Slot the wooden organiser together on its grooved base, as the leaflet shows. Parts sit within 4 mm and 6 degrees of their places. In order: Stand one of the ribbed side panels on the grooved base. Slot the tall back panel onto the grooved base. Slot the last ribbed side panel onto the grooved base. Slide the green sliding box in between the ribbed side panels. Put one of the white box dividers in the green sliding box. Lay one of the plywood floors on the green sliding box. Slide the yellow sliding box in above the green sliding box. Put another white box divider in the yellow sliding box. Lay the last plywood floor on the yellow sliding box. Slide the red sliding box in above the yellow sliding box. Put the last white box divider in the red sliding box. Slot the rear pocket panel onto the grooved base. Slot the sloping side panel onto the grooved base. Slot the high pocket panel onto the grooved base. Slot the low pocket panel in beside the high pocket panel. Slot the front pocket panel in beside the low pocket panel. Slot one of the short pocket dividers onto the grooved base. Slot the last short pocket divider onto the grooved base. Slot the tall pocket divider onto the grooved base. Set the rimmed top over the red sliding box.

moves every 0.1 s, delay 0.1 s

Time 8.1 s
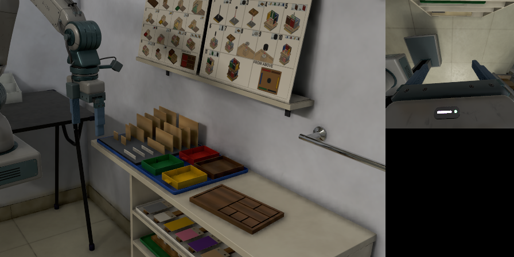C520 R436596514500600500567499426110e374501566

hold
B500500497
B500500490
B500500478
B500500466
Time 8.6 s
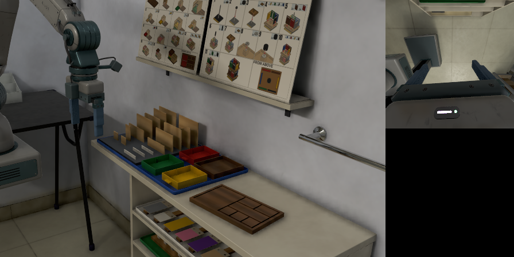C520 R435596512500600499565499424110e374501565

R500500499 B500500455
B500500446
R499500499 B500500438
B500500432
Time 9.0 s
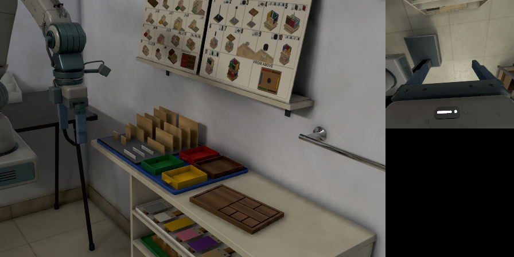C520 R427596497500600499553499415110e375501559

B500500426
B500500421
B500500417
B500500416
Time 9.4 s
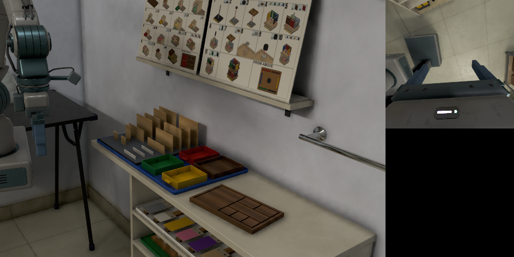C520 R411596478500600499533499406110e374501550

B500500416
B500500417
B500500420
B500500425
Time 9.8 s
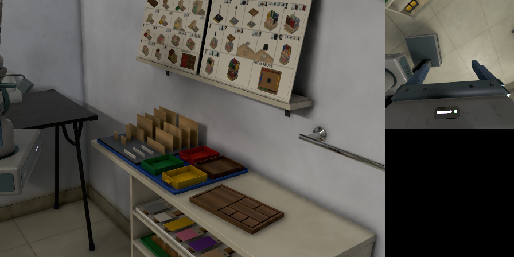C520 R390596462500600499510499401110e371501541

B500500431
B500500438
B500500447
B500500456
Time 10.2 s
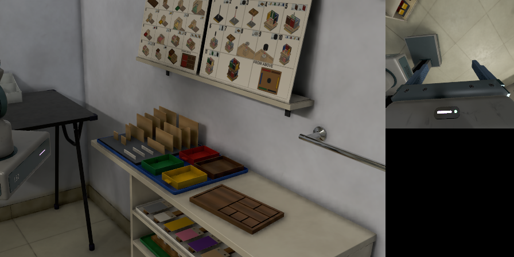C520 R371596453500600499492499400110e367501534

B500500466
R501500500 B500500477
B500500489
B501500501
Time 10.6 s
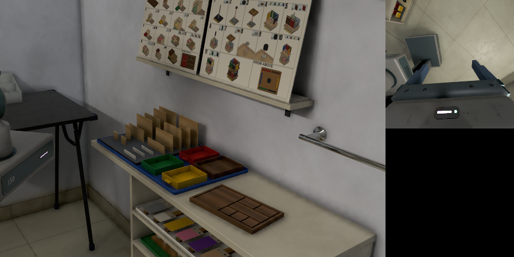C520 R364596451500600499484499401110e365501532

B505500512
R501500500 B511500525
B517501537
R502500501 B522501548
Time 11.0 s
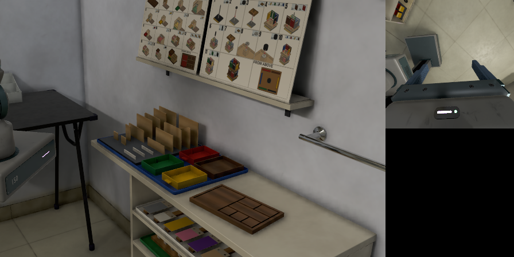C520 R374596452500600499490499400110e371501533

B527501557
B531502564
R502500500 B534502572
B536503577
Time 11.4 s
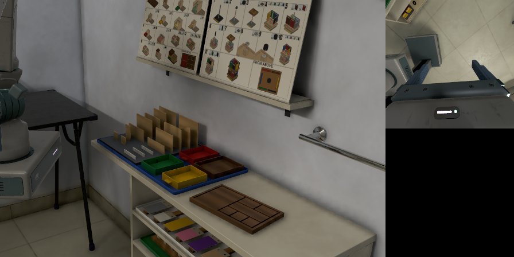C520 R405596461500600499508499400110e387501540

B537503580
B538503582
B538503581
B537503579
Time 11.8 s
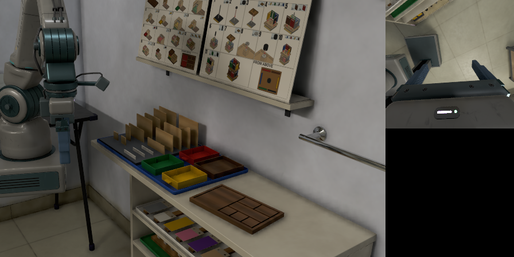C520 R442596479500600499531499405110e406501552

B535503575
B533503569
B530502561
B526502552
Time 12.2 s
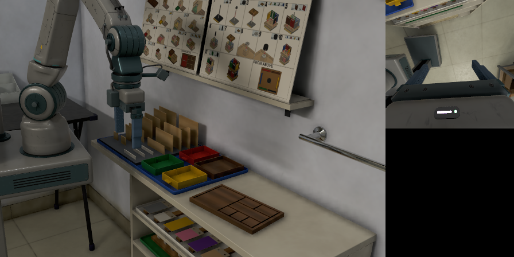C520 R470596503500600499551499414110e419501566

R499500499 B521501542
B515501532
B510501521
R499499499
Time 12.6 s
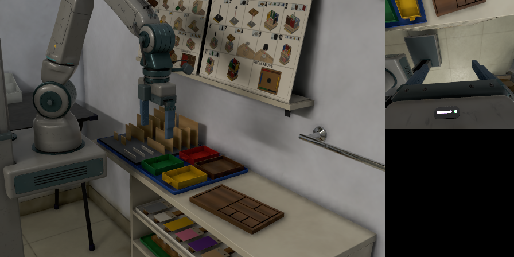C520 R482596516500600499559499419110e425501574

R499499499
hold
hold
hold
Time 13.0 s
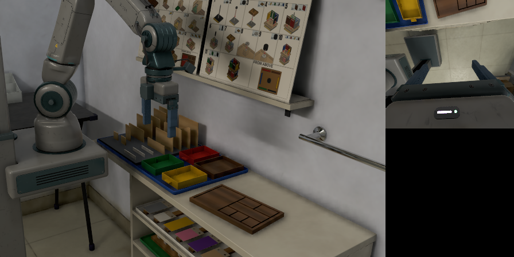C520 R482596516500600499559499419110e425501574

hold
hold
R500502513499502499500 B500500500
R500505527499505498500
R500507542498507496500
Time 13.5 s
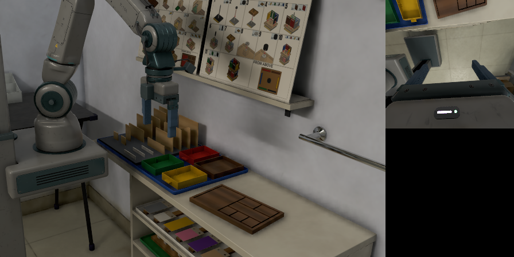C520 R482596519501600499557498418110e421500575

R501508549498509496500
R501509554498509496500
R500509556498509495460
R500509556498510495460
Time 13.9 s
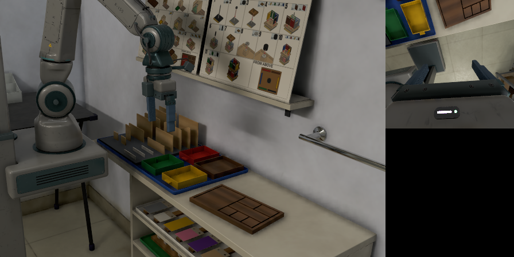C520 R482600540507600495547492412104e407497576

R500508555498510495460
R500509555498510495460
R499509555498510494475
R498508555498510494500
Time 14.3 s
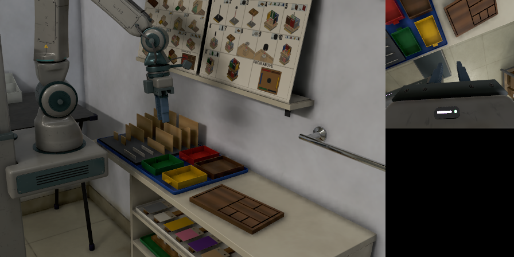C520 R482603563514599490533486407024e400496575

R497508555498510494500
R497509555499510493500
R496509555499509492500
R495509555499509492500
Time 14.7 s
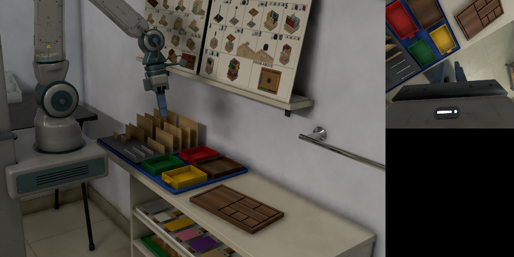C520 R480607586522597485518481403024e400496577

R495509555499510492500
R494510555499510492500
R493510555499509491500
R492510554499509490500
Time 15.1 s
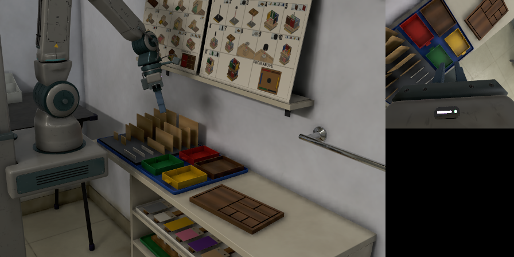C520 R477611609530593480503478403024e406497586

R492510554499510489500
R491510554499509489500
R490510554499509489500
R489510553500509489500
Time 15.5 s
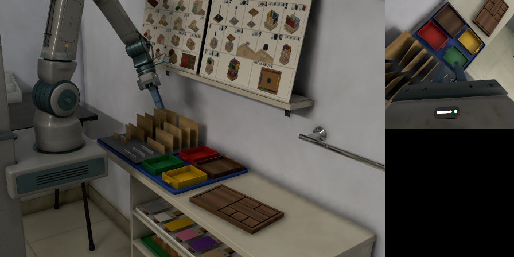C520 R473615632541587473487477404024e413501602

R488510553500509489500
R487509553499509489500
R486509553499509488500
R486509553499509488500
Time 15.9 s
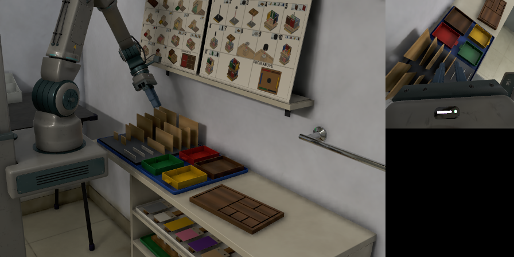C520 R468619654550580466471479407024e416509622

R486509552499509488500
R486509552499509488500
R487511552499509488500
R489513552499509487500
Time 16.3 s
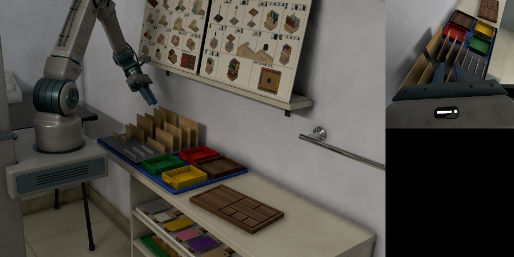C520 R462623676557570457455483412024e413522642

R492516552499510487500
R495519550499510486500
R500522548498511486500
R504524544498510486500
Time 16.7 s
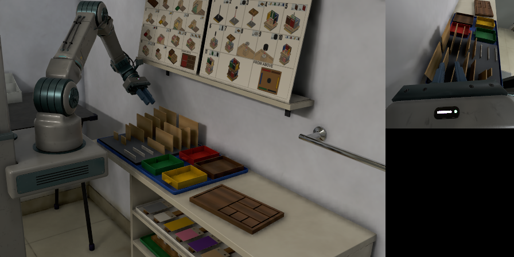C520 R459631697562558447440492421024e409547662

R507524537499510487500
R509520524499507490500
R510515513499505493500
R508507505
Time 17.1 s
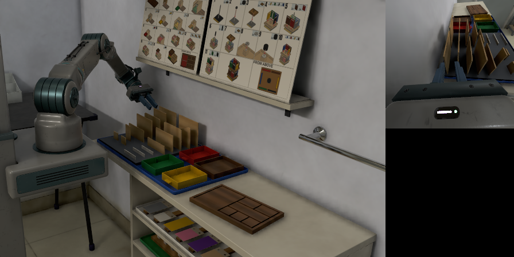C520 R461640711563546437429501429024e410573671

hold
R501499500
hold
R501500500
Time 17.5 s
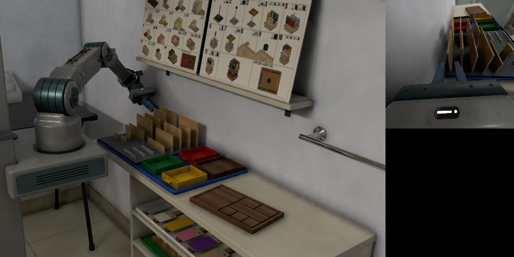C520 R463641711563545436428502430024e410575672

R504500496501500501500
R508500491
R511501488501499501500
R511502488500499501500
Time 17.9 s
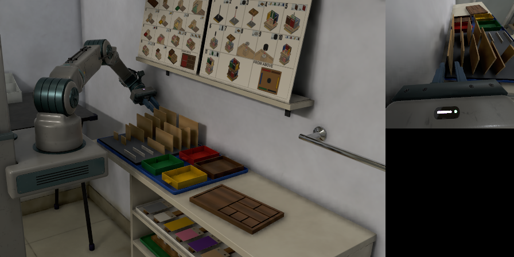C520 R466641708563546437429502430024e411571671

R510501489
R509501491
R505500495
R502500498
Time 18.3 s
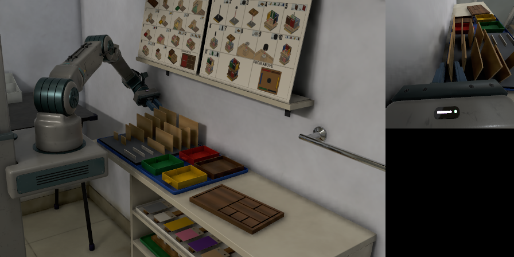C520 R469642705563546437429501430024e413567670

hold
R500500500500500500496
hold
R499500500500500500496
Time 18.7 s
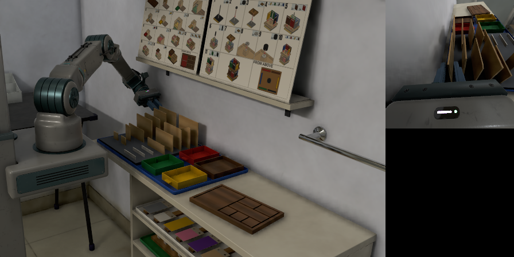C520 R469642705563546437429501430020e413567670

hold
R500500499500500500496
hold
R501500500500500500497
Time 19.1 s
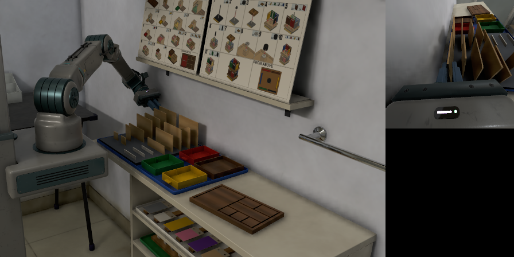C520 R469642705563546437429501430012e413567670

R500500500
R500500500500500500497
hold
hold
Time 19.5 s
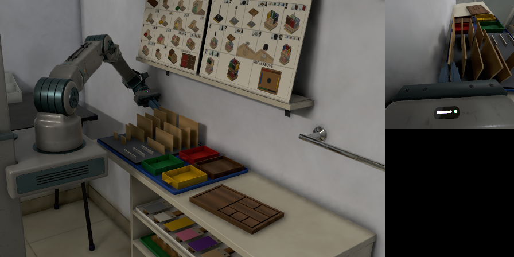C520 R469642705562546437428501430005e413568670

hold
R500490500
R499480501500497500505
R495472501501492498500
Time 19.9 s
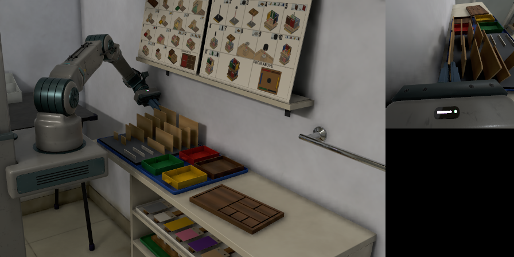C520 R469638705562547437429501430003e412565669

R490471502501487496505
R487469501501483495500
R486469499501481496500
R486469496502481497500
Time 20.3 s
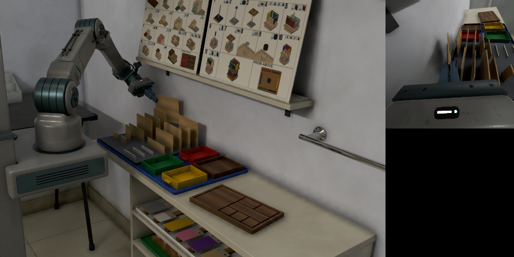C520 R464626705578543455447506415003e403547663

R488470494502481498500
R491473490501482500500e490457470
R493475486500483501500
R498478481499485503500
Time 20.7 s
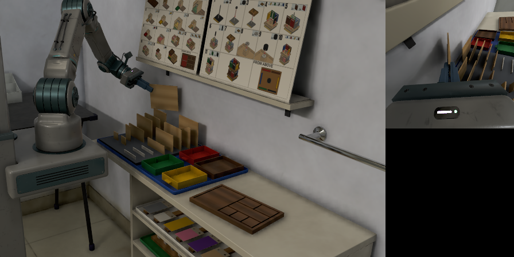C520 R460614702587544478472508404003e397529650

R500481476499487506500
R506484468498488509500
R511486461497489511500
R515488454496490513500
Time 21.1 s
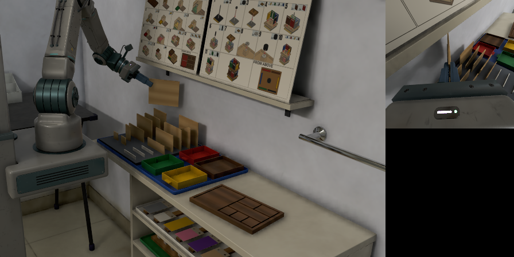C520 R462607689584553493489504401003e399513633

R518491450496492515500
R522494449496493515500
R524497449496493515500
R525499450496494515500
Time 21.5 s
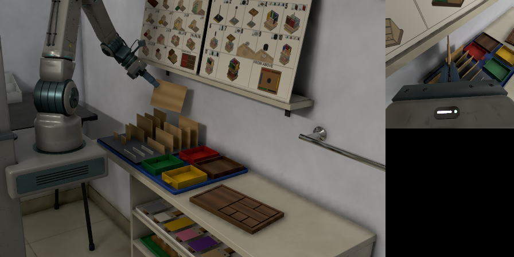C520 R470604668572569499501497400003e404502610

R526499450496494515500
R527501451497493515500
R528502452498493514500
R529503452498493513500
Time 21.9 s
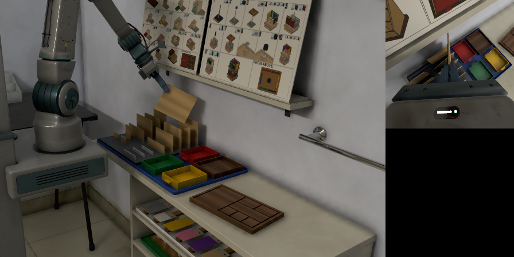C520 R482605648556583502512495401003e407498595

R529503453498492512500
R529504454499491510500
R528504454500492509500
R528506454501492507500
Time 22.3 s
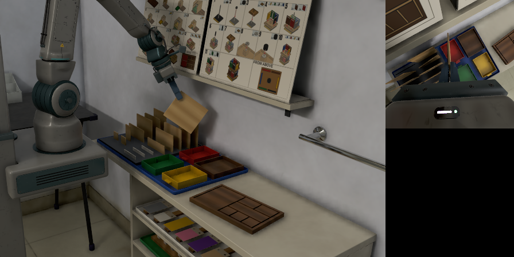C520 R494606629543590507523496403003e410498589

R528507454502491506500
R526509452502491504500
R525509451503492502500
R523511450504492499500
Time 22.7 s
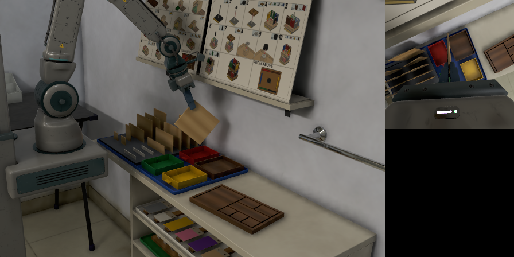C520 R506609608536592514534501406003e418499586

R521512450504492496500
R519513449505492494500
R517513449506492492500
R516513448506493490500
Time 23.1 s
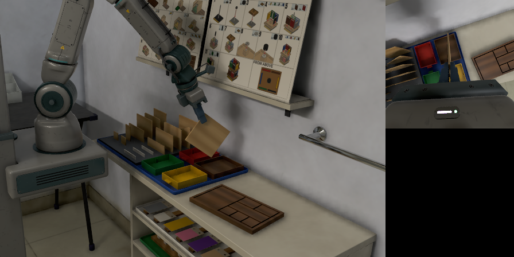C520 R514615587540588524544504410003e427501577

R515514448507493488500
R513514448507493487500
R512514447508493486500e521518451
R511514447508493485500e520522447
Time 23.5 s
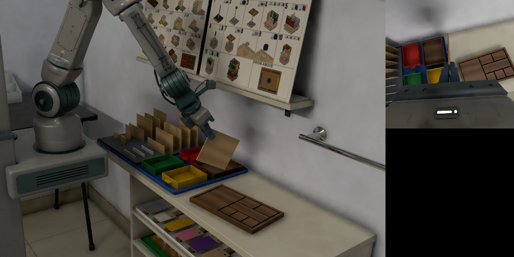C520 R519621565551577537553506416003e436507560

R510515447509493484500
R509515449509493483500
R508516451509493483500
R507517454509493485500
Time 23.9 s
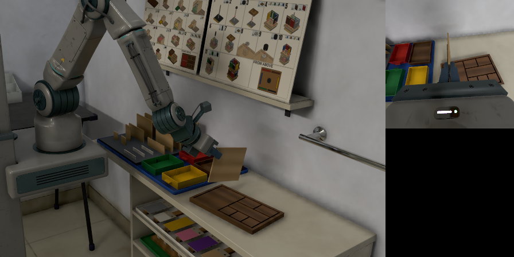C520 R523628544562558552563503422003e444520537

R506519458509493486500
R503520469506495490500
R501518481504497493500
R501511493
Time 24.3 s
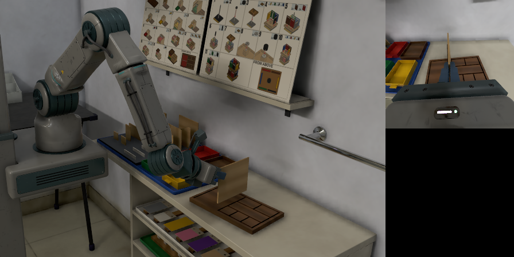C520 R525635531565543562569500428003e448536521

hold
hold
hold
R500502501500500500490
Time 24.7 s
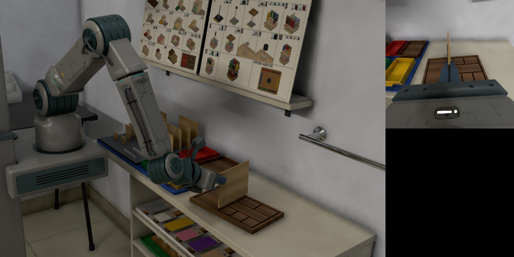C520 R525637530566542563569500428003e448537520

R500505502501500500500
R500506502
R500505500
hold
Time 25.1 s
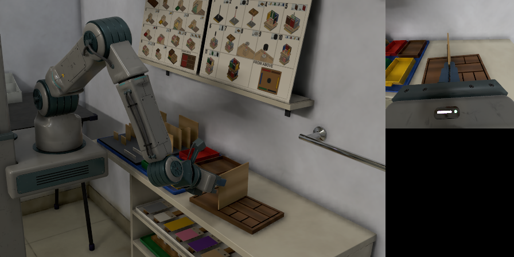C520 R525639531566541563569501428003e449539519

R500501499
R499500500
R498501500
hold
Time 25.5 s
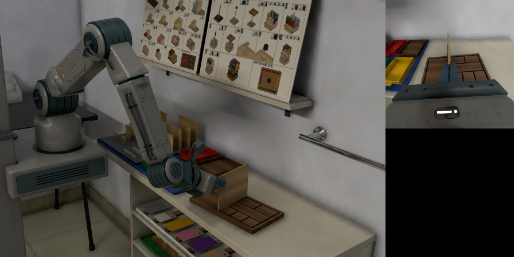C520 R525639531566541563569500428003e449539519

R499501499
hold
R500500499500500501500
R500500500499500501500
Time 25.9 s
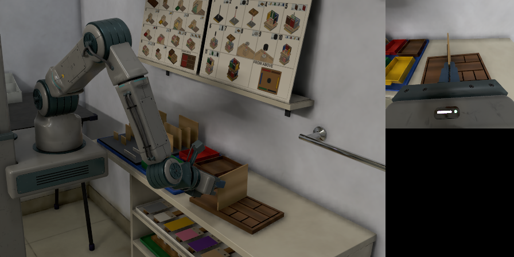C520 R525639530566542563569501428003e449539519

R501500501498500502500
R501501502498500502500
R501503501498500502500
R501504501
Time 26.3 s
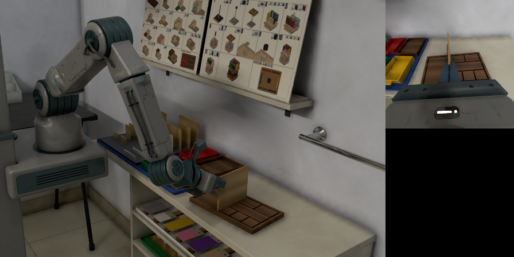C520 R525640531565545562569500428003e449538520

R501505500
R500504500
hold
hold
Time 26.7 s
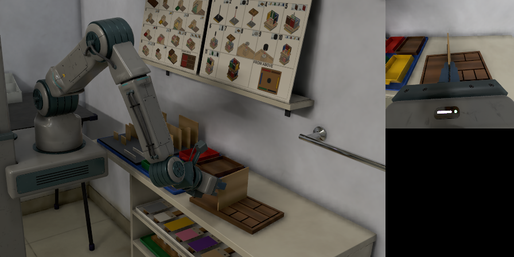C520 R525641531564545562569500428003e450539520

R500501500500500500513
hold
hold
hold
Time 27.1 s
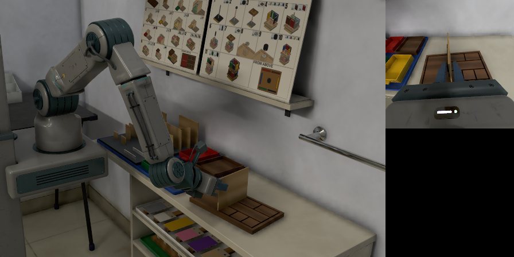C520 R526641531564545562569501428016e450539520

hold
hold
R493495494
R486490488
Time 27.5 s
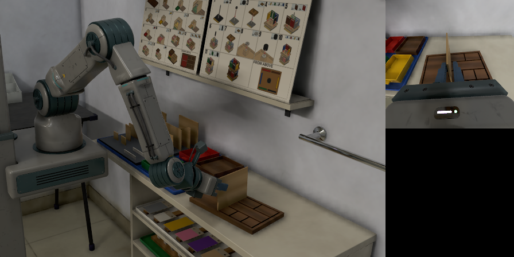C520 R525641530564545562569501428016e449539520

R482487488499499501500
R483489495497498502500
R482491507493496503500
R480493520489494504508
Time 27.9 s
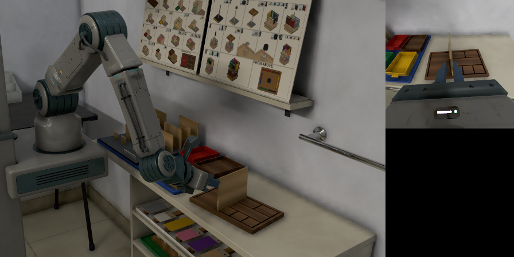C520 R517636528562550561571499430016e445532522

R479493531486492506500
R478494538485491508500
R478494541484490508500
R479495543484490508500
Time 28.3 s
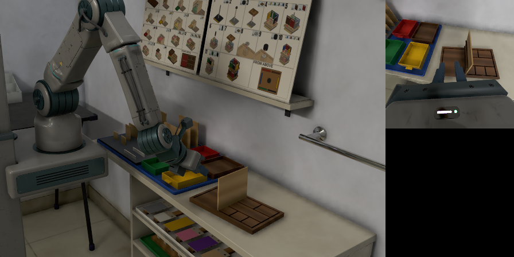C520 R508634542549567556580492440024e442519537

R480495545484490508500
R480494546484490508500
R480494548484489507500
R480494549484489507500
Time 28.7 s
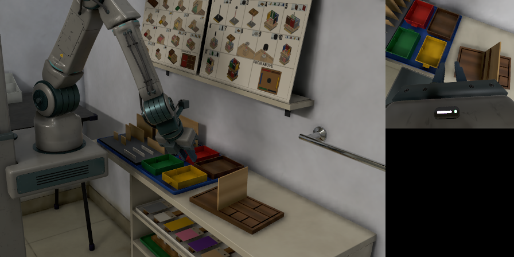C520 R500631561533583544588488455024e436508556

R480495550484490507500
R480495551484490507500
R480495552485490506500
R481495552485491505500
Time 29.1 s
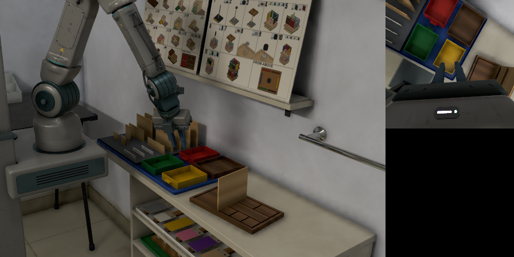C520 R491629583520594527595488471024e428502573

R481497551485491503500
R481498549485491502500
R480498548485492501500
R480498548486492500500
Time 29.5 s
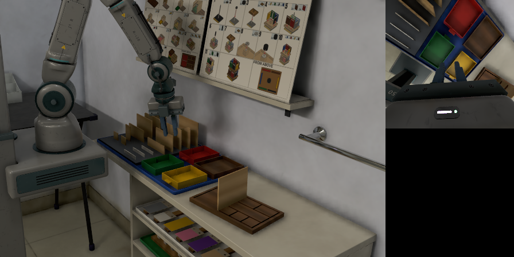C520 R483628603515598509598486486024e422500586

R479499549486492499500
R479500550485492498500
R479501551485492497500
R478500551486492497500
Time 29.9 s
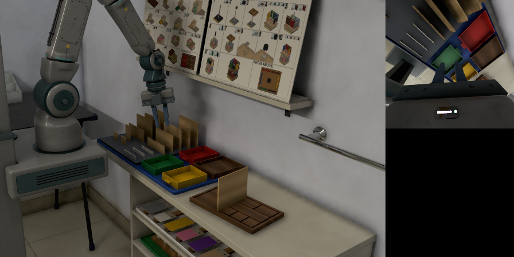C520 R474628625518598491598482502024e419501599

R477500550486492496500
R477500550486492496500e491511540
R477500550487492495500
R478499550487492495500
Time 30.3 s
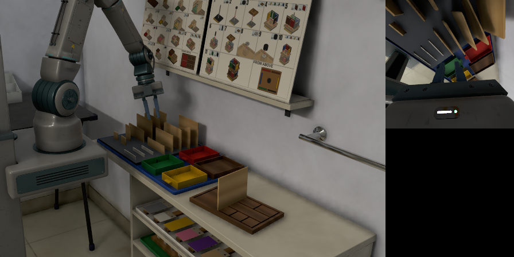C520 R464628645526593474596478517024e415506615

R478499550486492495500
R478501551486492496500
R479502552486492496500
R481502551485492496500
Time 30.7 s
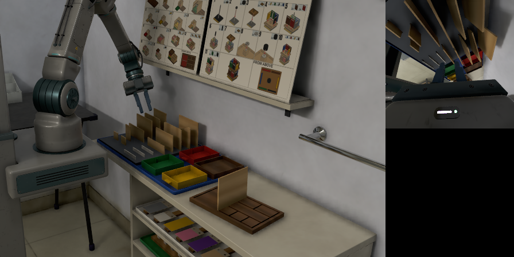C520 R455628667535584460592477533024e412515633

R485505550484492496500
R488508548484492496500
R494511544483493497500
R499513541483494497500
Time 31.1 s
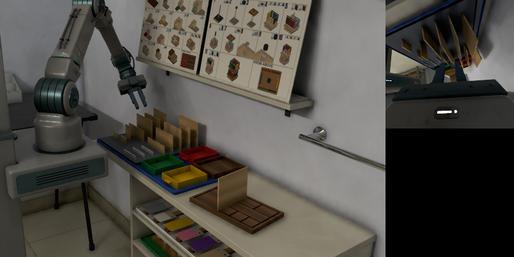C520 R450631687545571445586482548024e409532652

R504518538483494498500
R509521534483494499500
R513522527483495499500
R516521520485496499500
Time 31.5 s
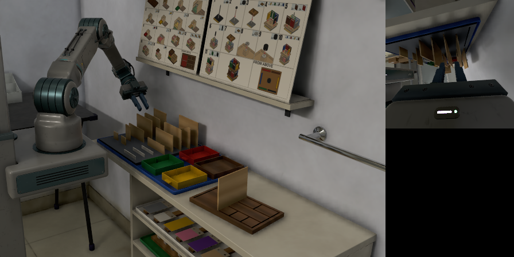C520 R453639701551555433582494557024e409558667

R517517509489497500500
R517512500493498500500
R512506496496498500500
hold
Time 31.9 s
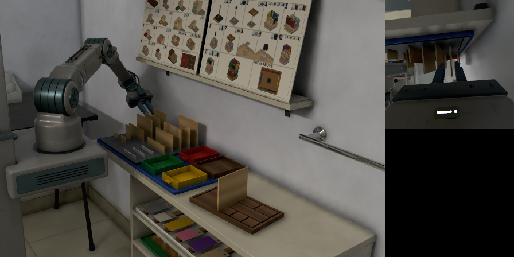C520 R459644703553546429580501560024e411571671

hold
R501499500
hold
R503500496
R506501492
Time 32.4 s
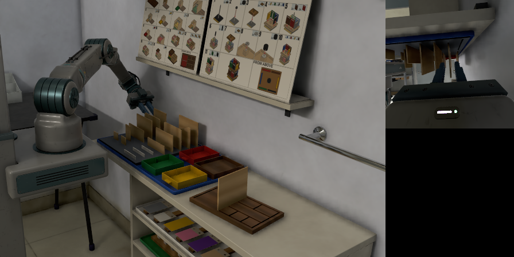C520 R459644703554546429579501561024e412571670

R508502489
R509502488
R508502489
R507501490
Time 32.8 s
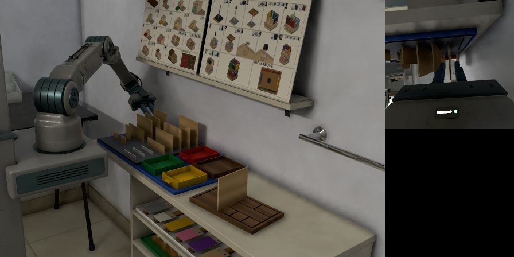C520 R462645698554546429579501561024e413567669

R505501493
hold
hold
R500500500501500500476
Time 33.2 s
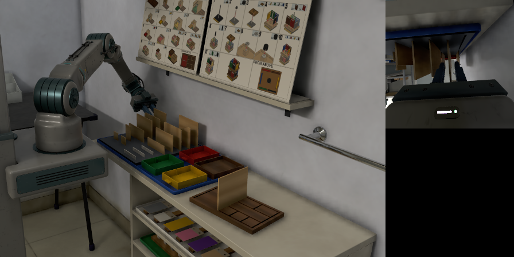C520 R464645696554546429579501561024e414566669

hold
hold
hold
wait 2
R500491500
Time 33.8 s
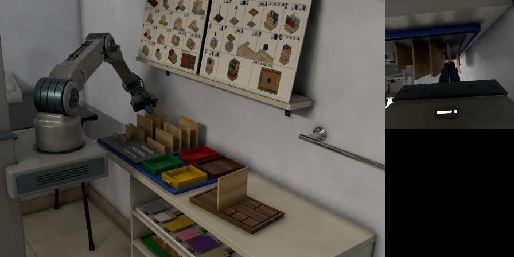C520 R464645696554547430579500561003e414565669

R500482498499499499500
R501475491499497495500
R502472483498494490500
R505466475498492487500
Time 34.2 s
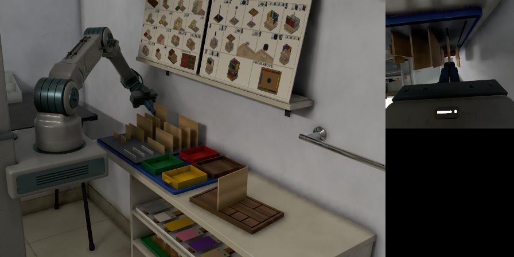C520 R465636692560542432577496564003e411557666

R508463467498492487500
R514466461499494490500
R518472457500496493500
R521480454501498497500
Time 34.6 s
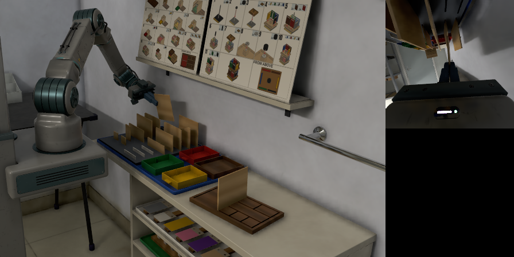C520 R470623677572531438569486571003e406540658

R523485452501500501500
R525490451501501503500
R526494451502501504500
R524497451502501504500
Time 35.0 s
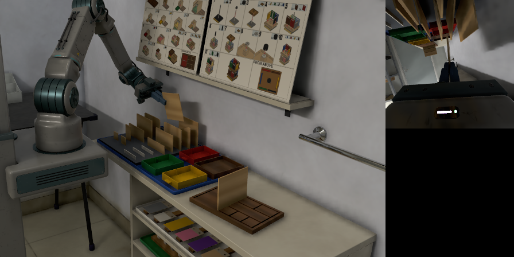C520 R480618657571535438569486571003e410528648

R524499450501501503500
R523501450500501503500
R523503450500501503500
R523504449500500503500e511492487
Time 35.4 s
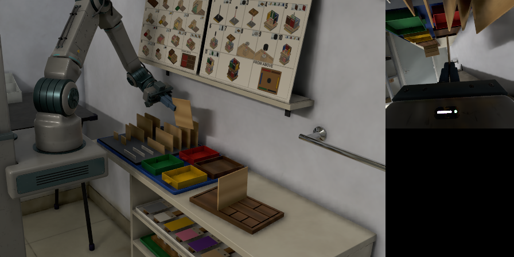C520 R490619636568538438571489570003e416521640

R523505450
R523507451500500502500
R524508451500500503500
R525509451499500503500
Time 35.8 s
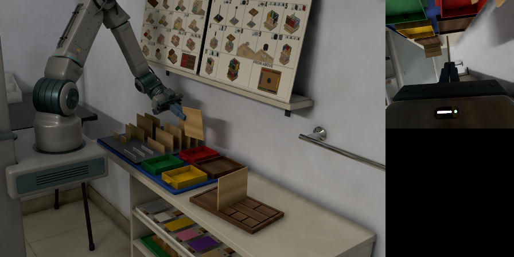C520 R500622615567541438571491570003e422520636

R526509452500500503500
R527510453500500503500
R527511453500500503500
R527513454499500503500
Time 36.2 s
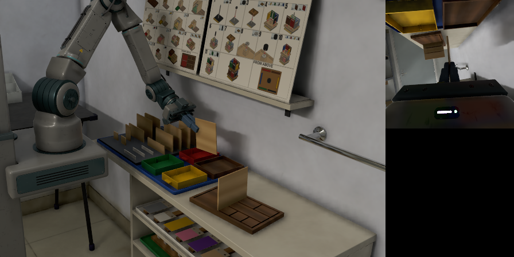C520 R511626595565544437571495570003e432522633

R528513455500501503500
R528514455500501503500
R527516456500500503500
R524518461500499503500
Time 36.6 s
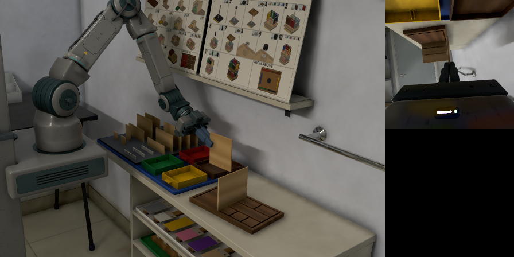C520 R522632577562546436573498569003e446528630

R520519469
R514518479500500501500
R509516488
R504509495
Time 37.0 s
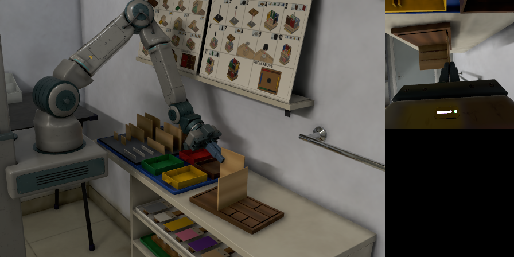C520 R529640567561548436573500569003e456535628

R501503498
hold
hold
R501502499499499500500
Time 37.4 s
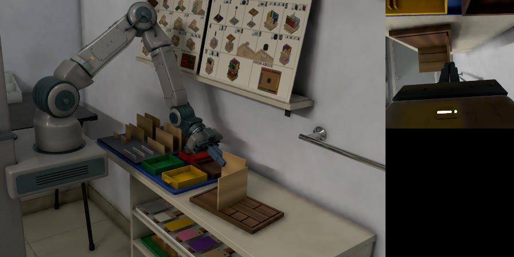C520 R529641566561548436573500569003e457536627

R502504498
R503506498
R503505498
R502505498
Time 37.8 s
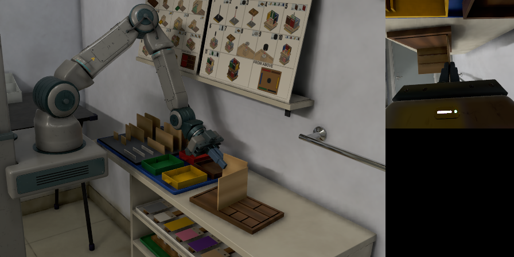C520 R530643565561547436572500569003e459538627

R500506499
R500507500
R500507500
R500505500
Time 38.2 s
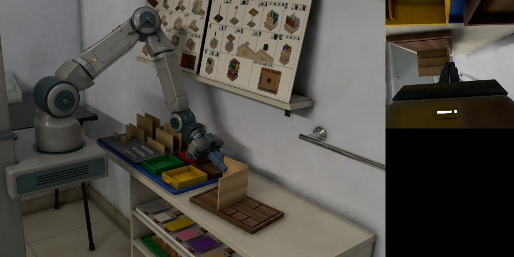C520 R530646565561547436572500569003e460541628

hold
hold
R500501500500500501513
hold
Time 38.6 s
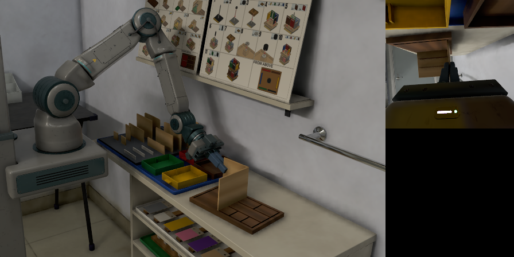C520 R530646565561547436572501569015e461541628

R500501500
hold
hold
hold
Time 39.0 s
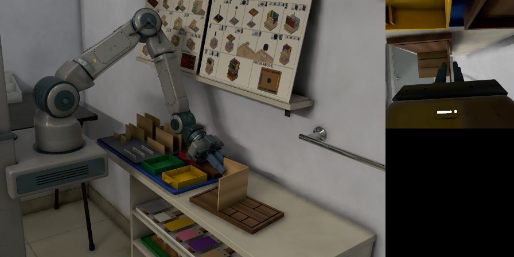C520 R530646565561547436572501569016e461541628

R495496505
R490492511
R488490513
R491492510
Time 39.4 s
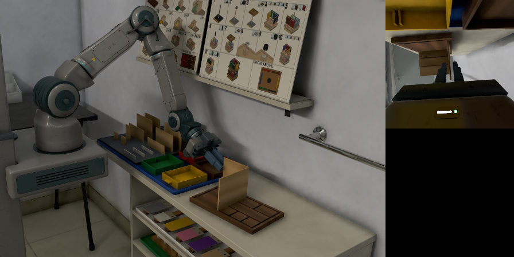C520 R527644569561547436572501570016e457538629

R495496505
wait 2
R500500500
hold
R500499500
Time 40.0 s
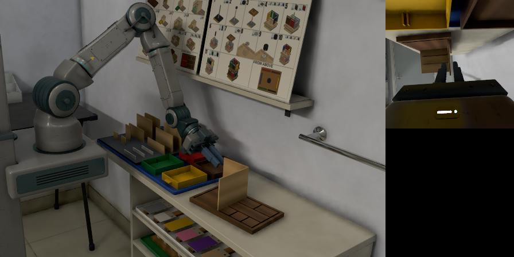C520 R526643570561547436572501569016e455537630

hold
Re495502501
Re493503500
Re492503497
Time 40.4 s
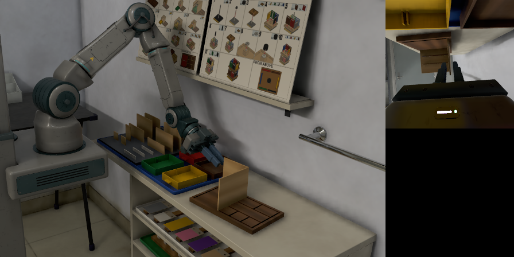C520 R526643570561547436572501570016e454538630

Re492501496
R499499499e491503496
Re489503495
Re488504494
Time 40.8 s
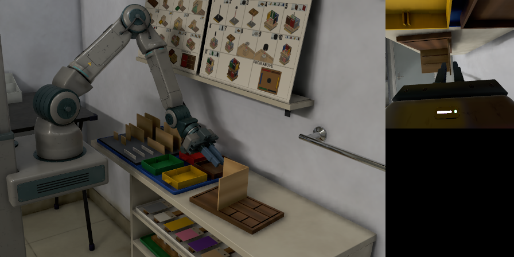C520 R526642570561547436572501570016e450539628

Re488505493
Re487505492
Re486506491
Re486507491
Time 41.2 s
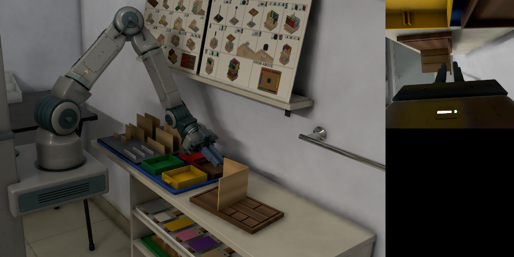C520 R526642570561547437572501570016e445541625

R499500499e486507491
Re486507490
Re486508489
Re486508489
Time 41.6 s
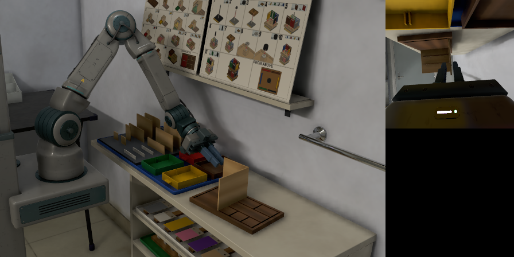C520 R526642570561547437572501570016e439544621

R500500500e487508488
R499500500500501500500e487509488
Re487510488
R500500500e488509489
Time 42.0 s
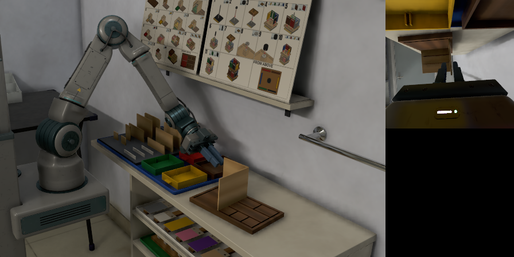C520 R526642570561547436572501569016e433547616

Re490508490
R500501499e492507491
Re494506493
Re495505495
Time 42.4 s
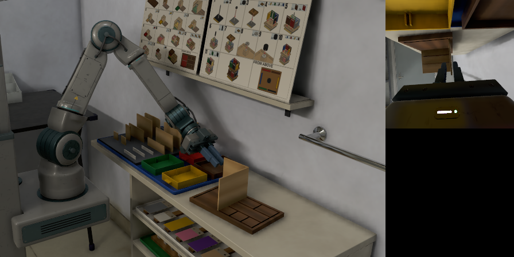C520 R526642570561547436572501570016e430550612

hold
R500501500e498503498
hold
hold
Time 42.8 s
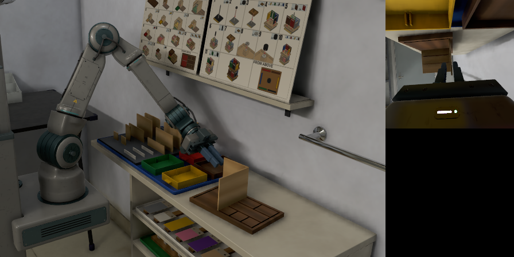C520 R526642570561547436572501570016e429552611

hold
hold
R499501503504500503500
R499501506508500506500
R498500508512501508500
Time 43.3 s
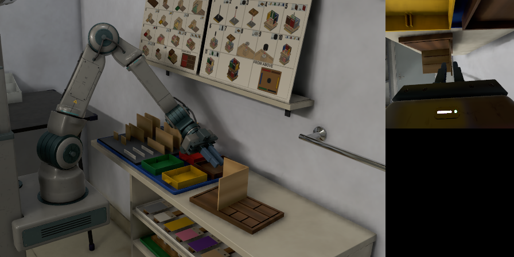C520 R525643571560551438572500570016e427550608

R497501510514501510500
R496501512515501511500
R495501514516501511508
R495501515516501511500
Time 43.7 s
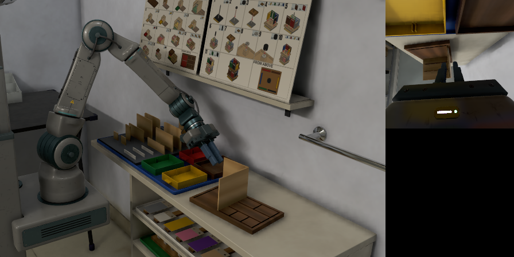C520 R524643575551569449573496568016e425547599

R494501515516501511500
R494501516516501511500
R493501517516501511500
R493501518517501511500
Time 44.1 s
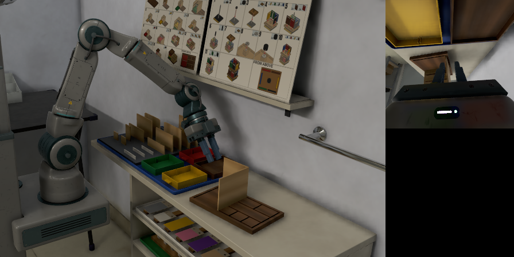C520 R522643582538586466575493566024e425546593

R493502519517501511500
R492502519516500511500
R491502519516500512500
R492502519516501512500
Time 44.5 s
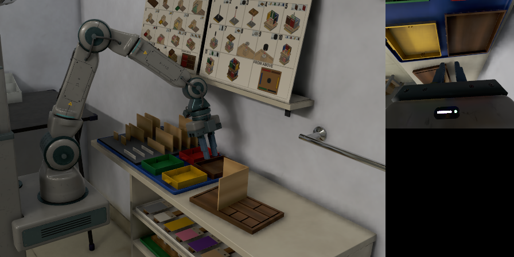C520 R519643589524596486577490563024e428546589

R492502520517501511500
R492502520517501511500
R492502519516501511500
R493503519516501511500
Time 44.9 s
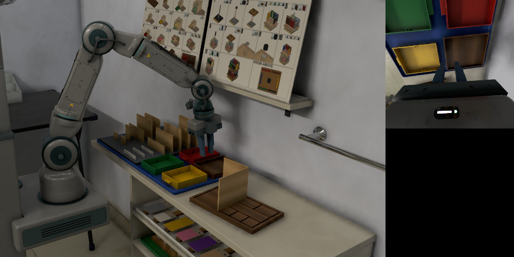C520 R516644597507599509580489559024e432547587

R492503520517501511500
R493503519517501510500
R493503520516501510500
R494502521516501511500
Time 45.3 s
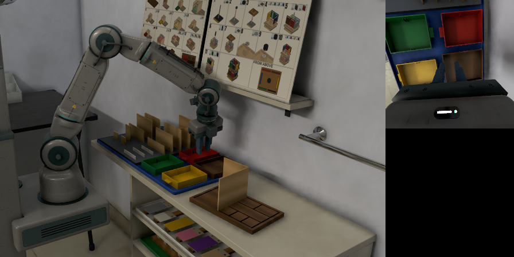C520 R513645605493595532582488555024e439550585

R495501522516501511500
R497500523516500511500
R497499525516500511500
R500497528516500512500
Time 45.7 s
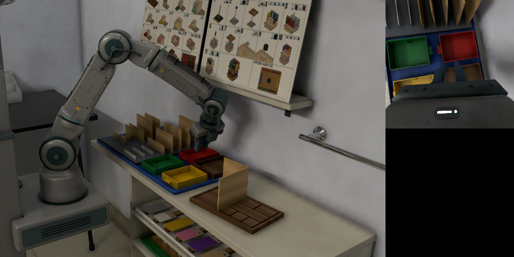C520 R510645615479583552585489552024e447554583

R501495530516500512500
R503493532516499512500
R503491533515499512500
R503491534515499513500
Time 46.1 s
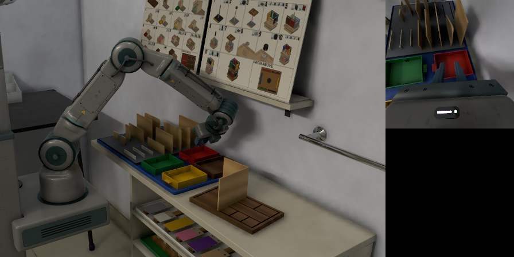C520 R511643628466564569586492550024e456561582

R503491534515500512500
R502491531515501511500
R499492528514501510500
R496495524510501508500
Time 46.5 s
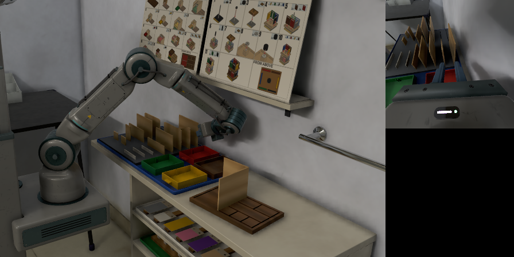C520 R512639641457542580587497549024e464568583

R495498520507501505500
R496499512
R498500504
hold
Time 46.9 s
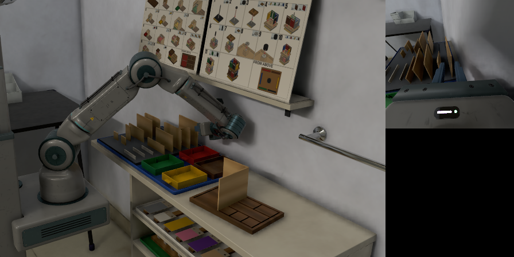C520 R510638648455532583588498548024e465570583

hold
R498501506
R495501512
R492501515e497497510
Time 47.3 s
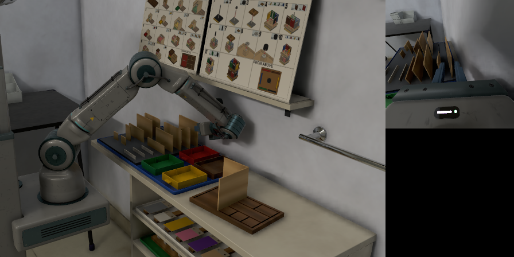C520 R510638650455532583588498548024e465569584

R492501514
R493502513
R494502512
R496501507
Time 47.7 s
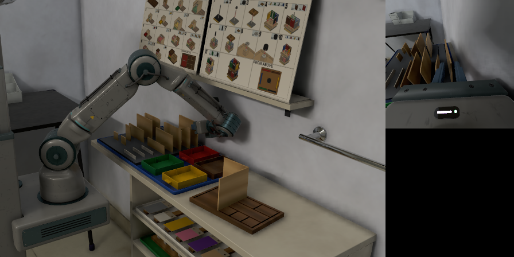C520 R506639656455532583588498548024e464568587

R498500503
hold
R500500500500500500496
hold
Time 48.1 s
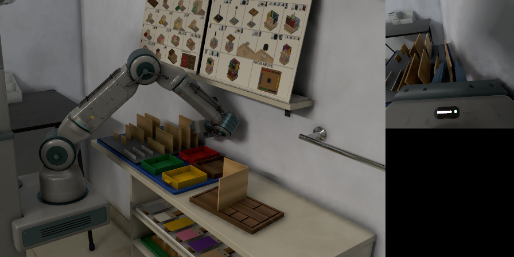C520 R506639657455532583588498548021e464568588

R500500500500500500496
hold
R500500500500500500496
hold
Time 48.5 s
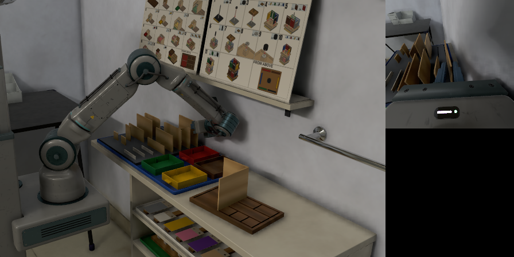C520 R506639657455532583588498548012e464568588

R500500500500500500497
hold
R500500500500500500497
hold
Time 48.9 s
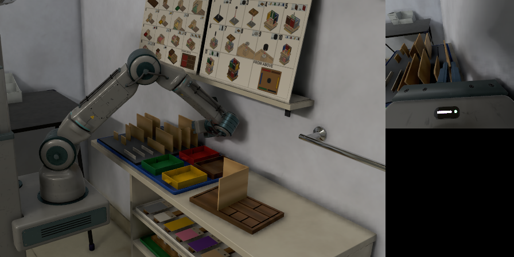C520 R506639657455532583588498548006e464568588

hold
hold
R500491500
R501484498500504500505
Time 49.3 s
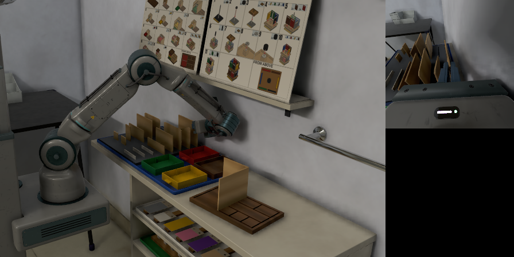C520 R506639657454532582587498550005e464568588

R501481492502508501500
R502485485503512501505
R503487475504514501500
R503487467503517500500
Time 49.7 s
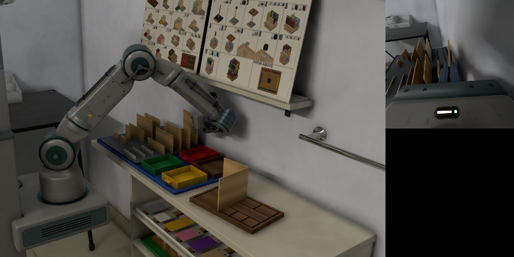C520 R506632653464530588592498539003e457562583

R504490456502519500500
R503492449501519500500
R502496445500518500500
R500498444499517500500
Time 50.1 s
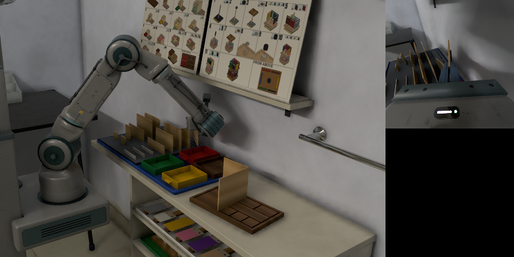C520 R508629634489528595599497512003e446554575

R500500444499516500500
R500501443499516501500
R499501443499517501500
R498500443500517501500
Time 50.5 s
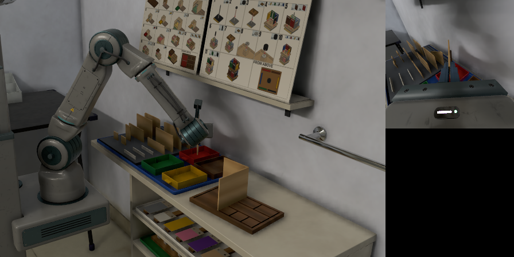C520 R508629610512529595599498488003e438550569

R497500443500517500500
R498501442500516500500
R497501442500517501500
R497503442501517501500
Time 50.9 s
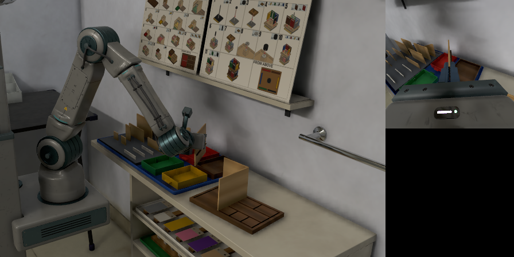C520 R507629586534530589593498464003e432548563

R498504443501518501500
R500505446501518500500
R502506452500518500500
R503508459501517500500
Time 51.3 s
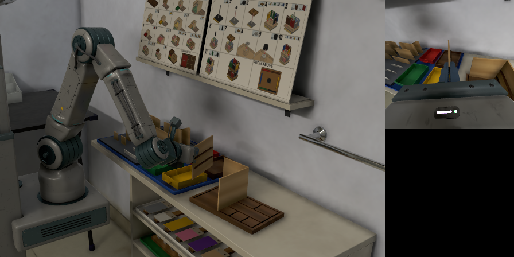C520 R506631562556529578581500442003e431549558

R504510471501514500500
R504510481501510500500
R503507491
hold
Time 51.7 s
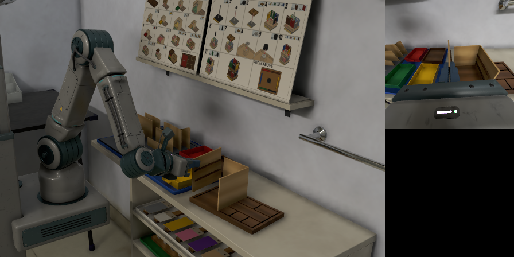C520 R508634551569528567569501428003e432550555

hold
hold
hold
hold
R501502498500500500490
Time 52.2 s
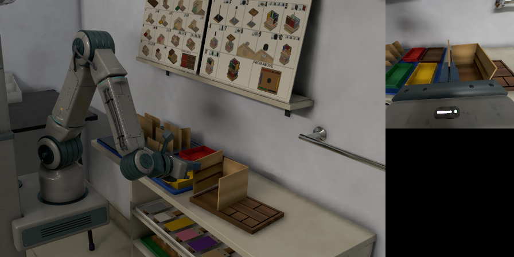C520 R508635551569528567569501428003e432550555

R503504497
R503505497
R502505498
R501503498500501500500
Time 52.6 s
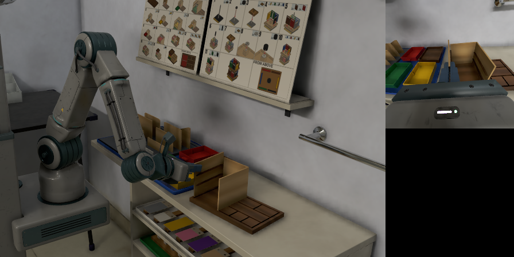C520 R509637550569528567569501428003e434551554

R501502499
R499500500
R498501500
hold
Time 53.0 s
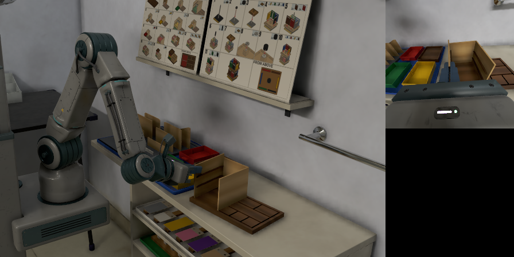C520 R509637549569528566569501427003e434551554

R499501499
hold
hold
R501500501499500501500
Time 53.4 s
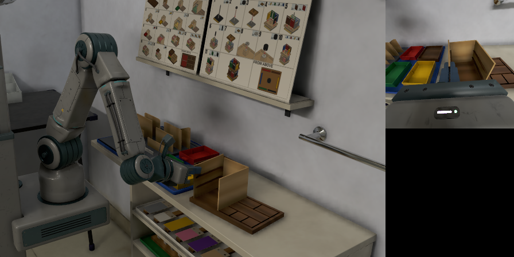C520 R508638549569528566569501427003e434551553

R501501501498500502500
R501501501498500502500
R501502501498500502500
R501504501
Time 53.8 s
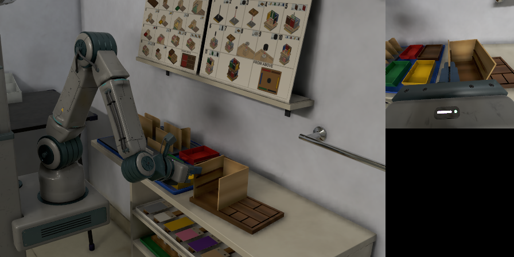C520 R509638549569532565569501427003e434551554

R501506501
hold
hold
R500501500
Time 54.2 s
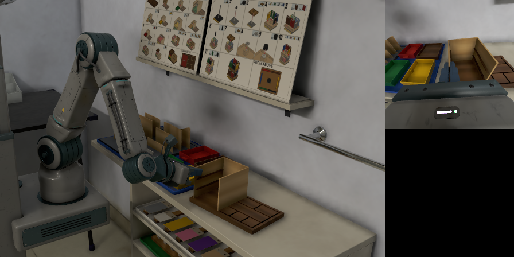C520 R509640550568532565569501428003e435551554

hold
R500501500500500500513
hold
hold
hold
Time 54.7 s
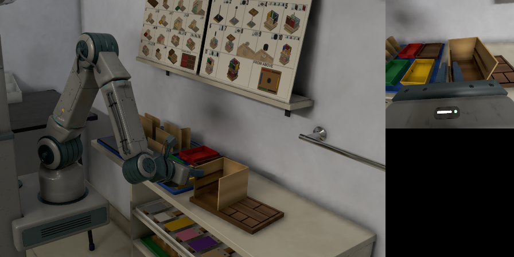C520 R509640550568532565569501427016e435552554

hold
hold
R493496493
R485493487
R482491485499499500500
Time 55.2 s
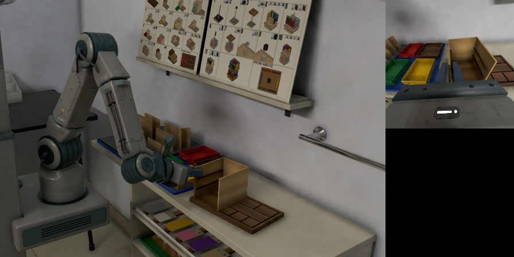C520 R506638547569532565569501427016e433551554

R484493490498498500500
R486495498495495500500
R486497506492492501510
R487498513488489501500
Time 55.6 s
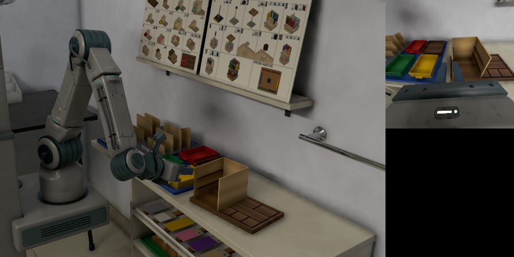C520 R500636546564537567574496432026e429549555

R488499517486488501500
R489502521486487501500
R491504524486487501500
R494505526486486501500
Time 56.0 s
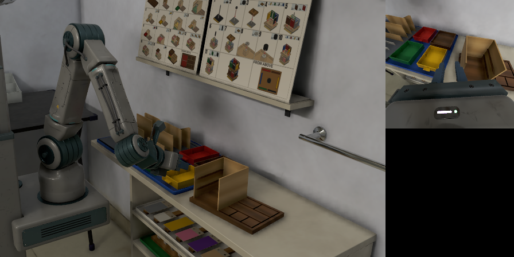C520 R496637554551551569585485449026e423545561

R495505528486487502500
R497507529486487502500
R498508530486487502500
R499508530486487501500
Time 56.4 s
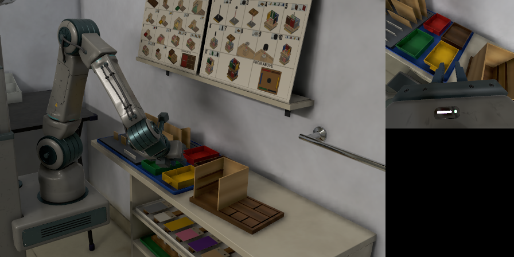C520 R494639566537566565593479470026e419543568

R498508530486487501500
R497507529486487502500
R498508529486487502500
R498507529486486501500
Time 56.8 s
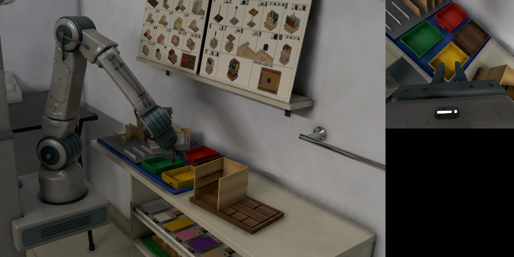C520 R493643578523579556597477493026e415542573

R497507529486487501500
R497507528486487501500
R498507529486487501500
R498507529486487501500
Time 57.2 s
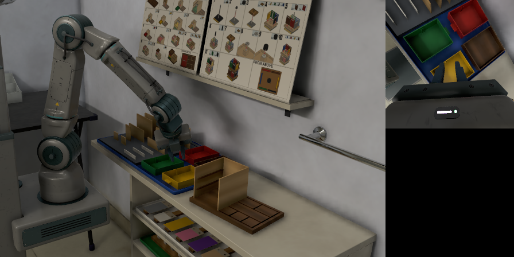C520 R492646590513590543596479516026e414542577

R497507529485487501500
R497507528485487501500
R498506528486487501500
R498506526486487501500
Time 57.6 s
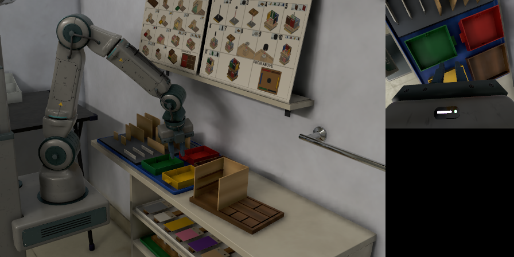C520 R491648602505597525591485538026e415542580

R497506525486487501500
R497505524487488501500
R498505521488489500500
R499506516490491500500
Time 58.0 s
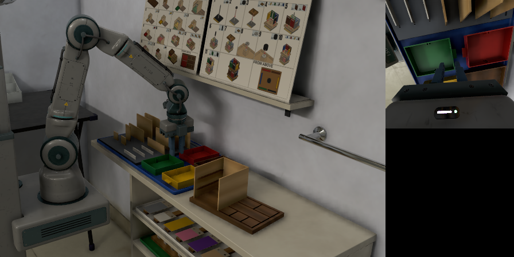C520 R490650612501600507583495556026e419543585

R499506511493494500500
R499503506497497500500
R499501502
hold
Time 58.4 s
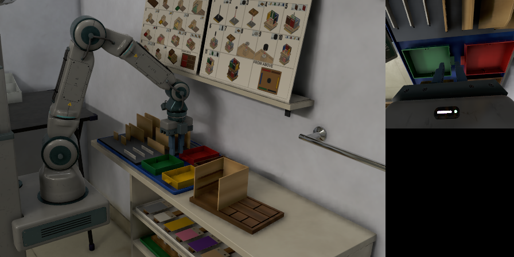C520 R489652616501600501579499561026e422544587

hold
R500506500500500501500
R501512501
R501515501
R500513500
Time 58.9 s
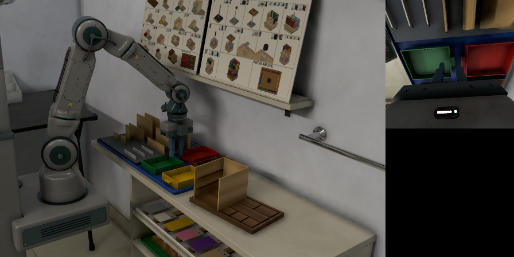C520 R490655616500600501579499561026e424545588

R499508500
hold
R500500500
R500500500500500500474
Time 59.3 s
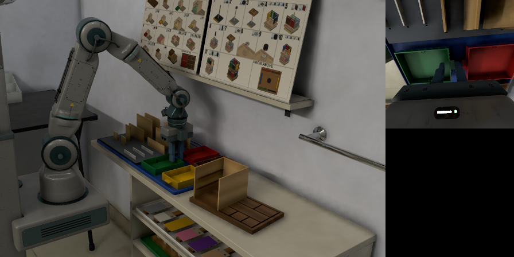C520 R489658616500600501579499561026e425545588

hold
hold
hold
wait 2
R500492499
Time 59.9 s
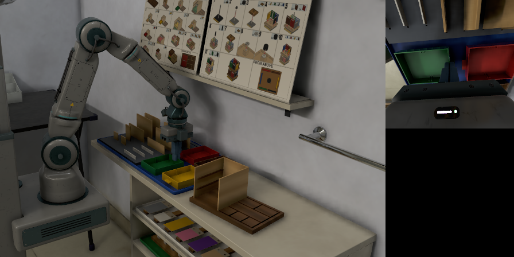C520 R489658616500600501580499561001e425545588

R500484498500502500500
R499482493500506500500
R497485488500510500500
R496488482501514500500
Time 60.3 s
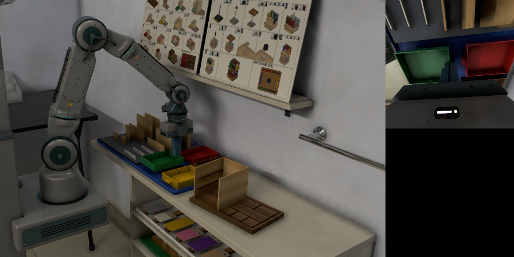C520 R489653614500600501583499556001e421543586

R495489479501518500500
R495490476501520500500
R494491476501520499500
R494492475500520499500
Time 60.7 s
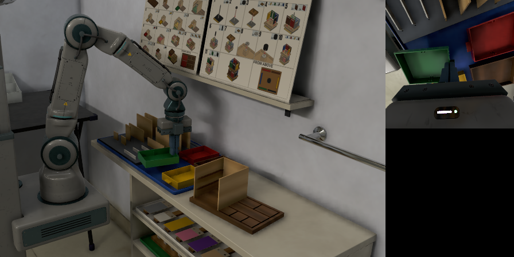C520 R487648605501600502594498533001e414542583

R495493475500519500500
R495493474500519500500
R495494474500520500500
R494494474500520500500
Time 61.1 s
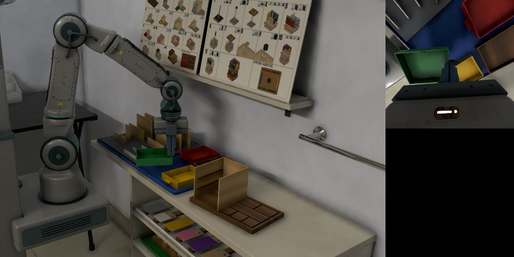C520 R485645594503600502600497505001e408541580

R495495474500520500500
R494495473500520500500
R495496474499520500500
R495496473499520500500
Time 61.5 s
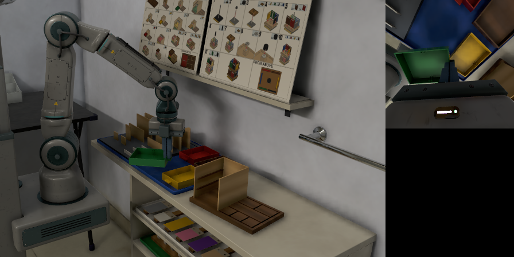C520 R483643583504600502597497476001e404540579

R496496474499519500500
R496497473500520500500
R496497474500520500500
R496498474499520500500
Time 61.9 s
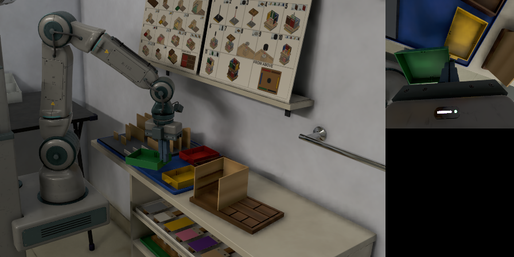C520 R481642572504600500586497449001e402540577

R496498475499519500500
R497499474499519500500
R497499474499520500500
R497499474499520500500
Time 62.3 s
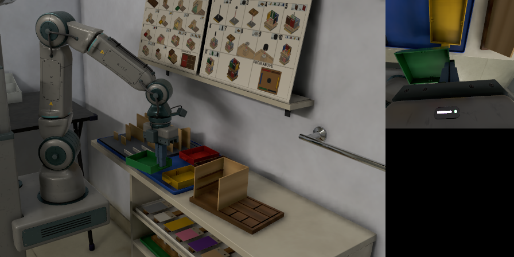C520 R480641561504600498568496427001e401540577

R497500474500520500500
R497500474500520501500
R497501475500520501500
R497501475499519500500
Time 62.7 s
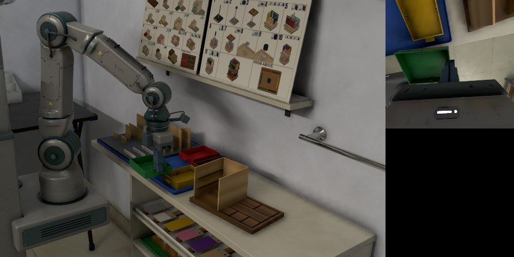C520 R479641550503600497544496410001e404540576

R498502474499519500500
R499502474500520500500
R499502474500520500500
R499503475500520500500
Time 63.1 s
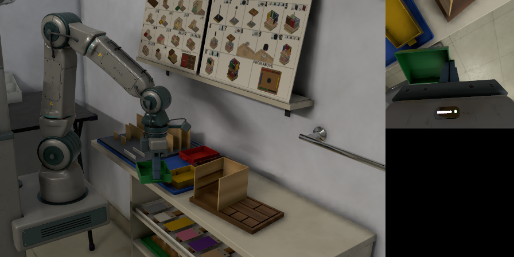C520 R478642540502600496517496402001e407541574

R501504475500520500500
R502505476500520500500
R503504477500519500500
R505505479501519500500
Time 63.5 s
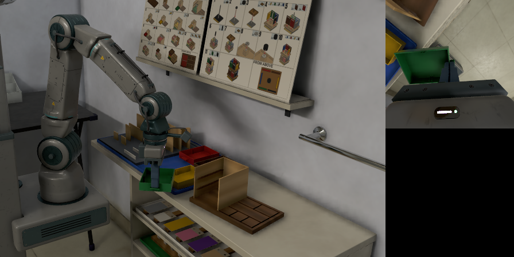C520 R478644529500600496488496401001e414542572

R507506480501520500500
R509507481501520500500
R510506483500520499500
R511507484501520499500
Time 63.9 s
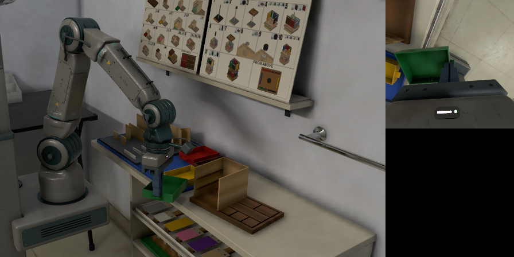C520 R482646521499600498460497408001e423544570

R512508485501519499500
R514510486501518499500
R513511489501517499500
R511511492501514500500
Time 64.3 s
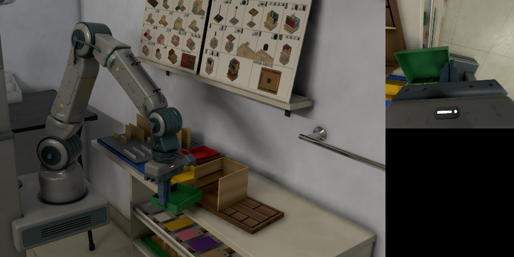C520 R487650515500600499437499422001e432547567

R509511495500509500500
R505507498500505499500
hold
hold
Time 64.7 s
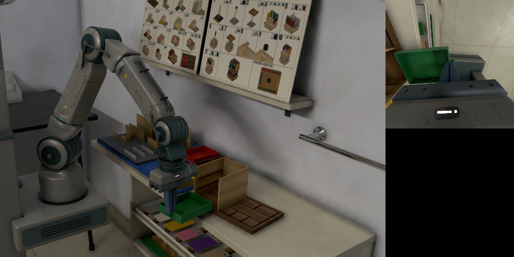C520 R490654513501600500428500431001e435549566

hold
R503501503
R505502505
R507503506
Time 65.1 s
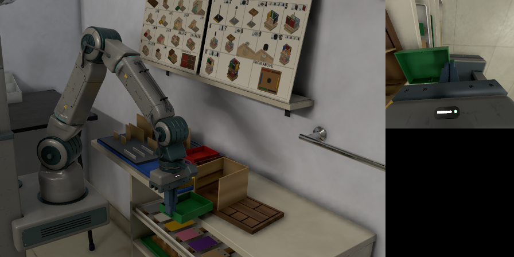C520 R491654514501600500428500431001e436549566

R506503506
R506502506
R505502505
R505501505
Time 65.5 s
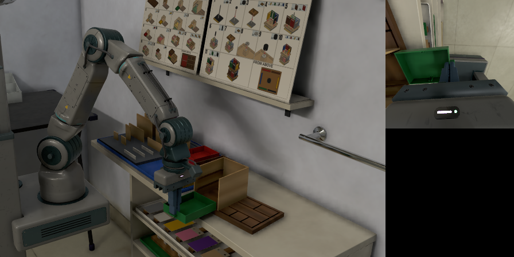C520 R493655516501600500428500431001e437550567

R505501505
R506500507
R508499508
R513499512
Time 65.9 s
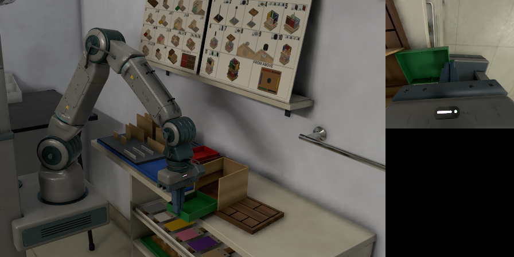C520 R496656519501600500428500431001e438550568

R518499516
R521500521
R523500523
R524500523
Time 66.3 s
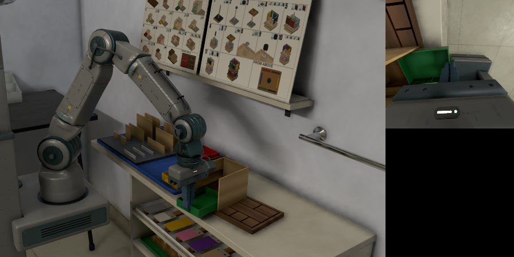C520 R504656527501600500428500431001e441551571

R524500523
R521499520
R516499515
R512499511
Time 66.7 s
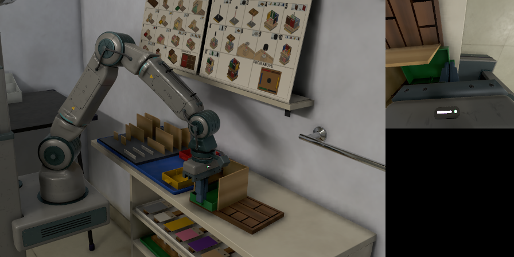C520 R513655535501600500428500431001e445553574

R509500509
R505500505
hold
hold
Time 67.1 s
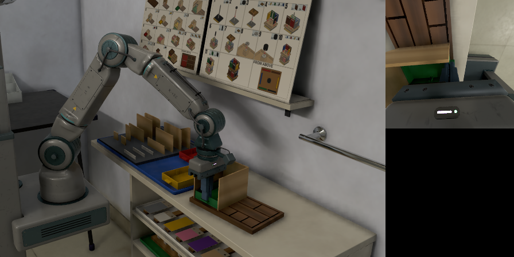C520 R515655538501600500428500431001e446554574

hold
R500500500500499500515
hold
R500500501500500500500
hold
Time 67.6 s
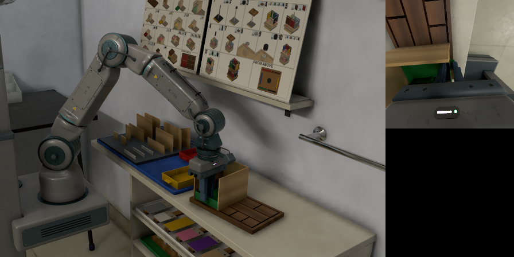C520 R515655538501600500428500430016e446554574

R500500500
hold
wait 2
R500488500
R499476501
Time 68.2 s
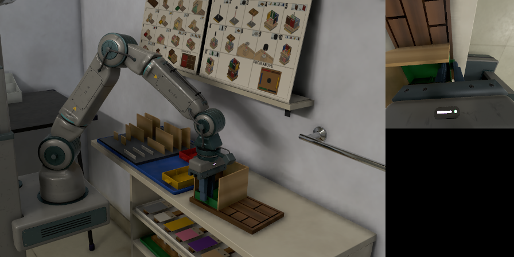C520 R515655538501600500428500430016e446554574

R499463505
R498457509500501500508
R495457516
R492462524500501500500
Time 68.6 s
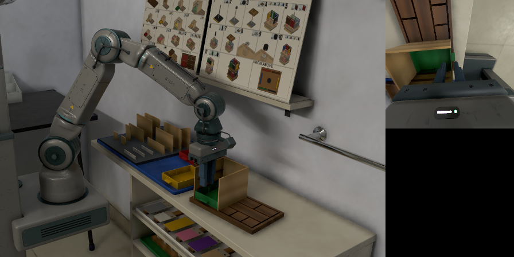C520 R515640540501600500428501431024e438549576

R487473531499501500500
R483483536
R478494543500501500500
R475502547501502501500
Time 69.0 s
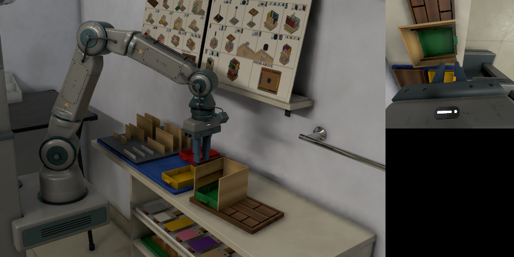C520 R509629554502600499427500432024e425544580

R472507549501502501500
R472510549500502500500
R471512550
R472513549500501501500
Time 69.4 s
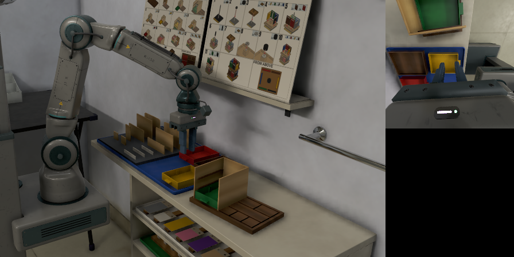C520 R497633574502600499425500434024e413541581

R473513548501502501500
R472513548
R472514549501502500500
R472514549
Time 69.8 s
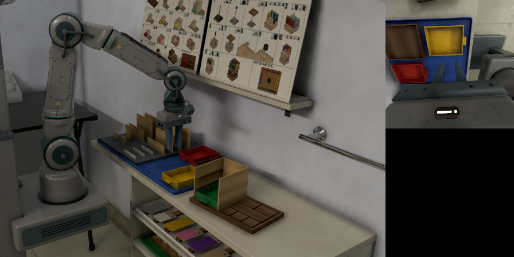C520 R485638595501600499424500435024e406540581

R472515548500501501500
R472515547500501500500
R473516548501502500500
R474515548
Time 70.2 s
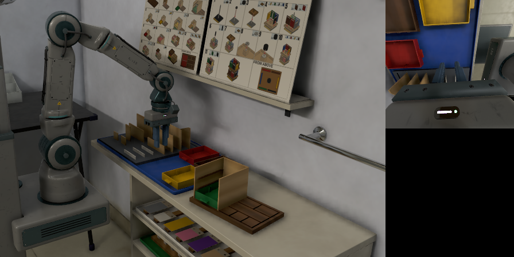C520 R473645615501600499422500437024e405540583

R475515546501502501500
R477516542
R483515532500501500500
R490513521
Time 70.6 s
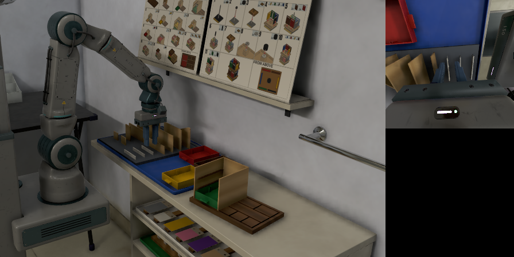C520 R463651633500600500421500439024e408541588

R495508510
R498503503501500500500
hold
hold
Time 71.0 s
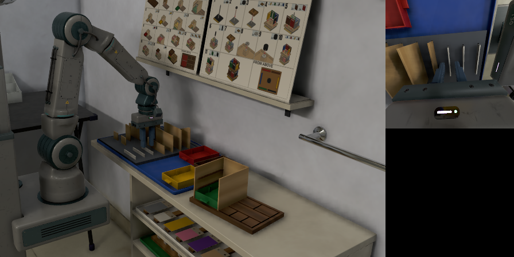C520 R461654637501600500421501439024e409541590

hold
hold
R501505500
R502511501
R501514501
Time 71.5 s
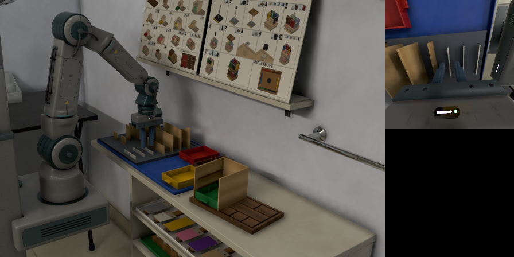C520 R461655637500600500421501439024e410542591

R500512500
hold
R500502500
hold
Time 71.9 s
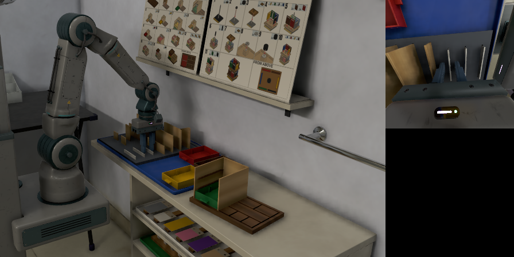C520 R461659637500600500421501439024e412542592

R500500500500500500476
hold
hold
hold
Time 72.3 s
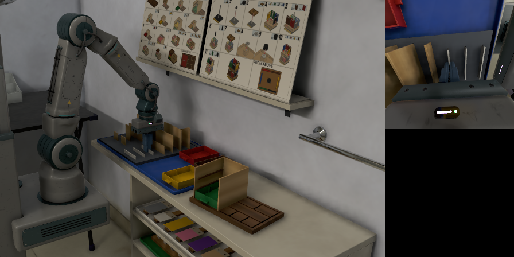C520 R461659637500600500421501439002e412542592

hold
hold
R501492500
R502484499
R506481493500499500500
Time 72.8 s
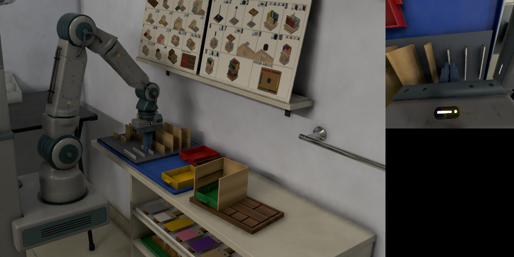C520 R461657637500600500420500439002e410542591

R512483485500498501500
R521484474499497501500
R528483465499495501500
R531483460498494501500
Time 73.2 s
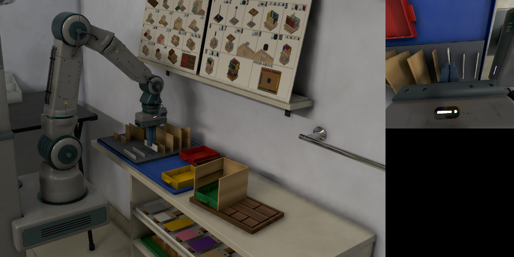C520 R468650629499600500423499437002e409541587

R533483458498494501500
R533484457498494501500
R533483456499495500500
R532483457499495500500
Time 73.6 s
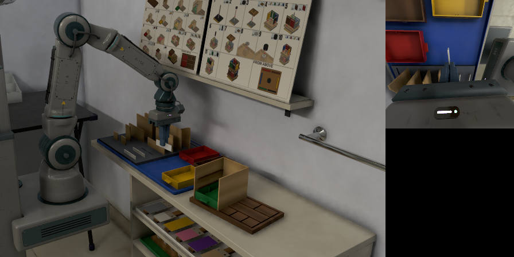C520 R482643612498600498429497430002e411541585

R532483457499494500500
R532483456499494500500
R532483455499494499500
R531484456499494499500
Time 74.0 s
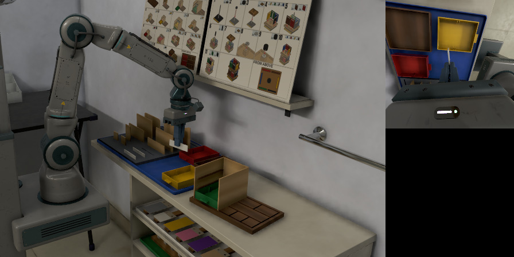C520 R495635593498600497435497424002e417542584

R531485456499494499500
R531486455500495499500
R531488454500494500500
R531491453501494500500
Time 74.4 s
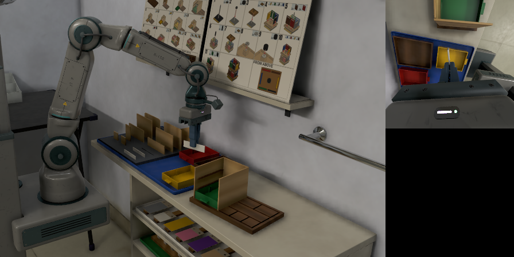C520 R508629575500600496441497419002e426545583

R531494454501493499500
R529498456502493499500
R526501460502494499500
R521505469501495499500
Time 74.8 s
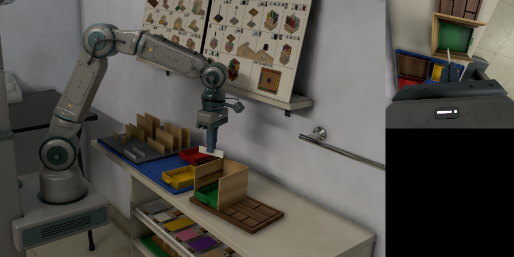C520 R521627556500600499449499414002e439550578

R514506478501496500500
R507504489
hold
hold
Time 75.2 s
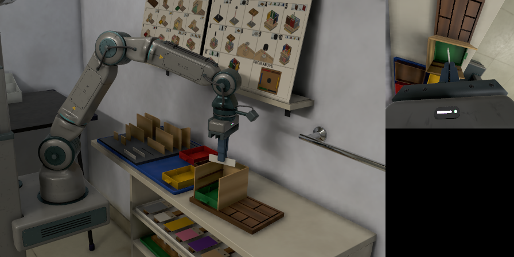C520 R526629548500600500453500412002e444553576

hold
R499510500
R498520501499500499500
R499529501
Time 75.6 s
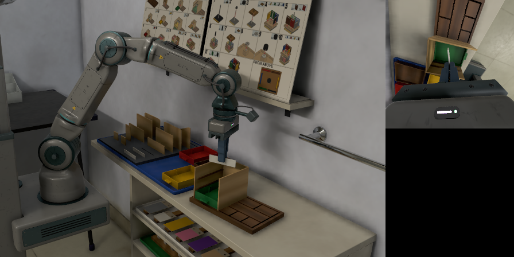C520 R526632548500600500453500412002e445553576

R500531500
R500532500
R500531500
R499524500500502500500
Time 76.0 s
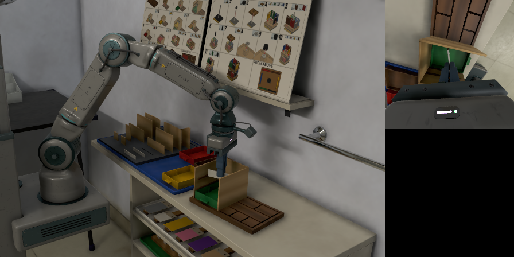C520 R526645548501600499453500412002e448555576

R500515500500505500500
R500508500500509500500
R500505500500513500500
R500502500500515500500
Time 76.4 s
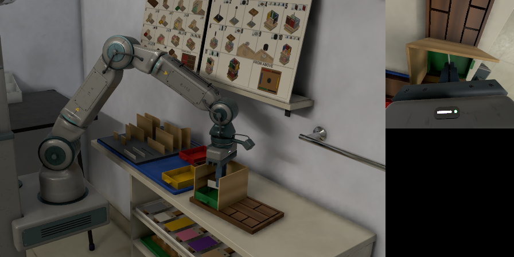C520 R526651548501600499445500416002e450556577

R500500501500515500500
R500500500500512500500
R500500500500508500500
R500500500500504500500
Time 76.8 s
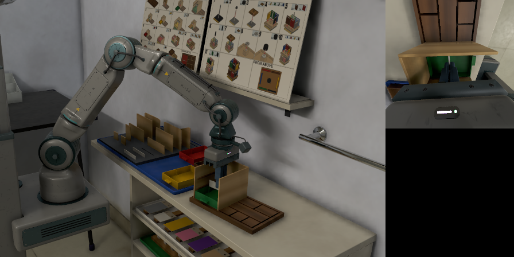C520 R526651548501600499430500428002e450556578

hold
hold
R500501500501500500500
R500503500
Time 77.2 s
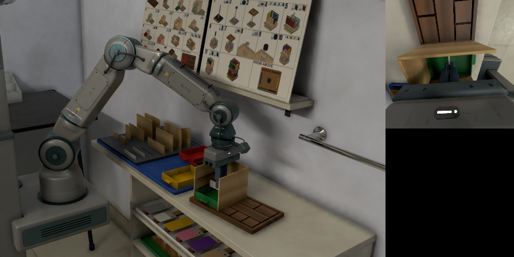C520 R526651548500600499428500430002e450557578

R500505500
R500506500
R500507500
R500508500
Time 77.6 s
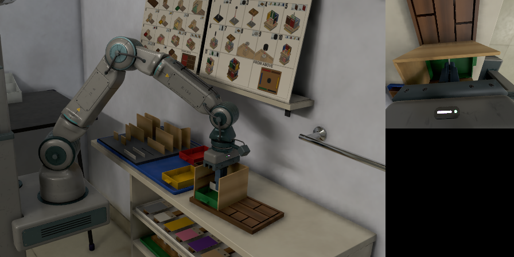C520 R526654548501600500428500430002e451557578

R500509500
R500508500
hold
hold
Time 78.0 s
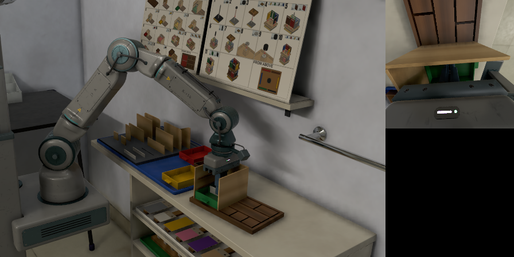C520 R526656548501600500428500430002e452558578

R500502500500500500512
hold
hold
hold
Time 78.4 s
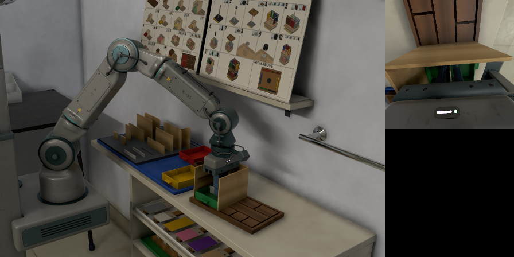C520 R526657548501600500428500430014e453558578

hold
hold
R500488500
R500475501501501501500
R500461506504501503500
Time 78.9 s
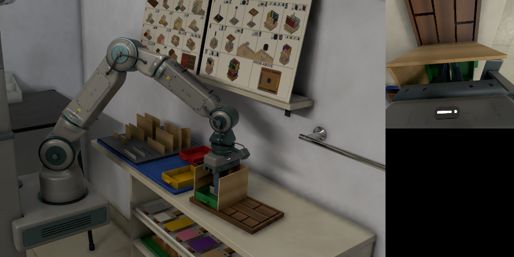C520 R526652548500600500428500431014e451557578

R500456512507501506510
R499457518510501508500
R497464523512501510500
R495474530513501511500
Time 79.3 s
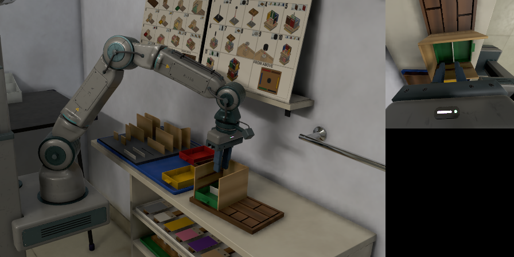C520 R525635555490599513427502432024e450557576

R491483536514501512500
R487493542515502512500
R484500546515502512500
R483505549516502513500
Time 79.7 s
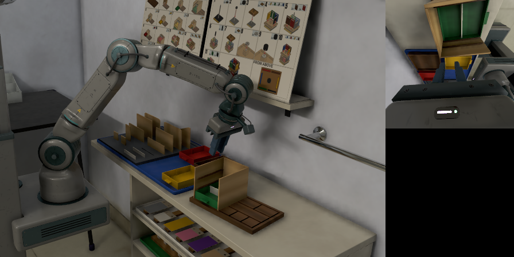C520 R520631572475591533425503434024e453558577

R483508550516501513500
R484510549516501513500
R484509550515502513500
R484509550515502513500
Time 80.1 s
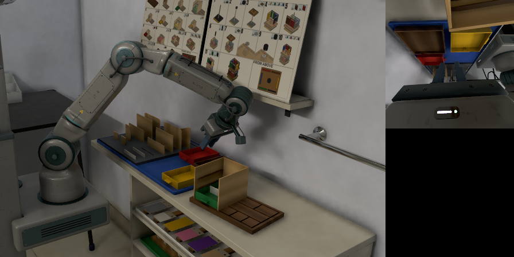C520 R513634592460575552423503436024e455560579

R484509550515502513500
R484509550516501513500
R485509550516501513500
R485508549515502513500
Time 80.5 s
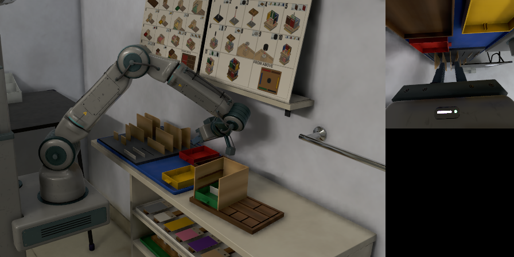C520 R506638614449553567421502438024e460564581

R484507547514502513500
R483507546513501511500
R482507543512501510500
R484506534508501507500
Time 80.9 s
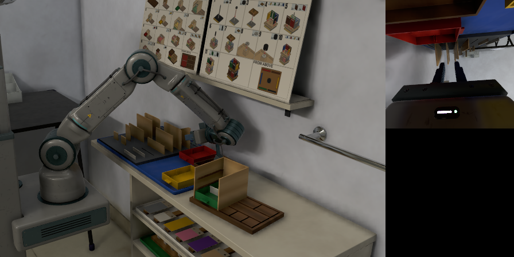C520 R499641633443531576420500440024e464568585

R487505522504501503500
R492503511
R497501504
R501500500500500500500
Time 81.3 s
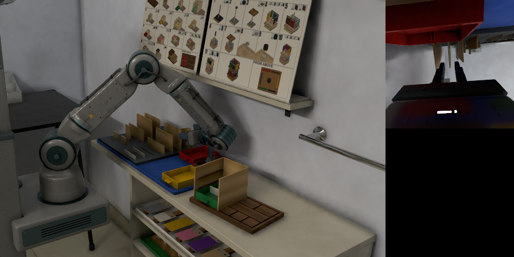C520 R495643639443526578420500440024e464568587

hold
R499500501
R495501506
R491503512
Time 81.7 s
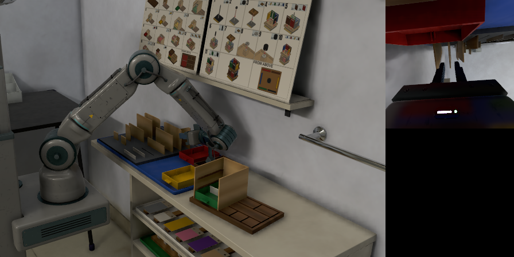C520 R495643640442526578420500440024e464568587

R490504514
R490504513
R494503508
hold
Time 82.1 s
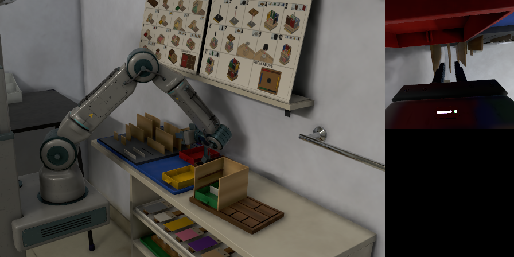C520 R491644645442526577420500440024e462567589

hold
R500500500500500500476
hold
hold
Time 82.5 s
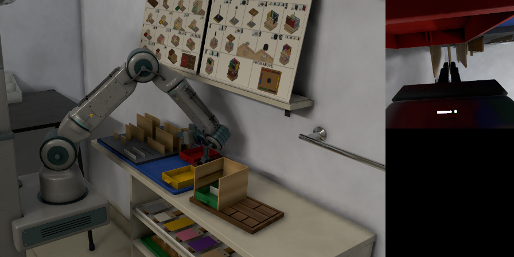C520 R491644645442526577420500440002e463567589

hold
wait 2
R500491500
R500481499501500499500
R498472496501502497500
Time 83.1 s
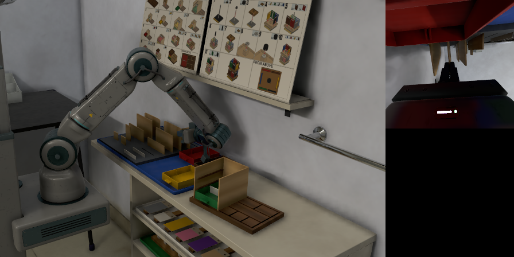C520 R491641645442526577420500440002e461565589

R497468492501504495500
R494465484501506492500
R493466477501507488500
R491470469501509486500
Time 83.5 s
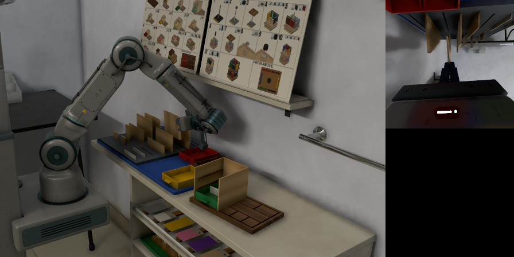C520 R489627639452531582416511447002e447555584

R490475464501510485500
R489482458501510484500
R489487453500510484500
R490493449499510485500
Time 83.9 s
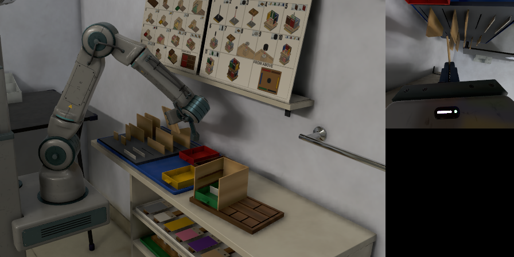C520 R485619622473539588414531460002e429545578

R490497446498509485500
R490501445497509485500
R491503445497509486500
R492505445497509487500
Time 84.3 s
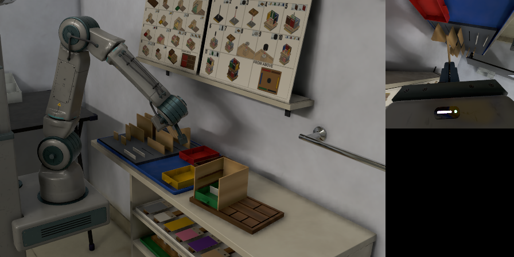C520 R481619599495546589417548471002e416542574

R493507444497509486500
R493508443497510486500
R494508444497510486500
R495508444497510486500
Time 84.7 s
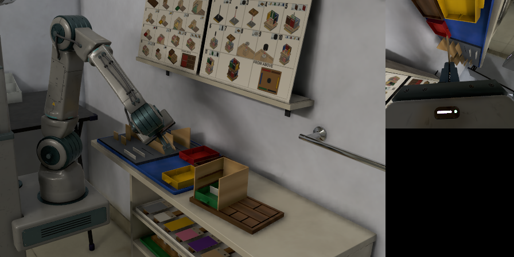C520 R478622575517548586425563480002e413542570

R496509444497510485500
R497510443497511484500
R497511444497511484500
R498511446497511484500
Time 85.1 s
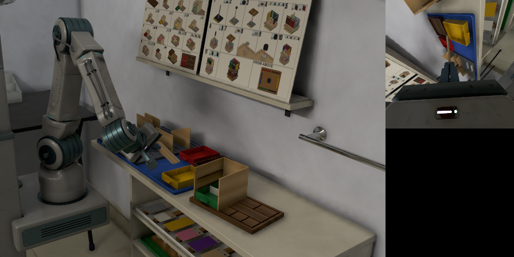C520 R477626551540545580439578487002e418544563

R500512448497511484500
R502514453497512484500
R503515457497512484500
R506516464497511484500
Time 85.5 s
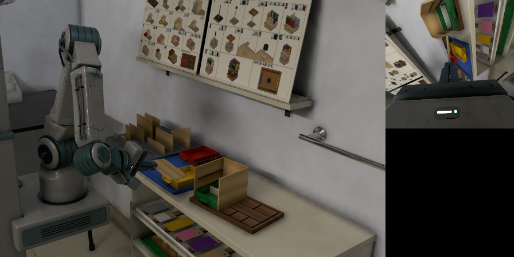C520 R477631531562536570457590493002e425549551

R508518470497511484500
R511519477498512484500
R513520483498512484500
R516521489498510485500
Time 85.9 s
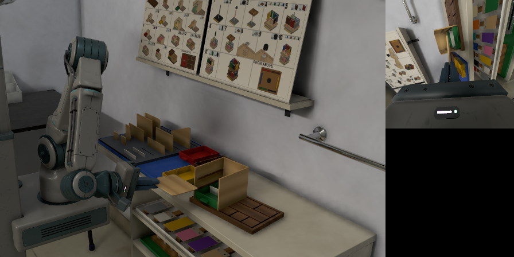C520 R481639521579521557478597495002e432556540

R517521494498509487500
R515519499499507490500
R513516504499505494500
R508509504500503497500
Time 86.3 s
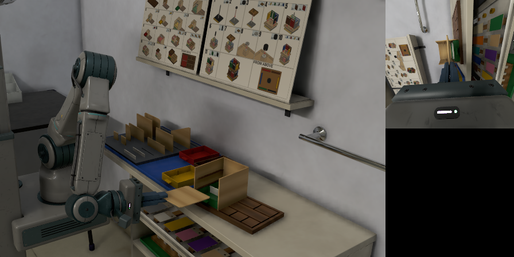C520 R488647520587510549492599494002e439563533

R503503502500501499500
hold
hold
R504501505
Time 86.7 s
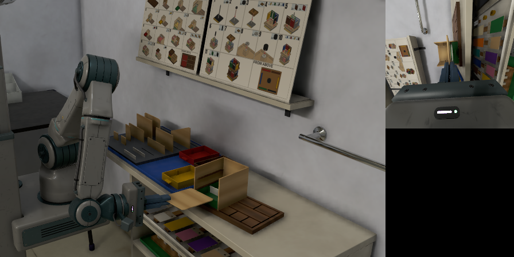C520 R488648521587509548492600494002e439564532

R509502509
R512503512
R512502512
R514501515
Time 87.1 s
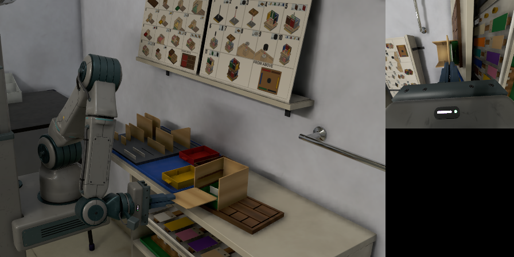C520 R493649525587509548492600494002e441564534

R518501518
R522501521
R524501523
R524501523
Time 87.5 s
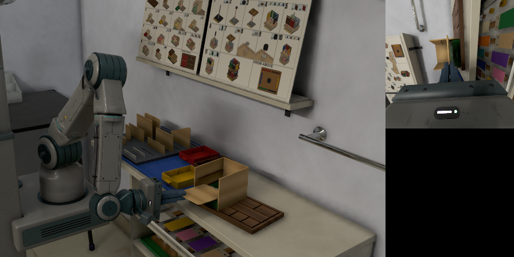C520 R501649533587509548492600494002e444563539

R522501521
R517500517
R512501512
R506500506
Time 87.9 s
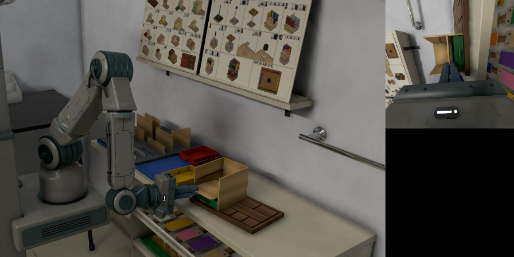C520 R509650541587510548492600494002e447562543

hold
R500500500
hold
R500500500500500500526
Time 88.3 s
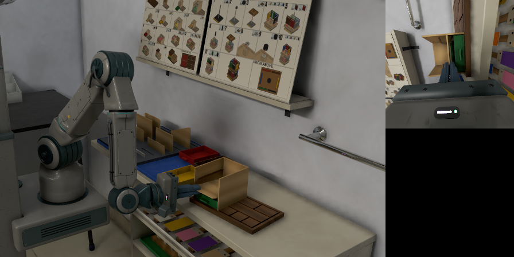C520 R509650541587509548492600494002e447562543

hold
hold
hold
R499500499
R494500494
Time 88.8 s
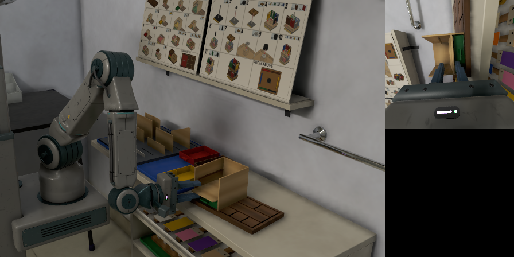C520 R509650541587509548492600494028e447562543

R490499490
R490496490
R494493494
R500493500
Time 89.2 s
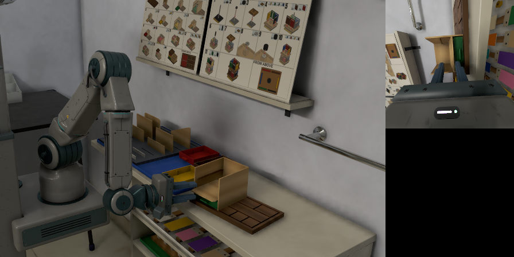C520 R506648538587509548492600494028e445562542

R505496505
R508499508
R508500508
R508500508
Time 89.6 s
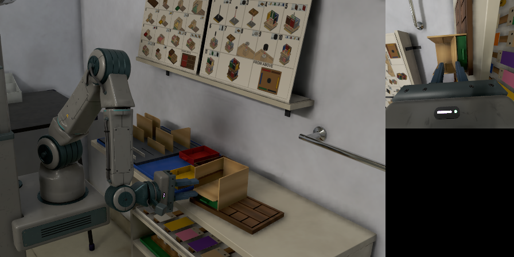C520 R508647540587509548492600494028e445561544

R508500508
R505500505
hold
hold
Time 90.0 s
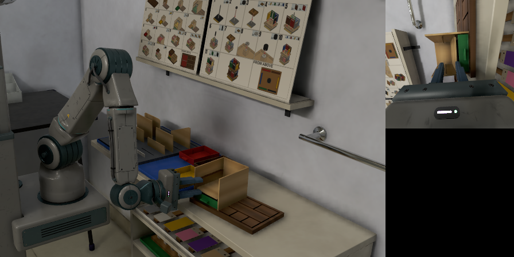C520 R510648542587510548492600494028e446561545

R493499494
R487499488499500501500
R486499490498500503500
R489498499496500507500
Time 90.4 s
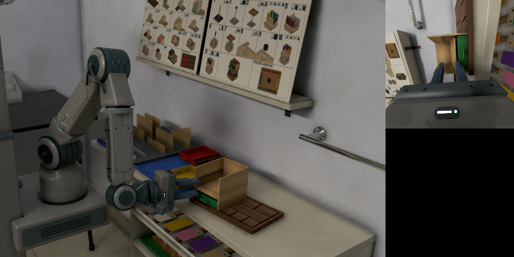C520 R506647539587512548490599493028e443560544

R489497506493499511500
R487496510491499514500
R487496511490499516500
R487497513490499516500
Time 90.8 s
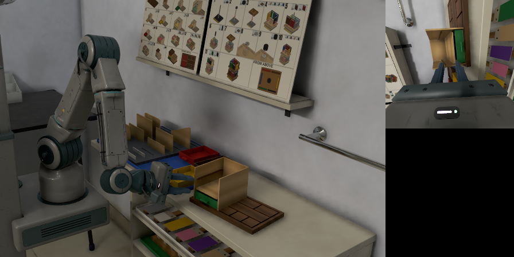C520 R501646542582533546473594481028e433550555

R488498514490499516500
R489499515490499517500
R489499517490499517500
R490499518490498516500
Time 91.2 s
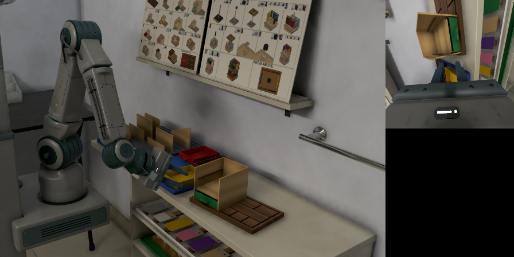C520 R496645548571558541452582468028e418543566

R491500518490498516500
R492502518489498517500
R492502518489499517500
R492503519490499516500
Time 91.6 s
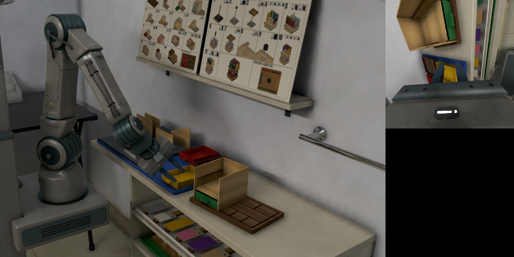C520 R493645556554578532436563455028e406541573

R492503519490499516500
R493504519490498517500
R493505518490498517500
R493506517490499517500
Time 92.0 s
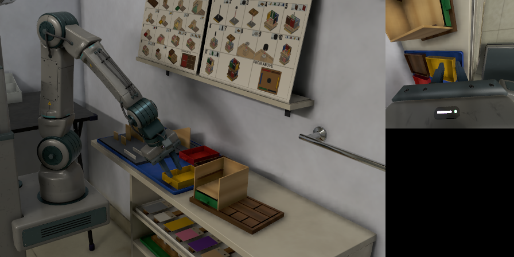C520 R490647564534592521426540446028e403540576

R493506516490499516500
R494507516490499516500
R495507514490499516500
R495507512491499514500
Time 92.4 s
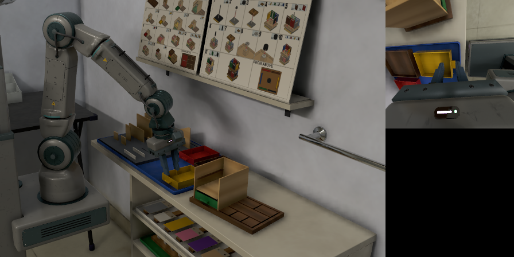C520 R488649571513599507421515441028e409541577

R496507509494499511500
R497507506496500508500
R499504503497500504500
hold
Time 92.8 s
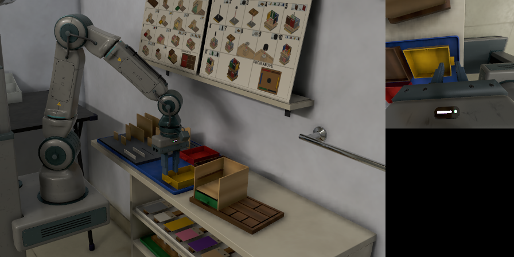C520 R487652573501600500420501440028e414542578

hold
hold
R500507500501500500500
R499513500
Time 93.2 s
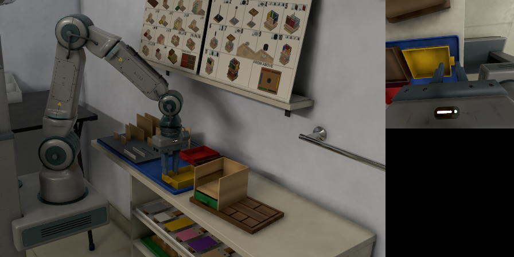C520 R486653573501600500420501440028e415542578

R500516500
R500513500
R500508500
hold
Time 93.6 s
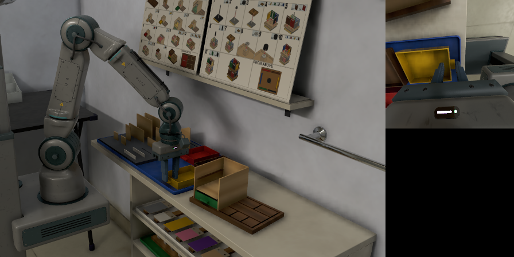C520 R486658573501600500420501440028e419542578

hold
R500500500500500500472
hold
hold
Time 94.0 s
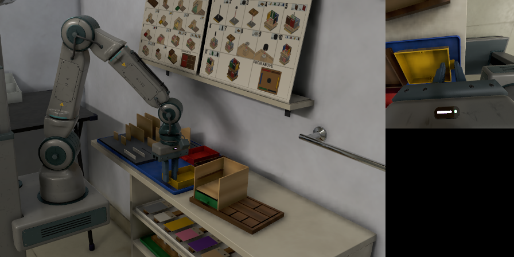C520 R486658573501600501420501440002e419542578

hold
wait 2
R500492500
R500485499
R496484492500499501500
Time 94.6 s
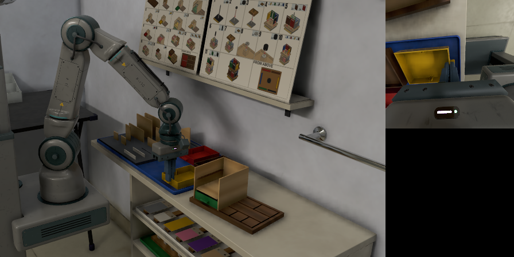C520 R486656573501600500420501440001e416542578

R492488482500498502500
R486490470500498502500
R481490461500497502500
R478491454500497503500
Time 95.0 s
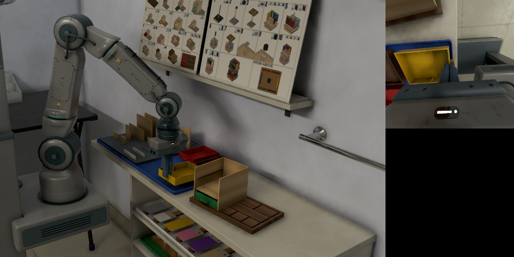C520 R482651564499600500422499438001e411541577

R478492452500497503500
R480493451499497502500
R484493450498497502500
R493494453
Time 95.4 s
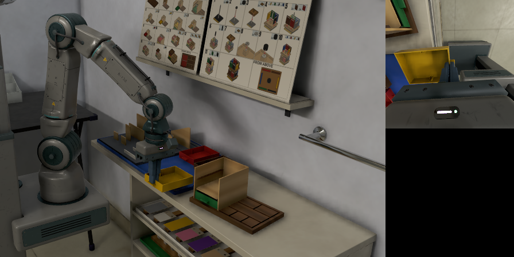C520 R474648544495600500425496434001e409541574

R503495458499498501500
R516496461499498499500
R526496462500498498500
R531496464501499497500
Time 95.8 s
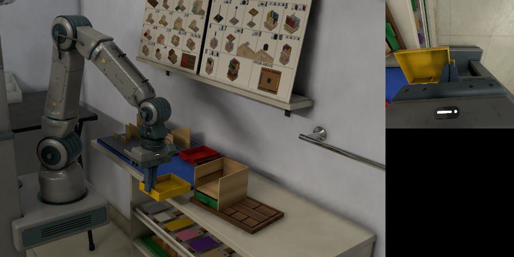C520 R477646526495600498427495432001e419543570

R531497468501498496500e527511483
R526500476
R518502484501499497500
R510502493
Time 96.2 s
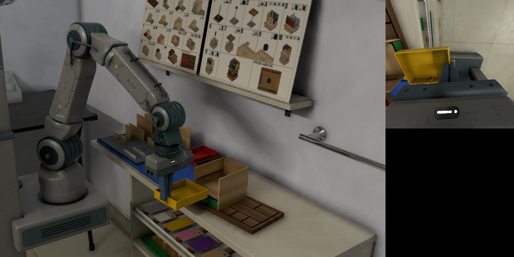C520 R488645514499600500428499430001e429547564

R503500497500500499500
hold
hold
R502502503
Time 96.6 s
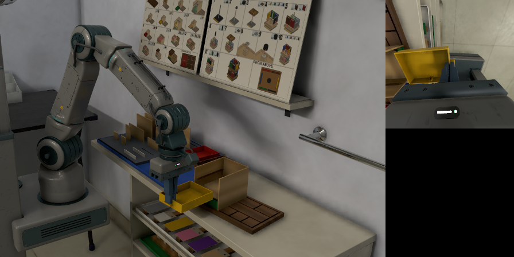C520 R490646513500600500428500430001e429547563

R505503506
R507503507500500499500
R507502506
R506502506
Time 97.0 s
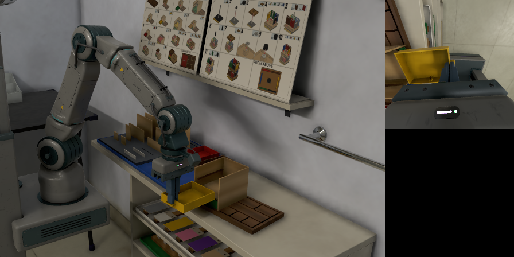C520 R492647515501600500428501430001e430548564

R505501506
R504500505
R504500504
R504501503
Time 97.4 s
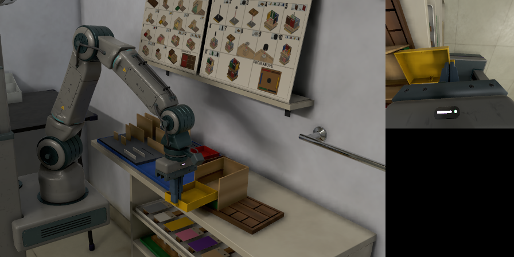C520 R494647517501600500428501430001e431548564

R504501503
R505500505
R507500507
R511500512
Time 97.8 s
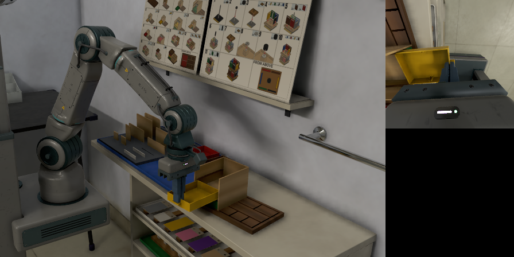C520 R496648519501600500428501430001e432548565

R517500516
R522500520
R523500522
R524499524
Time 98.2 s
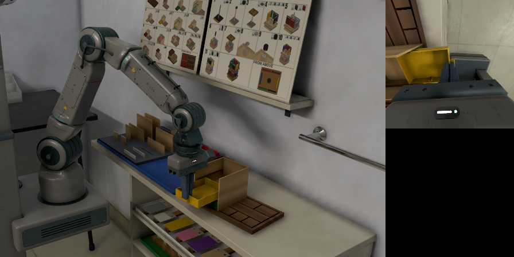C520 R503648526501600500428501430001e436549567

R524499523
R520500519
R515500515
R512499511
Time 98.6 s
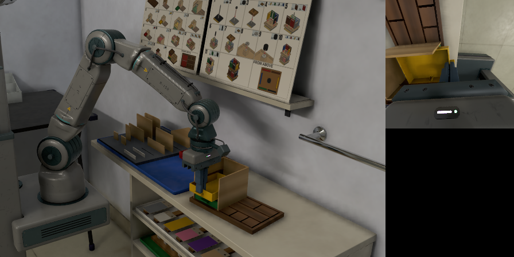C520 R512648535501600500428501430001e440551569

R509500509
R505500505
hold
hold
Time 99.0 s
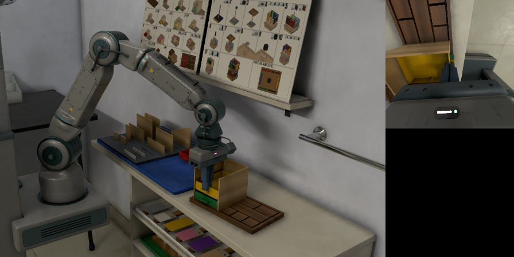C520 R515647538501600500428501430001e441552570

hold
R500500500500500500515
hold
hold
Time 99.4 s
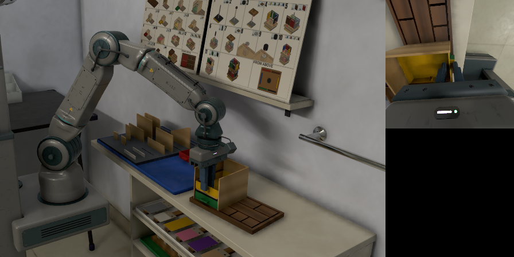C520 R515647538501600500428501430016e441552570

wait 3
R500489500
R500478502
R498471506499501500500
R495471511499501500508
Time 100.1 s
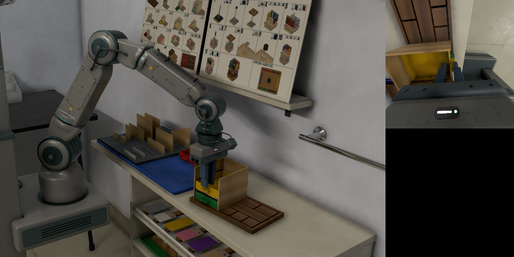C520 R515642539501600500428501430016e438550571

R491473519499502501500
R486478527498502501500
R482487536498502501500
R477495542498502501500
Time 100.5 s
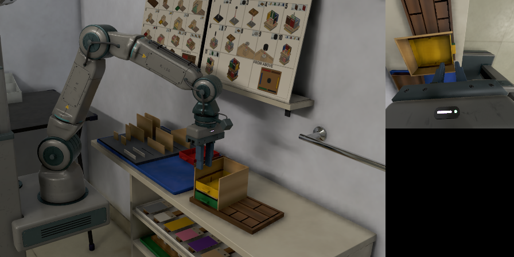C520 R511631548500600498426499432024e429546575

R474503545499502501500
R472507546499502501500
R471510545500502501500
R471512545500502501500
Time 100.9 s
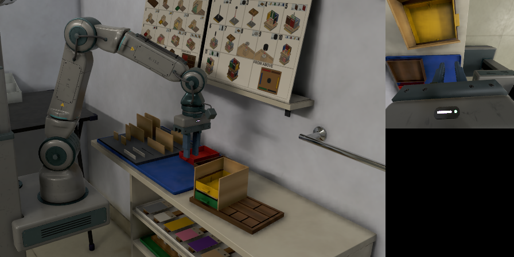C520 R500633566499600496424497435024e417542579

R471512544
R470512545500501500500
R470512544501501500500
R470512544501502500500
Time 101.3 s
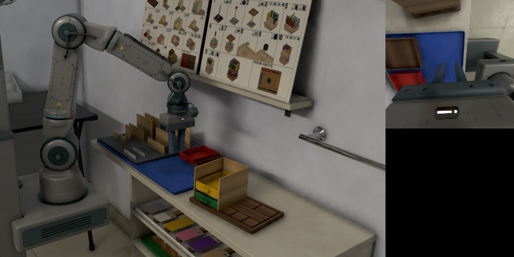C520 R487638585499600496423496436024e408541580

R470512544
R470513544501501500500
R469513543
R469513543502501500500
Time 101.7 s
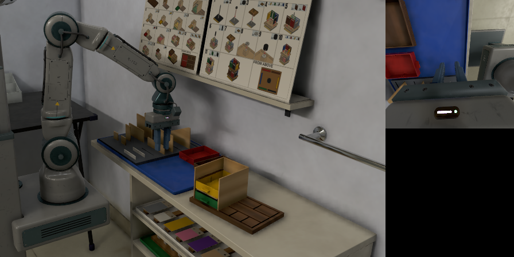C520 R475643603499600497422497438024e402540581

R469513543
R469513542502501500500
R471513540502501499500
R473513535
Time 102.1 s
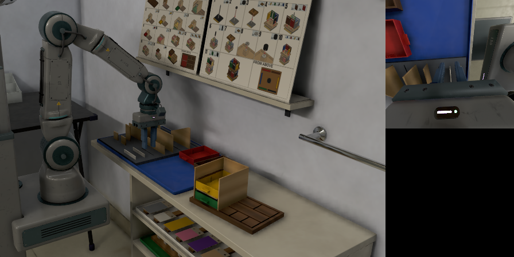C520 R461649621499600499421499439024e400540582

R480513527
R487512518501501500500
R494507509
R498502502501500500500
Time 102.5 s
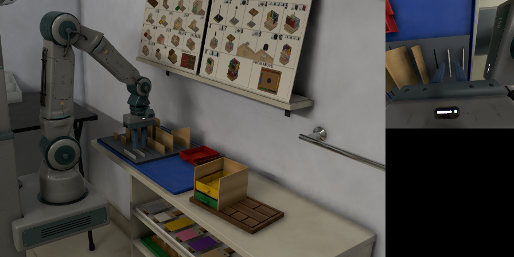C520 R454654631500600500420500440024e402541584

hold
hold
R501506500
R501511500
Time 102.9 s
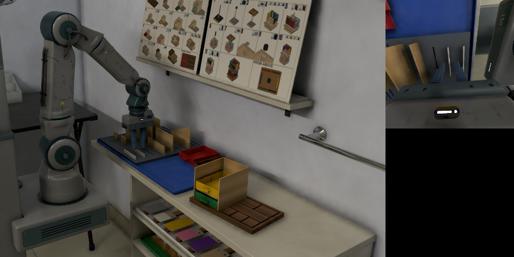C520 R454654631500600501420501439024e403541584

R501513500
R500511500
R500507500
hold
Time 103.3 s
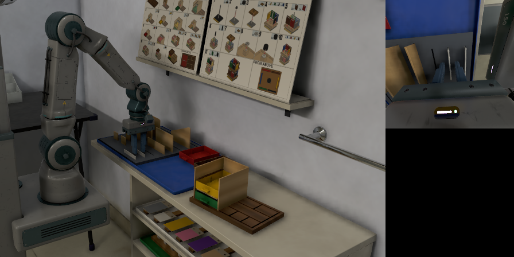C520 R454659631500600500420500440024e406541586

hold
R500500500501500500476
hold
R500500500500500500500
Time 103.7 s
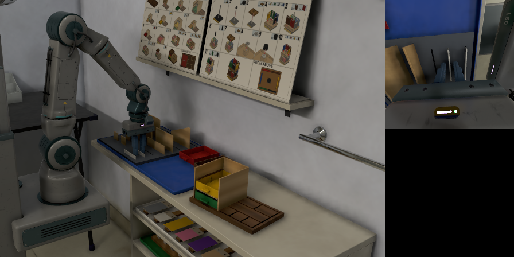C520 R454659631500600501420501439002e406541586

hold
hold
hold
R500492500
R501484498
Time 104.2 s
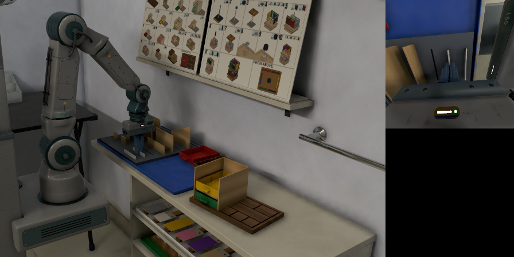C520 R454659631500600501420501439002e405541586

R506481493500499500500
R514483486500498500500
R523484476499496501500
R530483468498495501500
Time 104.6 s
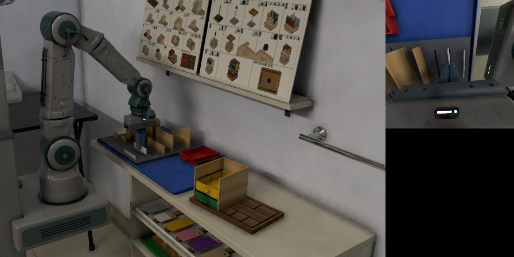C520 R457652627500600501422501438002e401540583

R534483462498494501500
R536483460499494500500
R536483460499495500500
R536483460498495500500
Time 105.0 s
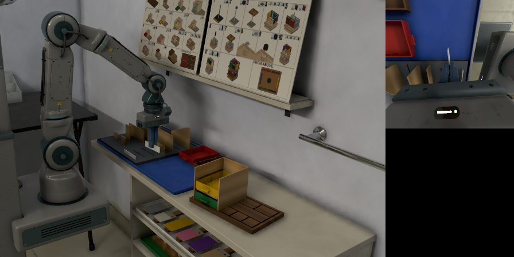C520 R472644612499600499427499431002e404541581

R536484459498494500500
R536484459499494499500
R536484459500494499500
R535484459499494500500
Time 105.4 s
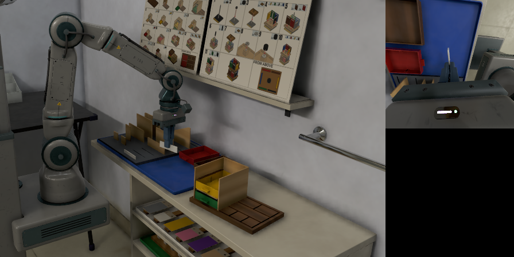C520 R487638595500600498433498426002e410541581

R536484458499494500500
R536485458499494499500
R535486458500494499500
R535488458500494500500
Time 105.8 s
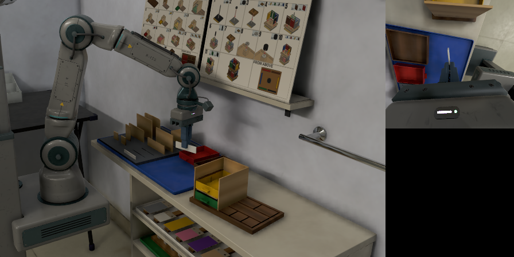C520 R502631577500600497440498420002e420543580

R535491457501494500500e532509489
R535494457501494499500
R533497458501494499500
R530500463501494500500
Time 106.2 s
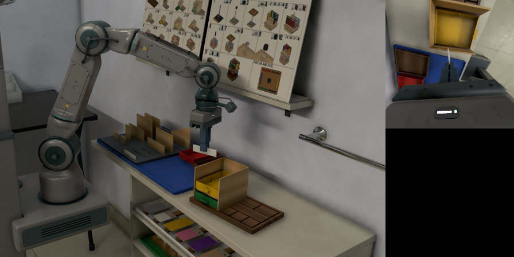C520 R517627559501600499447499415002e434548576

R523504471501495500500
R516506480501496500500
R508504491
R503502497
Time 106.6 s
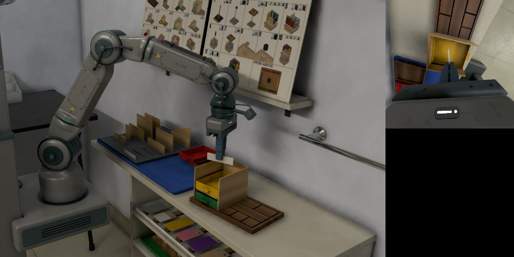C520 R526629548500600500453500412002e443552572

hold
hold
R500509501
R500519501
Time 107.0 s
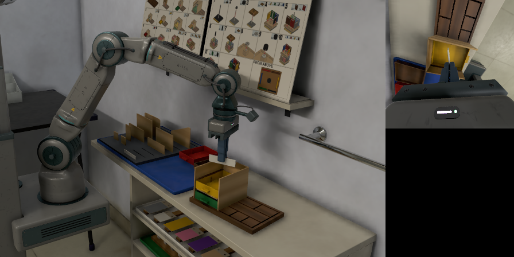C520 R526630548500600500453500412002e443552572

R500527501
R500527500
R500521500500502500500
R500513500500506500500
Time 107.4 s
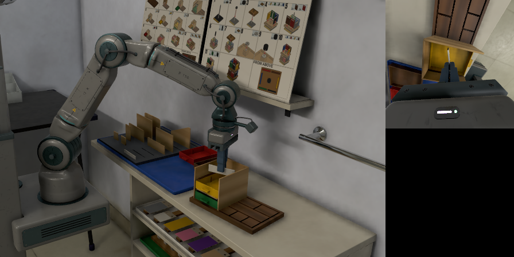C520 R526640548500600500453500412002e446554572

R500507500500510500500
R500504500500513500500
R500502500500514500500
R500501500500514500500
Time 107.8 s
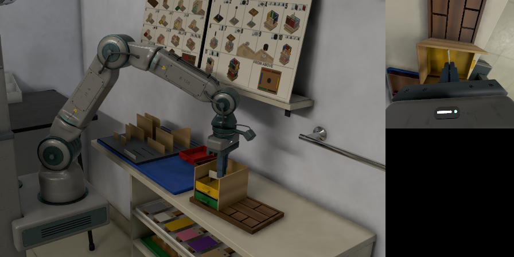C520 R526643548500600500440500420002e447554573

R500500500500512500500
R500500500500509500500
hold
hold
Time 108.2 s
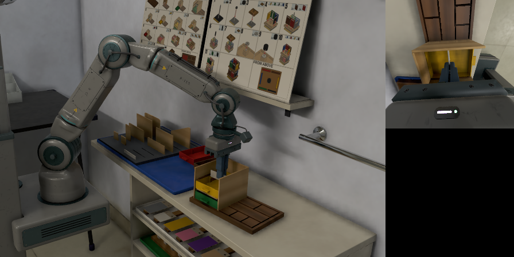C520 R526643548500600500429500430002e447555573

hold
R500502500
R500505500
R500508500
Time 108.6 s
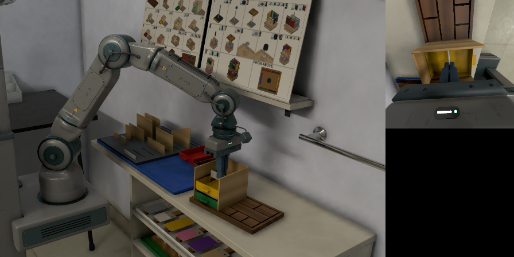C520 R526644548500600500428500430002e447555573

R499509500501500500500
R500510500
R500509500
R500506501
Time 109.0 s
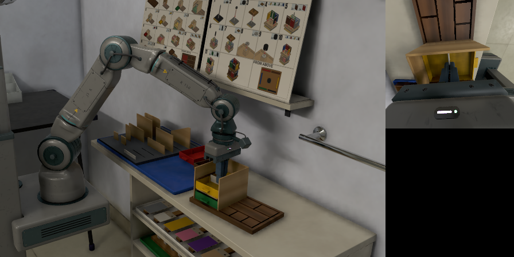C520 R526648548500600501428501430002e448556573

hold
R500502500500500500500
hold
hold
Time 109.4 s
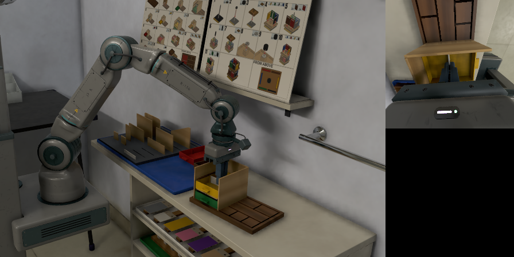C520 R526648548501600501428501430002e448555573

R500502500500500500512
hold
hold
hold
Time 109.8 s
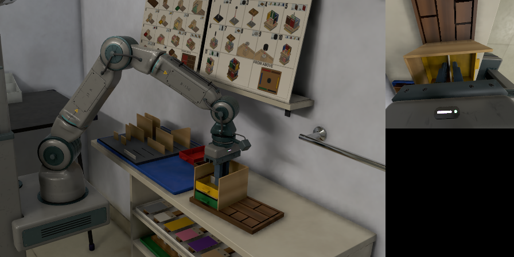C520 R526649548500600501428501430014e448556573

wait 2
R500488500
R499476501501500501500
R498469506504501503500
R496470512507501506510
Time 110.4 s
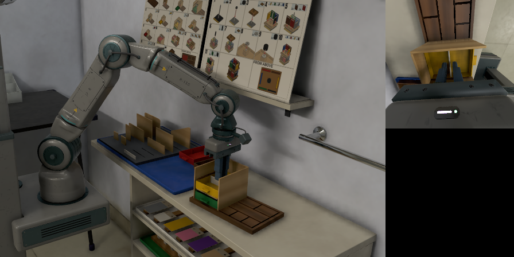C520 R526641549499600503428501431014e447554573

R493473521511501509500
R489476528513502511500
R485482535514502512500
R482488541514502512500
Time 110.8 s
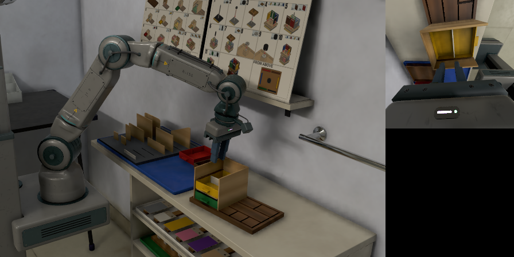C520 R521631560485597520426502433024e447555572

R479493549514502512500
R477496553513502511500
R476499555513501510500
R475501555513501510500
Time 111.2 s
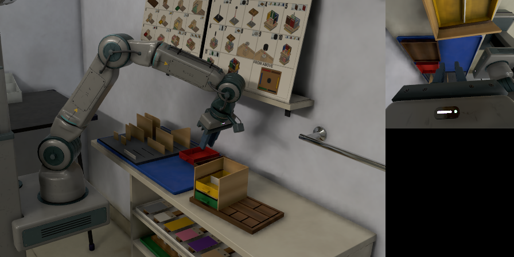C520 R512629582471588538424503435024e445554575

R475502555513502511500
R475501555513502511500
R476502554513502511500
R476502555512502510500
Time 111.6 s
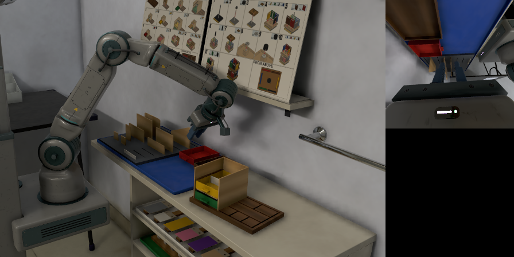C520 R501630604459574554422503437024e444553578

R476503555511502509500
R477503554511502508500
R478504553510501508500
R479504553508501507500
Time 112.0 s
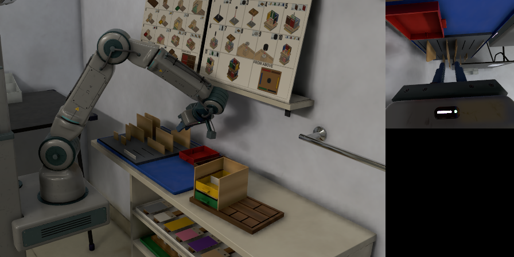C520 R492631627452559565420502440024e443552583

R479506554507501506500
R479507553506501505500
R479510552506500505500
R479512551506500505500
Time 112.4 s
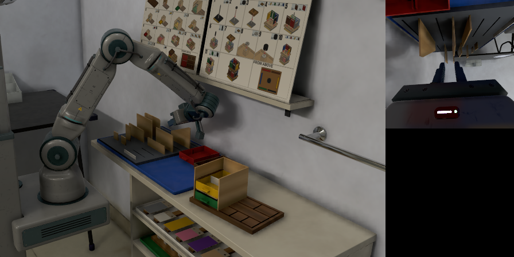C520 R482634649448549570420501440024e444553588

R480514547505501504500
R481515541503501503500
R483514531502500502500
R488510521
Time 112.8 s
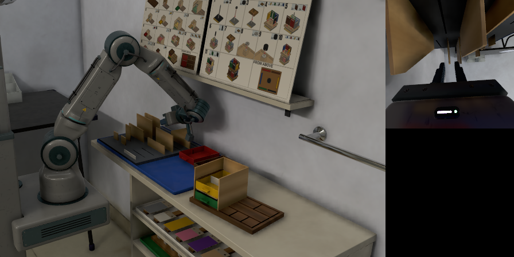C520 R474640667446543572420499440024e447556594

R493505510
hold
hold
hold
hold
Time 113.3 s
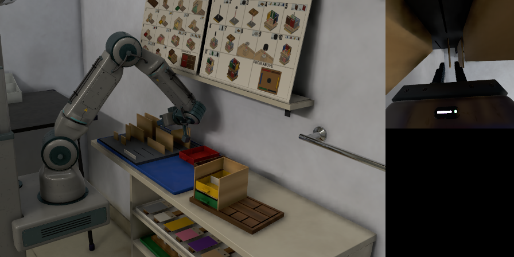C520 R472641669446543573420500440024e447556595

hold
R496503506
R492506512
R490508515
R491507512
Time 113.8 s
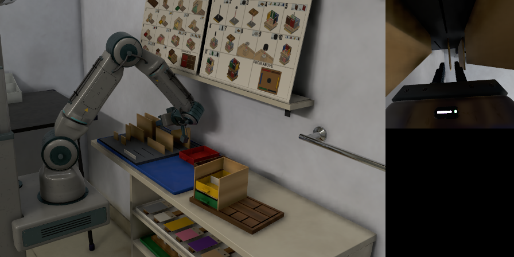C520 R470643673446543573420500440024e447557597

R494504507
hold
R500500500
R500500500500500499476
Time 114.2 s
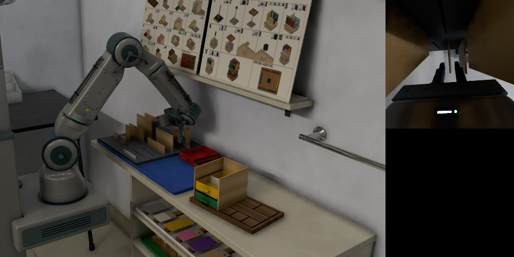C520 R468644675446543573420500440024e447557598

hold
R500500500500500500500
hold
hold
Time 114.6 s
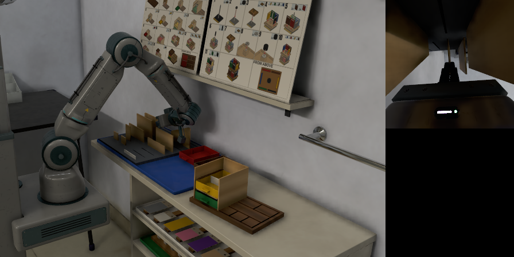C520 R468644675446543573420500440002e447557598

hold
R500491500
R500482498
R502474492502502497500
R505472484503503495500
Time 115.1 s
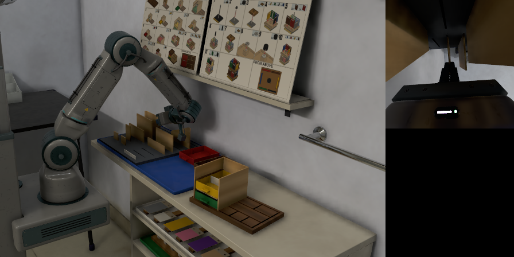C520 R468639674446543573420500441002e443554596

R507470472504505492500
R509471462505507490500
R509474453506508488500
R509478449505508487500
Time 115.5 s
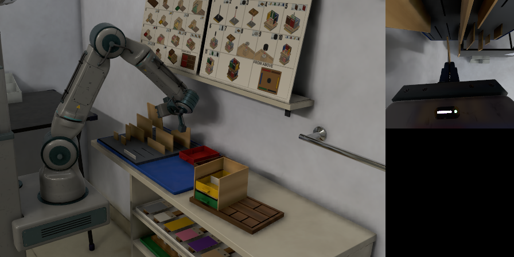C520 R472627661459544580416515448002e430546587

R507483447504508487500
R505487445503509487500
R503492444502509487500
R501496443500509488500
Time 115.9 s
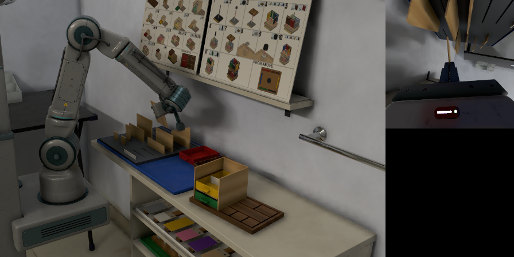C520 R475621639478546586414534461002e415542580

R500500443499508489500
R499502443499508489500
R498505442498509489500
R498507442497510488500
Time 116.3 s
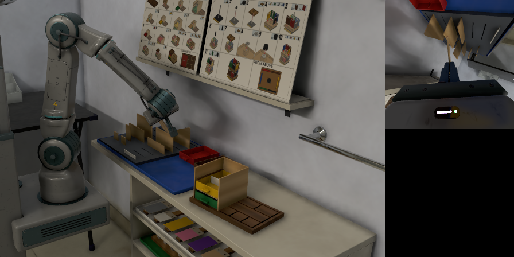C520 R475621615497548588417548471002e405540577

R498509442496510488500
R498511442496510488500
R498512442496510488500
R498512442496511488500
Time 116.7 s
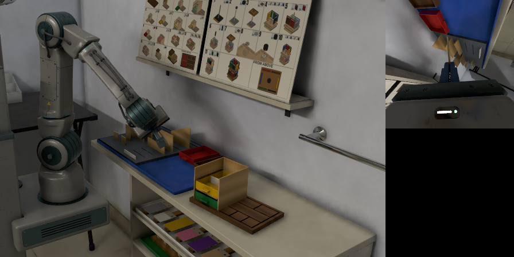C520 R474624591519551584423561481002e402540574

R499513442495511487500
R499513442495512486500
R499513442495512486500
R499513442495513486500
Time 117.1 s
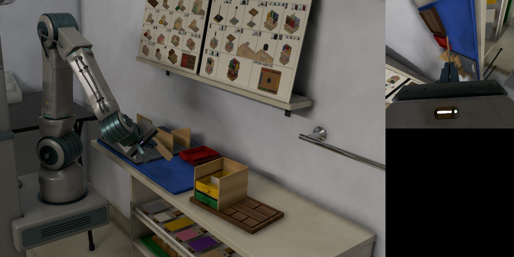C520 R473629567542550576434574488002e406541570

R500512444495513486500
R501512447495513485500
R503510451495513485500e520509473
R505509455496513485500
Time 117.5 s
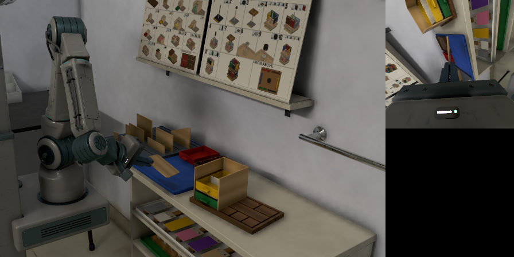C520 R473634544565543563449586494002e415544560

R508507461497512484500
R512507467497512484500
R515506472497512484500
R517505477498511484500
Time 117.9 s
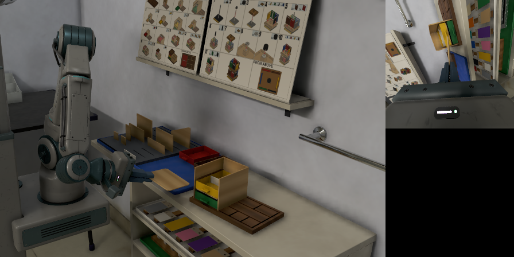C520 R477637528583529548469595497002e424549549

R520505482498510484500
R521505486498510485500
R519505492499508488500
R515505497500505492500
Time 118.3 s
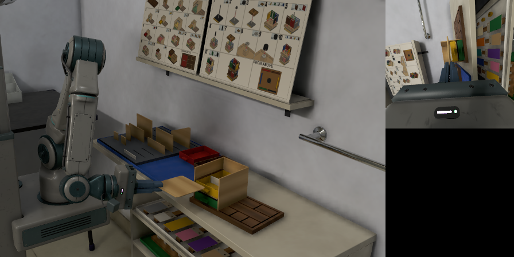C520 R485639521593511535490599497002e432556540

R509504500500503496500
hold
hold
hold
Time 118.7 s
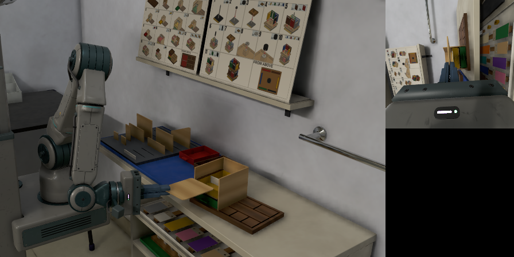C520 R488641521595506532495600497002e434557539

R504501504
R509502509
R512502512
R512502512
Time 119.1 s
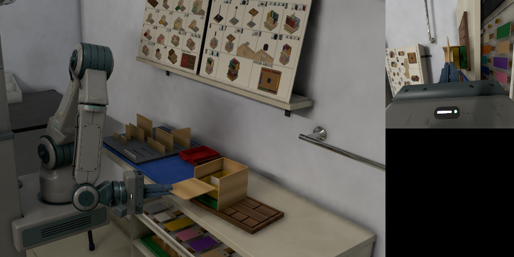C520 R491641524595506532495600497002e435557540

R515501514
R518501518
R522501522
R523501523
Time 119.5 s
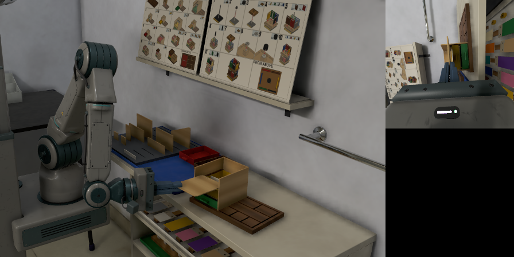C520 R499642531595506532495600497002e437557544

R523500522
R521500520
R517501516
R512501512
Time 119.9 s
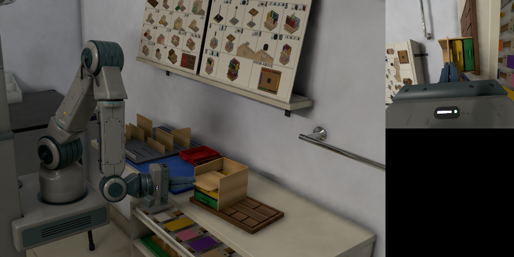C520 R507642539595506532495600497002e440556549

R506501507
R502500503
hold
hold
hold
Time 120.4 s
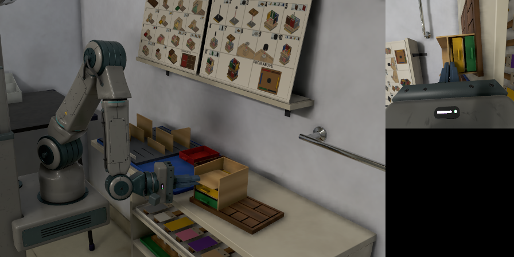C520 R509642541595506532495600497002e441556550

R500500499500500500526
hold
hold
hold
R499500499
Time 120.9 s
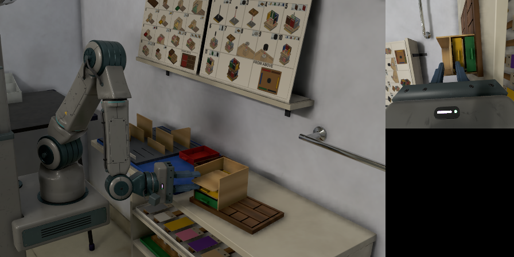C520 R509643541595506532495600497028e441556550

R494500495
R489499490
R490495490
R494491494
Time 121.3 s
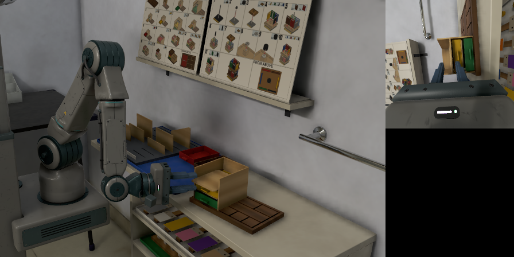C520 R506642538595506532495600497028e439556548

R500491500
R504494505
R508497508
R508499508
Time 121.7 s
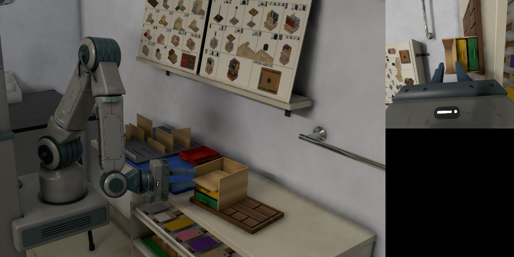C520 R507639539595506532495600497028e437554551

R508500508
R508500507
R505500505
hold
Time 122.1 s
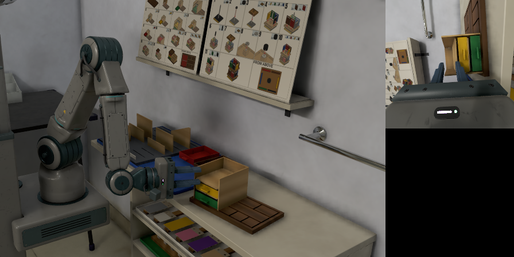C520 R510639542595506532495600497028e438554552

hold
hold
R493500493
R487499489
R487497492499499503500
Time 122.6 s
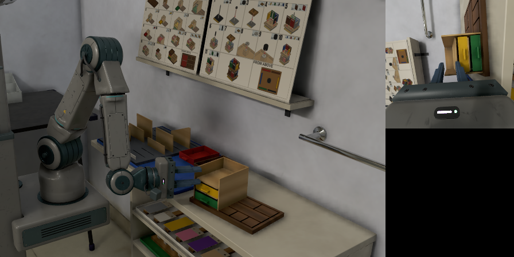C520 R508639540595506532495600497028e437554551

R491495501497497507500
R492492509495495511500
R492491515494495514500
R492492521493494516500
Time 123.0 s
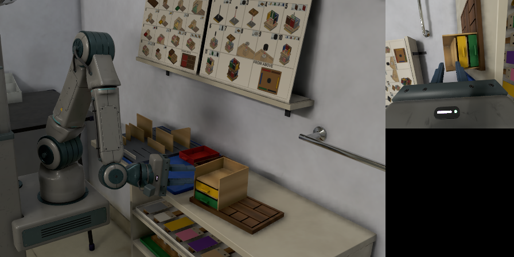C520 R504637541592518536484598492028e427547558

R494494526492494517500
R496496531492495517500
R497498537492495517500
R498501542492495518500
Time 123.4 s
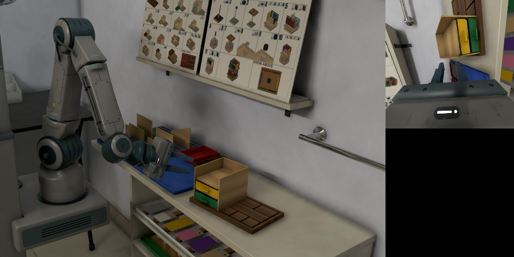C520 R501634553581543539462590479028e410541570

R500504544492496517500
R501506545491496517500
R502508545491496517500
R503508546491496517500
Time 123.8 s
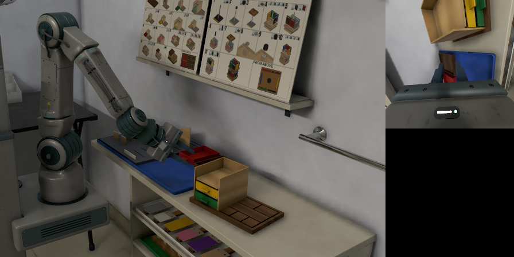C520 R501636571565566537444575465028e401540576

R502510546492496517500
R501510547491496517500
R499511547491496517500
R497511547490497516500
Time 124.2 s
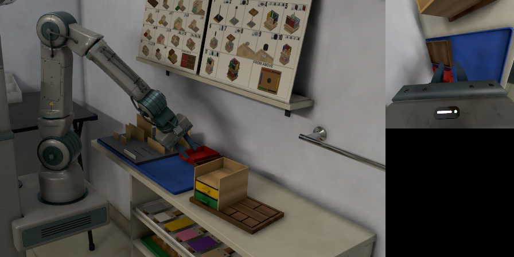C520 R502640591546583530431555453028e404540578

R496512545490497516500
R495512543489498516500
R494513539489498516500
R494514533489499514500
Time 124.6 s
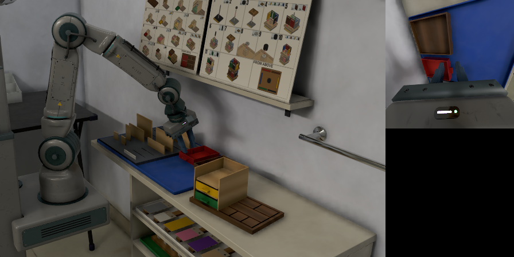C520 R501644610525595519423531444028e415542582

R494515527490499513500
R495514519492499510500
R497513512495499507500
R498508506497500503500
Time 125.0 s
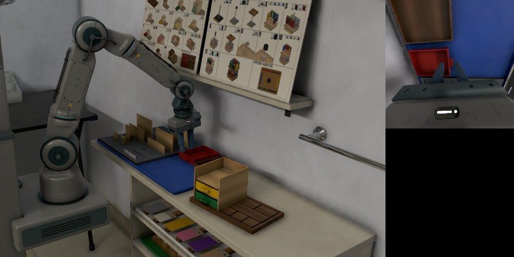C520 R498651620508599506421510439028e426545587

hold
R500500500
hold
hold
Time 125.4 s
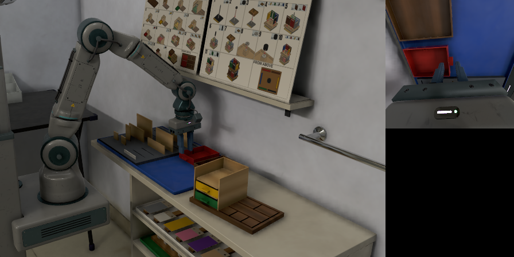C520 R498652621506600505421508439028e427545588

hold
R500506502
R501513503
R501516502
R501513501
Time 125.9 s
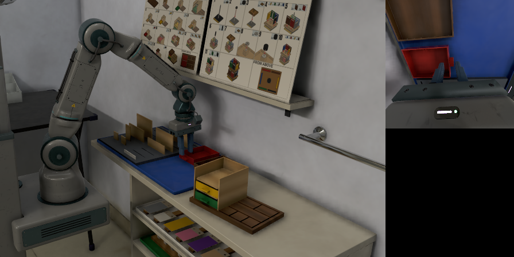C520 R498655622506600505421508439028e429546589

R500507500
hold
R500500500
R501500500500501500472
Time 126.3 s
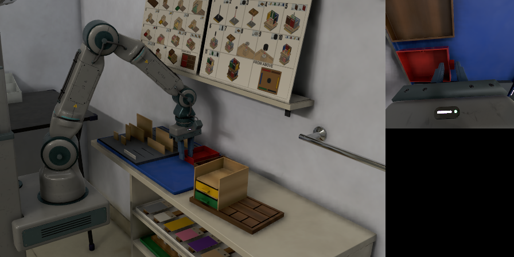C520 R498658622506600505421508439028e431547589

hold
R500500500
hold
hold
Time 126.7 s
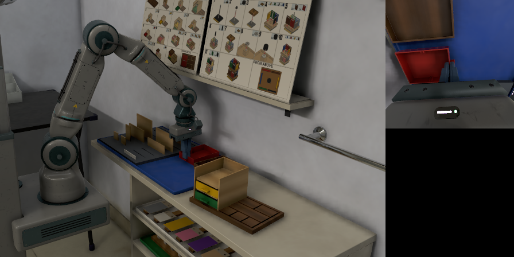C520 R499658622506600505420508440001e431547589

hold
R500491500
R500483498
R500477491501499500500
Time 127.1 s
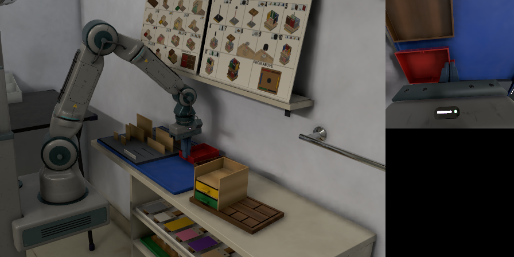C520 R499655622506600505421508440001e429546588

R499476481501499501500
R497474468501499501500
R495474458501499501500
R495477452500498501500
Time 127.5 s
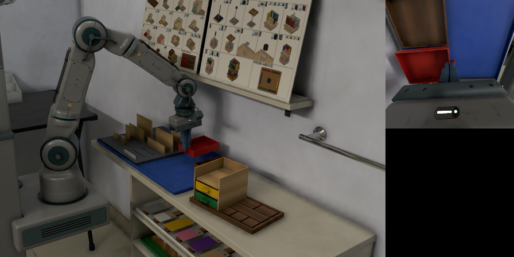C520 R498644610505600506421508439001e420543584

R495480450500498501500
R494482449
R494482447499499501500
R494483447499499501500
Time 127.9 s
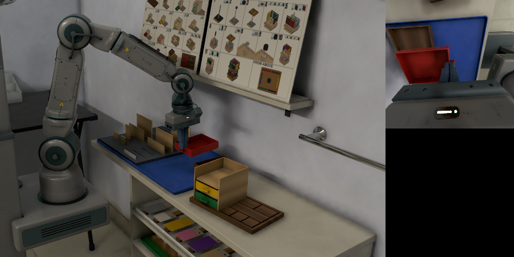C520 R495636588504600506423507437001e413541579

R494485448499498501500
R493486447
R493487447499499501500
R493488447499499500500
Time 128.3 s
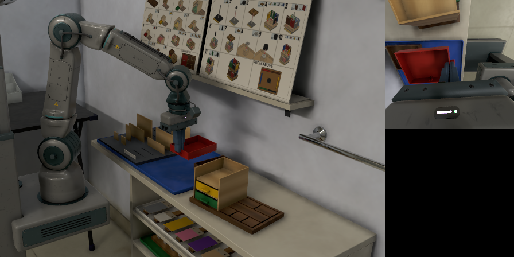C520 R493630566503600505424506435001e410541577

R492489447499498500500
R491490446
R492491446499498501500
R492494446
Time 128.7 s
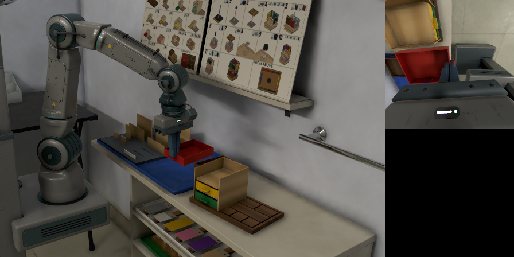C520 R490626543503600504426505433001e410541574

R493498446499498501500
R496504448
R499510452498498500500
R502517460497498501500e519507484
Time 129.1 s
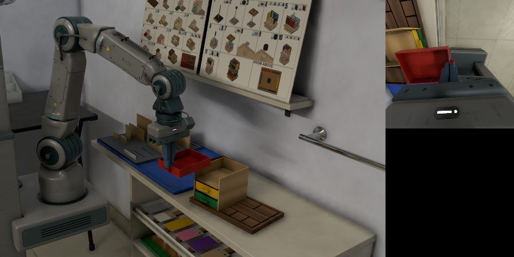C520 R488627522502600503428503431001e418543569

R503521470497499501500
R505522483
R505520494
R503512499
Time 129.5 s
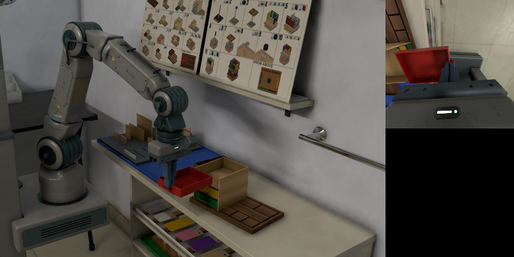C520 R490636513501600501428501430001e424546564

hold
hold
hold
hold
R503501503
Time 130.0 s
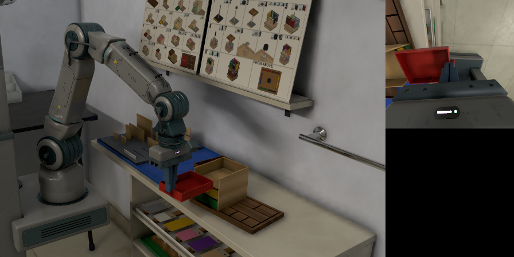C520 R490637513501600500428501430001e425546564

R506502505
R507503506
R506502506
R506501506
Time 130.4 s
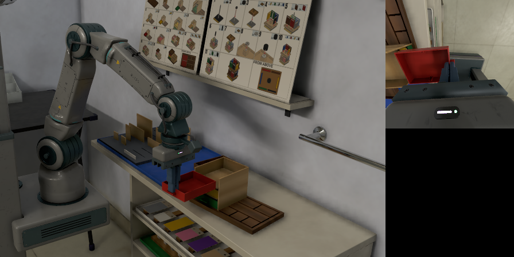C520 R492638515501600500428501430001e426546564

R506501506
R507501506
R508501508
R513500512
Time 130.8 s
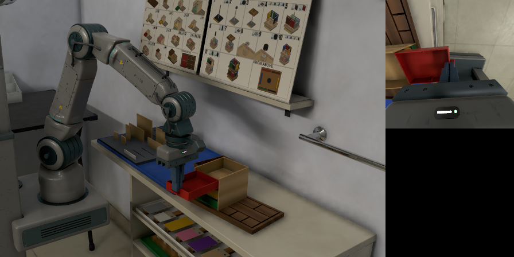C520 R495639518501600500428501430001e427547564

R518500517
R522500521
R525500524
R525500525
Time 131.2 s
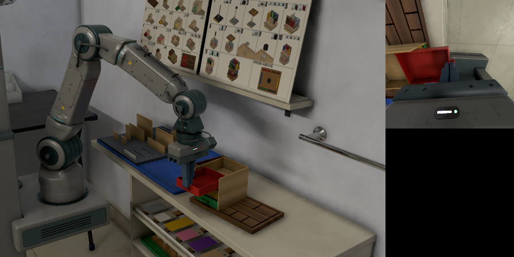C520 R504639527501600500428501430001e431548566

R525500524
R521500520500500499500
R517500516
R513500513
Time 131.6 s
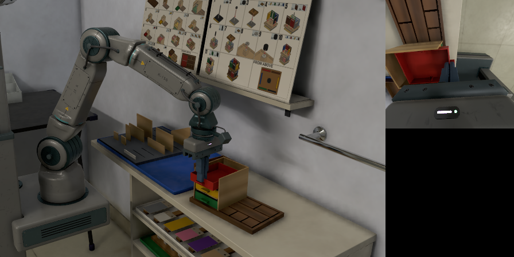C520 R513639535501600500428501431001e436549568

R510499510
R506499505
hold
R500500500
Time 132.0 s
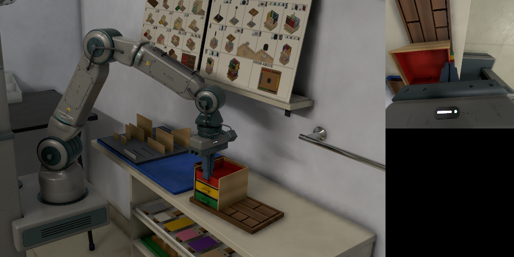C520 R516639538501600500428501430001e438550568

hold
R499500500500500500515
hold
R500500500
hold
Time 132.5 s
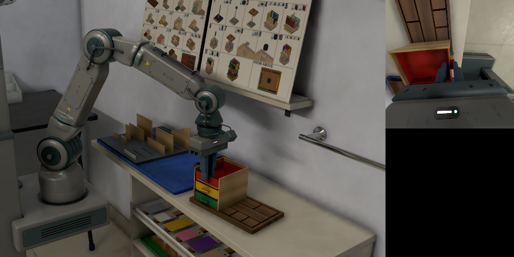C520 R515639538501600500428501431016e437550568

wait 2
R500491500
R500482501
R497481505499500500500
R492487512499501501508
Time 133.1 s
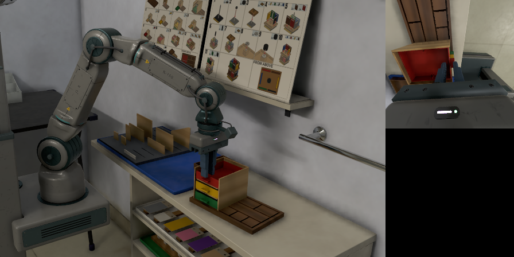C520 R515634538501600500428501431016e435549569

R485492524498502501500
R478495533498502501500
R473498540497502502500
R471502543497503502500
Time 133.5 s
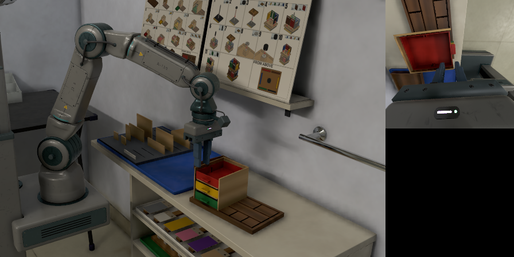C520 R508631549500600498426498432024e426545574

R470507545498503502500
R469509544498502501500
R469510543499502501500
R469510543499502501500
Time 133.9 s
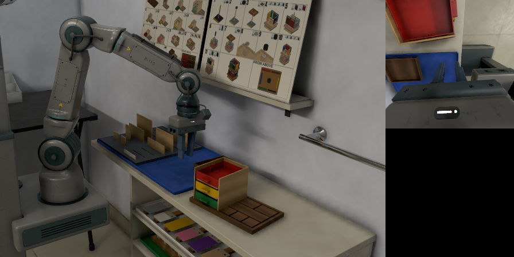C520 R496634567498600494424494435024e414542578

R468510543500502501500
R468510543
R468510542500501500500
R467510542
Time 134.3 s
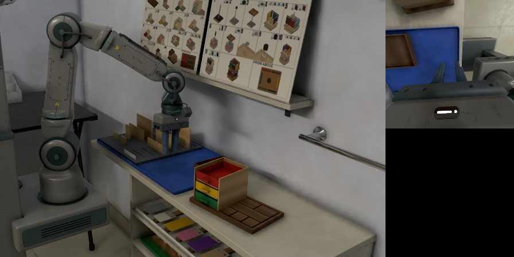C520 R482638585497600493423494437024e404541580

R467509542501502500500
R467509542
R467509541
R466510541502500500500
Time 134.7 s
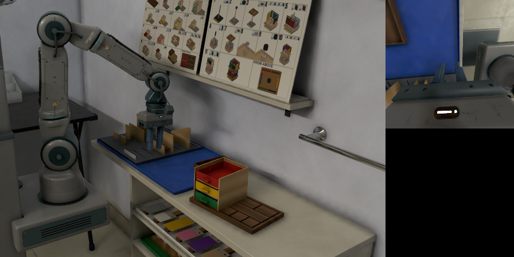C520 R468642603498600494421494439024e397540580

R465510540503501499500
R464512538504501499500
R467514532504500499500
R473515526503500498500
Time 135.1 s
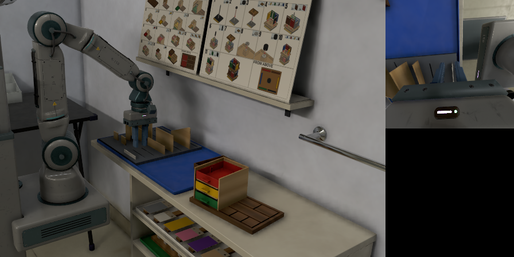C520 R453647619499600497421497439024e392540579

R482516518
R490516510502500500500
R496510504
R499503501501500500500
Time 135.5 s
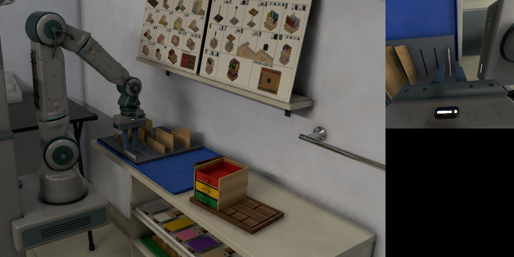C520 R446654625500600500421500439024e393540580

hold
hold
R500500500
R500501500
R500506501
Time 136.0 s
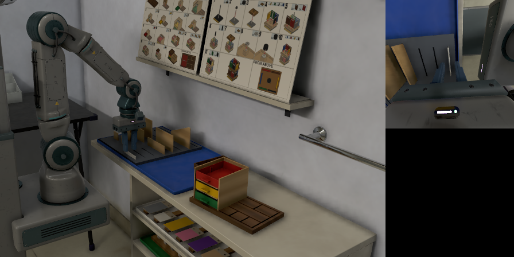C520 R446654625500600500421501439024e393540580

R499511502500501500500
R499513502
R500511501
R500507500
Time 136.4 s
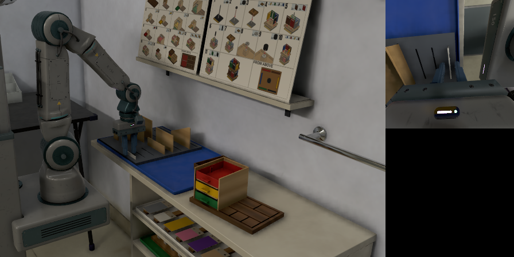C520 R446659626500600500420500440024e397540582

hold
hold
R500500500500500500476
hold
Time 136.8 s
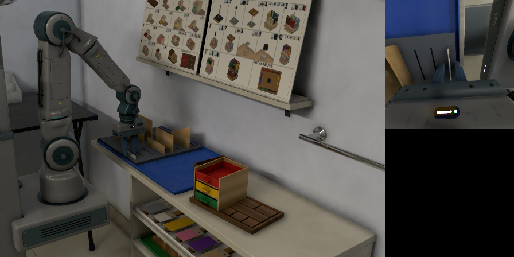C520 R446659626500600500420501440022e398540582

hold
hold
hold
hold
R500492500
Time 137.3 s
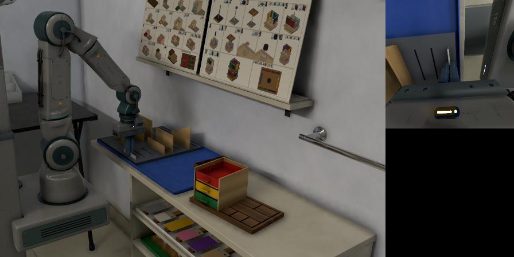C520 R446659626500600500420501440002e398540582

R501485499
R506481495
R513482489
R522482480499499500500
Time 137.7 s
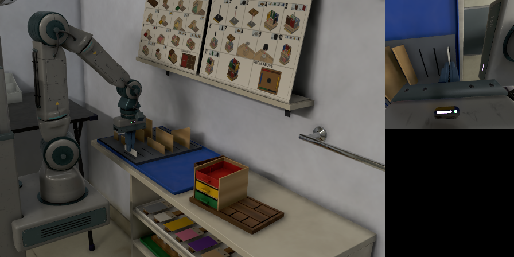C520 R448652624500600501420501440002e393540580

R530482472
R535482467498499501500
R537483465498499501500
R538484464
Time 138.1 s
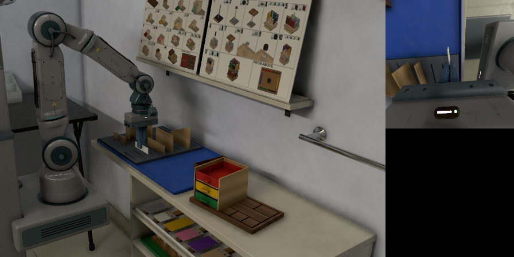C520 R462645611500600499421499438002e395540579

R538484464499498500500
R538485464
R538485464499499500500
R537486463499499500500
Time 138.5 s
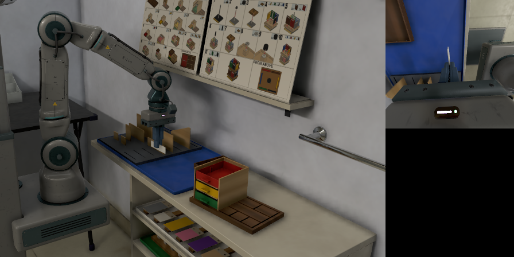C520 R478638596499600498422498437002e402540580

R538486463499498500500
R538487463
R537487463500498500500
R537488462
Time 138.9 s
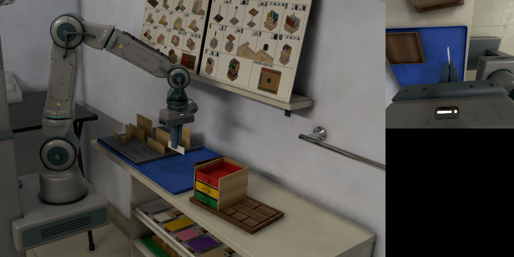C520 R494633581499600498424497435002e413542580

R538488462500498499500
R538489462e532507491
R537490462501498499500e533509489
R537493461501498499500
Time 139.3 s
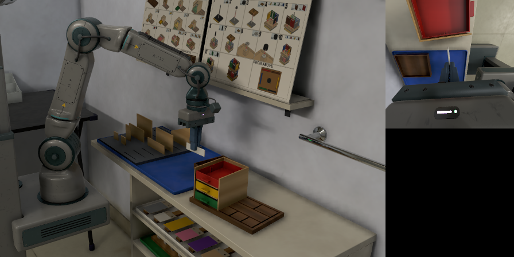C520 R510628565499600498426498433002e426545577

R536497463501498499500
R532502467501498499500
R527507473501498499500
R518512482
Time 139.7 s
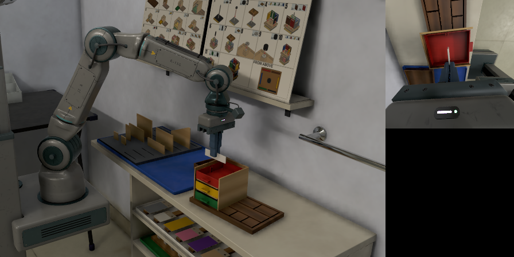C520 R523629551500600500428500431002e440551572

R510514490
R504509496
hold
hold
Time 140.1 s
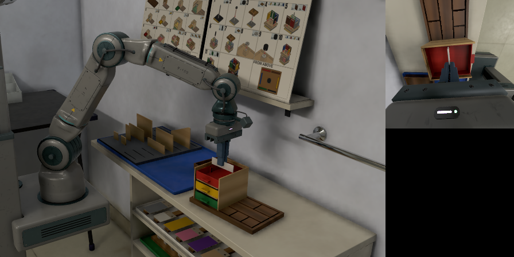C520 R526632548501600500428500431002e443553571

R499503501
R499506501
R499507501
R499507501
R499506501501499500500
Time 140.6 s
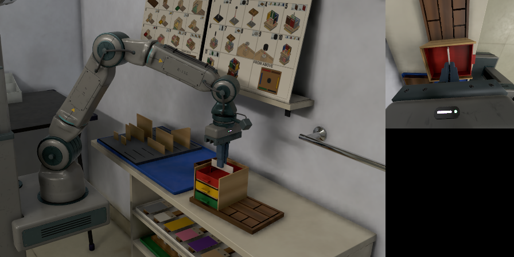C520 R526635548501600500428500431002e443553571

R500506500
R500507500500500500500
R500509500
R500509500
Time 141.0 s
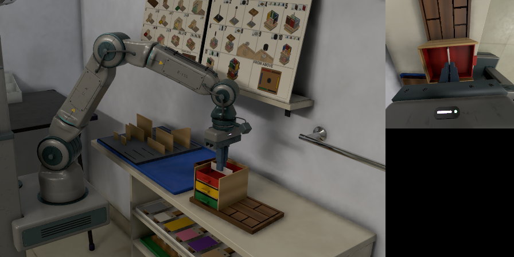C520 R526638549501600501428501430002e444553571

R500509500
hold
R500502500
hold
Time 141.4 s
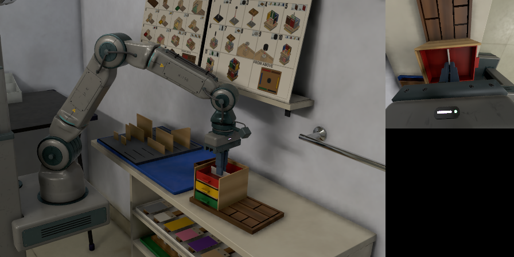C520 R526640549501600500428501430002e445553571

hold
hold
R500502500500500500512
hold
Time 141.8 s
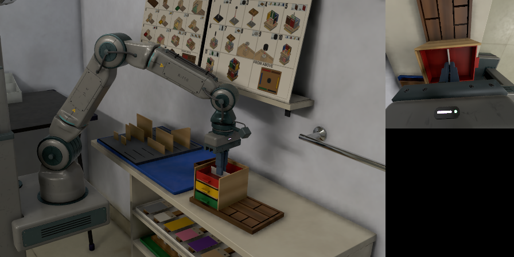C520 R526640548501600500428501430004e445553571

hold
hold
hold
hold
R500489500
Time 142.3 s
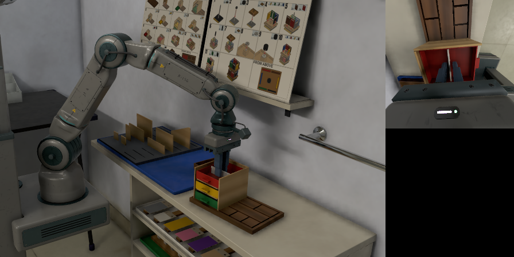C520 R526641548501600500428501430014e445553571

R499480502
R495478509
R491484518500501501510
R484488531
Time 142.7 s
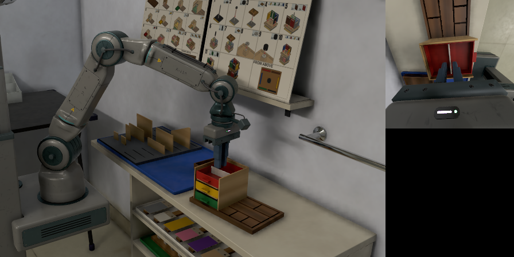C520 R524633552501600500428501431022e441551573

R478491541499502501500
R475493548
R474496549
R473499549500501500500
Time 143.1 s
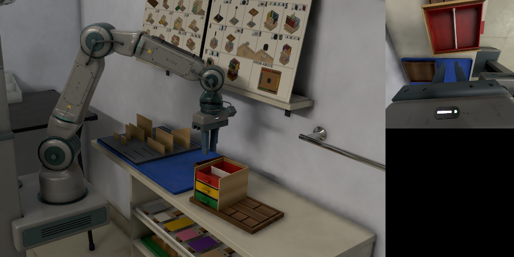C520 R514630571500600499427500432024e430546579

R473500550500502501500
R473500550
R473501550500501501500
R473501550500501500500
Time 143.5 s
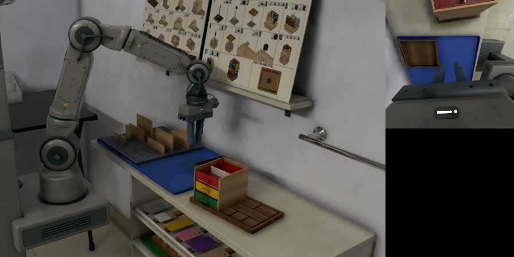C520 R502630592499600499425499433024e420543582

R474501550
R473501549501501500500
R473501549
R473501550501501500500
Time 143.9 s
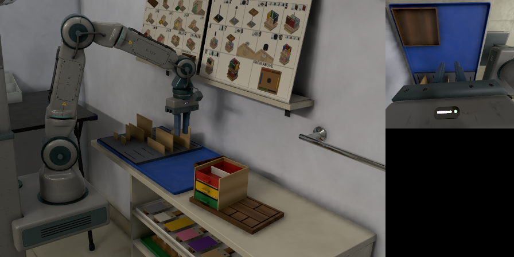C520 R491631612500600499424499435024e413542584

R473500550500501501500
R473500549500501501500
R473501549501501500500
R473501550501501500500
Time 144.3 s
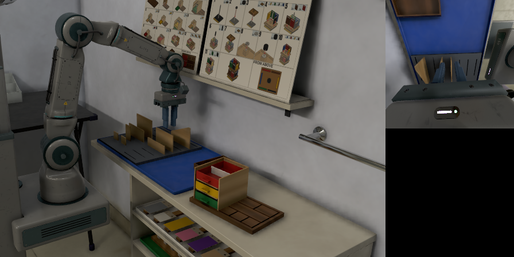C520 R480631633499600500423499436024e411542587

R472500550
R473501550500501500500
R473501549
R473502549501501500500
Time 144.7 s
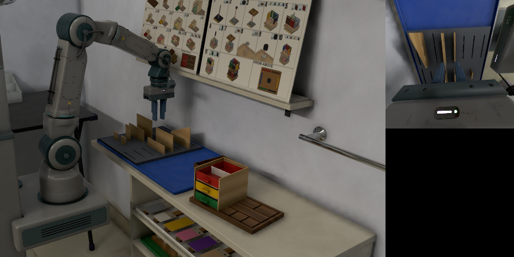C520 R468631654499600499423499437024e413542592

R473502549501502500500
R474504546501502499500
R477506541e510506517
R482508531501501500500
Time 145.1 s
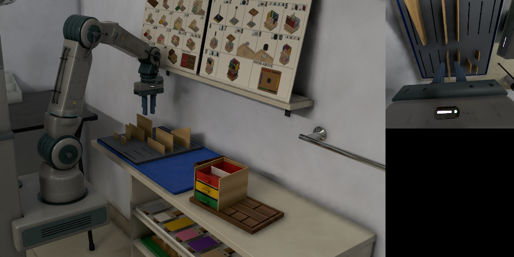C520 R457633673500600500421500438024e416545600

R489509520
R494506510
hold
hold
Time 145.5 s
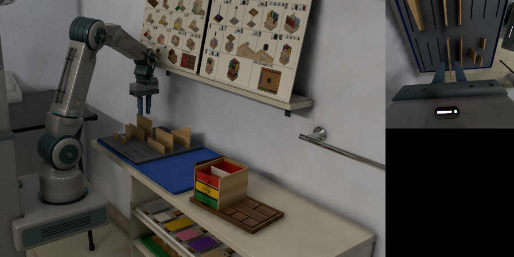C520 R454635679500600501421500439024e418546603

hold
R501508500500500499500
R501515500500501499500
R500519500
R500516500
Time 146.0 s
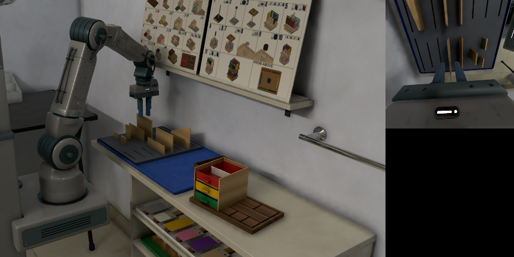C520 R454639679500600501420501440024e419547604

R500510499
hold
hold
R500499500500500500476
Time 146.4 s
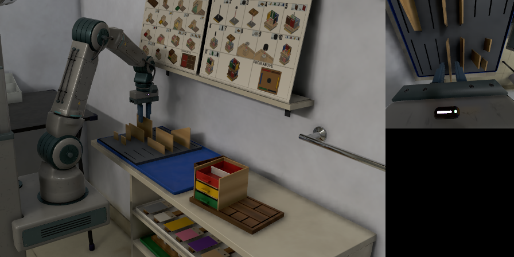C520 R454643678500600501420501440024e420547605

hold
hold
hold
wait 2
R500491500
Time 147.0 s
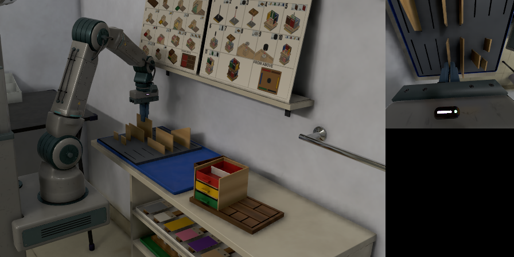C520 R454643679500600501420501440003e420547605

R501482499
R501475493500500501500
R502473486
R505470475500501502500
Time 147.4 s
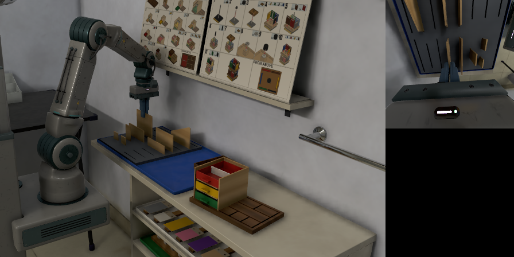C520 R454635677500600501420500440003e417545601

R508470466500502503500
R513473457500502503500
R517477453499501503500
R521481452
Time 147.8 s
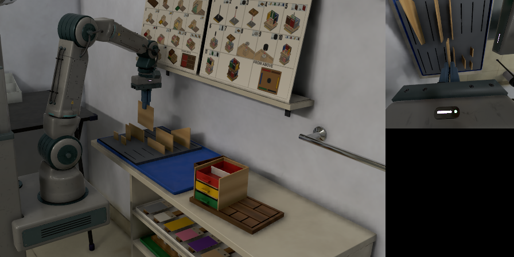C520 R458623662497600501419498441003e409542591

R526484453
R529486453
R531488453499499500500
R533490455499499499500
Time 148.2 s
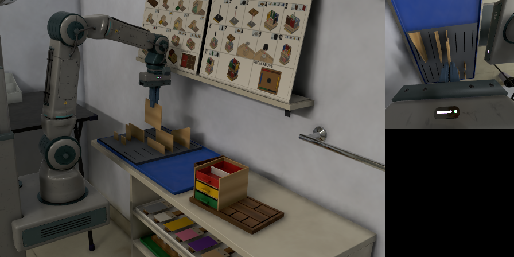C520 R470617642495600500419497441003e406541586

R534492456498499498500
R535493456498499498500
R536493456499498498500
R536493456499498498500
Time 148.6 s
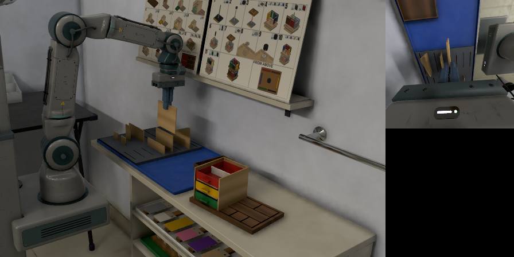C520 R484613624498600499420497440003e409541584

R536494455
R536494455499499499500
R536494456499499498500
R535494456499499498500
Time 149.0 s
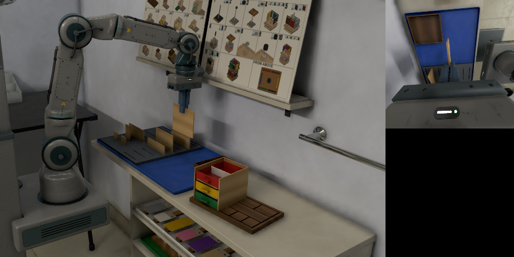C520 R499611605499600498421498438003e416542584

R535495455499499499500
R535495455499499499500
R535495455499499498500
R534495455499499498500
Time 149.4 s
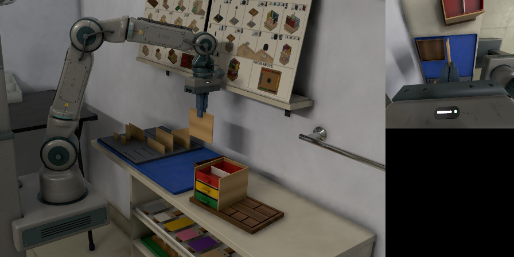C520 R514608586501600497422499437003e427545582

R534495455499499498500
R535496455499498497500e531513486
R535496455
R535497454499499497500
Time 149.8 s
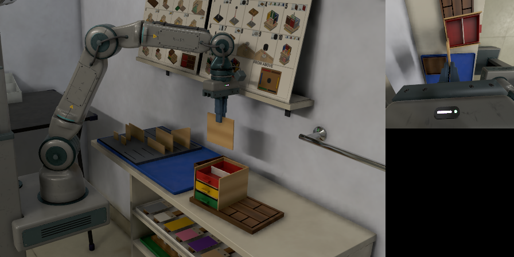C520 R529606567504600496424500435003e440551577

R536498456499499497500
R535500456500499497500
R535504457500498498500
R533509462500498499500
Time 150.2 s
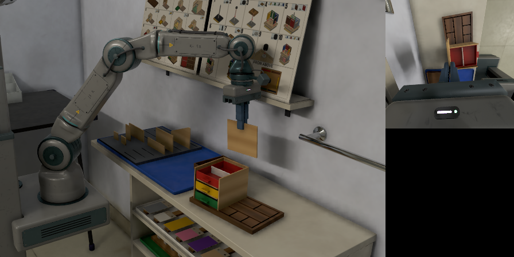C520 R544606549508600496425503434003e456562569

R530513469
R525519477501499501500
R520525484501498502500
R516533492502498503500
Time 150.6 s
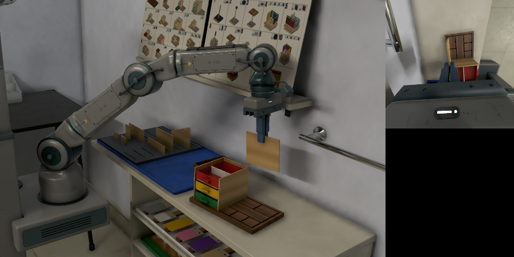C520 R555612536507600497426503433003e470578561

R511539498502498503500
R506542503502498503500
R501540507502499503500
R498534507
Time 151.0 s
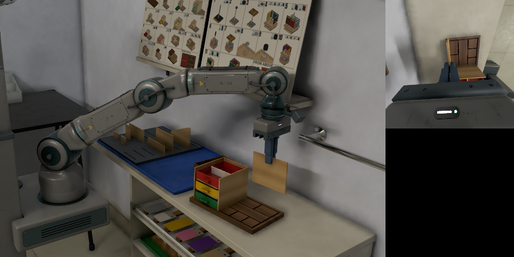C520 R559629536502600500428501431003e474583560

R497525505
R498512502
hold
R500500500
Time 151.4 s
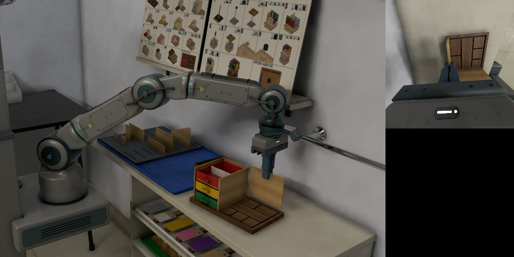C520 R558638538501600500428501431003e473581561

hold
R499500500
R498503501
R497505503
R497505503
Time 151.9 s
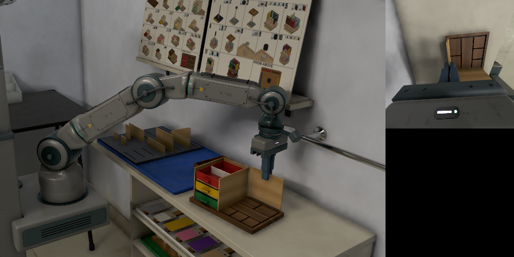C520 R558639538501600500428501431003e472580562

R497505503
R498505502
R499506501
R500507500
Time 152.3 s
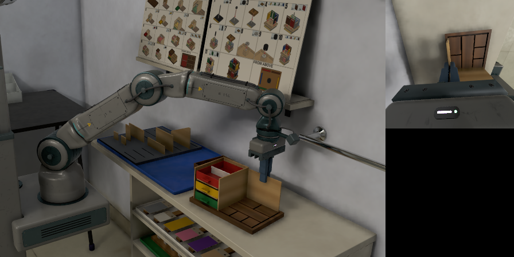C520 R557641539501600500428501431003e471579563

R500509500
R500506500
hold
hold
R500501500500500501513
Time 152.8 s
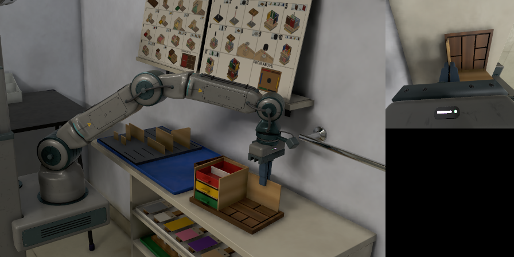C520 R557643539501600500428501431003e471579563

hold
R500501500
hold
hold
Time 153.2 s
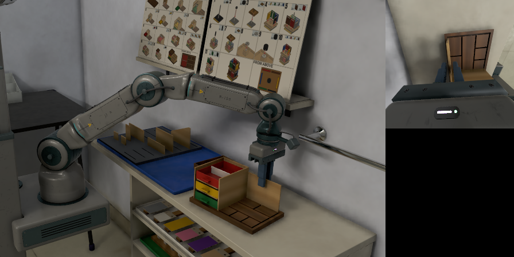C520 R557644539500600500428500431016e472579563

hold
R500489500
R499478501
R497475504499500499500
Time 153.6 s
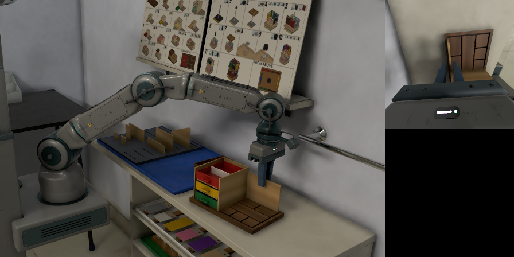C520 R557641539500600500428501431016e472579563

R495480509497500497508
R488484520494500495500
R481485531492500493500
R475488540490501491500
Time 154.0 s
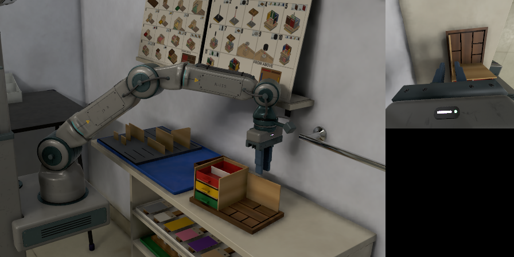C520 R553633545506600495428500431024e462567570

R473492543489501490500
R471495545490501490500
R471498545490500491500
R471502545491500492500
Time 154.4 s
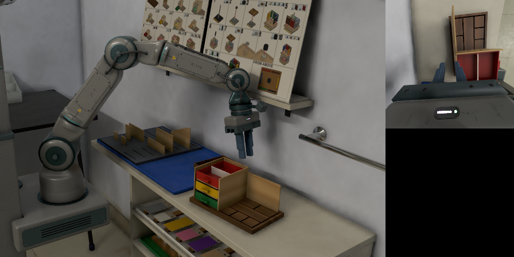C520 R542630563520596480427501431024e443552584

R471504546491501492500
R471504546492501492500
R471505546492500491500
R471506545492500491500
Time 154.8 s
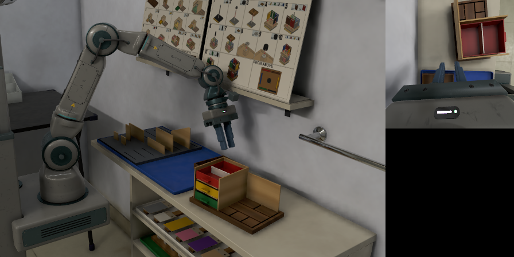C520 R530631582531590469427501432024e428546591

R470506545492500492500
R471505545492501492500
R471505545492501492500
R471504546492500492500
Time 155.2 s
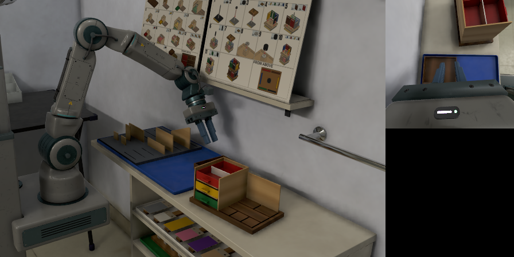C520 R517634601542581459427502431024e420545596

R471503546493500491500
R471502546493500491500e496502516
R472500547493500492500
R473500547493501492500
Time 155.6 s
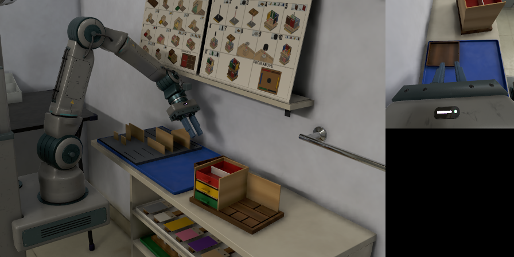C520 R504635621551570451428504431024e417546603

R473500548493501493500
R475501549492501493500
R477503550492502494500
R481506551493503495500
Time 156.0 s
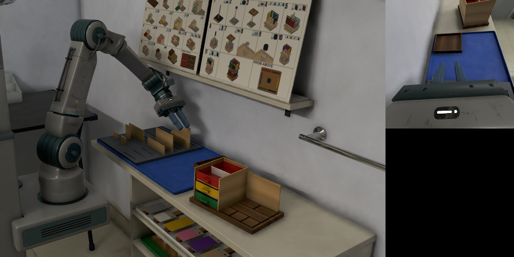C520 R493635640557559443427504431024e418551617

R484509550493504496500
R489513544493505497500
R494515536494506499500
R500514522496505499500
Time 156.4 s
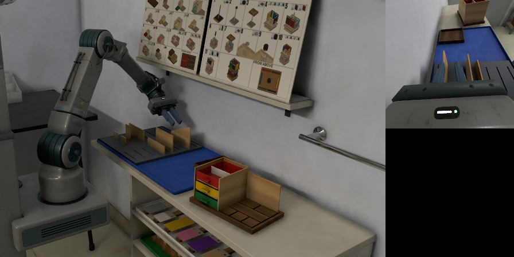C520 R487639660556550434423502436024e420563635

R503513510497503500500
R503508503
hold
hold
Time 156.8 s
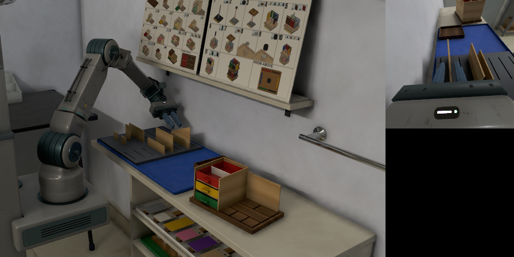C520 R488644665553547430421499439024e422567640

hold
R504503495501500500500
R508506490
R511508486
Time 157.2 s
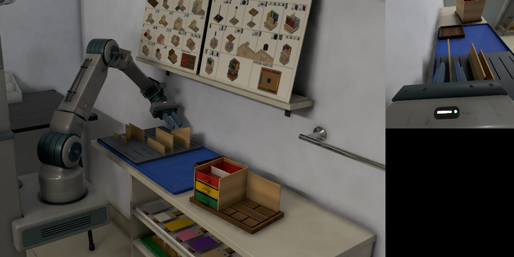C520 R489644663553548430421500439024e423567640

R510508487
R509508488
R508507489
hold
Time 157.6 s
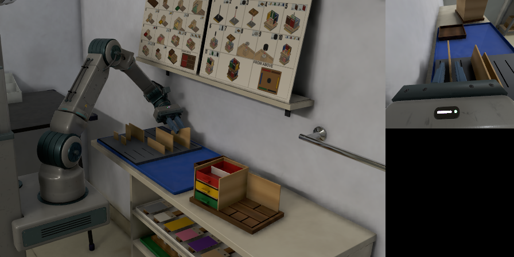C520 R493648658553548430421500439024e425567639

R502501498
R500500500
R500500500500500500476
hold
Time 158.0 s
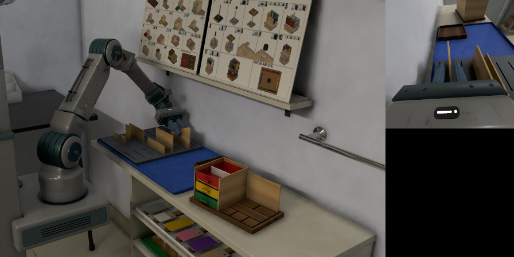C520 R494648657553548430421500439015e425567638

hold
hold
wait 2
R500492499
R501484497501499500500
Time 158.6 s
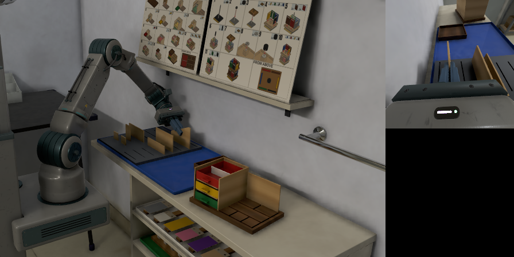C520 R494647657553548430421500439003e425566638

R505480488501496501500
R510482478501493502500
R517483466502490504500
R521483458503487506500
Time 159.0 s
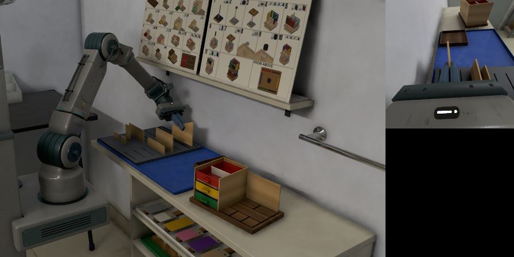C520 R498640649558551437427499432003e422558628

R523484453503486507500
R524486452503486507500
R525486453503486507500
R525486453503486507500
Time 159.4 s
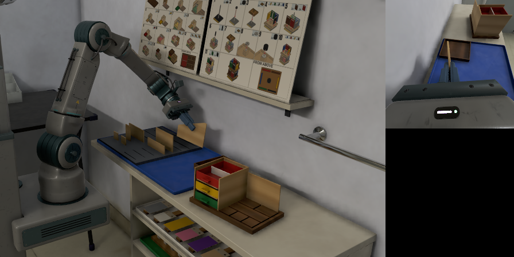C520 R508633629564560452443495418003e419547608

R525486453503487507500
R526486453503488507500
R527486453502488507500
R526485453502488507500
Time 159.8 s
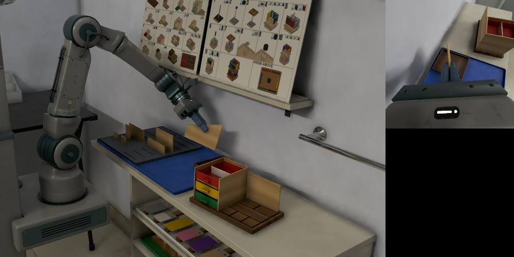C520 R519628610565568466459494409003e414543593

R526485453502488506500
R525485453502488505500
R524486453502487504500
R523486453502487503500
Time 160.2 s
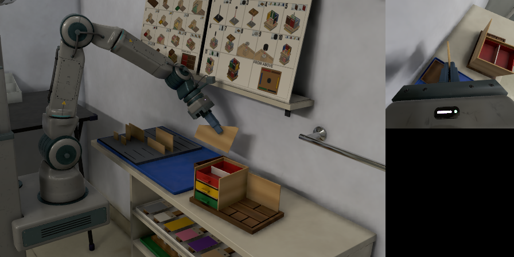C520 R530621590565573480476494403003e413542585

R522487452502487502500
R521489454501487501500
R519491453501487499500
R518493452501488499500
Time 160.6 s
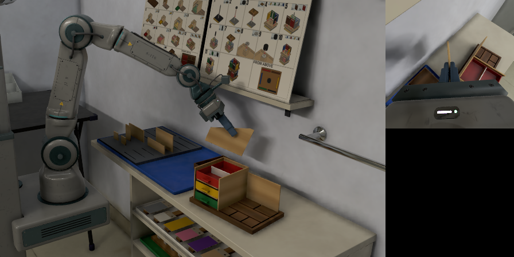C520 R539617570566574492493496400003e417542580

R517495449501488498500
R516498448501487497500
R515501447501487495500e519508468
R515504447501487493500
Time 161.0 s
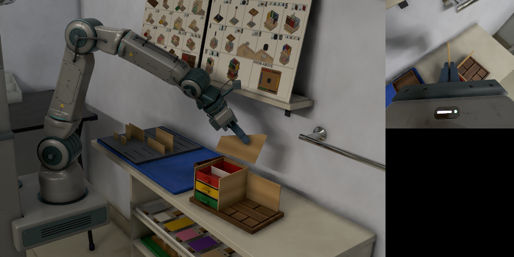C520 R546616548569572505510497401003e425545570

R515508447501487492500
R514511449502486492500
R514513456502485492500
R512514464503485492500
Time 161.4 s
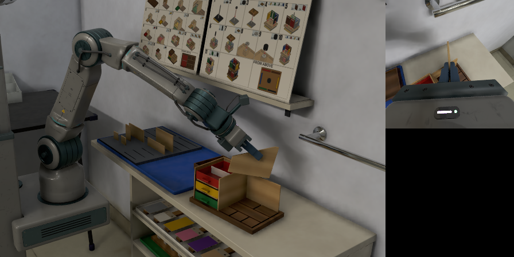C520 R552620527574564521529498404003e434552553

R512515473504485492500
R512517479504484492500
R512520486505483492500
R511523491506483492500
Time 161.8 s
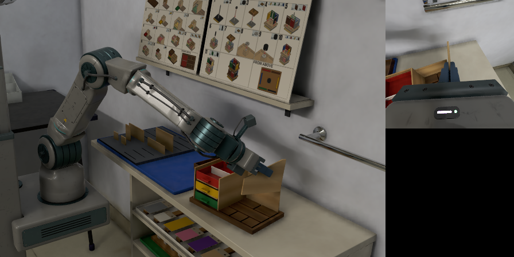C520 R557627518573554542550499413003e443564536

R510525496506484493500
R508527500505485494500
R505526503504489496500
R501524504503493498500
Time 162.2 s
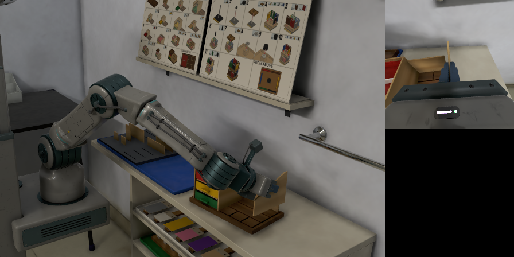C520 R560638517567544560567500425003e451579524

R500516504501497499500
hold
hold
hold
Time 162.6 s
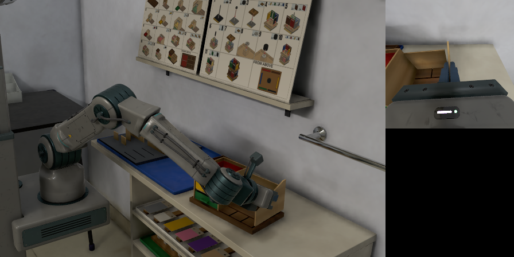C520 R560642518566543562569500427003e452582522

R498501501
R497503503
R497503503
R497503503
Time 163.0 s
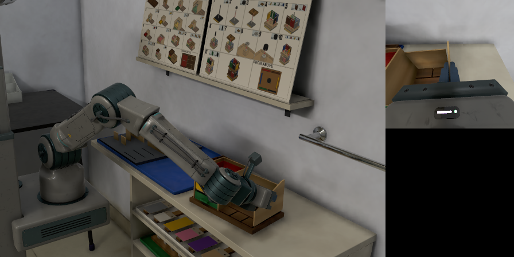C520 R560643519566543562569500427003e451581522

R497504502
R499504501
R500503499
hold
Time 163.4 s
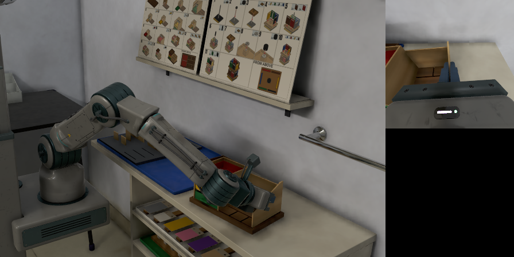C520 R559644519566543562569500427003e451581522

R499501499
R498500500
R498500500
R499501500
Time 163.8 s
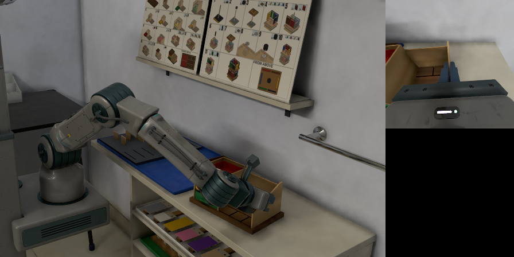C520 R559645519566543562569500427003e451581522

R499501499
R499501499500500501500
R500501500499500501500
R500502500498500502500
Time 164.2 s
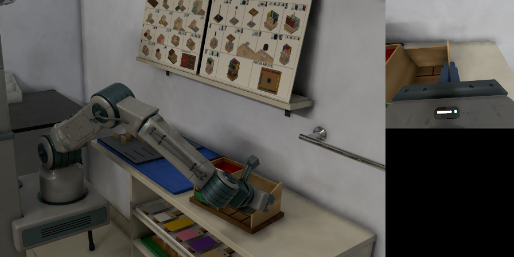C520 R558645519565544562569500427003e451581522

R501503501498500502500
R501504501498500502500
R500505501
R500506500
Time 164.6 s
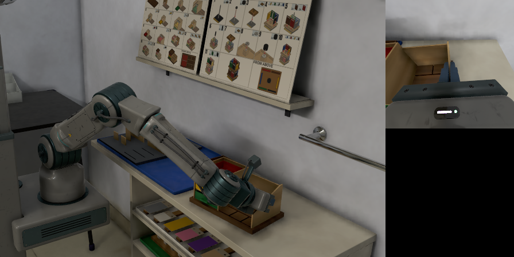C520 R559647519564547561569500427003e452581523

hold
hold
hold
R500501500500500500513
hold
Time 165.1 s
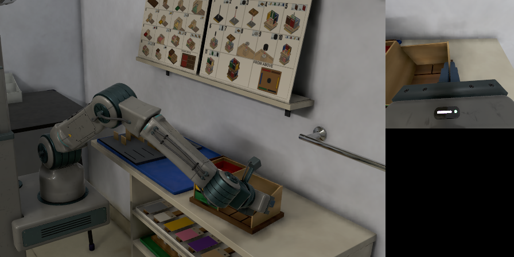C520 R559648519564547561569500427012e452581523

hold
hold
hold
hold
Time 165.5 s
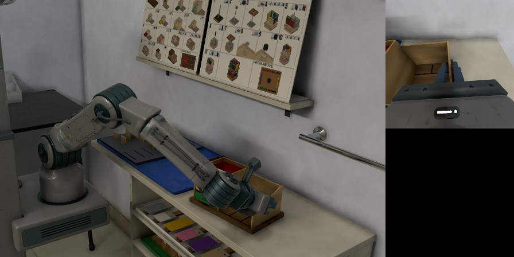C520 R559648519564547561569500427016e452582523

hold
R493495494
R487490488
R483486485
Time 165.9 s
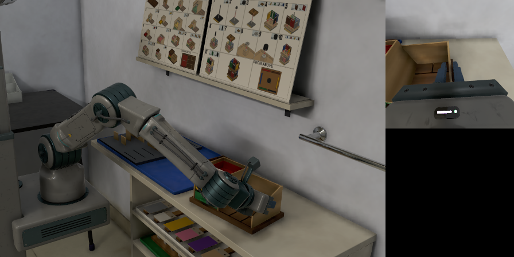C520 R556646517564547561569500427016e450580522

R485487488500501501500
R489486497499504504500
R491485507499506506508
R492483518498510508500
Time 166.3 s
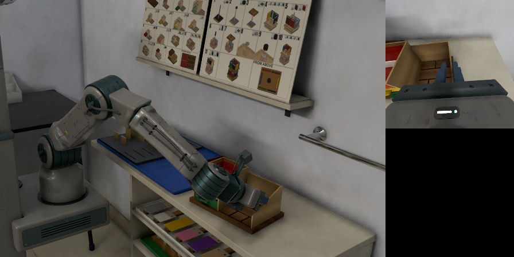C520 R551640515565550557565502424018e446573525

R492482525498513511500
R491481532498514512500
R489483534498514513500
R487486537498514513500
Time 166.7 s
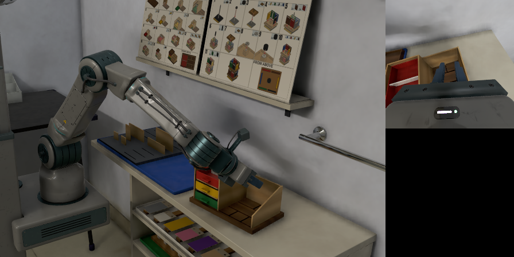C520 R547633527566562543548510413024e439559541

R485488540499514513500
R483492543499515513500
R481494545499515513500
R479496548499514512500
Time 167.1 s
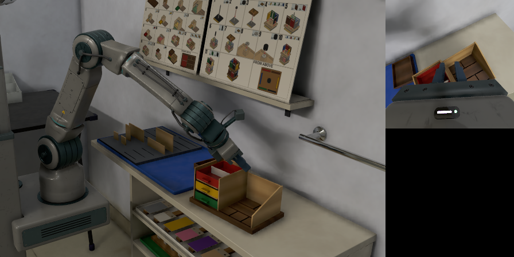C520 R540629545561574528526515405024e431548560

R477499548500514512500
R476501549500515512500
R476502549500515512500
R475503549501515512500
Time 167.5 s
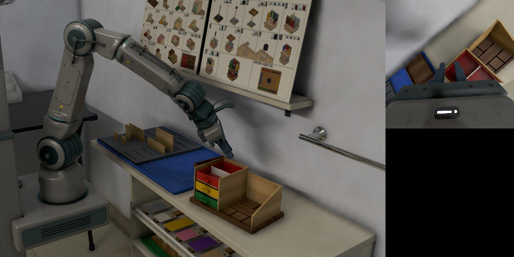C520 R530629565552584516503517402024e421543573

R474505548501515512500
R473506548501515512500
R473506548502514511500
R472506547502514510500
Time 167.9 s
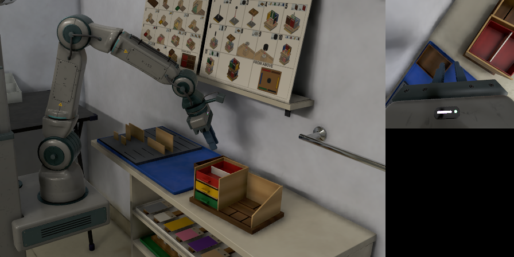C520 R519631586541591508481518404024e415542579

R472505547501514510500
R471505548501514510500
R470505548502514510500
R469504547502514509500
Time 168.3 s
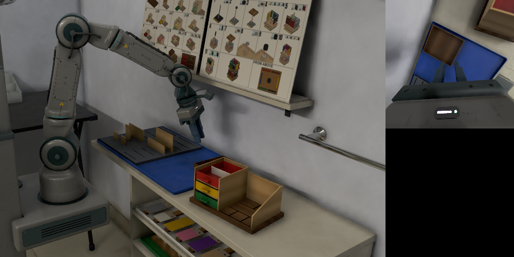C520 R507633606529596503460515410024e412541582

R469504547502514509500
R469504547502514509500
R468505546501514509500
R467505546501514509500
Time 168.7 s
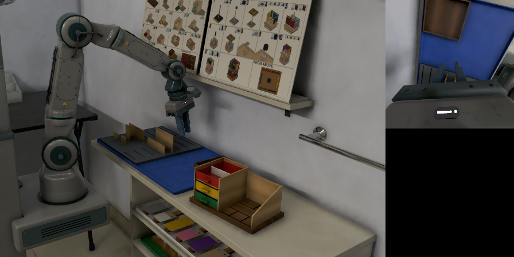C520 R494635625517598501441511420024e413542586

R468506546502515509500
R469506543502515509500
R472507539501513509500
R478508530501510507500
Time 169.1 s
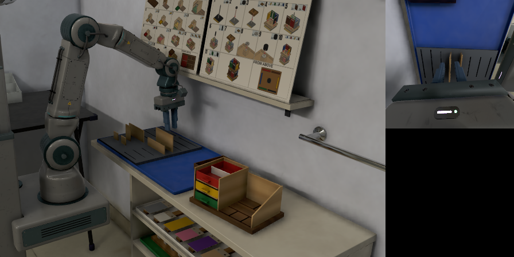C520 R481637643505600500425503434024e416543591

R485508520501507504500
R492505510501504502500
hold
hold
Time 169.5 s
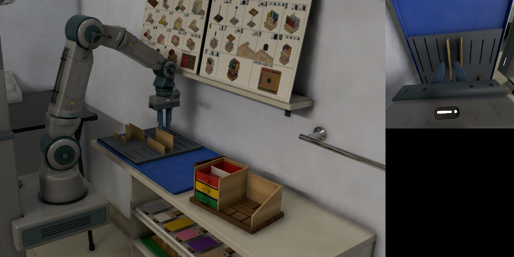C520 R476640649501600501420501440024e418544593

hold
R500507500
R500515500
R500518501
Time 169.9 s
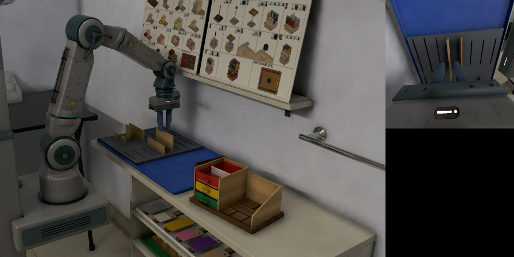C520 R476643649500600501420501440024e419544594

R500516500
R500510500
hold
hold
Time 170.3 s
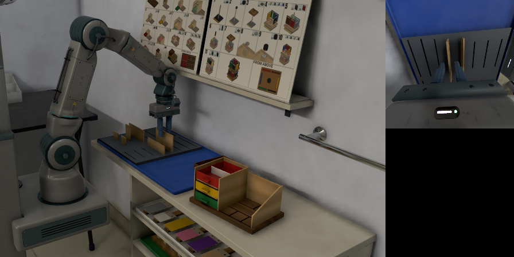C520 R476647649500600501420501440024e421545595

R500499500500500500476
hold
hold
hold
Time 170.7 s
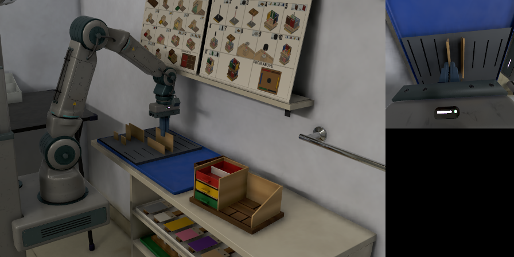C520 R476647649500600501420501440003e421545595

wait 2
R500492500
R501483498
R505478490500499500500
R511478480500498500500
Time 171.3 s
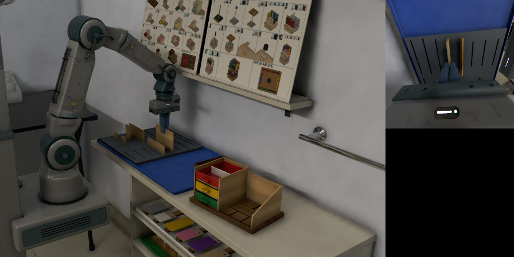C520 R477642647501600501421501439003e418544593

R517478467500497500500
R521479458500496500500
R524479453500495500500
R525481452499495501500
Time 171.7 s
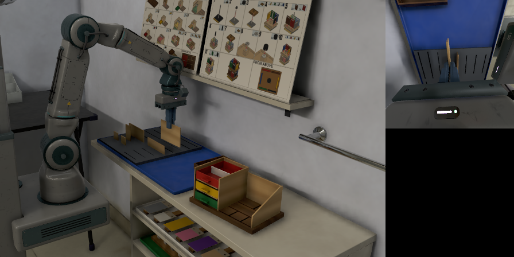C520 R486633631501600501424501435003e415542588

R526482452499495500500
R527483452499496500500
R526483451499496500500
R527483451499496500500
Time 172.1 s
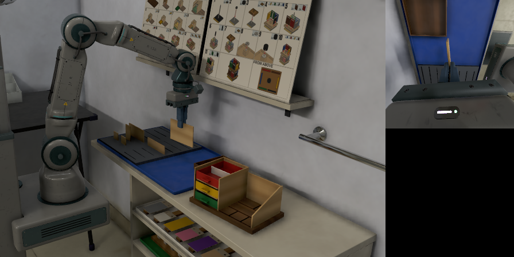C520 R497625611500600500429500430003e416542584

R527484452499496500500
R528485452499496499500
R529487452499495499500
R530488452499495500500e522506489
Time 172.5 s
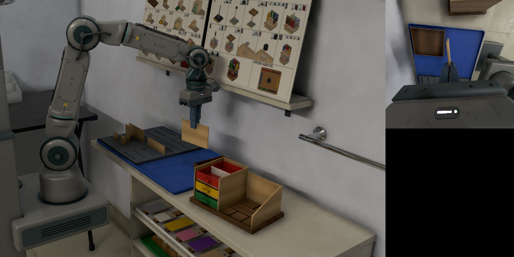C520 R509619591501600499433500425003e422543582

R530489452499496500500
R531491451500496500500
R531493453500495499500
R533496453500495500500
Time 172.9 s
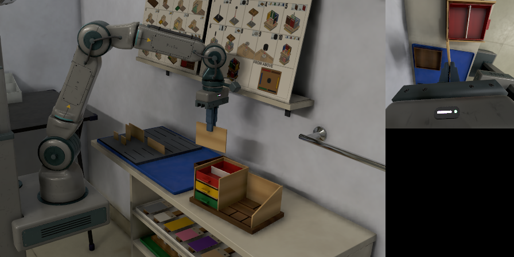C520 R522615571501600499439500421003e433547577

R533498453500496500500
R533500453500496500500
R533500453500495500500
R533501454500495500500
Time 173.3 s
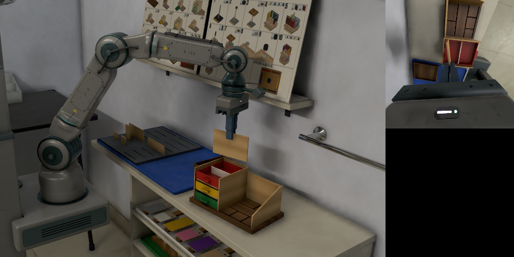C520 R536614551501600499444500417003e449556569

R532503455500495500500
R529504459500496499500
R523505469500497499500
R516505479500497500500
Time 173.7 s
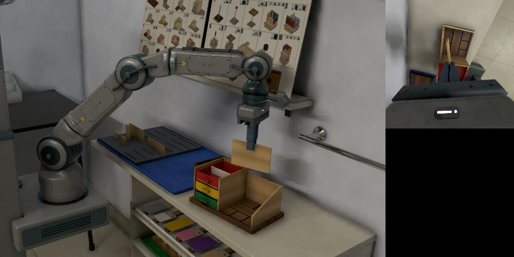C520 R548616534501600500449500414003e464570560

R508503490500498500500
R503501496
hold
hold
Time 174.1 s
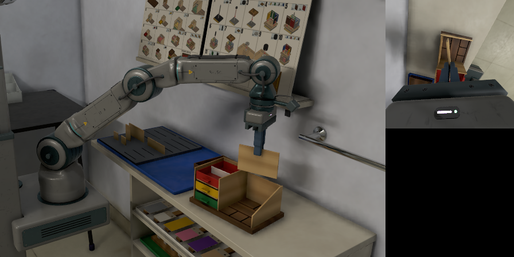C520 R550617531501600500450501413003e467574558

R499510500
R498520501
R499529501
R499533500
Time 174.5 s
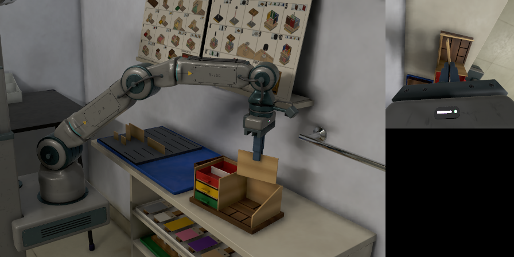C520 R549624532501600500450500413003e465572558

R499536500
R500535500
R500531500500501500500
R500524500500503500500
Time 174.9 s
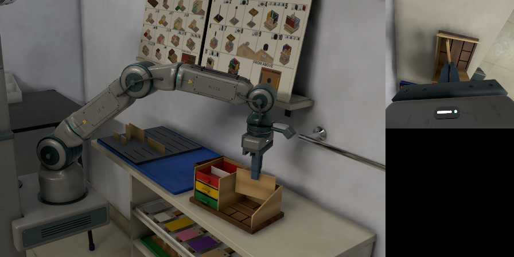C520 R549638532501600500450500413003e465572559

R500514500500507499500
R500507500500510499500
R500503500500513500500
R500503501500515500500
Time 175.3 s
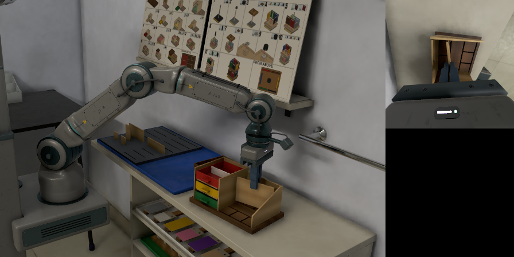C520 R549643532501600500439501421003e466572559

R500502501500513500500
R500501500500509500500
R500500500500505500500
hold
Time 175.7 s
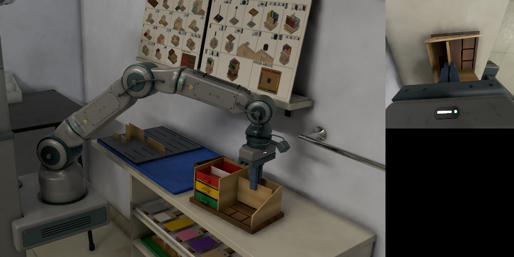C520 R549644532501600500428501430003e466573560

hold
hold
R500503499
R500505499
R500506500
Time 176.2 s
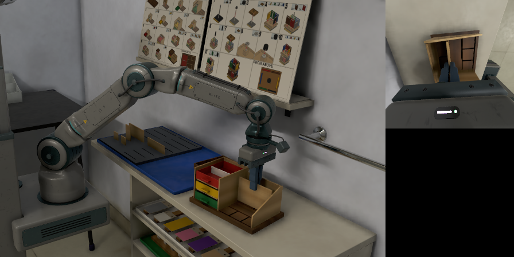C520 R549644532501600500428501431003e466573560

R500506500
R500507500
R500507500
R500504500
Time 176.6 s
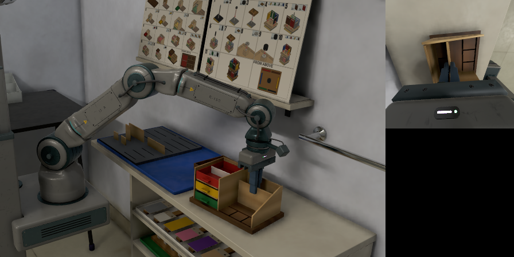C520 R549647532501600500428501431003e466573560

hold
R500501500
hold
R500501500500500500513
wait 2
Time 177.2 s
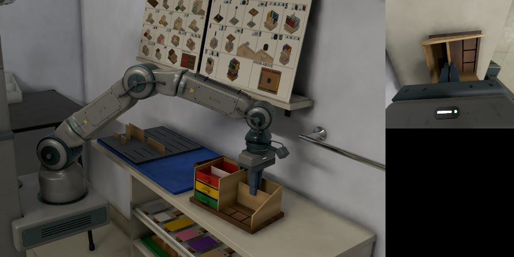C520 R549648532501600500428501431015e467573560

R500500500
hold
hold
R500489500
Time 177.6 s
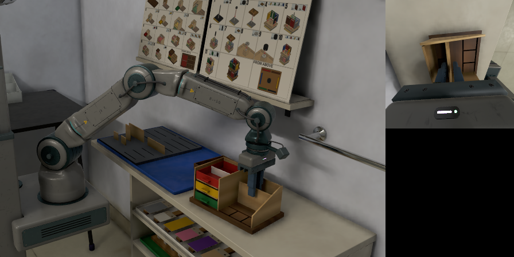C520 R549648532501600500428501431016e467573560

R500478501
R498472503
R494474508500500500508
R486475519499501501500
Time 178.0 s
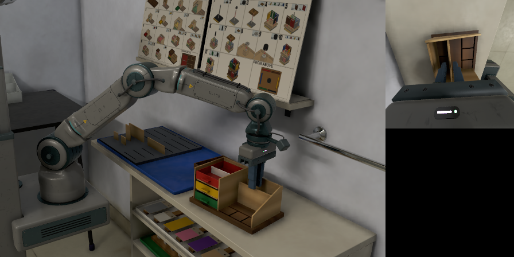C520 R549639533501600500428501431017e464571561

R479476530
R473480539499501501500
R470485543499502501500
R469490546
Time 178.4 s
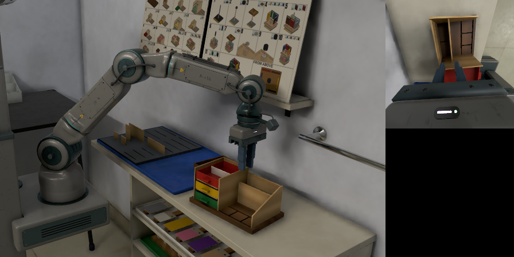C520 R539630545500600499427499432024e453559570

R468492546499501500500e465476517
R467495545499501500500
R467497546500501501500
R468499546500501501500
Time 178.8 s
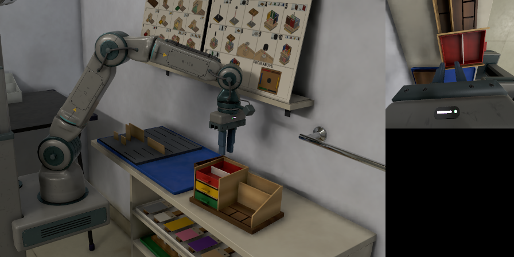C520 R526628565500600497426498433024e438550577

R468499546500501501500
R467499546
R468500546500501500500
R468501546
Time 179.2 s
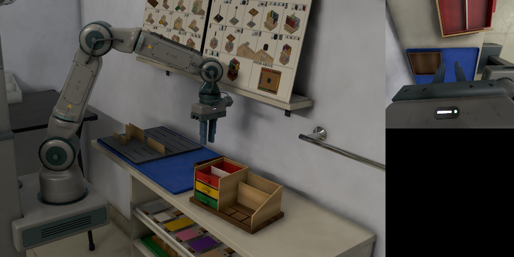C520 R512627584499600497425498434024e426545582

R467501546501501501500
R467501545501501501500
R467502545
R467502546500501500500
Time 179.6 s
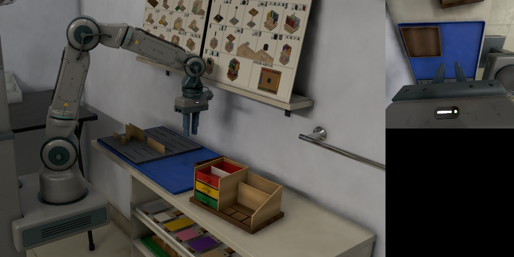C520 R498628603499600497424498435024e416542584

R468502546
R468503545501501501500
R467503545
R467504545501501500500
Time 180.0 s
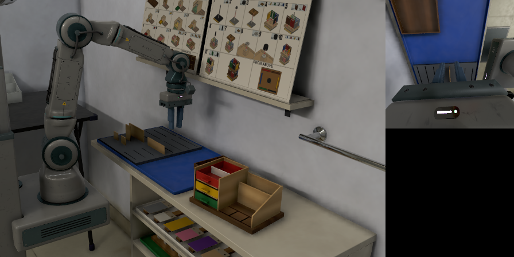C520 R485629622499600498423498436024e410541585

R467504545
R467505545
R467506545501501500500
R467507545
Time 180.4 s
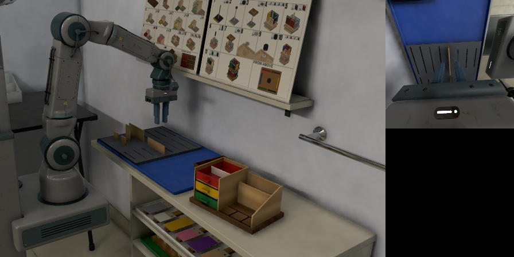C520 R470631641499600498422498437024e409541588

R467509544501501500500
R468511544
R468513543501501500500
R470516540502501499500
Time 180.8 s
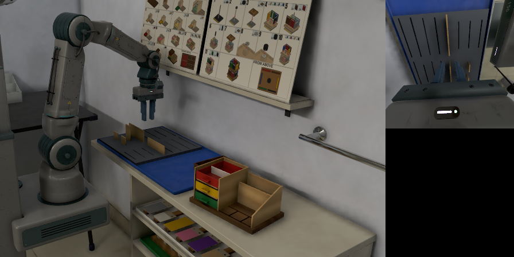C520 R457635659499600499421499438024e411542594

R474518534
R482519523
R489517514501501500500
R495510505
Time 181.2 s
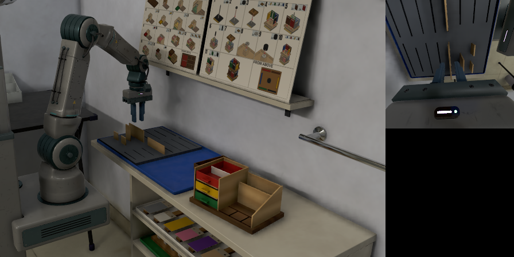C520 R447642672500600500421500439024e414544600

hold
R501500500
hold
hold
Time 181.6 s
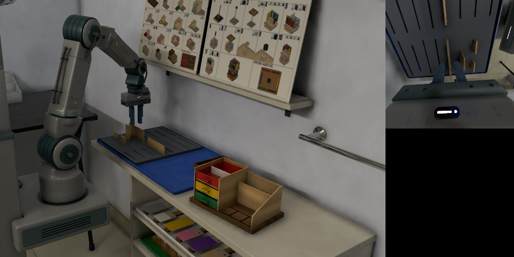C520 R446644673500600501420501440024e414544600

hold
R500508500
R500515500
R500519500
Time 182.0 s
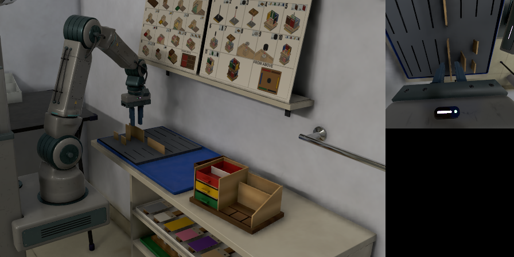C520 R446647673500600501420501439024e415545602

R500516500
R500510500
hold
hold
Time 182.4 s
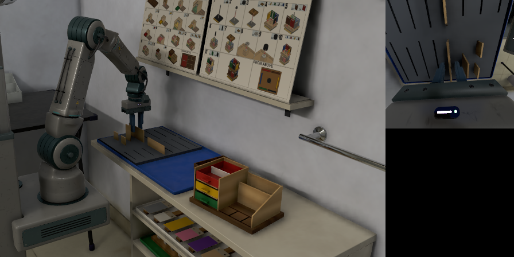C520 R446652673500600501420501439024e417546603

R500499500500500500476
hold
hold
hold
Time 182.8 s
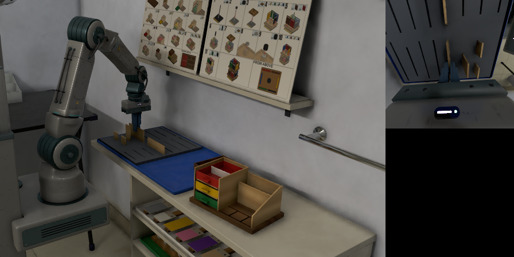C520 R446651673500600501420501439003e417546603

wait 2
R500492499
R501483499
R503475495500499500500
R507472489
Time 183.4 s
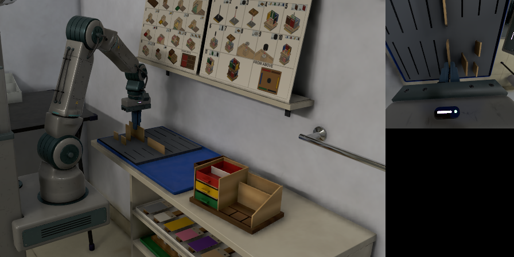C520 R446647673500600501420501439003e414544601

R514471479499498501500
R520472470500497501500
R525476462500496501500
R527479457499496501500
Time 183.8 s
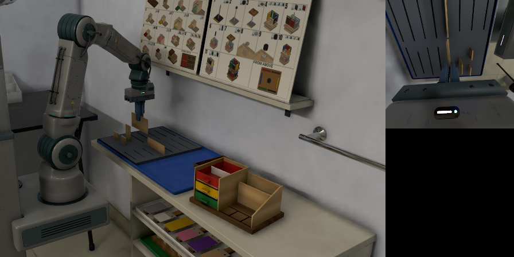C520 R453635663499600501423500437003e409542592

R529483456499496501500
R530486455499496501500
R530489454499496500500
R530491454499497500500
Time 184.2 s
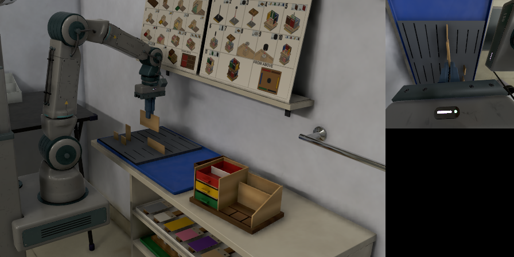C520 R465628644498600500427499432003e406541586

R530492454499497500500
R530493454500497500500
R530494454500497500500
R530494453499497500500
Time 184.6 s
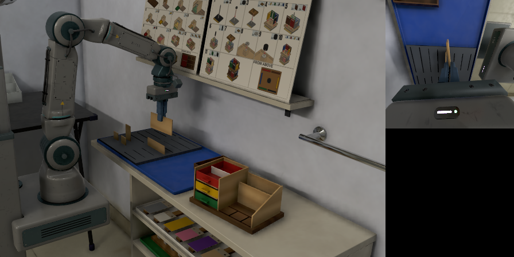C520 R478625625498600500430499429003e406541583

R530495453499497500500
R530495454499497500500
R530494453499497500500
R530494453499497499500
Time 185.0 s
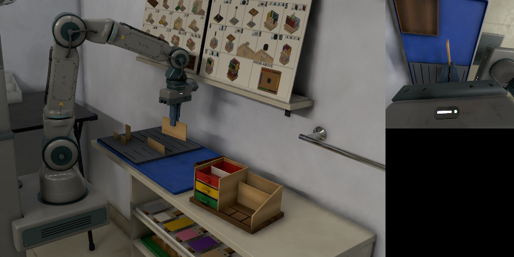C520 R491623606498600499433498426003e411541583

R530495453500497499500
R529496453500497500500
R530496453500497500500
R530496453500497499500e526506491
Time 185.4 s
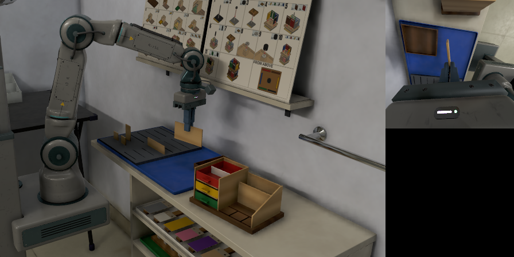C520 R503621586498600499437498423003e420543582

R529496453500497499500
R529497452499497500500
R530498454499497500500
R530498453500497499500
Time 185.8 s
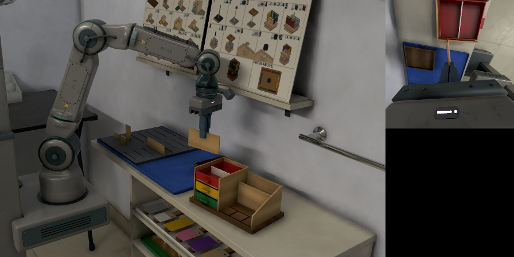C520 R516619566498600499440498420003e432547577

R529499452500496499500
R529499452500496499500
R529500453500496499500
R529501453501496499500
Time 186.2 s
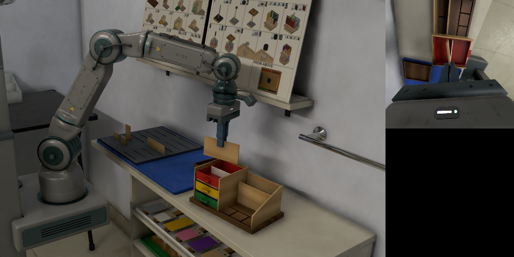C520 R528619546499600499445499417003e446554570

R527503456501496499500
R525504460500497499500
R519504469500497499500
R513505479
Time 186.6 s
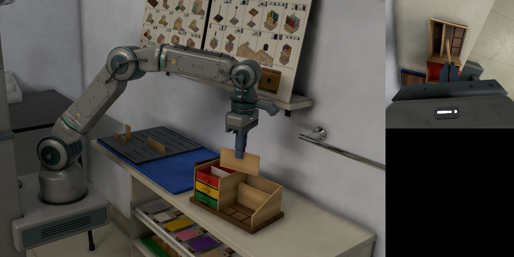C520 R539620528500600500449500414003e458565560

R507504489
hold
hold
hold
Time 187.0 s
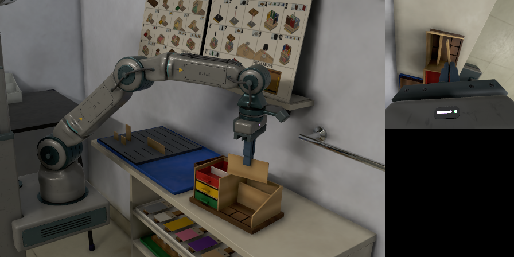C520 R542621524501600500450501413003e460568558

hold
R500509500
R500520500
R500530500
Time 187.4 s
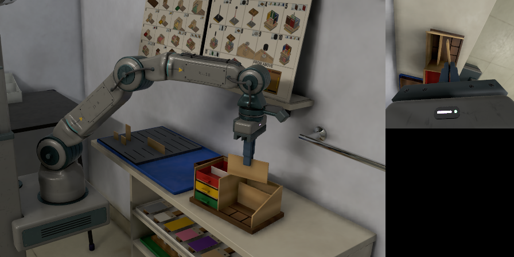C520 R542624524501600500450500413003e460567559

R500534500
R500536500
R500535500
R500530500
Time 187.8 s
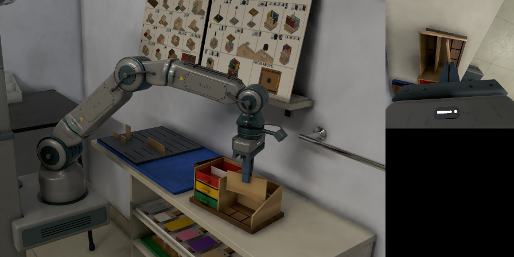C520 R542638524500600500450500413003e461568559

R500524500500502500500
R500515500500506500500
R499507500500510500500
R500503501500514500500
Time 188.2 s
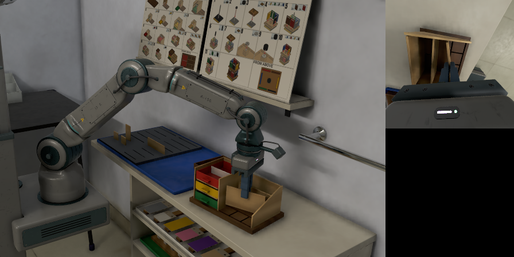C520 R542647524500600500445500416003e463570559

R500502501500515500500
R500503500500512500500
R500501499500509500500
R500501499500505500500
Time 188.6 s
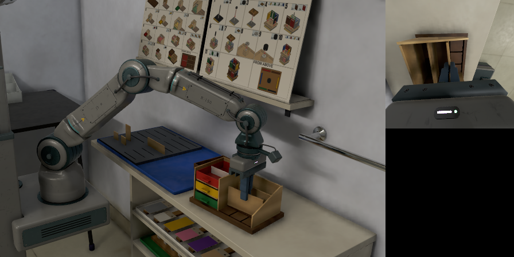C520 R542648524501600500431501428003e463570560

R500500500
hold
hold
R500502501
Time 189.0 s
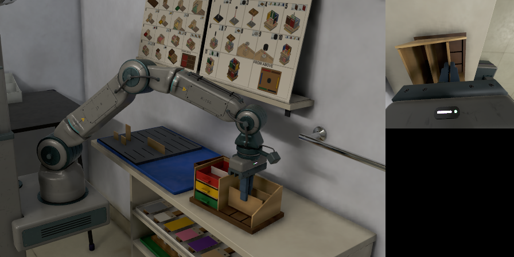C520 R542648524500600500428500430003e463570560

R499504501500501500500
R499506501
R500506500
R500507500
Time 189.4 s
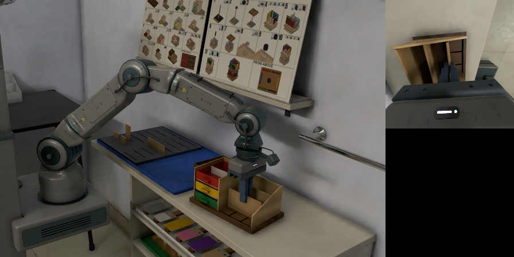C520 R542650524500600500428500431003e464570560

R500507500
R500504500
hold
hold
R500501500500500500513
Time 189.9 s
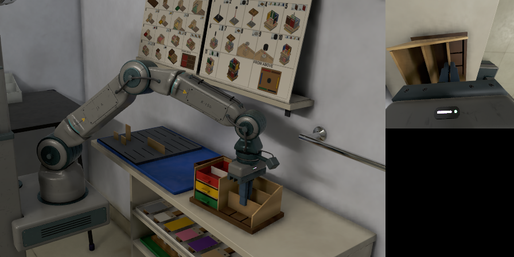C520 R542652524501600500428500431003e464571560

hold
hold
hold
hold
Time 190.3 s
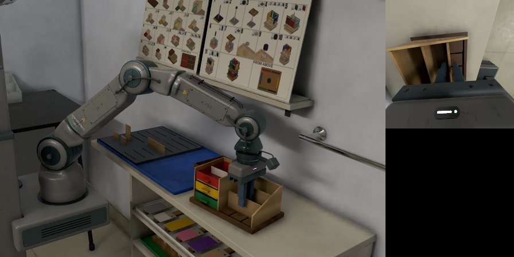C520 R542652524500600500428500431016e464571560

hold
R500489500
R500477501
R499468504
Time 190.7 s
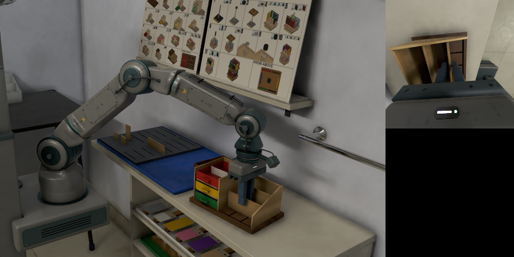C520 R542648524501600500428501431016e463570561

R497467508500500500508
R493467517499501500500
R488469527
R483475536499501500500
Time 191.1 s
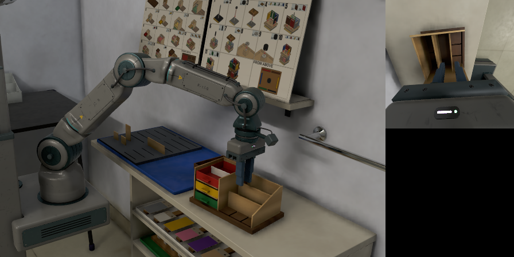C520 R539634531501600499427500431024e458563565

R479483541499502500500
R475491546
R472497548500502500500
R471502548
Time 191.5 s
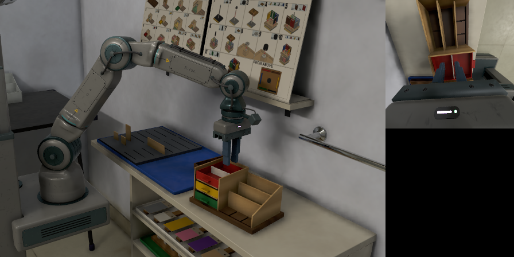C520 R529630550501600498426500433024e445553575

R470505548500501501500
R470507548500501501500
R471507547500502501500
R471507548
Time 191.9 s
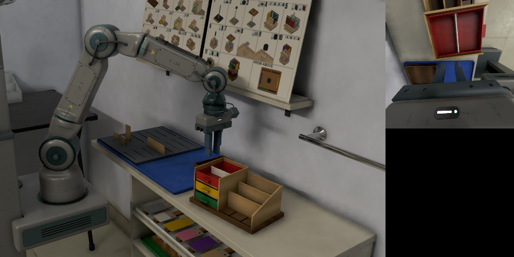C520 R516632570501600498424499435024e432547581

R471508548
R470508548500501500500
R470508547501502500500
R470509547
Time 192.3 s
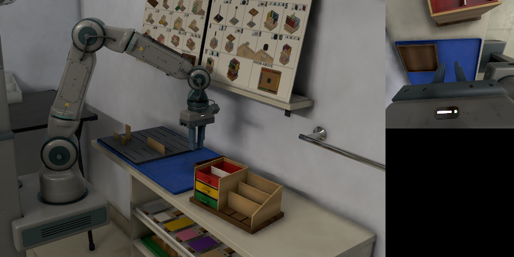C520 R504635590501600498423499436024e422544584

R470509547501501501500
R470509547
R470509547500501500500
R470509547501501500500
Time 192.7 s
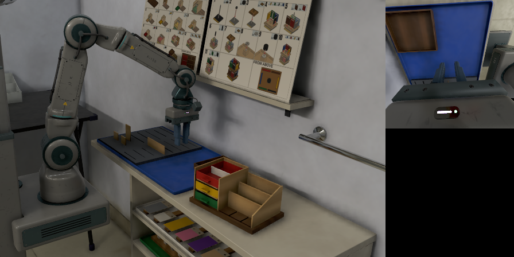C520 R491639609500600498422499437024e415542586

R469510547501501500500
R470510546501501500500
R470510546501501500500
R472510544501501500500
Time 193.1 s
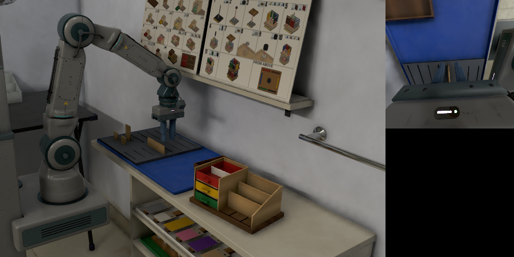C520 R478643629501600500421500438024e412542588

R474510540501501500500
R480510531501501500500
R486510520
R493506510
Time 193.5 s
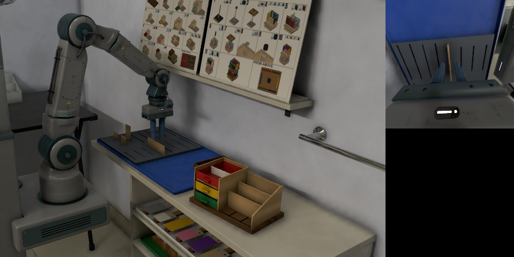C520 R469648642501600500420501439024e413542592

R498502503
hold
hold
R500507500
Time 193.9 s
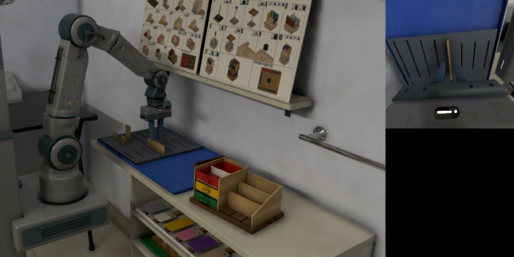C520 R469648643500600501420501439024e413543592

R500515501
R500519501
R500516500
R500509500
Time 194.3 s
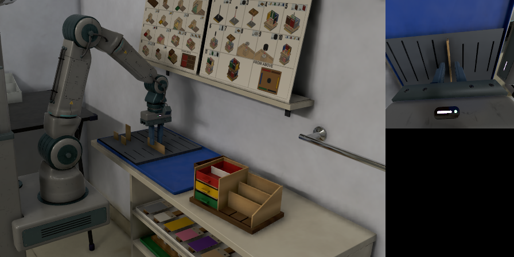C520 R469655643500600501420501439024e416544595

R500504500
hold
hold
R500500500500501500476
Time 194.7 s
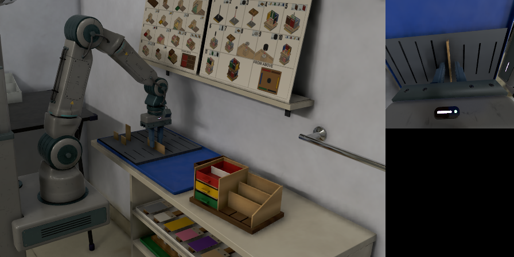C520 R469656643500600501420501439024e417544595

hold
hold
hold
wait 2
R501491499
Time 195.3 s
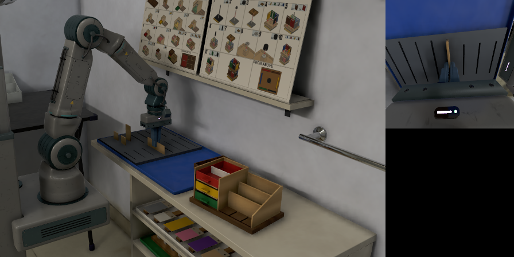C520 R469656643500600501420501440003e417544595

R502482497500499500500
R506478490
R512479480500498501500
R519479468499497501500
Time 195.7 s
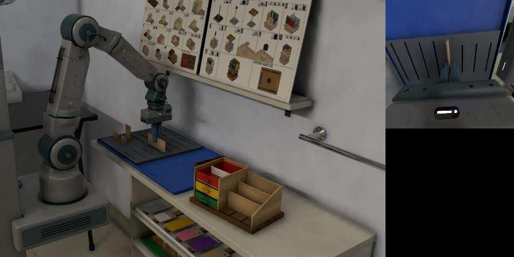C520 R470649640500600501421501439003e413542591

R524479458499496501500
R527480453499496501500
R528481451499496500500
R528482451498496500500
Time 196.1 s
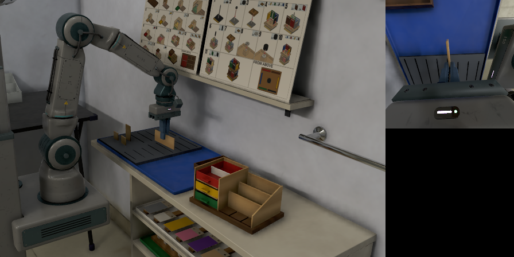C520 R481640623499600500424499435003e411542586

R528483452498496500500
R527484452499497500500
R527484451499497500500
R527484450499496500500
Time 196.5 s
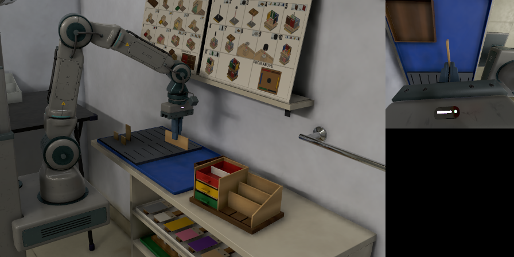C520 R492633603499600498428498431003e414542584

R528485450499496500500
R527486449499496499500
R527488449499496499500
R527489449499496500500e523506491
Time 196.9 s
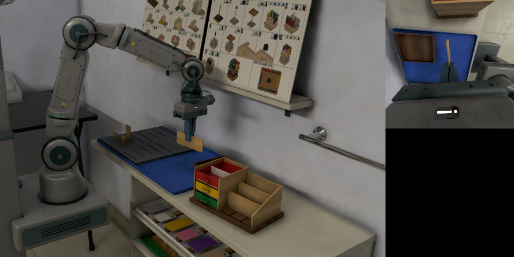C520 R504627582500600497432498427003e421543582

R527491449499496500500
R527494448500496500500
R527496449500496499500
R527498448500496499500
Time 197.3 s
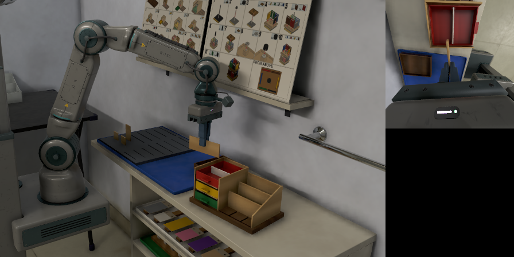C520 R516624560500600497437497423003e432547577

R527499448501496500500
R527500448501495500500
R527502448501495500500
R524502451501495499500
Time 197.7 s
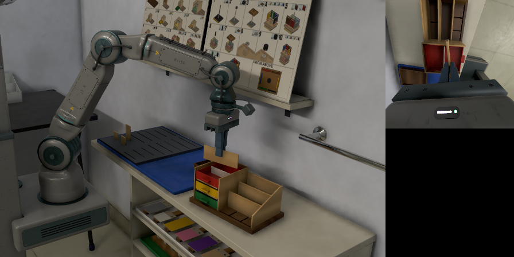C520 R527624538500600498442499419003e447555569

R523503455501496499500
R518504465501497499500
R512505475500497500500
R506503488
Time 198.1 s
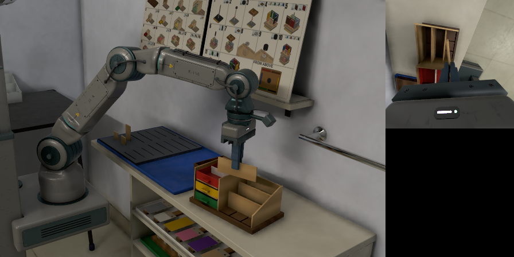C520 R536625521501600500446500416003e457564560

R502501496
R500500500
hold
R500501500
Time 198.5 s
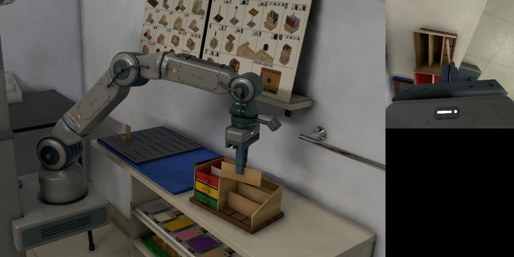C520 R537626519501600500447500415003e458565559

R499509500
R498518500501500499500
R498527501
R499532501
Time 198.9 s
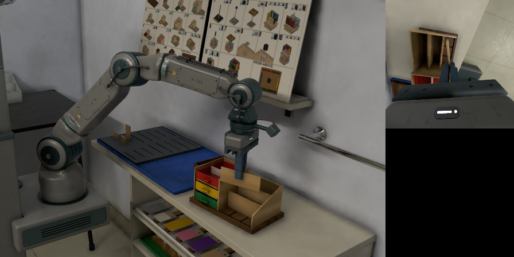C520 R536632519501600500447501415003e457565559

R500535501
R500535500
R500531500500501500500
R500526500500502500500
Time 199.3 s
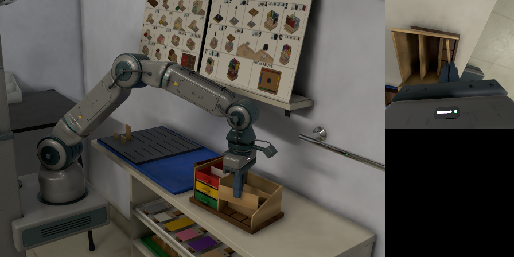C520 R536647519501600501447501415003e460567559

R499517499500505500500
R498509498500508500500
R497504497500512500500
R496503497500513500500
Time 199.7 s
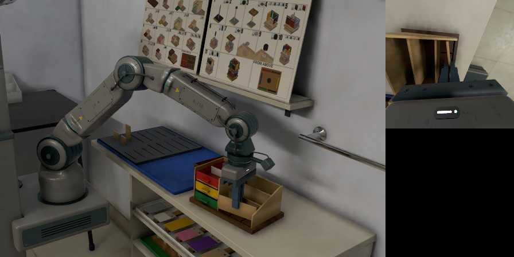C520 R535652518501600501438501422003e461568559

R497502498500512500500
R498501498500509500500
hold
R499501499
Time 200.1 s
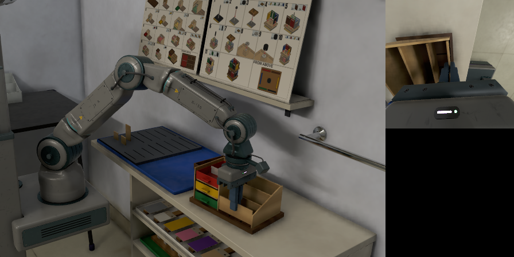C520 R534652518501600501428501431003e461567560

hold
hold
R500502500
R500504501
R500506501
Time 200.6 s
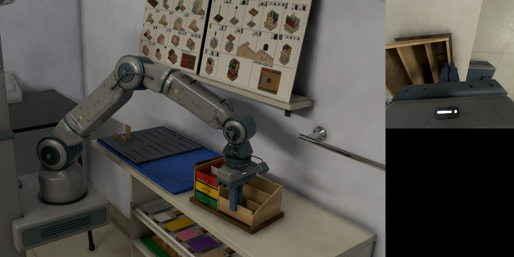C520 R534653518501600501428501430003e461568560

R499506501
R499507500500500501500
R500507500
R500505500
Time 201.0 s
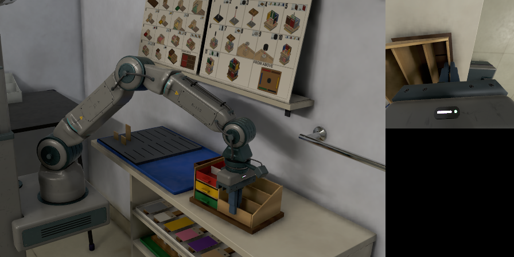C520 R534656518501600500428501431003e462568560

hold
hold
R500502500500500500513
hold
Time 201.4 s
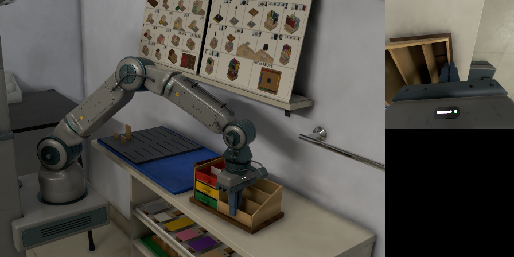C520 R534656518501600500428501431005e462568560

hold
hold
hold
hold
R500489500
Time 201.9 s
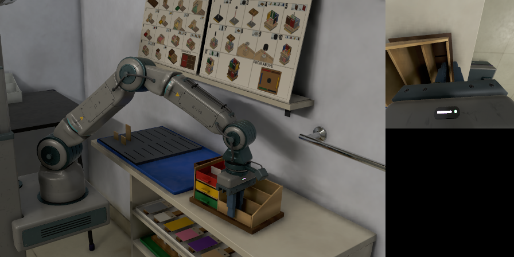C520 R534657518501600500428501431016e462569560

R500477501
R499467502
R497464505499501500500
R494462512
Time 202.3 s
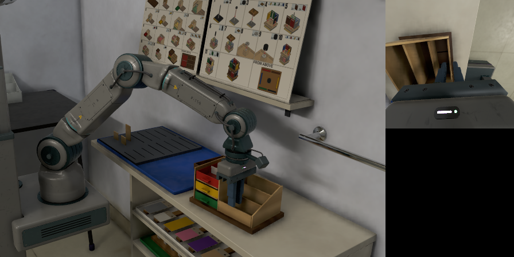C520 R534645519501600500428500431016e459565561

R490462521498502501508
R485467528497502501500
R481473533497502501500
R477480538497502501500
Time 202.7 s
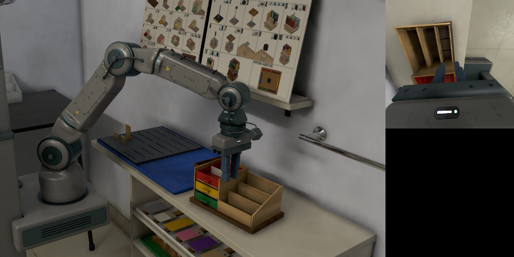C520 R528631529500600496426498433024e449557569

R474487542497503501500
R472494545498502501500
R470498546499502501500
R469502547499502502500
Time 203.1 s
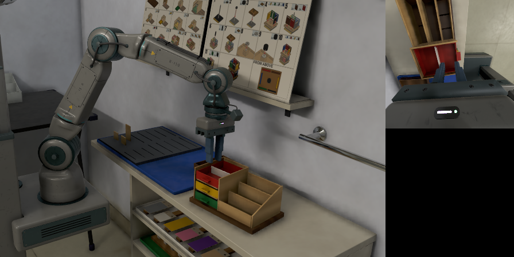C520 R516628548499600493424495435024e435548578

R468504547
R469506546500501501500
R469507546500501501500
R468507546500501501500
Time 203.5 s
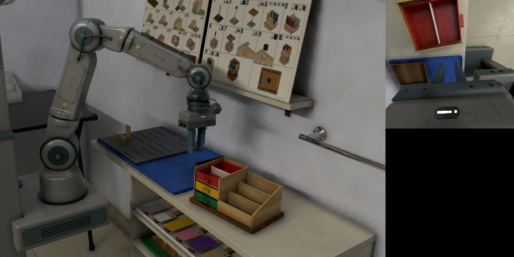C520 R503630567498600492423493437024e421543581

R468507546
R467506545500501500500
R468507546
R468507546501501501500
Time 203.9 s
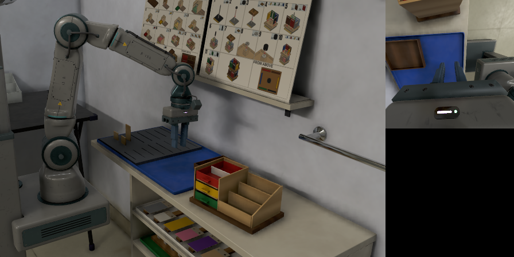C520 R489633586498600491422493438024e409541581

R467507545
R467507545
R467507545501501500500
R467507545502501500500
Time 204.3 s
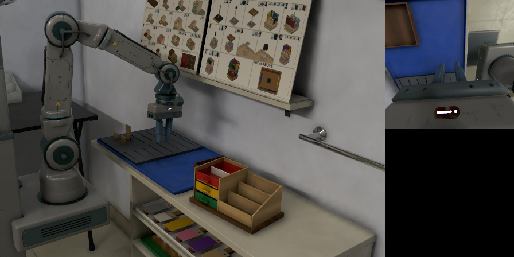C520 R475636605497600492421493439024e402540580

R466507544
R466508544502500500500
R467508544502500499500
R466508544502500499500
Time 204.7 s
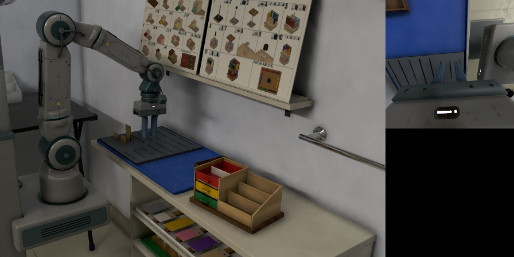C520 R461639624498600495421495439024e399540580

R465508544503500500500
R466508544503501500500
R466509543502501499500
R467509541502500499500
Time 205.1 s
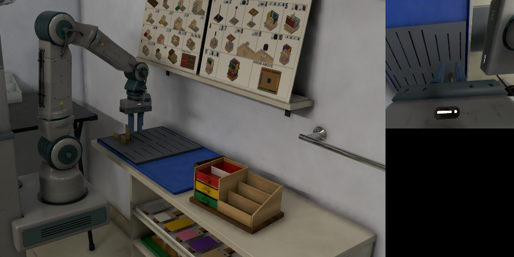C520 R446642642499600497420498440024e399540583

R470510537503500499500
R478510528
R485510519
R493506509501500500500
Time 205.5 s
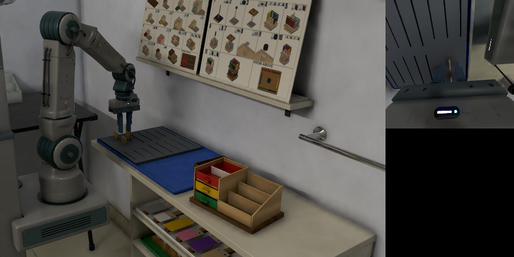C520 R436647654500600500420500440024e402541588

hold
hold
hold
R501507500
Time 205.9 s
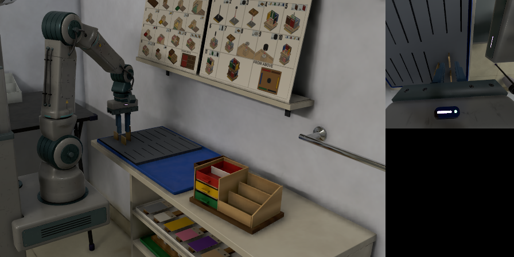C520 R436647655500600500420500440024e402541588

R501514501
R501518501
R500515500
R500509499
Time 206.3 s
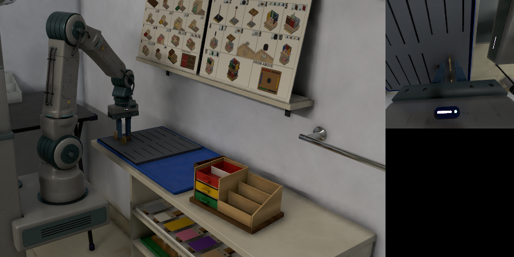C520 R436653655500600500420500440024e405541592

R500503500501500499500
hold
hold
hold
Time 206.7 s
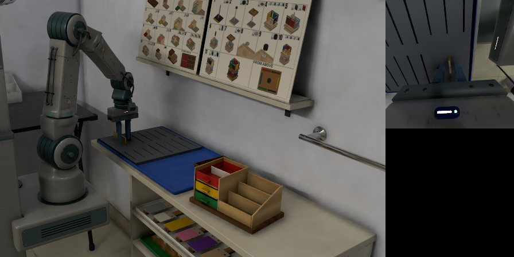C520 R436654655501600501420501440024e405541592

R500500500500500500476
hold
hold
hold
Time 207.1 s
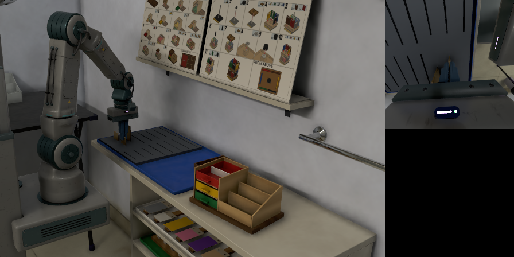C520 R436654655501600501420501440003e405541592

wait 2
R501492499
R502484498500501500500
R508482490500502500500
R516485481499504500500
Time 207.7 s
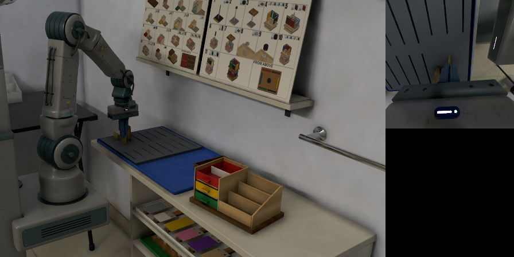C520 R436650654501600501420501440003e402541588

R525486470498506500500
R532487462498508500500
R535488457498508500500
R536488456498508500500
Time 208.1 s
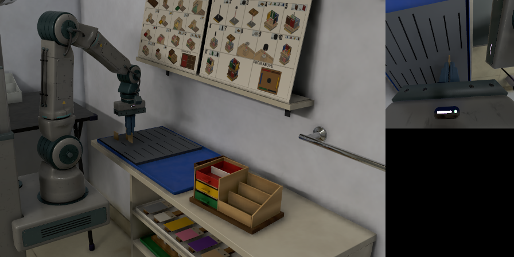C520 R448644641501600499415500448003e399540582

R536488455498508500500
R537488455498509500500
R537488455498509499500
R536488455498508499500
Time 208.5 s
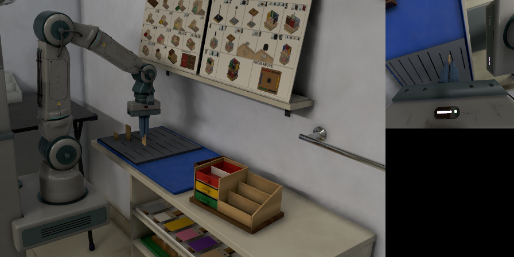C520 R463639623500600497409499459003e398540580

R536488455498508499500
R536488455498508499500
R536488455498508499500
R535488455499508499500
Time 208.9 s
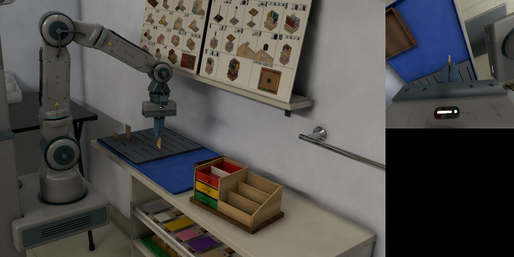C520 R478634604501600495405499470003e402540580

R535489455499508499500
R535489454499508499500
R535489454499508499500
R534489454499508499500
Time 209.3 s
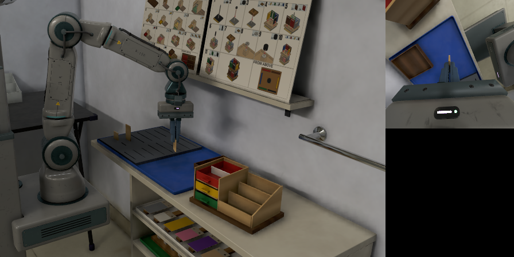C520 R493629585501600494402500481003e411541581

R534489454499508499500
R534489454499507499500
R535489454500507498500
R534489454500507498500
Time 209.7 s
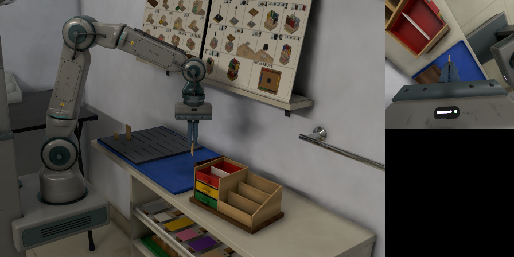C520 R508625566501600493400501492003e424544581

R534490454500508498500
R534492454501508499500
R533495453501508499500e539518483
R531500453502508499500
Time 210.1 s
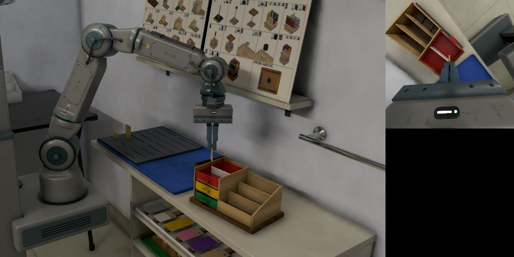C520 R522621546502600494400502503003e440551576

R527507458502508499500
R522515463503508500500
R516523472503507501500
R511529479502505501500
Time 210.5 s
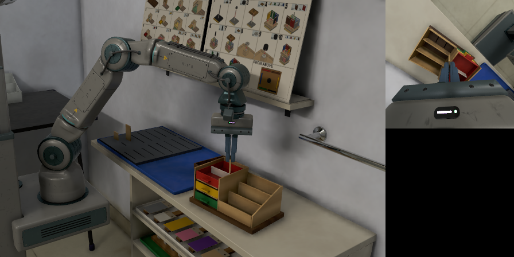C520 R532625529501600498401502515003e454560568

R506529489501503500500
R502524495
R500514498501501500500
hold
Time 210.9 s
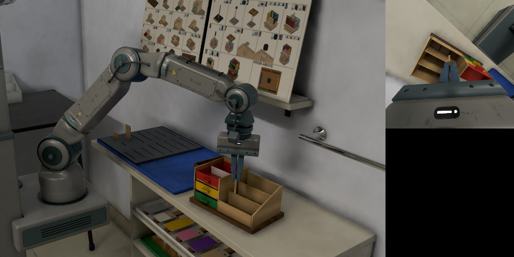C520 R535636525501600500402501519003e458563566

R500500500500500500500
hold
R499501500
R499509500
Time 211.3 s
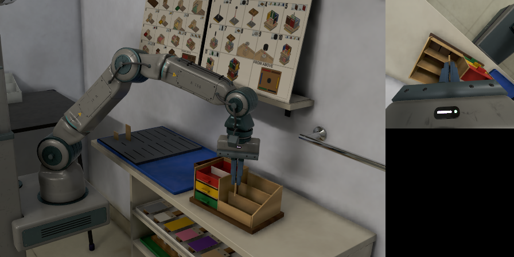C520 R535636525501600500402501519003e458563566

R499518500
R500526500
R500528500
R500521500499503500500
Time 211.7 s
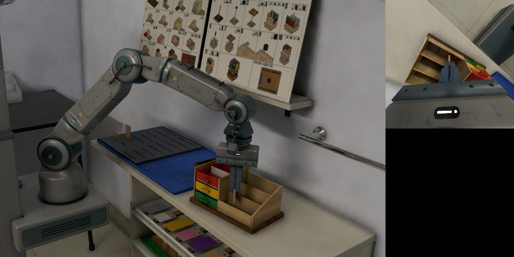C520 R534645525501600500402501519003e459565566

R500512501499506500500
R500505500500511500500
R500503500500514500500
R500501500500517500500
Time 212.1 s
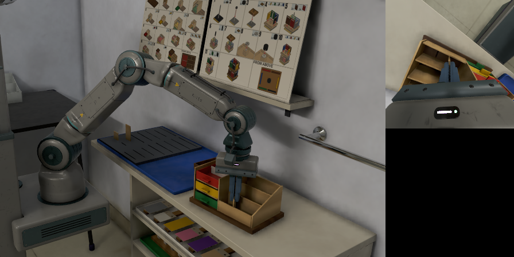C520 R534650524500600499405501530003e461566567

R500501501500518500500
R500502500500519500500
R500502500500518500500
R500502500500517500500
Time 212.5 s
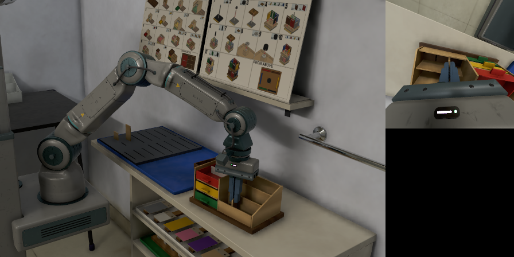C520 R534650525500600499416501554003e462567569

R500501500500516500500
R500501500500513500500
R500501500500509500500
hold
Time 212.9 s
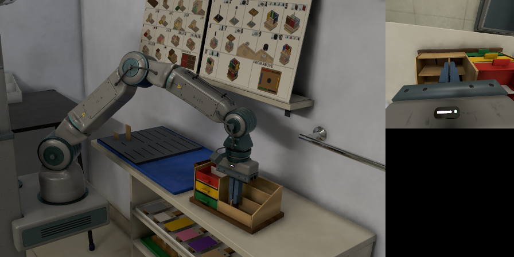C520 R534651525500600499429500570003e463567570

R500500500
hold
hold
R499502500
R499504500500501500500
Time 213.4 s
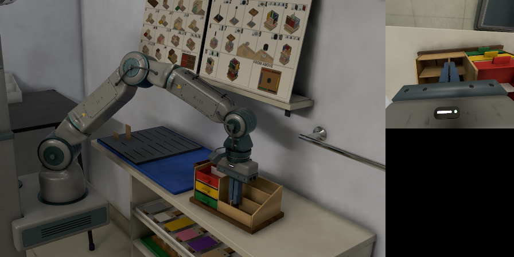C520 R534651525500600499430500572003e463567570

R499505500
R500506500
R500507500
R500507501
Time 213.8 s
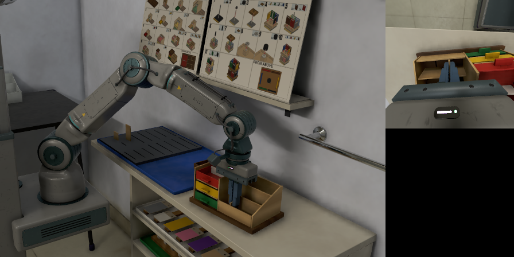C520 R534653524500600499431500572003e463568570

R500504501
R500502500
hold
hold
R500501500500500500511
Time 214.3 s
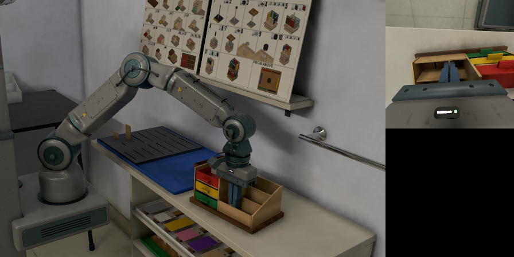C520 R534655525500600500431500572003e463568570

hold
hold
hold
hold
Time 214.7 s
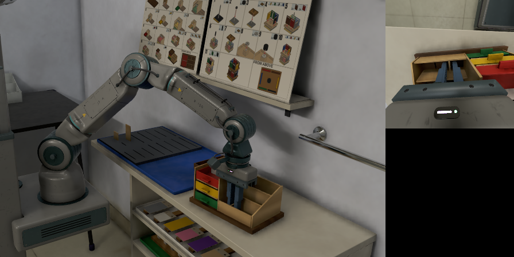C520 R534655525500600500431500572014e463568570

hold
R500489500
R500476500
R502464501500497500500
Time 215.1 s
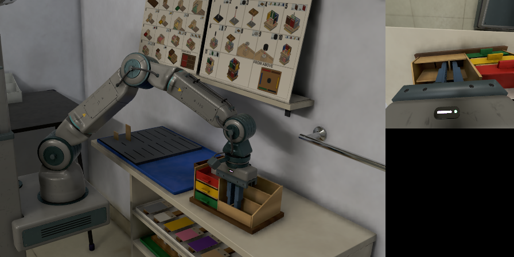C520 R534652525500600500431500572014e462567570

R503460502499494500510
R502462505498491500500
R499466510498488500500
R493474517498487501500
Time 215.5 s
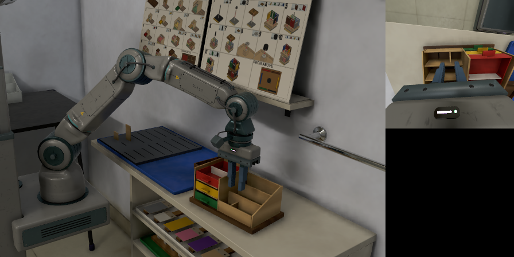C520 R535636526501600498424502565024e459563571

R487481524499488501500
R479488534499488501500
R472493540498487501500
R467498545499488501500
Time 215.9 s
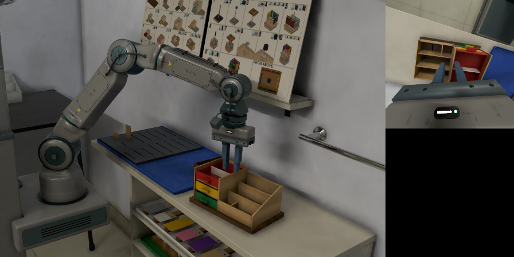C520 R529629537500600496413502550024e447555578

R465501546499489501500
R465503546499490501500
R464503546500490501500
R464504546500490501500
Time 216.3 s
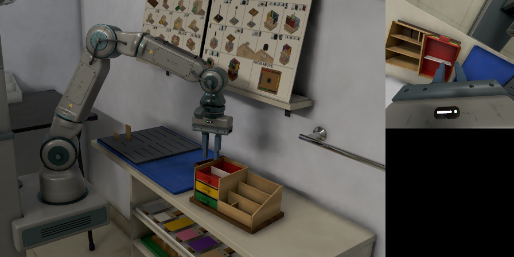C520 R514630557500600493407503535024e430546583

R465505545500489502500
R465505546500489502500
R465505545501489501500
R464505546501489501500
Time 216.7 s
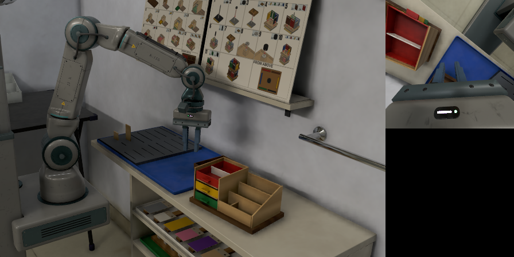C520 R499632576500600493402501520024e415542582

R465505546501489501500
R465505546501489501500
R464505545501488501500
R464506545501488501500
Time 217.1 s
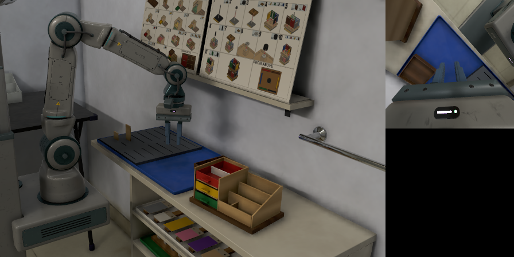C520 R484634595500600494400501504024e404540580

R464506545501489501500
R464506545501489501500
R464505544501488501500
R463506544502488501500
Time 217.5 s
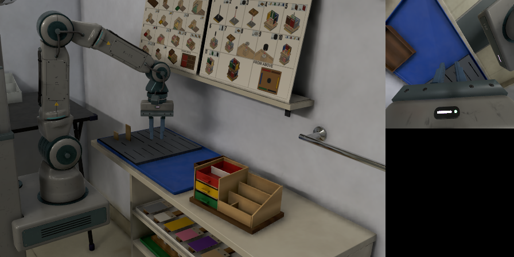C520 R469636614500600495401500487024e398540578

R463506544502488501500
R464507545502488501500
R464507545501488501500
R464507545501488501500
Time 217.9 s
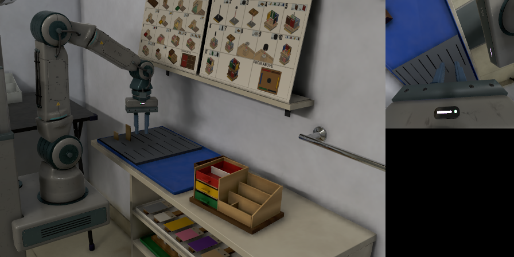C520 R453639632500600497405499470024e397540579

R465507546502488501500
R466508546502488500500
R466508545502487500500
R468509544502488500500
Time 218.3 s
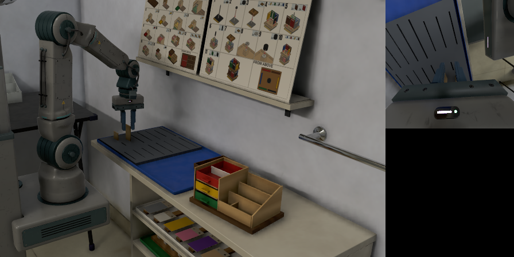C520 R438642651500600498411500454024e400540586

R471510540502489500500
R478510531501491500500
R486509521501494500500
R494506511501497500500
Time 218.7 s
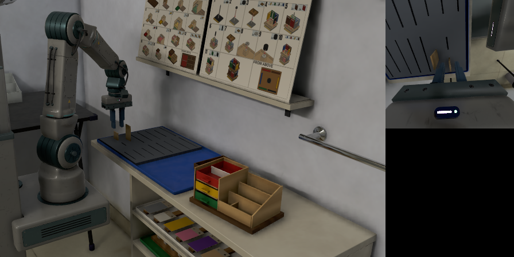C520 R427646666501600500419500441024e404542595

hold
R500500500
R500500499
R500501499
R500507499
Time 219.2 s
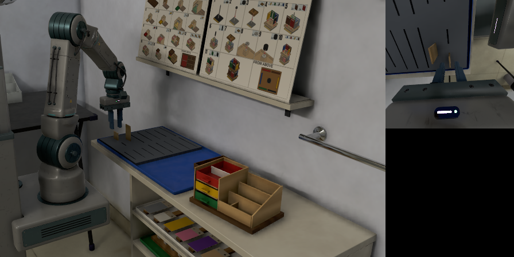C520 R426647668501600501420501440024e404542595

R501514500
R501517500500500501500
R500515500
R500509500
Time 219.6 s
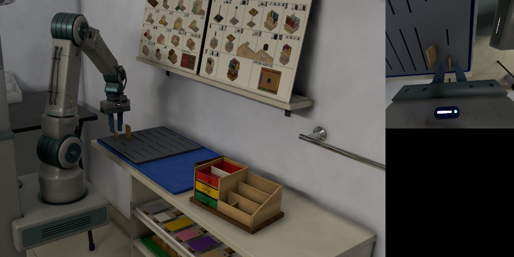C520 R426653668500600501420500440024e406543599

hold
hold
R500500500501500500476
hold
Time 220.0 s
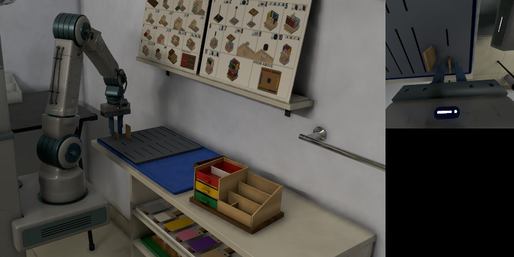C520 R426654668500600501420500440024e406543599

R500499500500500500500
hold
R500500500
hold
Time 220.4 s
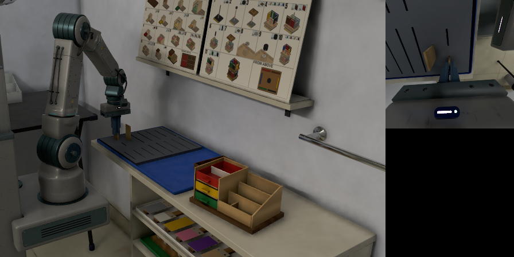C520 R426654668500600501420501440003e406543599

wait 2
R501493499
R502485497
R507482491500502500500
R515485483499503500500
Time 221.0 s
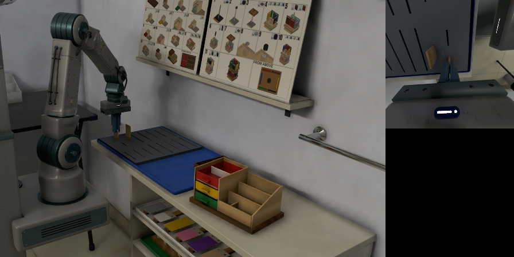C520 R427649666500600501420501440003e405542595

R524487472499505500500
R531487464499506500500
R534488458498507501500
R535489458498507501500
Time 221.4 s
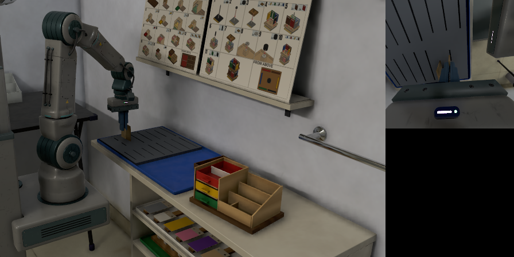C520 R439644652499600500415499447003e401541587

R536490457498508500500
R536489457498507500500
R536489457498507500500
R535489457498507500500
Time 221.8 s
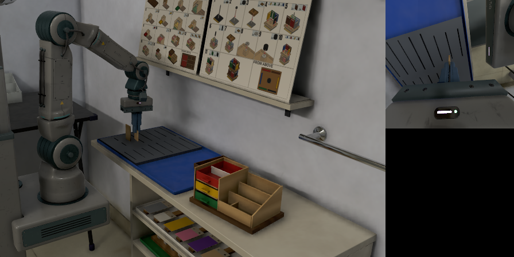C520 R454640635498600498410498456003e399540581

R535490456498507499500
R535490456498507499500
R535490457498507499500
R535490457498507499500
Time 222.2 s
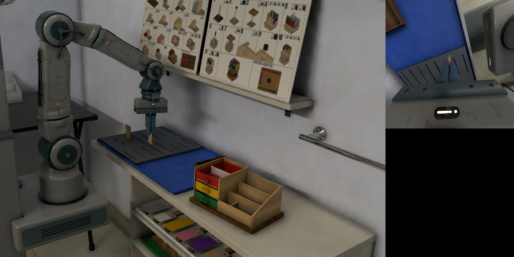C520 R469635616499600496406497466003e400540579

R535490456499507499500
R535490456499507499500
R534490456499507499500
R534490456499507499500
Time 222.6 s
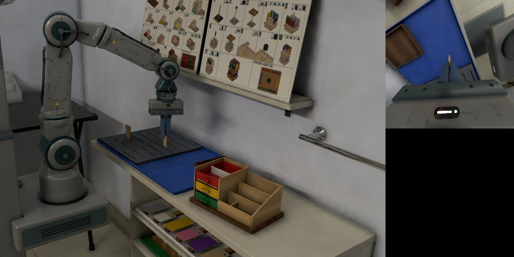C520 R484631598499600495403498476003e405540580

R534490455499507499500
R534491455499507499500
R534491456499507499500
R533491456499507499500
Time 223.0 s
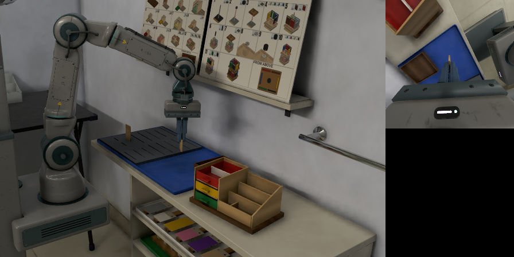C520 R498627579500600494401499486003e414542582

R534491455499506499500
R533491455500506499500
R533491455500506499500
R533492455500507499500
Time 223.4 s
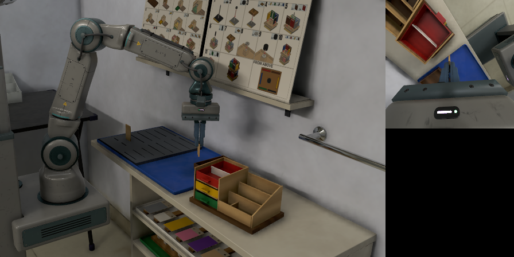C520 R512623561500600494400500495003e428545582

R533494454501507499500
R533497454501507498500
R532500453501507498500
R532504454501507499500
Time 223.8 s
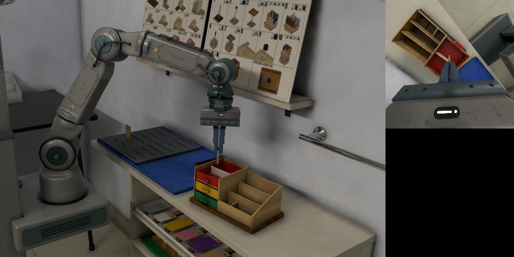C520 R526622541501600495400501505003e445553578

R531510455502507499500
R529516457503507499500
R525521462503506500500
R520525468503505500500
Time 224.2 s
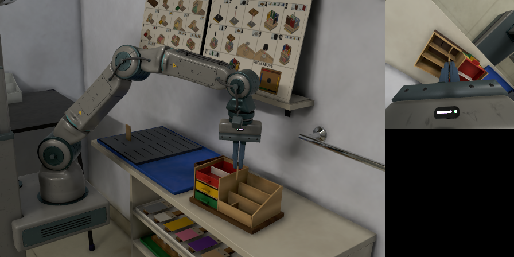C520 R538628523500600499401500515003e461566567

R513525479502504500500
R507521488
R503512496500501499500
R501504499
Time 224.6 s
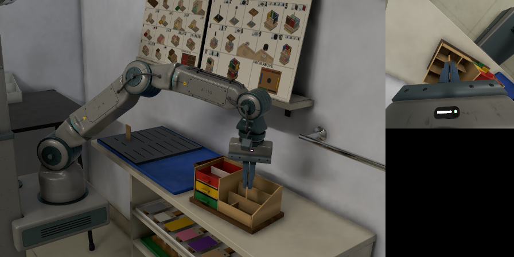C520 R542637517500600501402500519003e466572562

hold
hold
R499509500
R499519500
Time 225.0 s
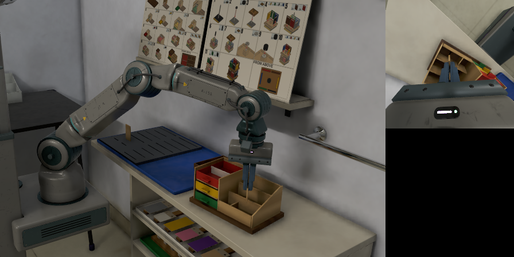C520 R542638517501600501402501519003e466572562

R500527501499500501500
R500528501
R500521500500503500500
R500512500500507499500
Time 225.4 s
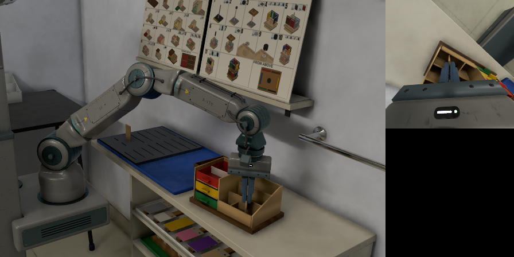C520 R542648517500600501402500521003e468574563

R500504500500511500500
R500502501500514500500
R500502499500517500500
R500502500500518500500
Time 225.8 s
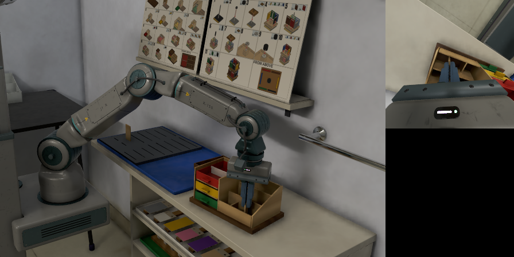C520 R542650517501600501408500539003e469575564

R500502500500518500500
R500501500500518500500
R499501500500518500500
R500501500500516500500
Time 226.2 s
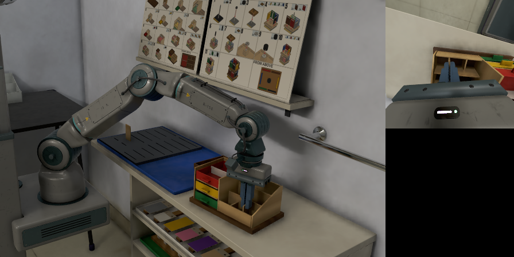C520 R542650517501600501422500562003e469575565

R500502500500512500500
R500501500500509500500
hold
hold
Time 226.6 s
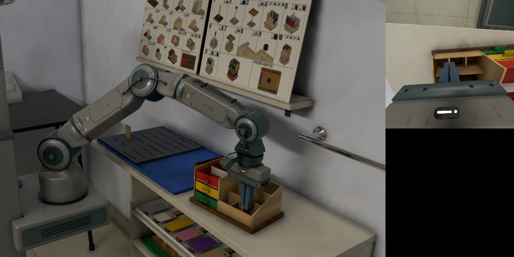C520 R542651517501600501431500572003e470576566

hold
R500502500
R500504500
R500506500
R500506500
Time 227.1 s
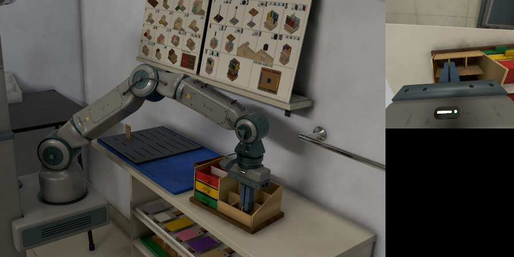C520 R542652517501600501431500572003e470576566

R500507500
R500507500
R500505500
hold
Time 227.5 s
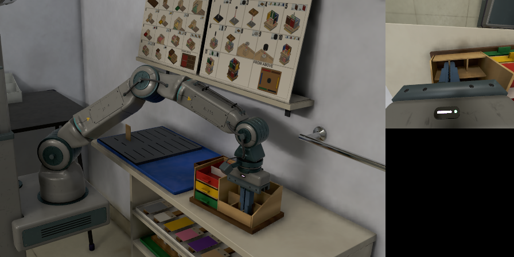C520 R542655517501600501431500572003e471577566

hold
R500502500500500500511
hold
hold
hold
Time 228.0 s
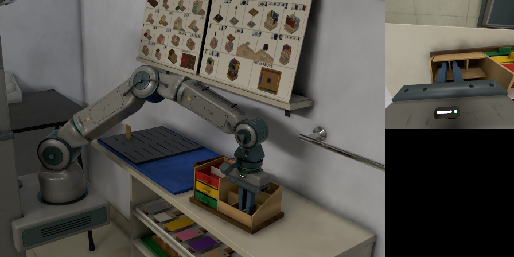C520 R542655517501600501431500572014e471577566

hold
hold
R500488500
R499476501
R498466504499498500500
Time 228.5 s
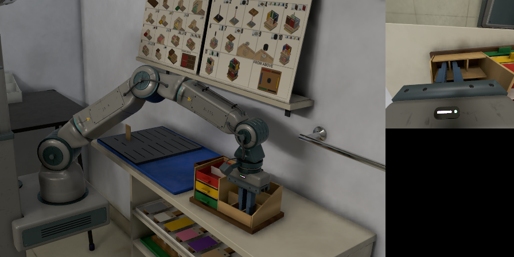C520 R542652517501600501431500572014e470576566

R496464509499495500510
R491465518499491500500
R484467527500488500500
R479473536499486500500
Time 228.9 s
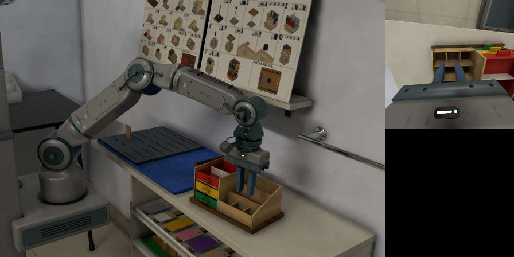C520 R539638522501600499424501565024e463567570

R476479541499485500500
R472486545499485501500
R469492547500486501500
R467497549500487501500
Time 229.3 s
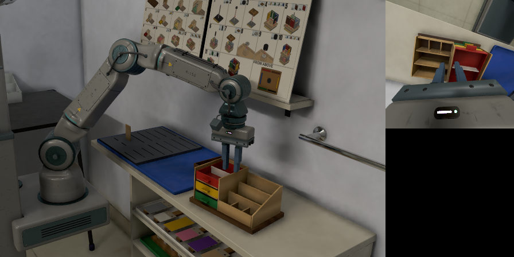C520 R528630540501600498412502547024e447555580

R467499549500488501500
R467501548500489501500
R467502548500489501500
R467502548500488501500
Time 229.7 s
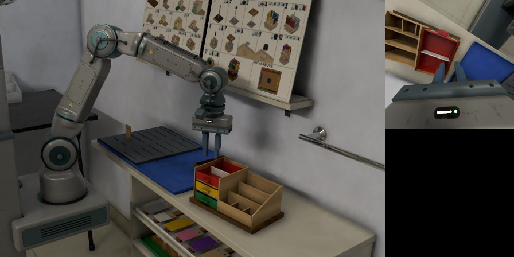C520 R515630560501600498405502532024e430546585

R467502548500488501500
R466502548500488501500
R466502548501488501500
R467502548501488501500
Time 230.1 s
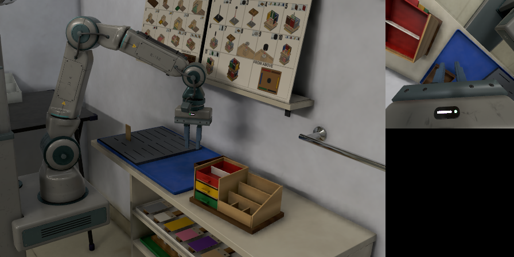C520 R500631580501600498401501514024e415542584

R467502547501489501500
R467502548500488500500
R467502548500488500500
R467502548501488501500
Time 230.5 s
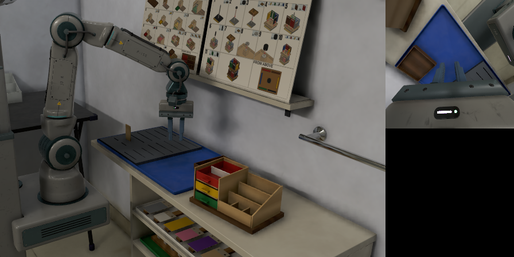C520 R486631600501600498400501497024e405540581

R466502547501488501500
R466503547501488501500
R467504548501488500500
R467505548501488500500
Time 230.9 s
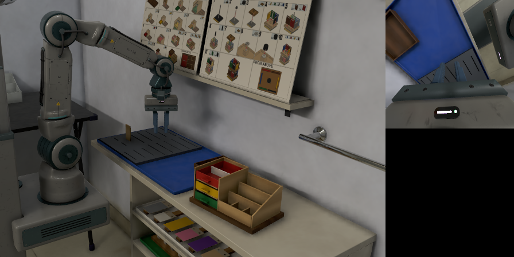C520 R472633620501600499402500480024e401540580

R467504548500488500500
R467504547500488501500
R467506547501488501500
R467506547501487501500
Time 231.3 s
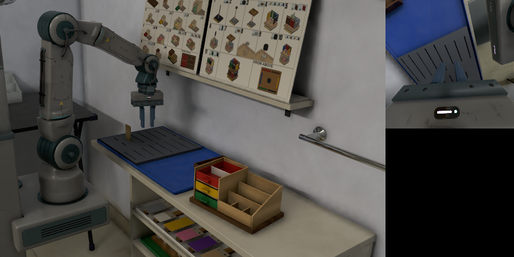C520 R458635640500600499407500463024e401540584

R467506547501487500500
R468508545501487500500
R471509541501488500500
R478509531501491500500
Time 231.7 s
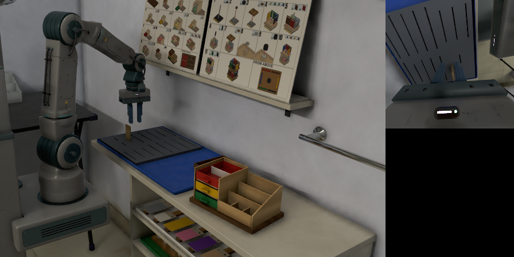C520 R444638659501600500416500446024e404541591

R485509521501493500500
R493505510
R498502504
hold
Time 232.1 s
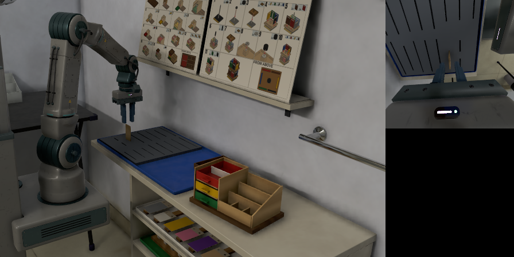C520 R439641667501600501420501439024e405542595

hold
hold
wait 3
R501507499
R501514500
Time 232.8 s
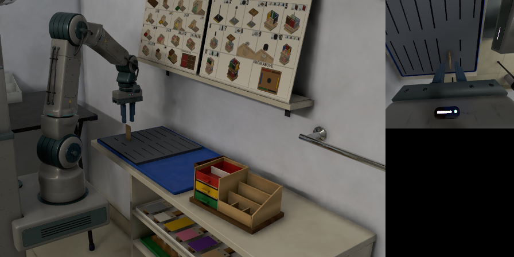C520 R439641667501600501420501440024e405542595

R500517500
R500515500
R500510500
hold
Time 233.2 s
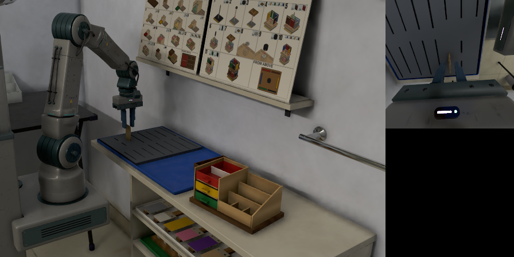C520 R439647667500600501420501440024e407543598

hold
R500499500500500500476
hold
hold
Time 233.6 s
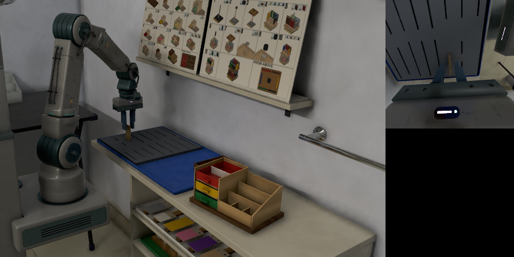C520 R439647667500600501420501440003e407543598

hold
R500500500
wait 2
R501491499
R502483498500499500500
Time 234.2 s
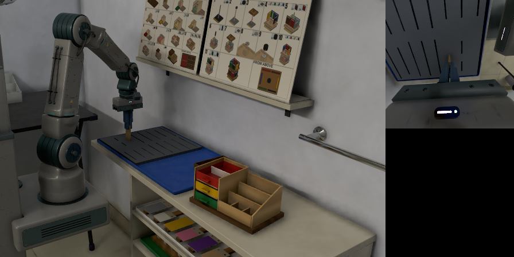C520 R439646667500600501420501440003e407542597

R508480492500495501500
R515482485500490501500
R523483476500485501500
R528484469499482501500
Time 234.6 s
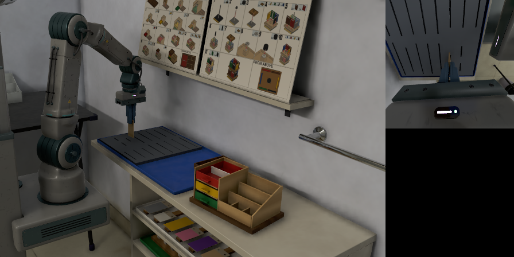C520 R445638661499600501429500430003e405541592

R531486465499481501500
R533487464499481501500
R534487463499480501500
R536488462499480501500
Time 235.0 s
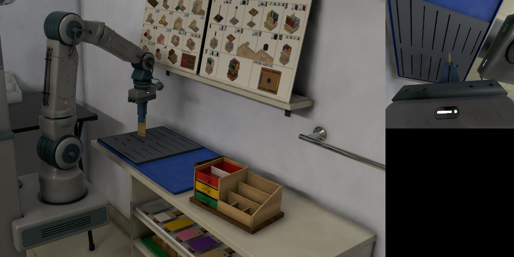C520 R458633646498600500451499413003e404541587

R536488460500480501500
R537488459500480501500
R537488458500479500500
R537490457499479500500
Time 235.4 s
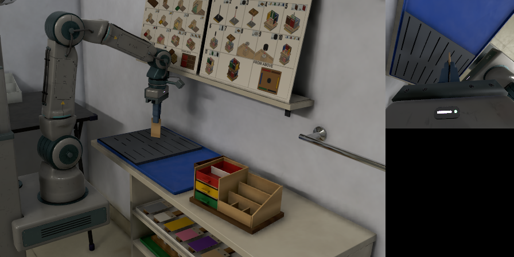C520 R474628629497600499479498402003e405541584

R537490457499480500500
R538491458500480500500
R537491458500480500500
R537491457500480500500
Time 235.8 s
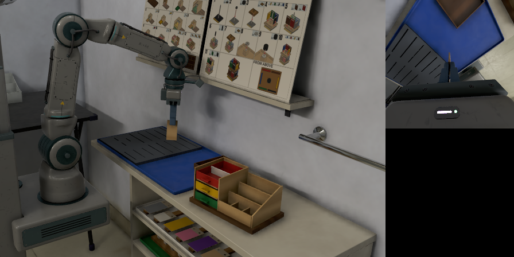C520 R490624612497600498508498400003e411541585

R537491457500480500500
R536492457500480500500
R536492457500480500500
R536492457500480499500
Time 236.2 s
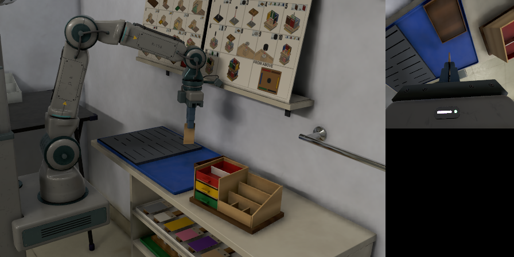C520 R505620594498600498536499407003e420543586

R537493457500479499500
R537493457500479499500
R537494457500480500500
R536494457500480500500
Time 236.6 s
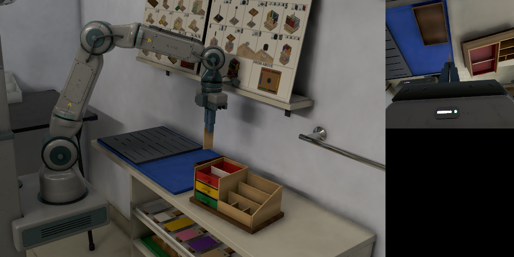C520 R521617576499600497561499421003e434548585

R535495457501480499500
R534496458501480499500
R533498459501480499500
R533500461501480499500
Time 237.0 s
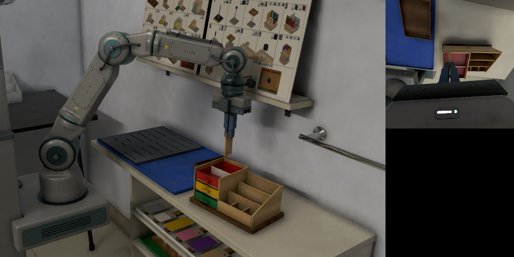C520 R535616558500600499581499442003e449556578

R531502461500480499500
R530504463500480500500
R527506466501481500500
R525508470501483500500
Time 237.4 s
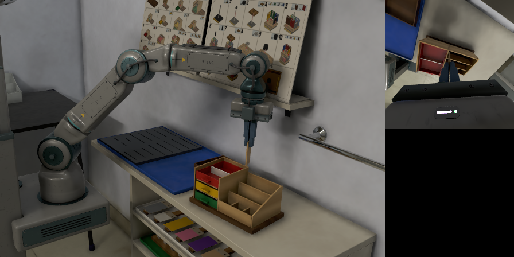C520 R548617542500600500594500467003e464569568

R518510477501487499500
R513512486500491499500
R506507493
R502503498
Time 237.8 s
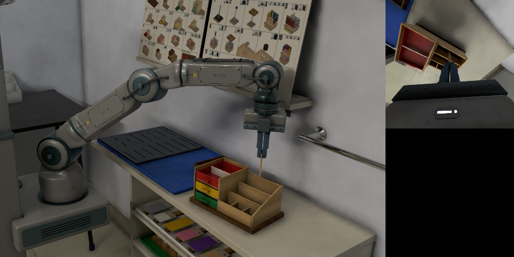C520 R554621535501600500598499481003e470577562

R500500500500500500500
hold
hold
hold
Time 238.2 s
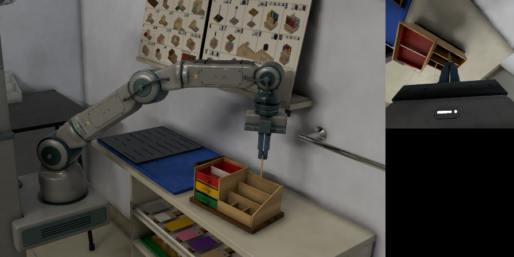C520 R554621535501600500598499481003e470577562

hold
hold
R499499501
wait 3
R500509499
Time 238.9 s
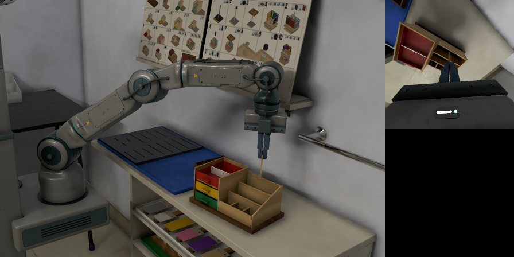C520 R553621535501600500598499481003e470577562

R499520499501499501500
R499529500
R500533500500500500500
R501534501
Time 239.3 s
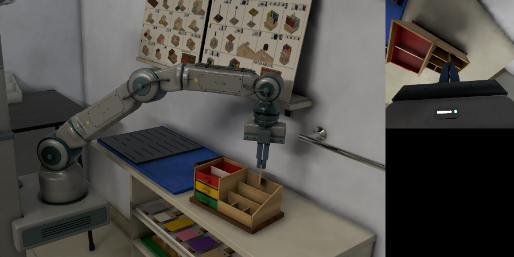C520 R553632535500600501598500481003e469576562

R500533500
R500525500500502500500
R500515500500505500500
R500506500500510500500
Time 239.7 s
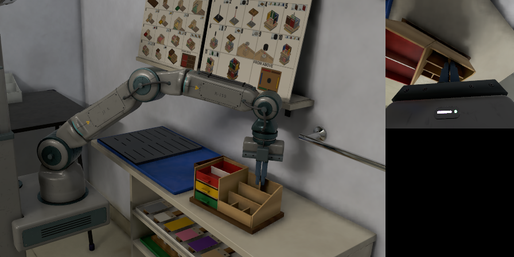C520 R553642535500600501598500478003e470576563

R500503500500514500500
R500501500500517500500
R500501500500518500500
R500502500500519500500
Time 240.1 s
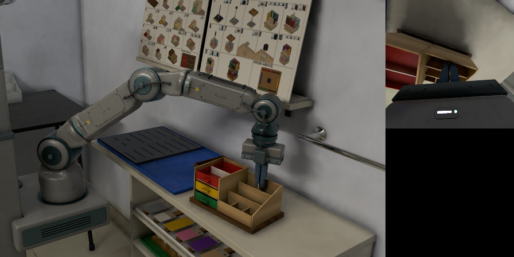C520 R553643535500600501590500456003e470577564

R500502500500519500500
R500502500500518500500
R500501500500516500500
R500501500500513500500
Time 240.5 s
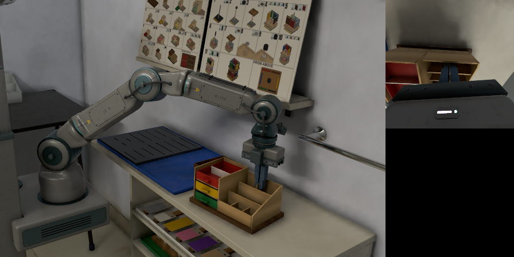C520 R553644535501600501576500435003e471577565

R500501500500509500500
R500500500500505500500
hold
hold
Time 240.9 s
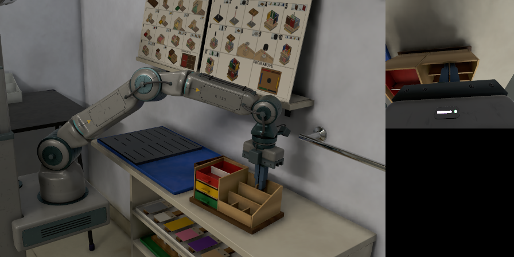C520 R553644535501600501569500428003e471577566

hold
R499502500
R499505500499500499500
R499506500
R500505500
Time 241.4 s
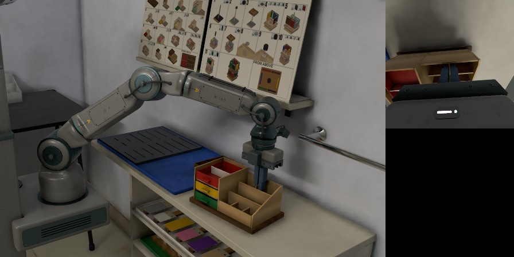C520 R553646535501600500570499428003e470576566

R500507500
R500508500
R500505500
hold
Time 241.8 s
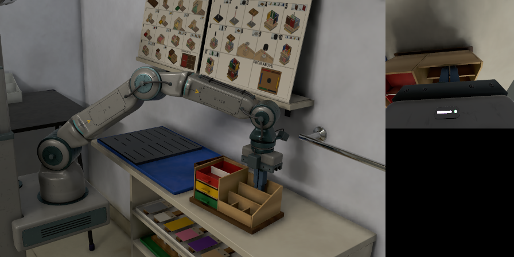C520 R553648535501600500570499428003e471577566

hold
R500502500500500500511
hold
hold
hold
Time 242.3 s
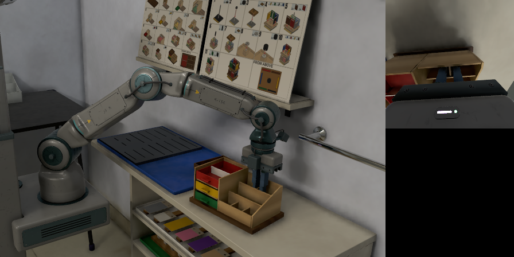C520 R553649535501600500570499428014e471577566

hold
hold
hold
hold
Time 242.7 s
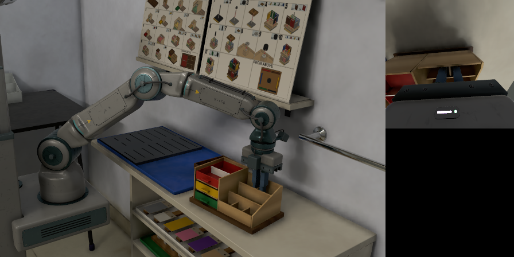C520 R553648535501600500570499428014e471577566

R500489500
R499479500
R496473501500497500500
R492475502500493501512
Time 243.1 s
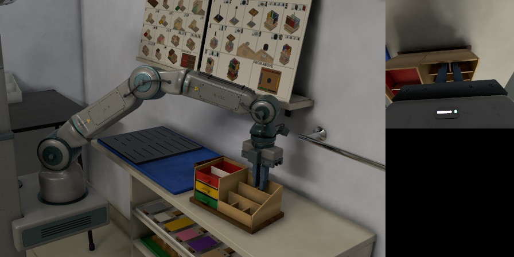C520 R552642535501600500571499429014e469575566

R487476506500488501500
R483478511500484501500
R481481517500482501500
R481486523500481501500
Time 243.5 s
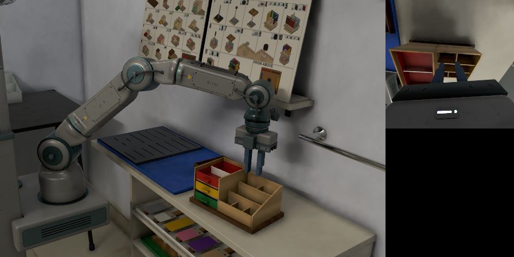C520 R546632540500600500584500445026e463568568

R481491529500481500500e479479517
R482494534500481500500
R482497536500481500500
R482500536500481500500
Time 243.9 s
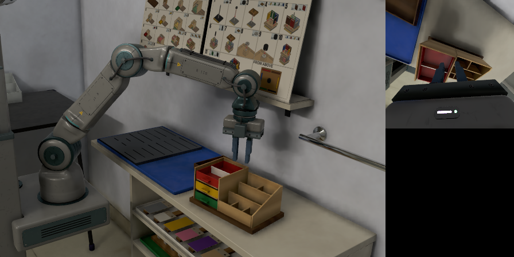C520 R538630553500600500596500471026e453559575

R481502536500481501500
R482503535500481501500
R482506533500481500500
R481508532501481500500
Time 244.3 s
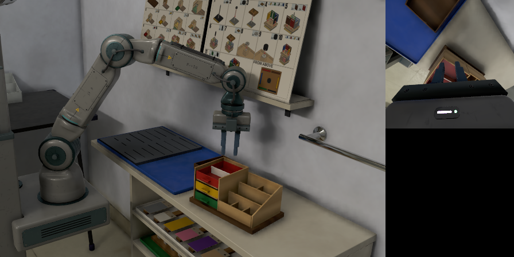C520 R531631568500600500600500498026e445553579

R481511532501481500500
R482514532500481500500
R483517531500481500500
R483519530500481500500
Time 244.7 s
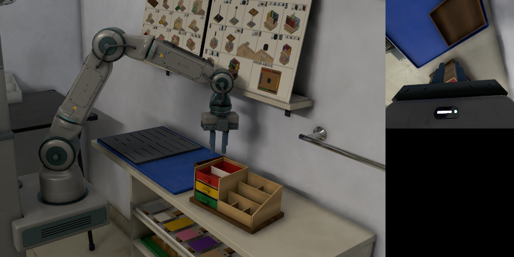C520 R523637581500600500597500526026e439550582

R484521527501481500500
R485522525501481500500
R487523522501483500500
R489524518500485500500
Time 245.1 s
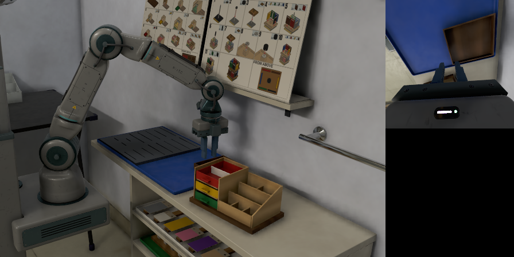C520 R517646592501600501586499551026e437549584

R493522512500489500500
R496519507500493500500
R498512503500496500500
hold
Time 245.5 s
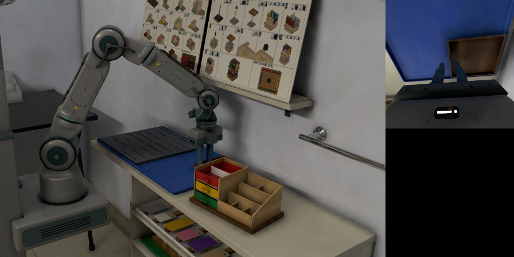C520 R514654595501600500580499561026e439550584

R500500500
hold
R500501500
R500506500
R500512501500501500500
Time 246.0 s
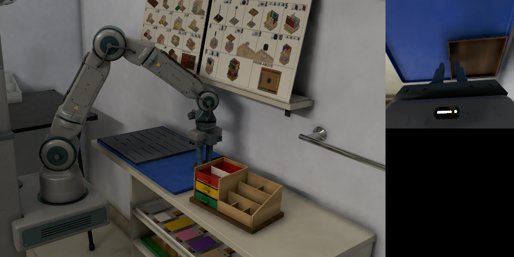C520 R514655595501600501579499561026e439550584

R501514501
R500513500
R500508500
R500503500
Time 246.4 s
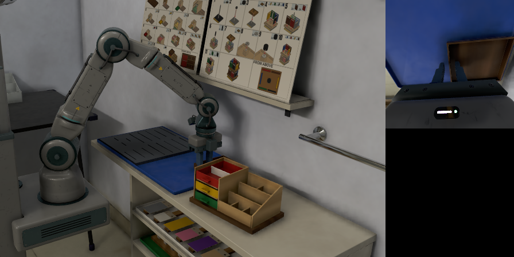C520 R514660595501600501580499560026e441552585

hold
R500499500500500500474
hold
R500500500
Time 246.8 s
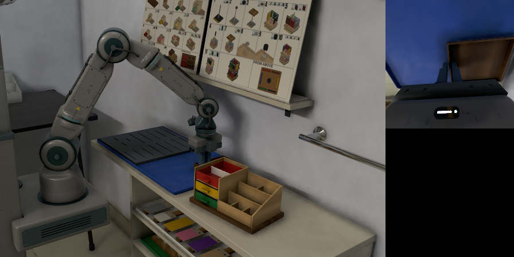C520 R514660596501600501580499560002e441552585

hold
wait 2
R500491500
R500481498
R499468492500499499500
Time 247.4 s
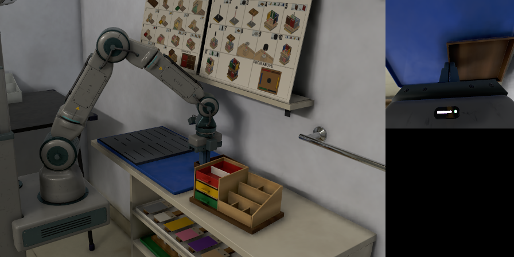C520 R514656595501600500580499560002e440551585

R497461485500498499500
R495456476499497498500
R494456470499497498500
R494459464498497499500
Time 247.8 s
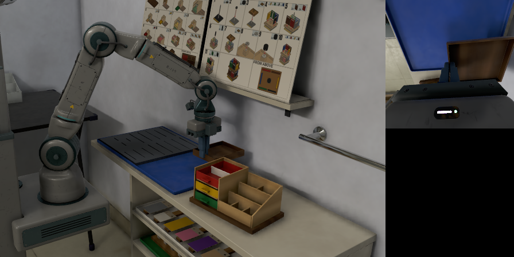C520 R513639586503600499578498563002e430546581

R496464461498497500500
R499474455498497500500
R502482449498498500500
R503490445498498501500
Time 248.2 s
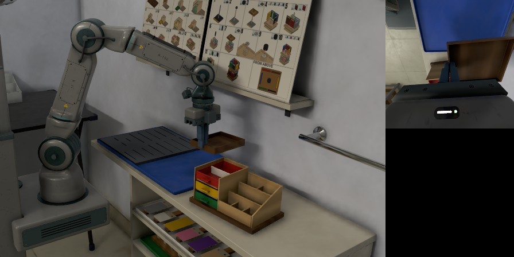C520 R512627568504600497575499566002e425545577

R504495444499498502500
R504498447499498501500
R503500451499498501500
R502502462498498501500
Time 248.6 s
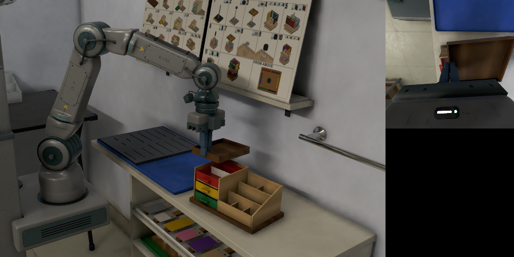C520 R514626546502600495573502569002e430547572

R502505474
R501503488
R500501496
hold
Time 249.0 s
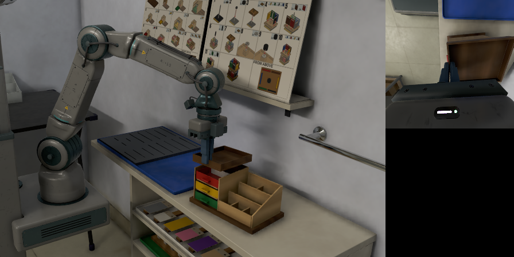C520 R514627538501600494572503569002e433548570

hold
R500504500
R500507500
R501508500
R500507500501499499500
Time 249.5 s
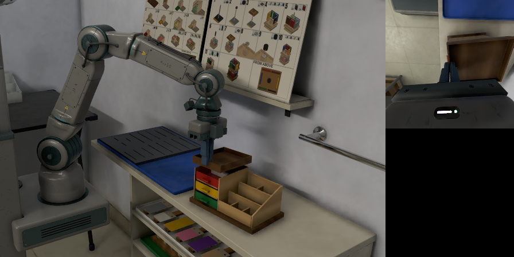C520 R514629538501600494572504569002e433548570

R500505500
R500503499
R500501498
R499500497
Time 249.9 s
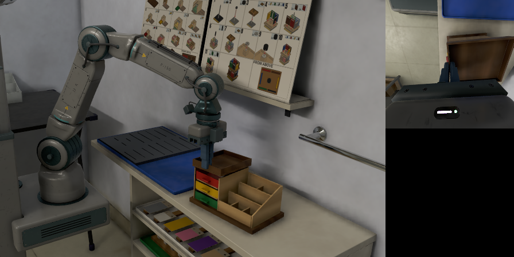C520 R515631538502600495572503570002e434548570

R499500497
R500501498
R500502499501500500500
R500502499502500500500
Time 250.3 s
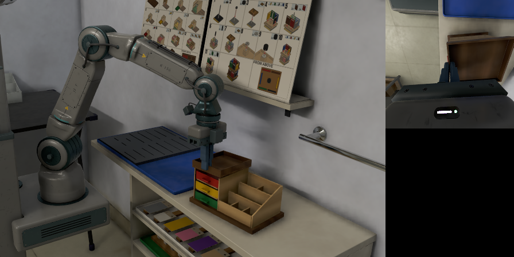C520 R514632537502600495572502570002e434548569

R500502500503500500500
R500502500
R500502500502500500500
R500502500502500500500
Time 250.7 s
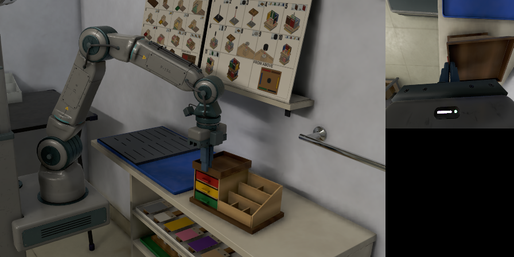C520 R514632537501600498572500570002e434549568

R500502500502500500500
R500502500
R500502500
hold
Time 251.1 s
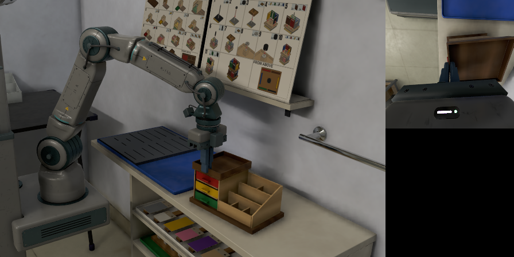C520 R514633537501600500572499570002e435549568

hold
R501501500500500500516
hold
R500500500
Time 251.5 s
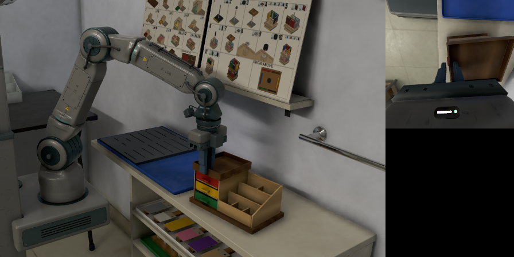C520 R515634537501600500572499570018e435549568

hold
hold
hold
R500491500
R499482499500500500540
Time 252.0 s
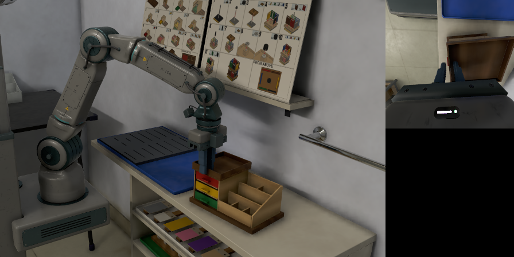C520 R514633537501600500572499570018e435549568

R497481496501500500540
R493485491501500501540
R485486484501501501540
R477485478500501501540
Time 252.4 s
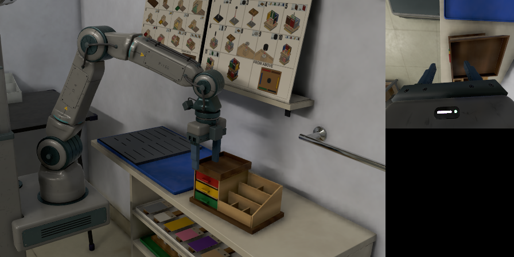C520 R512626534500600501572499570085e432548567

R471486474499502501500
R471488475498502501500
R476491480499500500500
R485494486500498499500
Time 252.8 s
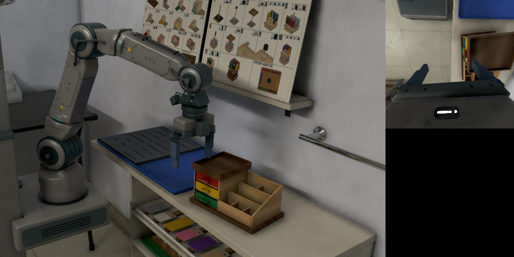C520 R501621524500600500573501568110e425545567

R493498492501498499500
hold
hold
hold
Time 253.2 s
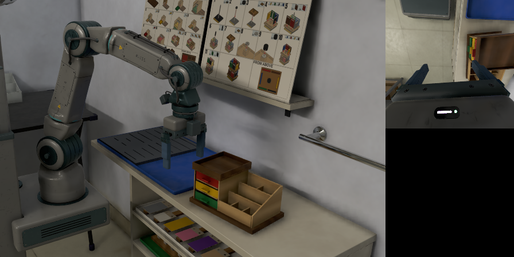C520 R498620521501600501572499570110e424545566

hold
hold
hold
hold
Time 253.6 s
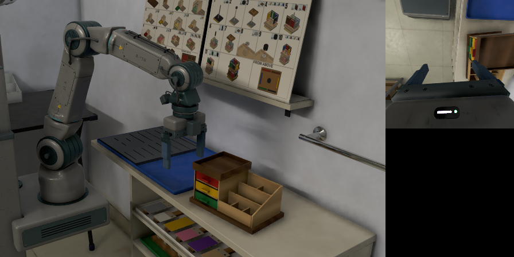C520 R498620521501600500572499570110e424545566

hold
hold
hold
hold
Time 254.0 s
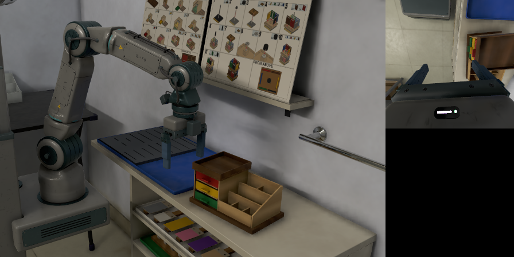C520 R498620521501600500572499570110e424545566

done
